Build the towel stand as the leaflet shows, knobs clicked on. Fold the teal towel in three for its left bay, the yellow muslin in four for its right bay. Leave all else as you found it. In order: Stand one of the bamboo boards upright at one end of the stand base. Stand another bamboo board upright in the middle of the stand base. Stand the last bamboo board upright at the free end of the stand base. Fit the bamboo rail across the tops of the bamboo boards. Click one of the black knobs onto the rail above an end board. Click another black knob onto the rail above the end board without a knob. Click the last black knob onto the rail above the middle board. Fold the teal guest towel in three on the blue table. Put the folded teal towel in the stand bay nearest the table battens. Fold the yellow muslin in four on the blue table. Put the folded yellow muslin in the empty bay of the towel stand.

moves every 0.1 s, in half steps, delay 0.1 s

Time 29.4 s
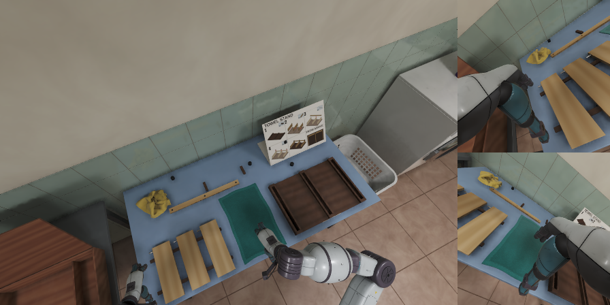C560 R522787289500600501459500591119t521486652i530630654m506630655e636785265 L383796250500600500541500409119t522514652i530370654m506370654e348800139

hold
R500498500 L500498500
R500492500e495502505 L500490500e501502506
R500482498e492500508 L500482498e502500510
R501474498e491492506 L501474498e504492509
R501468498e493484504 L501470498e504484509
R500458500e490476502 L502456500e507476511
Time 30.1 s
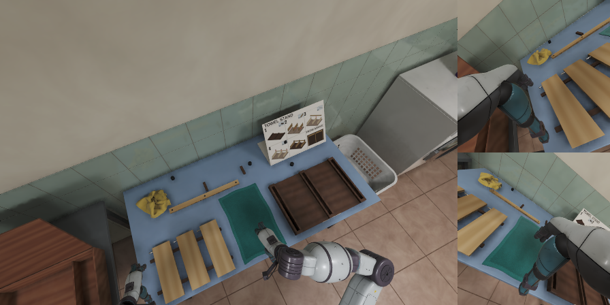C560 R522784289500600501459500591119t521486652i530630654m506630655e634784266 L383793250500600499541499409119t522514652i530370654m506370654e349799141

R501454498e490470502 L500454498e508472508
R500446498502500500500e491460498 L500444500e510462506
R500446498e493458498 L502444500e510460506
R500448500e495458495 L502448500e509460504
R500452502e499458494 L500454500500500502500e508460500
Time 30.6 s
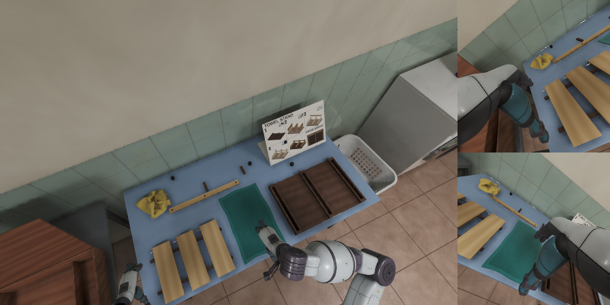C560 R522769289500600501459499591119t521486652i530630654m506630655e632774266 L384778249500600500541500409119t522514652i530370654m506370654e351788143

R500452500e499456494 L500452500e508458498
R500452500e499456494 L500452500e508458498
R500450500e497456495 L500450500e508458500
R500452500e499458494 L500452500e506458501
R500460500e499464494 L500458500e506464501
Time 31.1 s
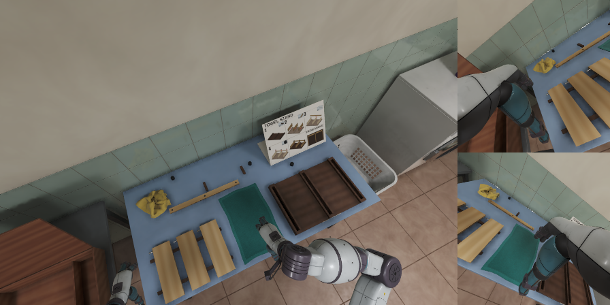C560 R522758289500600501459499591119t521486652i530630654m506630655e631764264 L384767249499600500541500409119t522514652i530370654m506370654e353780143

R500460500e499464494 L500460502e506464501
R500454500e499458494 L500454502e506460501
R500454500e499458494 L500456500e506460501
R500456500e499460496 L500454500e506462501
R499454502e497460497 L498454500e507460502
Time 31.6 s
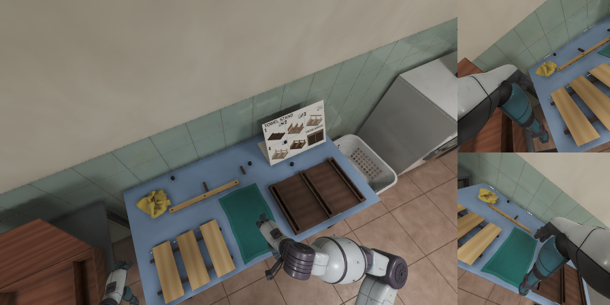C560 R522746289500600501459499591119t521486652i530630654m506630655e630754263 L384755250499600500541500409119t522514652i530370654m506370654e355770144

R500452502e497458497 L499452502e507460502
R500452500e497456497 L500452500e507460502
R500452498e497456497 L500452500e505460503
R498462500e497464497 L500462500e504466501
R500462500e498466499 L500462500e505466503
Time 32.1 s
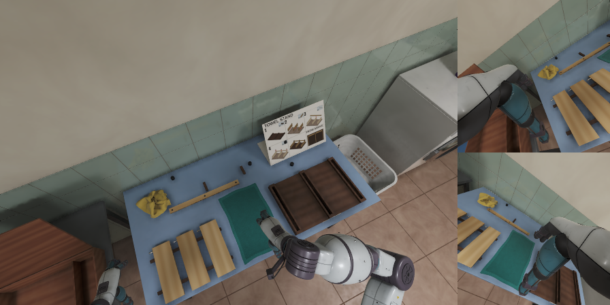C560 R522734289500600501459499591119t521486652i530630654m506630655e629743262 L384743250500600500541500409119t522514652i530370654m506370654e356759145

R500458502e497462497 L500458502e505464503
R500456500e497462497 L500456500e505464503
R500460500e499464496 L500460500e504466501
R500460500e499462496 L500458500e505466503
R500458500e497462497 L500458500e505464503
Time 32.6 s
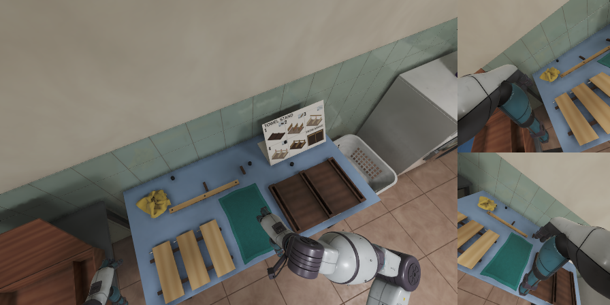C560 R522723289500600501459499591119t521486652i530630654m506630655e629732261 L383732250499600500541500409119t522514652i530370654m506370654e358748146

R500458500e497462497 L500458500e505464503
R500458500e497464497 L500460500e505466503
R500462500e497466497 L500462500e505468503
R500464500e499466496 L500464500e505470503
R500466500e499468496 L500464500e504470501
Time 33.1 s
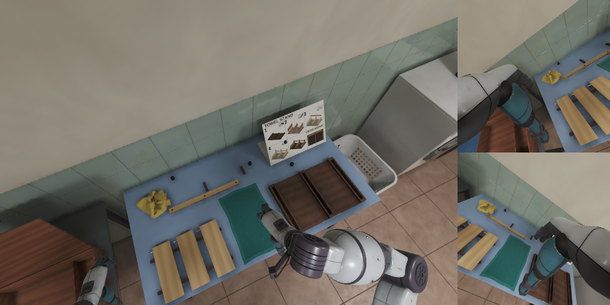C560 R522714289500600501459499591119t521486652i530630654m506630655e628724261 L384723250499600500541500409119t522514652i530370654m506370654e359741146

R500466500e499468496 L500466500e506470501
R500462500e499462494 L500462500e506466501
R500462500e501460494 L500462502e508466500
R500470500e504462491 L500470502e507468496
R499476502e504470493 L500478502e507476496
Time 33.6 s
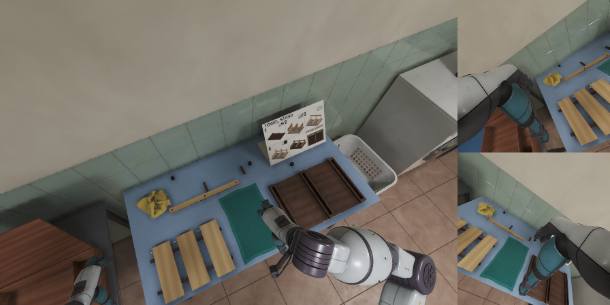C560 R522704289500600501459499591119t521486652i530630654m506630655e628715260 L383713250500600500541500409119t522514652i530370654m506370654e360733147

R499486502e501482496 L500488500500500498500e506488501
R499496502498500500500e496498501 L498496500e506502507
L499500502
R500500502
hold
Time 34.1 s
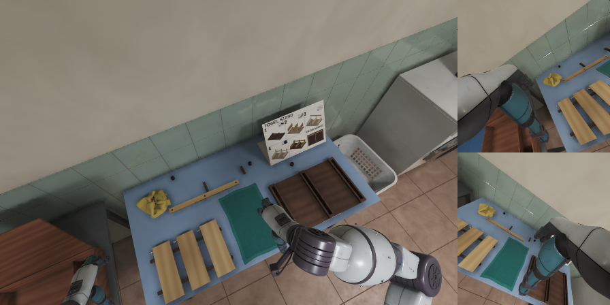C560 R521701289500600500459500591119t521486652i530630654m506630655e628711259 L383711250501600500541500409119t522514652i530370654m506370654e362731147

hold
hold
R500498498 B501499500
B503496500
B506492500
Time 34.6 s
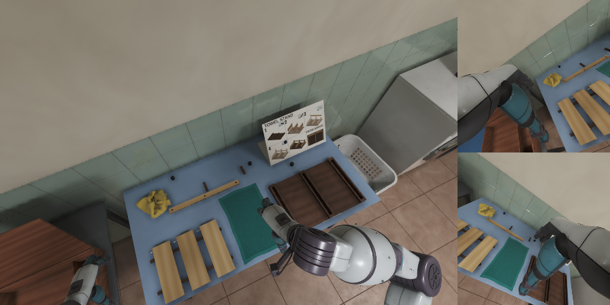C560 R522701289500600501459499591119t521486652i530630654m506630655e628711259 L384710250500600500541500409119t522514652i530370654m506370654e362731148

B510487500
B513482500
B517478500
B519474501
B522471501
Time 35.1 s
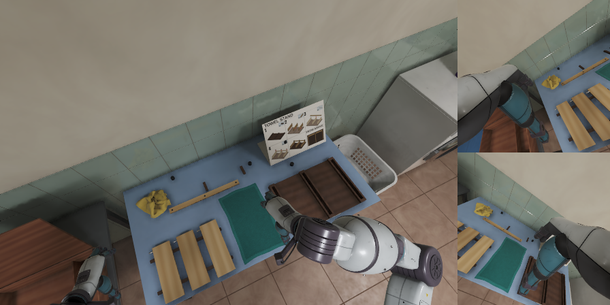C560 R526701297500600501459499591119t521486652i530630654m506630655e632711267 L388710258500600500541500409119t522514652i530370654m506370654e366731155

B524468501
B526465500
B528463500
B529461500
B530460501
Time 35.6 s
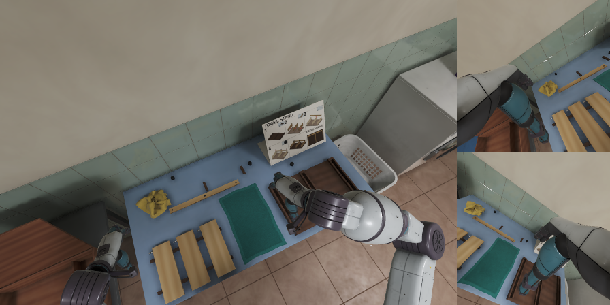C560 R537701317500600501459499591119t521486652i530630654m506630655e645711290 L399710278500600500541500409119t522514652i530370654m506370654e379731177

B530460501
B530460501
B530460500
B529461500
B527463500
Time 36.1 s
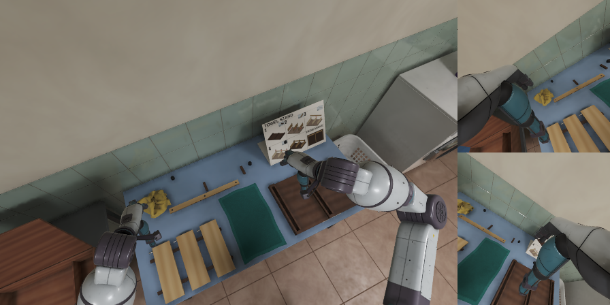C560 R549701340500600501459499591119t521486652i530630654m506630655e657711312 L411710300500600500542500409119t522514652i530370654m506370654e391731199

B526466501
B524468501
B522471501
B519475500
B516479500
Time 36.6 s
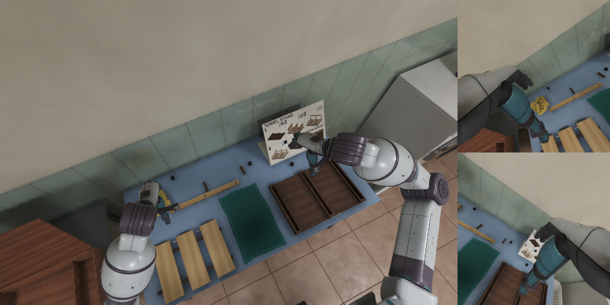C560 R558701357500600500458500591119t521486652i530630654m506630655e665711327 L420710317500600500542500409119t522514652i530370654m506370654e399731213

B513483500
B510487500
L497498497500500500500 B506491500
hold
hold
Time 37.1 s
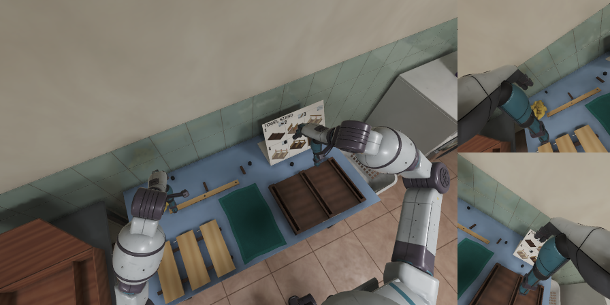C560 R563701366500600500458500591119t521486652i530630654m506630655e670711336 L425710326500600500542500409119t522514652i530370654m506370654e404731223

hold
hold
hold
R501502504
hold
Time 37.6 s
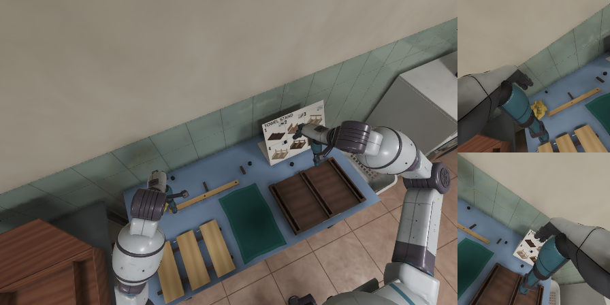C560 R563701366500600501458499591119t521486652i530630654m506630655e670711336 L425710326500600500542500409119t522514652i530370654m506370654e404731223

hold
hold
hold
hold
R498504499498500500500
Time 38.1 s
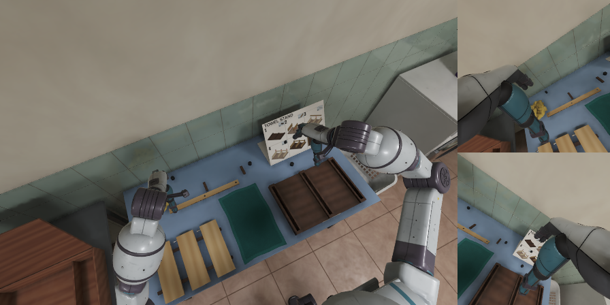C560 R563701366500600501458499591119t521486652i530630654m506630655e670711336 L425710326500600500542500409119t522514652i530370654m506370654e404730223

R493506496495498503500
R488510493493498506500
R485512489490498509500e504506499
R480514486486498510500e502504500
R477516483484498510500e504506499
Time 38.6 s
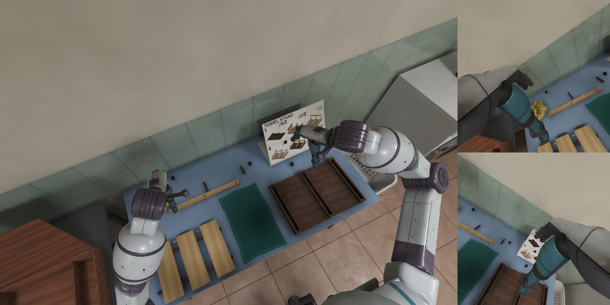C560 R560704364496600494457503590119t521486652i530630654m506630655e670713336 L425710326500600500542500409119t522514652i530370654m506370654e404731223

R475518479480498513500e503504497
R471522474477498516500e507508496
R468520471474498519500e502516500
R465520467470498520500e504516499
R463516466466500521500e502516500
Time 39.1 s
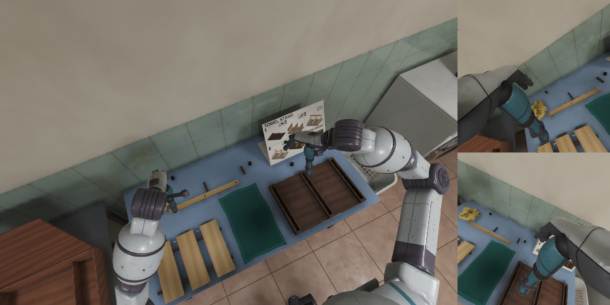C560 R552708356484595475454515588119t521486652i530630654m506630655e670715336 L425710326500600500542500409119t522514652i530370654m506370654e404731223

R462514462462502521500e505512497
R461512456456502523500e504520499
R460504454452504524500e507516496
R461502456448506525500e507520496
R461490458446508525500e505522497
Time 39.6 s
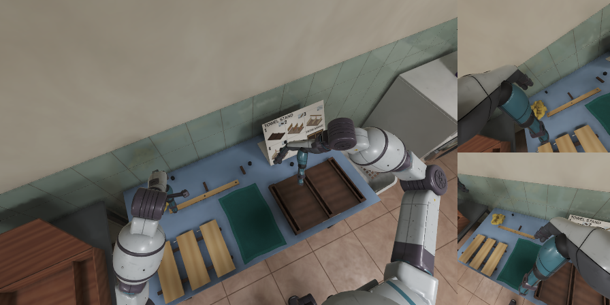C560 R543711346469579447451535580119t521486652i530630654m506630655e671719336 L425711326500600499542499409119t522514652i530370654m506370654e404731223

R464488459440510525500e505526497
R464476463436510524500e507522496
R468468471431512523500e509520494
R471464480427514520500e511526493
R473458492422518519500e509526494
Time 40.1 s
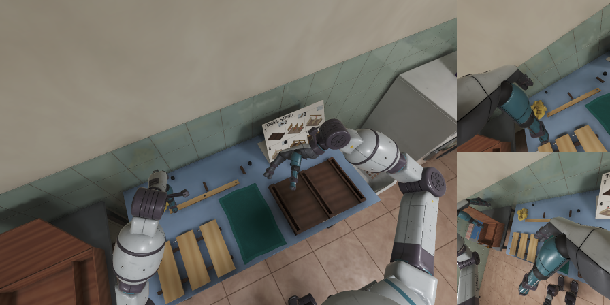C560 R532703334450529418447565555119t521486652i530630654m506630654e673725335 L425710326500600500542500409119t522514652i530370654m506370654e404730223

R475456506418518518500e511528493
R478452522415518516500e509526494
R482450537413518513500e510524491
R488458554408520512500e508528492
R492464570403520509500e514530489
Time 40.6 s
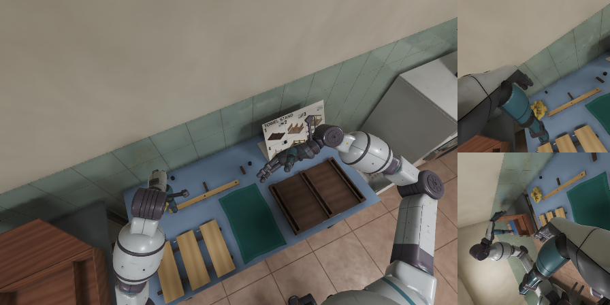C560 R526688338438464431443582508119t521486652i530630654m506630654e675731333 L425710326500600500542500409119t522514652i530370654m506370654e404730223

R494476586401520507500e514528489
R497482599399518506500e508520492
R498496612394518505500e508524492
R498504620390520504500e506522492
R497514624387520502500e503514495
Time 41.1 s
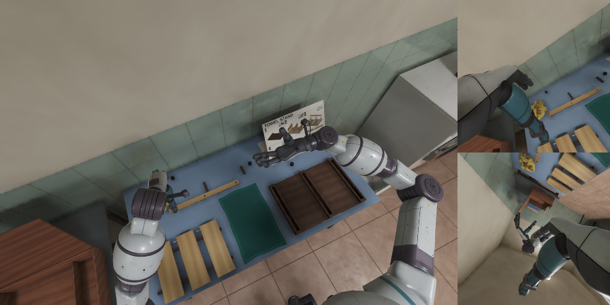C560 R524681362434426487438564456119t521486652i530630654m506630654e676736332 L425710326500600500542500409119t522514652i530370654m506370654e404731223

R495532625383518501500e501510498
R496554620379516502500e498508500
R496574612377516503500e498506500
R497596599377514501500
R497610583377514501500
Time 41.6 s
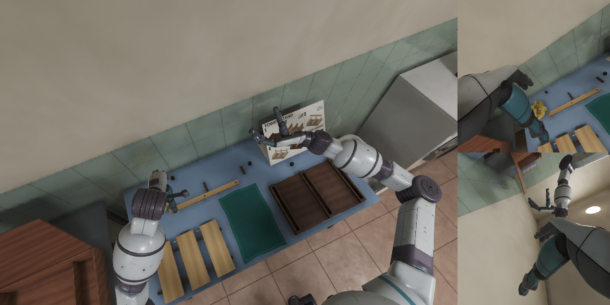C560 R523692396438455564428499430119t521486652i530630654m506630654e676738331 L425710326500600500542500409119t522514652i530370654m506370654e404731223

R497622566379516502500
R497626546383518501500
R494628526387518500500e485504508
R494626510391518499500e482496510
R495618497397522498500e479496513
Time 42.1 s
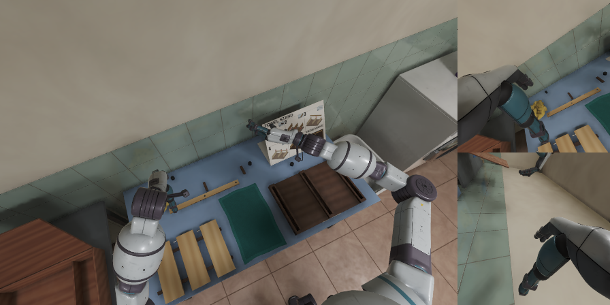C560 R522726412448536577422443474119t521486652i530630654m506630654e673740333 L425710326500600500542500409119t522514652i530370654m506370654e404730223

R491604488406524496500e471494517
R484582485418524493500e464486521
R478560487429524488500e449476529
R477544489441526483500e443472530
R474532488450526481500e440468531
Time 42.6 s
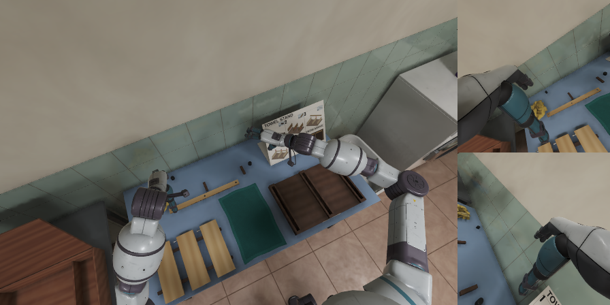C560 R520752409463586536421451536119t521486652i530630654m506630654e665737337 L425710326500600500542500409119t522514652i530370654m506370654e404730223

R478520487456526480500e439462529
R482514486460526479500e441460527
R486506485466526479500e440456525
R490502484470526478500e445460519
R492498483473526480500e446462517
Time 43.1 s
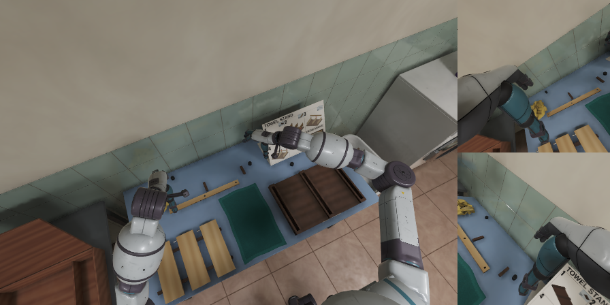C560 R515759403486599503429488569119t521486652i530630654m506630654e648726345 L425710326500600500542500409119t522514652i530370654m506370654e404731223

R494494483475524479500e450460514
R498494482479524480500e452462514
R498488484481524482500e457464510
R500486484483522481500e461466507
R503484485486520483500e466466504
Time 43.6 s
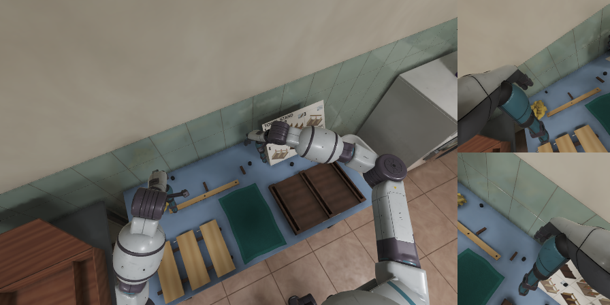C560 R515758399499599485444512582119t521486652i530630654m506630654e639719347 L425710326500600500542499409119t522514652i530370654m506370654e404731223

R503486485490518484500e470470503
R503488487492516485500e474474502
R502488489493514487500e472480505
R502488491493512489500e476482504
R502492491496510491500e480486503
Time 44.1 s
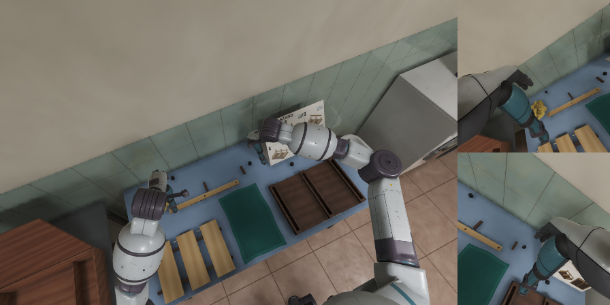C560 R516754395509597475460526588119t521486652i530630654m506630654e631712348 L425710326500600500542500409119t522514652i530370654m506370654e404730223

R501488494497506495500e489480498
R501492496497504497500e490490500
Re496492499
R502504500500502498500
hold
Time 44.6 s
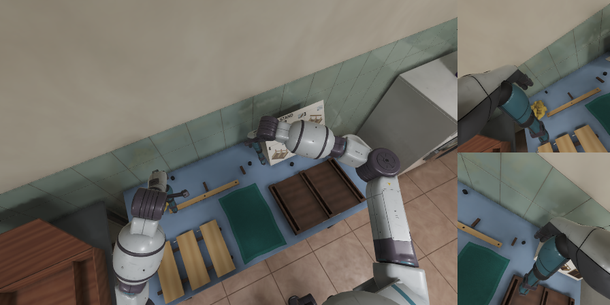C560 R517753393512595471467531589119t521486652i530630654m506630654e628709349 L425711326500600499542499409119t522514652i530370654m506370654e404731223

hold
hold
hold
hold
Rt500503501i500497501m500496500 L508522490500510500500e488498468
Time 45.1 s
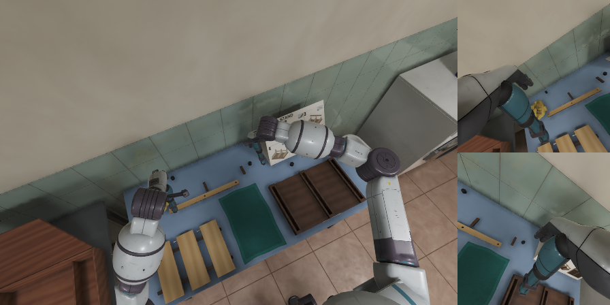C560 R517753393512595472467531589119t521486652i530630654m506630654e628709348 L425710326500600500542500409119t522514652i530370654m506370654e404730222

Rt500506501i500493501m500493500 L518548481500520500500t500494501i500504501m500502500e482506443
R500500498t500510501i500490501m500490500 L524572470500530500500t500499500i500501500m500501500
Rt500511501i500490500m500489500 L529578464501536498500t500494501i500504501m500504500
Rt500511500i500491500m500489500 L532588462501540498500t500501500i500499500m500502500
Rt500511500i500490500m500489500 L534590461500540498500
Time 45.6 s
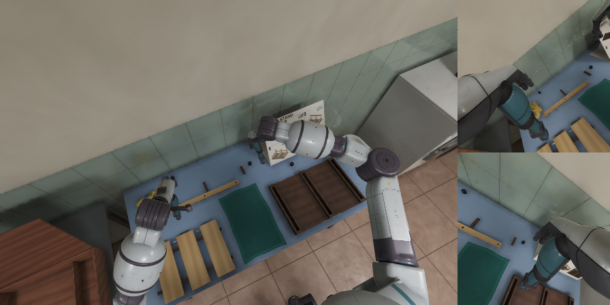C560 R517752393512595472467531589103t522496653i530619655m506620654e628709349 L430723321500600500524500403118t522510653i530373654m506371654e401734210

Rt500510500i500489500m500489500 L534592461500540498500i500499500
Rt500510500i500489500m500489500 L532590463500540498500e498528422
Rt500511500i500490500m500489500 L532590462500540498500e499522426
Rt500510500i500490500m500490500 L532590462500540498500e500518430
Rt500508500i500496500m500495500 L534594461500540498500
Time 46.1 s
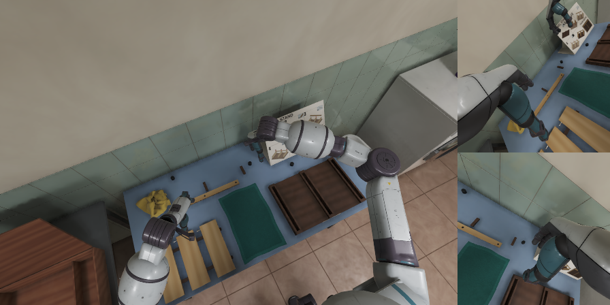C560 R517752393512595472467531589067t522514653i530601655m506601654e628709349 L440747310499600500485500401118t522511653i530372654m506373654e401744188

Rt500502500i500496500m500497500 L532588463500540498500
R500498500t500502500 L532590463500540498500
Rt500502500i500495500m500497500 L532590463500540498500
Rt499500500i500499500m500499500 L534590461500540498500
Rt500501500 L534590461500540498500
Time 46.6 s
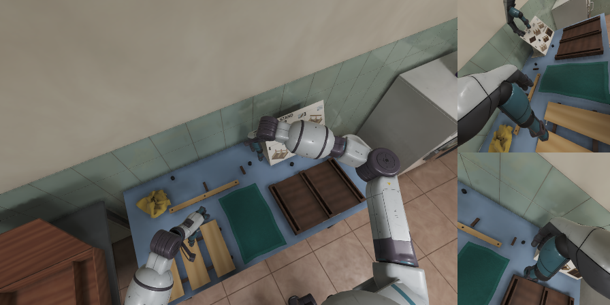C560 R517752393512595472467531589057t522519653i530596655m506597654e628709349 L447768302499600500455500411118t522511653i530373654m506373654e402747178

L532590463500538498500
L532590463500538498500
L532590463500540500500
L532588463500540500500
L533586465500538500500
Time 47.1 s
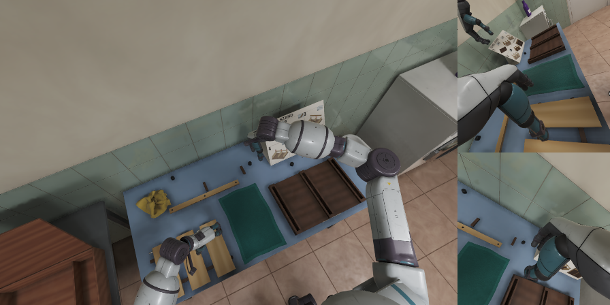C560 R517752393512595472467531589056t521520653i530596655m506596654e628709349 L456791292500600500427500432118t522511653i530373654m506373654e404752171

L531584466500536500500
L528570471500530500500
L520550479498522500500
L510528489498512500500
hold
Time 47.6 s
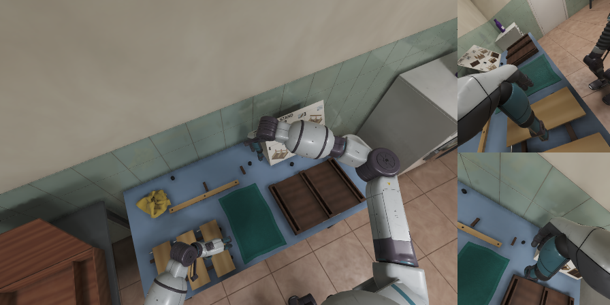C560 R517752393512595472467531589056t521520653i530596655m506596654e628709349 L463810284500600500410500456118t522511653i530373654m506373654e406759170

L500500500
hold
L500504500
L500528500500502500500
L500554500
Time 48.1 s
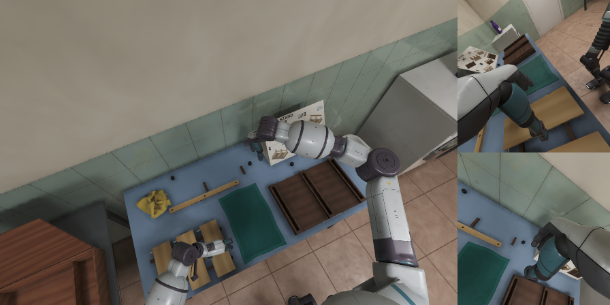C560 R517752393512595472467531589056t521520653i530596655m506596654e628709349 L463812284500600500409500458118t522511653i530373654m506373654e406760170

L500572500500502500500
L498572500500502500500
L500564500
L502550500
L500528500
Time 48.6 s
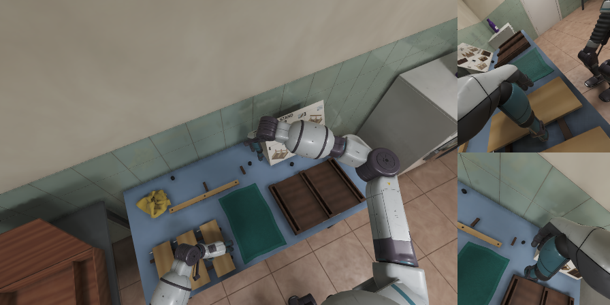C560 R517752393512595472467531589056t521520653i530596655m506596654e628709349 L463827284500600499409500460118t522511653i530373654m506373654e408766170

L500510500
hold
hold
Lt500495500i500503500m500504500
Lt500491500i500506500m500507500
Lt500489500i500509500m500510500
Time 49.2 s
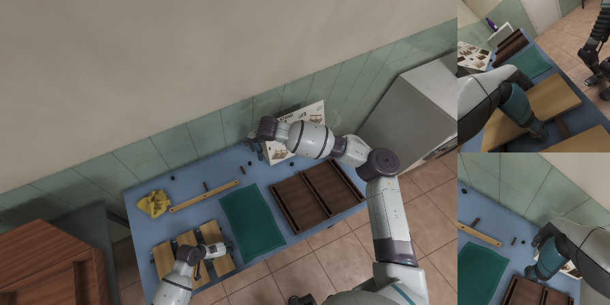C560 R517752393512595472467531589056t521520653i530596655m506596654e628709349 L463831284500600500409500459109t522506653i530376655m506376654e409767170

Lt499489500i500509500m500511500
Lt499499500i500510500m500510500
Lt499498500i501500500m500501500
Lt500485501i500505501m500502500
Lt502471500i500510501m500504500
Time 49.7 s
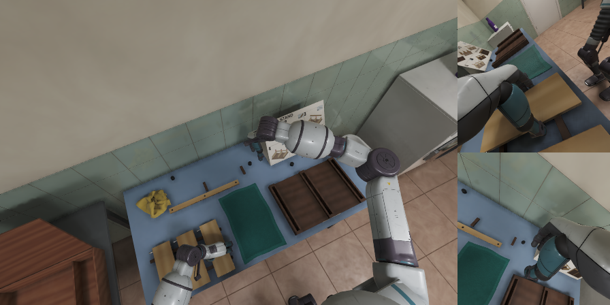C560 R517752393512595472467531589056t521520653i530596655m506596654e628709349 L463831284500600500409500459098t521502653i530384655m506385654e409768170

Lt502465499i499519501m500509500
Lt501468499i499520501m500511500
Li499521501m500512500
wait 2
L500472500
L501440504
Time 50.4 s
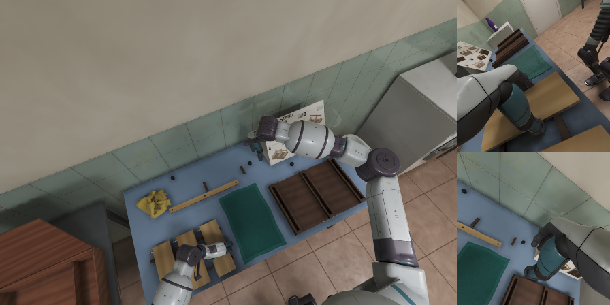C560 R517752393512595472467531589056t521520653i530596655m506596654e628709349 L463831284500600500409500459094t522498653i530384655m506383655e409767170

L506410515501506506500
L514402525505512511500
L524414541506520517500
L531438552508526523500
L535456560508530525500
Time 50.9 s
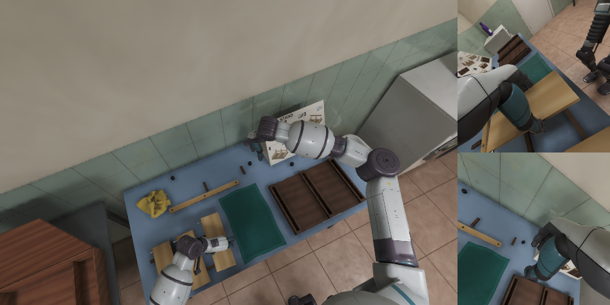C560 R517752393512595472467531589056t521520653i530596655m506596654e628709349 L466810290492600503405493469094t522498653i530384655m506383655e407765178

L535462560510530524500
L533464560510528524500
L534464558510528524500
L534464558510528524500
R500500500 L534464558510528524500
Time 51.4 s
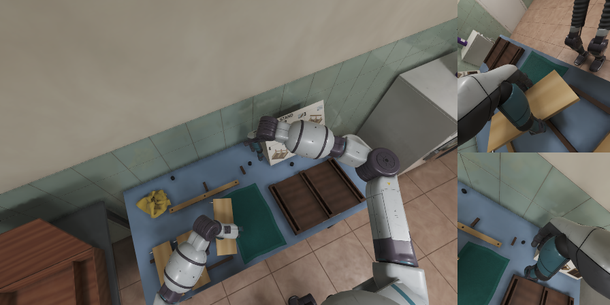C560 R517752393512595472467531589056t521520653i530596655m506596654e628709349 L474801306473595516404474492094t522498653i530384655m506383655e411771204

L532464558510528524500
L532466556510528524500
L532466556510528524500
L534466556512530524500
L532464556512530524500
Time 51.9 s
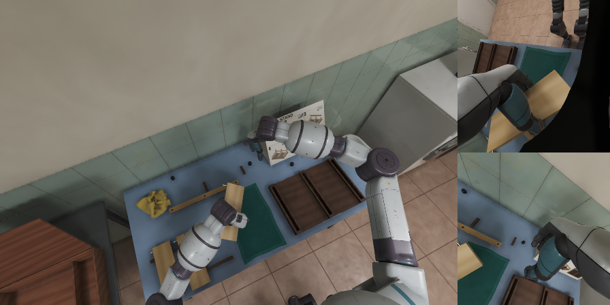C560 R517752393512595472467531589056t521520653i530596655m506596654e628709349 L481792322459586531412454513094t522498653i530383655m506383655e417768228

L532468556510528524500
L530470557510528524500
L532476556510528524500
L530482555512528524500
L530488555512528524500
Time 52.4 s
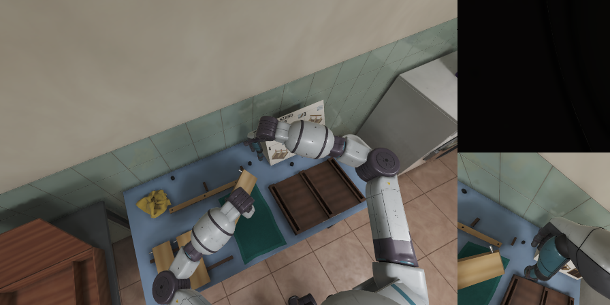C560 R517752393512595472467531589056t521520653i530596655m506596654e628709349 L488785337453573549430435529094t522498653i530383655m506383655e424762247

L530490555510528524500
L530492557509528522500
L530494557509530522500
L528496555512530524500
L528494555512530524500
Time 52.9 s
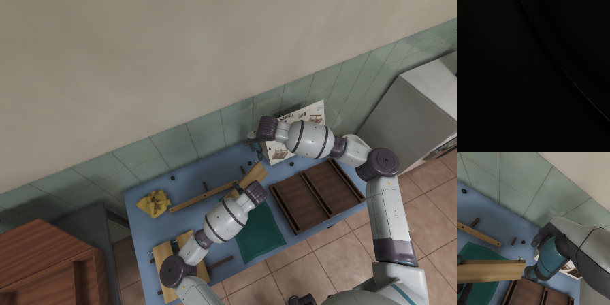C560 R517753393512595472467531589056t521520653i530596655m506596654e628709349 L495783353454558567455420539094t521498653i530383655m506383655e431757260

L528494555509528522500
L528494555509528522500
L528496555511528522500
L526496556511528522500
L525494552509528522500
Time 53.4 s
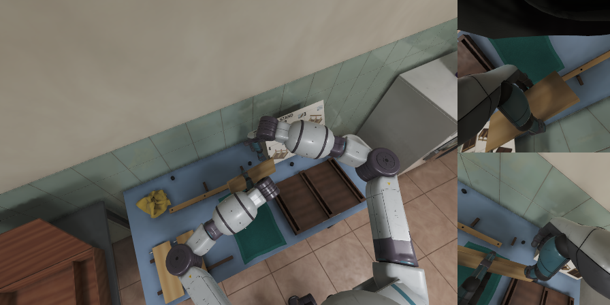C560 R517752393512595472467531589056t521520653i530596655m506596654e628709349 L503781370463541583486409539094t521498653i530383655m506383655e438750271

L518496543509524519500
L514496532507518513500
L508498517
hold
hold
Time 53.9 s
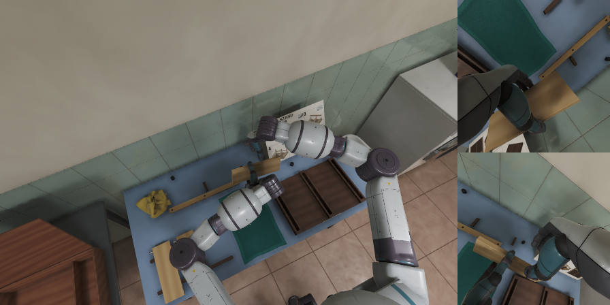C560 R517752393512595472467531589056t521520653i530596655m506596654e628709349 L507780377470534589500407536094t521498653i530383655m506383655e441748274

hold
hold
R504520493500494500500t500502500i500498500m500498500
R509542487502490501500t500505500i500494500m500495500
R514560482503490503500 L500500500
R514562480503490503500t500505500i500494500m500495500
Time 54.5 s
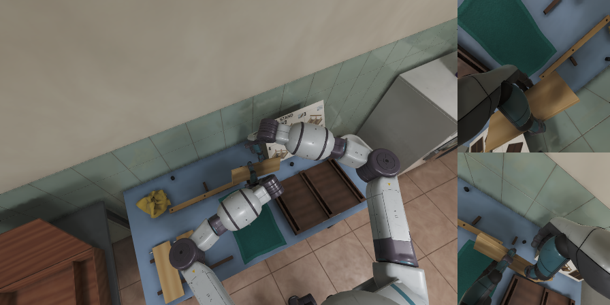C560 R518757392513595473464530588052t522522653i530594655m506594654e630711349 L506780377470534589500407536094t521498653i530383655m506383655e441748274

R512562481t500504500i500494500m500495500e526526496 Lt503468499
R508558484t500504500i500494500m500495500e520522497
R507550486t500504500i500494500m500495500e516520498 Le498494500
R507546486t500505500i500494500m500495500e512522499
R504522493t500505500i500494500m500495500
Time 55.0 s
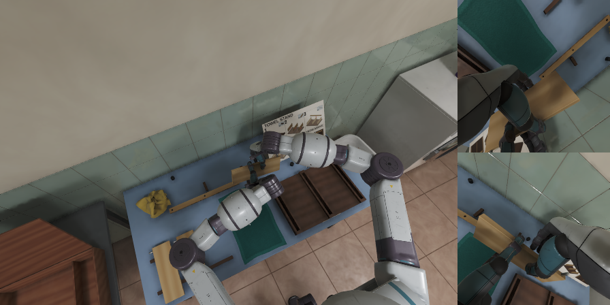C560 R521773387513596475460528587035t522529654i530583655m506586654e637719348 L506780377470534589500407536094t521497653i530383655m506383655e441747274

Rt500505500i500494500m500495500
Rt499505500i500494500m500495500
Rt499505500i500494500m500495500
Rt500506500i500493500m500495500
Rt500506500i500493500m500495500
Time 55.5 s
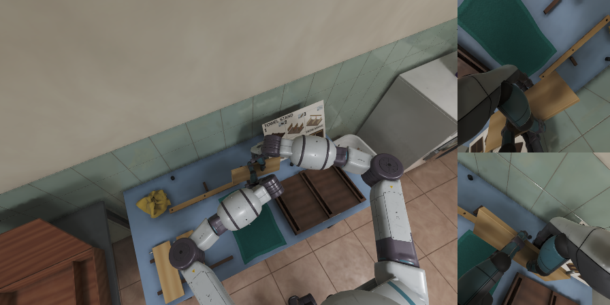C560 R521775387513596475460528587021t521535654i530575655m506579655e637720348 L506780377470534589500407536094t521497653i530383655m506383655e441747274

R500500500t500506500i500498500m500495500
Rt500503500i500500499m500495500
Rt500500499i500500499m500495500
Rm500495500
Rt501512496i500491497m500498498
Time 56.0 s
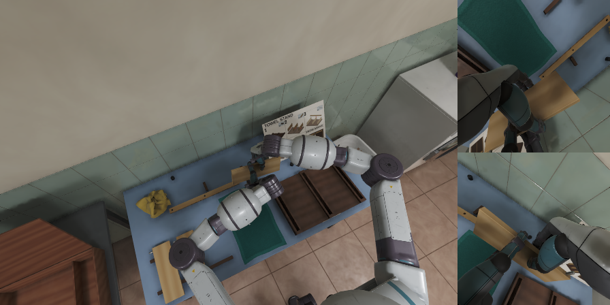C560 R521775387513596474460528587012t521540654i530573655m506572655e637720348 L506780377470534589500407536094t521497653i530383655m506383655e441747274

Rt502524493i500485495m500496497
Rt503532489i499480493m500493496
Ri499480492m500492496
Rt503528490 L500500500500500500500t502476500i500516501m500509499
Rm501491496 Lt501492501i500505501m500503500
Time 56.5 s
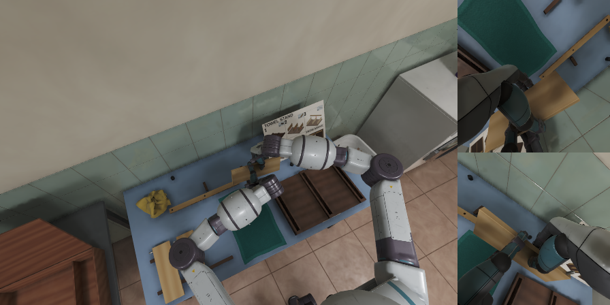C560 R521775387512596475460528587008t521543653i529571655m506571654e637720348 L506780377470534589500407536096t522499653i530382655m506382655e441747274

Lt500501500i500499500m500499500
R500500500
Li500499500m500499500
R500500500500498500500 Lt500501500
Lt500503500i500498500m500498500
Lt500509500i500498501m500493500
Lt500509500i500491499m500489500
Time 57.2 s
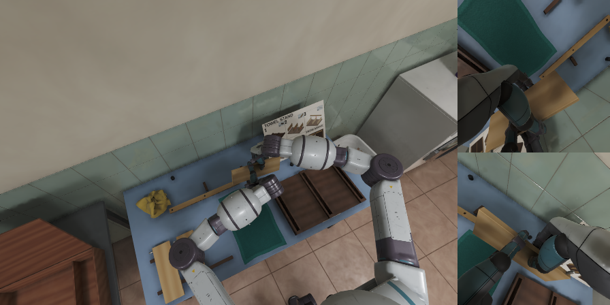C560 R521775387513596475459528587008t521543653i529571655m506571654e637720348 L506780377470534589500407536102t521501653i530379654m505379655e441747274

R500498498 Lt500508499i500491498
Lm500497499
Li500499500m500502500
Lt500501500i500502501
Li500503501
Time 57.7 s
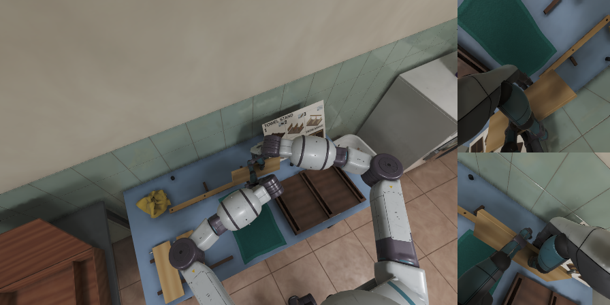C560 R521775387513596475459528587008t521543653i529571655m506571654e637720348 L506780377470534589500407536119t521511652i530370653m505372654e441747274

hold
hold
R499488502 L491492471
R499478506 L482484441
R508470506500496502500 L468478411500496498500
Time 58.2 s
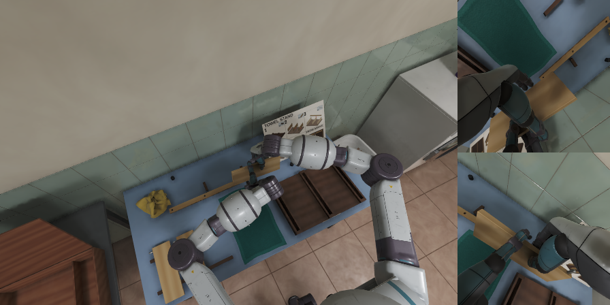C560 R521774387513596475459528587008t521543653i529571655m506571654e637720348 L505779374470534589500407536118t521511653i530372654m505372655e439747273

R524470507500490502500 L461478396498492492500
R557480507503480503500 L452488394495484487500
R586494508504470507500e596506473 L451500405491476480500
R609508507504464509500e615512464 L450512421488470476500
R616512505504462509500e617516458 L454516435490466474500
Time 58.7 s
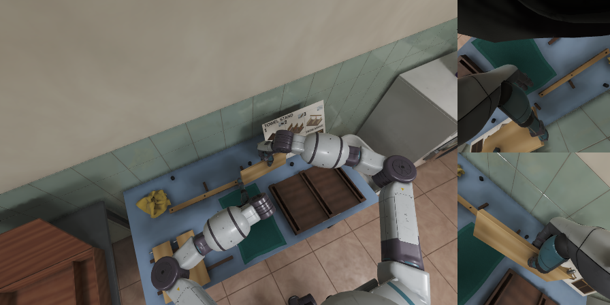C560 R533770389514597480444525579008t521543653i529571655m506571654e648719345 L494776349464541584485409538118t521511653i530372654m505372655e426748258

R615520501504460507500e614522452 L453524439487466472500
R613516502504460507500e610518445 L449518442489466472500
R614514504504460507500e601514443 L447518443490468474500
R613516502504460507500e597512440 L449520440490468474500
R615518501502460508500e588512440 L451520440488468474500
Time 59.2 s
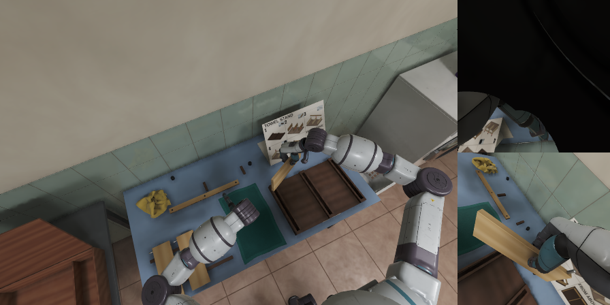C560 R562774390513599489419517556008t521543653i529571655m506571654e676723333 L482782333454558567453420537118t521511653i530372654m505373655e418753242

R616516503502460510500e580510440 L451516442490468474500
R616516505504462509500e570506442 L450518444490468474500
R614516504504462507500 L447518443489468472500
R614514504504460507500 L447520441489468472500
R613518502502460508500 L447520441490468474500
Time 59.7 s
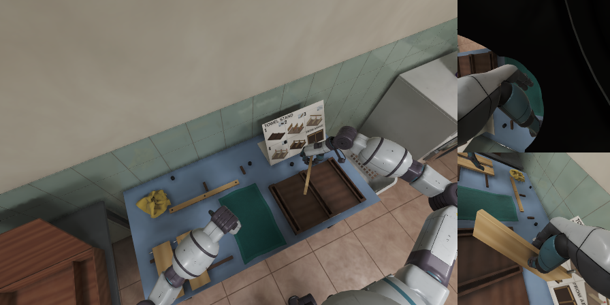C560 R591779392508600498404508525008t521543653i529571655m506571654e697726317 L469787317454575548427437526118t521511653i530372654m505373655e410756223

R616518503504460507500 L449520442490468474500
R616518503503460505500 L447520443490468474500
R612518502503462505500 L447522443490468474500
R603520502501464506500 L445522443490468474500
R593526502501468506500e514496482 L445526441489470472500e487472402
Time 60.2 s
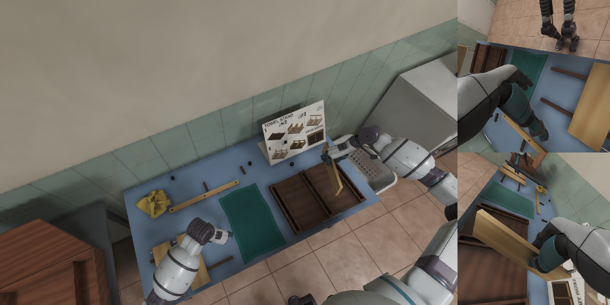C560 R620784393501600505400501491008t521543653i529571655m506571654e707726306 L457793301462588528409458507118t521511653i530372654m505372655e404755199

R581530503501472504500 L445530441489470472500e489466402
R566536503502476501500 L445534441490468474500
R556542501500480502500 L445538441490468474500
R548544503500484502500 L446540439490470474500
R548544503500484502500 L444540439490470474500
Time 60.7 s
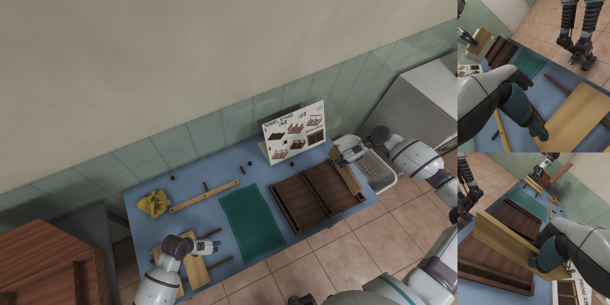C560 R638793394495600507405497469008t521543653i529571655m506571654e710727303 L444801285479597511403481483118t521511653i530372654m505373655e402747174

R546542501502484501500 L447540441490470474500
R543540500502486500500t504527490i500479491 L448538447492470475500
R533532500500488500500 L458532454493476479500
R525522500500490500500 L469524466494482485500
R515512503 L483514481
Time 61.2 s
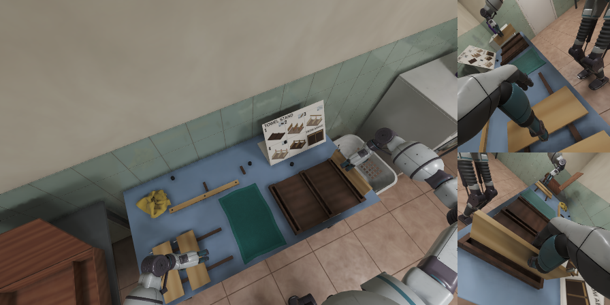C560 R648803394492599507410496457008t521543653i532570655m506572654e709729303 L433810271498600501408499461118t521511653i530372654m505373655e403737156

hold
L500500500500500500500
hold
R500498498
R497500497502504500500
R498504492504506501500
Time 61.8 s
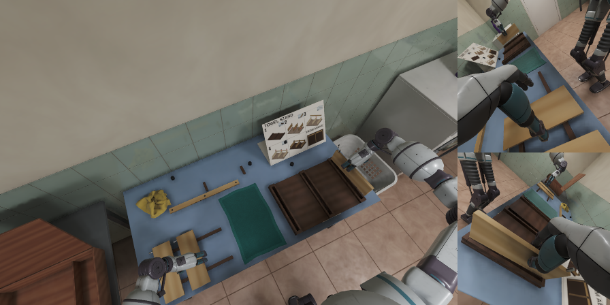C560 R649804395492599508410496456008t521543653i532570655m506572654e709730303 L431811269500600500409500458118t521511653i530372654m505373655e404735154

R498508490505508503500
R498508492505508503500t505527490m500490495
R499508496
R500508498502502501500
R500510500
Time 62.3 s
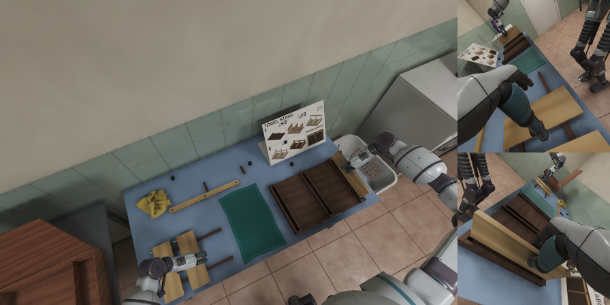C560 R649807393491599512408497461008t522542653i532570655m506571654e712729300 L431811269500600500409500459118t521511653i530372654m505373655e404735154

R500510500
R501510498
R503508495
R502506493
R501504496498500499500
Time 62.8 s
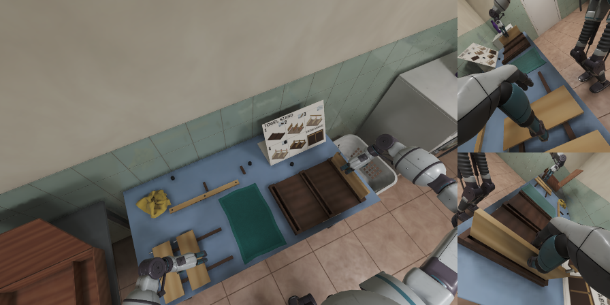C560 R649809393491599512408496462008t522542653i532570655m506571654e712729299 L431811269500600500409500459118t521511653i530372654m505373655e404735154

R501508498
R502512500
R500498500500500500500
hold
hold
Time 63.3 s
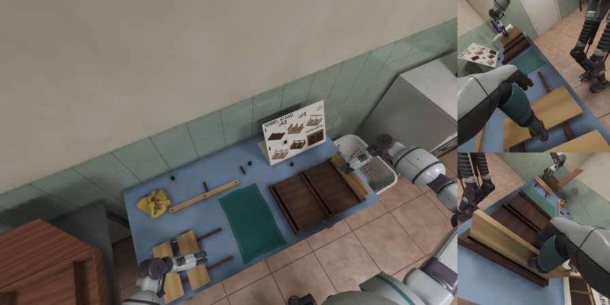C560 R649809393491599511408496462008t522542653i532570655m506571654e712730300 L431812269500600500409500459118t521511653i530372654m505373655e404735154

hold
hold
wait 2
R500496500501500498500
R500492502503498495500
R500492502505498497500
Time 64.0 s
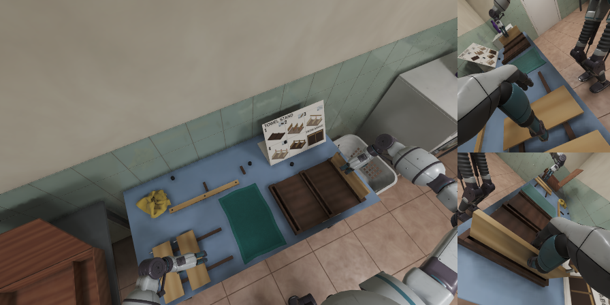C560 R649809393492599512408497462008t522542653i532570655m506571654e712730300 L431811269500600500409500459118t521511653i530372654m505373655e404735154

R500498500506500499500
R501504496504500501500t505528490i497479491
R502506493
R502504493
R501506496498500499500
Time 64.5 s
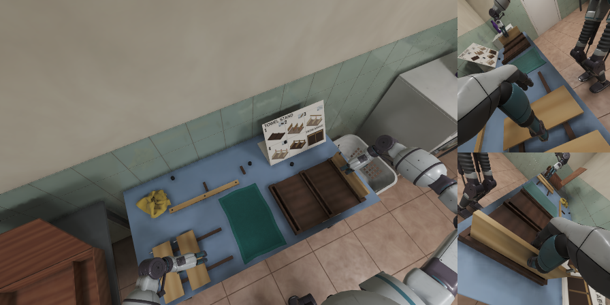C560 R649810393493599515408499461008t522542653i532570655m506571654e713729298 L431811269500600500409500459118t521511653i530372654m505373655e404735154

R500508500
R499510502496500499500
R499510502
R499510502
R499510502500500498500
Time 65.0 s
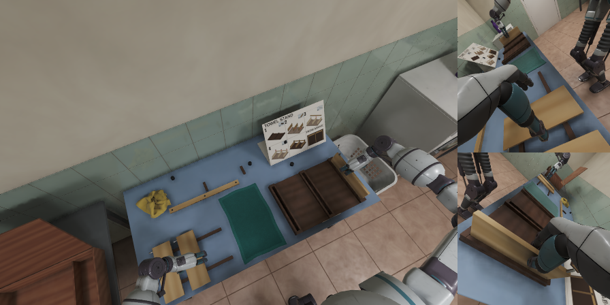C560 R649812393493599513408499461008t522542653i531570655m506571654e712730300 L431811269500600500409500459118t521511653i530372654m505373655e404735154

R499510502498500499500
R499510502
R500510500
R500512500
R500500502
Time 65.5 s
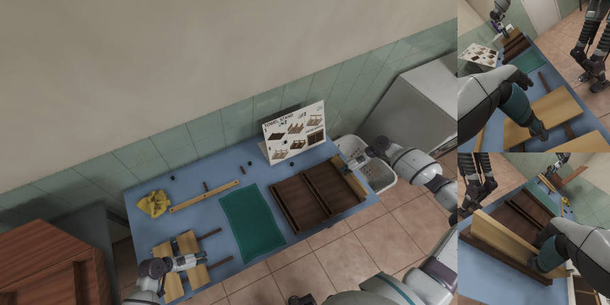C560 R649814393494599512408499461008t522542653i531570655m506571654e711731301 L431811269500600500409500459118t521511653i530372654m505373655e404735154

hold
hold
hold
hold
hold
R498502500t504523492i498483493m501493497
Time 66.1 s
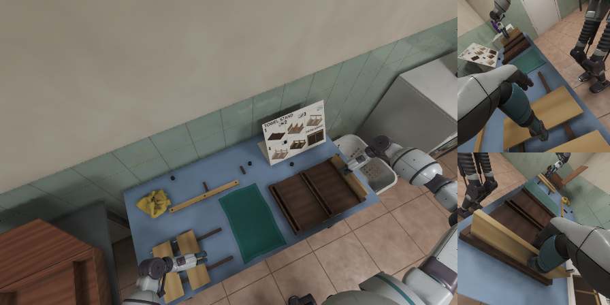C560 R649814393494599512408499461008t522542653i531570655m506571654e711731301 L431811269500600500409500459118t521511653i530372654m505373655e404735154

Rt502509498i499493498m500497499
Rt500499500i500501500m499500500
Rm500501500
Ri500501500
Rt500500499i500501500m500501500
Rt500498500i500503500m500503500
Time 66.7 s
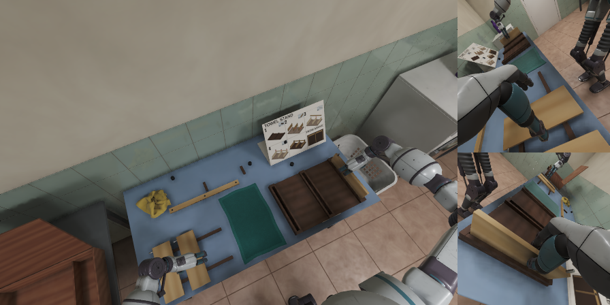C560 R649814393494599512408499461013t522539654i531572655m506572654e711731301 L431811269500600500409500459118t521511653i530372654m505373655e404735154

Rt500495500i500508500m500507500
Rt500491500i499511500m500510500
Rt500494500
Rt500497499
Rt500501500
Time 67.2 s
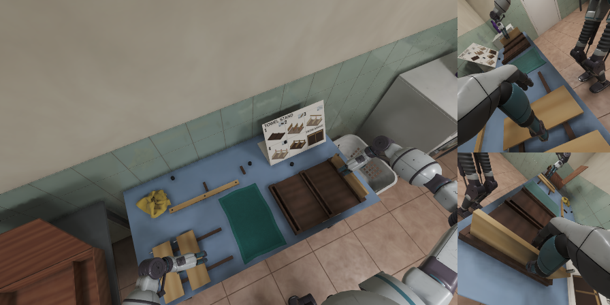C560 R649814393494599512408499461030t522532654i531583655m506582654e711731301 L431811269500600500409500459118t521511653i530372654m505373655e404735154

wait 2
Ri499500500 L500528500
L500556502500502500500
L502574501
L499570502
L500562502
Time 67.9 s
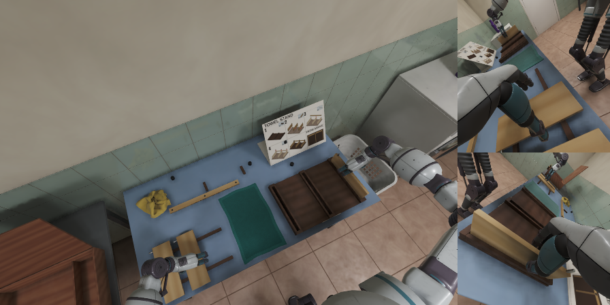C560 R649814393494599512408499461030t522533654i530583655m506583654e711731301 L431820270500600500409500459118t521511653i530372654m505373655e404739156

L500548500
L502528500
hold
L500500500
hold
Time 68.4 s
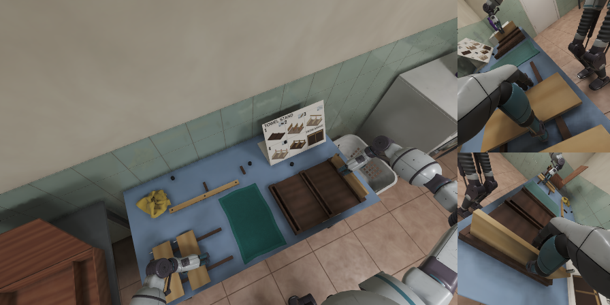C560 R649814393494599512408499461030t522533654i529583655m506583654e711731301 L431831270500600500409500459118t521511653i530372654m505373655e404744157

Lt500497501i500504501m500501500
Lt500494501i500508501m500505500
Lt500491501i500511501m500508500
Lt500489500i500511500m500510500
Lt500491500i500509500m500511500
Lt500502500i500498500m500504500
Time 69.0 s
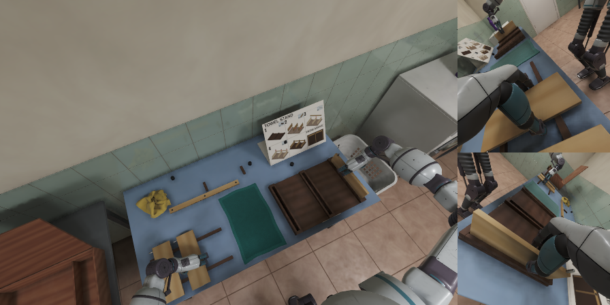C560 R649814393494599512408499461030t522533654i529583655m506583654e711731301 L431831270500600500409500459097t522501653i530384655m506383655e404744157

Lt500493502i500505501
Lt500480502i500512501m500502500
Lt501470501i500518501m500506500
hold
Lt501473500i500519501m500508500
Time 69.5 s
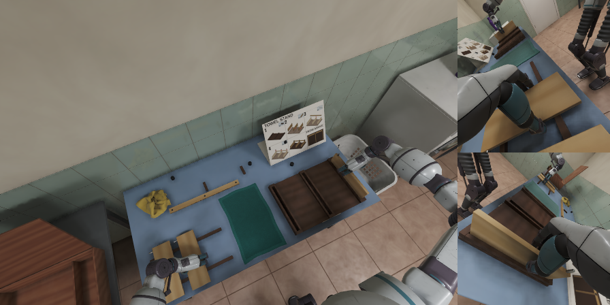C560 R649814393494599512408499461030t522533654i529583655m506583654e711731301 L431831270500600500409500459094t522499654i530385655m506384655e404744157

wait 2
R500470500t500497500i500502500m500503500 L500478500
R500436500t500494500i500506500m500506500 L502452501
R494404499500504500500t500491500i500509500m500509500 L506426507501504504500
R483398498500506498500t500489500i500511500m500511500 L514418515502508508500
R461406501497512497500 L529416536505516513500
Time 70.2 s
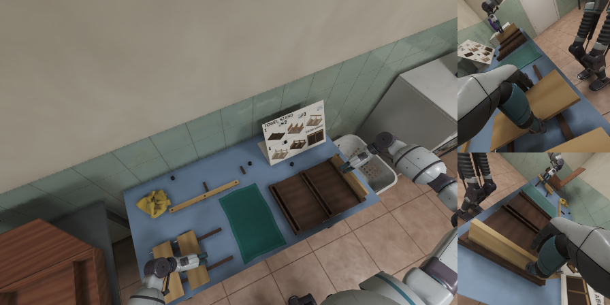C560 R648803393494599512408499462041t522528654i530589655m506589654e712729299 L432823270500600500408500460094t522499654i530385655m506384655e404741157

R441426502495520497500 L542426556507522519500e492522553
R429450505495524497500 L554444569508528523500
R427466503495526497500 L555456573510530524500
R426474501497526497500 L556464571510530524500
R428474501497524497500e489494515 L555462567510528524500
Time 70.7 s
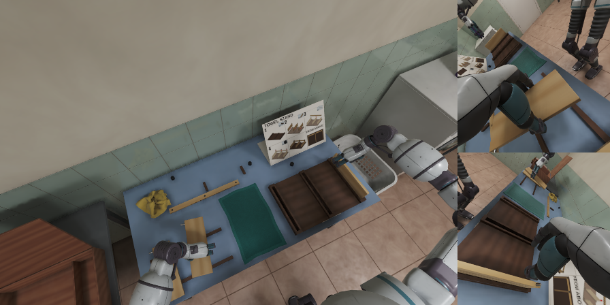C560 R634786393499600510403502478056t522520654i530596655m506597654e711727300 L441806284484598507403486479094t522499654i530385655m506384655e402747170

R430474498497524497500 L557462567510528524500
R428472501497524497500 L556462569512530524500
R426476501497526497500 L556466569510530524500
R427474503497526497500 L555466567510528524500
R428476501497526497500 L555464567510528524500
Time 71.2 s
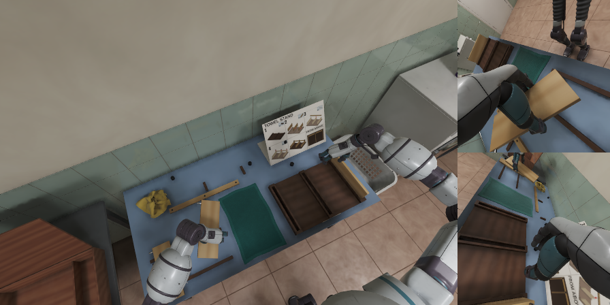C560 R616779393506600506400506500056t522520654i530596655m506597654e707726306 L454797302467592522406466502094t522499654i530385655m506384655e404757196

R428474501497524497500 L555464567512530526500e520500602
R426474499497524497500 L555464567512530526500
R426474501495526497500 L553466566510530524500
R422476502495528497500e465494535 L553470568510528524500
R416474502497528497500e458488541 L553474568510528524500
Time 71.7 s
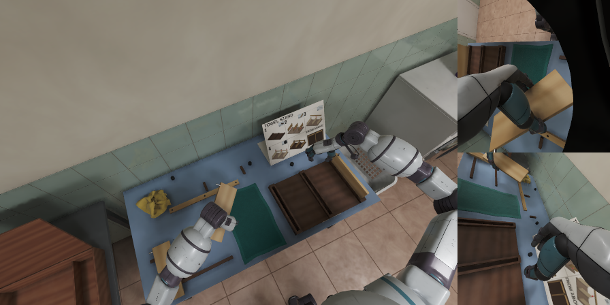C560 R597773393510599500403510522056t522520654i530596655m506597654e700727314 L467788321456581540419445521094t522499654i531384655m506384655e410758223

R410474501497530495500 L553480566512528524500
R403476500497534495500 L551486566512530524500t502474500i498520500m501509499
R396474502497536495500 L551488566512530524500
R393474501497536495500 L551492566510530524500
R393476501494536493500 L551496566510528524500
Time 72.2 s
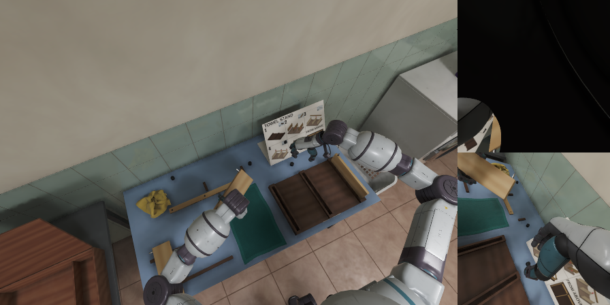C560 R574766393514599492414516548056t522520654i530596655m506597654e685725327 L480783339452566558440427534094t522499654i530385655m506384655e419755245

R391476501494538493500e406480555 L551496566512530524500
R391476501494538493500e400474553 L551494566511530522500
R391474501497538495500e398474547 L549494566511530522500
R393476501496538493500e395476542 L549494566510530524500
R393476501496536493500e386476540 L549496566510530524500
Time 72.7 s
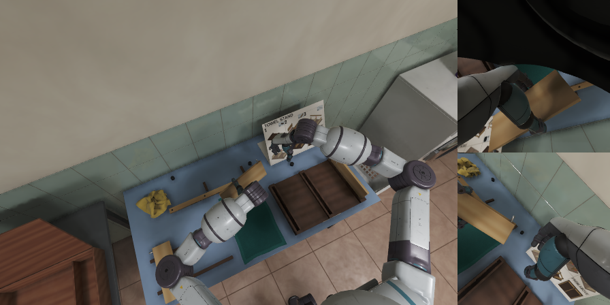C560 R547760393515597482436524573056t522520654i530596655m506597654e660720341 L493781357457551575467414540094t522499654i530385655m506384655e429751261

R393476501496536493500e383476534 L546496565511528522500
R400478501497534495500e385476527 L543498562511528520500
R416478502497530495500e405476516 L537492553509524519500
R438484500497522497500e428482509 L528496539505518513500
R467494500500512498500 L515498519504510507500
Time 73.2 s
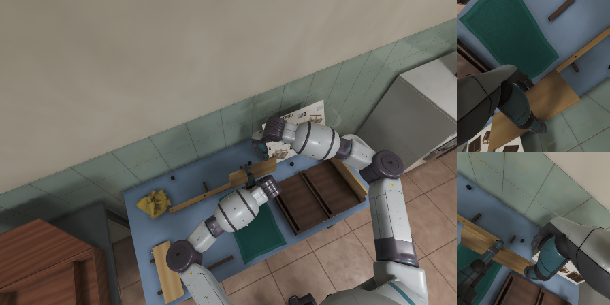C560 R519753393513595472464531588056t522520654i530596655m506597654e629713349 L505780376469536588497407537094t522499654i530385655m506384654e440746274

hold
L501502498
L500500500501500498500
hold
R500502498t500504500i500497500m500498500
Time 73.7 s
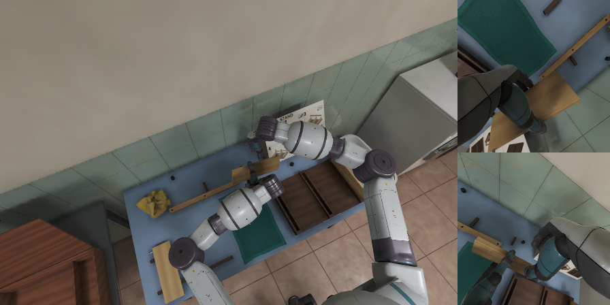C560 R517753393513595472467531589056t522520654i530596655m506597654e627713349 L507780377471534589500407536094t522499654i530385655m506384654e441746274

R502520493500494502500t500507500i500494500m500495500
R507542488501488504500
R513560485501484506500t500505500i500494500m500495500
R513564485501486506500t500505500i500493500m500495500 L502498500
R510564483499490504500i500493500m500495500
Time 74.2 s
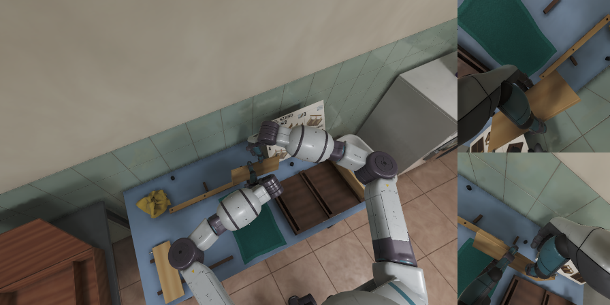C560 R518762391512596474459529587043t522527654i529589655m506591654e633720348 L506780377471534589500407536094t522499654i530385655m506384654e440746274

R508560484t500505500i500493500m500495500e524526496
R505552485t500505499i500493499m500495500
R505542488t500505499i500493499m500495500
R502522493500500502500t499505500i500494500m500495500
R503510497i500496500m500495500
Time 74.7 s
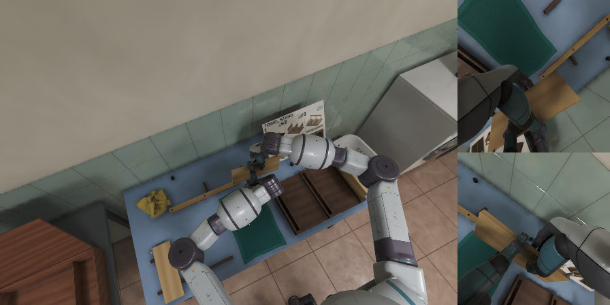C560 R520774388512596474456529585028t522533653i529579654m506584654e636724348 L506780377471534589500407536094t522499654i530385655m506384654e440746274

Rt500503500i500496500m500495500
Rt500505500i500495500m500495500
Rt500505500i500495500m500495500
Ri500495500m500495500
Rt500500499i500499500m500495500
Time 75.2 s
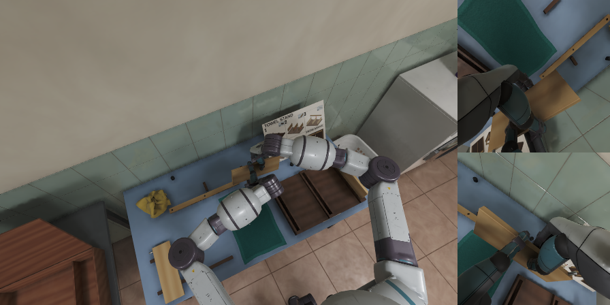C560 R520776387511596474456529585014t521539654i529572655m506575654e637725348 L506780377471534589500407536094t522499654i530385655m506384654e440746274

Rm500495500
Rm500495500
Rm500495500
Rt500504500i500496499m500499500
Rt501515496i500489496m500497497
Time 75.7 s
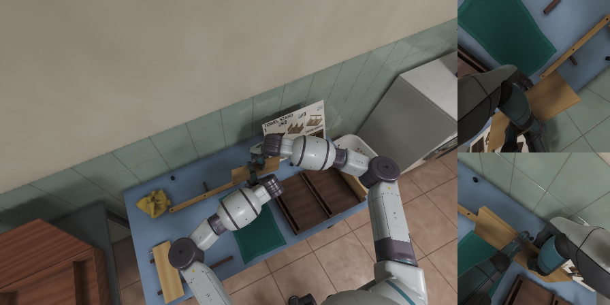C560 R520776387511596474456529585012t521538653i529571655m506569655e637725348 L507780377471534589500407536094t522499654i530385655m506384654e440746274

Rt503525492i500484494m500494496
Rt503527490i500482492m501492495
Rm501491496 L500500500t501481501i499515501m500506500
Ri499482493 Lt500494501i500505501m500502500
Lt500501500i500499500m500499500
hold
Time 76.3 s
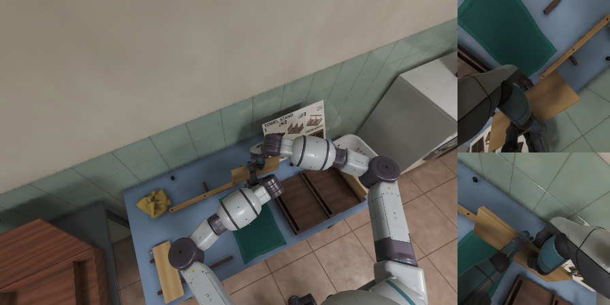C560 R520776387511596474456528585008t522541652i531569655m506569654e637725348 L507780377471534589500407536097t522500654i530383655m506383654e440746274

Lm500499500
Lt500501500i499500500
Lt500503500i500498500m500497500
Lt500507500i500494501m500491500
Lt499509499i500491500m500490500
Lm500494500
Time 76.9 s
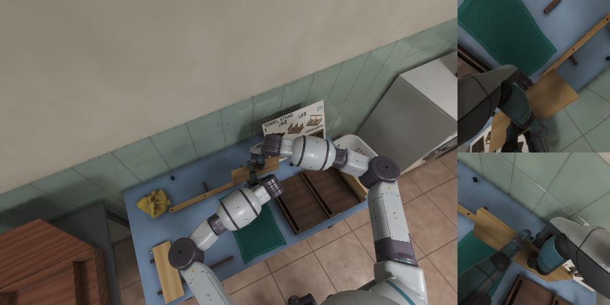C560 R520776387511596474456528585008t522541652i531569655m506569654e637725348 L507780377471534589499407536109t522506654i530376655m506376655e440746274

hold
hold
Li500499500
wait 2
R499488502 L491492471
R499478504 L482484441
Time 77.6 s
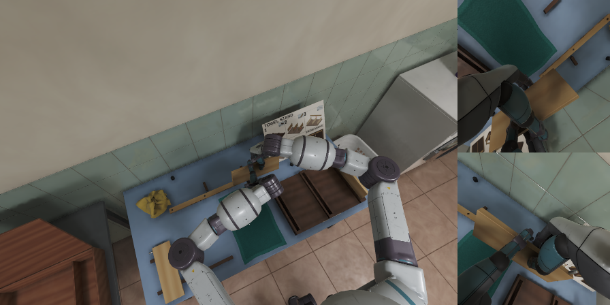C560 R520776388511596474456529585008t522541652i531569655m506569654e637725348 L506779376471534589500407536117t521511653i530373654m506372654e439746273

R503470505500496500500 L466478409500496498500
R511470502502490501500 L455478396497492495500
R532480496503480503500 L441488393495484487500
R551494490503472505500 L435500400491476480500
R567510488504466507500e583510478 L430510414490470476500
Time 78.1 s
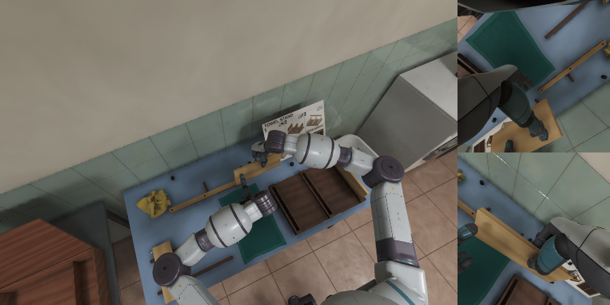C560 R525770387513597478445526579008t522541652i531569655m506569654e644724346 L494776351465540585488408538118t521511653i530373654m506372654e425747257

R570516485504462509500e590512472 L430516424488468474500e450510421
R574518484504462509500e593514466 L427520429488468474500
R574516482504462509500 L426518431490466474500
R573518480504462509500 L426520429489466472500
R572520481504460507500t503526491i498481492 L426520429489468472500
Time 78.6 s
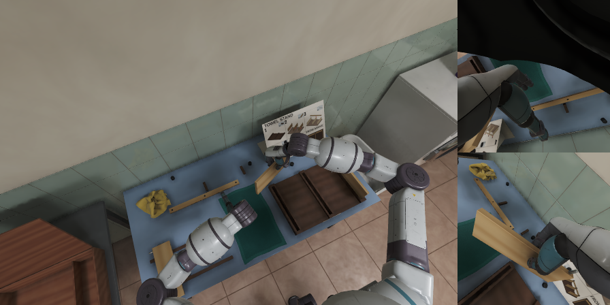C560 R542774384512598486422518560008t522541652i531569655m506569654e662727340 L478780333455554571460417538118t521511653i530373654m506372654e415749240

R572518483504462507500 L426518429488468474500
R574518482504462507500 L424518432488468474500
R576518482504462509500 L424518432490468474500
R574518482504460509500 L424520432490466474500
R574520482504460507500 L426518429490468474500
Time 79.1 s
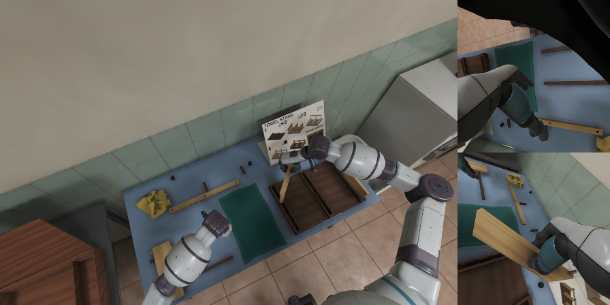C560 R560780380508600496405509531008t522541653i531569655m506569654e681731329 L459786314453571552432433530118t521511653i530373654m506372654e405750214

R574518482504460507500e554500458 L424520430489468472500
R574520482504462507500e552496459 L424520432489468472500e482472391
R574520482504462507500e548498460 L424520432490468474500e489468394
R572520483504462507500e540500462 L424518432490468474500e494462397
R570522485503464505500e535500465 L422524430490468474500
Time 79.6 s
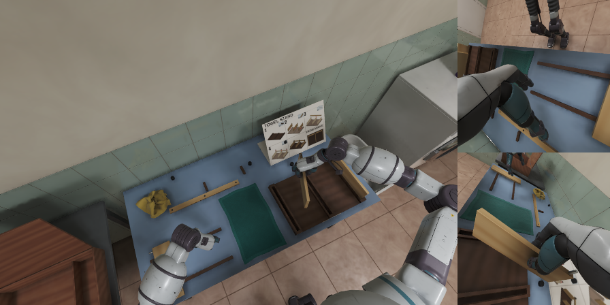C560 R579785376502600503400502497008t522541653i531569655m506569654e696731317 L440791296460586532412454512118t521511653i530373654m506372654e401745186

R561528488501468506500e530498470 L422528430490468474500
R553532489501472504500e523502476 L422530430490468474500
R543538490501476504500 L422534430489468472500
R537542491500480502500 L422538430489470472500
R531544493500484502500 L422540430490470474500
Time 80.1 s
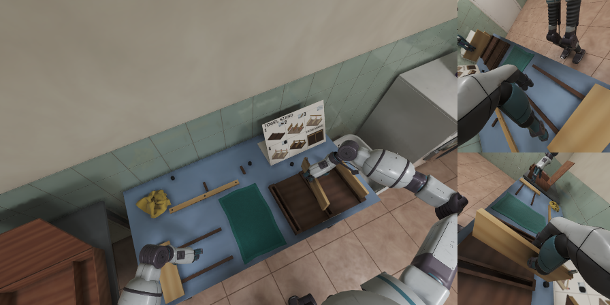C560 R593794373495600506405497470008t522541653i531569655m506569654e704732309 L419800275477597513403479486118t521511653i530373654m506372654e402733159

R530542495502484501500 L422540430490468474500
R530542495502486501500 L422540432490468476500
R528540495500486502500 L427538435491470478500
R521532495500488500500 L440532446491478481500
R516522496500490500500 L458524461494484485500
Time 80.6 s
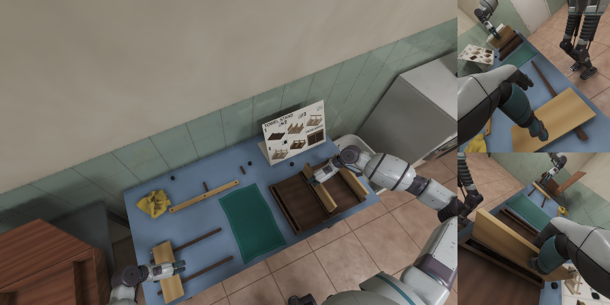C560 R600805372492599507409496458008t522541653i531569655m506569654e706734307 L402810258497600502407498462118t521511653i530373654m506372654e405726148

R510512498t504526491 L476514479496490493500
hold
hold
R500498500
R500498500500500500500
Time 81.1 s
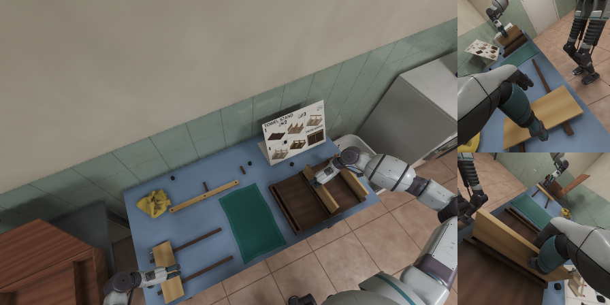C560 R601806371492599507410496456008t522541653i531569655m506569654e706734307 L399811255500600500409500458118t521511653i530373654m506372654e405726147

R498500500504502501500
R500504498507502502500
R499506496507500502500
R501508498
R500510500
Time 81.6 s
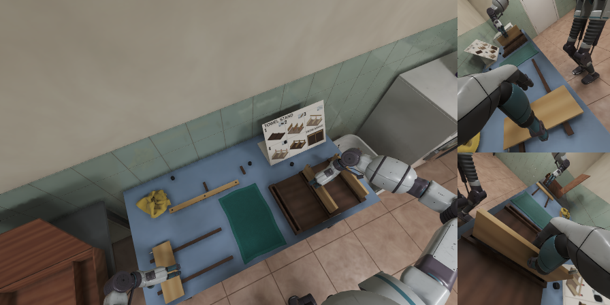C560 R601808371491599511410496456008t522541653i531569655m506569654e707734305 L399811255500600500409500458118t521511653i530373654m506372654e405726147

R500510500
R498510499
R501508496
R502506493
R504504493
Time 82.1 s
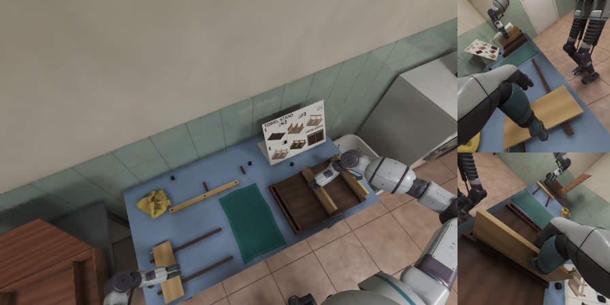C560 R601811371490599511410496456008t522541653i531569655m506569654e707735305 L399811255500600500409500458118t521511653i530373654m506372654e405726147

R501506498498500499500
R500508502
R499510502496500499500
R499510502
R499510502498500499500
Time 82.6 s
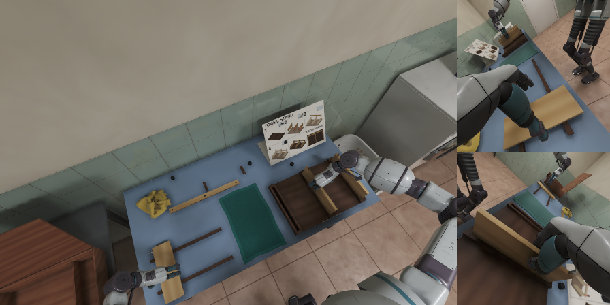C560 R601813371491599509410496456008t522541653i531569655m506569654e706735306 L399811255500600500409500458118t521511653i530373654m506372654e405726148

R499510502
R499510502498500499500
R500510500
R500510500
R500510500
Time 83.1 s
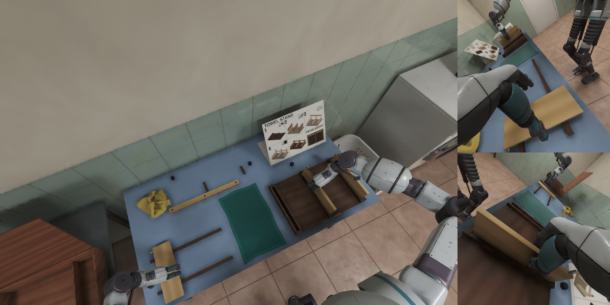C560 R601815371492599508410496457008t522541653i531569655m506569654e705737307 L399811255500600500409500458118t521511653i530373654m506372654e405726147

R500498500
Rt505526490m500492497
hold
hold
hold
hold
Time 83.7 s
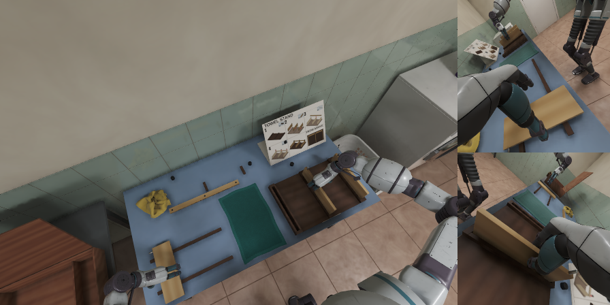C560 R601815371492599508410496456008t522541653i531569655m506569654e705737307 L399811255500600500409500458118t521511653i530373654m506372654e405726148

R500502500t504521493i498484493m500493497
Rt501508498i499494498m500497499
Rt500499500i501500500m500501500
Ri501501500
Rt501500500m500501500
Rt501500500i500501500m500501500
Rt500498500i500503500m500503500
Rt500494500i500508500m500509500
Rt500490500i500513500m500512500
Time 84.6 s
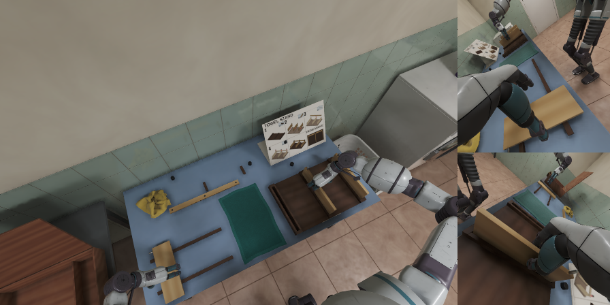C560 R601815371492599508410496457013t522538653i531572655m506572655e705737307 L399811255500600500409500458118t521511653i530373654m506372654e405726148

Rt500493500i499510500
Rt500498500i499505500
Rt499502500m500501500
hold
hold
Rt500501500 L500528502
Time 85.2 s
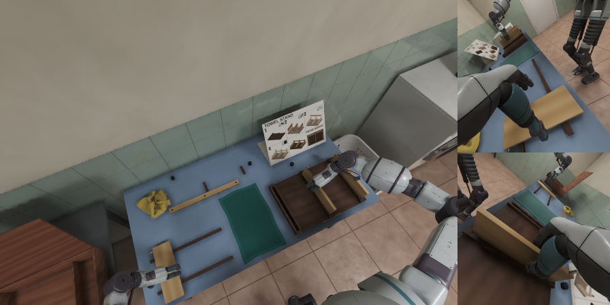C560 R601815371492599508410496457031t521532653i530583655m506583655e705737307 L399811255500600500409500458118t521511653i530373654m506372654e405726148

L500556502500502500500
L502574501
L500570502
L502562501
L500548500
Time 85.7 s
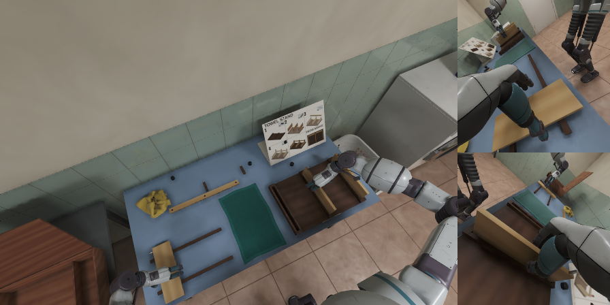C560 R601815371492599508410496457031t521533653i530583655m506583655e705737307 L399824255500600500409500459118t521511653i530373654m506372654e404731151

L500526500
L500510500
hold
hold
Lt500495500i500503500m500504500
Lt500492500i500507500m500507500
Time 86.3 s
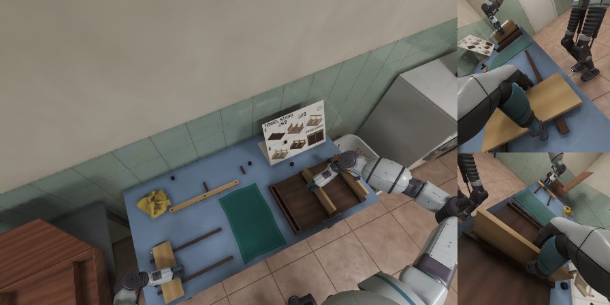C560 R601815371492599508410496457031t521533653i530583655m506583655e705737307 L400831255500600500409500459118t521511653i530373654m506372654e404734152

Lt500489500i500509500m500510500
Lt500490500i500510500m500511500
Lt500499500i500505500m500511500
Lt500493501i500503501m500499500
L500500500t501480501i500509501m500501500
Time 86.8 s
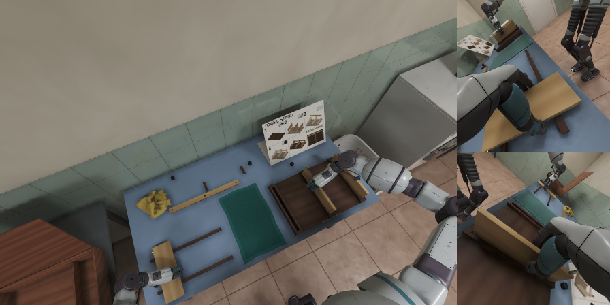C560 R601815371492599508410496457031t521533653i530583655m506583655e705737307 L399831255500600500409500459097t521501653i530384655m506384654e404734152

Lt501467500i500515501m500504500
Lt501470500i500517501m500508500
Lt501470499i500521501m500511500
hold
Lt501470499
hold
R500482500t500496500i500503500m500504500 L500488500
R500454500t500493500i500507500m500507500 L500468500
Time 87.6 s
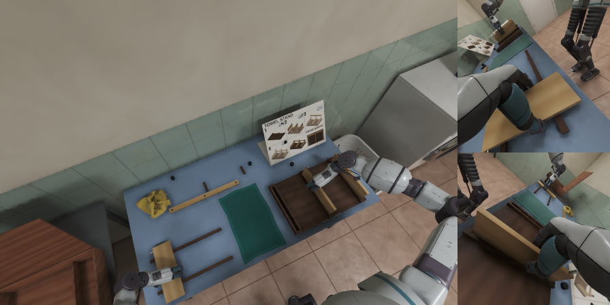C560 R601815371492599508410496457031t521533653i530583655m506583655e705737307 L399831255500600500409500459094t522498653i530384655m506383655e404734152

R499420502500502500500t500490500i500510500m500510500 L503442503500502502500
R494398501500504500500t500490500i500510500m500510500 L511420510501504504500
R484396504500510498500 L529414526504510507500
R471410507497516497500 L549420550506518515500
R460436512495522495500e484490520 L568438568507526521500
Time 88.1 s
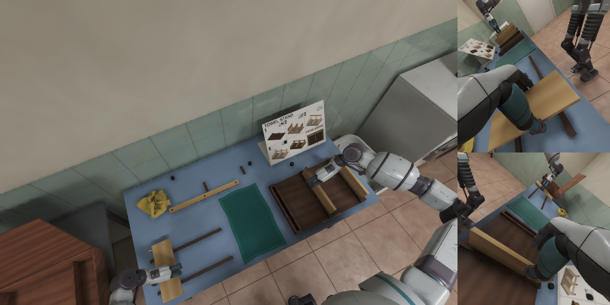C560 R600795372493599508409497460054t521521653i530595655m506596655e707733306 L402816258497600501408497462094t522498654i530384655m506383655e404729150

R452458516495524495500e481494523 L573450581510528524500
R452470516497526495500e481494523 L577460582510530524500
R454474513497526497500 L577462580512530524500e490536568
R453474511497526497500 L578464578512530524500
R453472511497526497500 L578460578512530524500
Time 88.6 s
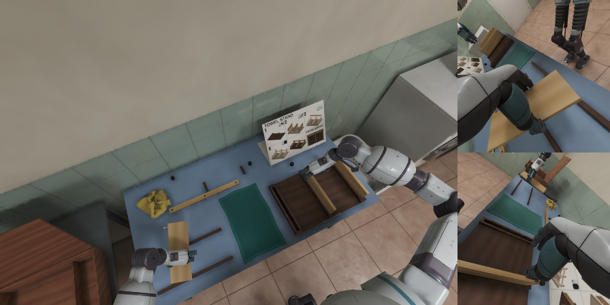C560 R587783375499600505402500482056t521520653i530596655m506597655e701731313 L421803280476596513403478487094t522498654i530383655m506383655e401738166

R453476511497526495500 L580464577509530522500
R452476514497526495500 L576464578510528524500
R452474514497526495500 L574466579512528524500
R454474513497526497500 L576466578512530524500e507524607
R454472513499526496500 L576464576512530524500
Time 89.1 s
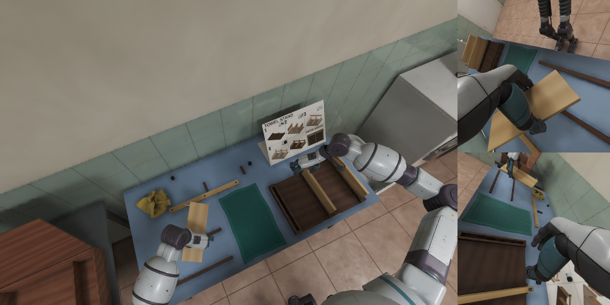C560 R575777378505600500400505506056t521520653i530596655m506597655e693731320 L439794301462588529410458509094t522498654i530383655m506383655e402748191

R454474513499526496500 L578464576512530526500
R451474512497528495500 L576468576510528524500
R447476513497528495500 L576472578510528524500
R442474516497530495500 L574476579510530524500
R440474516496534493500 L574482577512530524500
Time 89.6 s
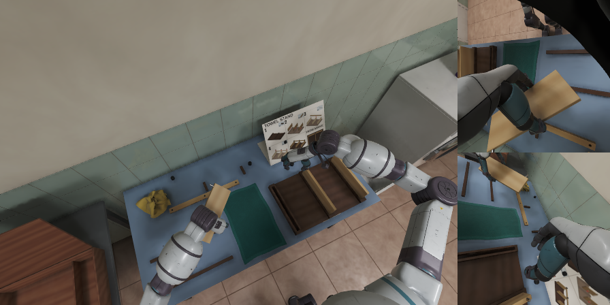C560 R564771381509600496404510527056t521520653i530596655m506597655e685730327 L456786319454576545424440525094t522498654i530383655m506383655e406752215

R436474517496536493500e437482540 L573486575512530524500e536498598
R432476518496536493500e434478541 L573492575512530524500e539492594
R430474519496538493500 L571494575512528524500e545494592
R431476521496538493500 L571496575512528524500
R432476518496538493500 L571496575510530524500
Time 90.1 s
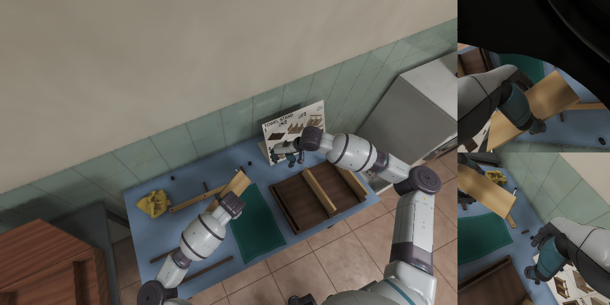C560 R548764385513598488418517555056t521520653i530596655m506597655e668725337 L474782340453561564448423536094t521497653i530383655m506383655e416751241

R432476518496538493500 L571496575510530524500
R432476518496538491500 L570494576512530524500
R430476519496538491500 L569496574512530524500
R430476519496538491500 L567494574512530524500
R434476518498538492500e412468519 L567496574511528522500
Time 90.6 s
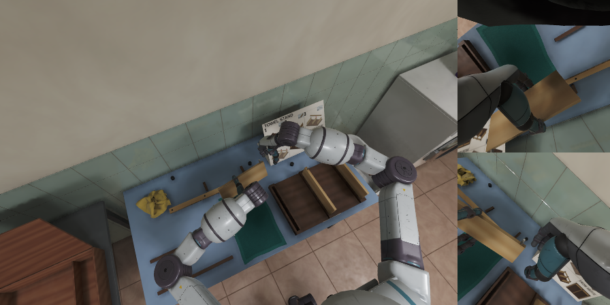C560 R531758390514597478443526578056t521520653i530596655m506597655e646721346 L492781361460545580476411539094t521497653i530383655m506383655e429749261

R443480518498532492500 L561494566509526520500
R454480513499526494500 L549496552508520515500
R471490507499516496500 L530498532504514509500
R486494501500508498500 L511500514
hold
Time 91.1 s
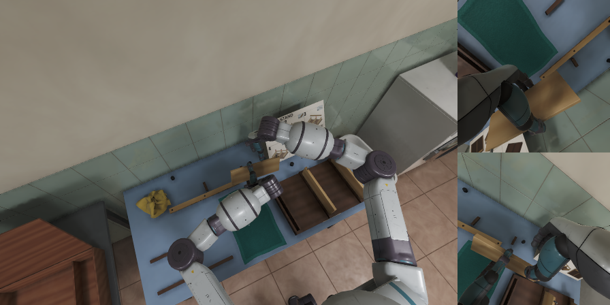C560 R517753393512595471467531589056t521520653i530596655m506597655e627715349 L507780377470534589499407536094t521497653i530383655m506383655e440746274

L500500498502500500500
hold
hold
R505522495502496501500t500504500i500496500m500496500 Lt503470499i499521501
R509542487503492503500t500506500i500494500m500495500
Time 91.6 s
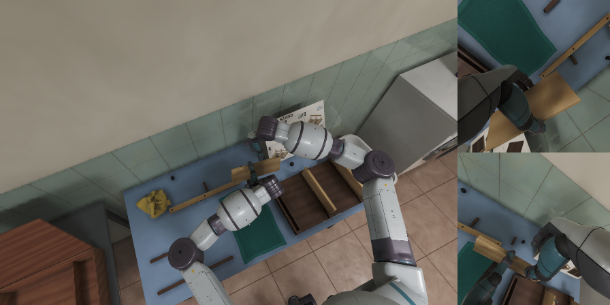C560 R517753393512595471468531589056t521520653i530596655m506597655e627715349 L507779377471533590500406535094t521497653i530383655m506383655e440745274

R514560482501490504500m500495500
R514560482501492504500t500504500i500494500m500495500e532530496
R512562481500494502500t500503500i500494500m500495500e526526496
R508558484t500503500i500494500m500495500e522524497
R505548485t500503500i500494500m500495500
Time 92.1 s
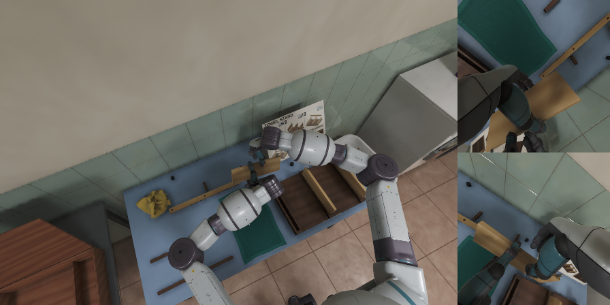C560 R520766389512596474461529587042t521526653i530588655m506589655e634722348 L507780377471534590500406535094t521497653i530383655m506383655e440746274

R505544488t500504500i500494500m500495500
R502524493t500504500i500494500m500495500
Rt500504500i500494500m500495500
Rt500504500i500494500m500495500
Rt500504500i500493500m500495500
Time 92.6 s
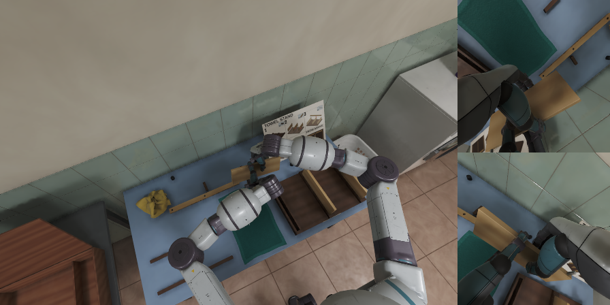C560 R521775387512596474461529587029t521531653i530578655m506582655e636726348 L507779377471533590500406535094t521497653i530383655m506383655e440746274

Rt500504500i500493500m500495500
Rt500504500i500493500m500495500
R502500500t500505500i500493499m500495500
Rt500505500i500499499m500494500
Rt499500500m500494500
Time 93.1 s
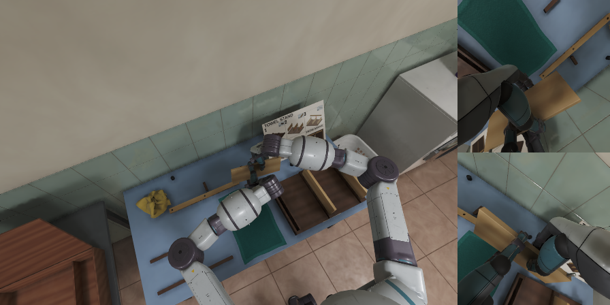C560 R521775387512596474461529587015t522537653i530570655m506574655e636726348 L507779377471533590500406535094t521497653i530383655m506383655e440746274

Rt500499500m500494500
Rt500501500i500498500m500499500
Rt501513497i500492498m500498498
Rt502524493i499486495m500495497
Rt503530489i499481492m501491495
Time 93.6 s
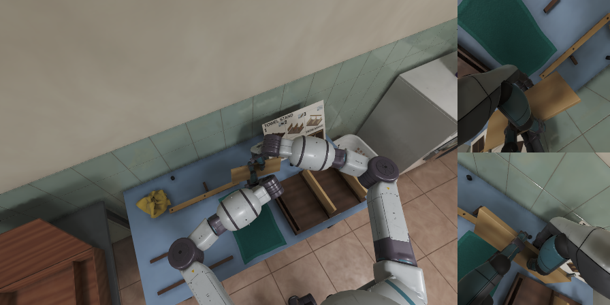C560 R521775387512596474461529587010t522539653i530570655m506569655e636726348 L507779377471533590500406535094t521497653i530383655m506383655e440746274

Rt503528490 L500500500t503478500i499516501m501508500
Ri500480492m501490495 Lt501493501i500505501m500503500
Lt500501500i500499500m500499500
hold
Li500499500m500499500
Lt500501500
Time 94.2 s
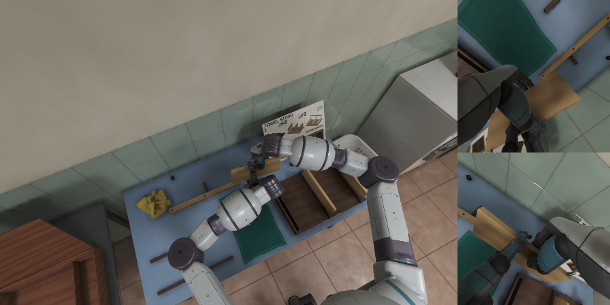C560 R521775387512596474461529587008t522541653i532569655m506569654e636726348 L507779377471533590499406535098t522499653i530381655m506381655e440746274

Lt500503500i500498500m500497500
Lt500509500i500494500m500493500
Lt500511499i500491499m500489500
Lm500493500
Li500498500m500498500
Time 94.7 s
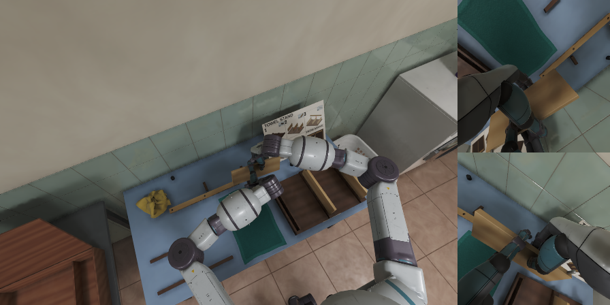C560 R521775387512596474461529587008t522540653i532569655m506569654e636726348 L507779377471533590499406535113t521507653i530374654m506374655e440746274

Lm500502500
Li500502501
hold
hold
R503490505 L485494473
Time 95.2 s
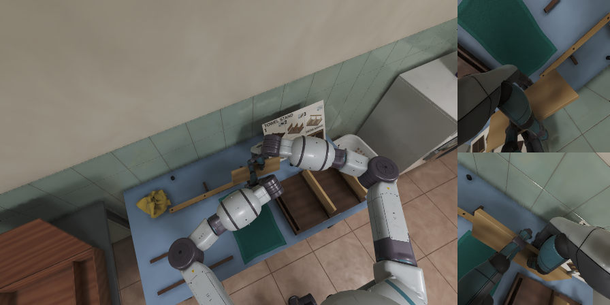C560 R521775387512596474461529587008t522540653i532569655m506569654e636726348 L507779377471533590499406535118t521511652i530373654m506372655e440746274

R508482508 L468486444
R513472511500498500500 L451478417500500498500
R516468508500494502500 L442478403499496496500
R522476497503484503500 L439486408497488488500e437494427
R527492483503472505500 L443496423495478481500
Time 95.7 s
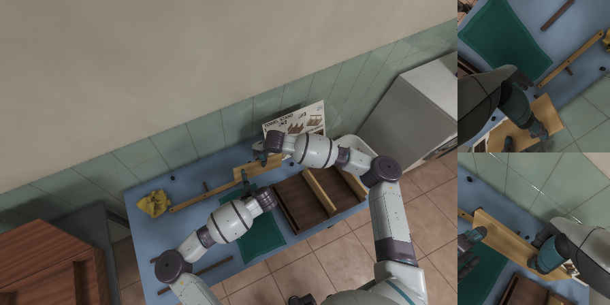C560 R524770389512596475458528586008t522540653i532569655m506569654e638724348 L497776360470534589497406535118t521511652i530373654m506372655e429745263

R530506472504464507500 L454504453494472475500
R529516466504462509500 L466516477493468471500
R526518463504460509500 L471518490493468471500
R526520461504460507500e555512481 L471518490493468471500
R524516461504460507500t503528490m500491496 L469518489493468471500
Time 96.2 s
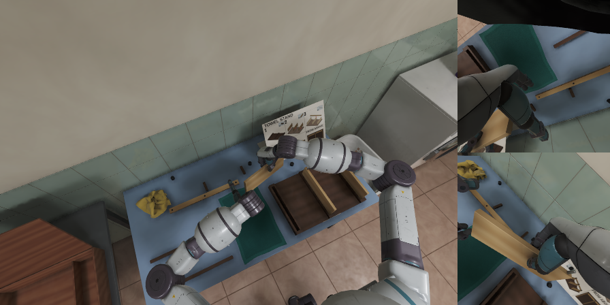C560 R531773382513598484431521569008t522540653i532568655m506569654e651728344 L486779350459547578466413535118t521511652i530373654m506372655e421749251

R523518459504460507500 L471518489493468471500
R525518459504460509500 L471518490493468471500
R528518462504460509500 L471516490495470470500
R528520462504460507500 L469518491495470470500
R526518461504460507500 L469518491495468470500
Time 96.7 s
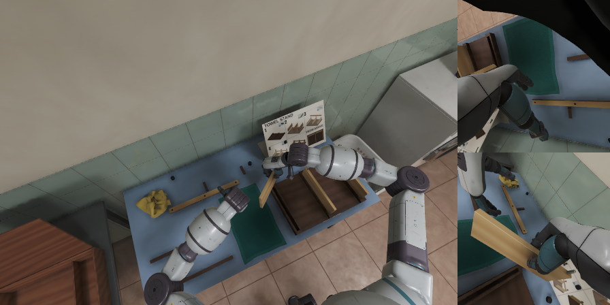C560 R537778372511599494410513541008t522540653i532568655m506569654e664731339 L478784347453563562436427525118t521511652i530373654m506372655e419754245

R523518459504460507500e542510478 L469518491493468471500
R526518461504460507500e540506478 L467518489493470473500
R526520461504460507500 L467518489495470472500
R528518462504460507500 L469518491495470470500
R526520463502462508500 L467518491495470470500
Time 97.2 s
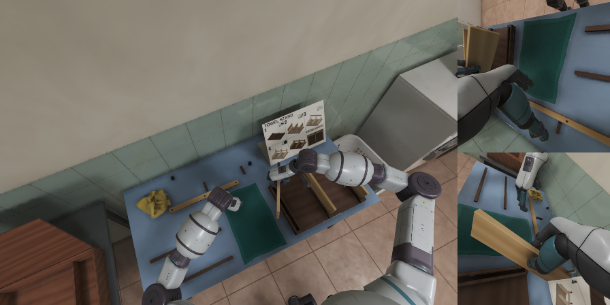C560 R543783362505600502400505507008t522540653i532568655m506569654e675734333 L471789343456577546415447507118t521511652i530373654m506372655e416760236

R525522465501464506500 L467520489493470471500
R521528468503466505500t504528490i497480491 L467520489493468473500
R521530475503470505500 L467518489495468472500
R518538479501476504500 L467520489495470470500
R514540482500480502500 L465520490495470470500
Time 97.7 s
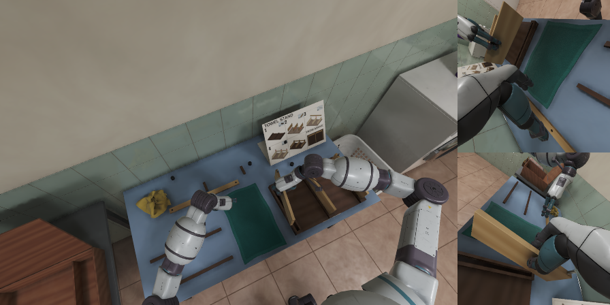C560 R549791354498600507403500476008t522540653i532568655m506569654e682739327 L462795340469590529405473482118t521511652i530373654m506372655e414765225

R513544485500482502500e508510492 L465520490495470470500
R513544487500484502500e508508492 L465520490495468470500
R513544487500486502500 L464520488493470473500
R513540485500486502500 L469520489494472475500
R510532489500488502500 L473514492497476478500
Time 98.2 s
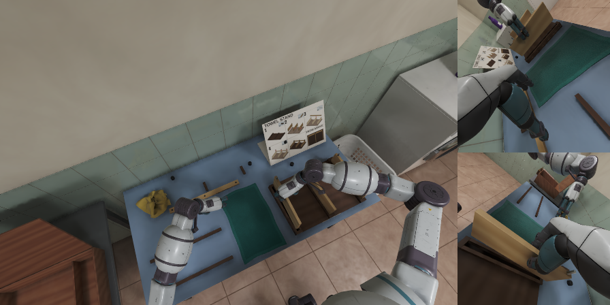C560 R552801351495600508407498463008t522540653i532568655m506569654e684742325 L455800337485597519409493460118t521511652i530373654m506372655e413769216

R506524492500490502500 L480512493498482484500
R503512495 Le494498485
L498504499500498498500
L500500500
hold
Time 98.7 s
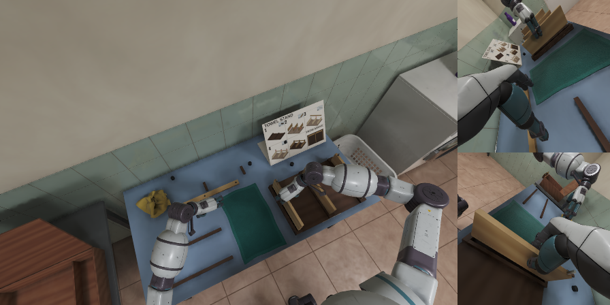C560 R553806350493599508409497458008t522540653i532568655m506569654e685744324 L452802336492598516413501450118t521511652i530373654m506372655e412770211

R500498500502500500500
R498500500504500501500
R498502500509498502500
R500506500507498502500
R500508500
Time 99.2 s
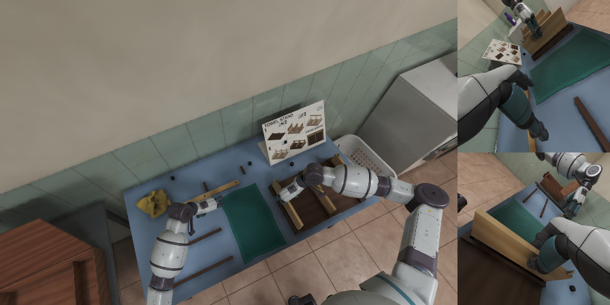C560 R553806350492599512410498457008t522540653i532568655m506569654e685744324 L452802336492598516413501450118t521511652i530373654m506372655e412770211

R500510500
R500510500
R500510500
R501508498
R504506493
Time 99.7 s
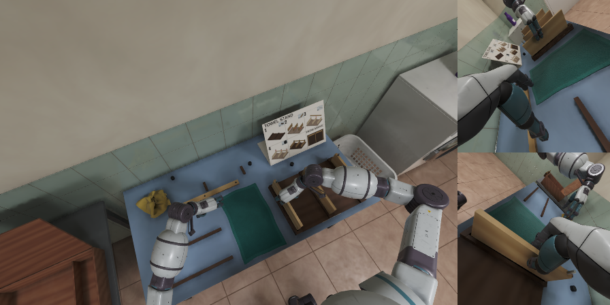C560 R553809350492599513410498457008t522540653i532568655m506569654e686745323 L452802336492598516413501450118t521511652i530373654m506372655e412770211

R504506493
R501506498498500499500
R499508502
R499510502498500499500
R499510502498500499500
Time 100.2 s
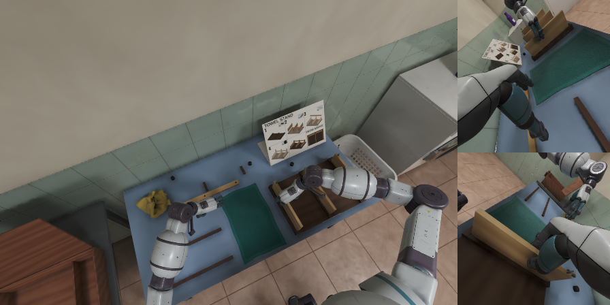C560 R553812350493599511410498457008t522540653i532568655m506569654e686746323 L452802336492598516413501450118t521511652i530373654m506372655e412770211

R499508502t505529489e497500503
R499510502498500499500e497500503
R499510502e497500503
R500510500e498502500
R500510500e500502500
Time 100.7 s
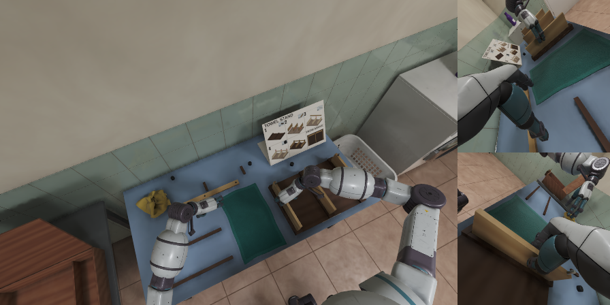C560 R553814350493599510410498457008t523541653i532569655m506569654e684747324 L452802336492598516413501450118t521511652i530373654m506372655e412770211

hold
R500498500
hold
hold
L500498500
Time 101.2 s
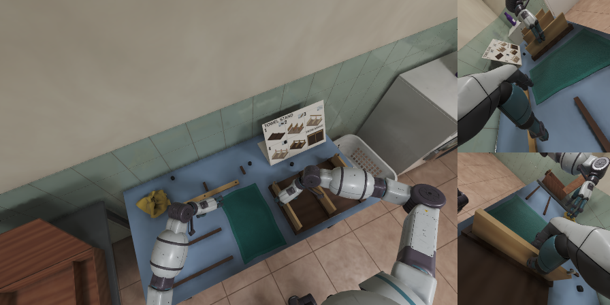C560 R553814350493599510410498457008t523540653i532568655m506569654e684747324 L452802336492598516413501450118t521511652i530373654m506372655e412770211

hold
hold
R500502500t504525492i497481492m500492497
Rt502512497i498491497m500496499
Rt501500500i501500500m501500500
Rt501500500i501501500m500501500
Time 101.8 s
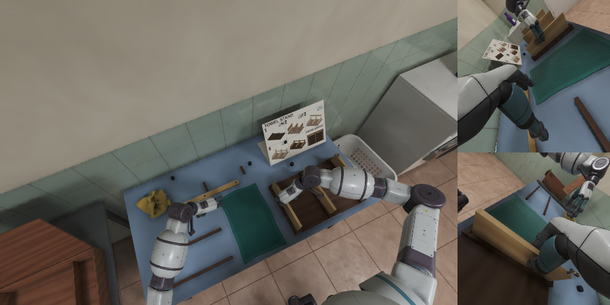C560 R553814350493599510410498457009t522540653i529569655m506569655e684747324 L452802336492598516413501450118t521511652i530373654m506372655e412770211

Rt501500500i501501500
Rt500500499i500501500m500501500
Rt500499499i501502499m500502499
R500500500t500495499i501506499m500507499
Rt500491500i500513499m500512499
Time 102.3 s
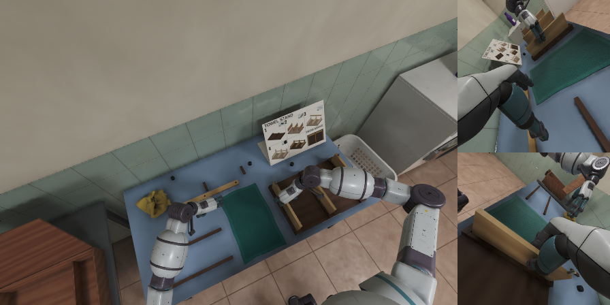C560 R553814350493599510410498457014t522537653i532571655m506571654e684747324 L452802336492598516413501450118t521511652i530373654m506372655e412770211

Rt499492500i499512500m500511500
Rt499497501i498507501
Rt499501500
Rt500503500i499500500
hold
hold
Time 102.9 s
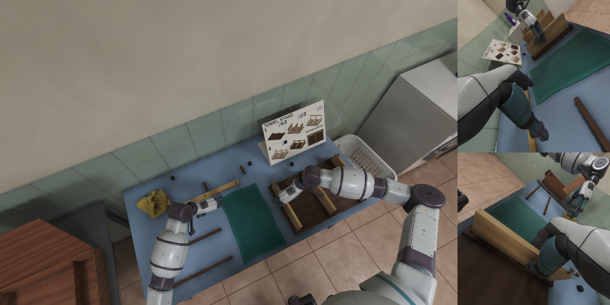C560 R553814350493599510410498457031t522533653i530583655m506583654e684747324 L452802336492598516413501450118t521511652i530373654m506372655e412770211

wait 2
Li498500500m500513499
Lt500501500i495499499m500538490
Lt500502500i493498499m501563464
Lt500502500i494498499m502558448
Lm500531454
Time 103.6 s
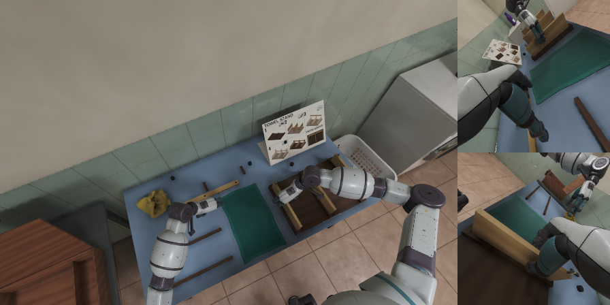C560 R553814350493599510410498457031t522533653i530583655m506583654e684747324 L452802336492598516413501450089t521513652i526374654m508433623e412770211

Lt500501500m500512476
hold
Lm501502494
R500492500 L499502502500496500500t500496501i499503501
R500468500 L494506510500486498500t500492501i499506501
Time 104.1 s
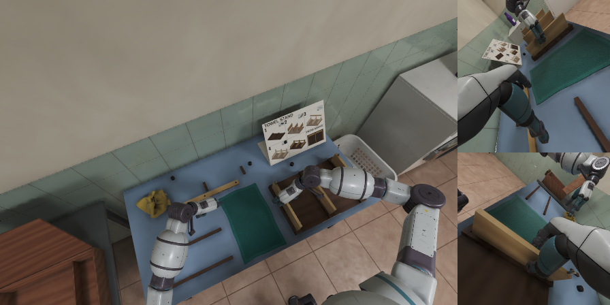C560 R553814350493599510410498457031t522533653i530583655m506583654e684747324 L452802336492598516414501450084t521513652i522373654m508445595e412770211

R500442500 L490510517499474496500t500489501i499509501
R500418500 L488514526499464496500t500488501i500509500
R509410502498504500500 L485518530499458494500t500491501i500506499
R532414507498512500500e535460481 L483520533499454494500t500495499
R560434510498522500500e557456462 L483520531499454494500t500498498i500504499
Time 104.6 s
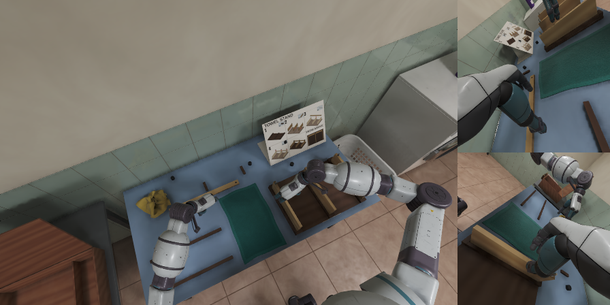C560 R554797350493599510409498459031t522533653i530583655m506583654e686742324 L449805341492599512430503428061t521498655i521387655m509446593e412771211

R586456514496532501500e576456441 L488516528499458496500t500495499i500507499
R604478514496538501500 L490514525499462496500t500492500i500509496
R613488518496540501500 L490512525500464498500t500491499i501510491
R613490518496540499500 L488514526500466498500t501490493i502510486
R611492519496540499500 L487514524500466498500t502489486i503509484
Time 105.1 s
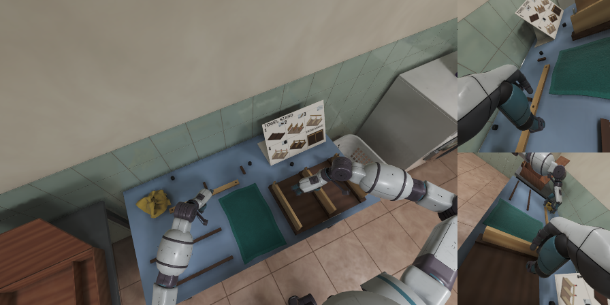C560 R578788354495600509401496488031t522533653i530583655m506584654e705731308 L445809348493599507460503408045t521489653i522401649m509446593e414774213

R609490517496540499500 L487516524499466496500t502490482i501505491
R611490517496540501500 L487514524499466496500t501495488i501504495
R611490519496540501500 L487514524499466496500t500495493i500503499
R613492518496540499500 L487514524500466498500t500499500i500501500m500500499
R613492516496540499500e538464417 L489516523498466499500t501493497i501505498m500500497
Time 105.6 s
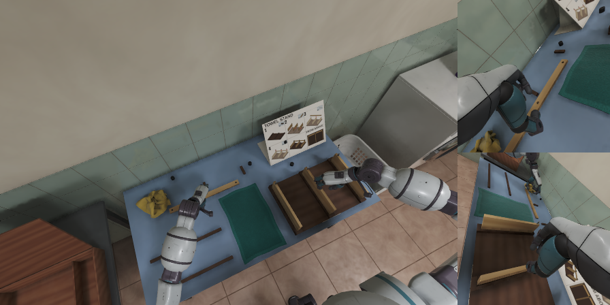C560 R607786359498600506403496524031t522533653i530583655m506584654e721720285 L441813354495600504489503401028t524476635i525410636m509446593e418778216

R611490519498542499500 L488516526498466499500t500500498i500501499m500500499
R611490519498542500500 L488514526499466496500t500500499m500500501
R611492519496540499500 L487514524499466496500t500501500e516510525
R611490517496540499500 L489514523498466499500t500499500m500500501e517510527
R607490518498540499500 L487514524498466499500e518510531
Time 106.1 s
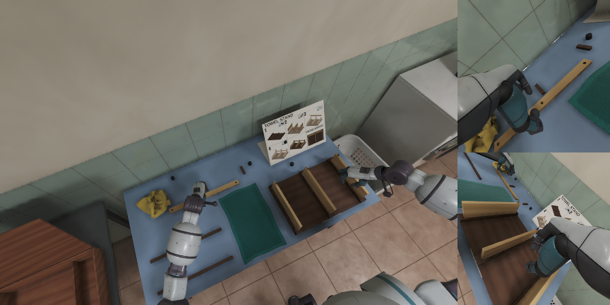C560 R635784363499600502418498557031t522533653i530583655m506584654e729711265 L438817360498600501519501402026t524474633i525411635m509446593e422782222

R602492515498536499500 L491516521498470499500
R583492513498530499500 L492512516500476498500
R558494509498520500500 L493506512500482500500
R528498506500510500500 L496504507500490500500
hold
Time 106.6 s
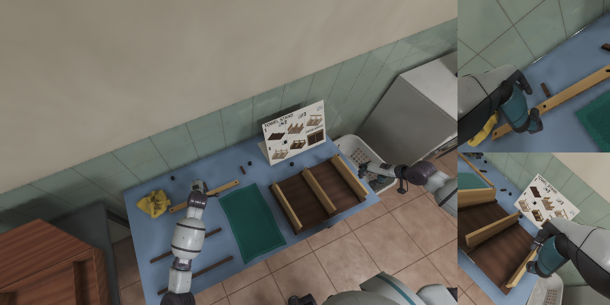C560 R656782367499600500436499576031t522533653i530583655m506584654e731705253 L436819364500600500540500409024t524473633i525411635m509446593e426784228

R500500500
hold
L500506500
L500526502
L501548504
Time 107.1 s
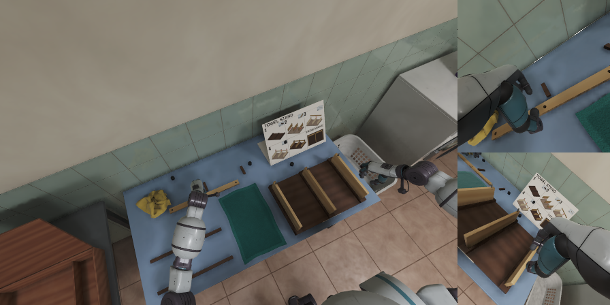C560 R657782367500600500436499577031t522533653i530583655m506584654e731704252 L436820364500600500541500409024t524473633i525411635m509446593e426784229

L501560506498502500500
L501558506500502500500
L501552504
L500544500
L500524500
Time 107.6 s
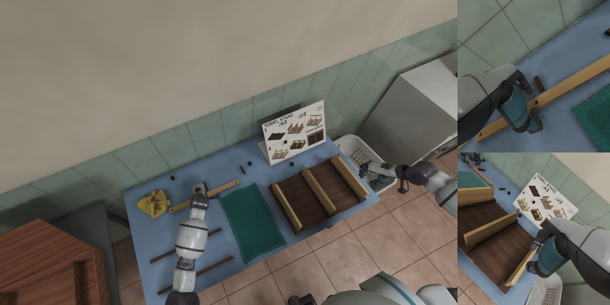C560 R657782367500600500436499577031t522533653i530583655m506584654e731704252 L436835365500600499540499408024t524473633i525411635m509446593e430790228

hold
hold
hold
L500502498
L500506500
L500510500
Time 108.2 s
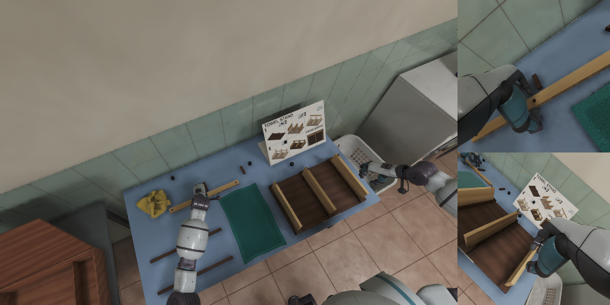C560 R657782367500600500436499577031t522533653i530583655m506584654e731704252 L436836365500600499540500408024t524473633i525411635m509446593e430790228

L500512500
L500512500
L500512500
L500514500e500498498
L500500500i500499501
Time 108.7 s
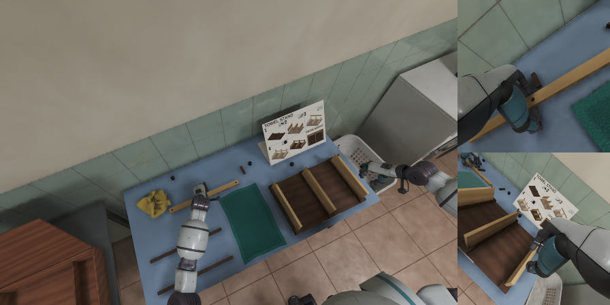C560 R657782367500600500436499577031t522533653i530583655m506584654e731704252 L436838365500600500540500408024t524473633i525411634m509446593e431791228

hold
hold
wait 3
Lt500498500i500502500
Lt500495500i500505500
L502502500
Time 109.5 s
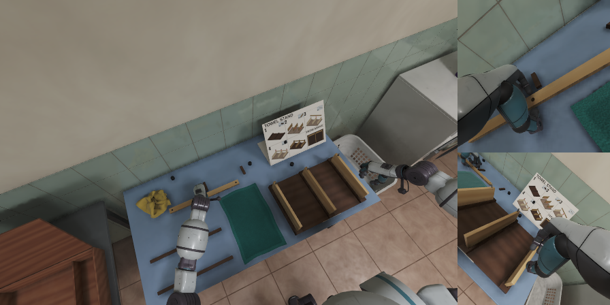C560 R657782367500600500436499577031t522533653i530583655m506584654e731704252 L436838365500600500540500408024t524473633i525411635m509446593e431790228

Li500504500
Lt500498500i500504500
L500500500i500504501
Lt500498500i500504501
Lt500497500i500499500
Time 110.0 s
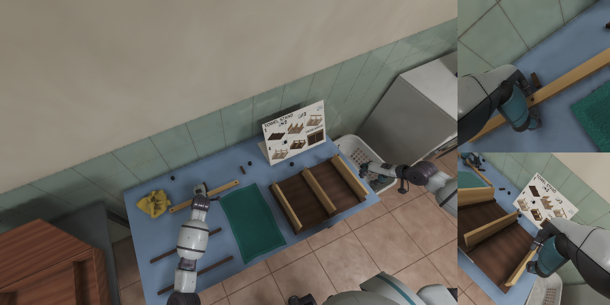C560 R657782367500600500436499577031t522533653i530583655m506584654e731704252 L436838365500600500540500408016t524468633i526418635m509446593e431790228

Lt500500501i500501500
L500502500t500495498i501506497m500500498
Lt501490496i502513495m500501496
L500502500t502485493i503516493
L500502500m500500496
Lt502484494i503515494m500500496
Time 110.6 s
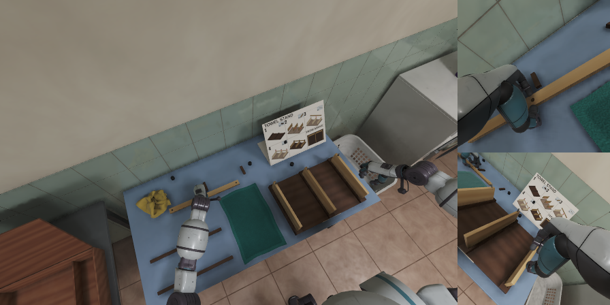C560 R657782367500600500436499577031t522533653i530583655m506584654e731704252 L436838365500600499540500408012t524466633i526420634m509446590e431790228

L500504500m500500496
Lm500500496
Lm500500496
L500504500
Lm500500496
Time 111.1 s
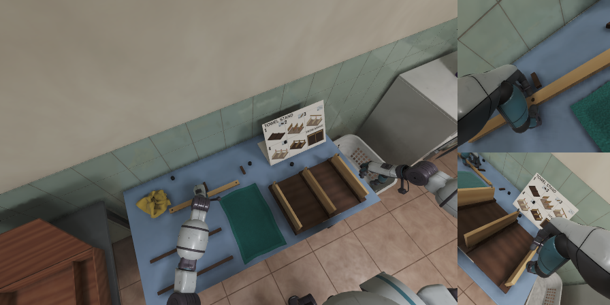C560 R657782367500600500436499577031t522533653i530583655m506584654e731704252 L436838365500600500540500408012t525465633i527420635m509446584e431791228

hold
hold
Lm500498498
hold
hold
L500488500
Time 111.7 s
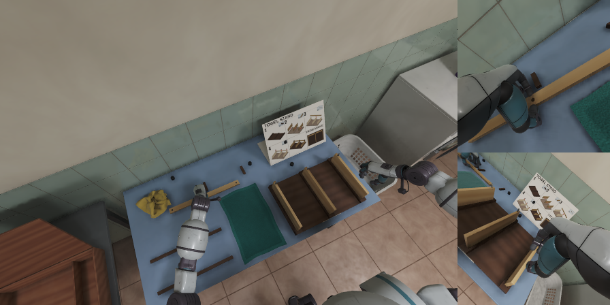C560 R657782367500600500436499577031t522533653i530583655m506584654e731704252 L436838365500600500540500408012t525465633i527420635m509444579e431791228

L502472500
L503450495
L505434488
L507420480
L516412473
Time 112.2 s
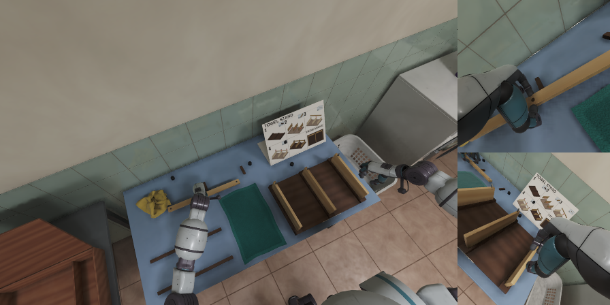C560 R657782367500600500436499577031t522533653i530583655m506584654e731704252 L437826363500600500540500408012t525465633i527420635m509444579e428787227

L532412472e479476497
L551416471e484478504
L576424476e498486517
L596430481e511494530
L609438484498498499500e520500542
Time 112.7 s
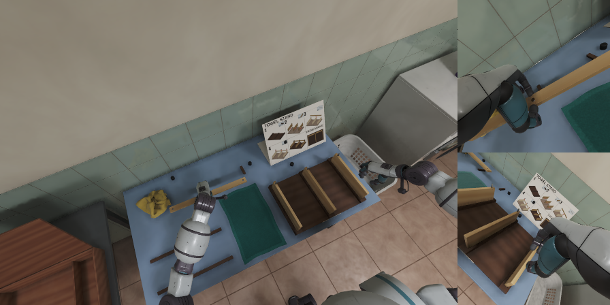C560 R657782367500600500436499577031t522533653i530583655m506584654e731704252 L449807357500600500540500408012t525465633i527420635m509444579e425784227

L614444487e527500551
L618450496e534502564
L620458504498500500500e544502574
L625468515e554504582
L625474526e563502584
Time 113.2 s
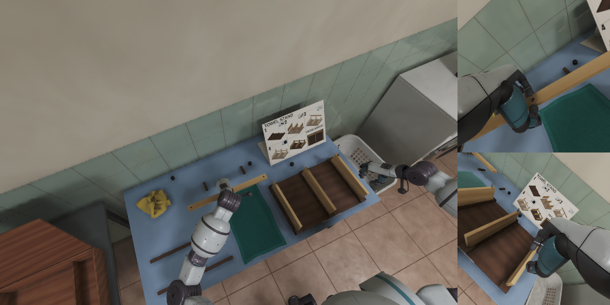C560 R657782367500600500436500577031t522533653i530583655m506584654e731705252 L478794356500600500541500409012t525465633i527420635m509444579e432784240

L623488534498498500500e569504584
L621496541e575502581
L619502543e578500578
L618500546e581498573
L618502546e575486573
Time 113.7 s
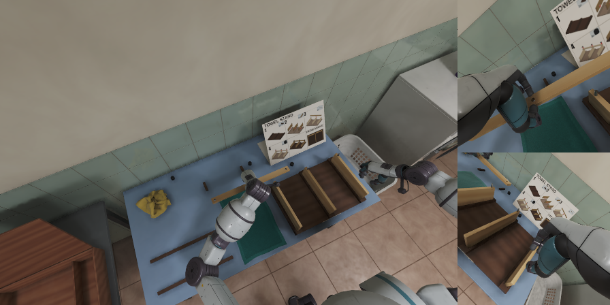C560 R657782367500600500436500577031t522533653i530583655m506584654e731704252 L509792366500600499542499409012t524465633i527420635m509444579e450785261

L618500548e549446577
L618500548e544434574
L616500546e565454567
L617504544e588480557
L618504546e596486551
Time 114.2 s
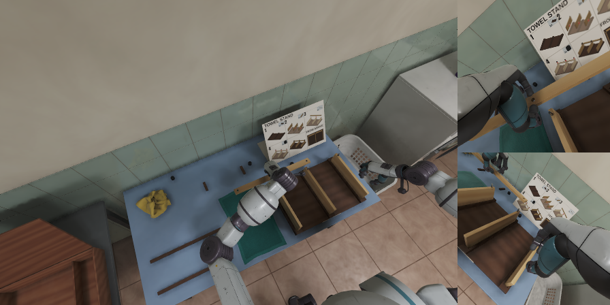C560 R657782367500600500436500577031t522533653i530583655m506584654e731704252 L539793378499600499542499409012t524465633i527420635m509444579e467774280

L618502548e593472552
L616504546502502500500e575436556
L609508544e561410557
L603508543e560400554
L594516539e564408544
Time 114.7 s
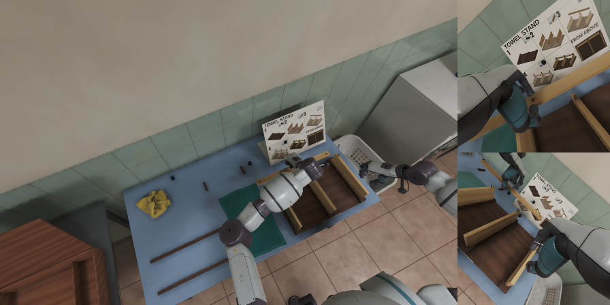C560 R657782367500600500436500577031t522533653i530583655m506584654e731704252 L571795391499600499542499409012t524465633i527420635m509444578e492757298

L587516539e566414536
L572514534e564432526
L556514526e555466514
L528508514e530490505
L509502504
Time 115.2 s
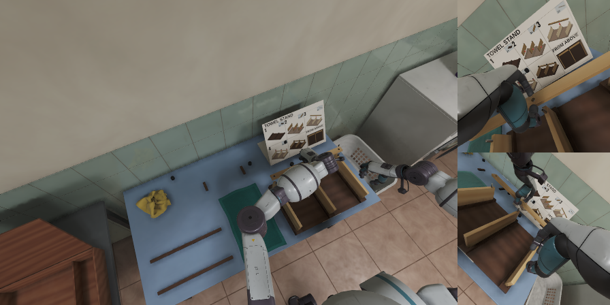C560 R657782367500600500436499577031t522533653i530583655m506584654e731704252 L587799398499600499542499409012t524465633i527420635m509444579e506743303

hold
L498498500501500498500
L500502498
L504508489504498499500
L507516478506496499500
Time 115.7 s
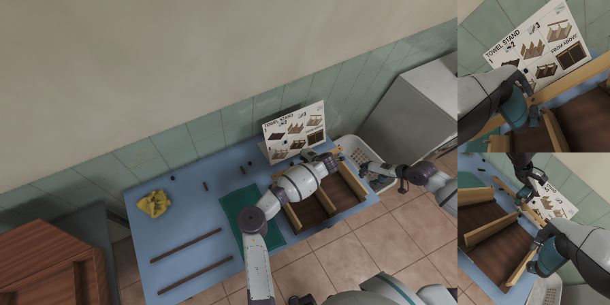C560 R657782367500600500436499577031t522533653i530583655m506584654e731704252 L587799398500600500542500409012t524465633i527420635m509444578e507744303

L507516476
L504512481
L502506489
L501504496
hold
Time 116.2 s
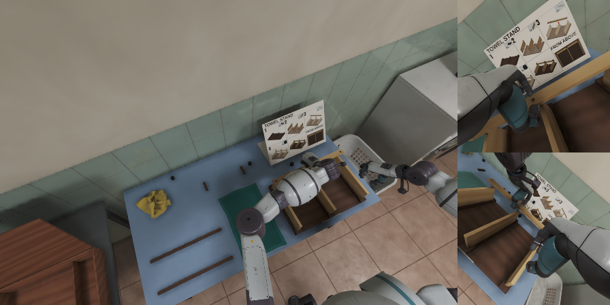C560 R657782367500600500436499577031t522533653i530583655m506584654e731704252 L589802394501600502543502410012t524465633i527420635m509444578e505747303

hold
L502500500
L502504500499500502500
L502508500
L502508501
L500508502
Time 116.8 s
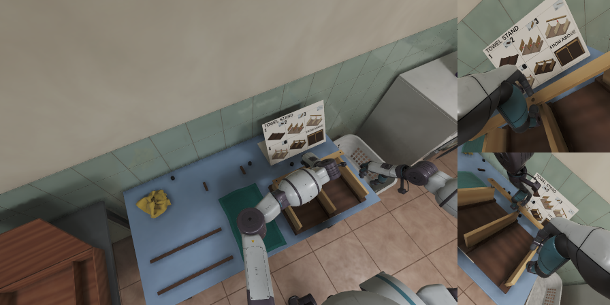C560 R657782367500600500436499577031t522533653i530583655m506584654e731704252 L589803394499600501543501410012t524465633i527420635m509444579e506747303

L500508500
L500508498
L500510500
L500510500
L500512500
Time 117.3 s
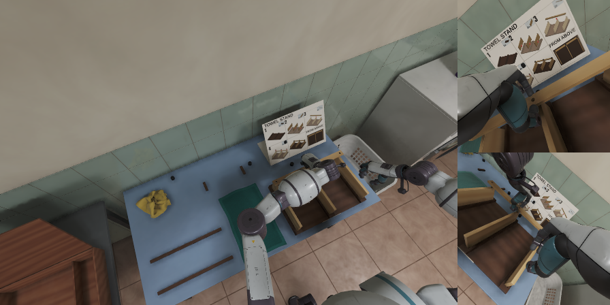C560 R657782367500600500436499577031t522533653i530583655m506584654e731704252 L589806394499600501543501410012t524465633i527420635m509444579e507748302

L500512500e498500500
L500512500
L500510500t503485494
L500510500
L500512500
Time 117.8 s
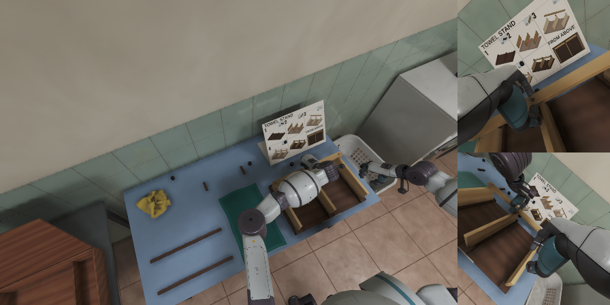C560 R657782367500600500436499577031t522533653i530583655m506584654e731705252 L589809394499600501543502410012t525465633i527420635m509444578e507749302

L500510500
hold
L500500500
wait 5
Lt502490496i501509496
Lt500498499i500502499
Lt500501500i500499500
hold
Lt500502500
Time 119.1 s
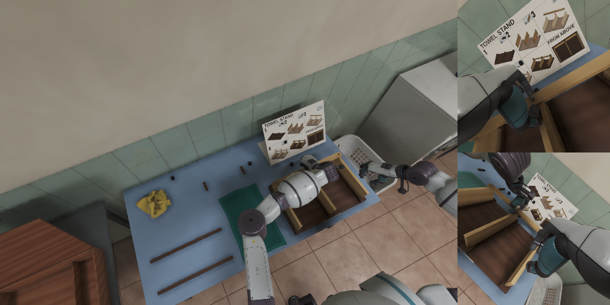C560 R657782367500600500436499577031t522533653i530583655m506584654e731705252 L589810394499600502543502410014t525466633i527419635m509444579e507750302

Li500499500
Lt500505501i499496500
Lt500508501i498490500m500501506
Lt500508500m500500507
Lt500507500m500500507
Lt499504500i499499500m500500507
Lt499500500m500501506
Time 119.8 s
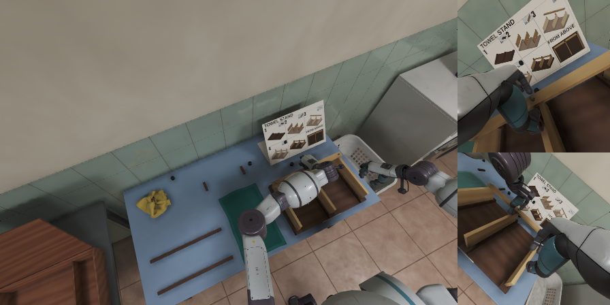C560 R657782367500600500436499577031t522533653i530583655m506584654e731705252 L589810394499600501543501410028t525476634i525409635m509444585e507750302

Lm500501506
hold
hold
L500480500t500499500
L500458498
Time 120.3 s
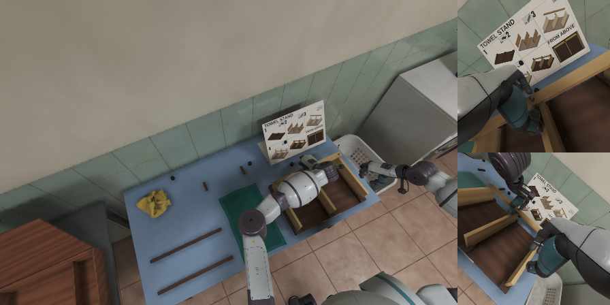C560 R657782367500600500436499577031t522533653i530583655m506584654e731705252 L589810394499600501543501410028t524476634i525409635m509446593e507750302

L500438500
L500438500t500499500
L500458500
Le499486502
hold
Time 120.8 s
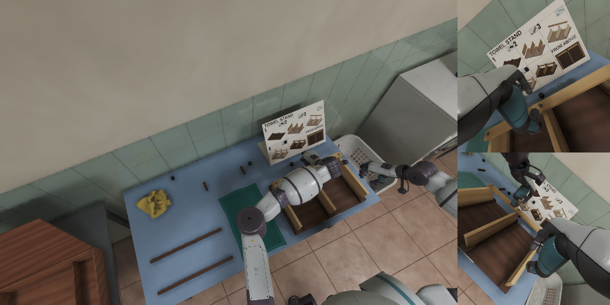C560 R657782367500600500436499577031t522533653i530583655m506584654e731705252 L589797394500600502543502410026t524474634i525409635m509446593e506745303

hold
L500500500
L500498500t501503504i500496506m500500505
Lt500512514i500484516m499497524
Lt500525519i502470518m497471550
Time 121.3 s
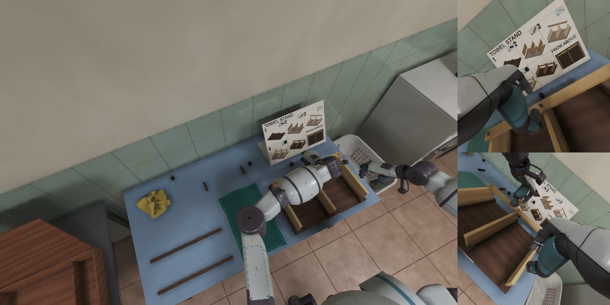C560 R657782367500600500436499577031t522533653i530583655m506584654e731705252 L589797394499600501543502410029t524476636i524407639m509446596e506744303

Lt498534514i504471511m497434554
Lt498528505i506478502m498436536
Lt498515499m500456511
Lt499505499m500478501
hold
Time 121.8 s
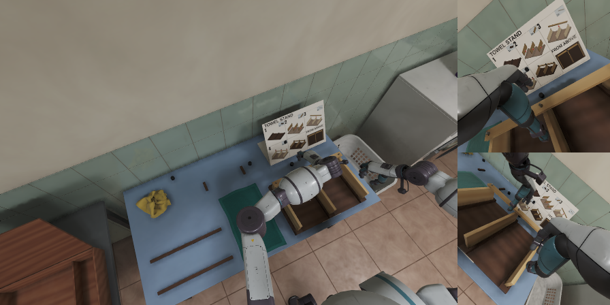C560 R657782367500600500436499577031t522533653i530583655m506584654e731705252 L589797394499600501543502410119t522513652i530370653m505376654e506744303

Lm500494500
R498496500t500497500i500502500m500502500 L496498501t500499500i500505501m500503499
R489482507500498500500t500494500i500506500m500506500 L475482500500496500500t500496501i500509501m500507499
R479466513500496500500t500492500i500507500m500507500 L448466498501492498500t499492501i500511501m500510500
R462466523500494500500 L410464493503486497500t499490501i500511500m500510500e421464494
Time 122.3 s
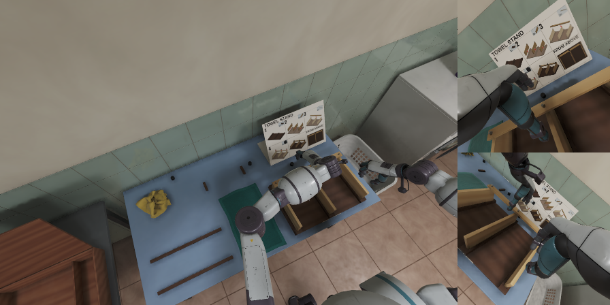C560 R656780368499600501435499576038t522529653i530587655m506587654e731705253 L586795394499600502545502411114t522511652i530377655m505375654e505744303

R452474532500492500500t500497500i500503500 L380476490501480498500t500489500i500510500m500511500e401458489
R443484536500490500500 L361482488501478498500t500489500i500510500m500511500e393470480
R444490540500490500500 L359492488501476498500t500489500i500511500m500511500e396496471
R443498538500488500500 L360496490501476498500t500489500i500511500m500511500e401502466
R445506536500488500500 L360504492501478498500t500489500i500511500m500511500e407506463
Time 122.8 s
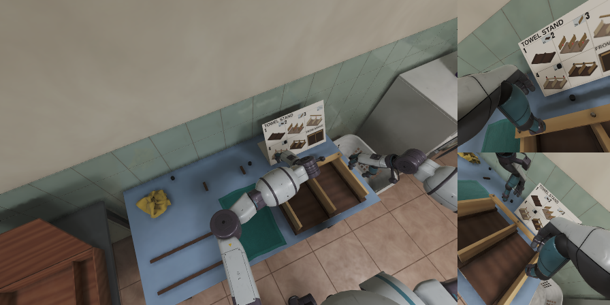C560 R643774376499600500429499571046t521525653i530591655m506591654e729710265 L555790391501600506560504420081t521494653i530394655m505392654e480738299

R445516536500490500500 L359510497501478498500t500489500i500511500m500511500e410506460
R445520536500490500500 L358514499501478498500t500489500i500506500m500511500e418508458
R447524537500490500500 L358516501501478498500t500490500i500505500m500505500e424510457
R447526535500490500500 L358516501501478498500t500498500i500504500m500505500e428510456
R447528535500490500500 L360520500501476498500t500498500e434510456
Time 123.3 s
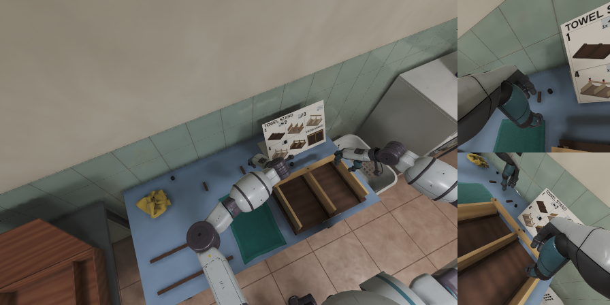C560 R627779386499600500422500563046t521525653i530591655m506591654e722719284 L516793390503600508576503435051t521478653i530407655m506407654e454740286

R445526536502490500500 L360520500502476500500t500501500i500501500m500500501e438508455
R445524536502490500500 L361516502504478499500t500493499i500504499m500501500e442508454
R447526535502490500500 L360518500504478499500t500499500i499500500e448522453
R447524535500490500500 L360516500504478499500t500499500i500501500e454524455
R447526535500490500500 L360520500503478497500t500500501i500498500e457516457
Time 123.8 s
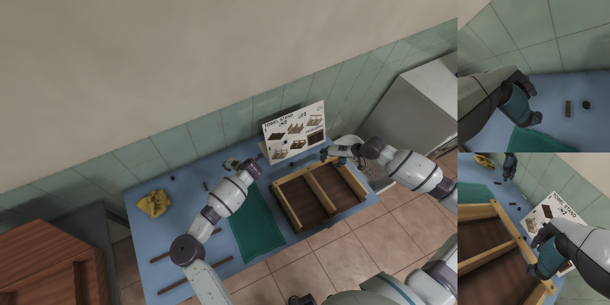C560 R615785394499600500417499556046t521525653i530591655m506591654e715726296 L483797390503599511586503450046t521475653i529410654m506409654e442743276

R445526536500490500500 L361518502503478497500t500499500e460504460
R447526535502490500500 L360518500504478499500i500499500e465504465
R447526535502490500500 L362518500504478499500e470504468
R447526535500490500500 L360518500504478499500e475504471
R445524536500490500500 L360518500504478499500e480502476
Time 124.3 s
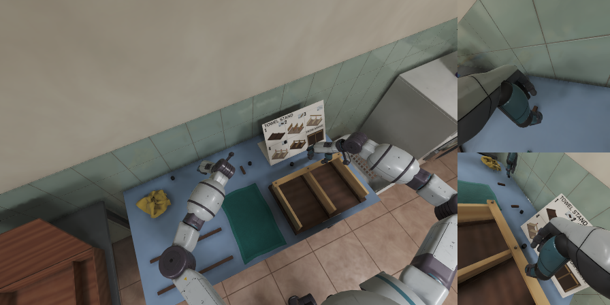C560 R601792403500600500413500549046t521525653i530591655m506591654e704733309 L448802390502599514595502468046t522475653i530409654m506409654e432745267

R447520535500490500500 L362520500504478499500e483504481
R447516535502492500500 L362524500504478499500e489504486
R447512535502490500500 L362526498504478499500e494506491
R445514536502490500500 L362526498504478499500e500504498
R448530533500490500500 L368532497504478499500e507506504
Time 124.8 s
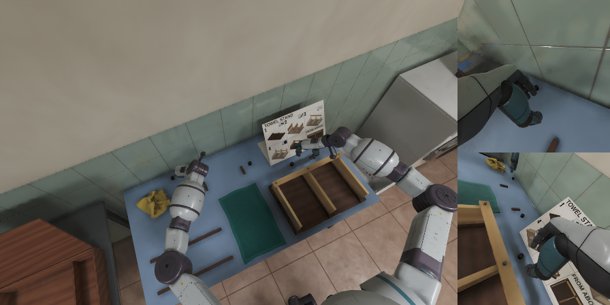C560 R587796412500600500409500540046t521525653i530591655m506591654e690739321 L412807390502599516599501487046t522475653i530409654m506409654e429746262

R454566530500492500500 L383536499504480499500e513508511
R461592526502494501500 L402534501504484501500e518508516
R476594518502496500500 L432530500502488501500
R486568511502496500500 L461518501
R495536503 L486508501502498501500
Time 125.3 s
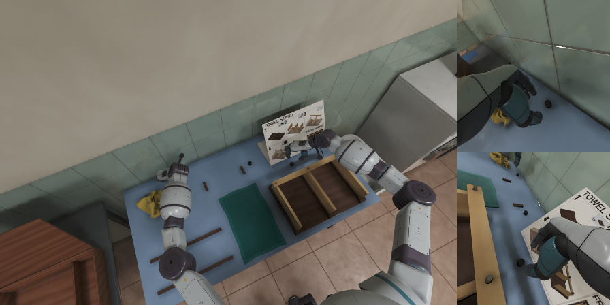C560 R577813419500600500406500535046t521525653i530591655m506591654e677748328 L386816389501598518600499501046t522475653i530409654m506409654e432748265

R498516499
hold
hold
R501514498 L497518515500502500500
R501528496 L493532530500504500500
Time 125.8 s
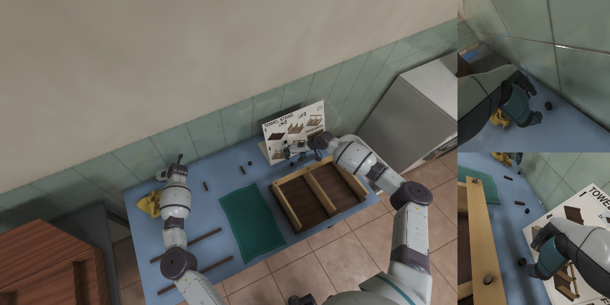C560 R576817419500600500406500534046t521525653i530591655m506591654e676750329 L385817390500598519600500501046t522475653i530409654m506409654e434748267

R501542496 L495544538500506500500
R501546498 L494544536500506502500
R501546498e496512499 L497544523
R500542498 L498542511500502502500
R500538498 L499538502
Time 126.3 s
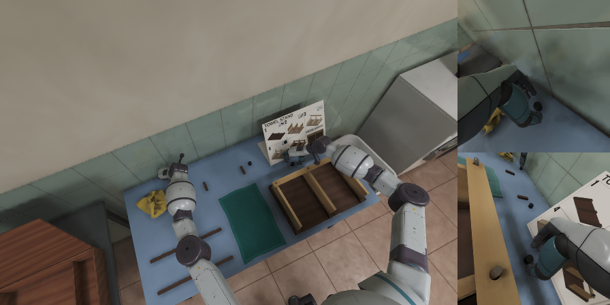C560 R577827418500600500406500534046t521525653i530591655m506591654e675753328 L384827397501598519600499497046t522475653i530409654m506409654e446751277

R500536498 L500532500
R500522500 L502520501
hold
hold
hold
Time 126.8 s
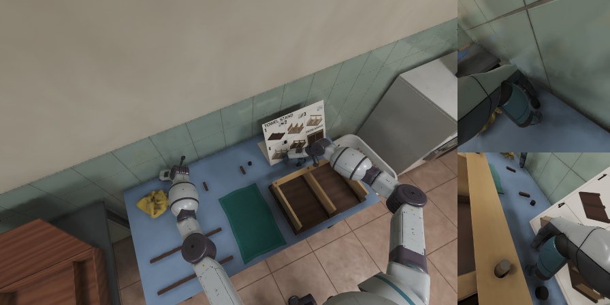C560 R576832418499600500406499534046t522524653i530591654m506591654e674756328 L384832397501598519600500497046t522475653i530409654m506409654e451753280

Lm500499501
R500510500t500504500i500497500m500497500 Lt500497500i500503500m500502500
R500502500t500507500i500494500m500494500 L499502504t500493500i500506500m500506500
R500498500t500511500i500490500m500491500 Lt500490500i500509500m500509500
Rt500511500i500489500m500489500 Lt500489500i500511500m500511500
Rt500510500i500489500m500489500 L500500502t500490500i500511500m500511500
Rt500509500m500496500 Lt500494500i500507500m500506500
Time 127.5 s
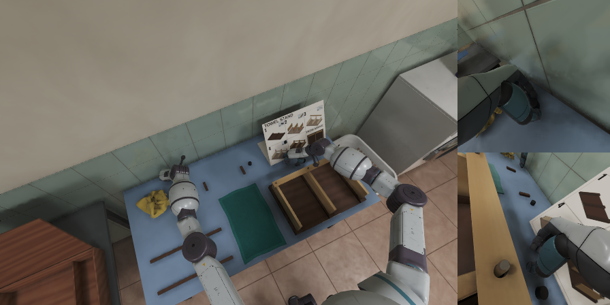C560 R576831418500600500406500534028t522534653i530582655m506582654e674756328 L383832397501598519600500497028t522466653i530417654m506418654e452753281

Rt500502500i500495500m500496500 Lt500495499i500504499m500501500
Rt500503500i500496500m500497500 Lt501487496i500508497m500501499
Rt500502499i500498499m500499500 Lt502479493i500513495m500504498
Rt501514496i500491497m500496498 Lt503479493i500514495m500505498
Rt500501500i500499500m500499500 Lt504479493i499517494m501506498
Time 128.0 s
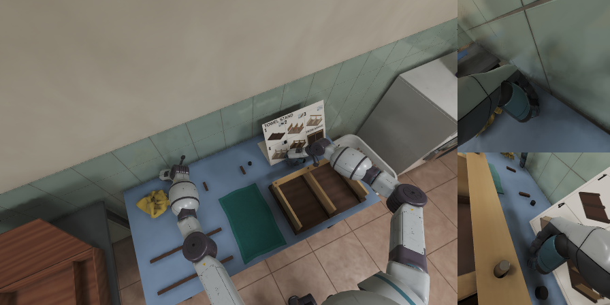C560 R576831418500600500406500534012t522541653i530573654m506574654e674756328 L383833397501598519600500497015t521459652i530422654m506424653e452753281

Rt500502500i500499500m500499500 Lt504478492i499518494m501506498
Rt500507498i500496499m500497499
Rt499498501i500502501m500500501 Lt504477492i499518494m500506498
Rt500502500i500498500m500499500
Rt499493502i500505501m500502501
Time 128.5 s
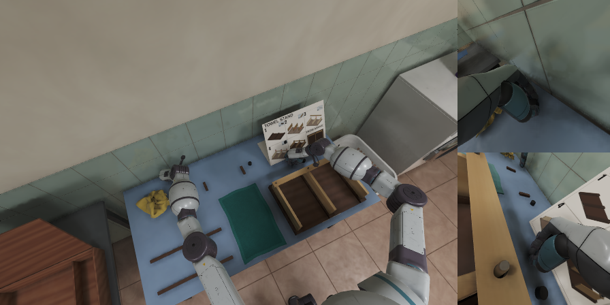C560 R576831418500600500406500534000t522550651i530568653m506571653e674755328 L383832397501598519600500497013t521458652i531423654m506425653e452753281

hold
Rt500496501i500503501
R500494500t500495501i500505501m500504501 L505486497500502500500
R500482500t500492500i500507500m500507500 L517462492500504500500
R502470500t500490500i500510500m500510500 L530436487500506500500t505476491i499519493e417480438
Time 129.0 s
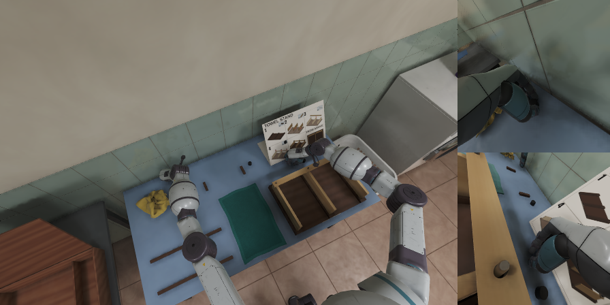C560 R576831418500600500406500534010t521543653i530573655m506574654e674755328 L384832397501598519600500496013t521458652i530423654m506426653e450753280

R506462501t500489500i500511500m500511500 L549420482502510500500e415472436
R514460505500496500500t500488500i500511500m500511500 L573418480500514500500
R521462509500494500500t500491500i500509500m500508500 L595422485500520498500
R523470511498492500500m500505500 L613434490500524498500
R524474513498494500500 L622444487500526498500e465484465
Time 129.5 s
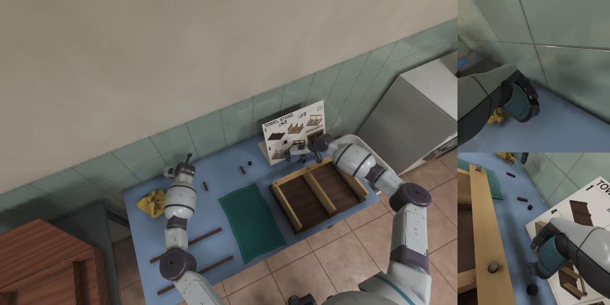C560 R579822419500600501405500532041t521527653i530589654m506589654e676752328 L399813394501598520599502486013t521458652i530423654m506426653e431748264

R522480513500494500500 L627452482500526498500e471482472
R521486509500496500500 L628460478498528499500
R520494507500496500500 L631470473498528499500
R519498510 L631474473500526500500e489496486
R519500510500498500500e500492502 L633476472500526500500e494494493
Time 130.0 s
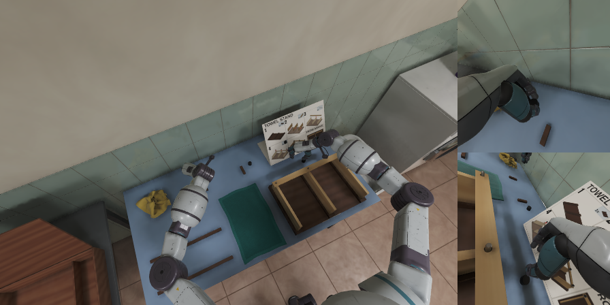C560 R584817422499600500404499527046t521525653i530591654m506591655e677751328 L431802389505598519593502464013t521458652i530423654m506426653e425746257

R519500510500498500500 L633476472498526499500e500496500
R519498510500498500500 L633476472498528499500e503496505
R518502508 L633478470500528498500e507498511
R518500508500498500500 L633476472500526500500e510496516
R518500508 L633474472500526500500e516496523
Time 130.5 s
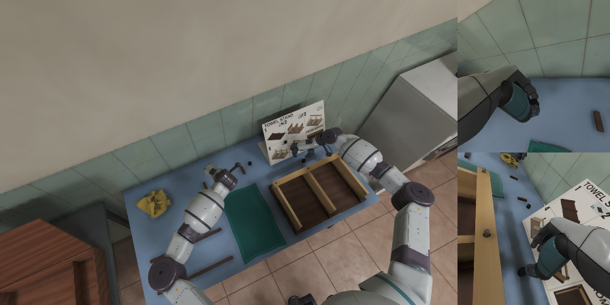C560 R589817424499600500403499526046t521525653i530591654m506591655e677750328 L464796382508598519583504444013t521458652i530423654m506426653e424745257

R519500510500498500500 L635476472498526500500t505477492e521496528
R519500510500496500500 L633476470498526499500e523496529
R518500508 L634478474500528498500e529496534
R516502506 L631482479500528500500e534496539
R512500505 L629488488500528500500e544498545
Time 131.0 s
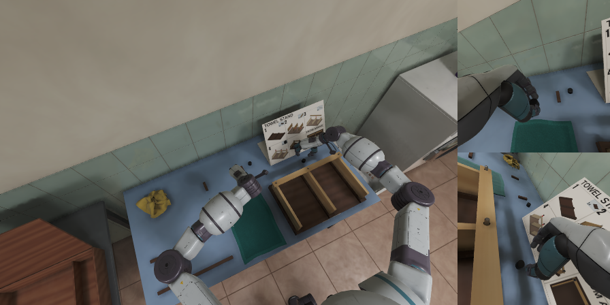C560 R594817426499600500403499523046t521525653i530591654m506591655e677750328 L498789375512598517568504427013t522458652i530423654m506426653e430744264

R507500504 L624494501500526500500e548500548
L615508508500526500500e552506547
L607524509500524500500e551514543
L589534503500520500500e542520531
L566540499500516500500e531522519
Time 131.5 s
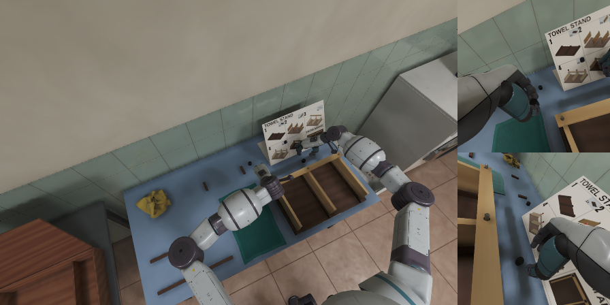C560 R596817427499600500403499523046t521525653i530591654m506591655e677750328 L529790375514598514549505413013t522458652i530423654m506426653e442745276

R500498500500498500500 L538530497
L516518496
hold
hold
L500498500
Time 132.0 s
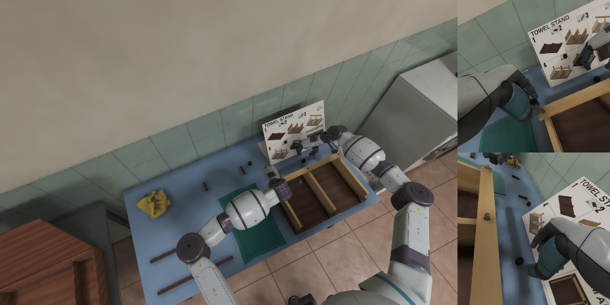C560 R596817427499600500403499522046t521525653i530591654m506591655e677750328 L539796375515598513543505410013t522458652i530423654m506426653e447748278

hold
R500504498
R501522487
R503542479
R506554480
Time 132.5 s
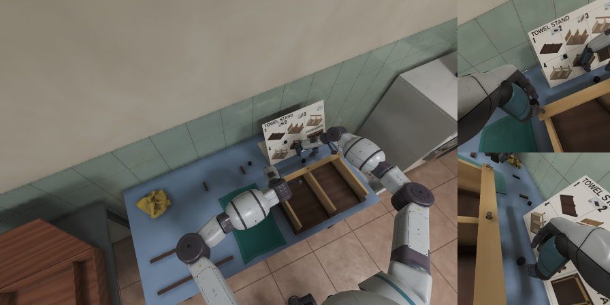C560 R596822425499600500403499522046t521525653i530591654m506591655e678752327 L539796375515598513543505410013t522458652i530423654m506426653e447748278

R504552489
R501548496
R500540498
R500524498
hold
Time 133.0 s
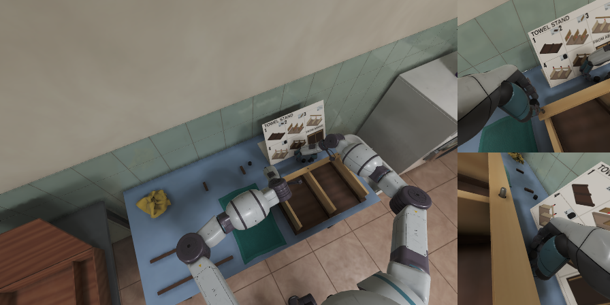C560 R596831424499600500403499522046t521525653i530591654m506591655e677756326 L539796375515598513543505410013t522458652i530423654m506426653e447748278

hold
L500502502500502500500
Rt501499501
hold
R500506500t501501500i500499500m500498500
R500500500t501505500i500495500m500495500
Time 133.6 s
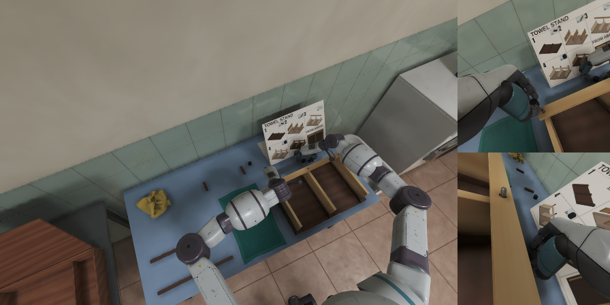C560 R596831423499600500403499522046t521525653i530591654m506591655e677756326 L539796375515598513542505410013t522458652i530423654m506426653e446748278

R500496500t501508500i500492500m500491500
R500494500t501511500i500490500m500490500
Rt500511500i500489500m500489500
Rt500511500i500489500m500493500
Rt500503500i500495500m500495500
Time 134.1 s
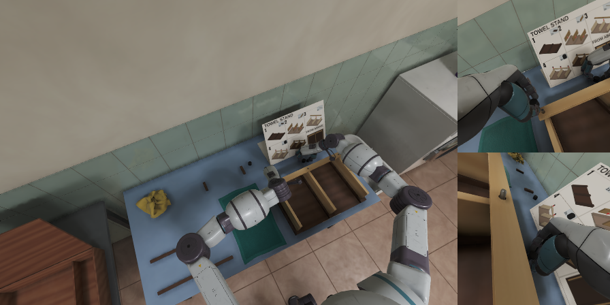C560 R596831423499600500403499522021t522537653i530579655m506578655e677756326 L539796375515598513542505410013t522458652i530423654m506426653e446748278

Rt500503499i500497499m500499499 L500500500t504477492i499520493m501506497
Rt502513495i499491496m500496498
Rt503523492i499485495m500494497
Rt503526491i499483494m500493497
Ri500480493m500494497
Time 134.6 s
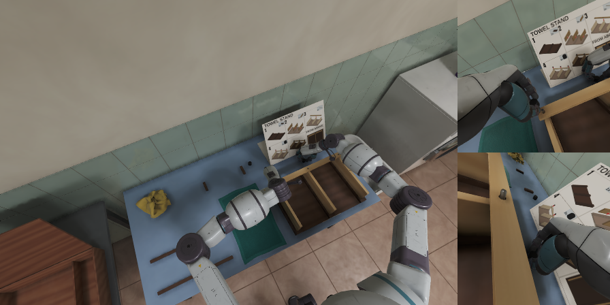C560 R596831423499600500403499522014t521541652i530578655m506573653e677756326 L539796375515598513542505410013t522458652i531423654m506426653e446748278

Rm500494498 L503500497
L507500496
Ri498479493m501496499 L511502493
Rt504521493i498481494m501498500 L511502493
Rt503515495i498485495m501500500 L511502493
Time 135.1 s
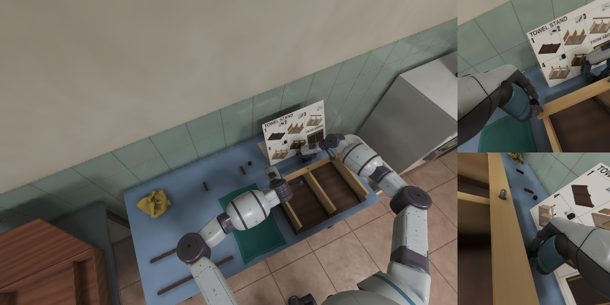C560 R596831423499600500403499522012t520542652i530578655m506571652e677756326 L540796374515598513542505410013t522458652i531423654m506427653e447749279

L511500493
Rt503514496i499486496 L511500493
Rt503514496 L511500493
L511502495
Rt503513496i499486495 L507504496
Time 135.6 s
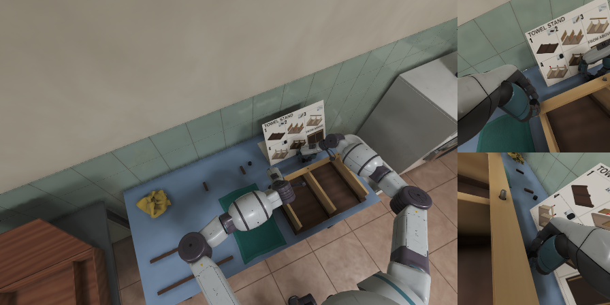C560 R596831423499600500403499522013t521541652i530578655m506571653e677756326 L543796372515598513542505410013t522458652i531423654m506427653e448749279

L504508499
L500508502
L499508502
Rt503515495i500485495 L499506502
L498506500
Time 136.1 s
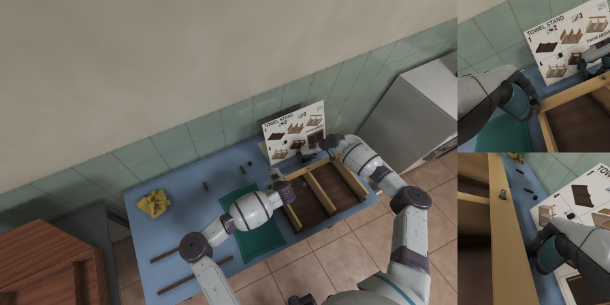C560 R596831423499600500403499522013t521541652i530578655m506571653e677756326 L543798372515598513542505410013t522459652i531423654m506427653e449750279

L499506502
Rt503516495m500499500 L499506502
Ri498484495 L500506500
L500508500e500498500
L500510500e500498500
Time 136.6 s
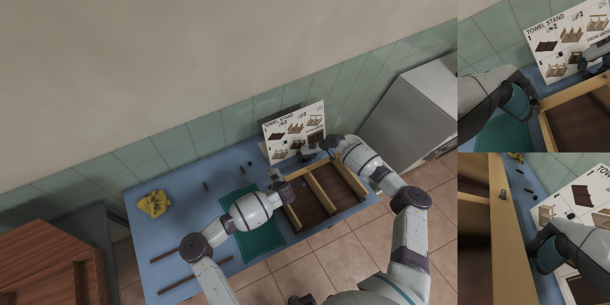C560 R596831423499600500403499522013t521541652i530578655m506571653e677756326 L543799372515598513542505409013t522459652i531423654m506427653e449751279

L500508500
L500508500
L500508500
Rt503515496i500484495
L500500500
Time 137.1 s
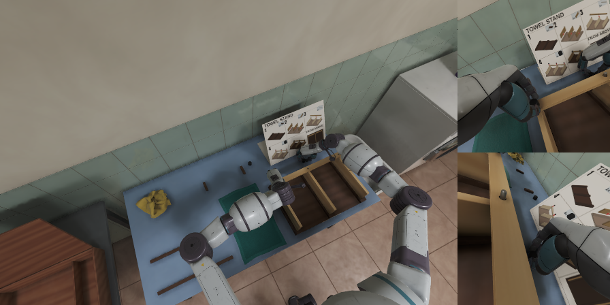C560 R596831423499600500403499522013t522541652i530578655m506571653e677756326 L543801372515598513542505410013t523458652i531423654m506427653e449751279

hold
hold
hold
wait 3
Rt503513496i498486495m500501500 L500504500
L500508500
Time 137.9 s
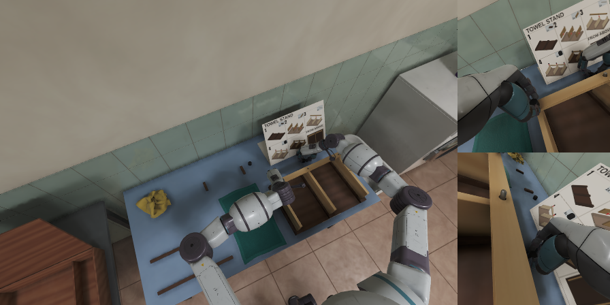C560 R596831423499600500403499522013t521541653i531578655m506571653e677756326 L543801372515598513542505410013t523459652i531423654m506427653e449751279

L500512500
L500516500
L500520500500498500500
L500524500
L500526500
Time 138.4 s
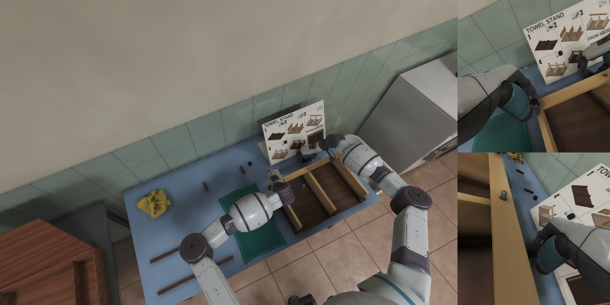C560 R596830423499600500403499522013t522541653i530578655m506571653e677756326 L543801372515598513543506410013t523458652i531423654m506427653e449752279

L500530500t502476491i499518494m500505498
L500502502500500500500
L500502502498500500500
hold
hold
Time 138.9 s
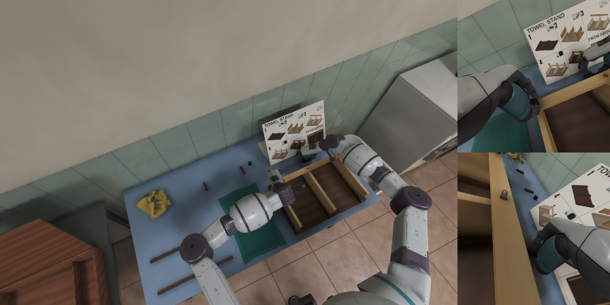C560 R596831423499600500403499522013t522541653i530578655m506571653e677756326 L543801372515598513543506410013t523458652i531423655m506426653e449753279

hold
hold
Rt503515496i500485495m500499500 L500502500
L500498500
R500502500
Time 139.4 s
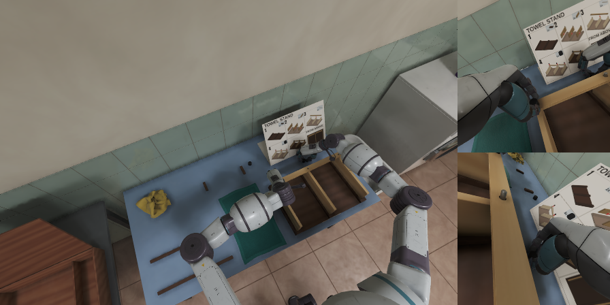C560 R596831423499600500403499522013t522541653i530577655m506571653e677756326 L543801372515598513543506410013t523457652i531423655m506426653e449753279

L500496500
hold
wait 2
Rt503513496i499486495m500501500 Lt501488496i499510497m500503499
Lt501500500i500501500m500501500
Lt500501500i500499500m500499500
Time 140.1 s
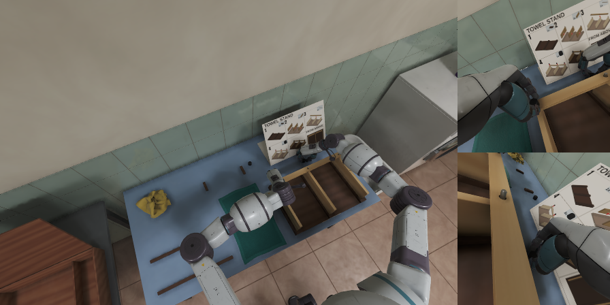C560 R596831423499600500403499522014t521541653i531577655m506572653e677756326 L543801372515598513543506410014t522458652i531422655m506426653e449753279

L500498500
Rt504516495i499485495m500499500 L500498500t500500499i500499500m500498500
Rt504517495
Ri499484495m500498500 Lt500504500i500496500m500494500
Rt504518494 Lt499511501i499492499m500490501
Ri499484494 Lt499514501i499490499m500488501
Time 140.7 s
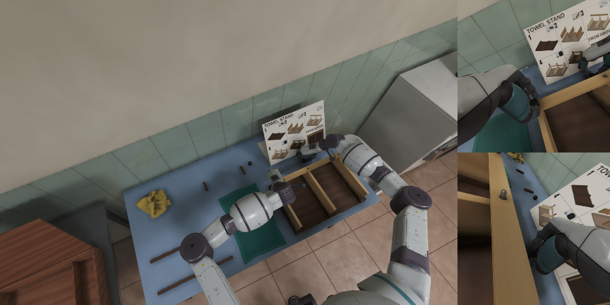C560 R596831423499600500403499522013t522541653i531577655m506571653e677756326 L543800372515598513543506410019t522461652i532419655m506423653e449752279

Lt499512501i499492500m500490501
hold
Li499498500m500497500
Ri499483494m500499499
Rt504519494m500498499
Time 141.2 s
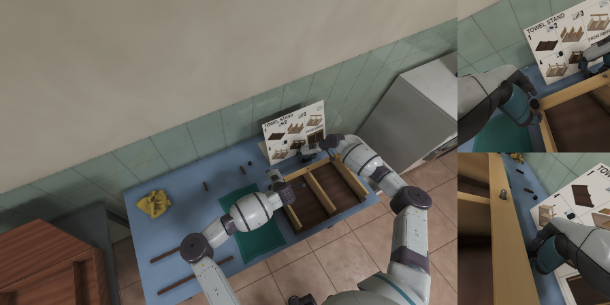C560 R596831423499600500403499522013t522541653i531577654m506571653e677756326 L543800372515598513543506410045t521475653i530409655m506409654e449752279

Ri499482494
Rt504520493 L500502500
Rt504521493i498481493
hold
hold
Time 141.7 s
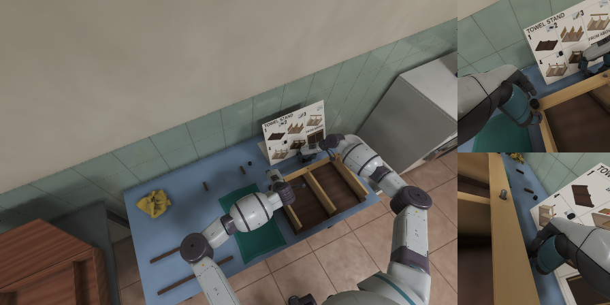C560 R596831423499600500403499522013t522541653i530577655m506571653e677756326 L543801372515598513543506410046t521476653i530409655m506409654e449753279

hold
R500474502 L500486500
R499446502 L499470502
R499420504500502500500 L490458511499502502500e495468505
R498414500500504500500 L479462517499506502500e491464504
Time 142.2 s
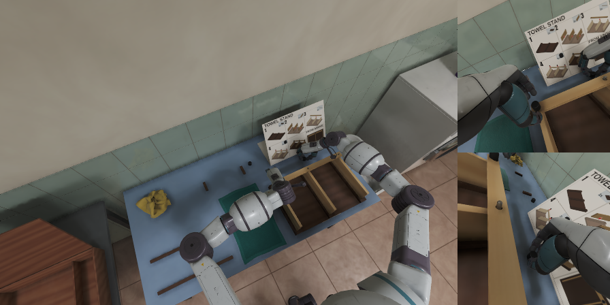C560 R596824424499600500403499522013t522541653i529577655m506571653e678754326 L543797373515598513543506410046t521476653i530409655m506409654e449751279

R500406502500508502500 L461470534497510505500
R502408500500510502500 L444482550496512507500
R510410500500512502500e527460492 L433488565494512510500
R520418497500514502500e532460486 L428498571494514510500
R540434497500518502500e541466476 L429510574494514510500
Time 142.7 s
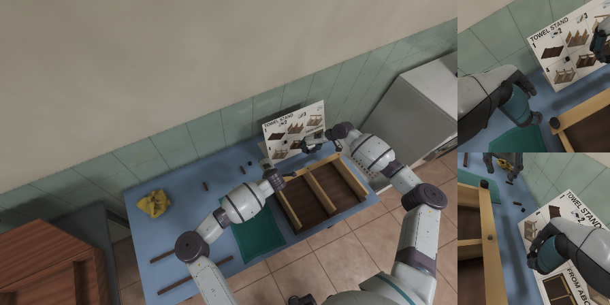C560 R597801423498600501405498530013t522541653i529577655m506571653e684745325 L531791384510599508534504406046t521476653i530409655m506409654e446743280

R560450494500520502500e549472466 L430524576496514507500
R583466495501520504500e557474455 L435534581496512507500
R597478493501522504500e562474448 L438540583498512507500
R605488493501522504500e561472446 L441546582498512509500
R605492491501522504500 L445550579498510509500
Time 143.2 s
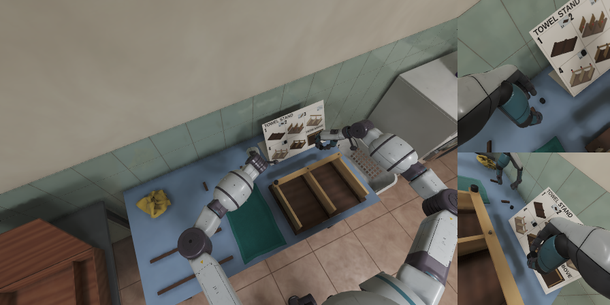C560 R616791422496600503412495548013t522541653i529577655m506571653e697737315 L513799404504600501522500402046t521476653i530409655m506409654e449741282

R597502491500518502500t503520493 L459556569499508506500
R583516493500512502500 L477566557e547522524
R562526493 L495568540502502501500
R542526496500502500500 L507556527
R522518497 L507536511
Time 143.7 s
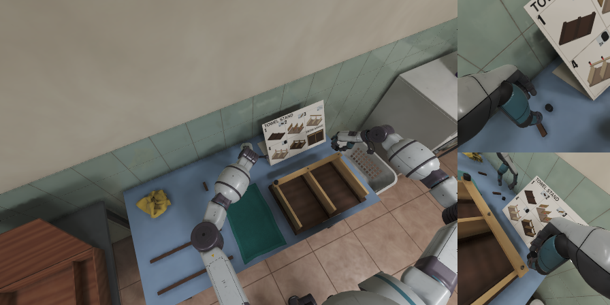C560 R637793420494600504418493557013t522541653i529577655m506571653e708732304 L506813418500600499517499401046t521476653i530409655m506409654e461745289

hold
hold
hold
hold
hold
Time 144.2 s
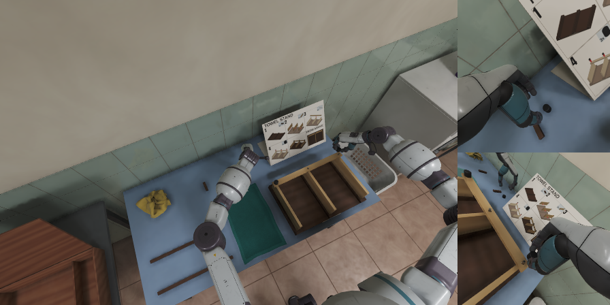C560 R638795420495600504418494557013t522541653i529577655m506571653e709732303 L506816419500600500517500401046t521476653i530409655m506409654e463748289

R500502502 L502502501
L500502502
hold
hold
hold
R501500498
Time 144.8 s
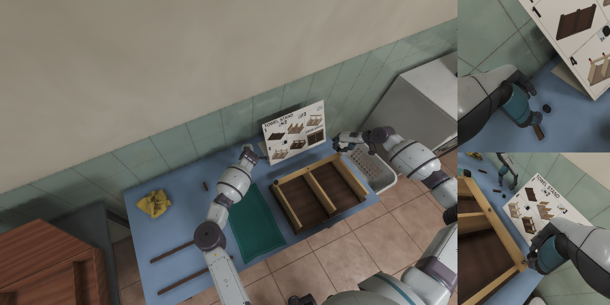C560 R638795420495600504418494557013t522541653i529577655m506571653e709732303 L506816419500600500517500401046t521476653i530409655m506409654e463748289

R502502493
R504502489
R504500489
R504500489
R504500489
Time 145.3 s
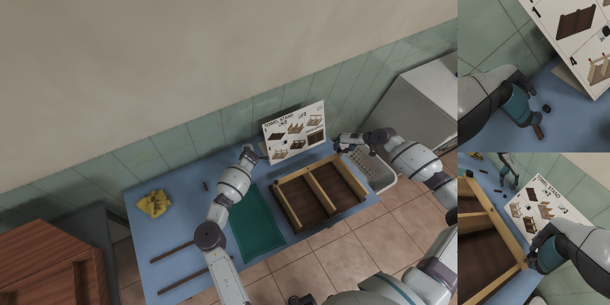C560 R639795418495600504418494557013t522541653i529577655m506571653e710731302 L506816419500600500517500401046t521476653i530409655m506409654e463748289

R503502487
R505502488498500500500
R504504491
R501504496
R498506500
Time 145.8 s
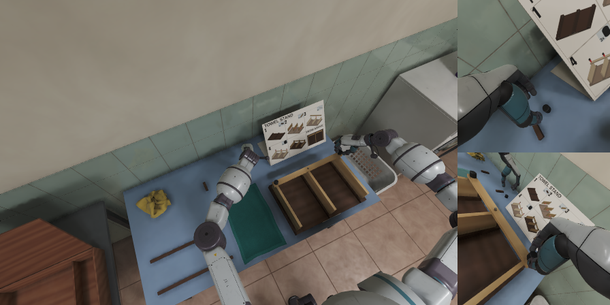C560 R640796416495600503418494557013t522541653i529577655m506571653e711731300 L506816419500600500517500401046t521476653i530409655m506409654e463748289

R499506502t502520494i500480493m501498499
R499506504
R499506504
R497506503t503518494i499482493
R499508502t503513496i499486495m499500500
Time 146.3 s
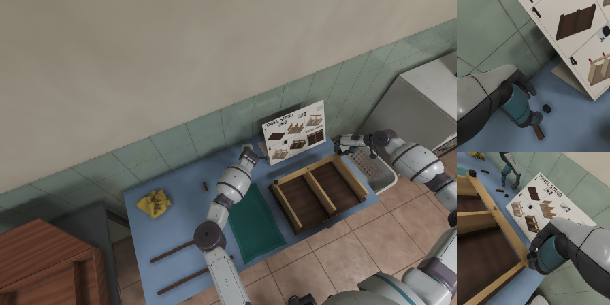C560 R640797416495600503418494557013t520540653i531576654m506571653e711731300 L506816419500600500517500401046t521476653i530409655m506409654e463748289

R499510502t503515496i499485495
R500512502t503519494i499484494m500499499
R500508500
R500508500t504519494
R500508500t504521493i499483493m500498499
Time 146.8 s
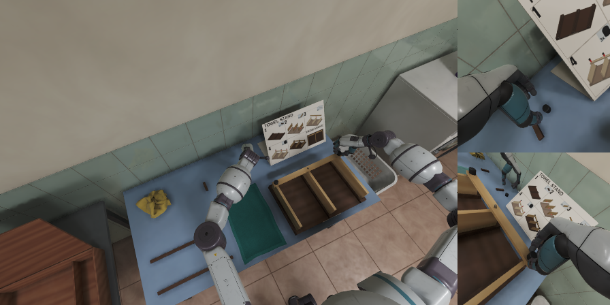C560 R640799416495600503418494557013t520540653i531576654m506571652e711732301 L506816419500600500517500401046t521476653i530409655m506409654e463748289

R500510500i499482493
R500510500t505523492i499481493m500497499
R500502502t505523492i498480493
hold
Rt505523492i498479492
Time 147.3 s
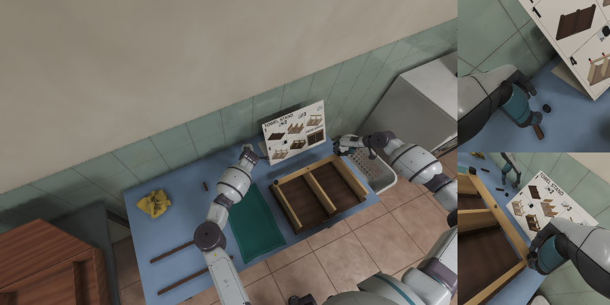C560 R640799416495600503418494557013t521541652i530577654m506571652e711732301 L506816419500600500517500401046t521476653i530409655m506409654e463748289

R500502500
hold
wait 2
R500506500
R498510500t505522493i500480492
R500514500
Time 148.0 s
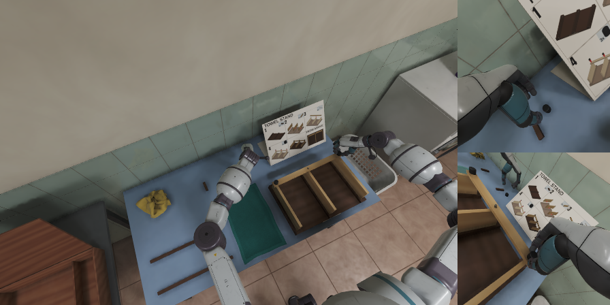C560 R640799416495600503418494557013t521541652i530577654m506570652e711732301 L506816419500600500517500401046t521476653i530409655m506409654e463748289

R500518500500500498500
R500522502
R500526502
R500528502
R500532500t503525491i498483494m501497499
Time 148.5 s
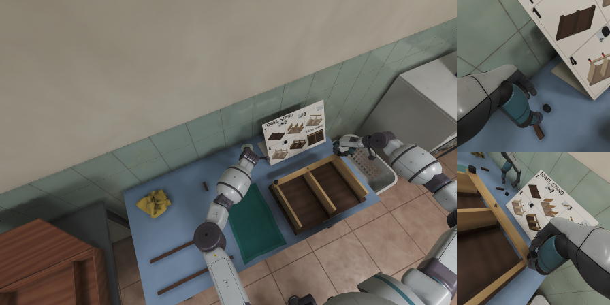C560 R640800416495600503418494557012t521541652i531576654m506570652e711732301 L506816419500600501517501401046t521476653i530409655m506409654e463748289

R501504504 L501504504
hold
hold
hold
R500506500
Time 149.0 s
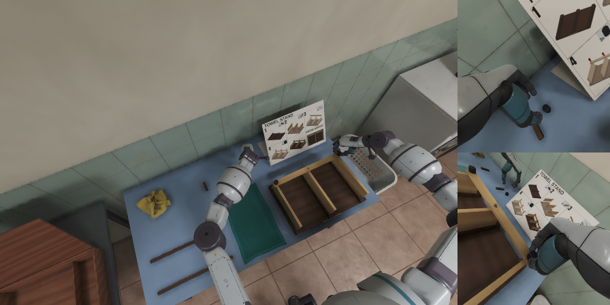C560 R640800417495600503418495557012t521541652i530577654m506571653e711732301 L507816419500600500517500401046t521476653i530409655m506409654e463748289

hold
hold
R499502502
R499500502
R499498502
hold
hold
R500496502
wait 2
Rt502512497i500491498m500498499
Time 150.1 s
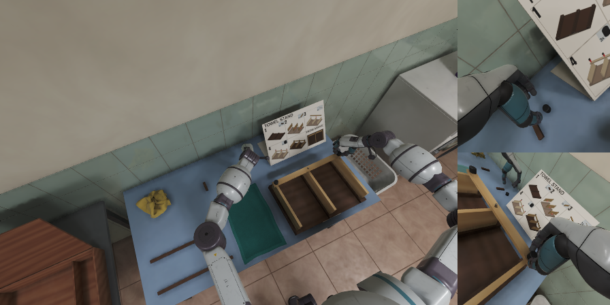C560 R640800416495600503418495557013t521541653i530578655m506571653e711732301 L506816419500600500517500401046t521476653i530409655m506409654e463748289

Rt500501500i500499500m500499500
Rt500499500i500501500m500501500
hold
Rt500500499i500501500m500502500
R500500500t500500499i500501500m500502500
Rt500496500i500505500m500506500
Rt500491500i500509499m500512500
Rt501488501i500511500m500515501
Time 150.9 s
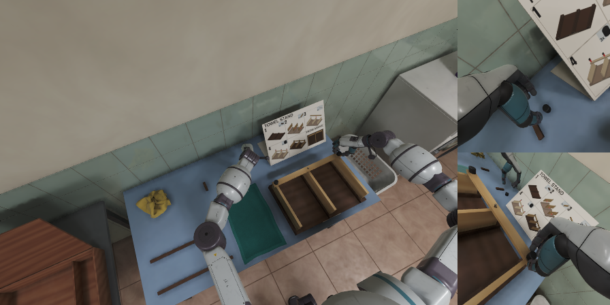C560 R640799416495600503418495557022t521537652i530582655m506576653e711732301 L506816419500600500517500401046t521476653i530409655m506409654e463748289

Rt501490500i500509500m500513501
Rt501494500m500508501
Rt500497500i500501500 L502508501
L509530504
L514552505
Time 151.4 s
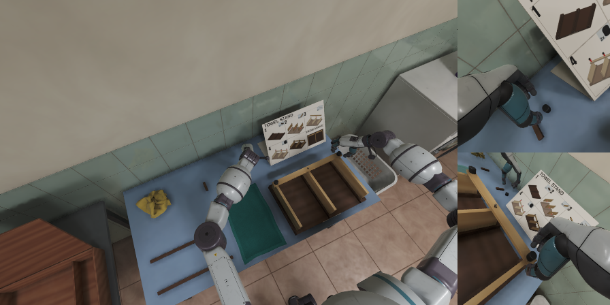C560 R640799416495600503418495557046t521525653i530592654m506591654e711732301 L507817420500600500517500401046t521476653i530409655m506409654e463748289

L514562505
L507558504
L502550501e516520500
L500540500e510514500
L500522498
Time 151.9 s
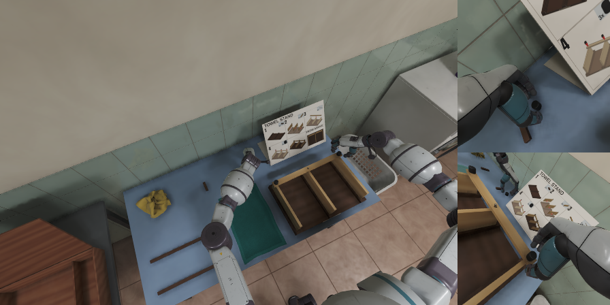C560 R640799417495600503418495557047t521524653i530592654m506591654e711732301 L509832421500600500517500401046t521476653i530409655m506409654e470755290

hold
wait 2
L500498500t500497500i500502500m500502500
L500496502t500493500i500506500m500506500
Lt500490500i500509500m500509500
Lt500489500i500511500m500511500
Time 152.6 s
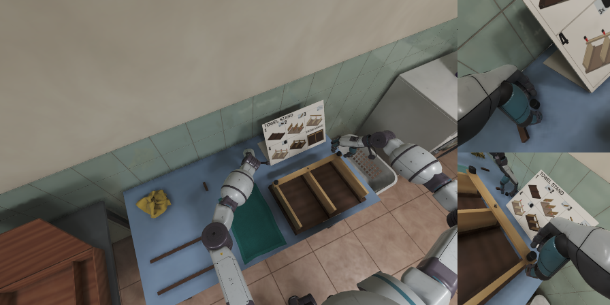C560 R640799416495600503418495557047t521524653i530592654m506591654e711732301 L509833420500600500517500401039t521471653i530412655m506412654e470756290

Lt500489500i500511500m500511500
Lt500493500m500506500
Lt501495498i500505498m500502499
Lt502486495i500510496m500503498
Lt503476491i500516494m501506497
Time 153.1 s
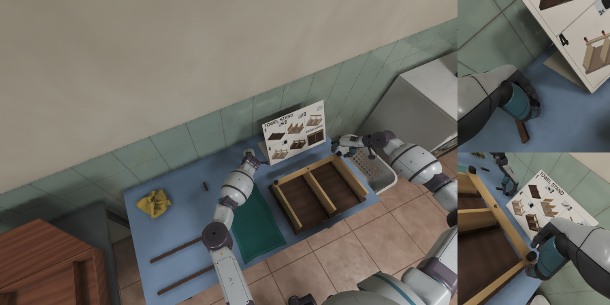C560 R640799416495600503418495557047t521524653i530592654m506591654e711732301 L509833421500600500517500401018t521461653i530423655m506424654e470756290

Lt503476491m501507497
R500496500 L500496498t503477492i499517494
R500478500 L501470498t503481494i499516495m500506498
R501458498 L503440497t502486496i499512496m500504499
R504444491500502500500 L510414491500504500500t503484495i499513496e473458498
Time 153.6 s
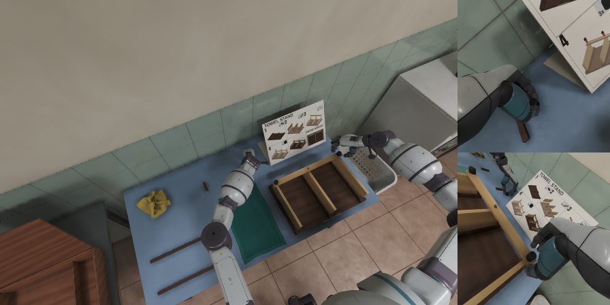C560 R640798417495600503418495557047t521524653i530592654m506591654e711732301 L509831420500600500517500401014t521458652i530423654m506425653e469755290

R508446482500504500500 L522406478500508500500t503485496i499512497e464454494
R515456468500506500500 L536400463502512500500t503484495i499513496e456454490
R520470456498508499500 L551404449500516500500t503481494i499515495m500505498e457460485
R524478447498510499500 L560406440500520500500t504478493i499517494m500506498e459460485
R523484443498510499500 L568412439500522498500t504477492e467458489
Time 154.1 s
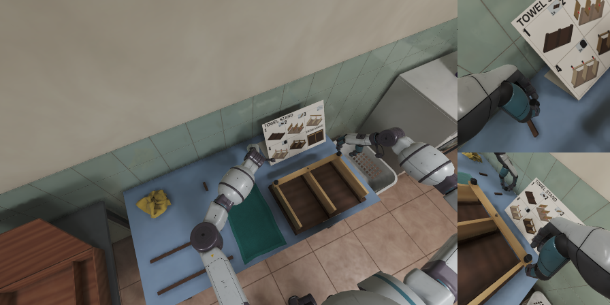C560 R643786411496600503421495561047t521524653i530592654m506591654e716726294 L516808414500600502509502400014t521459652i530424654m506426653e459744288

R526486436500512498500 L584426445500522498500t504475491i499519493m500507497
R526488426498512499500 L598440454500524500500
R526492420498512499500 L615464464500524500500
R525494416498512499500 L622480475502524500500e543494527
R525496414498510499500 L629492480501524498500t503478493i500517494m501506498e555496530
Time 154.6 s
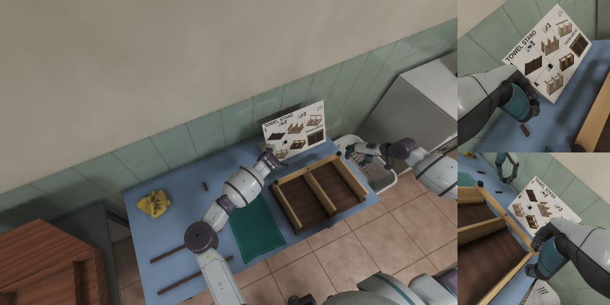C560 R649783393498600502427497569047t521524653i530592654m506591654e724714278 L538790401500600504490504401013t521459652i529424654m505427653e457737288

R525496414498510499500e522450421 L627494482502524500500t503484496i500514496m501504499e559498531
R524496418498510500500 L625494482502522500500t503484495e563502530
R521498425498510500500 L622502485502520500500e567506529
R517498442498508499500 L614510495501516498500i500513496e572508528
R510500463 L601526503500510498500t502485495i500512496e576514525
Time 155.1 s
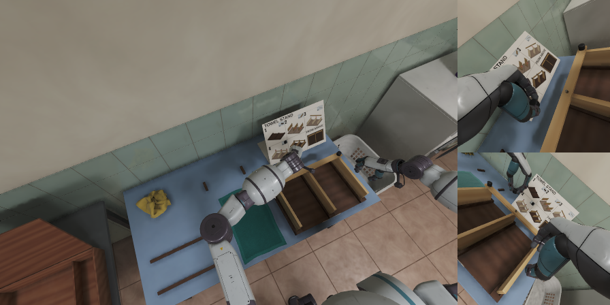C560 R655782372499600502434499575047t521524653i530592654m506591654e730701258 L570789397501600505470505405014t521459653i530424655m506426654e473737296

R505500485498502500500 L580532510500504500500t502484495i499513496e566516519
L559530513t503482494i499514495m500505498e552514512
L531518509502500500500t502485495i499512496m500504498
L511504502
Lt502486496
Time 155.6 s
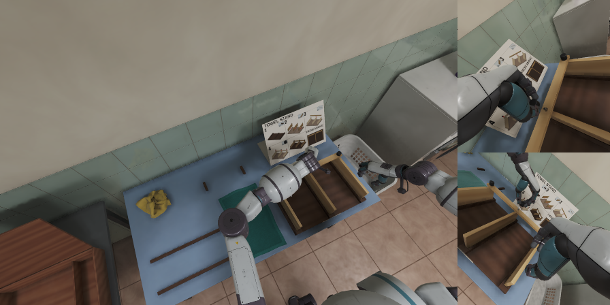C560 R657782367500600500436500577047t521524653i530592654m506591654e730698254 L589795399502600505466505406014t521459653i530424655m506427654e488740301

Lt502485496
hold
Lt503484495
L502502500
L503502495
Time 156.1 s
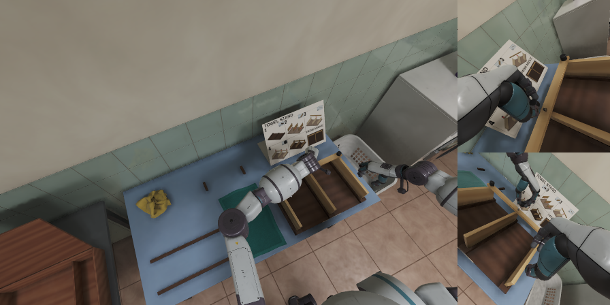C560 R657782367500600500436500577047t521524653i530592654m506591654e730698254 L589795398502600505466506406014t521460653i530424655m506427653e488740301

L504504491
L504504489
L505504488
L505504488
L504504491
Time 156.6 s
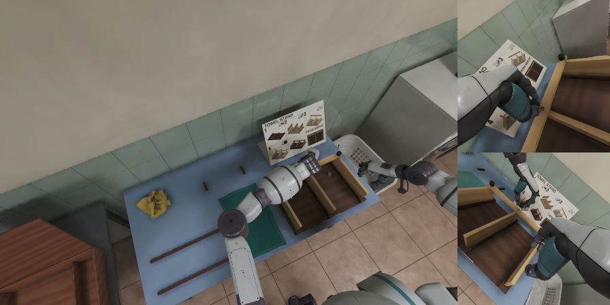C560 R657782367500600500436500577047t521524653i530592654m506591654e730698254 L590796396502600506466506406014t522459653i530424655m506427653e487741300

L504504491
L506504490
L504506491
L501506498t502485496
L500508502
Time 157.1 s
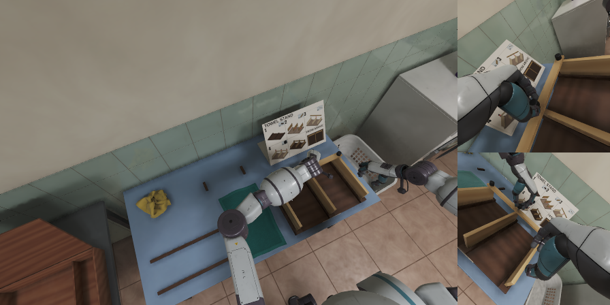C560 R657782367500600500436500577047t521524653i530592654m506591654e730698254 L591797394502600506466506406014t522459653i530424655m506427653e487742300

L499508504
L499508502
L499506502
L500506502
L500508502t502483495i499513496m501504498
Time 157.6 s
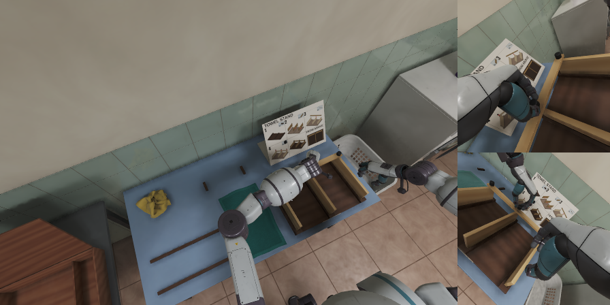C560 R657782367500600500436500577047t521524653i530592654m506591654e730698254 L591798395502600506466506406014t521460653i530424655m506427653e487743300

L500510502t502481494i499514495m501505498
L500500502t503479493i499516495
hold
hold
L500502500i500516494m500506497
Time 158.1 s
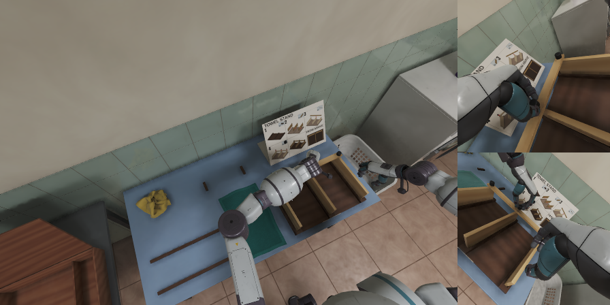C560 R657782367500600500436500577047t521524653i530592654m506591654e730698254 L591798395502600505466506406013t521459653i530424655m506427653e488743300

hold
hold
Lt503481494i499514495m500505498
L500500500t502486496i499511496m500503499
L500498500t502483495i499512496m501504499
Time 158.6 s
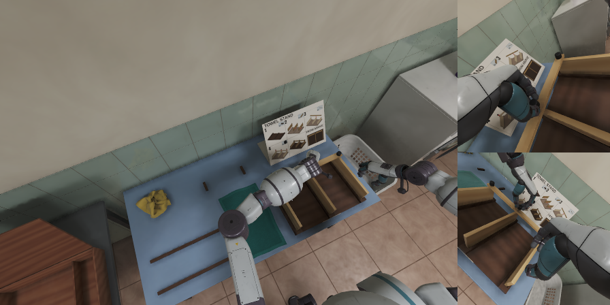C560 R657782367500600500436500577047t521524653i530592654m506591654e730698254 L591798395502600506466506406013t521459653i530425655m506427653e488743300

L498498499t502484495
L497500497t502486496i499511496m501503498
L499504496
L500506498
L500508500
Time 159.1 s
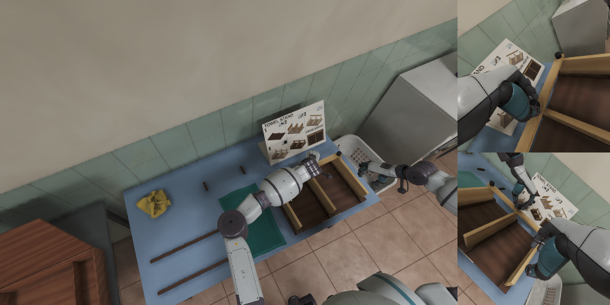C560 R657782367500600500436500577047t521524653i530592654m506591654e730698254 L591798394502600506466506406014t521460653i530424654m506426653e487743300

L500510502t503481494i499514495m500505498
L500500500t503477492i499517494m500507498
L500500500t504475491i499518493m500507497
hold
hold
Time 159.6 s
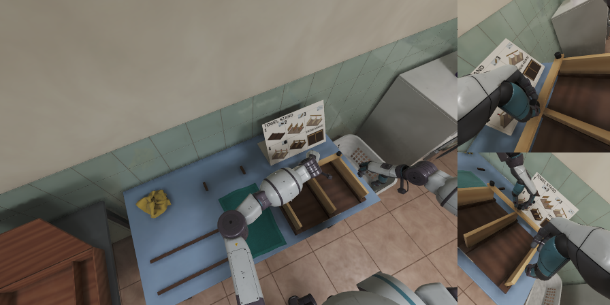C560 R657782367500600500436500577047t521524653i530592654m506591654e730698254 L591798394502600506466506406013t521459653i529424654m506427653e487744300

hold
hold
Lt503477492i500517494m501506498
Lt502484495i500513496m501504499
L500500500
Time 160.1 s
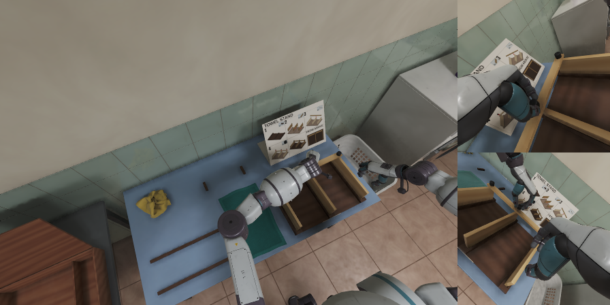C560 R657782367500600500436500577047t521524653i530592654m506591654e730698254 L591798394502600506466506406013t521459653i529424654m506427653e487744300

L502500500m500504498
hold
L502502500
L501502498
L501504498
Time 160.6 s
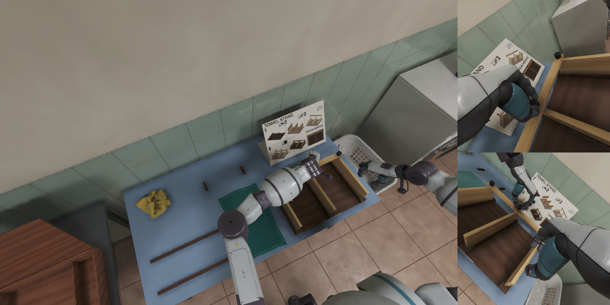C560 R657782367500600500436500577047t521524653i530592654m506591654e730698254 L591799394502600505466506406014t521459653i530424654m506427653e487744300

L500504500
hold
L500504500
L500506500
L500508500
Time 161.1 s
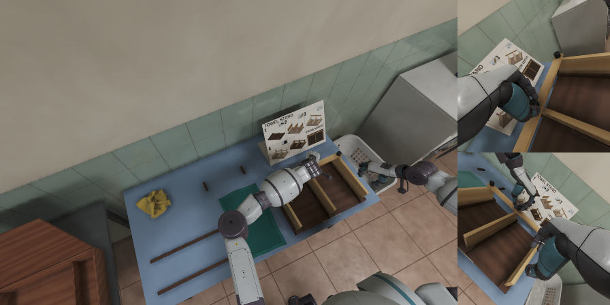C560 R657782367500600500436500577047t521524653i530592654m506591654e730698254 L591800394502600505466506406014t521459653i530424654m506427653e487745300

L500508500
L500508500
L500508500
L500510500
Lt502481494i500515495m501505498
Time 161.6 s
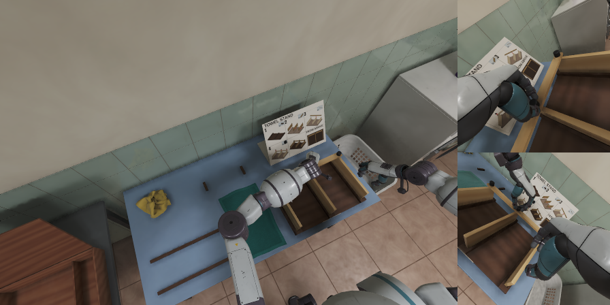C560 R657782367500600500436500577047t521524653i530592654m506591654e730698254 L591801394502600506466506406014t521459653i530424654m506427653e487745299

L500500500t502478492i500517494m501506497
hold
Lt503478493m500507497
hold
hold
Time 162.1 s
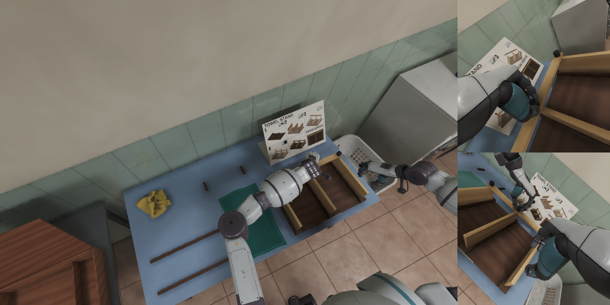C560 R657782367500600500436500577047t521524653i530592654m506591654e730698254 L591801394502600505466506406013t521459653i531424654m506426653e487745299

hold
Lt503484495i499513495m501505498
L500508502t503483494i499514495
L500512500t503480494i499515495m501506498
L500514500t503477492i499517494m500507497
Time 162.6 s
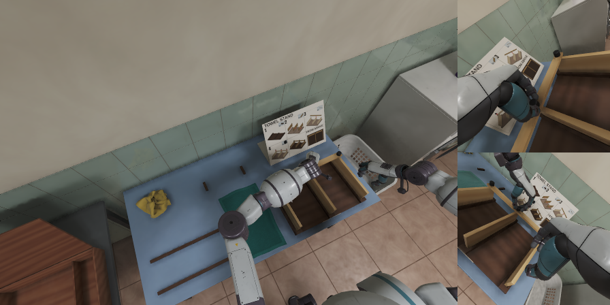C560 R657782367500600500436500577047t521524653i530592654m506591654e730698254 L591801394502600506466506406013t521459653i531425654m506427653e487745299

L500518500t504476492i499518494
L500522500
L500524500
L500528500
L500530500t503475491i498517494m501506498
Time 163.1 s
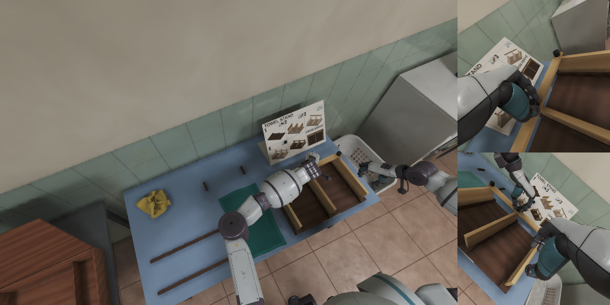C560 R657782366500600501436500577047t521524653i530592654m506591654e730698254 L591802394502600506466507406013t521459652i531425654m505427653e488746299

L500502502
hold
hold
hold
hold
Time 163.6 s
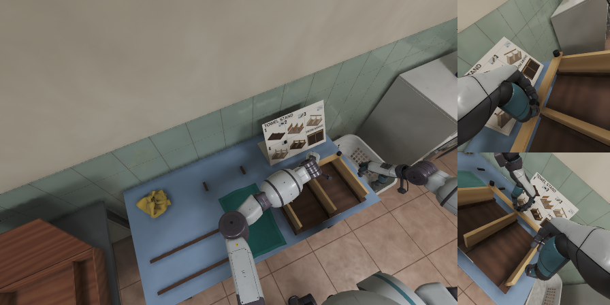C560 R657782367500600500436500577047t521524653i530592654m506591654e730698254 L592801394502600505466506406013t521458652i530424655m506426653e488746299

hold
L500502502
L500500500t503477492
L500498500
L500496500
Lt503483495i500513496m500505498
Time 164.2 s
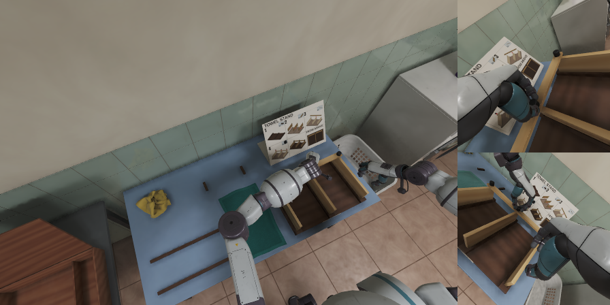C560 R657782367500600500436500577047t521524653i530592654m506591654e730698254 L591801394502600505466506406013t521459652i530424655m506426654e487746299

Lt502485495i500511496m500504498
Lt503483495i499513496m500505498
Lt503480494i499515495m501506498
Lt503478492i499516494m501507497
hold
Lt502484495i499512496m500505498
Lt501495499i500504499m500502499
Lt500501500i500499500m500499500
hold
Lt500501500i500499500m500499500
Li500499500m500499500
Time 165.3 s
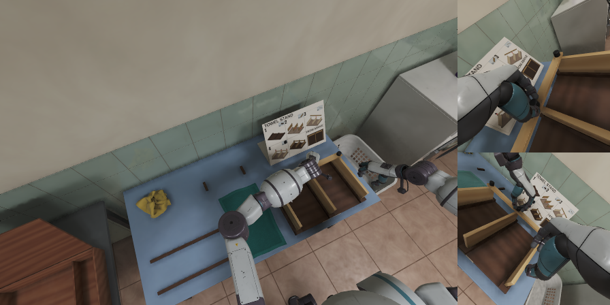C560 R657782367500600500436500577047t521524653i530592654m506591654e730698254 L591801394502600505466506406018t521461653i531422655m505424654e488746299

Lt500502500i500497500m500497500
Lt500507500i499493500m500492500
L500500502t501511500i499491500m500489500
Lt501512500i499490499m500488500
hold
Li500496500
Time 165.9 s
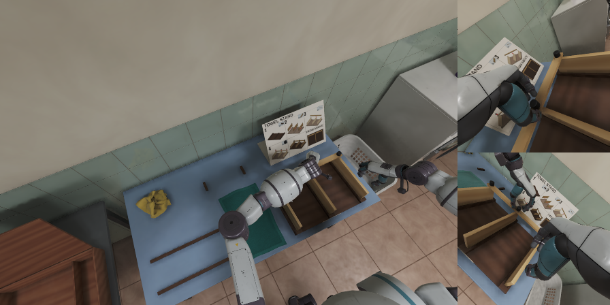C560 R657782367500600500436500577047t521524653i530592654m506591654e730698254 L592801394502600505466506406043t521473653i530410654m505410654e488746299

hold
hold
hold
L500502500
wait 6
L500500498
hold
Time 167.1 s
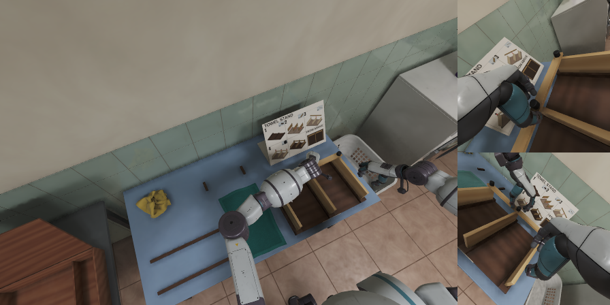C560 R657782367500600500436500577047t521524653i530592654m506591654e730698254 L591801394502600506466506406045t521475653i530408655m505409654e488746299

hold
hold
R487486497t500504500i500497500m500497500 L498470499t500496500i500504500m500503500
R467472491t500505500i500496500m500496500 L487444491t500495500i500506500m500505500e482468502
R434462481t500505500i500496500m500496500 L457438467500494500500t500499500i500502500m500501500e446466490
R403468472t500502500i500499500m499500500 L421460443498490500500t500494499i500504499m500502499e412482474
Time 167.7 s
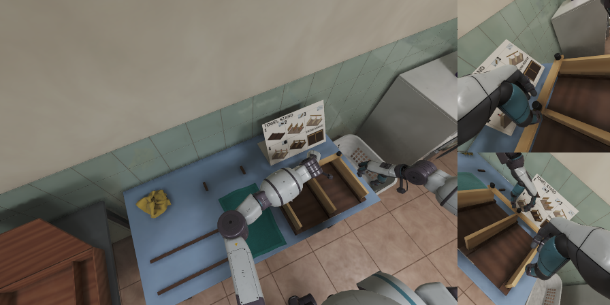C560 R654779366500600500436499577042t521527653i530589654m506589654e730698254 L591795393502600506466506406040t522472653i530412655m505412654e486743300

R381478469t501510498i499494499m500497499 L398484426498486499500t500501500i500501500m500501500e389498459
R375490468t500501500i500498500m500499500 L386500420498486499500t500499500i500502500m500501500e385506449
R373504469500500502500t500505499i500496499m500498499 L388514418496484501500t501493499i500506499m501503500e387512441
R372516465t499496501i500501501m500500501 L390520417496486501500t501484497i500512497m501505499e394512435
R370524465t500501500i500499500 L392522419496486501500t500502500i500499500m500500501e401512431
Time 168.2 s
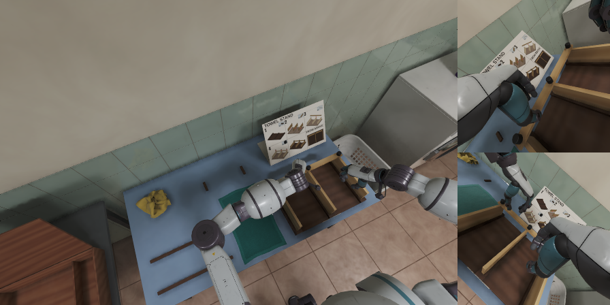C560 R626775358500600501436499577032t522533652i530584654m506586654e728702264 L567791375502600506477506403034t522469653i530415654m506414654e460743289

R368528464t501507499i500495499m500498500 L392524419496486501500t499506502m500499501e404512426
R366528464t500498501i500501500m500499500 L392526419496484501500e410512423
R366528464 L390526419496484501500e412510416
R368530464502500500500t499494501m500501500 L390526419496486501500t500501500e415510409
R368530464m500501500 L392526419496486501500e417508403
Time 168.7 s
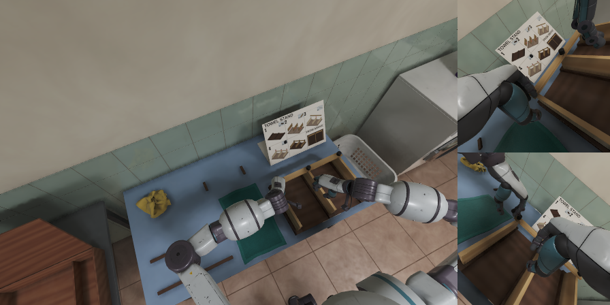C560 R592781349499600501436499577031t522533653i530584654m506585654e719723290 L540796354501600505490505401034t521469654i530415654m506415655e435746269

R368528464 L390524419496486501500e422504397
R366528464 L390526419496486501500e427502392
R366528462500500502500e373594598 L390530419496486501500e432502387
R367524462e363586588 L392534419498484500500e437500381
R372516463502500500500e356576578 L395542420498484500500e446502377
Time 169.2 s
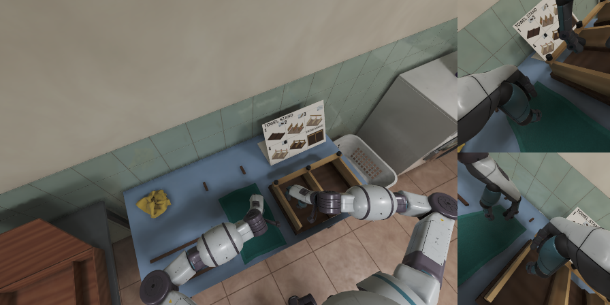C560 R555789339498600501437498577035t521530653i530586654m506586654e685753321 L509803331501600504504504400035t521470653i530415654m506415655e412748235

R376520464e355570565 L399550423498486500500e454504377
R390548469e378566539 L410554435498488500500e466502391
R412582476e407570514 L427552445498490500500
R441606483e447568492 L452538464498494500500
R465616490e475562479 L472528478498496500500
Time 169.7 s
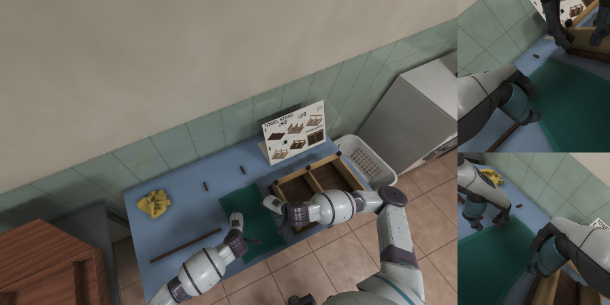C560 R527801331499600502437498577035t521530653i530586654m506586654e657771330 L487816314500600503515503401035t521470653i530415654m506415655e404748209

R482600494e492548477 L485518487
R489574496e500534482 L487512491
R495542497e504518489 L492508494
hold
hold
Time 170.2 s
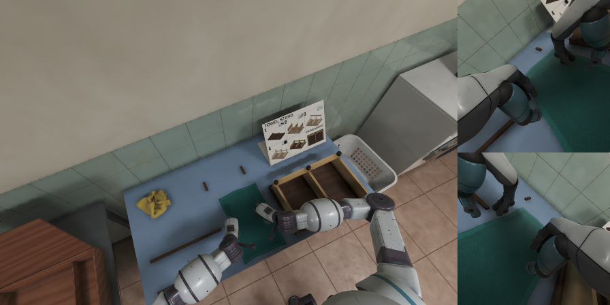C560 R523820329499600502437498577035t521530653i530586654m506586654e655778326 L483819311500600502516502401035t521470653i530415654m506415655e403748206

hold
hold
hold
hold
R500498500
hold
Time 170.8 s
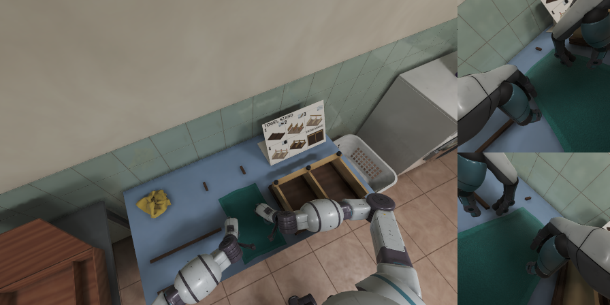C560 R523820329499600502437498577035t521530653i530586654m506586654e655778326 L483819311500600502516502401035t521470653i530415654m506415655e403748206

hold
hold
B497498500
B489492500
B479485500
B476482500
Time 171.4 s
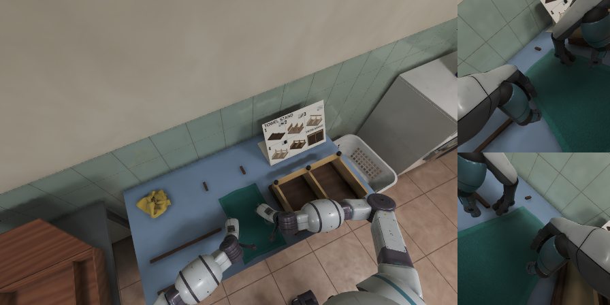C560 R525821328499600502437498577035t521530653i530586654m506586654e657778325 L485820310501600502516502401035t521470653i530415654m506415655e405748205

B482486500
hold
hold
hold
hold
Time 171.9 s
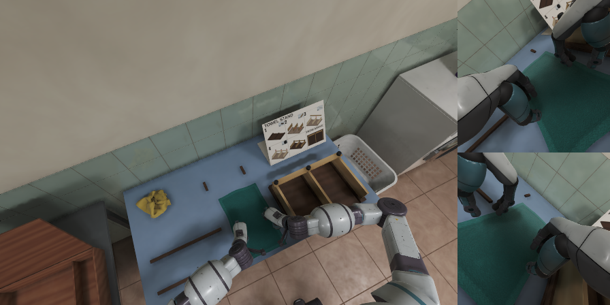C560 R532820324498600502437497577035t521530653i530586654m506586654e665778321 L493820306500600502516502401035t521470653i530415654m506415655e413748201

hold
hold
L502498500
hold
R497502503
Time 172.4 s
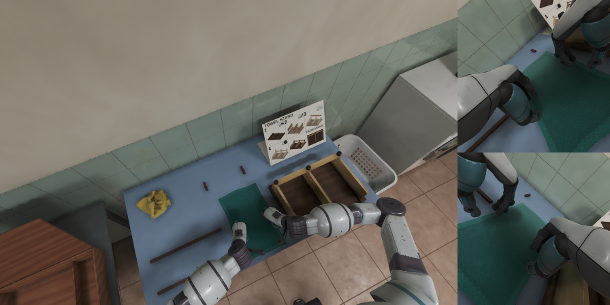C560 R533820324498600502437497577035t521530653i530586654m506586654e664778321 L493819306500600502516502401035t521470653i530415654m506415655e413748201

hold
R501500498 L502500500
R503514497 L501514498
R503532497 L500534498
R504544499500502500500 L500546498
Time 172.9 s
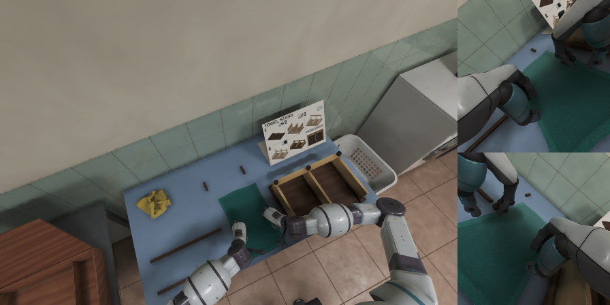C560 R533822324499600502437497577035t521530653i530586654m506586654e665779321 L493821306500600502516502401035t521470653i530415654m506415655e413749201

R504544499 L500544500
R503536497 L500534500
R503528497 L500524498500502502500
R502518500 L500516498
R500512500 L500512500
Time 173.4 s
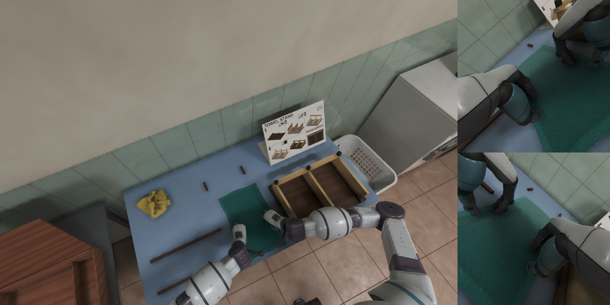C560 R533831324499600502437498578035t521530653i530586654m506586654e666783318 L493830306499600502515502401035t521470653i530415654m506415655e414754200

R500510500 L498508500
R500508500 L498506500
R500506500 L500506500
L500506502
hold
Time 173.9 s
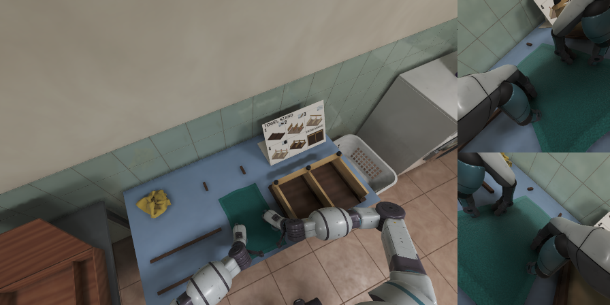C560 R533831324499600502437498578035t521530653i530586654m506586654e666783317 L493832305499600502515502401035t521470653i530415654m506415655e414755200

hold
Rt501501500i500499500m500499500 Lt500498500i500501500m500502500
Rt501505500i500496500m500496500 Lt500495500i500504500m500505500
L500504500m500505500
R500506502i500495500m500496500 L500506500t500495500i500504500m500506500
R500504502t500504500i500495500m500496500 Lt500495500i500504500m500506500
Ri500495500m500496500 Li500504500m500506500
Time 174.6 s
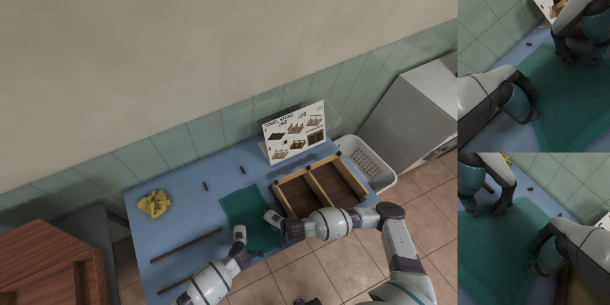C560 R533831323498600502437497578028t521534653i530582655m506582654e666783317 L493832305499600502515502401027t521466653i530418654m506420655e414755200

R500506502t500504500i500495500m500496500 Lt501495500i500504500m500506500
Rt500504500i500495500m500496500 Lt501495500i500505500m500506500
Rt500504500i500494500m500496500 Lt501495500i500505500m500506499
Rt500504500i500494500m500495500 Lt500495500i500505500m500506499
Rt500504500i500494500m500495500 Lt500495500i500505500m500506500
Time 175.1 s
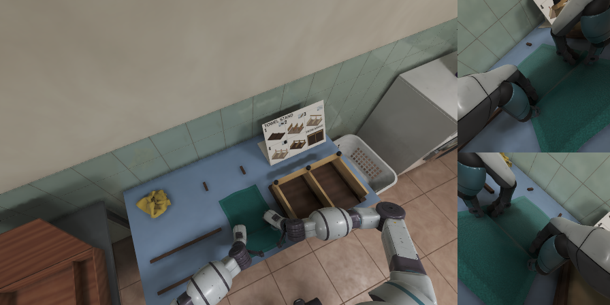C560 R533831324498600502437497578017t521538653i530576655m506576654e666783317 L493832306499600502515502401013t521460653i530425655m506428655e414755200

Rt500505500i500493499m500495500 Lt500495500i500505500m500505500
Rt500505500i500493499m500495500 L498506500t500494500i500505500m500505500
Rt500505500i500493499m500495500 Lt500494500i500506500m500506500
Rt500505500m500495500 Lt500493500i500506500m500506500
Rt500506500i500495500m500495500 Lt500498499i500507499
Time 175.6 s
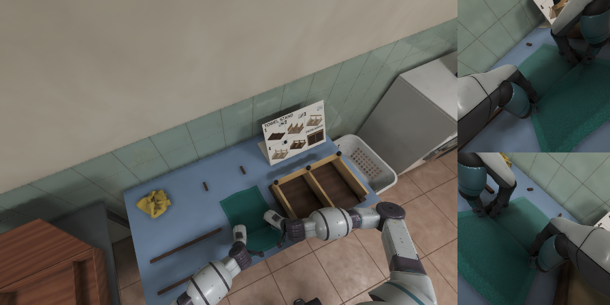C560 R533831324498600502437497578005t521544653i530567655m506570655e666783317 L493832306499600502515502401002t521455654i530431655m506435655e414755200

Rt500502500i500494500m500494500 Lt500494498m500503498
Rt500501499m500494499 Lt501484495i499510496m500507496
Rt500509498i499495498m500497499 L498506500t503473491i499516494m500510495
Rt502521494i499489496m500495497 Lt504465487i499521491m501512494
Rt503531489i499483492m501492495
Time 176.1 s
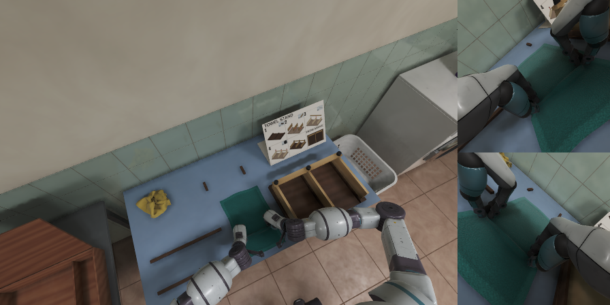C560 R533831324498600502437497578000t521543654i530562655m506565655e666783317 L493832306499600502515502401000t521454654i530434656m505439655e414755200

R502506501t504534486i499481491m501491495
hold
Ri494484492
Rt506530488i499480491 Lt505467486
Rm501491496
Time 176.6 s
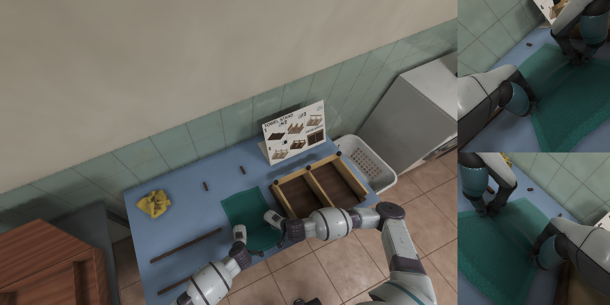C560 R533831323498600502437497578000t518549653i527564655m506564654e666783317 L493832306499600502515502401000t520453654i525434655m506439655e414755200

hold
hold
R499488506 L495488503
R496470511 L494466510
R494450518 L492446516
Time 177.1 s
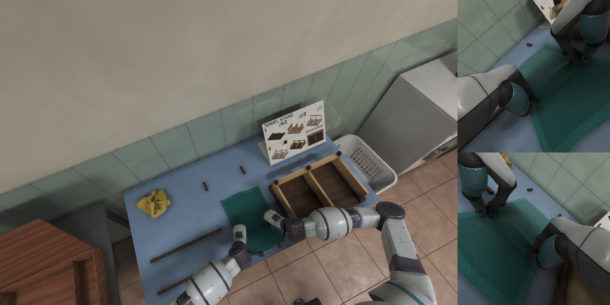C560 R533829324498600502437497578000t519551653i530563655m506561653e666783318 L492830306499600502515502401000t520453654i525434655m506439655e414755200

R491442521 L491438521
R487438530498500499500e482470527 L487436530498500499500e494464518
R481442540496500499500e476466530 L483436541e496462526
R476446553493500498500t504511496i499492496m500498499e472466529 L478442553495500497500e498466533
R472452562493500498500e468470528 L474450562493500498500e503472538
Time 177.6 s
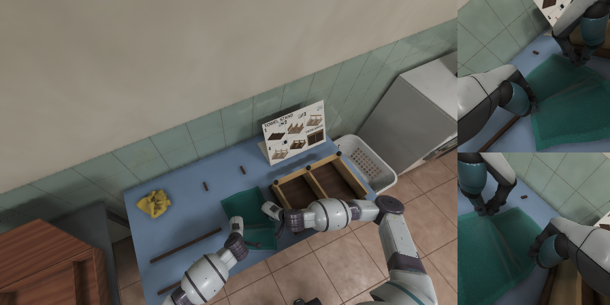C560 R530815331499600500437499578000t519555652i531562655m506561653e662777323 L489815314500600501515501401000t520453654i525434655m506439655e413747204

R470458571493500498500t504512495i498491495e463472527 L470458571491500496500e505474546
R469466575491500496500t504515494i498488494m501496497e461474526 L469466575491500496500e508478552
R467480578489500496500t503510496i499491496m500498499e456478523 L467478578491500496500e513484553
R466490580489500496500t503505498i501494498m499499500e456482521 L466488580491500496500e515490556
R467506576489500496500t502497500i501499500m499502501e455490517 L467504578488500495500e517496555
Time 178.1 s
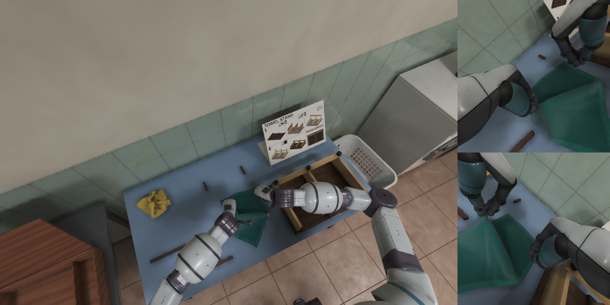C560 R522806350503600492437508577000t519555651i530564654m506563653e653770330 L481806332504600493515492401000t520453654i525434655m506439655e414741215

R469514575491502496500t501496500i500501500e454494513 L466516574488498495500e522502556
R470524571491502496500e453496509 L470524571491498496500e523506554
R473530566491500496500i500501500 L471530567491500496500e525510554
R474538562491500496500 L474536562491500496500e527512553
R475540557491500496500i500499500 L473538560491500496500
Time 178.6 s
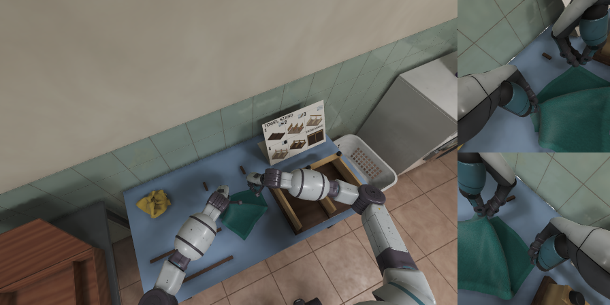C560 R514811367507598482438519576000t519552651i531565655m505565654e640768333 L473811350509598482514481403000t520453654i525434655m506439655e420742230

R478542553491500496500 L478540553491500496500
R482546543491500496500t501504499i500496499m500498500 L480544544491500498500
R486548534493500498500t501500500i500499500m500499500 L486548534493500498500
R488546528493500498500 L488546528493500498500
R493546520495500497500 L491546523495500497500
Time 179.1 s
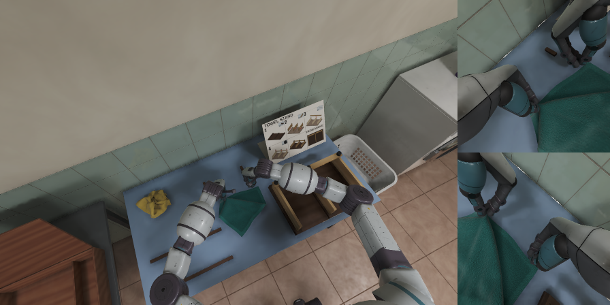C560 R509822379511596473439528574000t519552651i532565655m505564655e628769334 L468822361512596474513472405000t520453654i525434655m506439655e427746242

R494540516496500499500 L492538518496500499500
R496526509t501501500 L496526509e510506514
Ri499499499 L499510502e501496504
hold
Rm501500499
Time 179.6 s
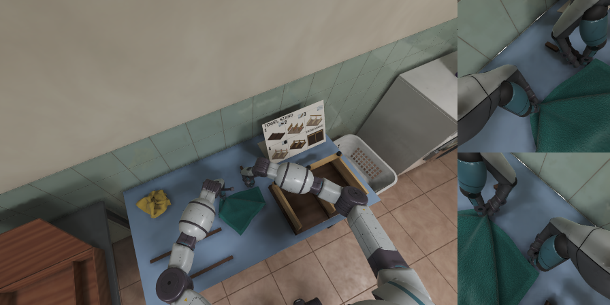C560 R507829382512595470439531573000t520551651i531564655m505564654e623772333 L467829364513595471513469406000t520453654i525434655m506439655e431749247

Ri500498500m501499500
R500504500m501499500
R500504500
R500504500t501502500 L500502500
hold
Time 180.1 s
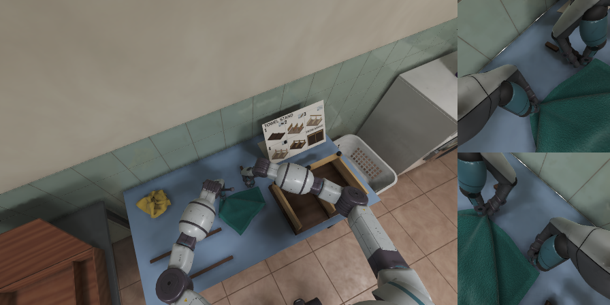C560 R508829382512595471439530573000t520551652i531564655m506564655e623772333 L467829364513595471513469406000t520453654i525434655m506439655e431749247

hold
hold
hold
hold
hold
hold
hold
hold
hold
hold
hold
Ri499498499
hold
hold
hold
hold
hold
hold
hold
hold
hold
hold
hold
hold
hold
hold
hold
hold
hold
hold
Ri500499500
Rt501501500
hold
Ri500498499
hold
hold
hold
hold
hold
hold
hold
hold
hold
Rt501502499
hold
Rt501502500
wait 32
R508478482t501500500i500499500m500501500e517488504
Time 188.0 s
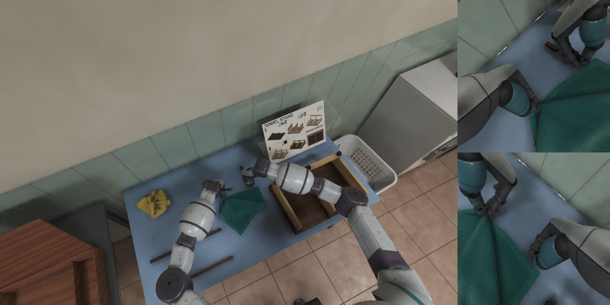C560 R508829382512595471439530573000t520551652i531565655m506564655e623772333 L467829364513595471513469406000t520453654i525434655m506439655e431749247

R515454461500502500500t501490501i500510502m500508501
R522434435504506501500t501482501i501517501m500521500
R520438413508512500500t501476501i500520501m500517500
R516454395515522501500i500517499m500517499 L500500500
R508472387519528502500t501491500i499510499e533514490
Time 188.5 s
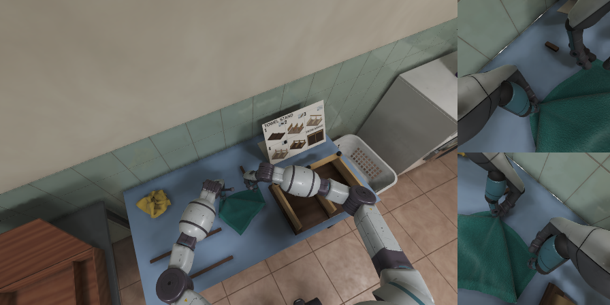C560 R511819370510596474442527577024t521536653i531580656m506580655e632770333 L467829364513595471513469406000t520453654i525434655m506439655e431749247

R503484382521530503500m500506500e516520490
R503484382521532503500i499501499e497524488
R503488382521532501500e478532487
R500488387521530501500e464532486
R500492405516524500500e458528489
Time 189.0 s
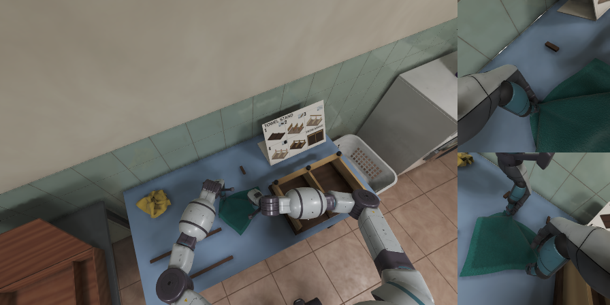C560 R513813341501600490465509593042t521527653i530589655m506589655e636776330 L467829364513595471513469406000t520453654i525434655m506439655e431749247

R499492428512518499500e461520491
R501496463506512499500
R499500486
hold
hold
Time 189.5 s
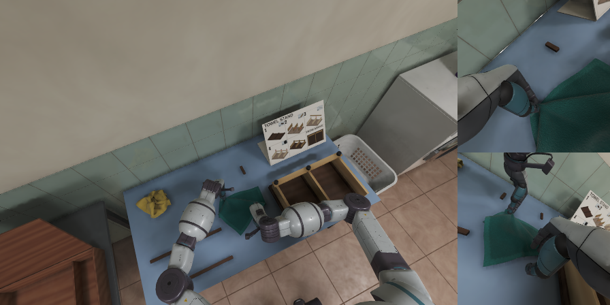C560 R513812326499600500478500598042t521527653i530589655m506589655e629781328 L467829364513595471513469406000t520453654i525434655m506439655e431749247

hold
hold
R500498500
R500496500
hold
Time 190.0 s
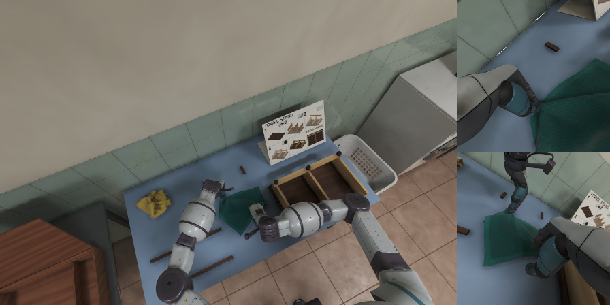C560 R513812326500600500478500598042t521527653i530589655m506589655e629781328 L467829364513595471513469406000t520453654i525434655m506439655e431749247

R500500498
hold
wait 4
R481510498502510500500
R460522497502520500500
R439536494502528500500
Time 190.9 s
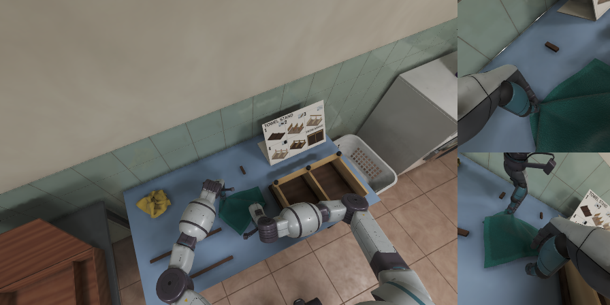C560 R511813326500600500482500598042t521527653i530589655m506589655e627781328 L467829364513595471513469406000t520453654i525434655m506439655e431749247

R431540494504532499500e404528478
R433538493504532499500e406524475
R445530495504528499500e420518476
R468518497504518501500
R489508498
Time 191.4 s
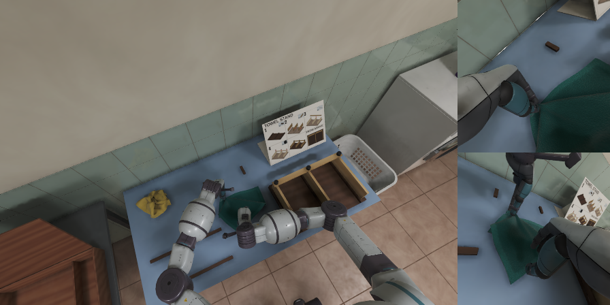C560 R495822325500600502509498600042t522527653i530589655m506589655e603789321 L467829364513595471513469406000t520453654i525434655m506439655e431749247

hold
hold
R500502500
R498516500
R498532500
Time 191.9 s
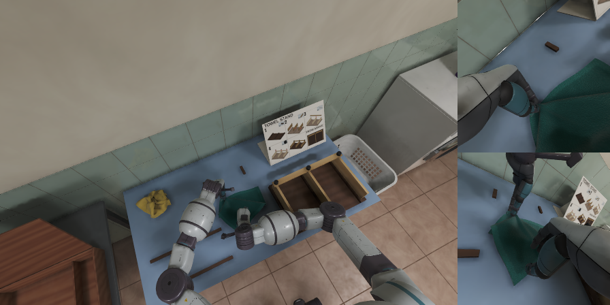C560 R495822325500600503509497600042t522527653i530589655m506589655e604789321 L467829364513595471513469406000t520453654i525434655m506439655e431749247

R500542500
R500538500500500500500
R502528500
R501514498
R500508500
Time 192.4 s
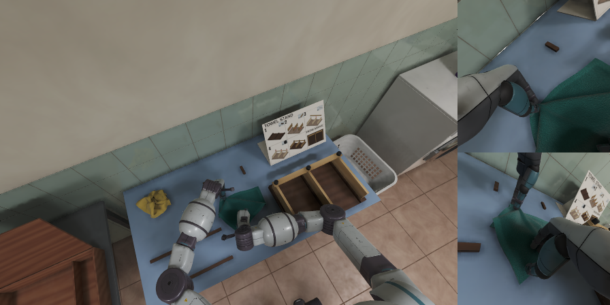C560 R495831325500600503509497600042t522527653i530589655m506589655e605792318 L467829364513595471513469406000t520453654i525434655m506439655e431749247

R500508500
Rt500499500
hold
hold
Rt500503500i500497500m500496500
Rt500505500i500495500m500495500
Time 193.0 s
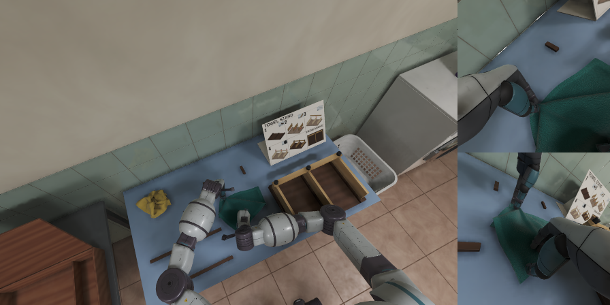C560 R495831325500600502509498600042t521527653i530589655m506589655e605793318 L467829364513595471513469406000t520453654i525434655m506439655e431749247

Rm500495500
Rt500505500i500495500m500495500
Rt500504500i500495500m500495500
Rt500504500i500495500m500495500
Rt500505500i500495500m500495500
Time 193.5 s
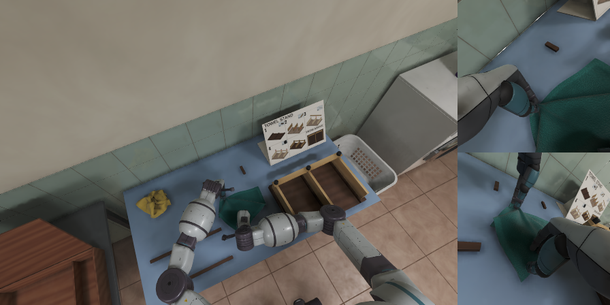C560 R495831325500600502509498600029t521532653i530582655m506581655e605793318 L467829364513595471513470406000t520453654i525434655m506439655e431749247

Rt500505500i500495500m500495500
Rt500505500i500495500m500495500
Rt500505500i500494500m500494500
Rt500505500i500494500m500494500
Rt500506500i500494500m500494500
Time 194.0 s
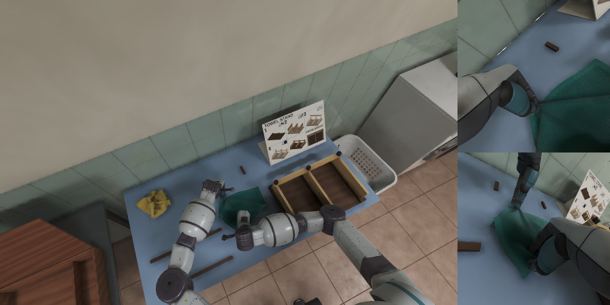C560 R495831325500600502509498600017t521537653i530575655m506574655e605793318 L467829364513595471513470406000t520453654i525434655m506439655e431749247

R500506500t501506500i500494500m500494500
Rt501506500i500493500m500494500
Rt501506500i500493500m500494500
Rt500506500i500492499m500494499
Rt500502499i500493498m500493499
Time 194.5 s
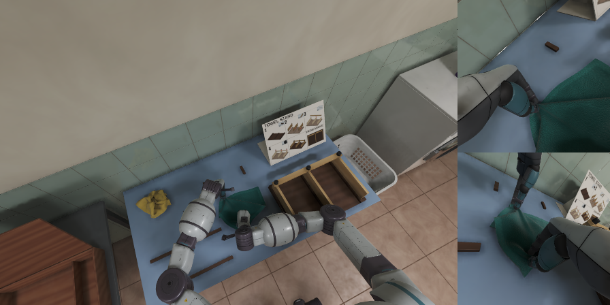C560 R495831325500600503509497600004t521543654i530567656m506567656e605793318 L467829364513595471513469406000t520453654i525434655m506439655e431749247

Rt501514496i500489496m500494497
Rt502525491i499482493m500490495
Rt504534487i499477490m501488493
hold
hold
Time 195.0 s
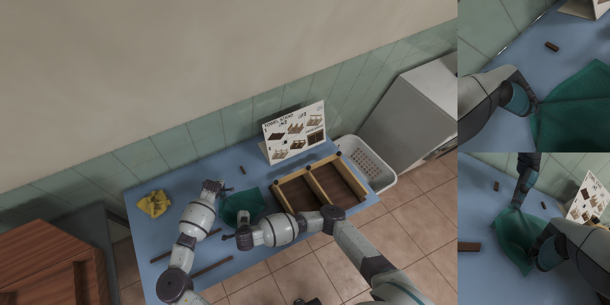C560 R495831325500600503509497600001t521543654i528565655m506565655e605793318 L467829364513595471513469406000t520454654i525434655m506439655e431749247

Rm501489494
R502504500 L501496498
R506498501498494499500 L504482489502500501500
R510492500493490498500 L507466478507500502500
R516484500491486498500 L511452469509500504500
R520478497491484498500 L515446461509500504500
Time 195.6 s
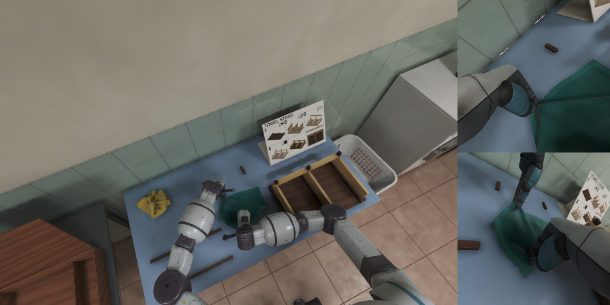C560 R496830325501600500505500600001t520543654i527565655m506565655e608792320 L468825361512596474513473405000t520454654i525434655m506439655e427747242

R524478498491482498500 L516448455509500504500
R527480493491480498500 L517454451507502502500
R533486490489476498500 L520462448507502502500e473480455
R538488485489474498500 L522468447507502502500e475482457
R541490484490474500500 L523476443504500501500e477488456
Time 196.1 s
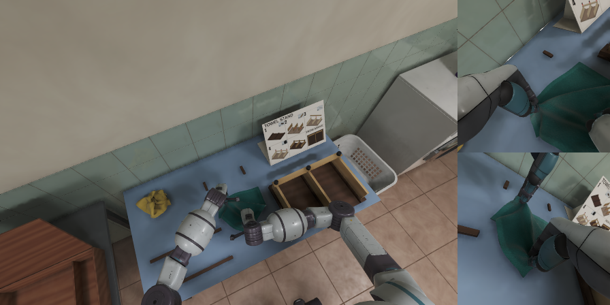C560 R503825323504600493486508599001t521543654i527565655m506565655e619788323 L473813349508598482513481403000t520454654i525434655m506439655e420742230

R541490482490474500500 L523480441504500501500e480492458
R541492482490474500500 L523480441504500501500
R541492482489474498500e558482509 L523484441504500501500
R543496482489476498500e559482506 L523492441504500501500
R543498482490476500500e560484502 L523500443503502503500
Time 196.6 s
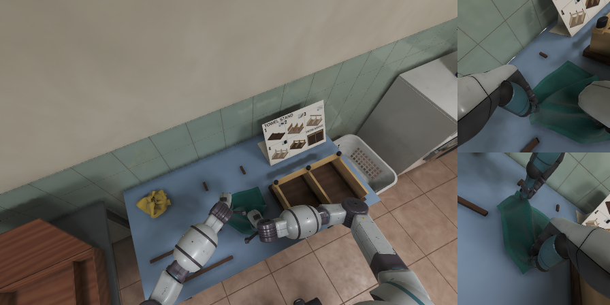C560 R513823318506599487466515593001t521543654i527565655m506564655e631786325 L478808336506599487514486402000t520453654i525434655m506439655e416741220

R544502479488476501500e561490498 L523512443502502501500
R546504479488478501500e561490496 L523520443502500501500
R546506477488478501500 L523528443502500501500
R544506477488478501500 L522530445502500501500
R542508478488478501500 L520536446
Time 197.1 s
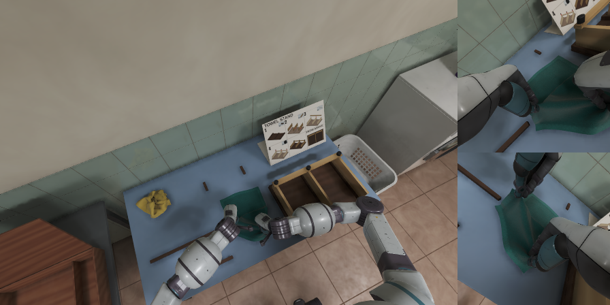C560 R525823312510597480448522582001t522543654i527565655m506564655e646783324 L484811322504599491513490401000t520453654i525434655m506439655e413742211

R540510478488480501500 L521538450502500500500
R536514479490482500500 L520540454
R534514479490484502500 L519540458500502500500e499512480
R531516482490484502500 L514542464e498508484
R527514485492486502500 L512542466498500500500e501514485
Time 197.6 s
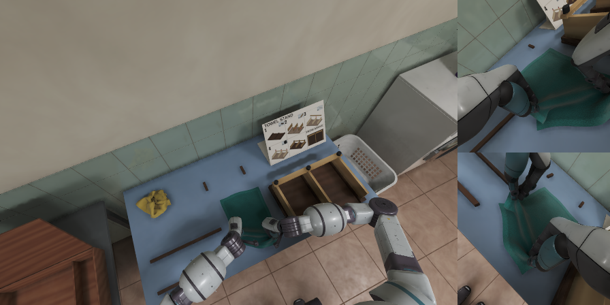C560 R536826306513595473433529568000t522543654i527565655m506563654e661781321 L490821308504600492513492401000t520453654i525434655m506439655e413747202

R523516484492488502500 L511540471e501520487
R517512486494490501500 L509532475498500499500
R510508491 L506520484
R503502497498498500500
hold
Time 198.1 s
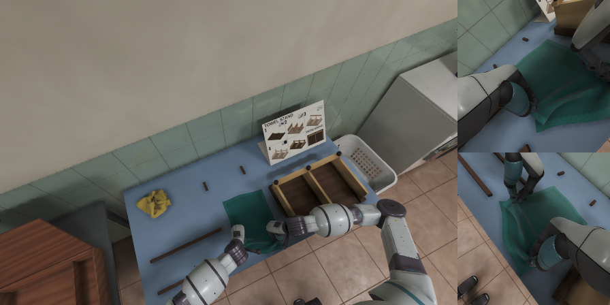C560 R540829303514594470427531561000t522543654i527565655m506563654e666780319 L492829302504599491513490401000t520453654i525434655m506439655e413750200

hold
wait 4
Rt503532488i502478491
Rt501519493i502491496m500500498
Rt500497498i503511501m499517501 L500498500
Rt499483499i503522499m500523500
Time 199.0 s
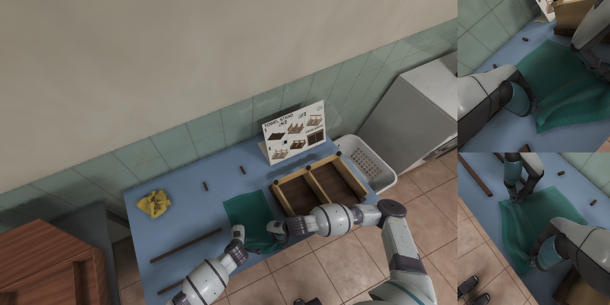C560 R540829303514594469427531561002t522544654i528566656m506565654e666780319 L492829302504599491513490401000t520453654i525434655m506439655e413750200

Rt499480500i501522500
Ri501518499m500515500
Rt500494500i500507499m500511500
Ri500503499m500509500
R500502502t500501500m500507501
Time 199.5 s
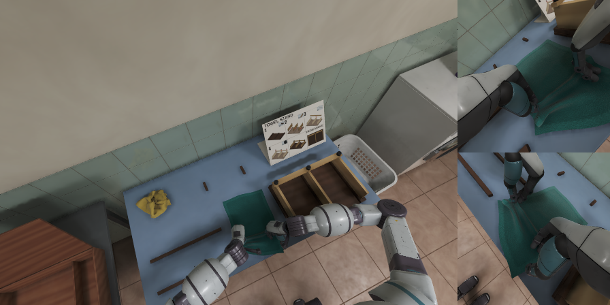C560 R540829303514594469427531561044t521525653i530590654m506589653e666780319 L492828302504599491513490401000t520453654i525434655m506439655e413750200

hold
hold
Ri500499500m499504502
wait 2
R496482509502502500500m500504502
R494466516506504501500e491482514
R492468518514510505500m500501501
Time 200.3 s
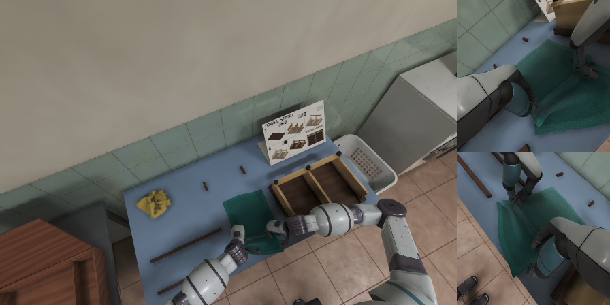C560 R540826304514595470428530562045t522526653i530589654m506594655e666780320 L492829302504599491513490401000t520453654i525434655m506439655e413750200

R493486514522516507500m500496499
R495496512527520508500
R493498512527520508500 L500500500
R495500512527518508500
R493500512527518508500m500499500
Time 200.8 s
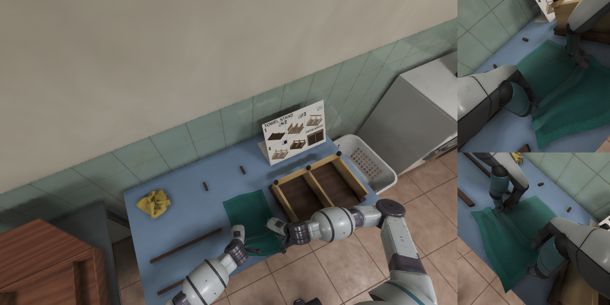C560 R537823308504599487437512576043t522526653i530589654m506591654e665781320 L492829302504599491513490401000t520453654i525434655m506439655e413750200

R494498510522514507500
R495500505517512504500
hold
R500500500504502501500
R500500500
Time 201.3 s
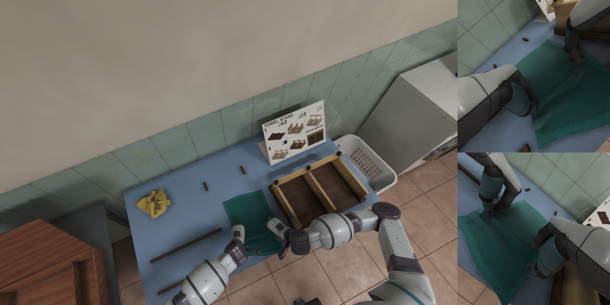C560 R536823311499600502444498583043t522526653i530589654m506590654e663785318 L492829302504599491513490401000t520453654i525434655m506439655e413750200

hold
Rt500502500m500498500
R497506505t500504500i500496500m500496500
R496514507t500506499i500497500m500498500
R494520510t500501500i500501500m500499500
R494522510t500501500i500499500m500499500
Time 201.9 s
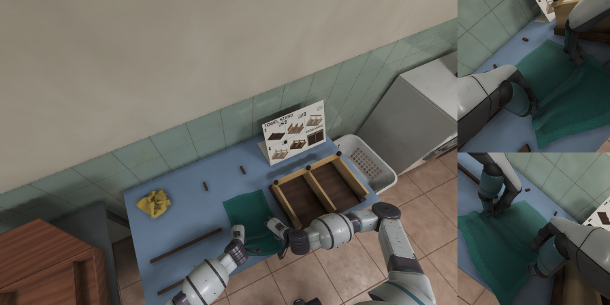C560 R536824311499600502444498583037t522530653i530587654m506587654e663786317 L492829302504599491513490401000t520453654i525434655m506439655e413750200

R494524510t500506499i500496499m500497499
R494522508t499500500i500500501m500499500
R497518505t499500500i500501500
R499510502t500497501i500501501
R500508500
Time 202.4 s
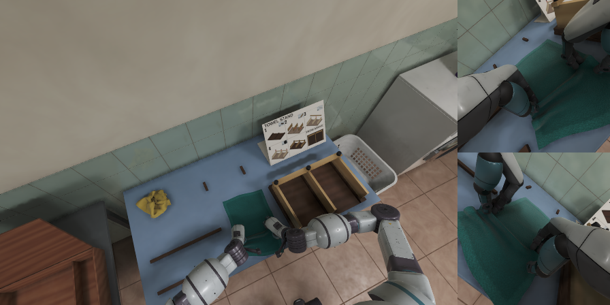C560 R534830314499600502444498583034t521532653i530587655m506585654e663787316 L492829302504599491513490401000t520453654i525434655m506439655e413750200

R500506500
R500508500i500499500
hold
Ri500499500
hold
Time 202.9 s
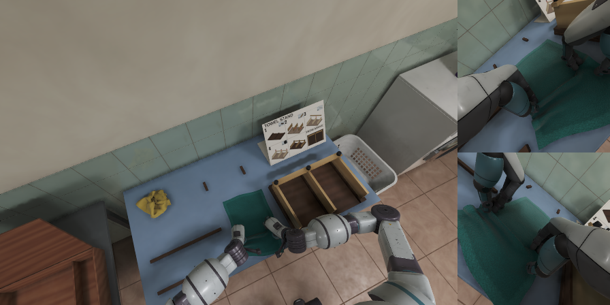C560 R534831314499600502444497583035t521530653i530586655m506586654e663788316 L492829302504599491513490401000t520453654i525434655m506439655e413750200

hold
Rt500504500i500496500m500497500
R502506500t500506500i500494500m500495500
hold
Rt500505500i500494500m500495500
Rt500505500i500494500m500495500
R500508500t500505500i500494500m500495500
Rt500505500i500494500m500495500
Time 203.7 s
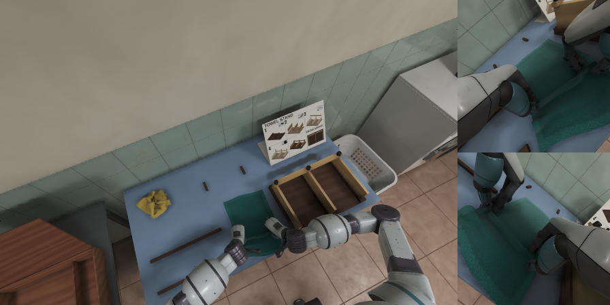C560 R534831314499600502444497583022t521537654i530578655m506579654e663788316 L492829302504599491513490401000t520453654i525434655m506439655e413750200

Rt500506499i500494499m500495500
R502506500t500506499i500494499m500495500
Rt500506500i500494500m500495500
Rm500495500
R502508500t500504500i500495500m500495500
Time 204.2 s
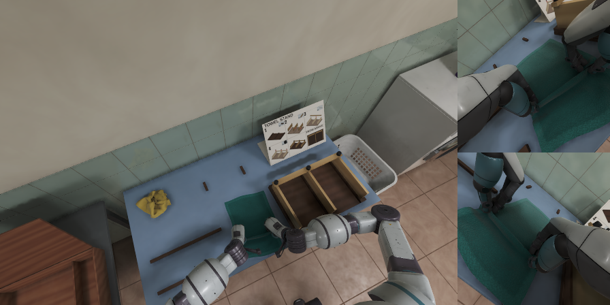C560 R534831314499600502444497583008t521544653i530571655m506572654e663788315 L492829302504599491513490401000t520454654i525434655m506439655e413750200

Rt500507499i500493499m500494499
R502508500t500508499i500498499m500494499
Rt500503499m500494499
R502508500t500505498i500497499m500499499
Rt501515495i499490497m501496497
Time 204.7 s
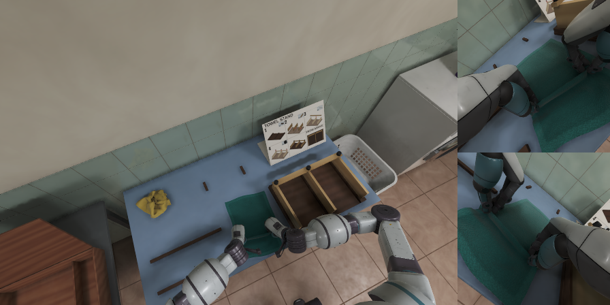C560 R534831314499600502444497583002t522545655i530568655m505567655e663788316 L492829302504599491513490401000t520453654i525434655m506439655e413750200

R502506500t502525491i499483494m501493496
Rt503532487i499479491m501490495
R502508500
hold
Ri496481492
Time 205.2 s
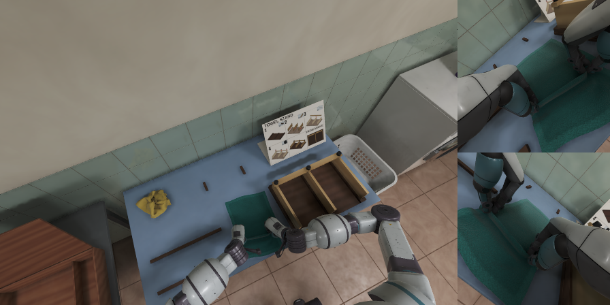C560 R534831314499600502444497583000t523547654i534565655m506564653e663788315 L492829302504599491513490401000t520454654i525434655m506439655e413750200

hold
hold
hold
R501488506 L500482502504502501500
R501466512498500499500 L501462504507504504500
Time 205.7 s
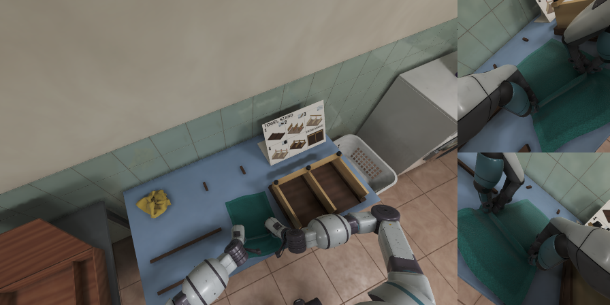C560 R534831314499600502444497583000t522547654i531565655m506564653e663788315 L492828302504599491513490401000t520454654i525434655m506439655e413750200

R497442521497500497500 L498444509509506504500
R494432526495500497500e482466529 L497442513507506504500
R488432538493500498500e481460533 L492440527505506503500
R485436551493500498500e479460532 L487442542
R480444564491500496500i498480491e476464530 L481446560498502499500
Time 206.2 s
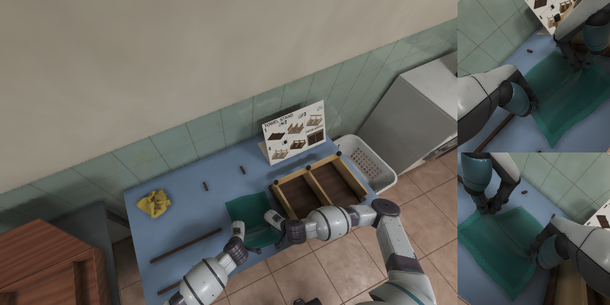C560 R532816320500600499444501583000t521548653i531566655m506564653e660782321 L491814307501600497508497400000t520453654i525434655m506439655e412746200

R477452575491500496500e472466529 L476454572493502498500
R472464583489500496500e472470527 L472464581489502496500e508474560
R473478585489500496500e471474523 L471476585489500496500e513478565
R473492585487500497500e469480518 L473492585489500496500e518488566
R474508582487500497500e468488514 L474508582488500495500e522498565
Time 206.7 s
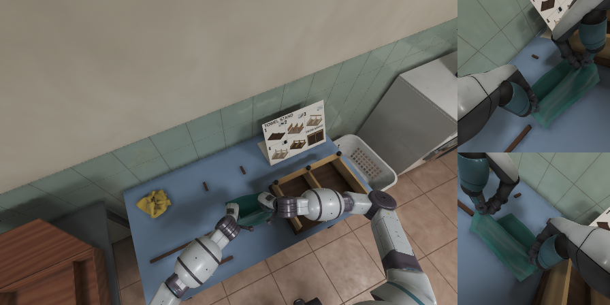C560 R526806339504599489444511582000t521548653i529566655m506564653e653773328 L485805326503599490507490401000t520453654i525434655m506439655e413739213

R476524580489500496500e467496510 L473522578488500495500e523504562
R475532576489502496500e465500508 L473530574489500496500
R476538572489502496500 L476536570489500496500
R479542567489500496500 L477540567489500496500
R483546559491500496500 L479544558489500498500
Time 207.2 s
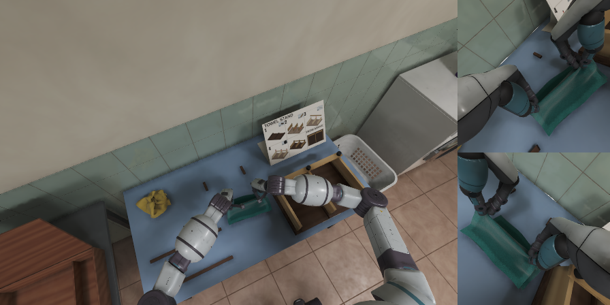C560 R519813360509597476445524580000t521548653i529566655m506564653e642772331 L478812346508597477506477403000t520454654i525434655m506439655e421741232

R485548551491500498500 L483546549491500498500
R487552540491500498500 L487548538491498498500
R489552531493500498500 L489550531493498498500
R493552524495500497500 L491550525494500499500e522516530
R496546519496500499500 L492544518496500499500e518512524
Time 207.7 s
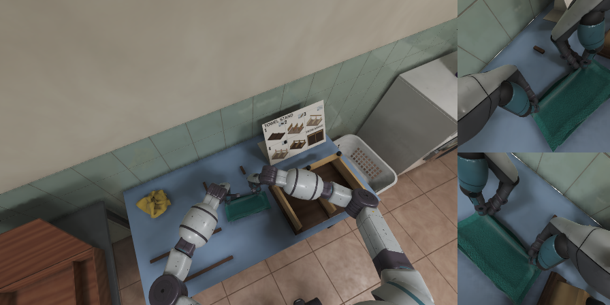C560 R516825370512594469446532577000t521548653i529566655m506564653e634775331 L474825356511594469505468405000t520454654i525434655m506439655e428747242

R498530511 L496524511
L499508502500500500500
Rt504529488
hold
hold
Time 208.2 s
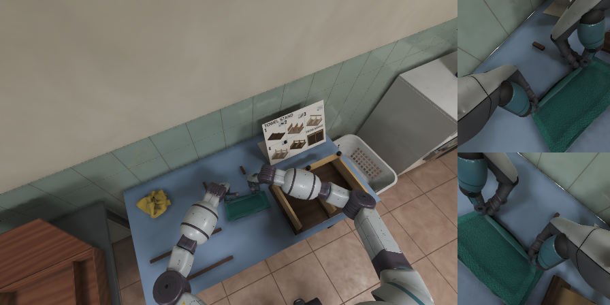C560 R515829371511594468446533577000t521548653i529566655m506564653e633776330 L474828357511594468505467406000t520454654i525434655m506439655e429748244

Rt503525490i500484493m501496498 Lt504470488i503519492m500507495
Rt502509495i500498497m500505500 Lt502487494i504505497m500495498
Rt501491499i500514500m500514501 Lt501507498i504489499m500489498
Rt500484501i499516500m500518502 Lt501515499i503484500m501483500
Rt500481501i500517500m500517501 Lt500517500i503482500m500483501
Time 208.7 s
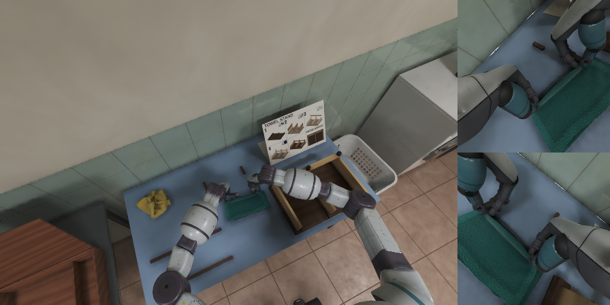C560 R515829371511594468446533577005t522547651i530572654m506572653e633776330 L474828357511594468505467406003t521454652i529429654m506432653e429748244

Rt500485501i500508500m500509501 Lt500511501i501489500m500487502
Rt500496500i500502500m500502500 Lt500503501i501497500m500494501
Rt500501500 L500500500i500501500
Lt500499500
hold
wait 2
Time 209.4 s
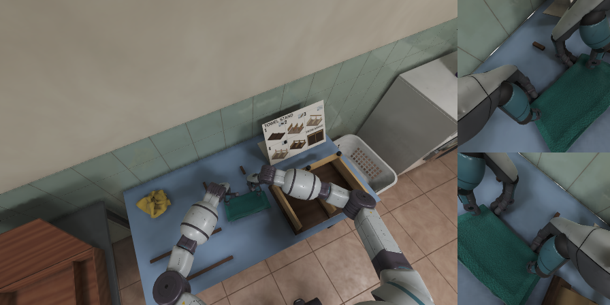C560 R515829371511594468446533577031t521532653i530583655m506583654e633776330 L474828357511594468505467406030t521467653i530416655m506417655e429748244

R498478507t500498500i500502500m500502500 L496474509t500502500i500499500m500498500
R495456514t500494500i500506500m500506500e493474514 L488446519t500505500i500495500m500495500
R495444514501488504500t500493500i500508500m500508500 L462430521502504501500
R499454504503476505500t500494500m500506500 L435442511504508501500
R504472491506466509500 L406464502508510500500i500499500
R504486483507460511500 L390480495513512501500e471490456
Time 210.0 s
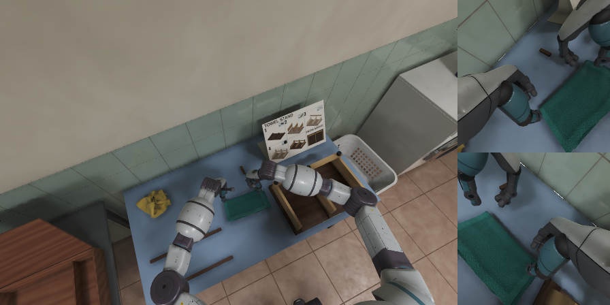C560 R515820373512595470439531573044t521526653i530591655m506591654e633771333 L467817360510595469503469405040t521472653i530412655m506412655e428743244

R509498477507456511500 L382494489513514501500e472496453
R509500477507454513500 L384494489513514501500e475498457
R509500477505456513500 L386496488513514501500e480502460
R509502477505456513500 L386496488513514501500e483504465
R509498479505456511500 L384494489513514501500e487504470
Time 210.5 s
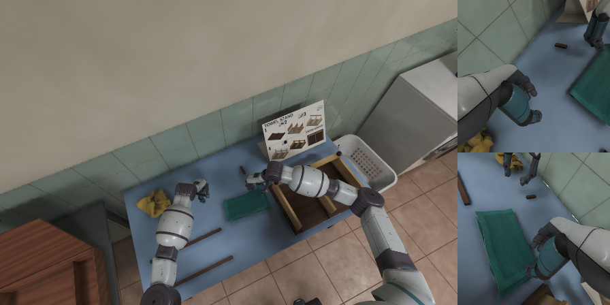C560 R517819367512598482412519543046t521525653i530591655m506591654e643772331 L435813358505598480490480403040t521472653i530412655m506412655e421742231

R509500477505454511500 L384498489511514502500e492510477
R509500477505456511500 L384498489511514504500e494508485
R511500479507456513500 L385496491513514503500e498506492
R511500477507456513500 L385494491513514503500e502506500
R509498477505456513500 L386496488513514501500e507508511
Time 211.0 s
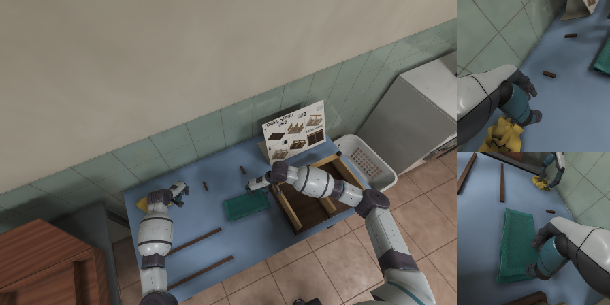C560 R519818363508599492401508509046t521525653i530591655m506591654e647773330 L408812356502599488479489403040t521472653i530412655m506412655e420744228

R509502477505456511500 L388498488511514502500e511508522
R510500481504458509500 L393498491511512504500e514504534
R509500486504466507500 L410496493509510504500e518498539
R508498490504474507500 L433496495507508502500
R504502493501486504500 L465498498
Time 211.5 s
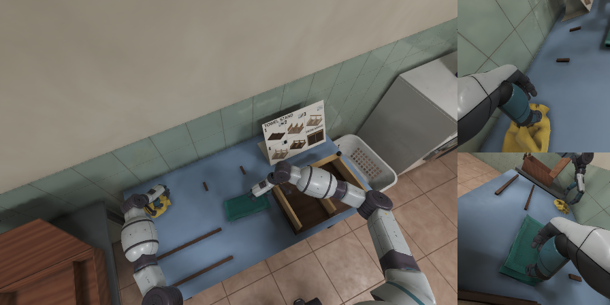C560 R521818358500600499404499473046t521525653i530591655m506591654e650774328 L381811353501600499468499405040t521472653i530412655m506412655e423745234

L490500500
L500500500
hold
hold
hold
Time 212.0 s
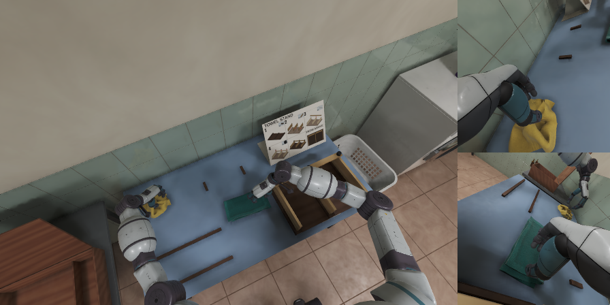C560 R521818357498600500406498467046t521525653i530591655m506591654e650775328 L376811353500600500466500406040t521472653i530412655m506412655e425745238

R500510500
R496526501
R492542502
R490546502
R492542502
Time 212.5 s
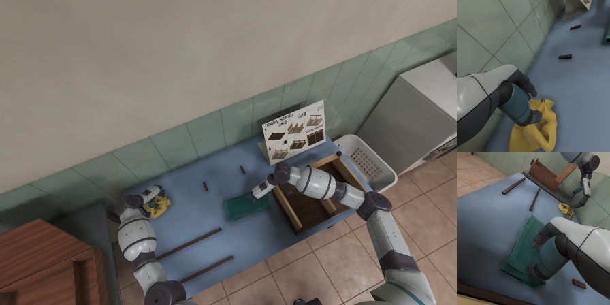C560 R521823357498600499406498467046t521525653i530591655m506591654e649777327 L376811353500600500466500406040t521472653i530412655m506412655e425745238

R494534501
R496524501
R500516500
hold
R500508500
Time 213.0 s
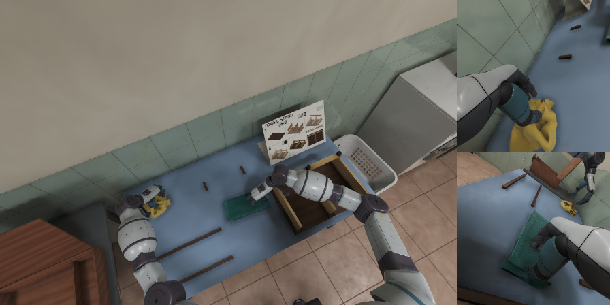C560 R519830357498600500406498467046t521524653i530591655m506591654e647780326 L376811353500600500466500406040t521472653i530412655m506412655e425745238

L499502502
Rt500501501m500501501
hold
hold
Ri501501500
hold
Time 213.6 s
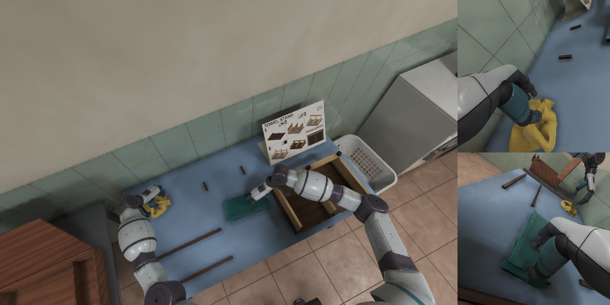C560 R519829357498600500406498467046t521524654i530591654m506591654e647780326 L376811353500600500466500406040t521472653i530412655m506412655e425745238

Rt501501499
Rt500506499i500497500m500497500
Rt500507499i500496500m500495500
Rt500505500i500496500
R502506501t500504500i500495500m500495500
R502508501t500504500i500496500m500495500
Ri500495500m500495500
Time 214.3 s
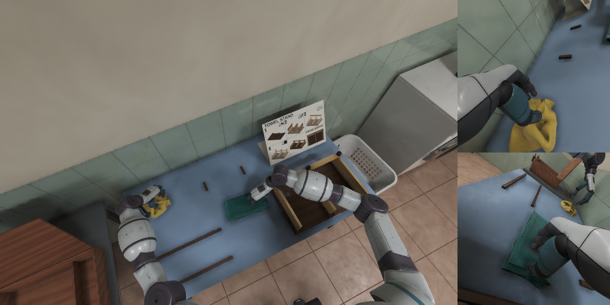C560 R519829357498600500406498467037t521529653i530586655m506586655e647780326 L376811353500600500466500406040t521472653i530412655m506412655e425745238

Rt500504500i500495500m500495500
Rt500505500i500495500m500495500
Ri500495500m500495500
Rt500505500i500495500m500495500
Rt500505500i500495500m500495500
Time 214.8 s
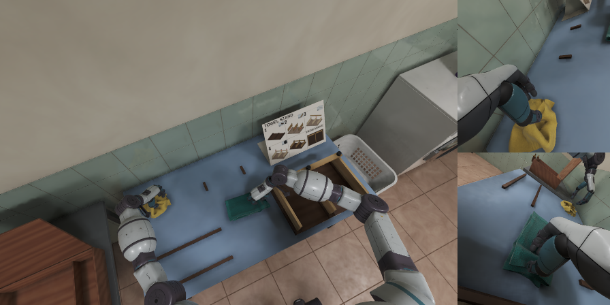C560 R519829357498600500406498467026t521533653i530580655m506579655e647780326 L376811353500600500466500406040t521472653i530412655m506412655e425745238

Rt500505500i500495500m500495500
Rt500506500i500494500m500495500
R502508500t500507500i500494500m500494500
Rt500507499i500493499m500494499
R502508501t501502499i500492499m500494499
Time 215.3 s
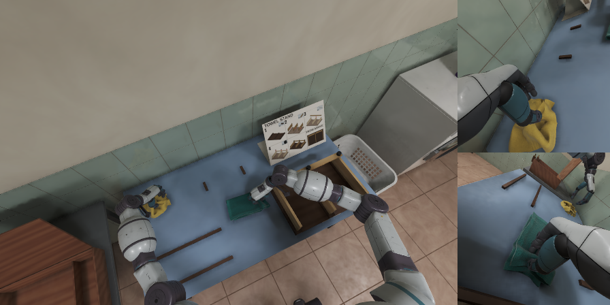C560 R519829357498600500406498467015t521538654i530573655m506572655e647780326 L376811353500600500466500406040t521472653i530412655m506412655e425745238

Ri500492499m500494499
Ri500495499m500494499
Ri500499499m500494499
Rm500494499
Rt501507499i500495499m500498499
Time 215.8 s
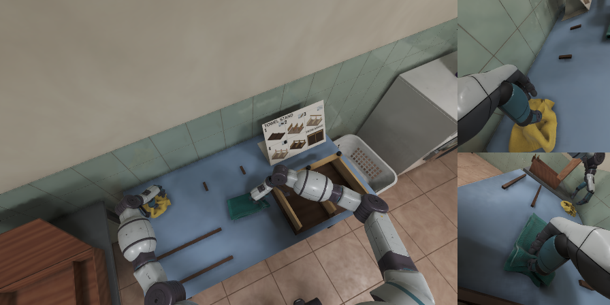C560 R519829357498600500406498467012t521536654i530570655m506567655e647780326 L376811353500600500466500406040t521472653i530412655m506412655e425745238

Rt502518495i499488496m500496497
Rt503528491i499481493m500492495
Rt503530489i499480491m500490495
Ri499481492
Rt504528490m501491496
hold
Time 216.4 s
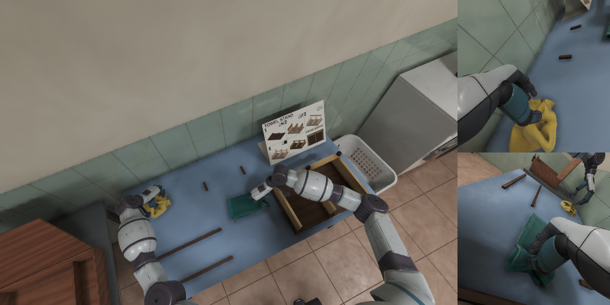C560 R519829357498600500406498467005t521540653i530566654m505566654e647780326 L376811353500600500466500406040t521472653i530412655m506412655e425745238

Rt504528490i499481492m501491496
Rt504529490m501490496
R498496500
R493476498i499481492
R488452495i499480492
R484432494t504530489m501490495
R484418494m501489495
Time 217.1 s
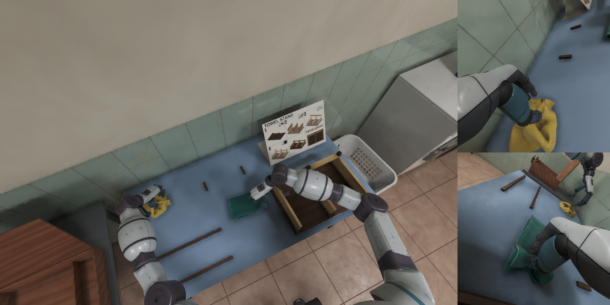C560 R518825357498600499406498467004t521540653i532565655m506565654e646778327 L376811353500600500466500406040t521472653i530412655m506412655e425745238

R488414493
R492410494500504500500i493484493
R499408496500506500500t502531489e503460520
R506404499500508500500e509454520
R514400499500508498500t503532489i494483492m501490495
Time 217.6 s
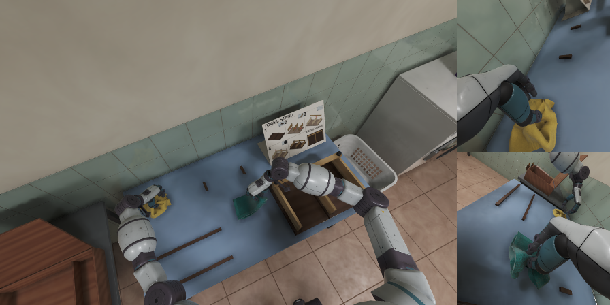C560 R515803355498600500405498469003t522540653i535562655m506564654e645770331 L376811353500600500466500406040t521472653i530412655m506412655e425745238

R518398498498510499500m501489495
R520398499498512500500
R523398503500512500500i491485493
R525398500500512500500
R527396502500514500500t503533488e519446512
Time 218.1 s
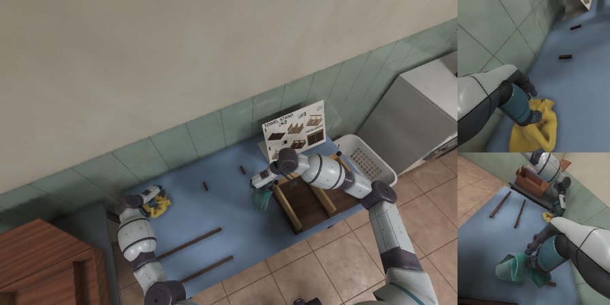C560 R520777355498600500402498479002t521540654i538561654m506564655e649759335 L376811353500600500466500406040t521472653i530412655m506412655e425745238

R533398502498520499500e525444510
R541410507498528499500m501488494
R547436509498534499500i491484493
R552464512500540500500
R555484514500542500500
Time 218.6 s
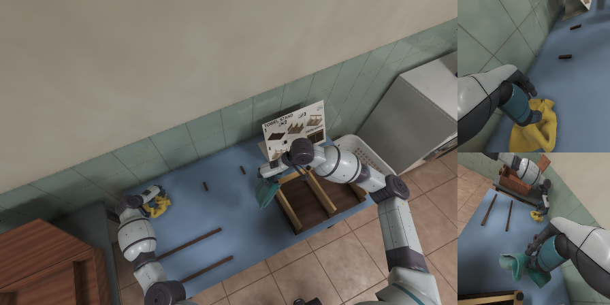C560 R531753356499600500400499503002t520541654i537560654m506565655e659746336 L376811353500600500466500406040t521472653i530412655m506412655e425745238

R555496514500542498500
R553500514500542498500m501487494
R553500514500542498500
R553500514500542500500
R553498514500542500500i493485493
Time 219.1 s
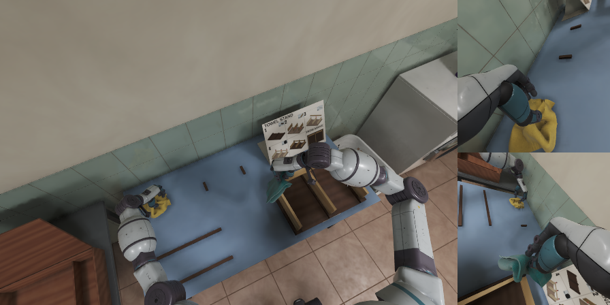C560 R545752360499600500408499540001t518541654i536559654m507566656e673744331 L376811353500600500466500406040t521472653i530412655m506412655e425745238

R552500512500542498500
R553500514501544498500i494484492e539482484
R553500514501544498500i498482492e537482483
R551504515500542498500e531488484
R551508517500540498500e527492485
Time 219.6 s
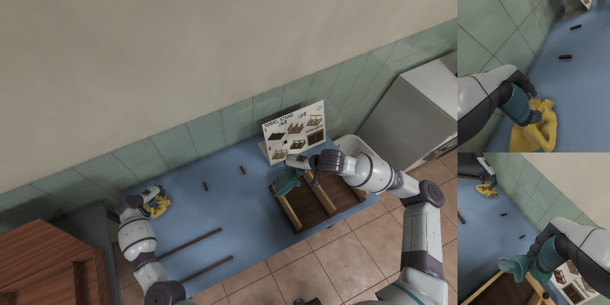C560 R557752363499600500427499569001t515541653i532560654m507566657e682741328 L376811353500600500466500406040t521472653i530412655m506412655e425745238

R549528525500538498500t510533488e527502483
R543544535500532498500m500485492e525506484
R532546531500522498500e519508485
R516528517
R503504505
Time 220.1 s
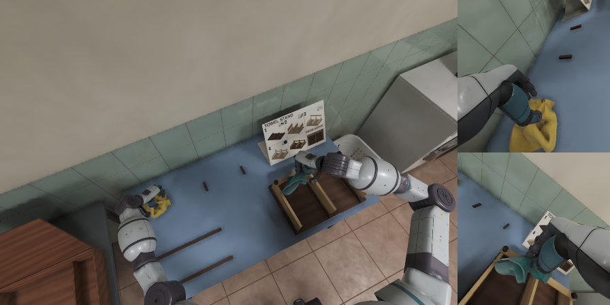C560 R568760370500600499451501587001t514541653i533558653m506566657e689742323 L376811353500600500466500406040t521472653i530412655m506412655e424745238

R500500498
hold
hold
R509524512500508500500
R516548523500512500500
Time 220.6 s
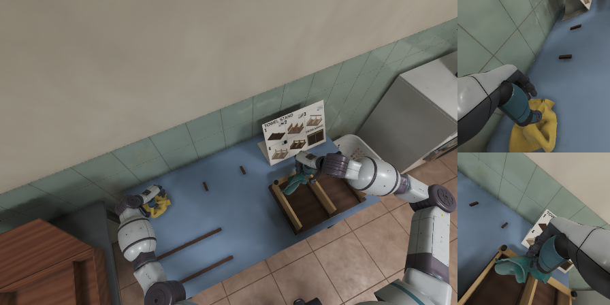C560 R569760371500600500451500587001t514541653i533558653m506566657e689742323 L376811353500600500466500406040t521472653i530412655m506412655e425745238

R516566525500510498500
R510568518500506500500
R505572505500504500500
R504574493498502499500
R507572480495500497500
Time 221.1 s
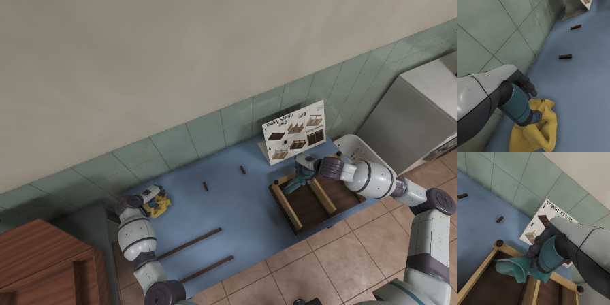C560 R572775375500600499458501591000t513541653i533557653m506566657e691747320 L376811353500600500466500406040t521472653i530412655m506412655e425745238

R512570472493500496500e515510486
R516566463491500496500
R519562458488500495500
R522560454486500493500
R522558454484500494500
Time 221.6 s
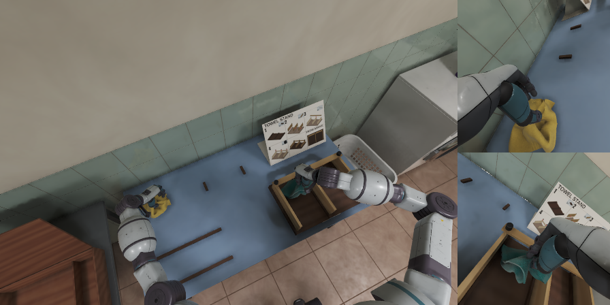C560 R575793367504600492458508590000t513541653i533557653m506566656e695751316 L376811353500600500466500406040t521472653i530412655m506412655e425745238

R522556454482500492500
R522552454482500492500 L500502500
R521550452482502492500 L505508503
R521546452482502492500 L509516504
R521544452481500490500 L516526506
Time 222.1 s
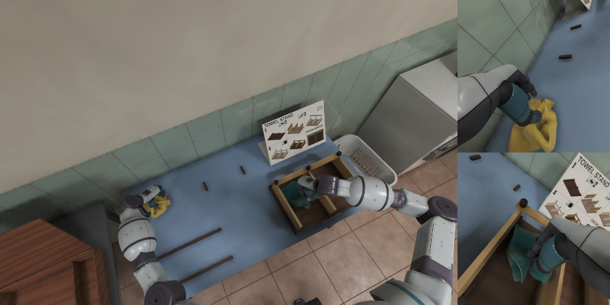C560 R581808353510597477459526588000t514541653i533557653m506566656e699754312 L377812353500600500466500406040t521472653i530412655m506412655e425745238

R521540452481500490500e509502494 L521536509
R522538454484500492500i496486493e509498494 L526544512
R519536458488500495500 L526546512
R512528472500500500500 L516538506
R505518488512500505500i498484492 L505526503
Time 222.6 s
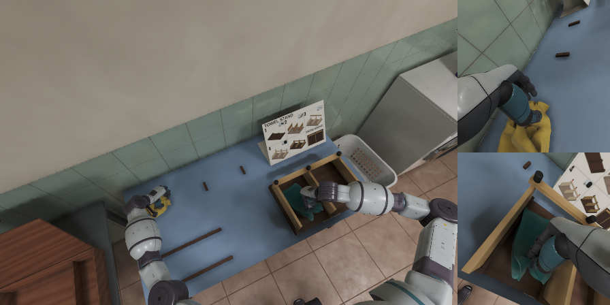C560 R587817342516592465461538584001t513541653i530558653m506566656e701754310 L382821355500600500466500406040t521472653i530412655m506412655e426750239

R502510500516500508500 L498518500
R500512500518500508500 L500518500
R498512500518500508500m501485493 L502520500
R500512500519500510500 L500520500
R500512502519500510500 L500518500
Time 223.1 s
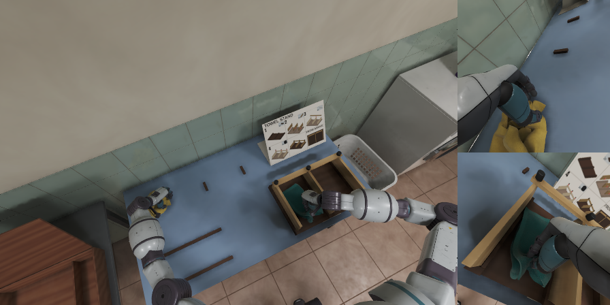C560 R587821341511597478459525588001t513541653i531558653m506566656e705754306 L383827356500600500466500406040t521472653i530412655m506412655e428752240

R500514500518500508500 L500516500
R500514500518500508500 L500516500
R500514500516500508500 L498518500
R502510500512500505500
hold
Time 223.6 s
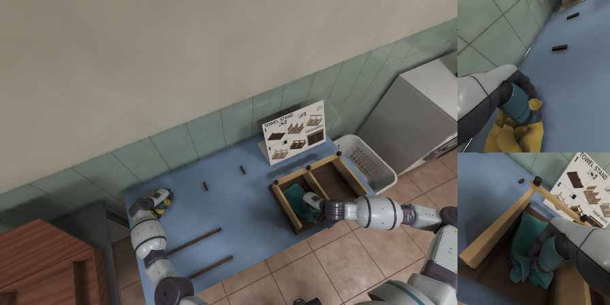C560 R587824342503600493458508590001t513541653i531558653m506567657e710754301 L382831356500600500466500406040t521472653i530412655m506412655e430754242

R500506500
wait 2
Rt511533489 Lt500499500i500501500m500501500
Rt510526492i498491496m500490494 L500502500t500495500i500505500m500504500
Rt509505498i499511501m499509499 Lt500494500m500505500
Rt508484501i499527502m500518499 L500504502i500505500m500505500
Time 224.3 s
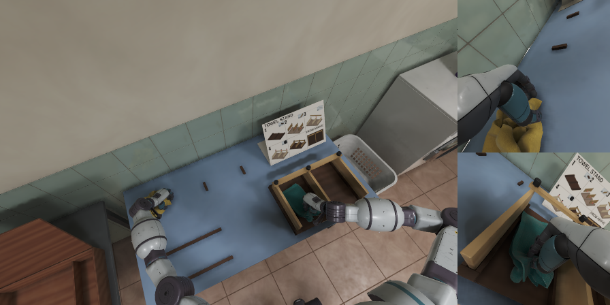C560 R587824342502600495458505591001t513542653i531559654m506567657e710754301 L382831356500600500466500406038t521471653i530413655m506413655e430755242

Rt508479501i500530501m501521498 L500504502t500495500i500505500m500505500
Rt507478500i498526499m501516498 L500504502t500496500i500505500m500505500
Rt504485499i498519498m500513499 L500504500t500496500i500506500m500505500
Rt501495499m500509499 Lt500496500i500506500m500505500
Rt499501500i500507499m500505500 L500504498t500495500i500506500m500505500
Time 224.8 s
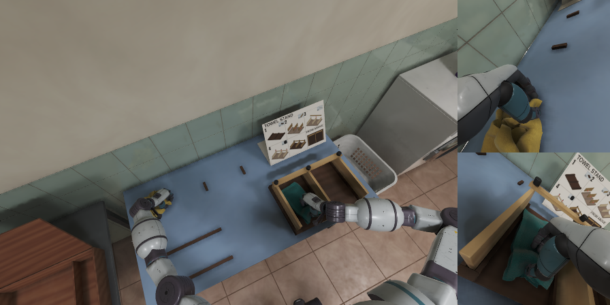C560 R587825342502600495458505591051t523520653i529593654m506590654e710754300 L382832356500600500466500406022t522463653i530421655m506421655e430755242

Rt498504501i500506500 L500504500t500495500i500506500m500505500
Rt499509500i501499501m500498500 L500504500t500495500i500506500m500506500
Rt500515499i501492501m500495500 L500504500t500495500i500506500m500505500
Rt501521497i501485500m500493499 Lt500495500i500506500m500505500
Rt501518496i500486499m500493499 Lt500495500i500506500m500505500
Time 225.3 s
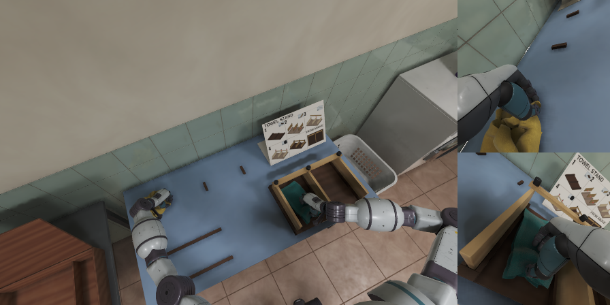C560 R587825342502600495458505591049t522527653i530598654m506593654e710754300 L383833356500600500466500406007t522457654i530430655m506429655e431755243

Rt501509498i500492499m500494499 Lt500494500i500507500m500505500
Rt500501500m500496500 Lt500493500i500507499m500506500
Rt499495502i500501501 Lt499492499m500506499
Rt499494502i500502501m500499501 Lt500493498i499506498m500502499
L500504500t501481494i499513495m500505497
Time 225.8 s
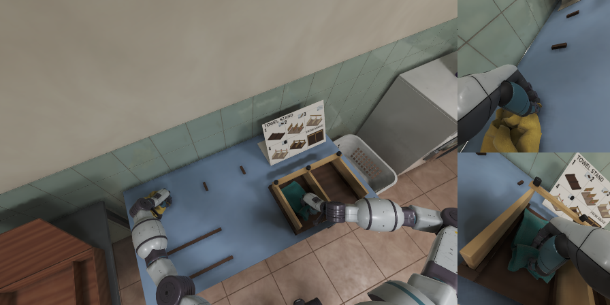C560 R587825342502600495458505591024t522541651i530586653m506585653e710754300 L383833356500600500466500406000t522455655i531434656m506435655e431755243

Rm500499500 Lt502471489i498520492m501508496
Rt500498501m500499500 Lt503466486i498524490m501510495
Lt503466486
Rt500498500i500501500
Rt500499500
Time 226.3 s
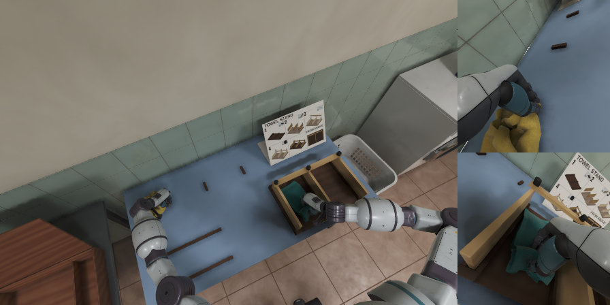C560 R587825342502600495458505591030t522535653i530587654m506584654e710754300 L383833356500600500466500406000t522454655i530435655m506438654e430755242

hold
hold
hold
hold
hold
Rt500499500 L500506500
hold
L500504500
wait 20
R501500498
hold
R501500496
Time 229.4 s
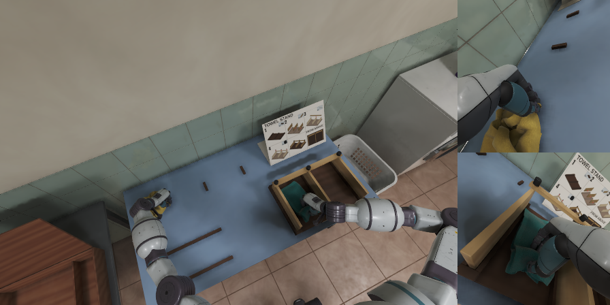C560 R587825342502600495458505591032t521533653i530588654m506584654e711754300 L383833356500600500466500406000t522454655i531436655m506438654e431755243

R501502496
R503502495
hold
R501500496
R501500496
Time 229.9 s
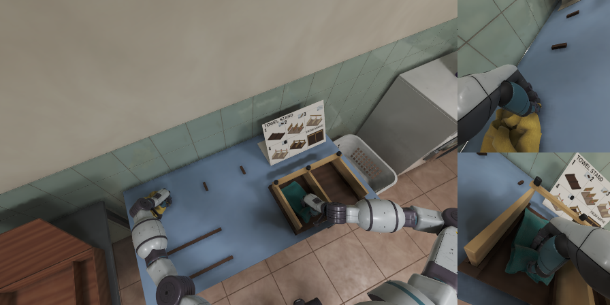C560 R587825341502600495458505591033t521533653i530588654m506584654e711754300 L383833356500600500466500406000t522454655i531436655m506438654e431755243

R503500495
R503500495
hold
R501502498
R500502498
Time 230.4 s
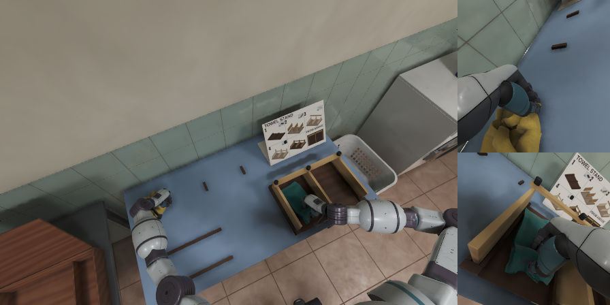C560 R588825340502600495458505591033t521533653i530588654m506584654e712753299 L383833356500600500466500406000t522454655i531436655m506438654e431755243

hold
hold
R500472500 L500476500
R500444500 L500448500
R499422502 L498422499
R495420503500498500500t500494500i500501500m500505500 L499416496
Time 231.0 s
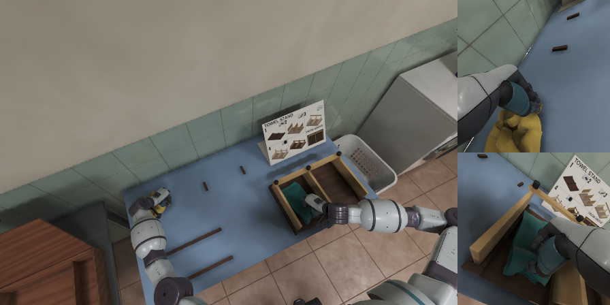C560 R588820340502600495458505591032t521533653i530588654m506584654e712751299 L383828356500600500466500406000t522454655i531436655m506439653e429753240

R486418511500492500500t500490500i500505500m500508500 L503402495
R476418522502486501500m500508500 L504396493e469454466
R466420529502482501500e482484527 L505388488e469448466
R460420532503478503500 L505384486e476448467
R454416532501478506500 L506380484502502500500e477450471
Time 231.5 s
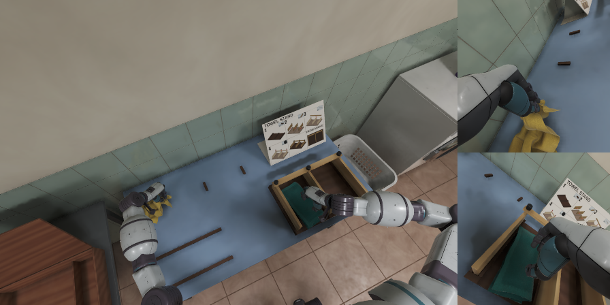C560 R582797344502600497449503586049t521524653i530593654m506593654e709745305 L383800354500600500466500406000t522454655i531436655m506439653e420740230

R451414526498480509500 L508382482e479450472
R444406524495484515500 L510378481502502500500
R438402517491488521500 L509378479502504500500
R432400510486494526500 L511378477502506501500
R429398503483496531500 L509380477505506503500
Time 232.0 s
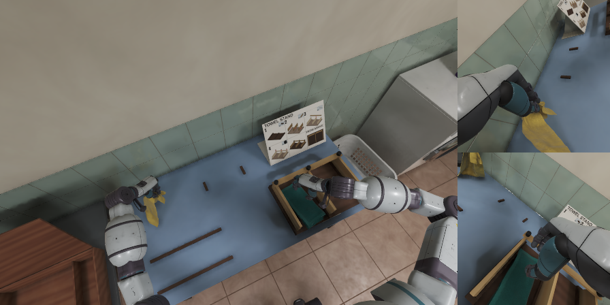C560 R570776349492600494437500577049t521523653i530593654m506593654e703745312 L385772350499600502464501407000t522454655i531436655m506439653e416731224

R425398497481498533500 L511382477505506503500e490454476
R425398497479500534500 L512384474505506503500e491452480
R425398497479502534500 L514380474505506503500e493452481
R425402497480502536500 L519384475504506501500e496458484
R425414495478502536500 L529382477504508501500e498458490
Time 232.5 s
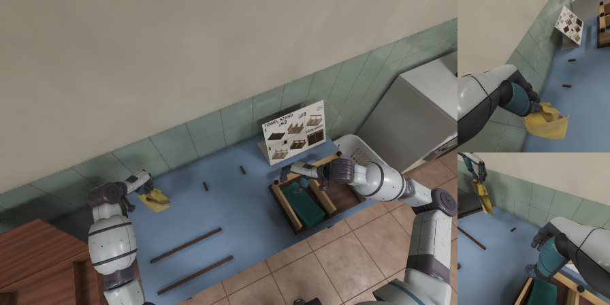C560 R550749348466591478436495577049t521523653i530593654m506593654e691745321 L388742344496600506460504409000t522454655i531436655m506439653e413720218

R425426495477502534500e451514526 L545382481505508503500e500458492
R428444492479504532500 L562386485505508503500e501460494
R433460493482506529500 L573394489505506503500e501464498
R438478492482508527500 L582402491505506503500e502466501
R443484493483508525500 L587404494505506503500e505464503
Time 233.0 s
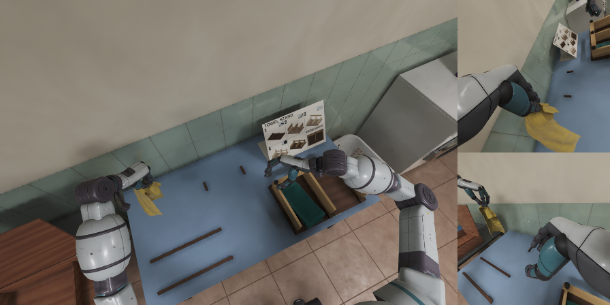C560 R530730346442573463440492580049t521523653i530593654m506593654e678750328 L401713339494599511454507412000t522454655i531436655m506439653e413710216

R443488493483508525500 L589408495504506501500e508466506
R443488493483508525500 L591410495504506501500e509462510
R443492493483508525500 L589410495505506503500
R442494491483508523500 L589412493503506503500
R442484491483508525500 L591402495505506503500
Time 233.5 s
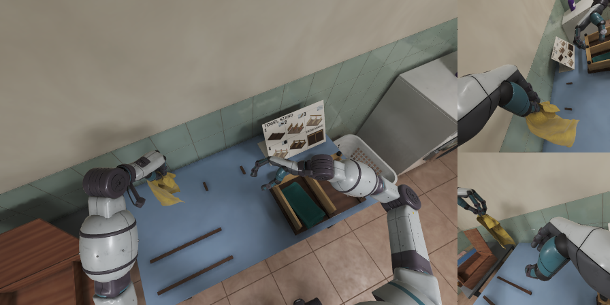C560 R513726344425551457447494585049t521523653i530593654m506593654e665761330 L425687338491598516449510415000t522454655i531436655m506439653e416698219

R442490489483508523500 L591408495504506501500
R442490491483508523500 L589410493504506501500e523450525
R442490491483508523500e445550493 L589408493505506503500e524446525
R444490491483508525500e444550489 L587412494505506503500e527448526
R446486490485508522500 L583414495505506503500e529448528
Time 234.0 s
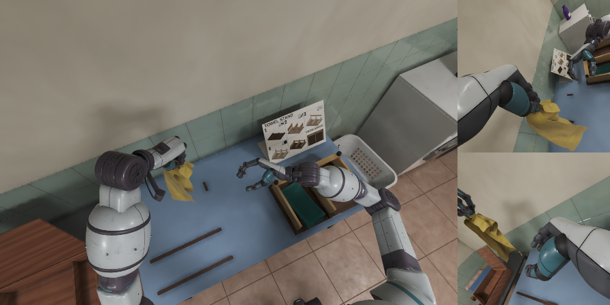C560 R499722341416531456453497588049t521523653i530593654m506593654e654771330 L446666337490597520445511417000t522454655i531436655m506439653e420688224

R457500492486506518500 L567438496502504501500e524464523
R466496496491506513500 L549450497504504501500e519472518
R481498498496504507500 L524474498502502500500e510484508
hold
hold
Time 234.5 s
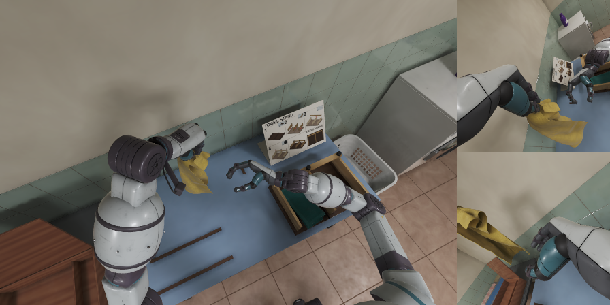C560 R489719340410515458457500590049t521523653i530593654m506593654e643780327 L461650336489596524442513420000t522454655i531436655m506439653e426679230

hold
L500500500
hold
hold
hold
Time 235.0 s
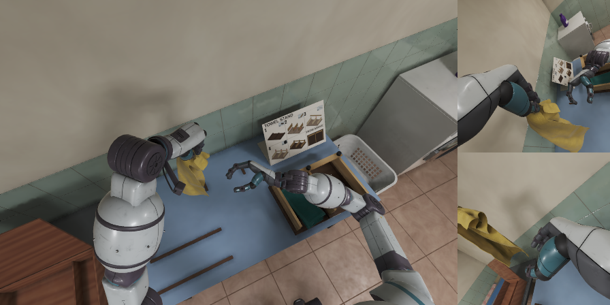C560 R489719340410514458458500591049t521523653i530593654m506593654e643780327 L461650336489597524442513420000t522454655i531436655m506439653e426679230

hold
hold
hold
hold
hold
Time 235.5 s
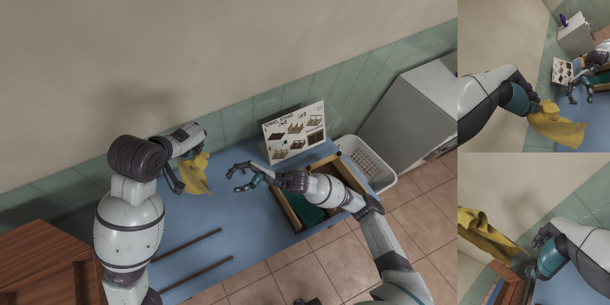C560 R489719340410514458458500591049t521523653i530593654m506593654e643780327 L461650336489597524442513420000t522454655i531436655m506439653e426679230

hold
hold
hold
hold
hold
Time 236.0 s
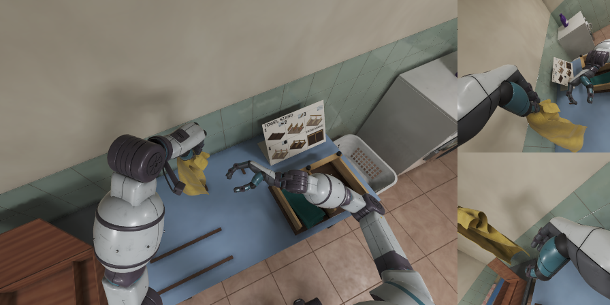C560 R489719340410514458458500591049t521523653i530593654m506593654e643780327 L461650336489597524442513420000t522454655i531436655m506439653e426679230

hold
hold
hold
hold
hold
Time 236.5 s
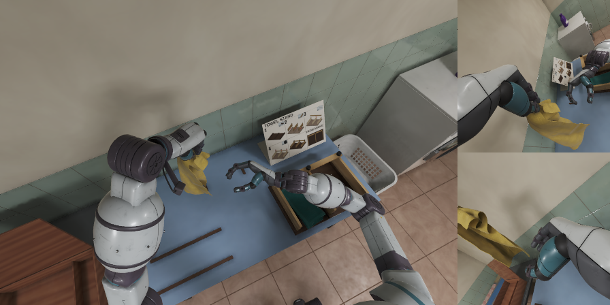C560 R489719340410514458458500591049t521523653i530593654m506593654e643780327 L461650336489597524442513420000t522454655i531436655m506439653e426679230

hold
hold
hold
hold
hold
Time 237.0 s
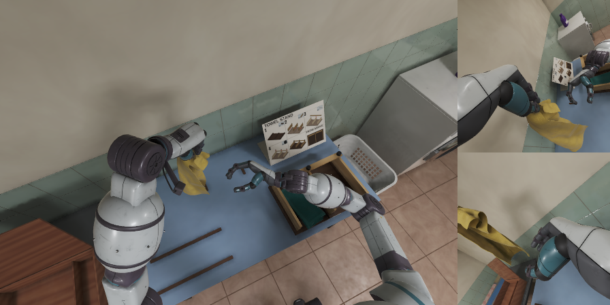C560 R489719340410514458458500591049t521523653i530593654m506593654e643780327 L461650336489597524442513420000t522454655i531436655m506439653e426679230

hold
hold
hold
hold
hold
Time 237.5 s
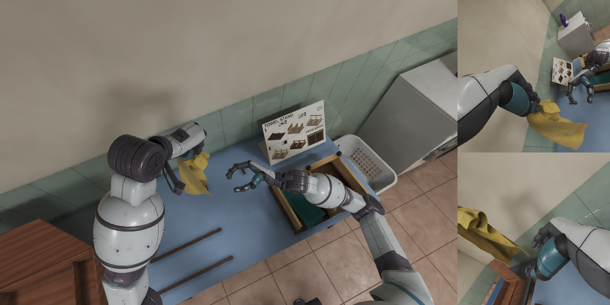C560 R489719340410514458458500591049t521523653i530593654m506593654e643780327 L461650336489597524442513420000t522454655i531436655m506439653e426679230

hold
hold
hold
hold
hold
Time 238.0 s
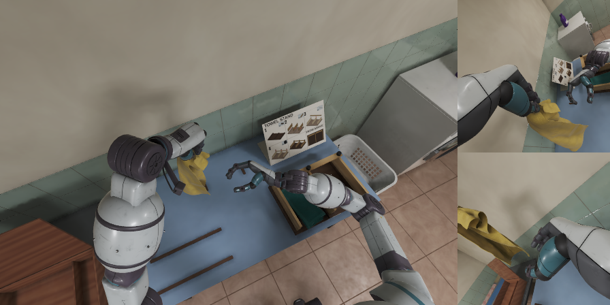C560 R489719340410514458458500591049t521523653i530593654m506593654e643780327 L461650336489597524442513420000t522454655i531436655m506439653e426679230

hold
hold
hold
hold
hold
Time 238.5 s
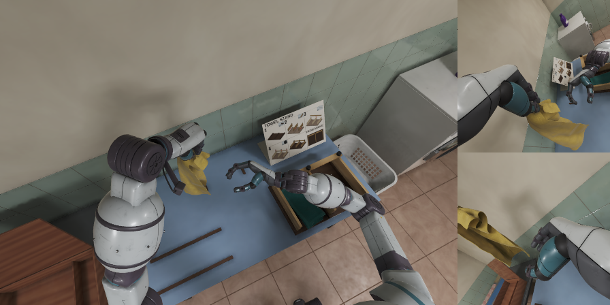C560 R489719340410514458458500591049t521523653i530593654m506593654e643780327 L461650336489597524442513420000t522454655i531436655m506439653e426679230

R482490486500502500500t500502500i500499500m500499500
R464480471500506500500t500505500i500496500m500496500
R449472457500508500500
R441472452500508500500i500496500m500496500
R439472453500508500500t500503500i500496500m500496500
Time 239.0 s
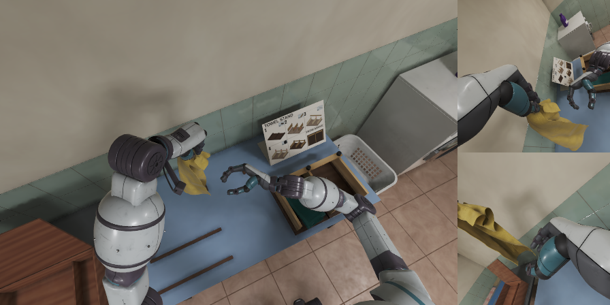C560 R482715334409514461461500592041t521528653i530589654m506589654e634782327 L461650336489597524442513420000t522454655i531436655m506439653e426679230

R440476457500508500500t500505500m500499500e416500500
R447486465500506500500t500499500i500500501e428498499
R450496473500504500500t500499500i500500501m499500500e439502496
R455504482t501508499i500494499m500496500e451506493
R461502485t500500501i500499499m500499500e461502493
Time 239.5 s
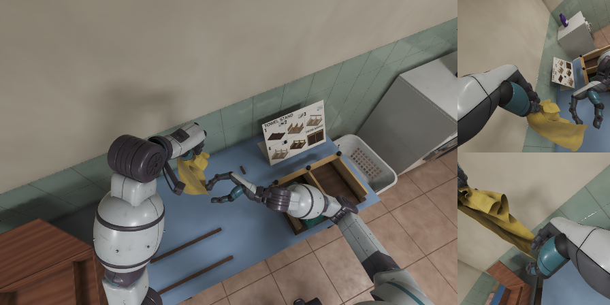C560 R468712325407514466466500594038t521529653i530587655m506587654e614783327 L461650336489597524442513420000t522454655i531436655m506439653e426679230

R477502491t500503500i500497499m500499500
Rt499496501i500503501
Rm500501500
hold
hold
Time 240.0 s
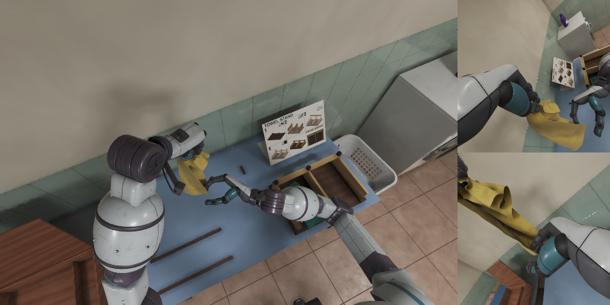C560 R464712323407514466466500594035t521531653i530586655m506586654e609783326 L461650336489597524442513420000t522454655i531436655m506439653e426679230

hold
Rt500503500i500497500m500499501
Rt500506500i500494500m500496501
R500500500i500493500m500495500
Rt500505500i500493500m500494500
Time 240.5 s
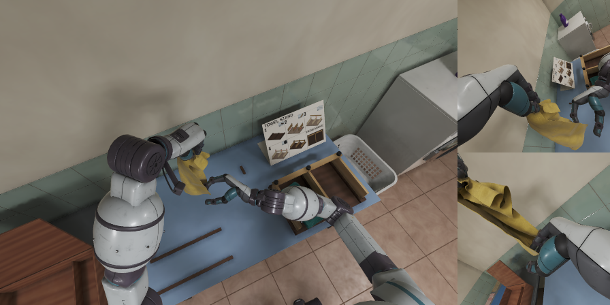C560 R464712323407514466466500594029t521534654i530582655m506584655e609783326 L461650336489597524442513420000t522454655i531436655m506439653e426679230

Rt500505500i500493500m500494500
Rt500505500i500493500m500495500
Rt500505500i500493500m500494500
Rt500505500i500493500m500494500
Rt500505500i500493500m500494500
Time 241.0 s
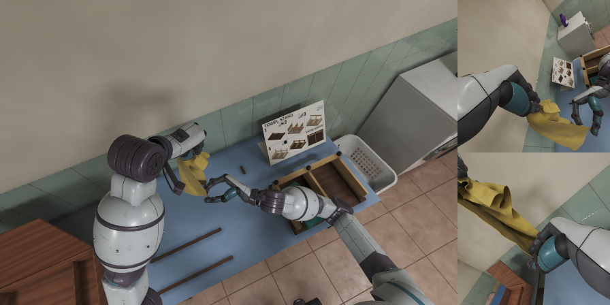C560 R464712323407514466466500594011t522542654i530571655m506575655e609783326 L461650336489597524442513420000t522454655i531436655m506439653e426679230

Rt500505499i500493499m500494499
Rt500505500i500492499m500494500
Rt500505500m500494500
Rm500495500
Rt500507500m500494500
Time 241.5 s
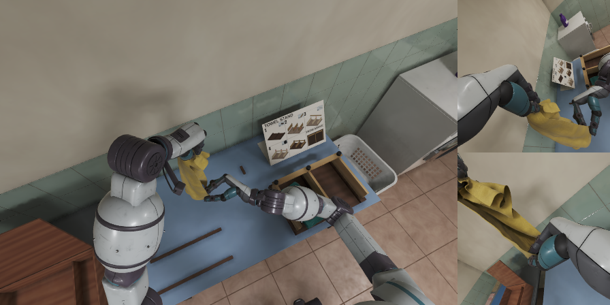C560 R464712323407514466466500594000t521546654i530564655m506567655e609783326 L461650336489597524442513420000t522454655i531436655m506439653e426679230

Rt500504499i500496499m500499500
Rt502514495i499490496m500496498
Rt503525491i499483493m500493496
Rt504533486i498478490m501491495
Rt504532487
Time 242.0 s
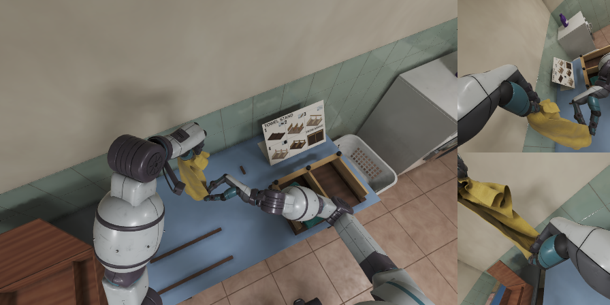C560 R464712323407514466466500594000t521549654i531563655m506561653e609783326 L461650336489597524442513420000t522454655i531436655m506439653e426679230

hold
hold
hold
hold
R511492512513494495500 L489510496499498494500
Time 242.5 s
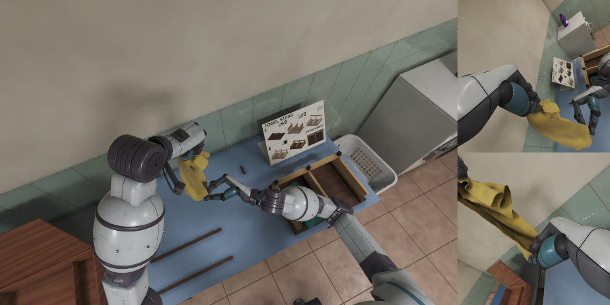C560 R464712323407514466466500594000t521549654i532563655m507561654e609783326 L461650336489597524442513420000t522454655i531436655m506439653e426679230

R524484523526488488500 L473520492495494487500
R537472534539484482500 L458530487493490479500
R542470539546482479500 L454536486492488475500
R547466542550480476500 L451540483492488473500
R549464540550478476500 L451540483492488473500
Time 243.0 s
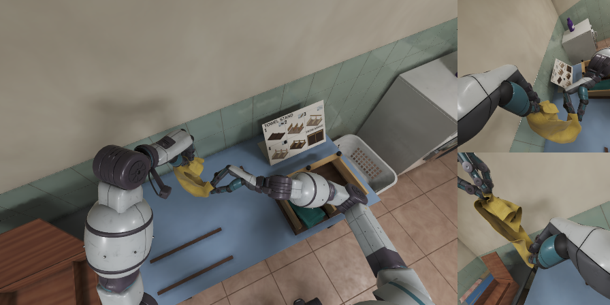C560 R471708330414536463454479586000t521550654i532563655m507562654e621767335 L454656334502598519450517415000t521454655i531436655m506439653e422684226

R546460538550478476500 L453544484492488473500e475538465
R540458538550478476500 L456548486490486474500e477538462
R534452537552478475500 L461554485490486474500e476542460
R529452536552478475500 L466564488489486472500e476550460
R522446534550478476500 L469568489491486471500e478552458
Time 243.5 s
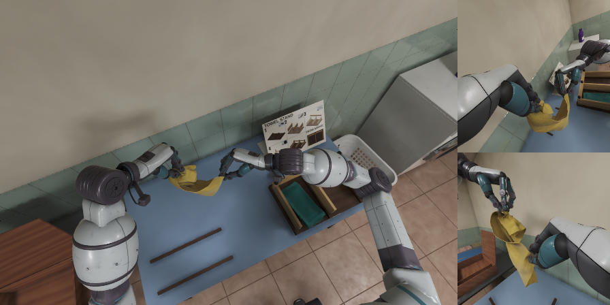C560 R482699340431567473433457561000t520550653i532563655m507562653e634739342 L444669329523596512465520409000t521454655i531436655m506439653e416695217

R518440531550478476500 L475566491491486471500e480550460
R514440525550476478500 L480564493491488471500e483548463
R513452520549472480500 L485564495492488473500e486546468
R508460515548468484500 L488554501492488475500e490534474
R505462511546464487500 L495542505492490477500
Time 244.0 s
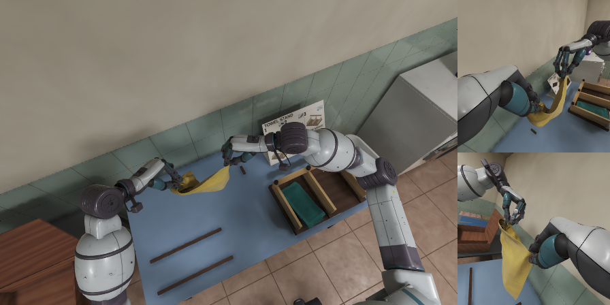C560 R487687347450586494415452523000t520551653i532563655m507562653e631720345 L439685327545589509481520404000t521454655i531436655m506439653e411708207

R499478504542462488500 L498542511493490479500
R496478501541460490500 L501534514494492483500
R496480499541458490500 L501532514494492483500
R496482499541458490500 L503532514496492482500
R495482497541458490500 L503532512496492482500
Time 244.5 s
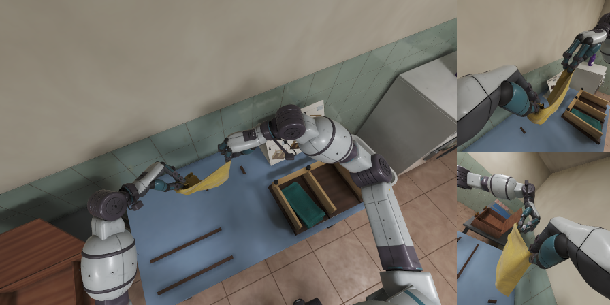C560 R487680349456589512412460475000t520551653i532563655m507562653e622712344 L440694330559580508492516402000t521454655i531436655m506439653e410714204

R495482497541458490500 L503530512494492483500
R495480495541458490500 L503530514494490483500
R495482497541458490500 L506530515494490483500
R493482496541458490500 L508532515496492482500
R490482494541458490500e460456489 L512532516496492482500e498514492
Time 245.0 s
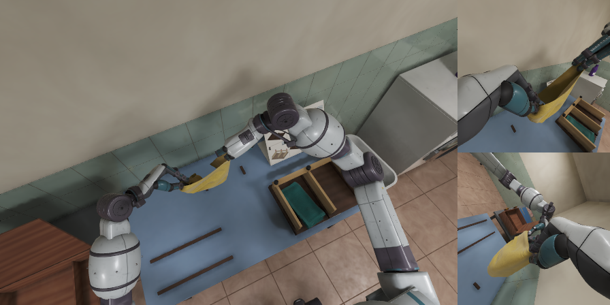C560 R485676349456585527427483434000t520551653i532562655m507562653e611706343 L441702334570571510502512401000t521454655i531436655m506439653e409719202

R488482493541458490500 L512532518494492483500
R486480493541460490500 L514530517494490483500
R486482493541460490500 L517532519496490482500
R484484494541458490500 L517534519496490482500
R486484493541460490500 L515532519494492483500
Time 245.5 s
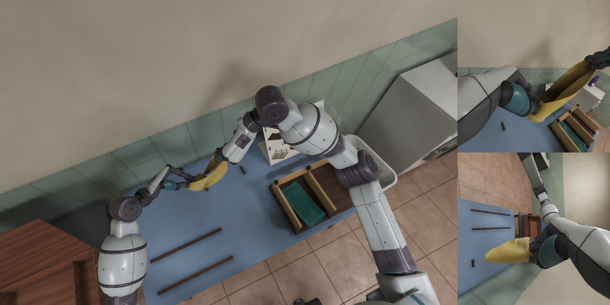C560 R482671348449577539456517412000t520551653i532562655m507563654e601696340 L445709338579560513511506401000t521454655i531436655m506439653e409723201

R486484495539462491500 L514530517494492483500
R491486496531468493500 L513524513496494484500
R493490496523476494500 L511518510497494488500
R495496497513488495500e494482493 L506510507
hold
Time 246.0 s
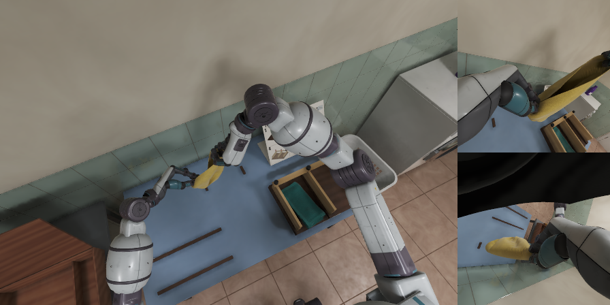C560 R479667347441568544484543411000t519551653i532562655m507563654e594689337 L449715342585550515517500402000t521454655i531436655m506439653e409728201

hold
R502500501500500500500
hold
hold
hold
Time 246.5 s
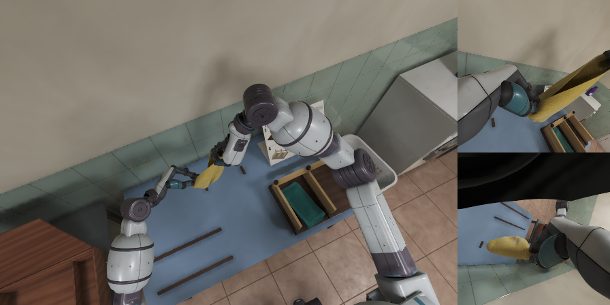C560 R479667347442568544485544412000t519551653i532562655m507563654e594687336 L449715342585550515517500402000t521454655i531436655m506439653e409728201

Lt504468487i497521491m500506497
Lt502482493i498508496m500497499
Lt501504498i498487501m500488500
Lt500517499i498479500m501482501
Lt501521500i499480500m500477502
Lt500516500i500485499m500484501
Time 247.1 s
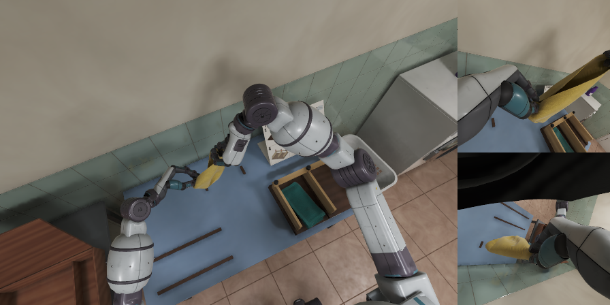C560 R479667347442568544485544412000t519551653i532562655m507563654e594687336 L449715342585550515517500402008t521456653i530427656m506428653e409728201

Lt500506500i500494499m500492500
Lt500501500i500499499m500499500
Lt500499500
Lt500499500
hold
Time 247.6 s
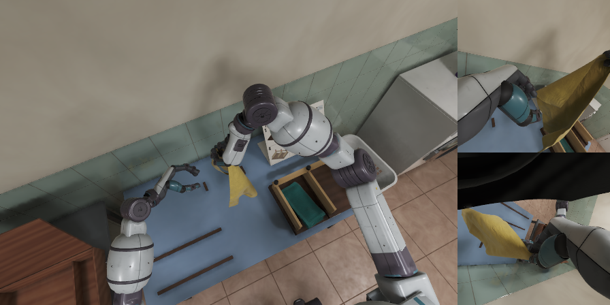C560 R479667347442568544485544412000t519551653i532562655m507563654e594687336 L449715342585550515517500402037t521471653i530414654m506413654e409728201

hold
L476488495
L453486493500502498500
L453520493500504492500e500510498
L474574496501508487500
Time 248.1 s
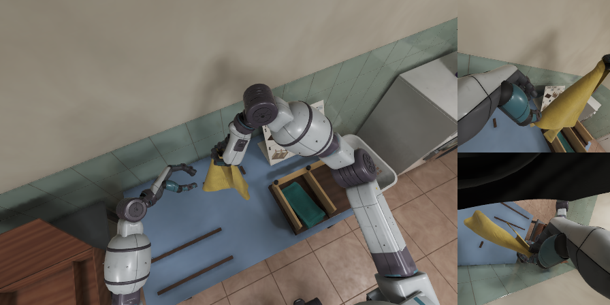C560 R479667347442568544485544412000t519551653i532562655m507563654e594687336 L444713341585550515517500401036t521471653i530414654m506414655e409728201

L494608499500510484500
L505614503502510483500
R500500500 L513616503502510483500e511562502
L515616503500510484500e512558505
L515612501500510484500e514558509
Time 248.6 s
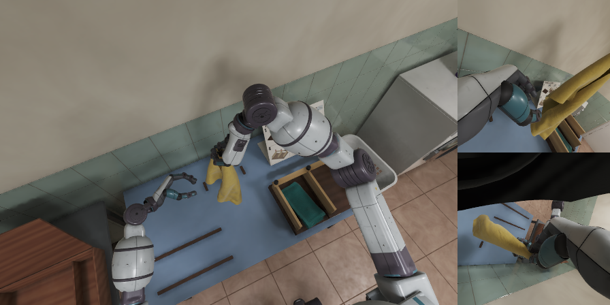C560 R479667347442568544485544412000t519551653i532562655m507563654e594687336 L443737341592538509509500400036t521471653i530414654m506414655e411741200

L513610501500508484500e517562512
L511588504501508487500
L507566502500506492500
L506536501e510532508
L502514500500500498500e504518501
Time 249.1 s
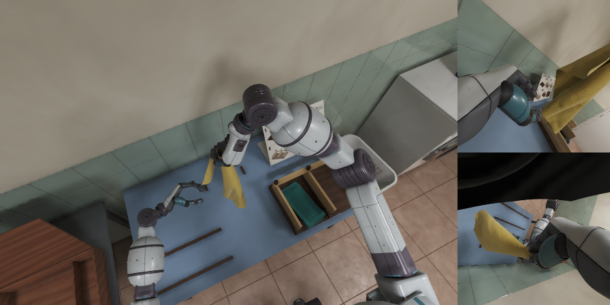C560 R479667347442568544485544412000t519551653i532562655m507563654e594687336 L446760341596527502502500400036t521471653i530414654m506414655e415754203

hold
hold
hold
hold
hold
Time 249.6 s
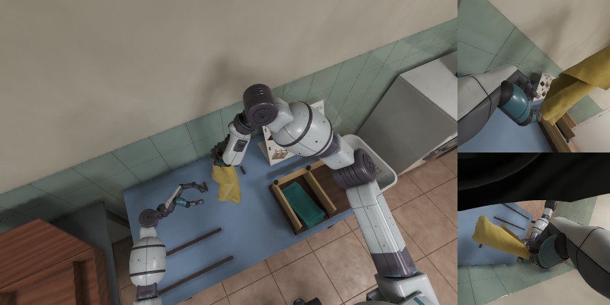C560 R479667347442568544485544412000t519551653i532562655m507563654e594687336 L446762341597526502502500400036t521471653i530414654m506414655e415757203

hold
hold
hold
hold
hold
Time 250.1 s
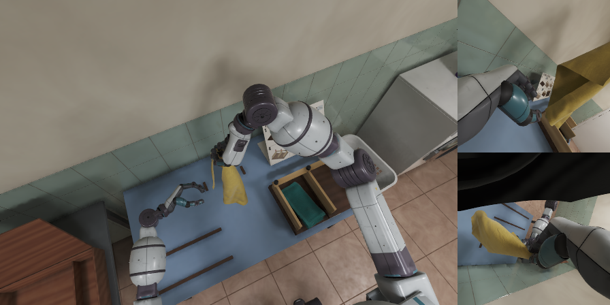C560 R479667347442568544485544412000t519551653i532562655m507563654e594687336 L446762341597526502502500400036t521471653i530414654m506414655e415757203

hold
hold
hold
hold
hold
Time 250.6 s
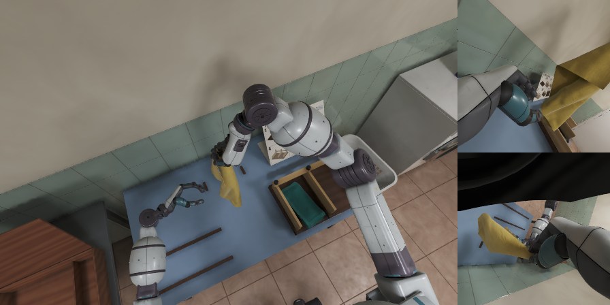C560 R479667347442568544485544412000t519551653i532562655m507563654e594687336 L446762341597526502502500400036t521471653i530414654m506414655e415757203

hold
hold
hold
hold
hold
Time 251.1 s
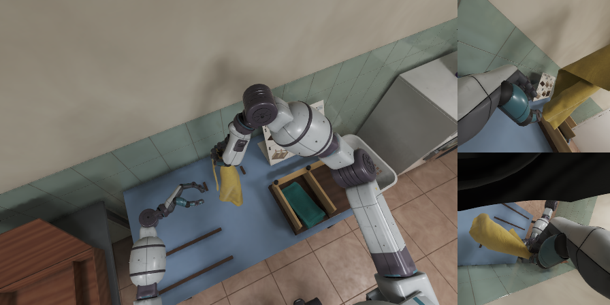C560 R479667347442568544485544412000t519551653i532562655m507563654e594687336 L446762341597526502502500400036t521471653i530414654m506414655e415757203

hold
hold
hold
hold
hold
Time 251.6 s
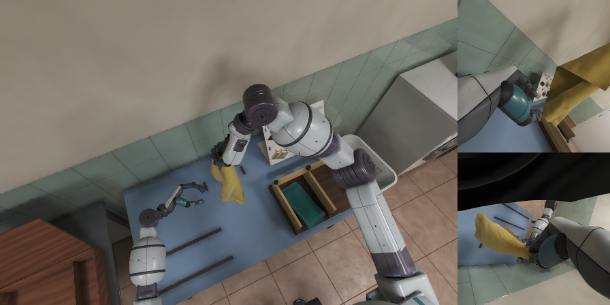C560 R479667347442568544485544412000t519551653i532562655m507563654e594687336 L446762341597526502502500400036t521471653i530414654m506414655e415757203

hold
hold
hold
hold
hold
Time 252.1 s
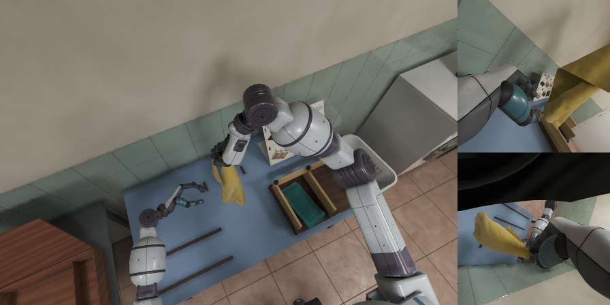C560 R479667347442568544485544412000t519551653i532562655m507563654e594687336 L446762341597526502502500400036t521471653i530414654m506414655e415757203

hold
hold
hold
hold
hold
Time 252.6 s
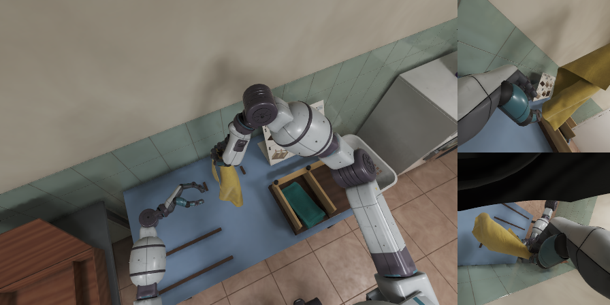C560 R479667347442568544485544412000t519551653i532562655m507563654e594687336 L446762341597526502502500400036t521471653i530414654m506414655e415757203

hold
hold
hold
hold
hold
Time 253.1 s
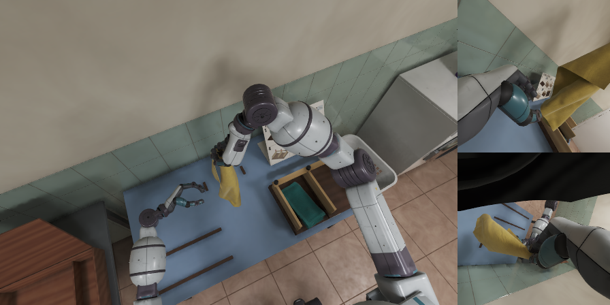C560 R479667347442568544485544412000t519551653i532562655m507563654e594687336 L446762341597526502502500400036t521471653i530414654m506414655e415757203

hold
hold
hold
hold
hold
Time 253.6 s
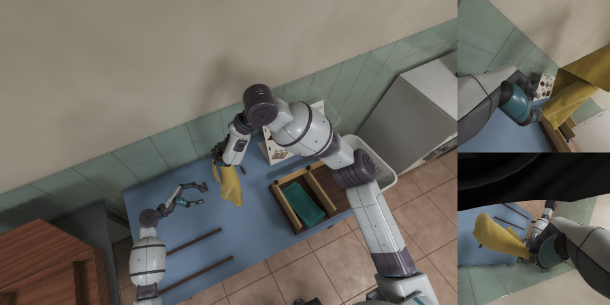C560 R479667347442568544485544412000t519551653i532562655m507563654e594687336 L446762341597526502502500400036t521471653i530414654m506414655e415757203

hold
hold
hold
hold
hold
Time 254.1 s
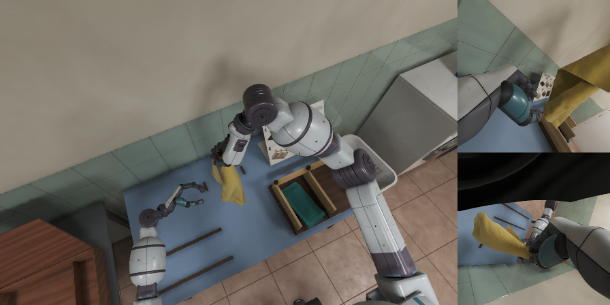C560 R479667347442568544485544412000t519551653i532562655m507563654e594687336 L446762341597526502502500400036t521471653i530414654m506414655e415757203

hold
hold
hold
hold
hold
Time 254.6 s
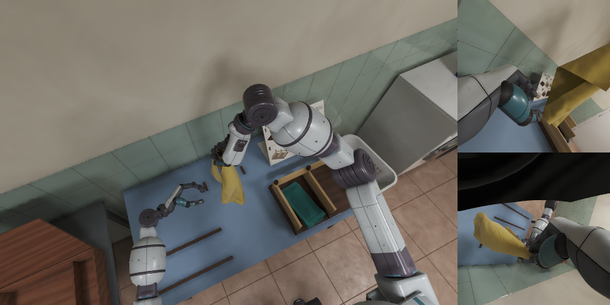C560 R479667347442568544485544412000t519551653i532562655m507563654e594687336 L446762341597526502502500400036t521471653i530414654m506414655e415757203

hold
hold
hold
hold
hold
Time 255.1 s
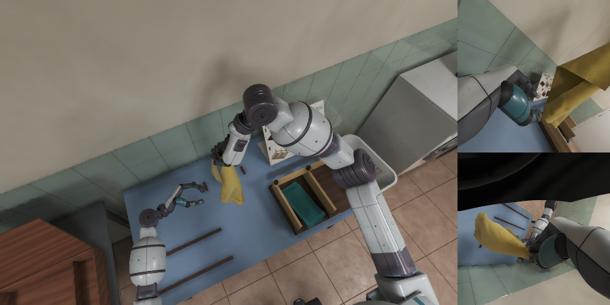C560 R479667347442568544485544412000t519551653i532562655m507563654e594687336 L446762341597526502502500400036t521471653i530414654m506414655e415757203

hold
hold
hold
hold
hold
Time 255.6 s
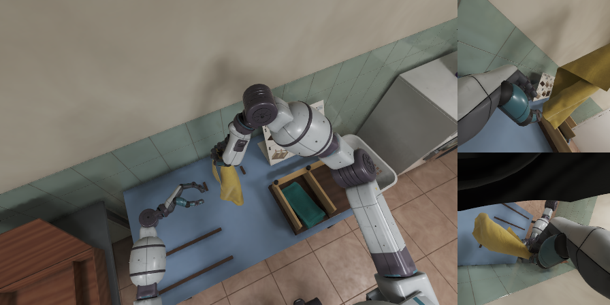C560 R479667347442568544485544412000t519551653i532562655m507563654e594687336 L446762341597526502502500400036t521471653i530414654m506414655e415757203

hold
hold
hold
hold
hold
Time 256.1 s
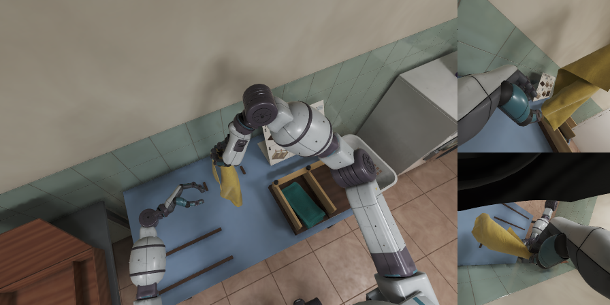C560 R479667347442568544485544412000t519551653i532562655m507563654e594687336 L446762341597526502502500400036t521471653i530414654m506414655e415757203

hold
hold
hold
hold
hold
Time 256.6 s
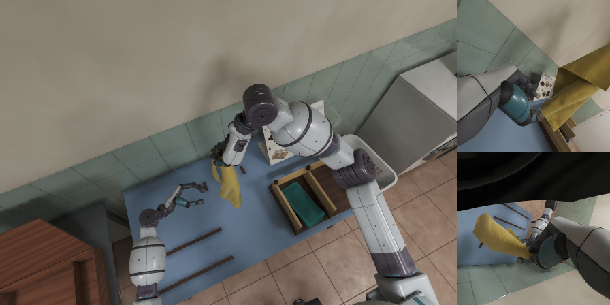C560 R479667347442568544485544412000t519551653i532562655m507563654e594687336 L446762341597526502502500400036t521471653i530414654m506414655e415757203

hold
hold
hold
hold
hold
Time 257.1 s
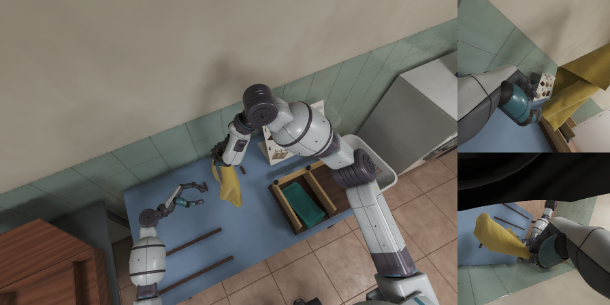C560 R479667347442568544485544412000t519551653i532562655m507563654e594687336 L446762341597526502502500400036t521471653i530414654m506414655e415757203

hold
hold
hold
hold
hold
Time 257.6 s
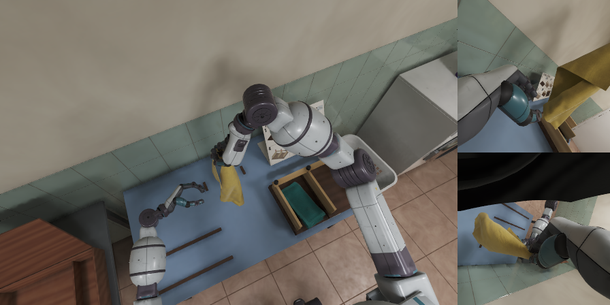C560 R479667347442568544485544412000t519551653i532562655m507563654e594687336 L446762341597526502502500400036t521471653i530414654m506414655e415757203

hold
hold
hold
hold
hold
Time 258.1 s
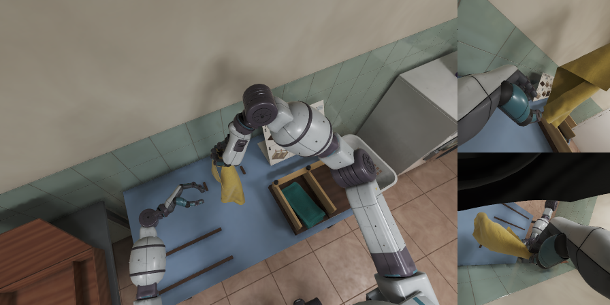C560 R479667347442568544485544412000t519551653i532562655m507563654e594687336 L446762341597526502502500400036t521471653i530414654m506414655e415757203

hold
hold
hold
hold
hold
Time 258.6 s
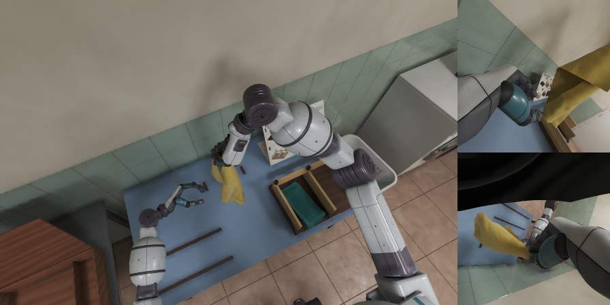C560 R479667347442568544485544412000t519551653i532562655m507563654e594687336 L446762341597526502502500400036t521471653i530414654m506414655e415757203

hold
hold
hold
hold
hold
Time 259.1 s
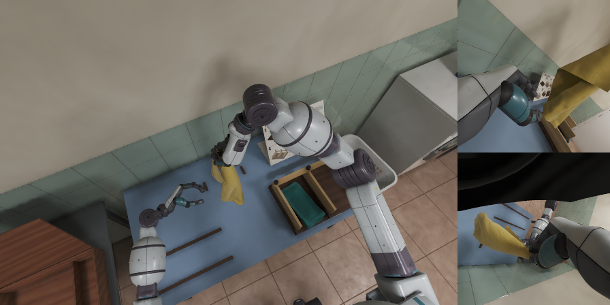C560 R479667347442568544485544412000t519551653i532562655m507563654e594687336 L446762341597526502502500400036t521471653i530414654m506414655e415757203

hold
hold
hold
hold
hold
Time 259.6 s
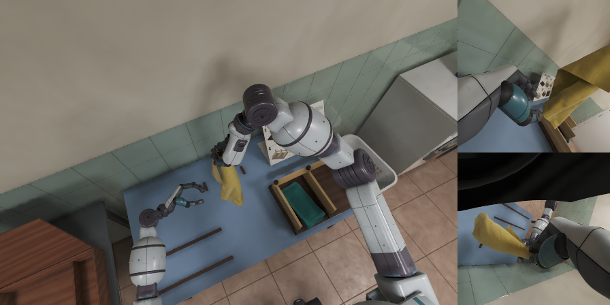C560 R479667347442568544485544412000t519551653i532562655m507563654e594687336 L446762341597526502502500400036t521471653i530414654m506414655e415757203

hold
hold
hold
hold
hold
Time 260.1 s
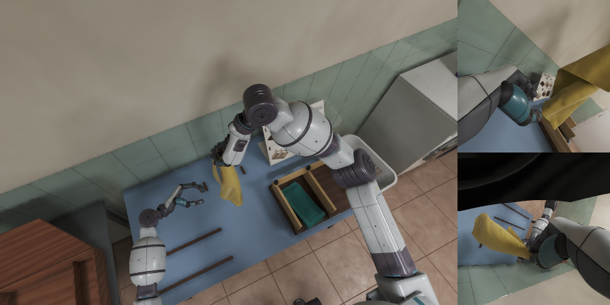C560 R479667347442568544485544412000t519551653i532562655m507563654e594687336 L446762341597526502502500400036t521471653i530414654m506414655e415757203

hold
hold
R503500497504492499500 L502502501500506498500t500502500i500498500m500498500
R509500496509482496500e512482497 L503504505499512494500t500504500i500496500m500496500
R513500495515472492500e515468494 L505506511498516492500e520520549
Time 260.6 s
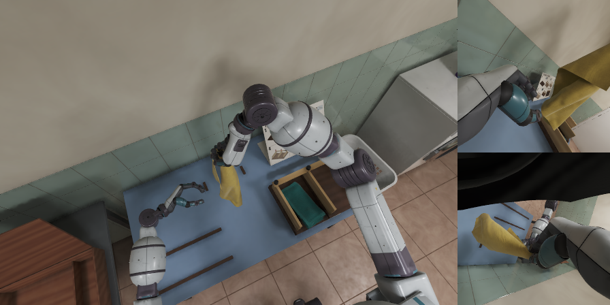C560 R479667347441568544486545412000t519551653i532562655m507563654e594687336 L446762341597526501501500400037t521471653i530414654m506413655e416757204

R517498494516466490500e509470494 L505506513498518492500e526528558
R518500490516464490500e497482495 L507508513498522490500
R517502492516464490500e495486495 L507510513497522488500
R517500492518464490500e508470492 L510506514498522490500e530516565
R518498490518464490500e514462490 L517506512498522490500e534522566
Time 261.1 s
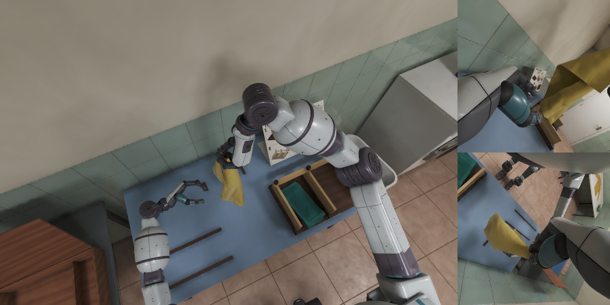C560 R483667344435567535515557419000t519551653i532562655m507563654e596682335 L448764343597517484484499401044t521474653i530410654m506410655e421762218

R520496489519464491500e522458489 L527506510498522490500e535518561
R520498491517464492500e522466491 L533508509498522490500
R519498491517464494500e522458489 L537506508498522490500
R516500490517464494500e520470491 L543508508498524490500
R517502492519464493500e515482494 L545512508496522491500
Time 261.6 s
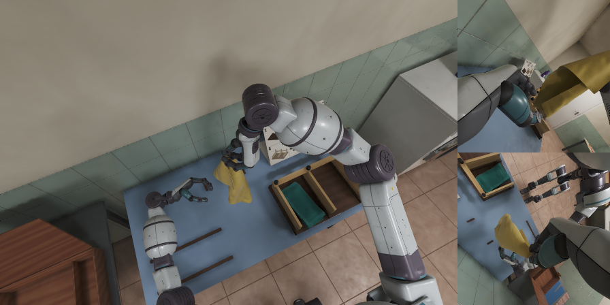C560 R487667341430567524542566438000t519551653i532562655m507563654e601672333 L454765345594508466466499406044t521474653i530410654m506410655e429766233

R517498492517466494500e510492498 L543506508498520490500
R513500493513472495500e504496499 L534508504498518492500
R509498494509478496500 L526504504499514494500
R503500497506488499500 L513502503
R501500498504496499500
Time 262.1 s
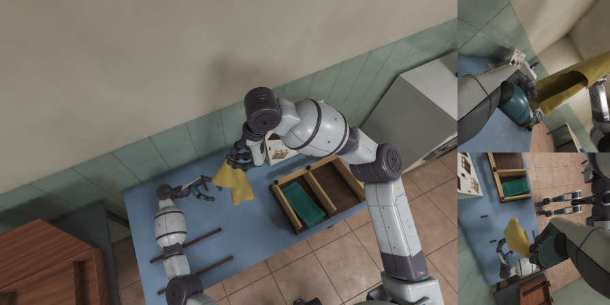C560 R491667339428568513559571461000t519551653i532562655m507563654e604670332 L463766346587501451451500413044t521474653i530410654m506410655e437767243

R500500500
hold
hold
R500500500
hold
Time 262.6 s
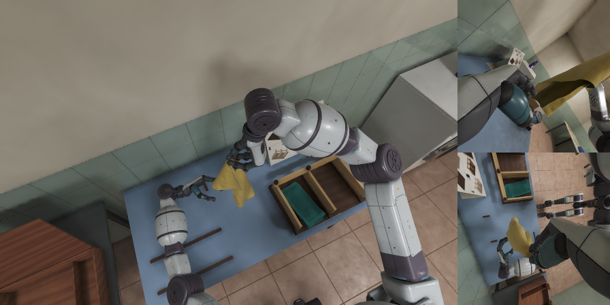C560 R491667339428568513560571463000t519551653i532562655m507563654e604670332 L464767346587500450450500413044t521474653i530410654m506410655e437767244

hold
hold
hold
hold
hold
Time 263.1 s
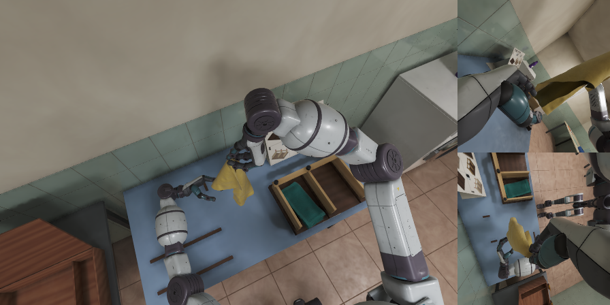C560 R491667339428568513560571463000t519551653i532562655m507563654e604670332 L464767346587500450450500413044t521474653i530410654m506410655e437767244

hold
hold
hold
hold
hold
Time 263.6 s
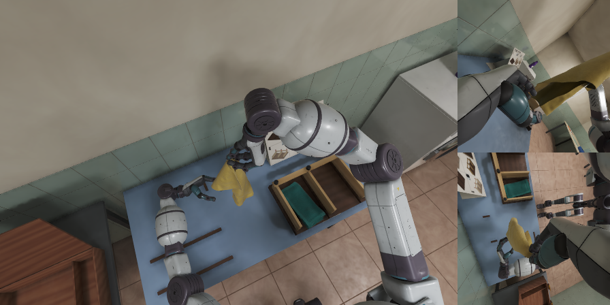C560 R491667339428568513560571463000t519551653i532562655m507563654e604670332 L464767346587500450450500413044t521474653i530410654m506410655e437767244

hold
hold
hold
hold
hold
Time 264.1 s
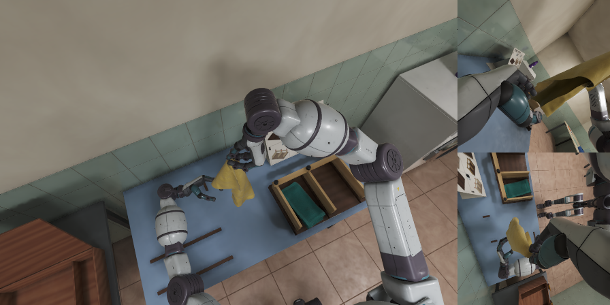C560 R491667339428568513560571463000t519551653i532562655m507563654e604670332 L464767346587500450450500413044t521474653i530410654m506410655e437767244

hold
hold
hold
hold
hold
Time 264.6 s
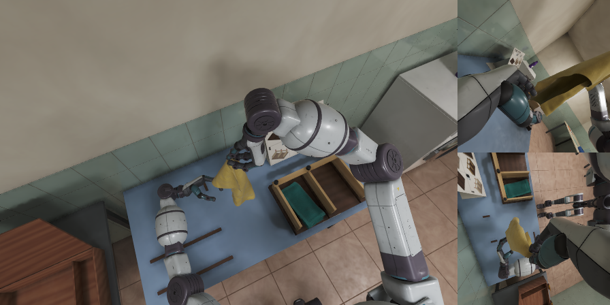C560 R491667339428568513560571463000t519551653i532562655m507563654e604670332 L464767346587500450450500413044t521474653i530410654m506410655e437767244

hold
hold
hold
hold
hold
hold
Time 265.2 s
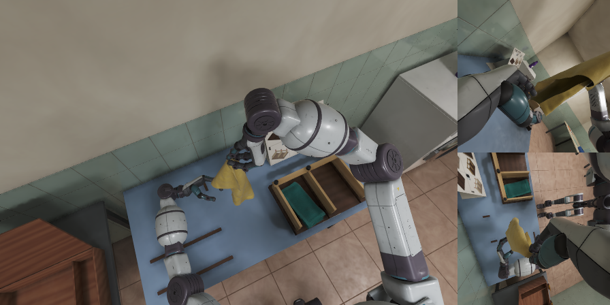C560 R491667339428568513560571463000t519551653i532562655m507563654e604670332 L464767346587500450450500413044t521474653i530410654m506410655e437767244

hold
hold
hold
hold
hold
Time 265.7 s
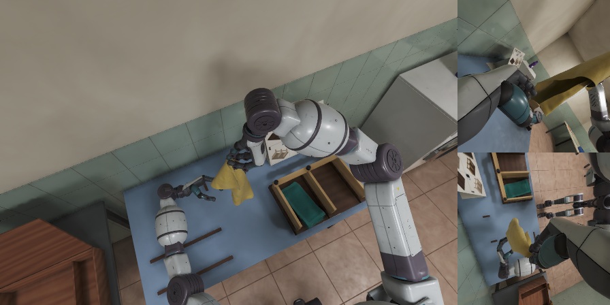C560 R491667339428568513560571463000t519551653i532562655m507563654e604670332 L464767346587500450450500413044t521474653i530410654m506410655e437767244

hold
hold
hold
hold
hold
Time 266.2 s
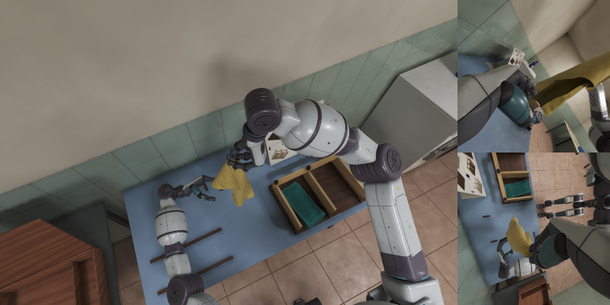C560 R491667339428568513560571463000t519551653i532562655m507563654e604670332 L464767346587500450450500413044t521474653i530410654m506410655e437767244

hold
hold
hold
L524492496502506501500t500497500i500501500m500502500
L547486491503512505500t500496500i500504500m500504500
L564482485504516507500t501492499m500502499
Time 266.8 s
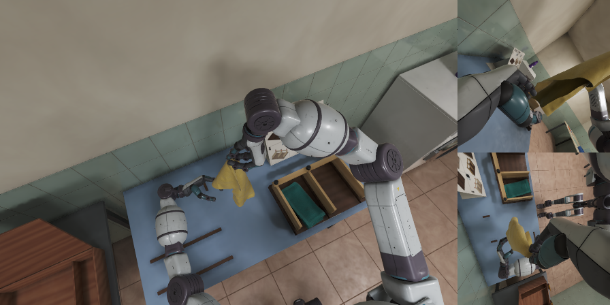C560 R491667339428568513560571463000t519551653i532562655m507563654e604670332 L465766345586501449449500414044t521474653i530410654m506410655e437767244

L566484482504516507500t500499500i500500501m500501500
L560490477503512505500i500499500
L549496474503506503500t500494499i500505499m500503500e488510476
L537502473t500501500i500502500m500501500
L529502477t500496500i500503500m500501500
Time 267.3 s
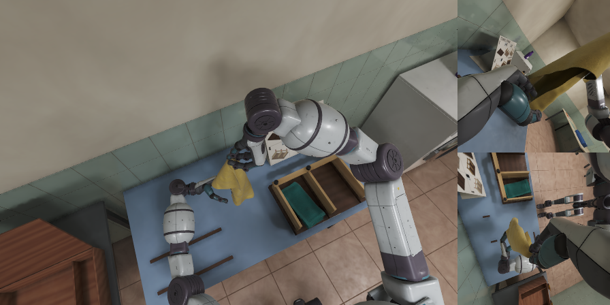C560 R491667339428568513560571463000t519551653i532562655m507563654e604670332 L480763340580507440440500420036t522470653i530413654m506413654e437769242

L519502485t500503501i500498501
L507500494i500499500
hold
hold
Lt500501500
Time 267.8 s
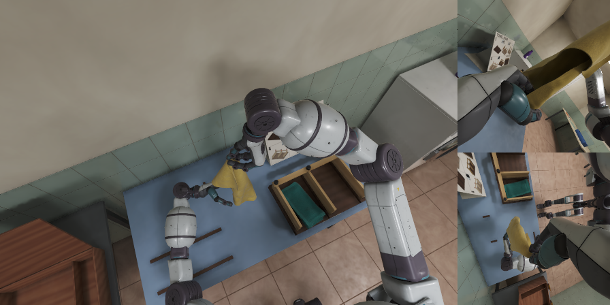C560 R491667339428568513560571463000t519551653i532562655m507563654e604670332 L485764337580507440440500420035t522469653i530414655m506414654e435771238

Lt500497500i500503500m500503500
Lt500495500i500505500m500505500
Li500505500
Lt500495500i500505500m500505500
Lt500496500i500505500m500505500
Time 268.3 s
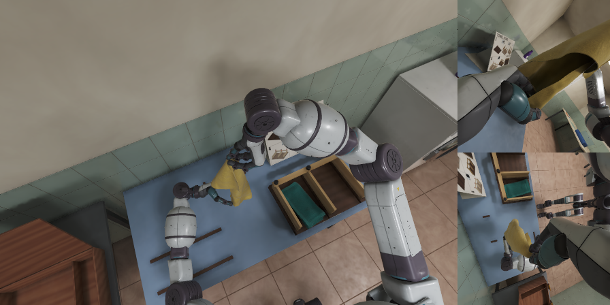C560 R491667339428568513560571463000t519551653i532562655m507563654e604670332 L484764337580507440440500420027t522466653i530418655m506418654e435771238

Lt500496500i500505500m500505500
Lt500496500i500505500m500505500
Lt500496500i500505500m500505500
Lt499495500i500505500m500505500
Lt499495500i500505500m500505500
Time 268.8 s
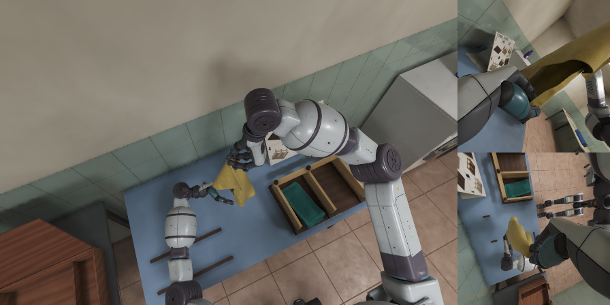C560 R491667339428568513560571463000t519551653i532562655m507563654e604670332 L484764337580507440440500420014t522460653i530425655m506425654e435771238

Lt500495500i500506500m500505500
Lt500495500i500506500m500505500
Lt500495500i500506500m500505500
Lt500495500i500506500m500505500
Lt500494500i500506499m500505500
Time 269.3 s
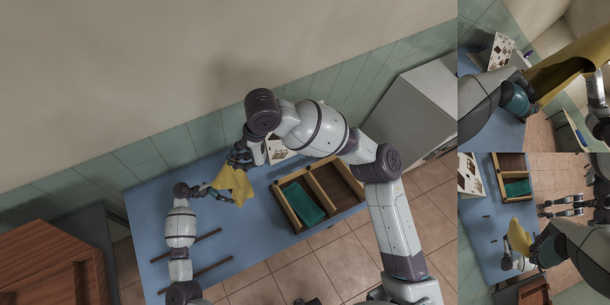C560 R491667339428568513560571463000t519551653i532562655m507563654e604670332 L484764337580507440440500420000t521453654i530433655m506433655e435771238

Lt500493499m500506499
Lt500492498i500506498m500502499
Lt502481494i499514495m500505497
Lt503471489i498520492m501508496
Lt504467486i498523490m501510495
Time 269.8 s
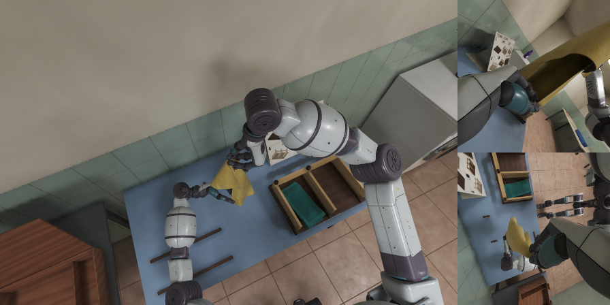C560 R491667339428568513560571463000t519551653i532562655m507563654e604670332 L485764337580507440440500420000t521452655i530435656m506436655e435771238

Lt505467486
hold
hold
hold
hold
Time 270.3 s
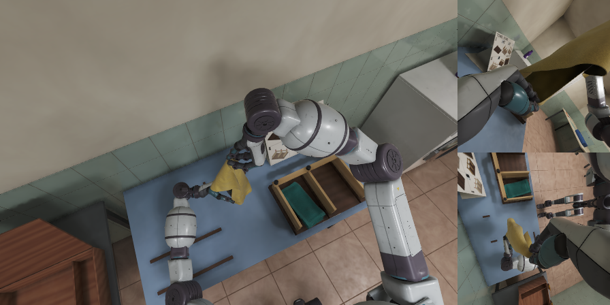C560 R491667339428568513560571463000t519551653i532562655m507563654e604670332 L484764337580507440440500420000t520451654i531438655m506437655e435771238

hold
R506504501494510499500 L493498496501496506500
R513510503485522499500 L483494490503494512500
R520516506478532501500 L475490483504490516500
R524518505474538502500e530520513 L473490482505488519500
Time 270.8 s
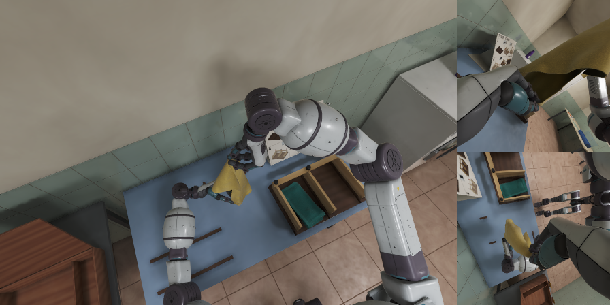C560 R492668339429569515557569456000t519551653i532562655m507563654e605671333 L483763336581511442442499419000t520451654i531438655m506437655e433770236

R525520509473542500500e536520512 L471488482505486521500
R524518507473542500500e533516511 L469486483505486521500
R524520507471540501500e536522512 L469488481505486521500
R524522507471540501500e536522512 L471490480505486519500
R525518509471542501500 L471488480505486519500
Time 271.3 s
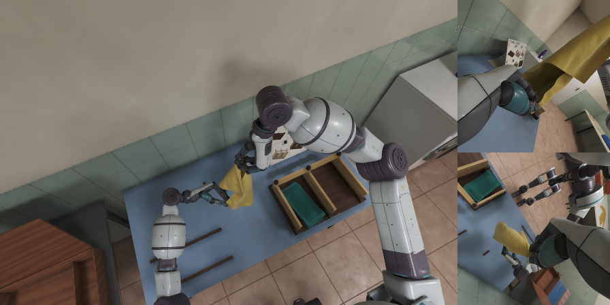C560 R499674341436573524532554422000t520551653i532562655m507563654e615677336 L475761331583529453453492412000t520450654i531438655m506437655e423762223

R525520509471542501500 L471490480503486522500e470464452
R525520509471542501500 L471488480503486522500
R525520509472542503500 L471488480505486521500
R522524507472542503500 L473490480505486521500
R522524505474542502500e553524506 L473488480505486521500
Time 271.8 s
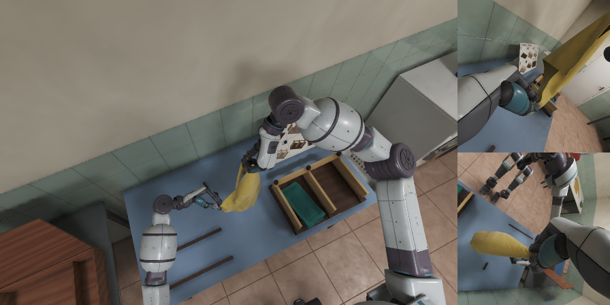C560 R505679343445578528501535406000t520550653i532562655m507563654e623682338 L468760327582544463465488407000t520450654i531438655m506437655e418756213

R519526502474542504500e556518503 L475490479505486521500
R519530502477542506500 L474492477505488521500
R518536500477544506500 L476492477505488519500
R516538498479544505500 L476490477505486519500
R514542497479544505500e563524497 L476494477503486520500
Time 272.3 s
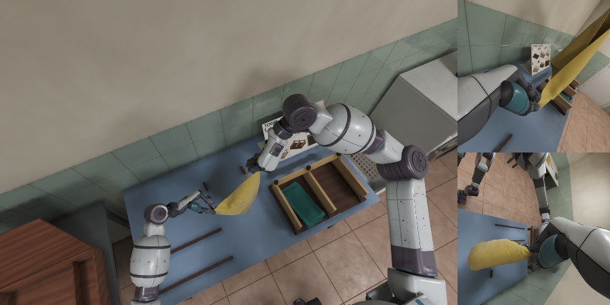C560 R510686344454583530464513408000t520550653i532562655m507563654e637688339 L462758322576560475478486403000t520450654i531438655m506436655e413749201

R511540495481546507500e562518493 L476494475503486522500
R513538495481546507500e564514491 L478494476505488521500
R514546497481546507500e561518489 L479500474505488521500
R512538497481544507500e558504486 L478490476505488519500
R512544497481544507500 L477496475503486520500
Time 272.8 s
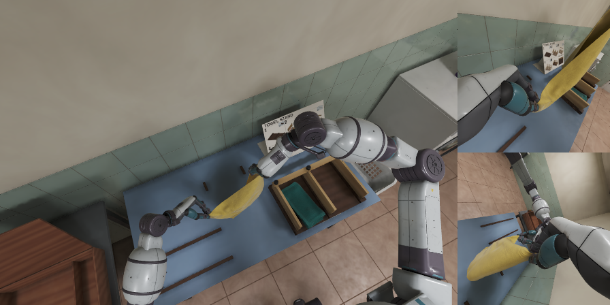C560 R514697343463587532430496429000t520550653i532562655m507563654e652692338 L455757317565574486493488401000t520450654i531438655m506436655e410742189

R512538497481546507500 L476490477505486521500
R514544497481546507500 L478498476505486521500
R513542495481546507500 L480496476505488519500
R511544495483546506500e541488482 L480496476503488520500
R508548492483546506500 L480498476503488522500
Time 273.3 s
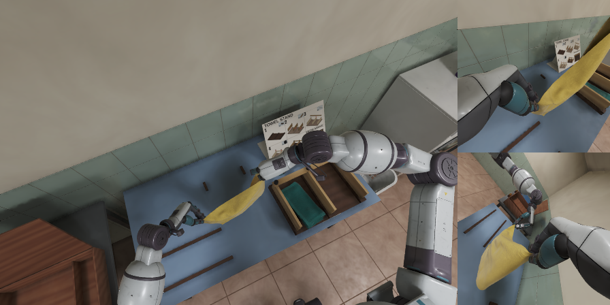C560 R517708342471591530408483465000t520551653i532562655m507563654e664693334 L449756311552585496507491401000t520450654i531438655m506436655e409736178

R508550490485546506500 L479498474505486521500
R505554488485548506500 L479498472505486519500
R504558489487548505500 L481500472505488519500
R503562487489548505500 L483502473505488521500
R503562487488550503500e485498506 L483502473503486522500
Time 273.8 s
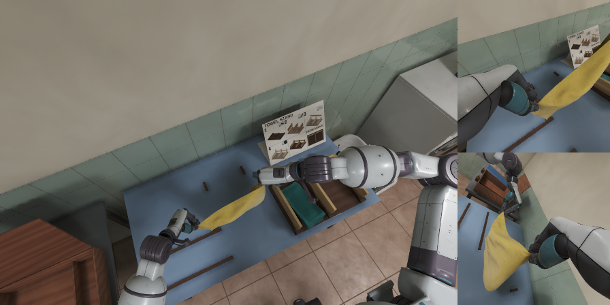C560 R519722340479594527403476508000t520550653i532562655m507563654e669691332 L443756305536593504519497402000t520450654i531438655m506436655e409731167

R503562485488550503500 L483502473503486520500
R501560485489550505500 L481502472505488519500
R501560485489548505500 L481502472505488519500
R501560485489548505500e453508517 L483502471503488520500
R503562485488550503500 L483502473503486522500
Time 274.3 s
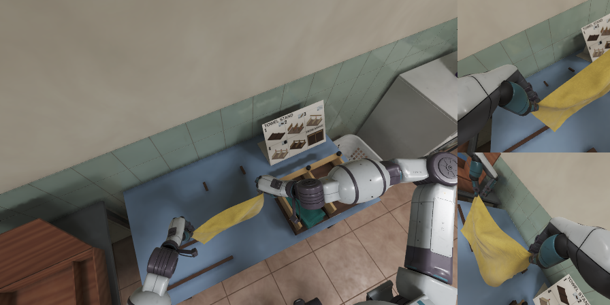C560 R520737336486596523417476550000t520551653i532562655m507563654e663693335 L438757298518598511530505405000t520450654i531438655m506436655e410727157

R503562485488550503500 L483502473505486521500
R501564485488548503500 L483506473505488519500
R501560487490546502500e437516519 L484504475502488518500
R502550489492540500500 L485504479502490516500
R502538491493530498500 L490502484503492512500
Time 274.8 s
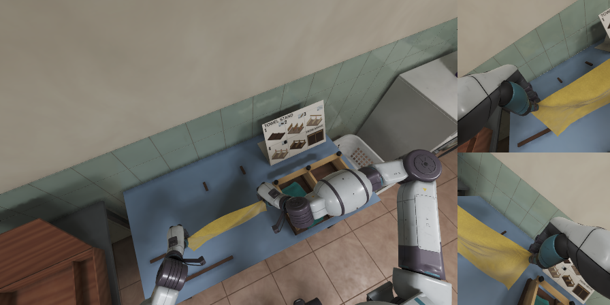C560 R521753332490598518446480582000t520551653i532562655m507563654e650697340 L433758291499599515539514409000t520450654i531438655m506436655e412723149

R501518496496516499500 L494498491502496508500
hold
R500500500
hold
hold
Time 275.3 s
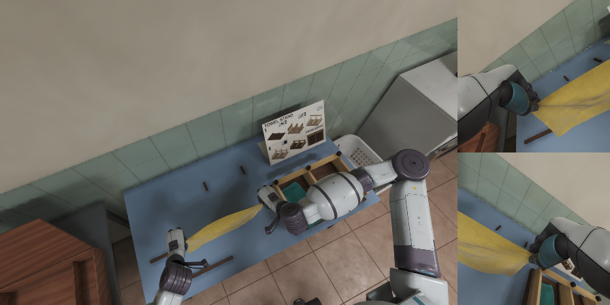C560 R521758331492599515458483589000t520551653i532562655m507563654e645699341 L431758289492598516541518411000t520450654i531438655m506436655e413723147

hold
R500500500500502500500
R499504506 L499506504
R491520523 L491522521
R483538541e497520505 L481538540
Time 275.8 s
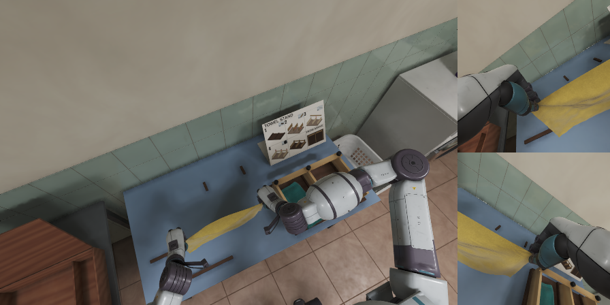C560 R521758331492598516458483589000t520551653i532562655m507563654e644699341 L431758289492598516541518411000t520450654i531438655m506436655e412723147

R478550553e495522505 L473548552
R477550559 L470548556
R475544559 L471544558e492528551
R476538561 L471536560e493528555
R474530564 L472528564e494528559
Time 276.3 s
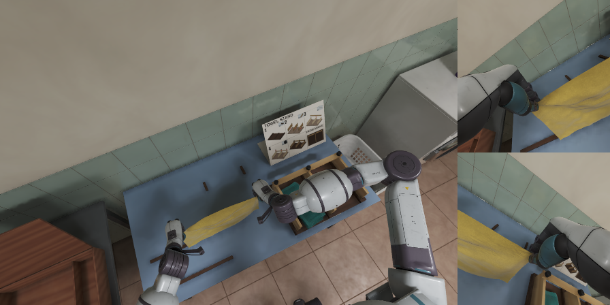C560 R515770346493599515458483589000t520551653i532562655m507563654e641706343 L424770303493599515541517410000t520450654i531438655m506436655e410731161

R471528567 L471528567
R469526569 L469524569
R469526569e476516504 L469526567
R471528567e476514504 L471528567
R472532564502500501500e476518504 L472530564
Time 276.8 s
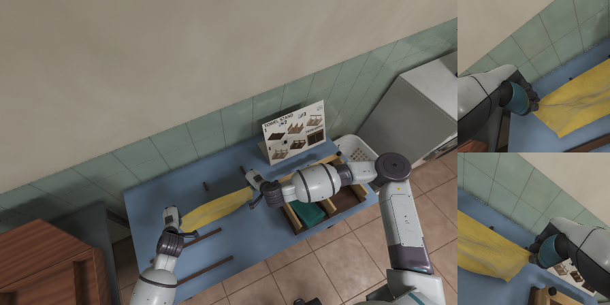C560 R507777363493599515458484589000t520551653i532562655m507563654e636711344 L416777320493599515541517410000t520450654i531438655m506436655e409739177

R473538560e476526504 L474536562
R473542560e476528504 L473540560505500503500
R475548557505500503500e476530504 L474546556
R476550555e474532502 L474550554505498503500
R476548553505500503500e476532502 L476550553505498503500
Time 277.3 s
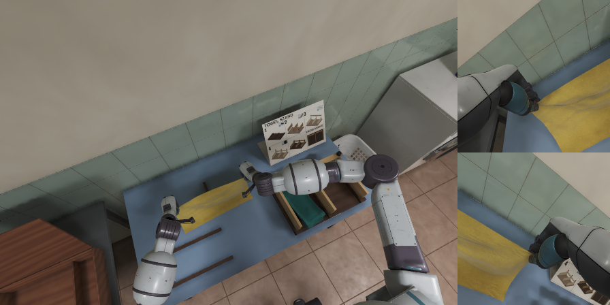C560 R500788378493598517458482589000t520551653i532562655m507563654e629717345 L409787336492598517541518411000t520450654i531438655m506436655e411746190

R478550553505500503500e473534500 L478550553505500503500
R477558551505500503500e471538501 L477556551505500503500
R478554553505500503500e471534499 L475552551507500502500
R477556551505500503500e471538499 L477556549507500502500
R479554548507500504500e468538497 L477552549
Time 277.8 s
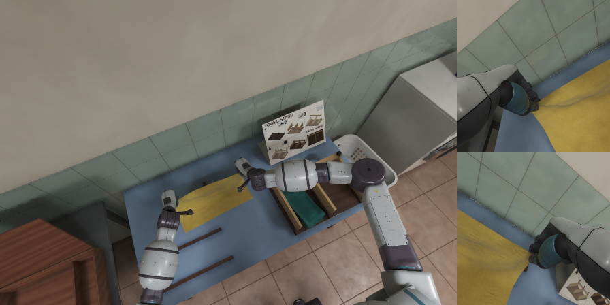C560 R495799390492598519459479589000t520551653i532562655m507563654e623724345 L403799348491598520541522411000t520450654i531438655m506436655e413752199

R480558544e472540496 L480556544505500503500
R488550528505500503500e481534496 L489548529507498502500
R506530490e506522499 L505532488505498503500
R520508454505500503500e529508499 L519508452
R530498435505500503500e539504501 L527498432505500503500
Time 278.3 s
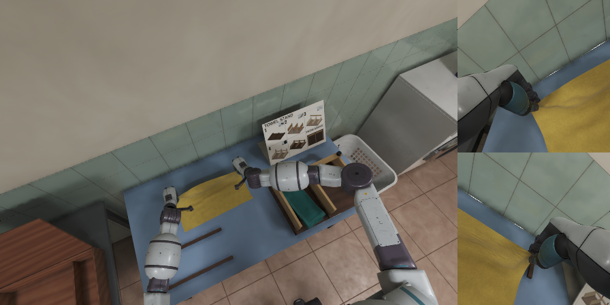C560 R491812398490597522459476588000t520551653i532562655m507563654e618732344 L400812356490597523541525412000t520450654i531438655m506436655e416759205

R531506433507500502500e537510499 L531506431505500503500
R528520438507500502500e534518498 L530520437507500502500
R526524444507500504500e530522497 L526524444509500502500
R524528447507500502500e526524496 L524530447507500502500
R520520456507500502500e518520496 L520520456507500502500
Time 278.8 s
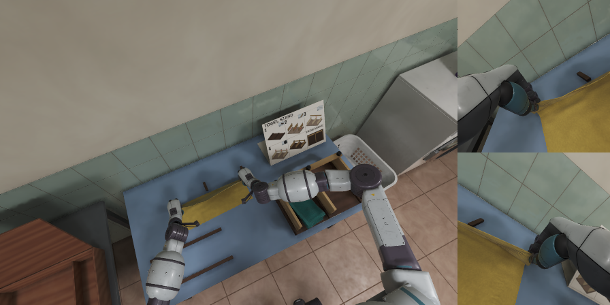C560 R498814382487595528460469586000t520551653i532562655m507563654e627735344 L407814340487595528540531414000t520450654i531438655m506436655e414759188

R510508475 L512508474
hold
hold
hold
hold
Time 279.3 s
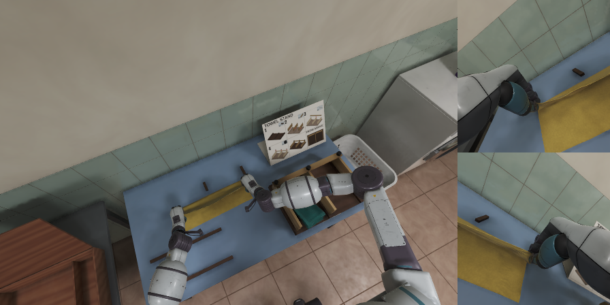C560 R501817377485594531460466585000t520551653i532562655m507563654e630738343 L409817334485594531540535415000t520450654i531438655m506436655e414759181

hold
R501498498
hold
L500500500
hold
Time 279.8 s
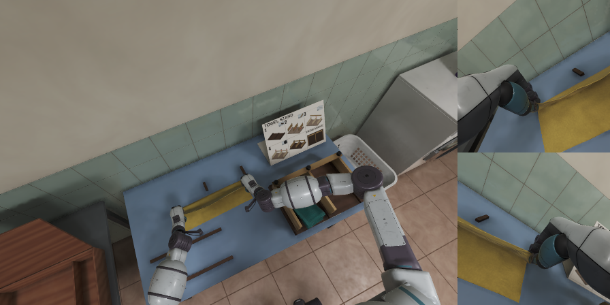C560 R501817377486594531460466585000t520551653i532562655m507563654e630738343 L410817334486594531540534415000t520450654i531438655m506436655e414759181

hold
hold
R504508483504500501500 L507510480505500503500
R509518467509500504500 L513520460507500504500
R510528456509500504500 L517530449509500504500
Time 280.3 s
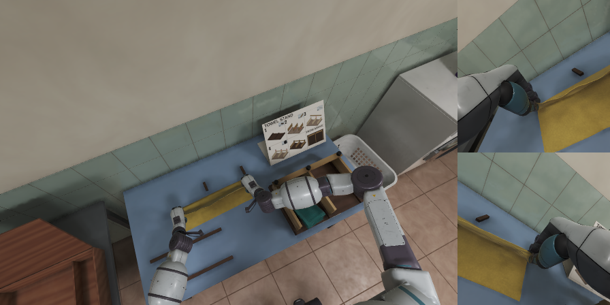C560 R501818375485594532460465585000t520551653i532562655m507563654e630738343 L411818332485593533539536415000t520450654i531438655m506436655e414759180

R511528458509502504500e503528495 L515528451509500504500
R509534469507500504500e499526496 L515536461507500502500e504506464
R507538478505500503500e499526494 L508540473
R505540488e497524495 L505540486502500501500
R502532493 L504534493
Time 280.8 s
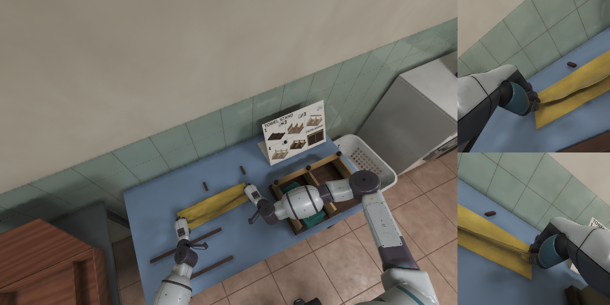C560 R504826367482591538462458582000t520551653i532562655m507563654e631747341 L414827322482591538538542418000t520450654i531438655m506436655e416762169

R501522496 L503522495
R500506498
L500500500
hold
hold
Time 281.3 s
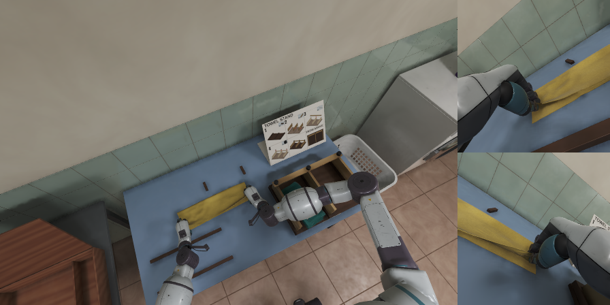C560 R504829366482591538462458582000t520550653i532562655m507563654e630749341 L414829322482590539538543418000t520450654i531438655m506436655e416763169

hold
hold
L498500500
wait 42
R501500496 L504500493
R504500491 L507500486
L507500486
hold
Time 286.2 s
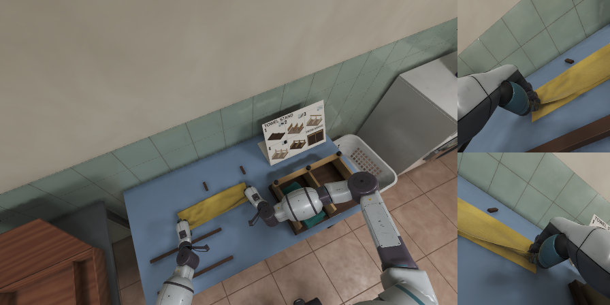C560 R504829365482591538462458582000t520551653i532562655m507563654e631749341 L415830320482591538538543418000t520450654i531438655m506436655e416763168

hold
hold
R500502500t504529488i497480491 Lt505470487
Rt503519492i497489495m500498498 Lt504480492i498511495m500504497
Rt502500498i499508501m499509500 L500500500t502499498i499495500m500492499
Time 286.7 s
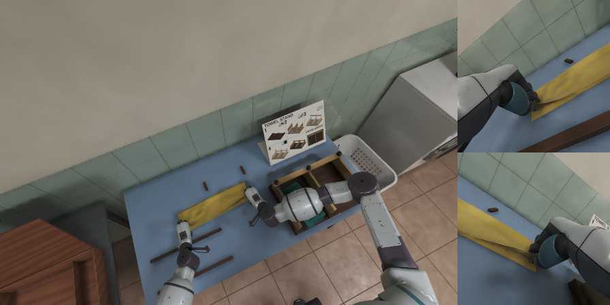C560 R504829365482591538462458582000t520551653i531562655m507563654e631749341 L415830320482590538538543418000t520450654i531438655m506436655e416763167

Rt502487500i500515500m499516501 Lt502513500i499484500m500483501
Rt503484500i500518499m499515500 Lt502516500i500482500m500486500
Rt502484501i500515499m500511501 Lt502516500i500484499m500489500
Rt500493500i500506500m500504500 Lt500507500i500494500m500497499
Lt500501500m500499500
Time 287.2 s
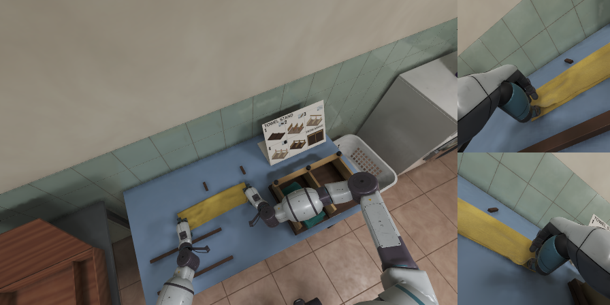C560 R504829365482591538462458582024t522537653i530581654m506580654e631749341 L415830320482590539538543418025t522465653i530419654m506420654e416763167

Ri500498500
Rt500499501 Li500501500
hold
Rt500498501
hold
R500496500500500498500t500495501i500502500m500502500 L498496500498500499500
R506474499490500494500t500491500i500506500m500505500 L494472493491500496500
R508448498481496490500t500486500i500509500m500509500e515444511 L489444486484500492500
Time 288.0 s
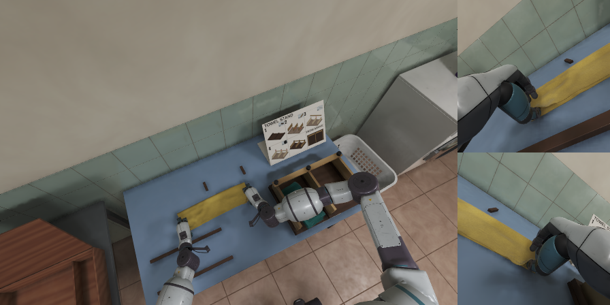C560 R504829365483591538462459582025t522536653i530580654m506581654e631749341 L415830320482591538538542418025t522464653i530419655m506420655e416763167

R486432495474486486500i500511500m500511500e499422515 L481422482480504493500
R455436490469476483500t500491500i500511500m500511500e473418515 L475420481482506494500
R421450488469466481500t500492500i500510500m500510500e446426513 L466432488489508496500
R401464489471460482500m500507500e426436507 L461446493493508498500
R394474488473456484500t500497500e412446502 L462454497496508499500
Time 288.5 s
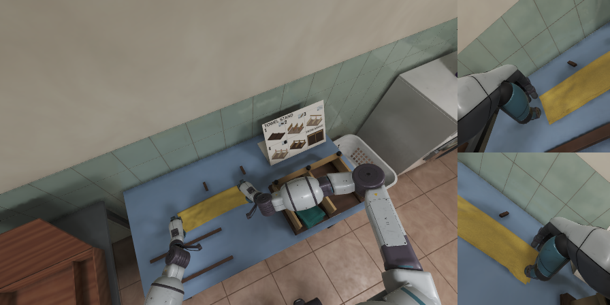C560 R495815361493599513442485580058t521519653i530597654m506597654e623729344 L409812315488596526536529411024t522464653i530419655m506420655e412746165

R397476490476456487500t500499500e409454497 L462450497498508500500
R411482488481454490500 L470458495498508500500
R425488489488452493500 L474462494498508500500
R444500491494450499500 L480472494
R457508494499450502500 L483478496496504499500
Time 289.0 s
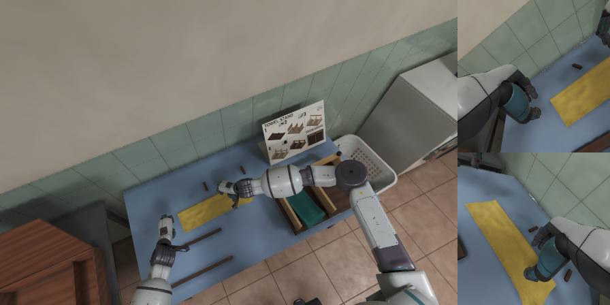C560 R473811358503600497414504551062t521517653i530599654m506599654e604723343 L401801314489596524530527408024t522464653i530419655m506420655e411740163

R468514495499450506500e481526496 L487484497
R468516493501448506500 L487482497496504499500
R470518493501448506500 L486484495496504499500
R470516493501450504500 L484484494494504499500
R470516493501450504500 L485484495
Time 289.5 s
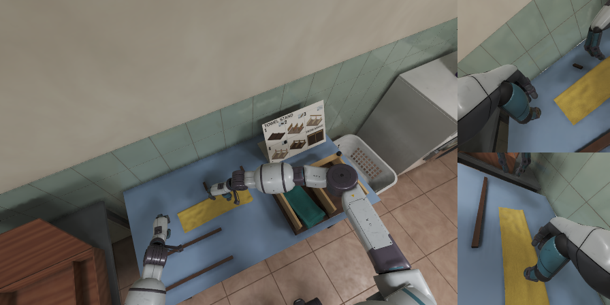C560 R465814356501600498401501512062t521517653i530599654m506599654e599730342 L398797313491597521528523407024t522464653i530419655m506420655e410738163

R469514491501448504500 L485484495496502499500
R470516493501450504500 L485484495495502497500
R470514493501452504500e441540475 L486484495496504499500
R476512493500460502500 L489488496496502499500
R482508494502470501500 L491492496
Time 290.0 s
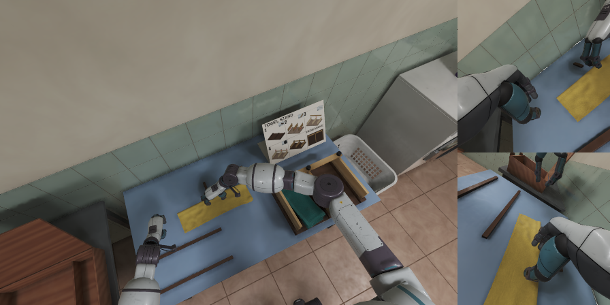C560 R457817354498600498405498468062t521517653i530599654m506599654e588744336 L394793311492598517526519405024t522464653i530419655m506420655e410737163

R491506498502484500500
hold
R500500502500500500500 L500498500
L500498500500502500500
hold
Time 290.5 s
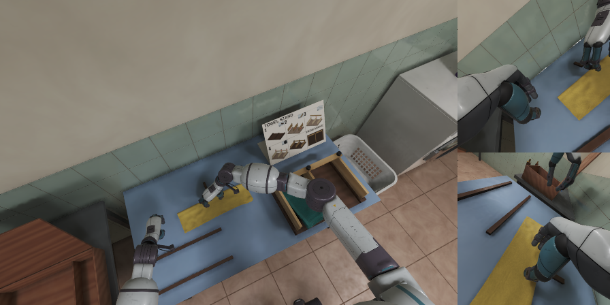C560 R454818354498600499410498455062t521517653i530599654m506599654e582747334 L393792311492598516525518405024t522464653i530419655m506420655e410736163

hold
R500502498
R503520495
R504540493
R504554493
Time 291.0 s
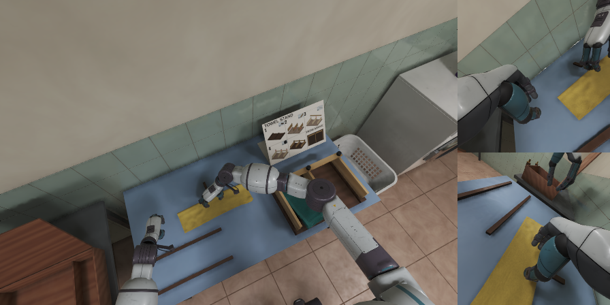C560 R454820353498600499410498456062t521517653i530599654m506599654e582747334 L393792311493598516525518405024t522464653i530419655m506420655e410736163

R502552493
R502544493
R502536493
R501524498 L500500500
R502520500
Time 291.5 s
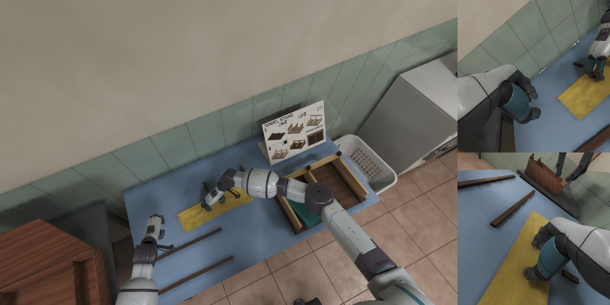C560 R455831351498600499410498456063t521516653i530599654m506599654e582754331 L393792311493598516525518405024t522464653i530419655m506420655e410736163

R502516500
R502514501
R502512501t502501500
hold
Rt502501500
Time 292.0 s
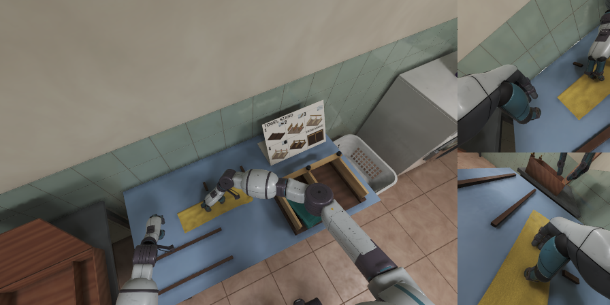C560 R455831351499600500410499456062t520516653i530599654m506599654e581754331 L393792311493598516525518405024t522464653i530419655m506420655e410736163

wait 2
Rt502502500i500498500m500498500
Rt501505500i500495500m500495500
hold
Ri500495500m500495500
Rt501505500i500496500m500495500
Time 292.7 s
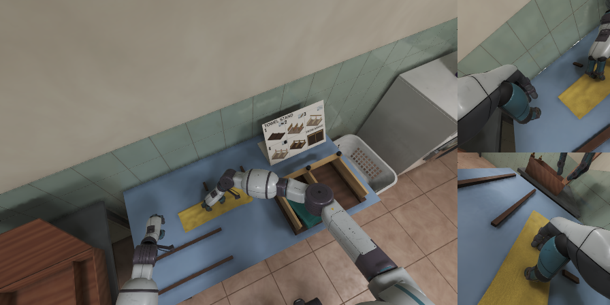C560 R455831351499600500410499456057t520518653i530595654m506595654e581754331 L393792311493598516525518405024t522464653i530419655m506420655e410736163

Ri500496500m500495500
Ri500496500m500495500
R500510500t501505500i500496500m500495500
Ri500496500m500495500
R500512500t501505500i500496500m500495500
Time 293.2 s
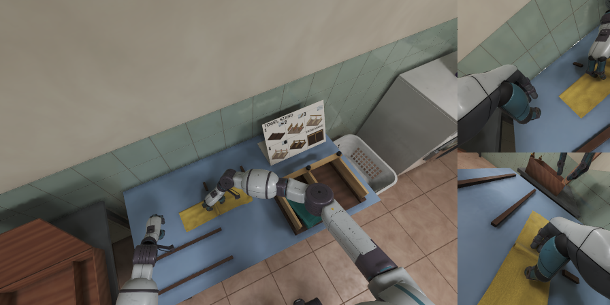C560 R455831351499600500410499456049t521519653i530589654m506588654e581754331 L393792311493598516525518405024t522464653i530419655m506420655e410736163

Rt501505500i500496500m500495500
Ri500496500m500495500
Rt501506500i500496500m500495500
Ri500496500m500495500
R500510500t501506500i500496500m500495500
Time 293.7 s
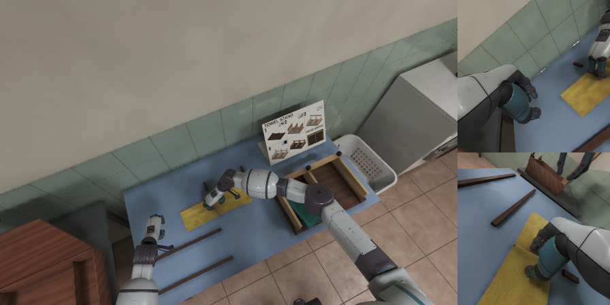C560 R455831351499600500410499456040t521522653i529583654m506580655e581754331 L393792311493598516525518405024t522464653i530419655m506420655e410736163

Rt500506500i500496500m500495500
Rt500506500i500496500m500495500
Rt500506500i500496500m500495500
R500512498t500506500i500496500m500495500
Rt501506500i500496500m500494500
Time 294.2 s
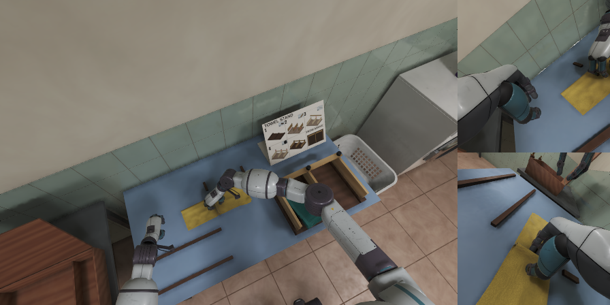C560 R455831351499600500410499456028t521527653i529577654m506573655e581754331 L393792311493598516525518405024t522464653i530419655m506420655e410736163

Rt501506500i500496500m500494500
R502512500t501507500i500496500m500494499
Rt501507500i500496500m500494499
Rt501507500i500495500m500494500
Rt501507500i500495500m500495500
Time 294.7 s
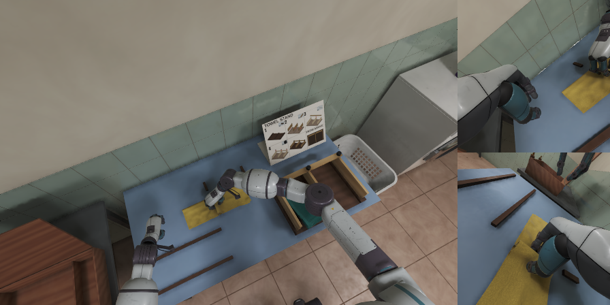C560 R455831351499600500410499456015t521533653i529571654m506565654e581754331 L393792311493598516525518405024t522464653i530419655m506420655e410736163

Rt501507500i500495500
R500512500t501507500i501495500
Rt501501500i501495500
Ri500495500
Rt501513497i499494497m501496498
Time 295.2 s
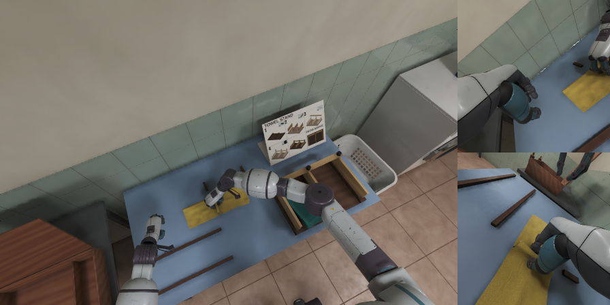C560 R455831351498600500410498456004t521538654i530564655m506561655e582755331 L393792311493598516525518405024t522464653i530419655m506420655e410736163

R500510500t502524493i499488494m501493496
Rt503532489i499484492m501490495
R500512500t503531489i499485492
hold
Rt503531489m501493496
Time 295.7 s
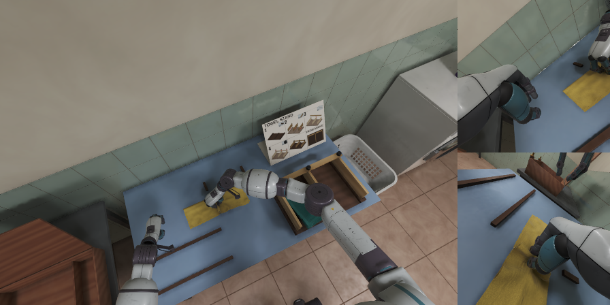C560 R455831351498600499410498456000t522541653i534557653m506556653e581755331 L393792311493598516525518405024t522464653i530419655m506420655e410736163

Ri495488494
Rt503531489i494489495
Ri496487494
Ri500485493
Rt505531489
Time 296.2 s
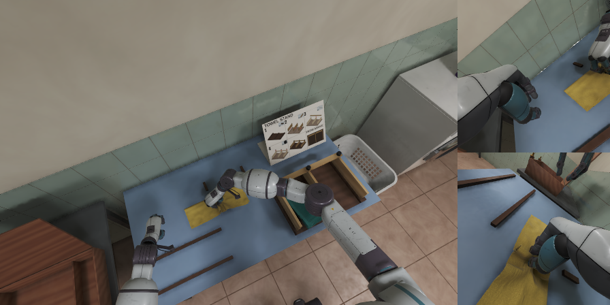C560 R455831351498600499410498456000t519541653i528559653m507557653e581755331 L393792311493598516525518405024t522464653i530419655m506420655e410736163

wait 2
R502508500
R498490499
R493468498
R489444496
R488434495e498462511
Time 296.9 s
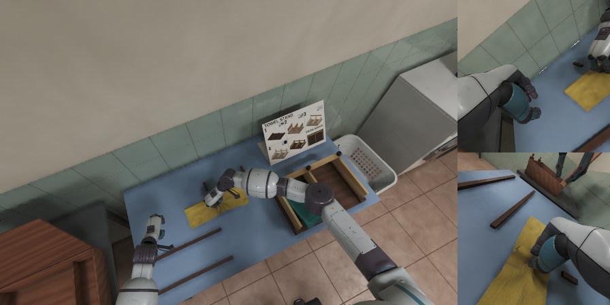C560 R455829351498600499410498456000t519541653i527559653m507557653e582754332 L393792311493598516525518405024t522464653i530419655m506420655e410736163

R488434495
R491442496
R493462498
hold
hold
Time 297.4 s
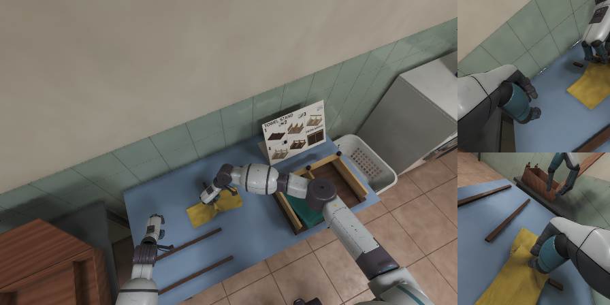C560 R452814350498600499410498456000t519541653i527559653m507557653e582746334 L393792311493598516525518405024t522464653i530419655m506420655e410736163

hold
hold
R502472500
R502442500e509464510
R502416501e510450514
R506412499e509450512
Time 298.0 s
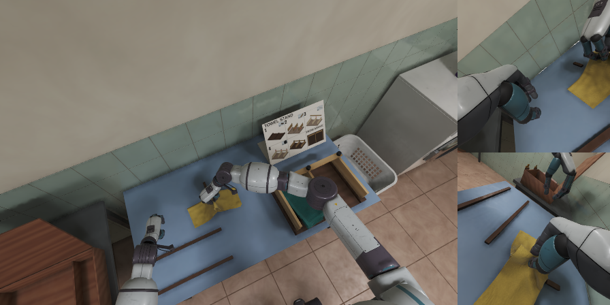C560 R452808350498600499410498456000t519541653i527559653m507557653e582743335 L393792311493598516525518405024t522464653i530419655m506420655e410736163

R506410501e511454510
R502408501e506450509
R502412500e504454507
R502410500e503452505
R504406501e501450504
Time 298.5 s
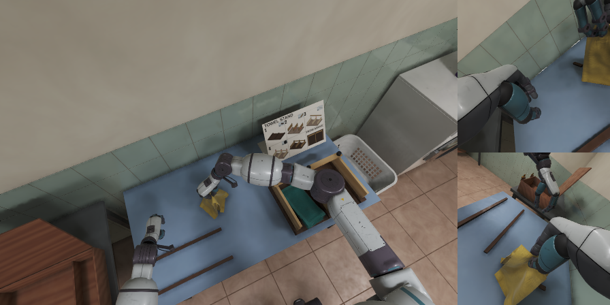C560 R453786350498600499410498456000t519541653i527559653m507557653e585730338 L393792311493598516525518405024t522464653i530419655m506420655e410737163

R506408501e505452503
R506410501e500454502
R509410502500502500500e507452502
R522408505500508500500e522448507
R543416506500514498500e552450512
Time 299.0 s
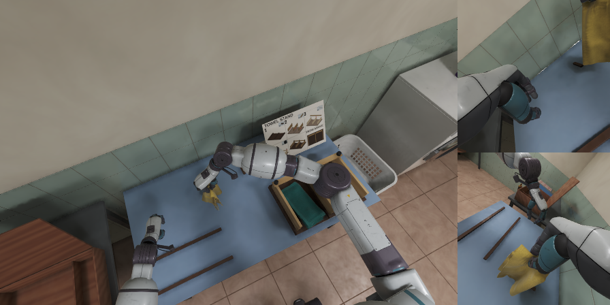C560 R455759350498600500410498457000t519541653i527559653m507557653e588715339 L393792311493598516525518405024t522464653i530419655m506420655e410736163

R568432510498524500500e583452519
R592450513498532500500
R607468518498538500500
R616482520500540498500e632468512
R619488523500538498500e632466503
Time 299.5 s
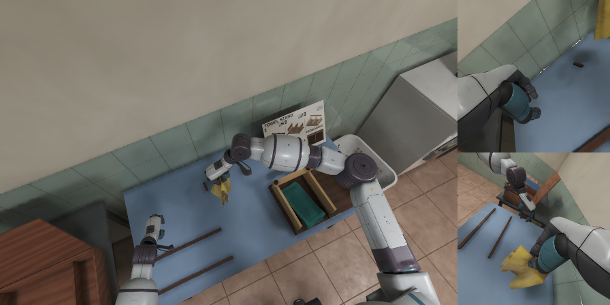C560 R473746353498600500403498478000t518541653i527558653m507557653e609706343 L393792311493598516525518405024t522464653i530419655m506420655e410736163

R621490526498538499500e632470495
R626494529498536500500e633484489
R629496533500536500500e631484481
R630500535500534498500e624492477
R628496535500534498500e618494470 Le499496504
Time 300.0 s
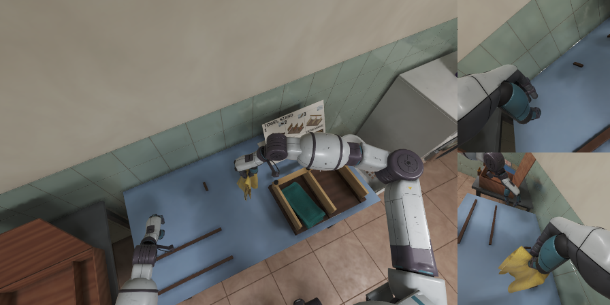C560 R505744360498600500401498511000t518541653i527558653m507557653e644700341 L393792311493598516525518405024t522464653i530419655m506420655e410736163

R630502535497534497500e613502467
R628492535500534498500e613496459
R632508534498532499500e607504456
R628496535500532498500
R630500535500534498500
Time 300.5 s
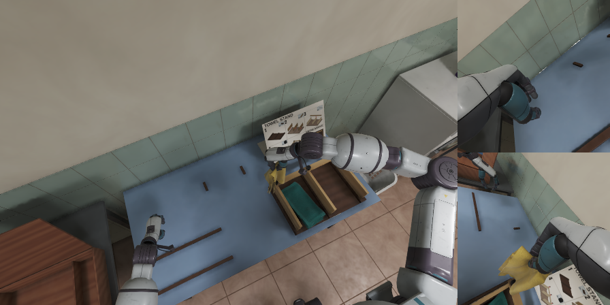C560 R538744369498600500409498540000t518541653i527558653m507557653e674700332 L393792311493598517525518405024t522464653i530419655m506420655e410736163

R630502535500534498500e591516450
R630500537500534498500e585514445
R628498535499534496500e579512444
R628500535499534496500e573512444
R621500533500532498500
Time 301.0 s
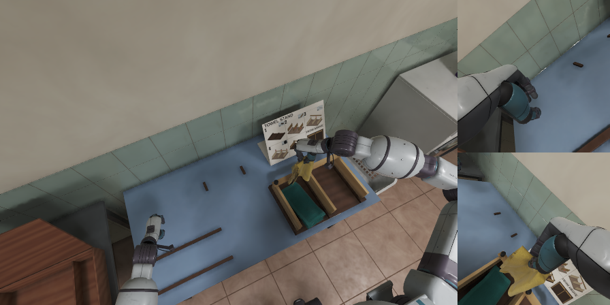C560 R571744378498600500425499566000t518540653i527558653m507558653e697704318 L393792311493598516525518405024t522464653i530419655m506420655e410736163

R579500520500520498500
R529502508500508498500
R499500502
hold
hold
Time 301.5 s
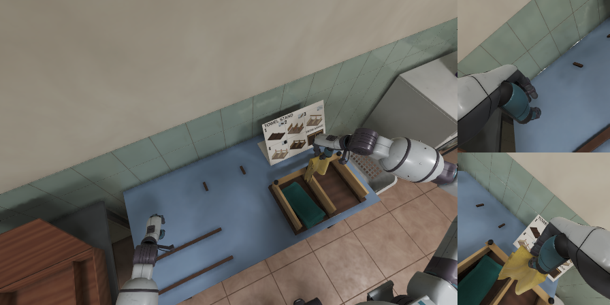C560 R588744383499600500436499577000t518540653i527558653m507558653e707706311 L393792311493598516525518405024t522464653i530419655m506420655e410736163

hold
hold
R502500500
hold
hold
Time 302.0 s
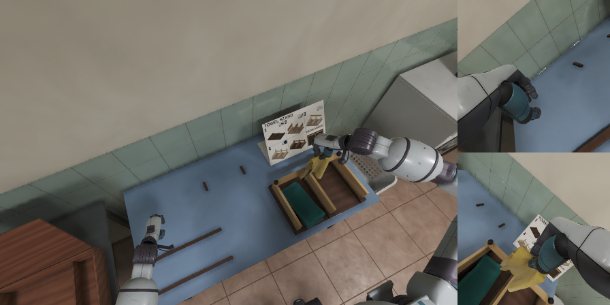C560 R588744383499600500436499577000t518540653i527558653m507558653e706706311 L393792311493598516525518405024t522464653i530419655m506420655e410736163

hold
hold
R548504513500512500500
R595514529500524500500
R616532538500528500500
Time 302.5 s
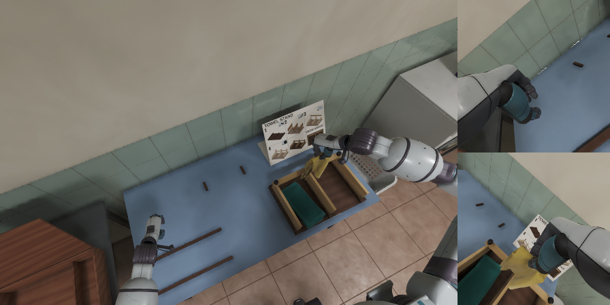C560 R590744384499600500438500578000t518540653i527558653m507558653e708707310 L393792311493598516525518405024t522464653i530419655m506420655e410736163

R601548537500526500500e540522460
R581562538500520498500e528516471
R562570537501516498500
R542576531501512498500
R524576523
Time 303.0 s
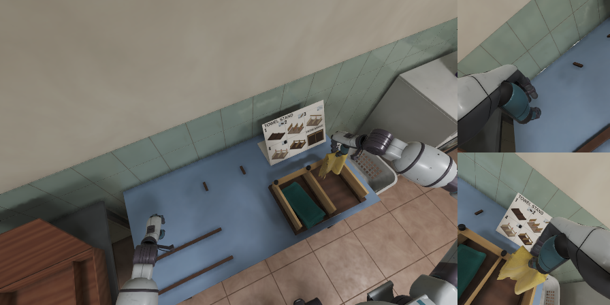C560 R614757393499600500455500589000t518540653i527558653m507558653e717712300 L393792311493598516525518405024t522464653i530419655m506420655e410736163

R509574519500504500500
R501574512
R500572500
R505568486
R514562466
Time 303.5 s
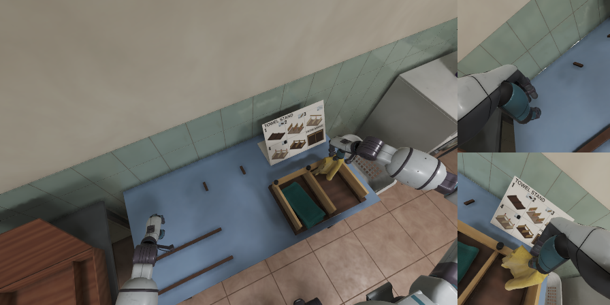C560 R617776397500600499458500591000t518540653i527558653m507558653e717717300 L393792311493598516525518405024t522464653i530419655m506420655e410736163

R523554449502500501500
R529550442507500502500
R529550440509500504500
R527554442512500505500
R527556442512500507500
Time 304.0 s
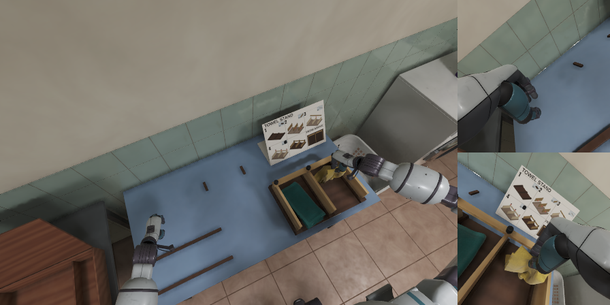C560 R622790386498600503458496591000t518540653i527558653m507558653e725721290 L393792311493598516525518405024t522464653i530419655m506420655e410736163

R527558442514500507500
R527556442516500508500
R526556444518500508500e528510436
R524554447521500509500e526512438 Le500504502
R521554452521498509500e521512443
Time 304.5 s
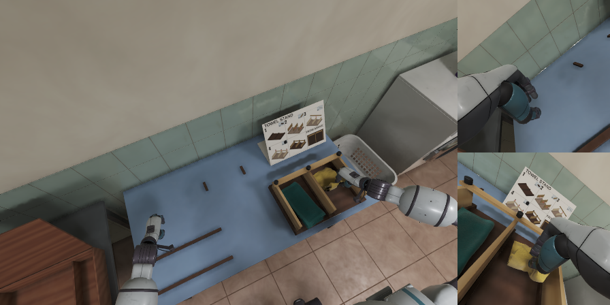C560 R629805372492598517459481589000t518540653i527558653m507558653e733723274 L393792311493598516525518405024t522464653i530419655m506420655e410736163

R519548458521498511500
R520556456521500509500
R519550460523500509500
R516544463521500509500
R515538468519500510500e507514476
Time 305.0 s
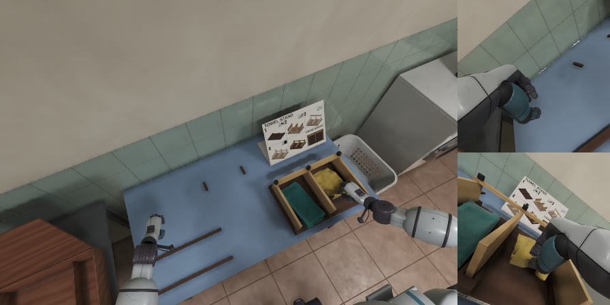C560 R634817361484592535461461584000t518540653i527558653m507558653e738726262 L393792311493598516525518405024t522464653i530419655m506420655e410736163

R512532474518500508500e505506486
R509528479516498508500e501504496
R508522484516500506500e499504502
R506520484514500507500e499500506
R504512489
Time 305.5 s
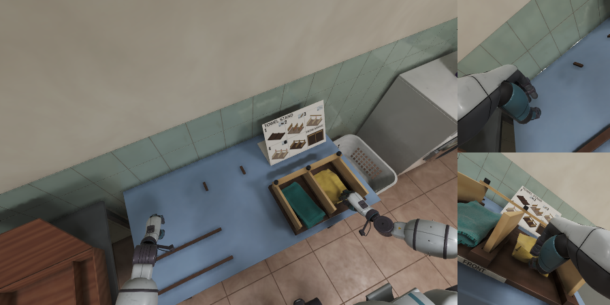C560 R636825356477584549465446577000t518540653i527558653m507558653e739729258 L393792311493598516525518405024t522464653i530419655m506420655e410736163

hold
R500504500500500500500
hold
hold
R496492511491500496500
R493478520484500492500e500482508
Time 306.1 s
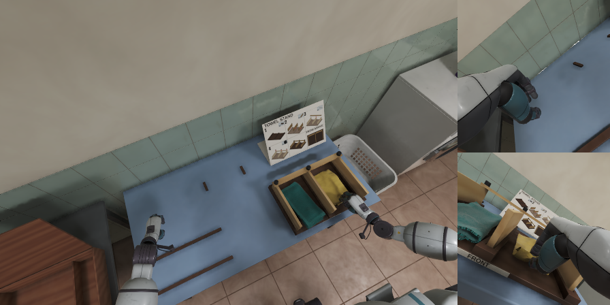C560 R637826354475582552466442574000t518541653i527558653m507558653e739729259 L393792311493598516525518405024t522464653i530419655m506420655e410736163

R488464528479500491500e498472517
R485460530479500491500e495468522 Le500500500
R484454535479500491500e492470527 Le500504500
R481450540479500489500e489472531 Le500504500
R479444542479500491500e488474536 Le500500500
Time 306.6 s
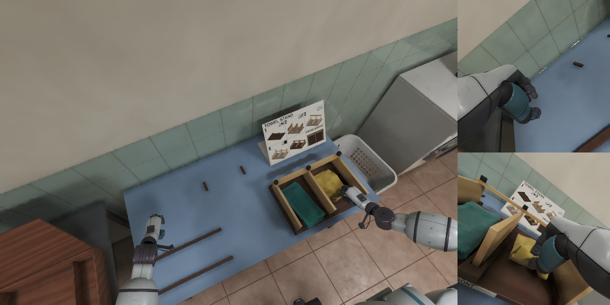C560 R634818360482591538462458582000t518540653i527558653m507558653e738723263 L393792311493598516525518405024t522464653i530419655m506420655e410737163

R480446544479500491500e487480538 Le500500500
R481450542479500491500
R481452540482500492500
R486468526488500495500
R494486510
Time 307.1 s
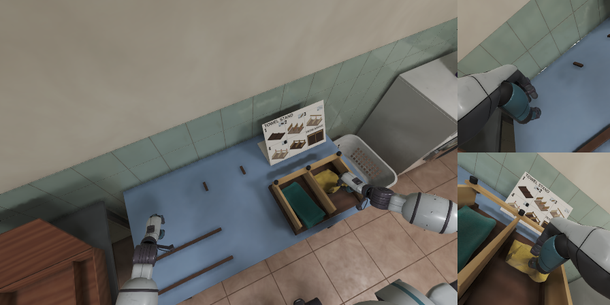C560 R630806370490597521459476588000t518540653i527558653m507558653e734719272 L393792311493598516525518405024t522464653i530419655m506420655e410737163

hold
hold
hold
hold
R492478518495500497500
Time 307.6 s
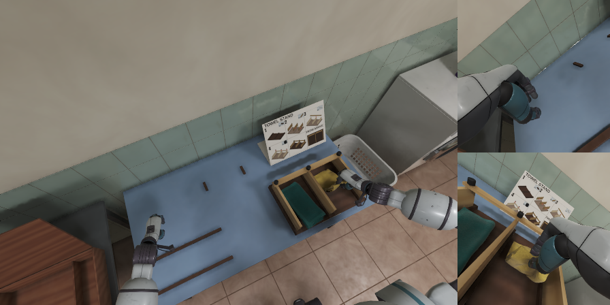C560 R629804371491598519459479588000t518540653i527558653m507558653e734720273 L393792311493598516525518405024t522464653i530419655m506420655e410737163

R486456534491502496500
R478440546486500495500
R476440547486500495500
R476436547486500495500
R478432544488500495500
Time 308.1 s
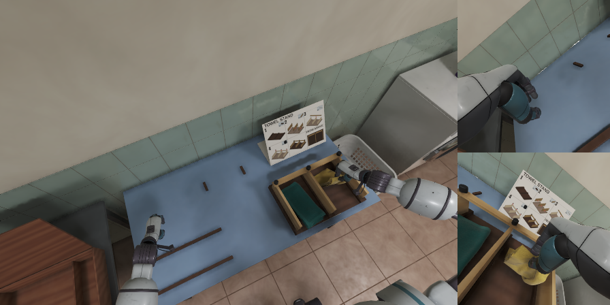C560 R626794379494599512458487590000t518540653i527558653m507558653e730721280 L393792311493598516525518405024t522464653i530419655m506420655e410737163

R479430540488500495500
R480432538490500494500
R484438535491500496500
R486448528493500496500
R494468516
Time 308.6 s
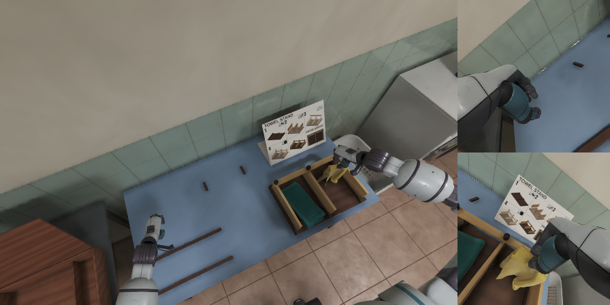C560 R621777389498600502458498591000t518540653i527558653m507558653e723723292 L393792311493598516525518405024t522464653i530419655m506420655e410737163

R497488505
hold
hold
hold
R500500502
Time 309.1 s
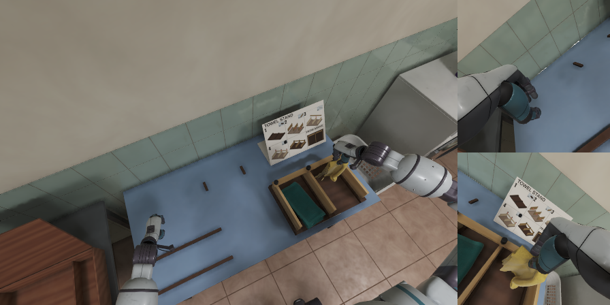C560 R620773391500600500458500591000t518540653i527558653m507558653e721723295 L393792311493598516525518405024t522464653i530419655m506420655e410737163

hold
hold
hold
hold
hold
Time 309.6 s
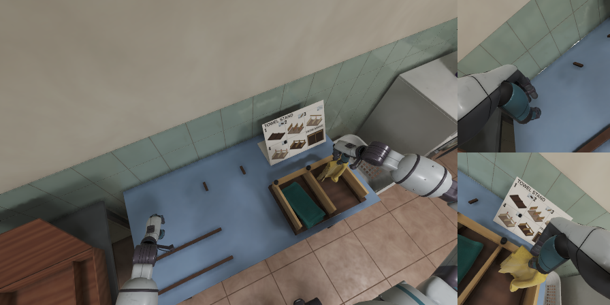C560 R620773391500600500458500591000t518540653i527558653m507558653e721723295 L393792311493598516525518405024t522464653i530419655m506420655e410737163

hold
hold
hold
hold
hold
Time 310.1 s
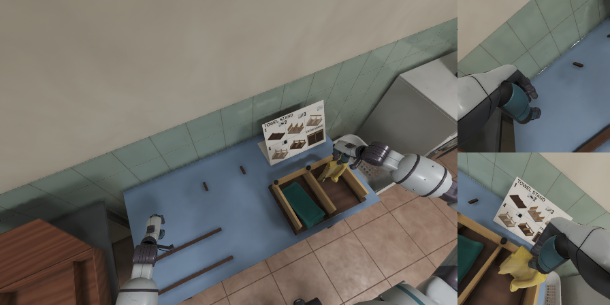C560 R620773391500600500458499591000t518540653i527558653m507558653e721723295 L393792311493598516525518405024t522464653i530419655m506420655e410737163

hold
hold
hold
hold
hold
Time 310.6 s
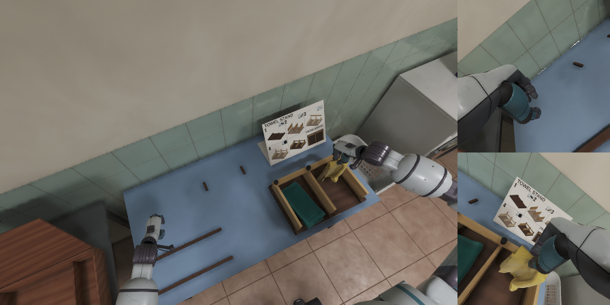C560 R620773391500600500458500591000t518540653i527558653m507558653e721723295 L393792311493598516525518405024t522464653i530419655m506420655e410737163

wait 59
R514500472
R528500444
R542498416
R545498405
R548498400
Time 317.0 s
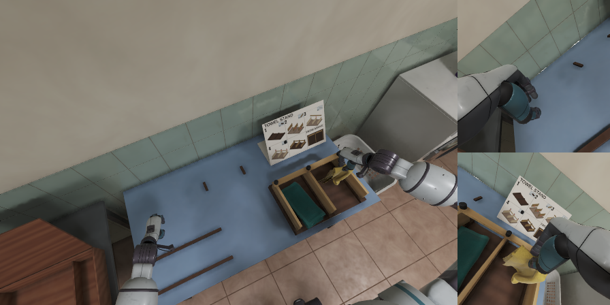C560 R626773379500600501458499591000t518540653i527558653m507558653e727721286 L393792311493598516525518405024t522464653i530419655m506420655e410737163

R546502401e545480403
R545504403
R543508405
R544512407
R543516412e525480397
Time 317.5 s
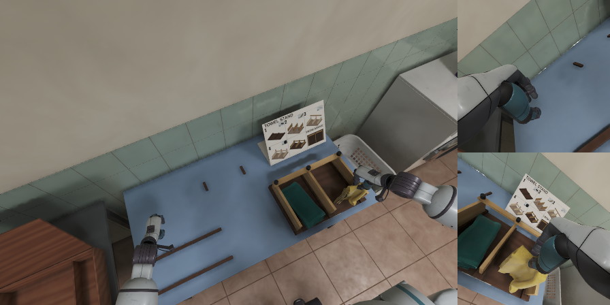C560 R637774354500600501458499591000t518540653i527558653m507558653e738715260 L393792311493598516525518405024t522464653i530419655m506420655e410737163

R540520416e519484401
R532526429e513484415
R514536472e503494470
R492544518
R477550551
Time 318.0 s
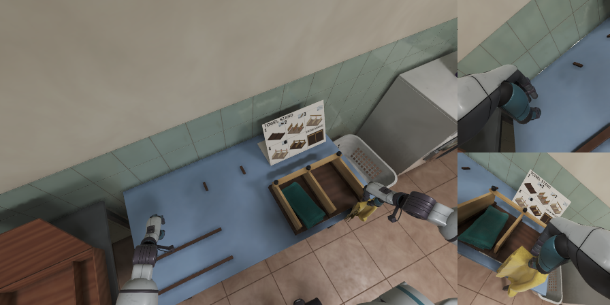C560 R645780339499600501458499591000t518540653i527558653m507558653e743711239 L393792310493598517525518405024t522464653i530419655m506420655e410737163

R475550557
R474548556502500501500
R475544551
R477546551507500502500
R476546553
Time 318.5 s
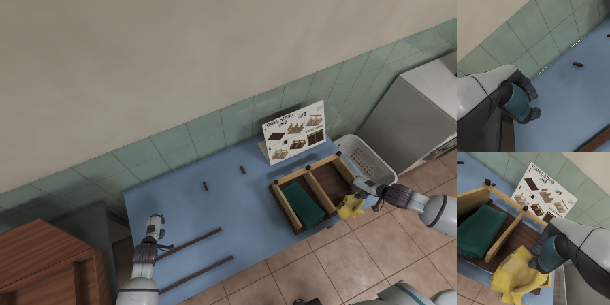C560 R638794354498600502458498591000t518540653i527558653m507558653e738715260 L393792311493598516525518405024t522464653i530419655m506420655e410737163

R476548553507500502500
R476548553
R477548551506500501500
R477546551507500502500
R479546548
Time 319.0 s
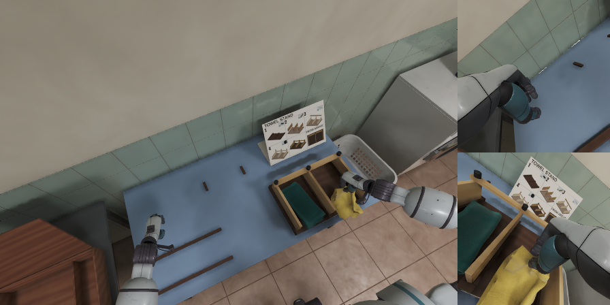C560 R632805366497600505458494590000t518540653i527558653m507558653e734719272 L393792311493598516525518405024t522464653i530419655m506420655e410737163

R479546548505500503500
R478546546506500501500
R480544544506500501500
R481538542
R483534539505500503500
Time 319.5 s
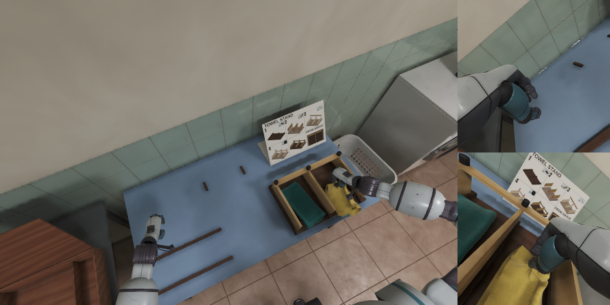C560 R626817378496600509458490590000t518540653i527558653m507558653e728725284 L393792311493598516525518405024t522464653i530419655m506420655e410737163

R484530535505500503500
R485528532505500503500
R487524532504502501500e480506529
R488522526e483506525
R492510518504500501500
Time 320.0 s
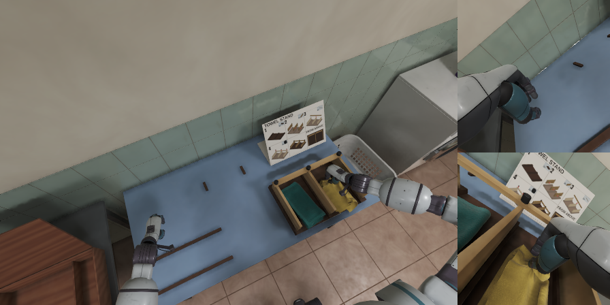C560 R622824387494599512458487590000t518540653i527558653m507558653e722729293 L393792311493598516525518405024t522464653i530419655m506420655e410737163

hold
R502500500
hold
hold
hold
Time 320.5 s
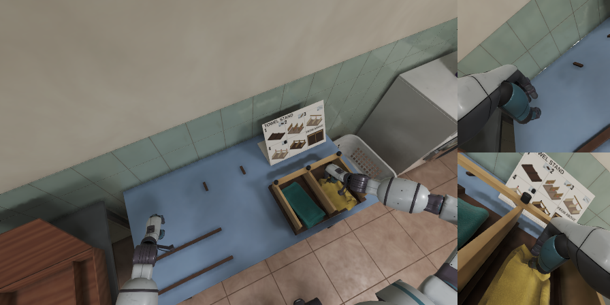C560 R621825388493599513458485590000t518540653i527558653m507558653e721730294 L393792311493598516525518405024t522464653i530419655m506420655e410737163

hold
R500502502
hold
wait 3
Ri501486494
Rt506524492i502494496m500500498
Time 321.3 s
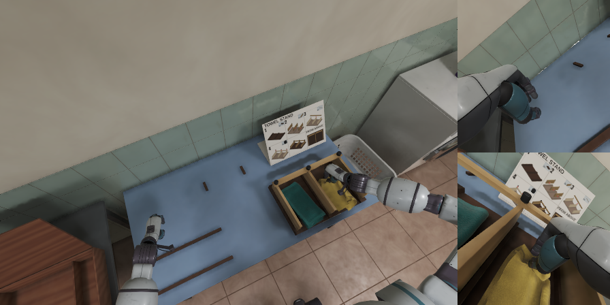C560 R621825389493599513458485590000t518540654i529558653m507558653e721730294 L393792311493598516525518405024t522464653i530419655m506420655e410737163

Rt504508497i501510501m499512500
Rt502495499i498520501m499515500
Rt502491501i499518502m499519502
Rt501489502i499516501m500515502
Rt500495501i499507500m500508501
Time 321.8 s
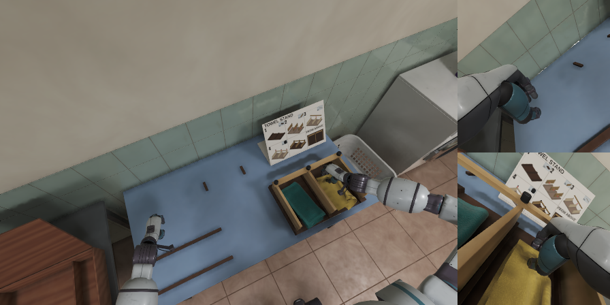C560 R621825389493599513458485590018t522538653i530577655m506576654e721730294 L393792311493598516525518405024t522464653i530419655m506420655e410737163

Rt500499500i500502499m500502500
Ri500499500
Ri500499500
hold
hold
R500500500504500501500
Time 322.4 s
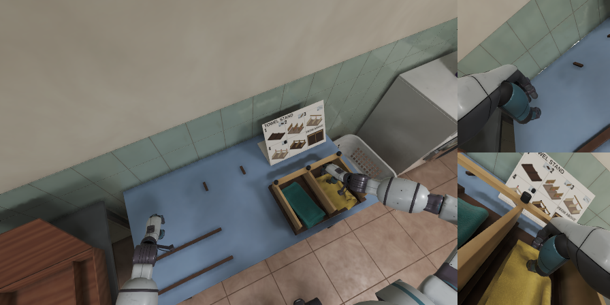C560 R621825389493599513458485590025t522536653i530580655m506581654e721730294 L393792311493598516525518405024t522464653i530419655m506420655e410737163

R499498502509500504500
R499498502512500505500
R499498502514500507500
R499500502514500507500
R497500503514500507500
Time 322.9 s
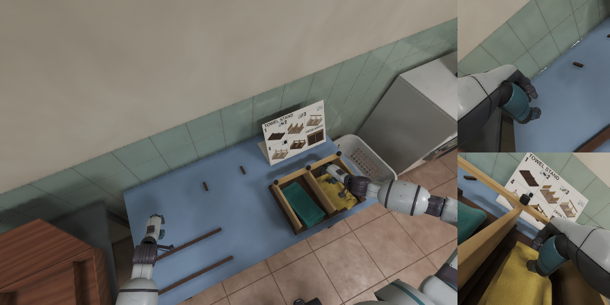C560 R621825390489597523459475588025t522536653i530580655m506581654e722730292 L393792311493598516525518405024t522464653i530419655m506420655e410737163

R499500502512500505500
R499500502512500505500
R499498504514500505500
R499500502514500505500
R499498502512500505500
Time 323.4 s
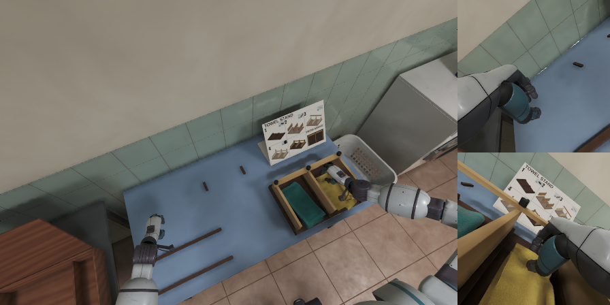C560 R620824391485593532461464585025t522536653i530580655m506581654e723731291 L393792311493598516525518405024t522464653i530419655m506420655e410737163

R499496502512500505500
R500490500510500506500
R501482498507500502500
R506462490500500498500
R509442479490500494500
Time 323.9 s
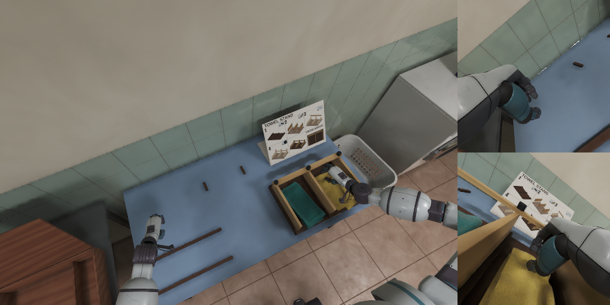C560 R620822391482590539462457582024t522536653i530580655m506579654e724732290 L393792311493598516525518405024t522464653i530419655m506420655e410737163

R516432463482500492500
R523430451475500491500
R529432440472500488500
R529434433470500487500
R532444427471498489500
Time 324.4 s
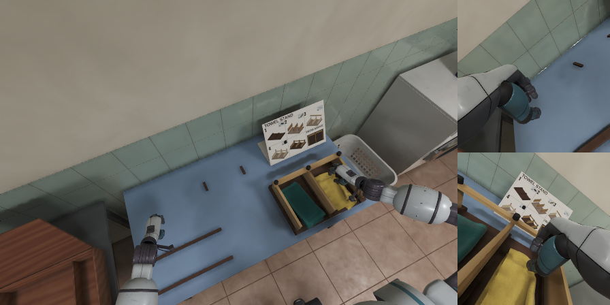C560 R626805379490597523460475588024t522536653i530580655m506581654e730723280 L393792311493598516525518405024t522464653i530419655m506420655e410737163

R537456423472498488500
R543476422477500489500e522476445
R545494423480500493500e520480444
R541508433485500495500
R535512447488500495500
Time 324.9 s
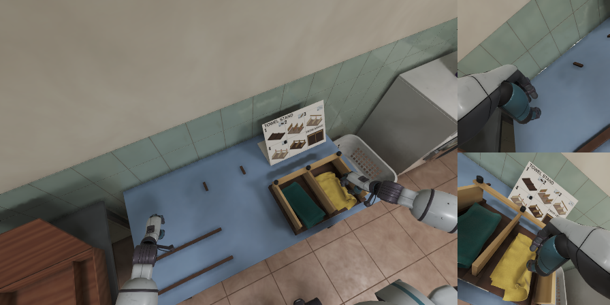C560 R637798359498600504458496591024t522536653i530580655m506581654e736715266 L393792311493598516525518405024t522464653i530419655m506420655e410737163

R522510470
hold
hold
hold
R500500500i500501500
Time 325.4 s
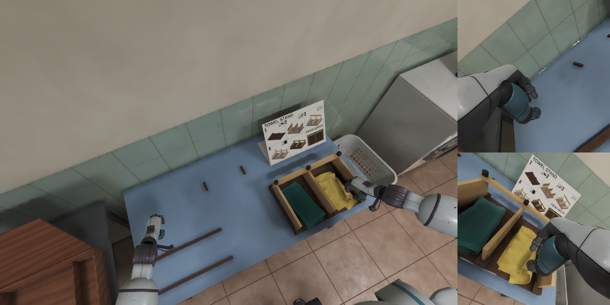C560 R640799354500600500458500591024t522536653i530580655m506581654e738713260 L393792311493598516525518405024t522464653i530419655m506420655e410736163

Rt518506500i501516502m500506502
Rt547527491i503547498m499535506
Rt561550473i506575481m500575496
Rt546567453i507577466m501589479
Rt507570445i504546473m501567472
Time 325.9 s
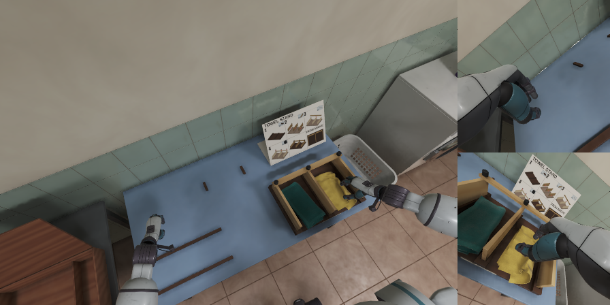C560 R640799354500600500458500591048t577568639i534640648m505634659e738713260 L393792311493598516525518405024t522464653i530419655m506420655e410736163

Ri502520483m501533478
Rt488523481i500507493m500512489
Rt494503498i496492508m500498501
Rt497483512i489455530m499453522
Rt487465517i489413535m500393507
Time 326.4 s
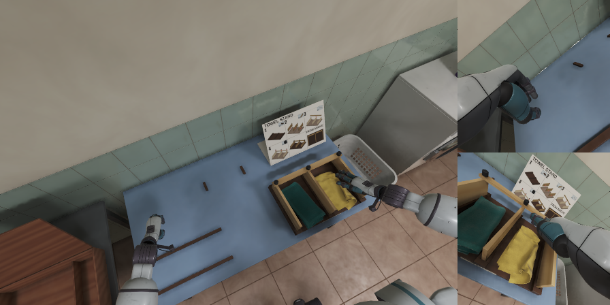C560 R640799354500600500458500591029t575625593i535669629m506681634e738713260 L393792311493598516525518405024t522464653i530419655m506420655e410736163

Rt474450512i494402519m502384464
Rt461447496i499432503m503421440
Rt470461493i500469496
Rt483478494i500492498m501495482
Rt491495495i501496499m501499495
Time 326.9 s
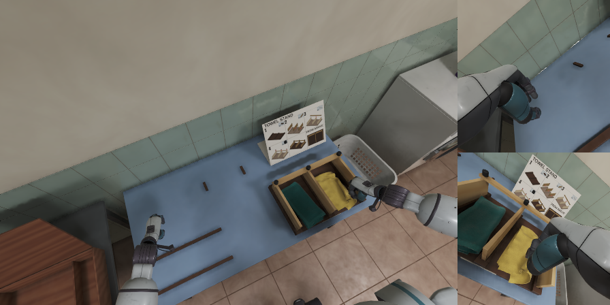C560 R640799354500600500458500591000t536556605i525566655m508554595e738713260 L393792311493598516525518405024t522464653i530419655m506420655e410736163

R501504498500500502500t495499496i501495499
R511524487509500504500t497499498m500500499
R522548472516500506500t497499498i500497499
R528564462521500509500t498500498i500498499
R530568460523500511500e516506445
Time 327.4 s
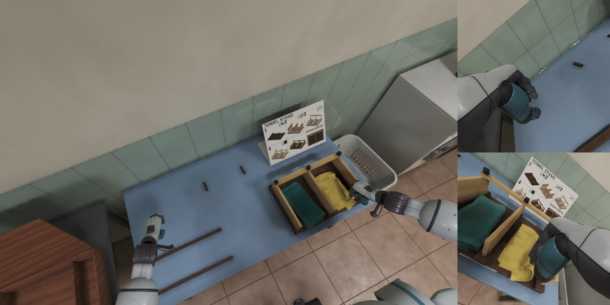C560 R644807350496599509458490590000t530555601i526560654m508554593e740711254 L393792311493598516525518405024t522464653i530419655m506420655e410736163

R524570463521500511500e510528455
R516568473516500508500e509540467
R508560484512498505500e505536485
R504550491509498504500
R501532496
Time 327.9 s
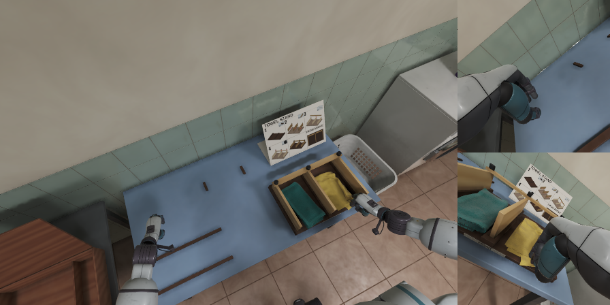C560 R647822344489597522459476588000t529555600i526560653m508554593e742717247 L393792311493598516525518405024t522464653i530419655m506420655e410737163

R500512500
hold
hold
hold
R500506498
R500514498
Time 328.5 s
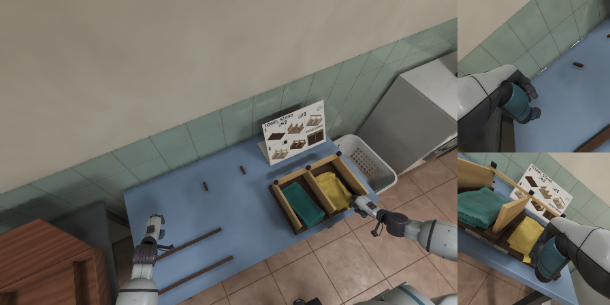C560 R647825344489597523459474587000t529555600i526560653m508554593e742720247 L393792311493598516525518405024t522464653i530419655m506420655e410737163

R500518498
R500516500
hold
hold
R500502498
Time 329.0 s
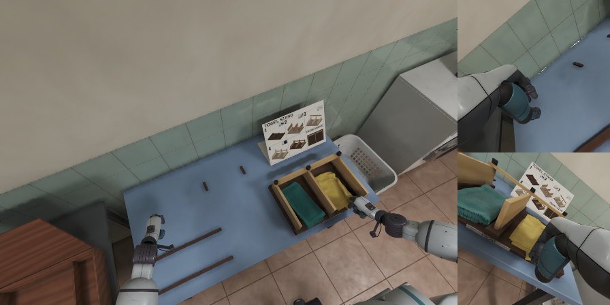C560 R647828344489597523459474587000t529555600i526560653m508554593e741721249 L393792311493598516525518405024t522464653i530419655m506420655e410737163

hold
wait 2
R498502499
R493502498
R486502495
R482502494
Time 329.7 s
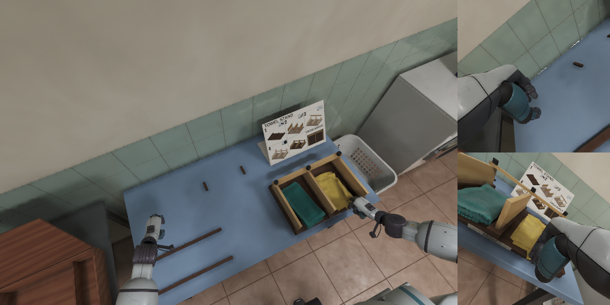C560 R647829343489597523459474588000t529555600i526560653m508554593e741721249 L393792311493598516525518405024t522464653i530419655m506420655e410737163

R480504493
R480504493
R477504491
R477504491
R476504493500500500500i500499500
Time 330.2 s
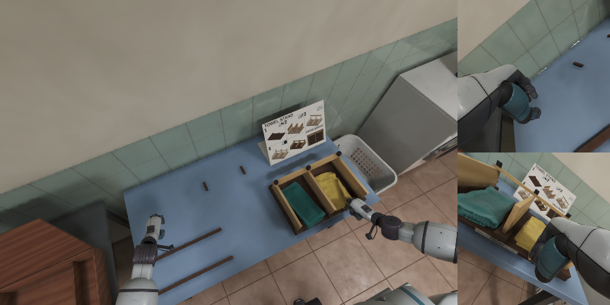C560 R641829341489597523459474588000t529555600i526560653m508554593e740723253 L393792311493598516525518405024t522464653i530419655m506420655e410737163

R476504495
R478504495
R483504496i500498499
R487504497i500499499
R491504498i500498499
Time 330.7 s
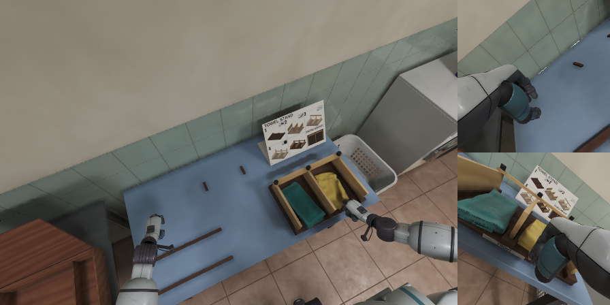C560 R636829340489596524459474588000t529555600i526559653m508554593e740723257 L393792311493598516525518405024t522464653i530419655m506420655e410737163

hold
Ri500498499
hold
R502502500
R502488500i501497499
R504472499i501496499
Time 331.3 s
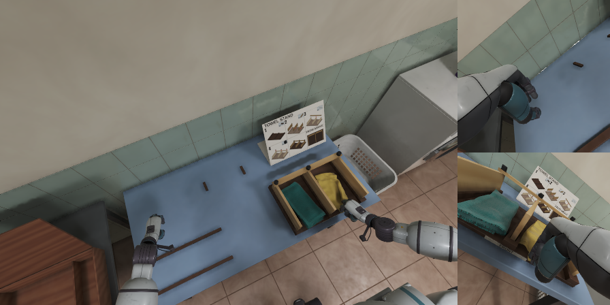C560 R635829340489597523459474588000t529555600i526557652m508554593e739724258 L393792311493598516525518405024t522464653i530419655m506420655e410737163

R515460501i500498500
R525460502i499501501
R530464503
R528470504i500502501
R519480504
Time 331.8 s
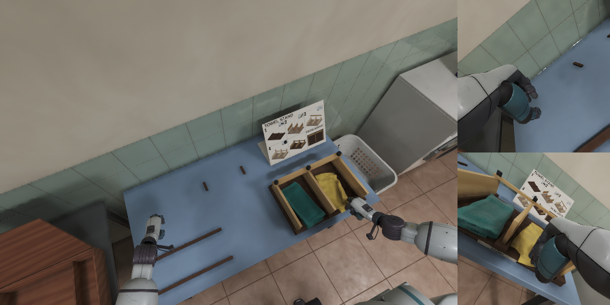C560 R640820340489597524459474588000t529554600i526559653m508554593e741720249 L393792311493598516525518405024t522464653i530419655m506420655e410737163

hold
hold
hold
R493516498498500507500
R488530495495500512500
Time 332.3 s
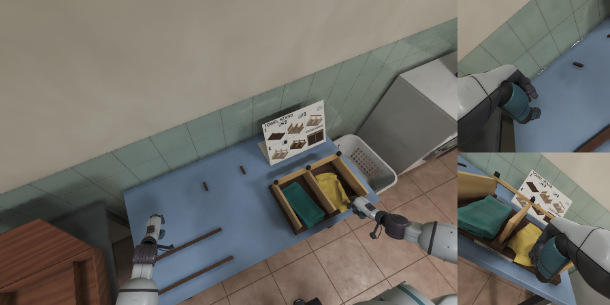C560 R641819340487597523460474588000t529555600i526560654m508554593e742719246 L393792311493598516525518405024t522464653i530419655m506420655e410737163

R487538491492502516500
R490538492492502516500
R490534494495500512500
R493530496
R497518497
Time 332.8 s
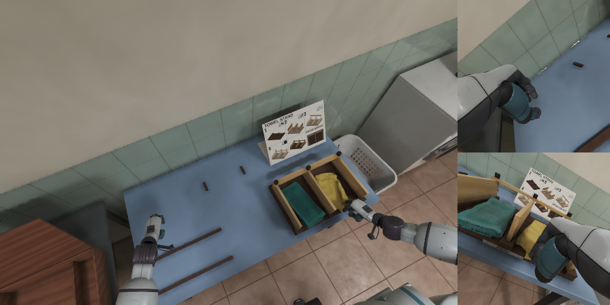C560 R638827339477596518463475589000t529555600i526560654m508554593e741722249 L393792311493598516525518405024t522464653i530419655m506420655e410737163

hold
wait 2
R500502500
R500504500
R500506500
hold
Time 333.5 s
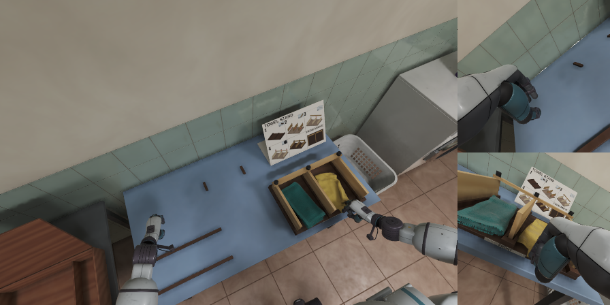C560 R638829338477596518463475589000t529555600i526560654m508554593e741724250 L393792311493598516525518405024t522464653i530419655m506420655e410737163

R500504500
Ri500499500
hold
Ri499500500
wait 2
R500502500
R496502499
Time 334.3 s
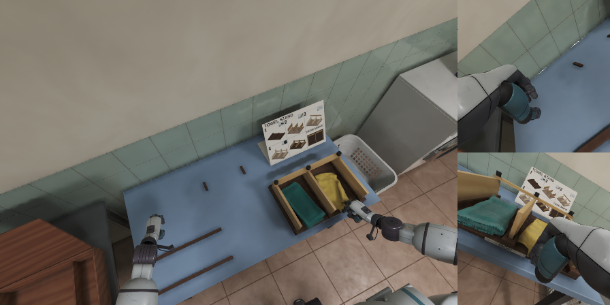C560 R638829338477596518463474589000t529554600i526560654m508554593e741724250 L393792311493598516525518405024t522464653i530419655m506420655e410737163

R489502496
R484502494
R482502492
R482502492
R482502494i500499500
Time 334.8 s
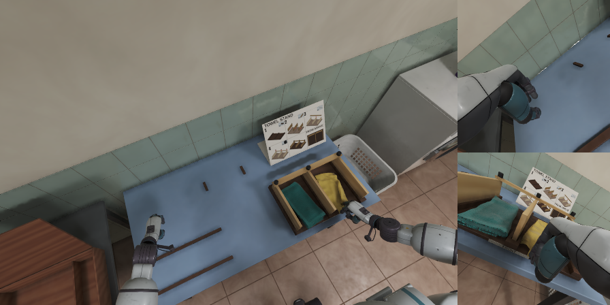C560 R635829337477596518463475589000t529554600i526560654m508554593e741724252 L393792311493598516525518405024t522464653i530419655m506420655e410737163

R482502494
R484502494
R486502495i500499500
Ri500498499
R496502499i500499500
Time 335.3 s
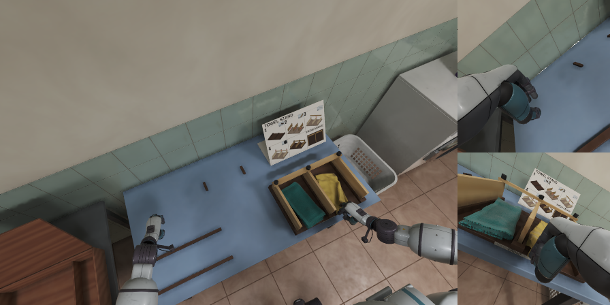C560 R631829336477596518463475589000t529555600i526560654m508554593e740725254 L393792311493598516525518405024t522464653i530419655m506420655e410737163

hold
hold
hold
R502484500
R506468501e505476485
R517462504
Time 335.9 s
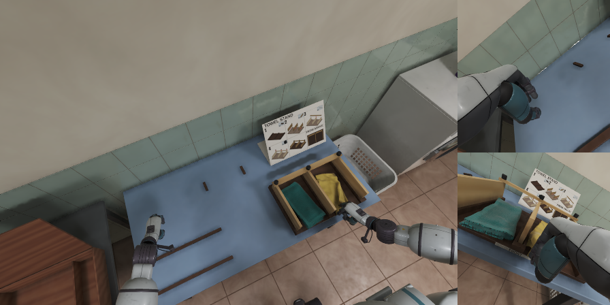C560 R631828335477596518463475589000t529554600i526559653m508554593e740724254 L393792311493598516525518405024t522464653i530419655m506420655e410737163

R529468508
R535470510
R539472509i500501500
R535474508
R530478507
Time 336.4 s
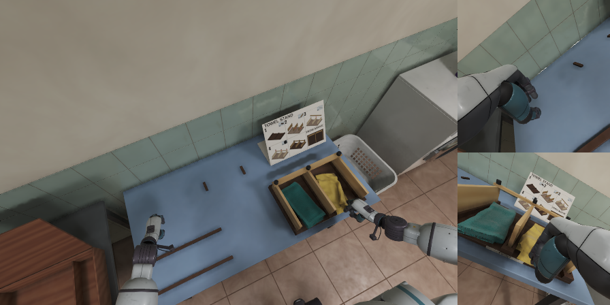C560 R638820337477596518462475589000t529554600i526559654m508554593e742718246 L393792311493598516525518405024t522464653i530419655m506420655e410737163

R519488504
hold
R500500500
hold
R497500503
R481502515498500500500
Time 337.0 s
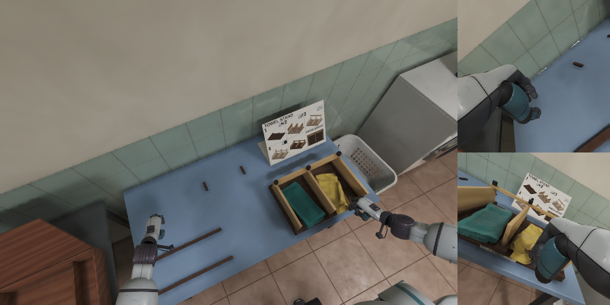C560 R642817338477596518463475589000t529554600i526559653m508554593e742715242 L393792311493598516525518405024t522464653i530419655m506420655e410737163

R464504529494500501500
R452508538492498502500
R450510539492498502500
R457520535
R467528526498500500500
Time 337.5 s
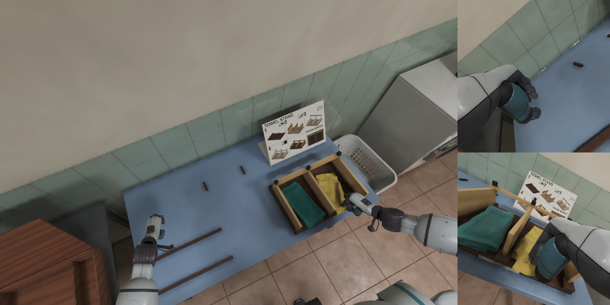C560 R633818344476596513462478590000t529554600i526559653m508554593e740717256 L393792311493598516525518405024t522464653i530419655m506420655e410737163

R482536519
R495536512
R509526510
R523514511
R529504511
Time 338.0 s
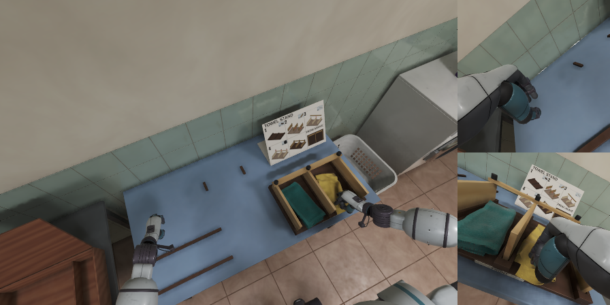C560 R630826350476596512462479590000t529554600i526559653m508554593e737721266 L393792311493598516525518405024t522464653i530419655m506420655e410737163

R530502513
R528502514
R526502514
R528500512
R525500510
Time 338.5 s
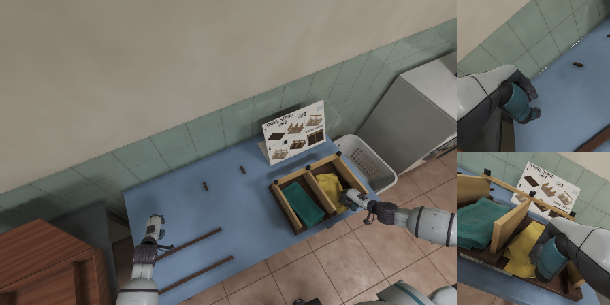C560 R637827353476596512462479590000t529554600i526559653m508554593e738719263 L393792311493598516525518405024t522464653i530419655m506420655e410737163

R516500506
hold
hold
hold
R504500501501500496500
R509500502502500493500
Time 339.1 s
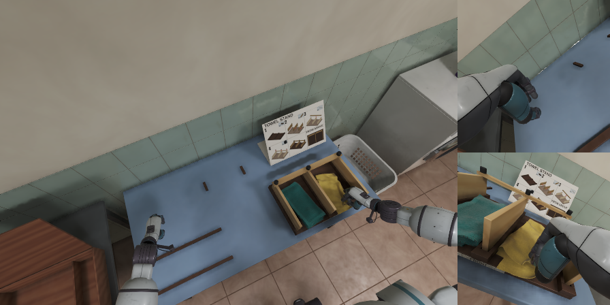C560 R640827354476596512462479590000t529554600i526559653m508554593e738719263 L393792311493598516525518405024t522464653i530419655m506420655e410737163

R509502502504500491500
R509502502504500489500
R507502502505500488500
R507500502506500490500
R507500502506500490500
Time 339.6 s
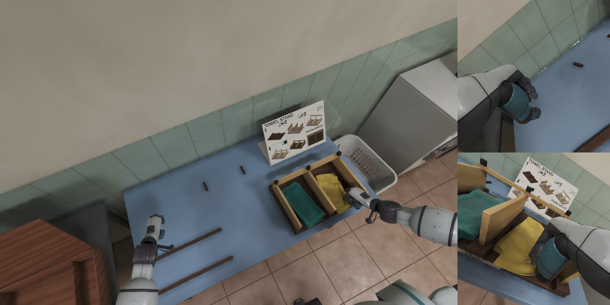C560 R642827355484597515460479590000t529554600i526559653m508554593e738718263 L393792311493598516525518405024t522464653i530419655m506420655e410737163

R511500504504500491500
R515500505502500491500
R522498507502500493500e504502489
R522480505
R516460500
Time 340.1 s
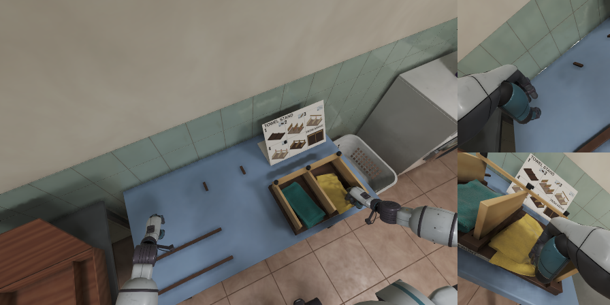C560 R646827356491598519459479589000t529554600i526559653m508554593e738718262 L393792311493598516525518405024t522464653i530419655m506420655e410737163

R507442494496500499500
R499430494491500496500
R488422495486500493500
R482420492479500491500
R477426491477500491500e496486507
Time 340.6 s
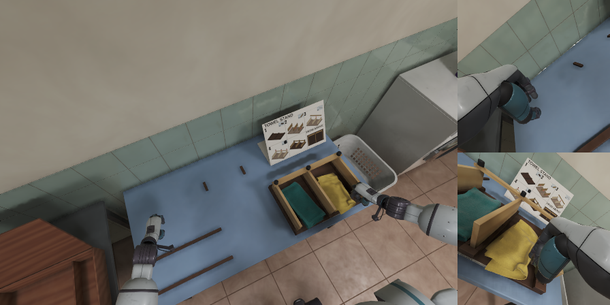C560 R648813355494599514458484590000t529554600i526559653m508554593e739711256 L393792311493598516525518405024t522464653i530419655m506420655e410736163

R479436491479500491500
R486458493486500493500
R493482498493500498500
R498498500
hold
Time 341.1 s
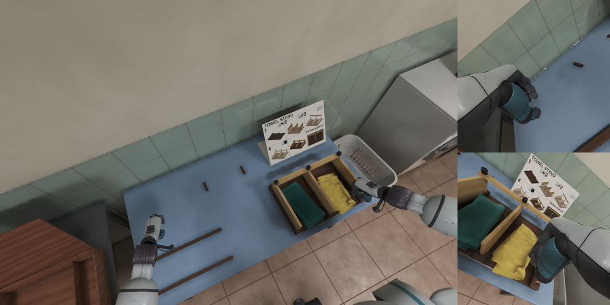C560 R644799353500600500458500591000t529554600i526559653m508554593e739709257 L393792311493598516525518405024t522464653i530419655m506420655e410737163

hold
R497518488505500503500
R492540473512500505500
R486558460518500508500
R483562457521500509500e509520477
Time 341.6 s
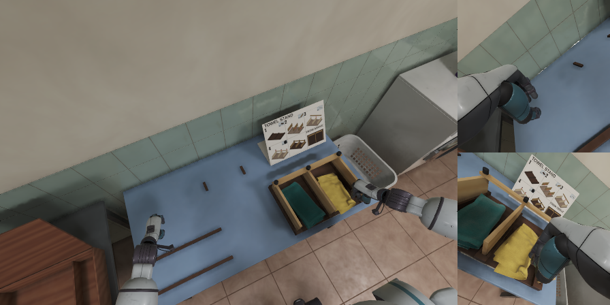C560 R643805350497600505458494591000t529554600i526559653m508554593e739709256 L393792311493598516525518405024t522464653i530419655m506420655e410737163

R483566457521500509500e509532479
R483566457521500509500
R484564461518498508500
R485556473512498505500
R490548484507500502500
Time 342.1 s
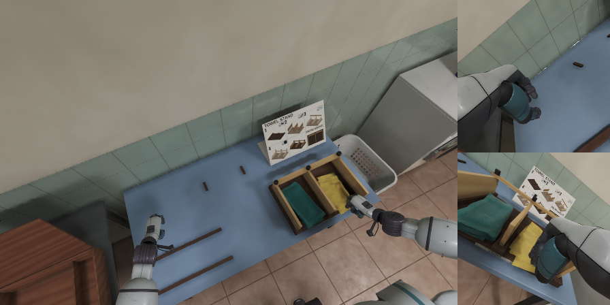C560 R639819341490597521459477588000t529554600i526559653m508554593e740716253 L393792311493598516525518405024t522464653i530419655m506420655e410737163

R494542493
R497530495
R498516499
hold
hold
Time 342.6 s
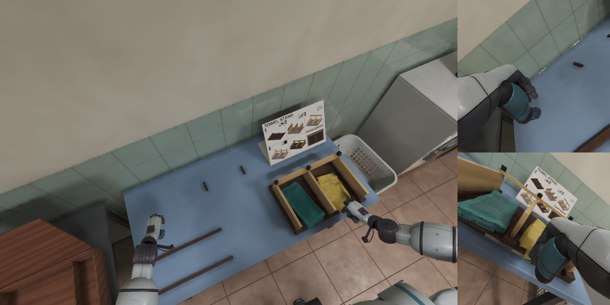C560 R637828338489596524460474588000t529554600i526559653m508554593e739720257 L393792311493598516525518405024t522464653i530419655m506420655e410737163

hold
hold
R500504500
R500506500
hold
R500502500
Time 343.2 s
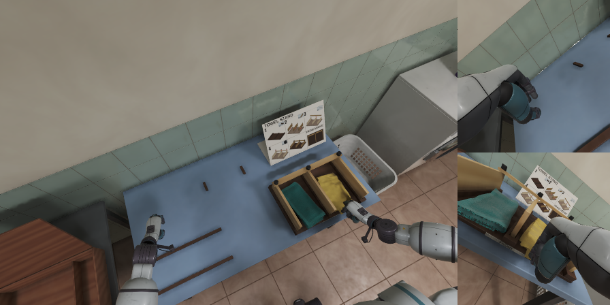C560 R637829338489597524460474588000t529554600i526559653m508554593e739720258 L393792311493598516525518405024t522464653i530419655m506420655e410737163

hold
Ri500502501
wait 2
R499502502i499500500
R495502505
R492502508
R488502511
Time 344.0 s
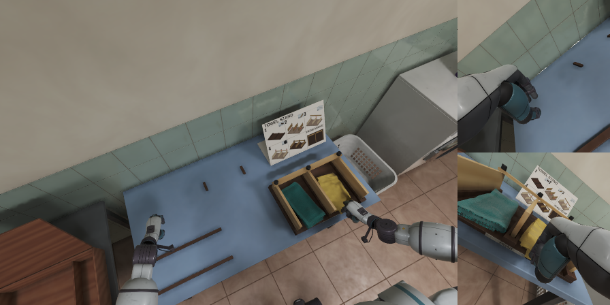C560 R637829339489597524460474588000t529554600i526560654m508554593e739720258 L393792311493598516525518405024t522464653i530419655m506420655e410737163

R486502511
R484502512
R488502509
R491502506
R495502505
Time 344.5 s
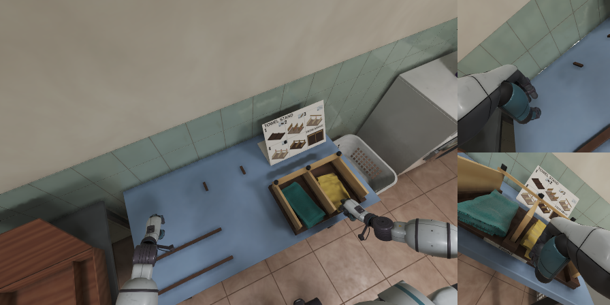C560 R634829341489597524460474588000t529554600i526560654m508554593e738721263 L393792311493598516525518405024t522464653i530419655m506420655e410737163

R497502503
hold
hold
R500478502
R501452504498500500500i500499500
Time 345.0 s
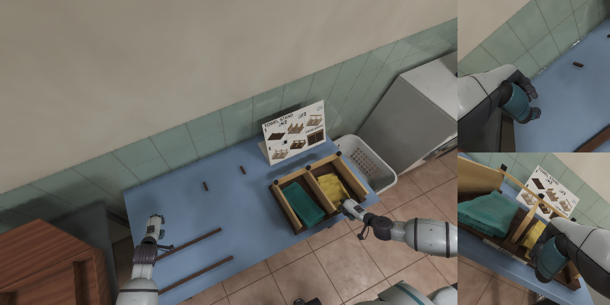C560 R633829342489597524460474588000t529554600i526560654m508554593e738721263 L393792311493598516525518405024t522464653i530419655m506420655e410737163

R509426510493500498500
R521418518488500495500i500499500
R529414526486500493500
R532416531484500494500
R535414535482500492500e504466481
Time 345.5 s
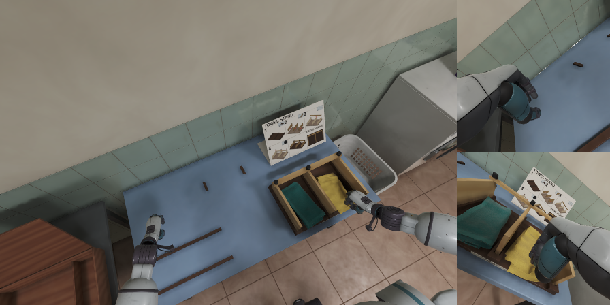C560 R638810346493598516459482589000t529554600i526560654m508554593e740714255 L393792311493598516525518405024t522464653i530419655m506420655e410737163

R537412534480500493500e499476488
R532418531480500493500
R526434525482500494500
R516458515
R508482506496500499500
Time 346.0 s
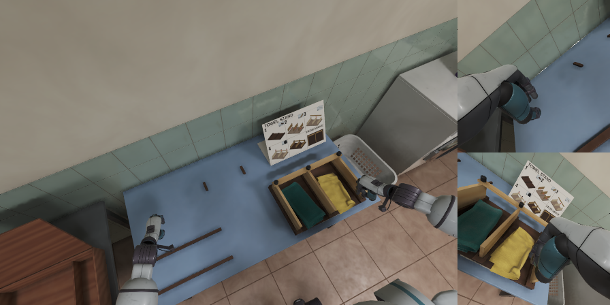C560 R646790352499600501458499591000t529554600i526560654m508554593e740708252 L393792311493598516525518405024t522464653i530419655m506420655e410737163

hold
hold
R489522515506500501500
R477544532511500504500
R468564547516500508500
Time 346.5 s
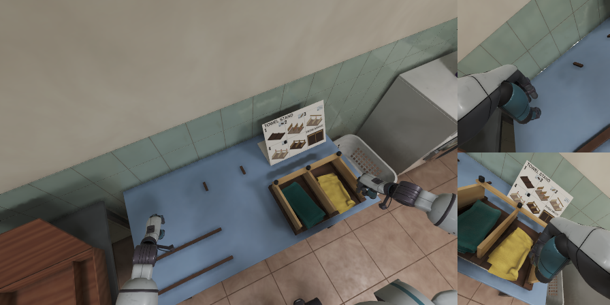C560 R646792355499600502458497591000t529554600i526560654m508554593e740708253 L393792311493598516525518405024t522464653i530419655m506420655e410737163

R464572554521500509500
R462578554523500509500
R459578553523500509500
R465574543518500508500
R471570532514498507500
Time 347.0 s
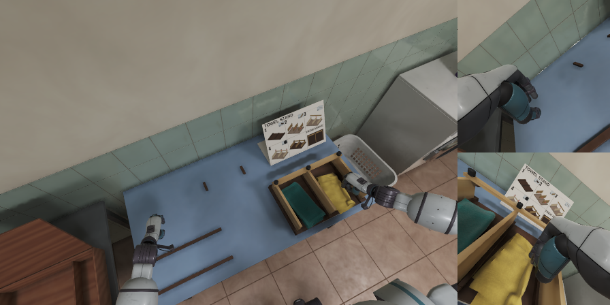C560 R636810369491598519459479589000t529554600i526560654m508554593e736717268 L393792311493598516525518405024t522464653i530419655m506420655e410737163

R478564520
R486556511504500501500
R489548507
R491542504
R492526502
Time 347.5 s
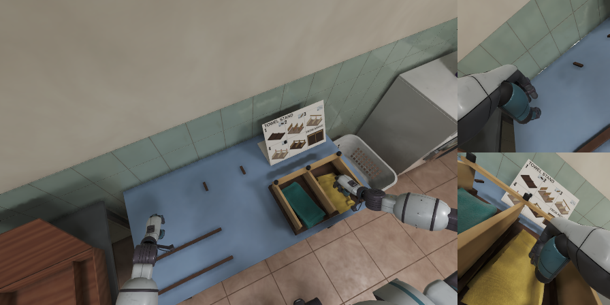C560 R631824373489597523459474588000t529554600i526560654m508554593e731723278 L393792311493598516525518405024t522464653i530419655m506420655e410737163

hold
hold
hold
hold
R500502500
R500506500
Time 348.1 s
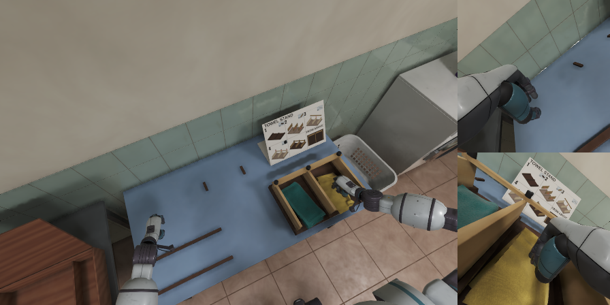C560 R631826373489597523459474588000t529554600i526560654m508554593e730725280 L393792311493598516525518405024t522464653i530419655m506420655e410737163

R500510500
R500508500
R500504500
R500502500
hold
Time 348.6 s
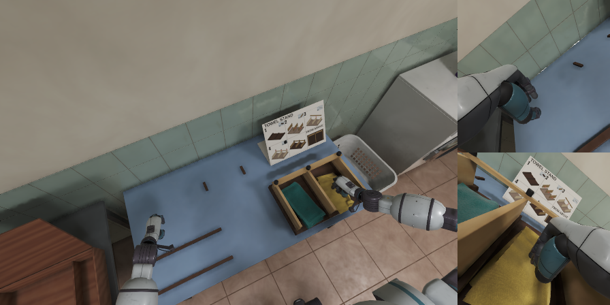C560 R631828373489597523459474588000t529554600i526560654m508554593e730725281 L393792311493598516525518405024t522464653i530419655m506420655e410737163

hold
hold
R499502502
R496502507
R493502514
R492502518
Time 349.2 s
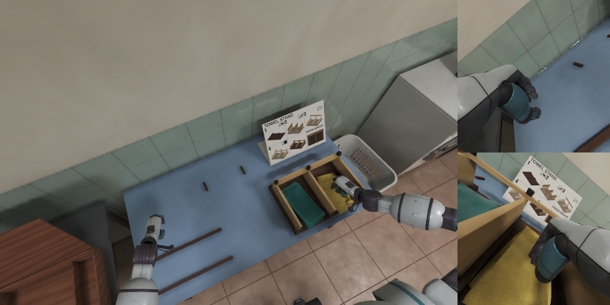C560 R630828374489597523459474588000t529554600i526560654m508554593e730725281 L393792311493598516525518405024t522464653i530419655m506420655e410737163

R491502523
R491502523
R492502518
R495502514
R498502509
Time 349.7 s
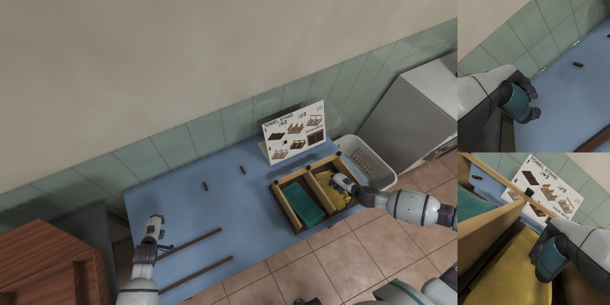C560 R628829379489597523459474588000t529554600i526559654m508554593e728727285 L393792311493598516525518405024t522464653i530419655m506420655e410737163

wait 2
R500502500i500501500
hold
R500490500
R500470500i500502501
R501452498
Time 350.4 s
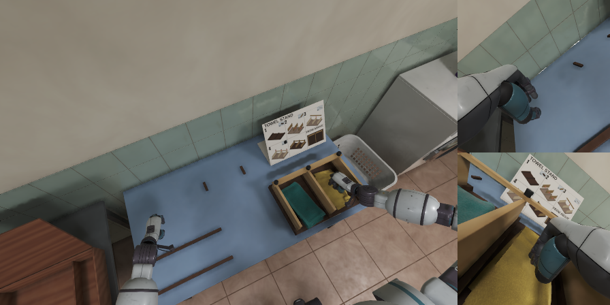C560 R628827380489597523459474588000t529554600i526559653m508554593e727728285 L393792311493598516525518405024t522464653i530419655m506420655e410737163

R502440491498500499500i500501500
R502432481493500498500
R505426470486500495500i500499500
R506426457482500492500i499501500
R505424452482500492500i499500500
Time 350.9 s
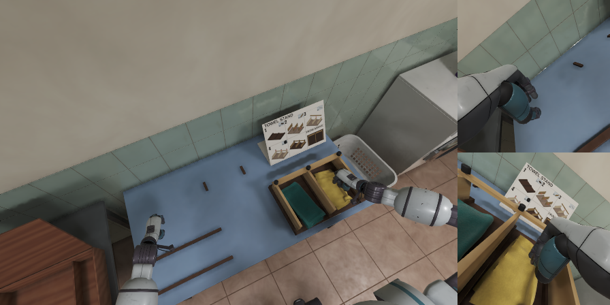C560 R629811375491598518459481589000t529554600i526560654m508554593e731723279 L393792311493598516525518405024t522464653i530419655m506420655e410737163

R505424452482500492500
R505426453482500492500
R507432459484500492500i500499500
R504444466486500493500
R503464477489500496500
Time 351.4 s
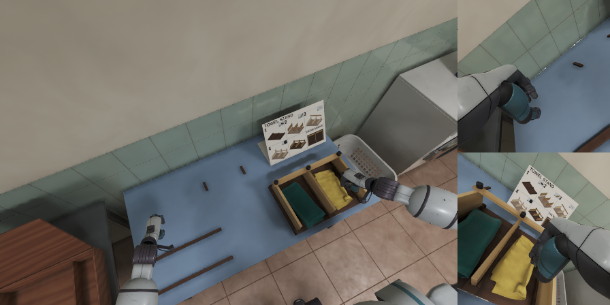C560 R631793362498600504458496591000t529555600i526560654m508554593e735717271 L393792311493598516525518405024t522464653i530419655m506420655e410737163

R502484489
hold
hold
R474502494504500501500
R445504484509500504500
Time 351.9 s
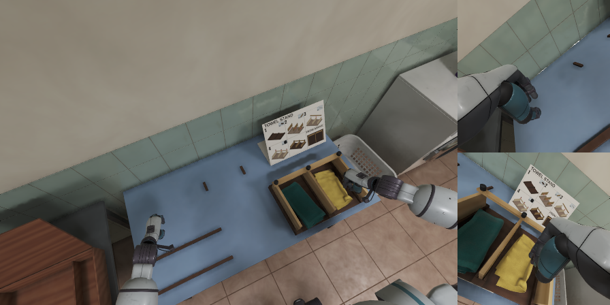C560 R631790360499600500458499591000t529554600i526560654m508554593e735716269 L393792311493598516525518405024t522464653i530419655m506420655e410737163

R415506473514500505500
R402508468518500506500
R393510464518500508500
R393512466519500510500
R398518469518500508500e458540574
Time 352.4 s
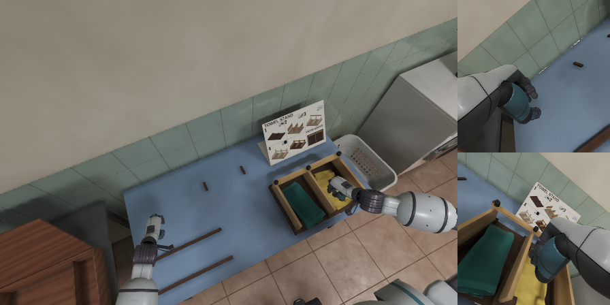C560 R605791352493599515459483590000t529554600i526560654m508554593e729723283 L393792311493598516525518405024t522464653i530419655m506420655e410737163

R403530474516500506500e449540580
R414544484512500505500
R426560491
R442568497
R453570501
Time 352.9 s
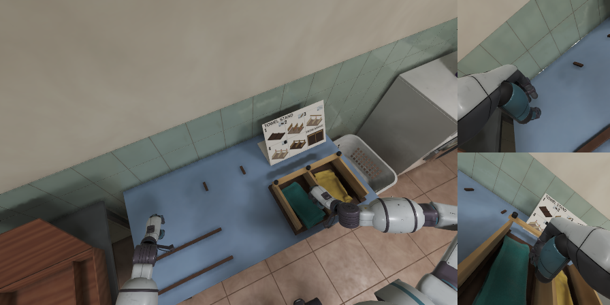C560 R585801349489597523460475588000t529554600i526560654m508554593e718732299 L393792311493598516525518405024t522464653i530419655m506420655e410737163

R467566502
R480560501
R490554502
R494552501
R496548501e489516507
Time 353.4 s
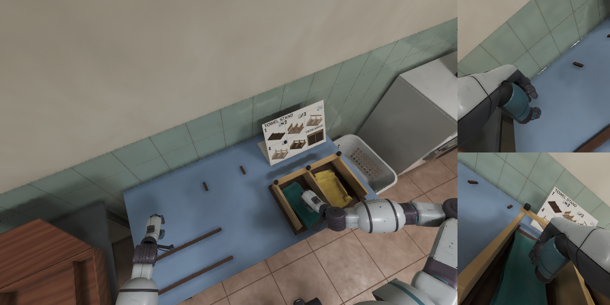C560 R579817349489597523460475588000t529554600i526560654m508554593e709742306 L393792311493598516525518405024t522464653i530419655m506420655e410737163

R497542503e489514507
R499524502e495508503
R500510500e498504500
hold
hold
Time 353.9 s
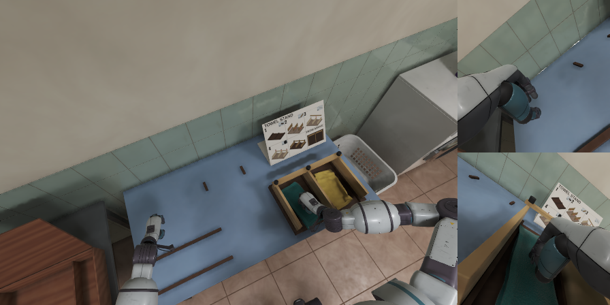C560 R578824350489597523460474588000t529554600i526560654m508554593e707745308 L393792311493598516525518405024t522464653i530419655m506420655e410736163

R500502500
R500510500
R500516500
R500516500
hold
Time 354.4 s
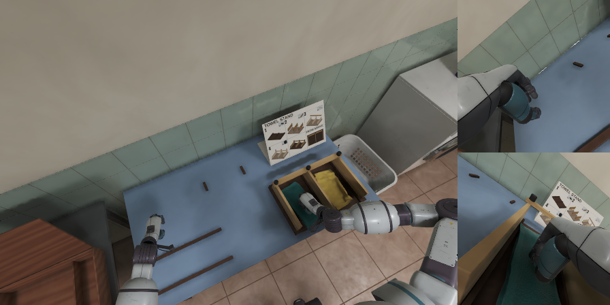C560 R579826350489597523460474588000t529554600i526560654m508554593e707746308 L393792311493598516525518405024t522464653i530419655m506420655e410736163

R500504500
hold
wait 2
R498502500
R497502505
R494502510
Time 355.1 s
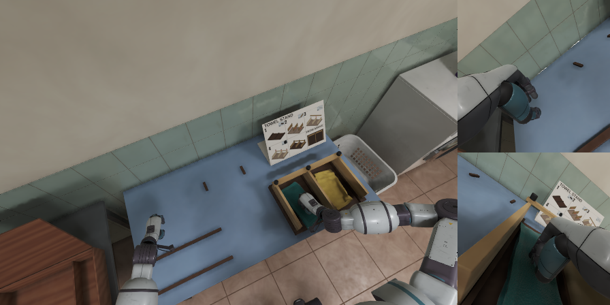C560 R578827350489597523460474588000t529554600i526560654m508554593e706747308 L393792311493598516525518405024t522464653i530419655m506420655e410736163

R494502516
R493502520
R491502523
R492502518
R493502514
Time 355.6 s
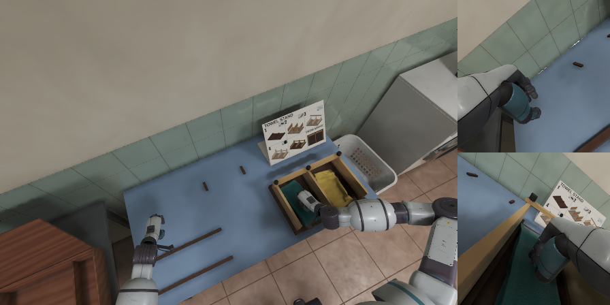C560 R576827354489597523460475588000t529554600i526559653m508554593e705747309 L393792311493598516525518405024t522464653i530419655m506420655e410736163

R496502509
hold
Ri500501500
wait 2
R500480500i500502501
R500456500
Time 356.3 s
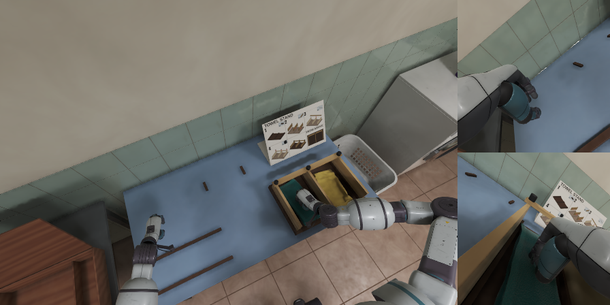C560 R576827355489597523460474588000t529554600i526559653m508554593e704748310 L393792311493598516525518405024t522464653i530419655m506420655e410736163

R502438500
R505432497i499500500
R514418490495500497500i500499500
R523410482491500496500e529450485
R532402478488500495500e534440479
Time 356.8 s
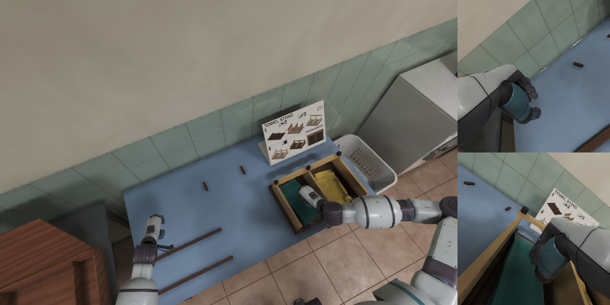C560 R578809354490597521460476588000t529555600i526560654m508554593e709739307 L393792311493598516525518405024t522464653i530419655m506420655e410736163

R542404478486500493500
R555408479486498493500i500499500
R570416481486498493500
R585426486486500495500i500499500
R595434492486500495500
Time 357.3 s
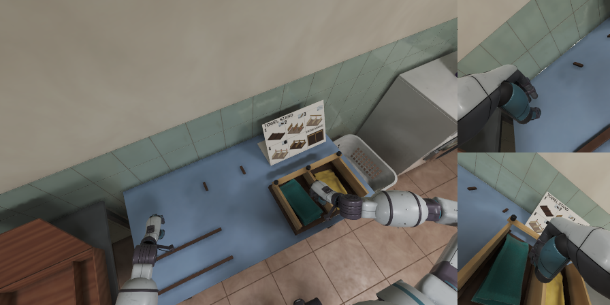C560 R589789349495599512458487590000t529555600i526560654m508554593e718728298 L393792311493598516525518405024t522464653i530419655m506420655e410737163

R599442493486500495500
R595446494488500495500
R581456495490500494500
R561468498491500496500
R534484498
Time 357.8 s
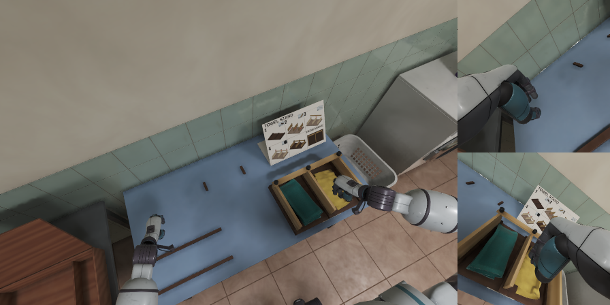C560 R614773346499600502457498590000t529555600i526559653m508554593e733718274 L393792311493598517525518405024t522464653i530419655m506420655e410737163

R513494501
hold
hold
hold
Rt500501507i499510503m500500505
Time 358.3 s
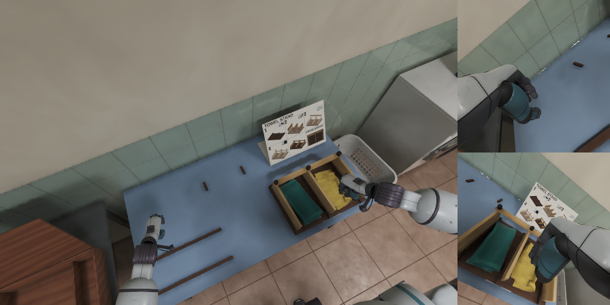C560 R617772346500600500457500590000t529555600i526559653m508554593e734717273 L393792311493598516525518405024t522464653i530419655m506420655e410737163

Rt497490535i498528505m499504524
Rt494461552i498554503m498529550
Rt493438543i503556498m497566554
Rt495444520i505541496m499563536
Ri506523495m500544511
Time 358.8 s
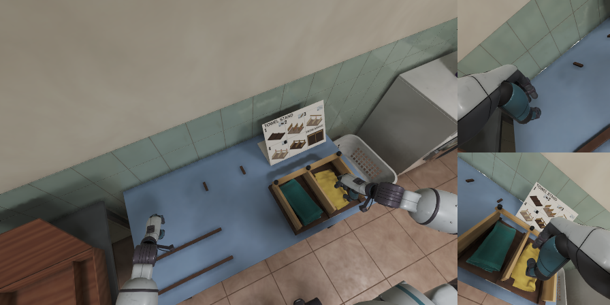C560 R617772346500600500457500590050t524523651i524607658m506580643e734717273 L393792311493598516525518405024t522464653i530419655m506420655e410737163

Rt499485498m500522501
hold
Rt500496499i500506498m500506500
hold
hold
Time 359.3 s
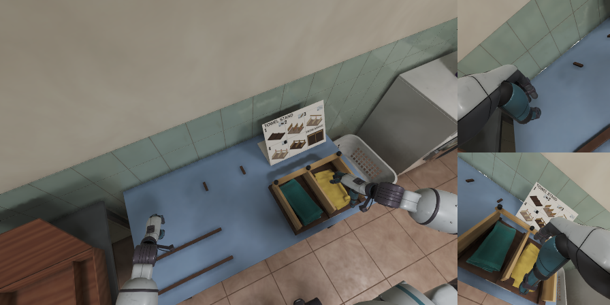C560 R617772346500600500457500590119t521487652i530626655m506630655e734717273 L393792311493598516525518405024t522464653i530419655m506420655e410737163

hold
hold
hold
hold
hold
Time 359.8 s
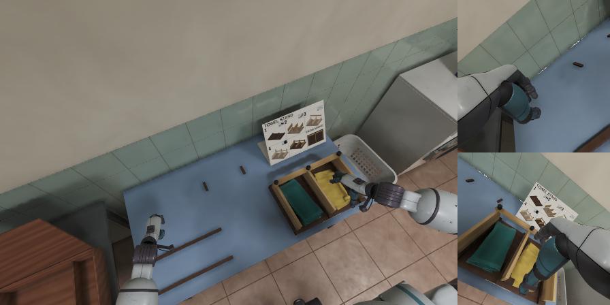C560 R617772346500600500457500590119t521486652i530627654m506630655e734717273 L393792311493598516525518405024t522464653i530419655m506420655e410737163

hold
hold
hold
hold
hold
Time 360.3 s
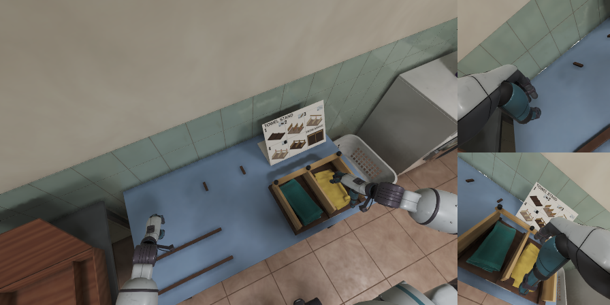C560 R617772346500600500457500590119t521486652i530627654m506630655e734717273 L393792311493598516525518405024t522464653i530419655m506420655e410737163

done
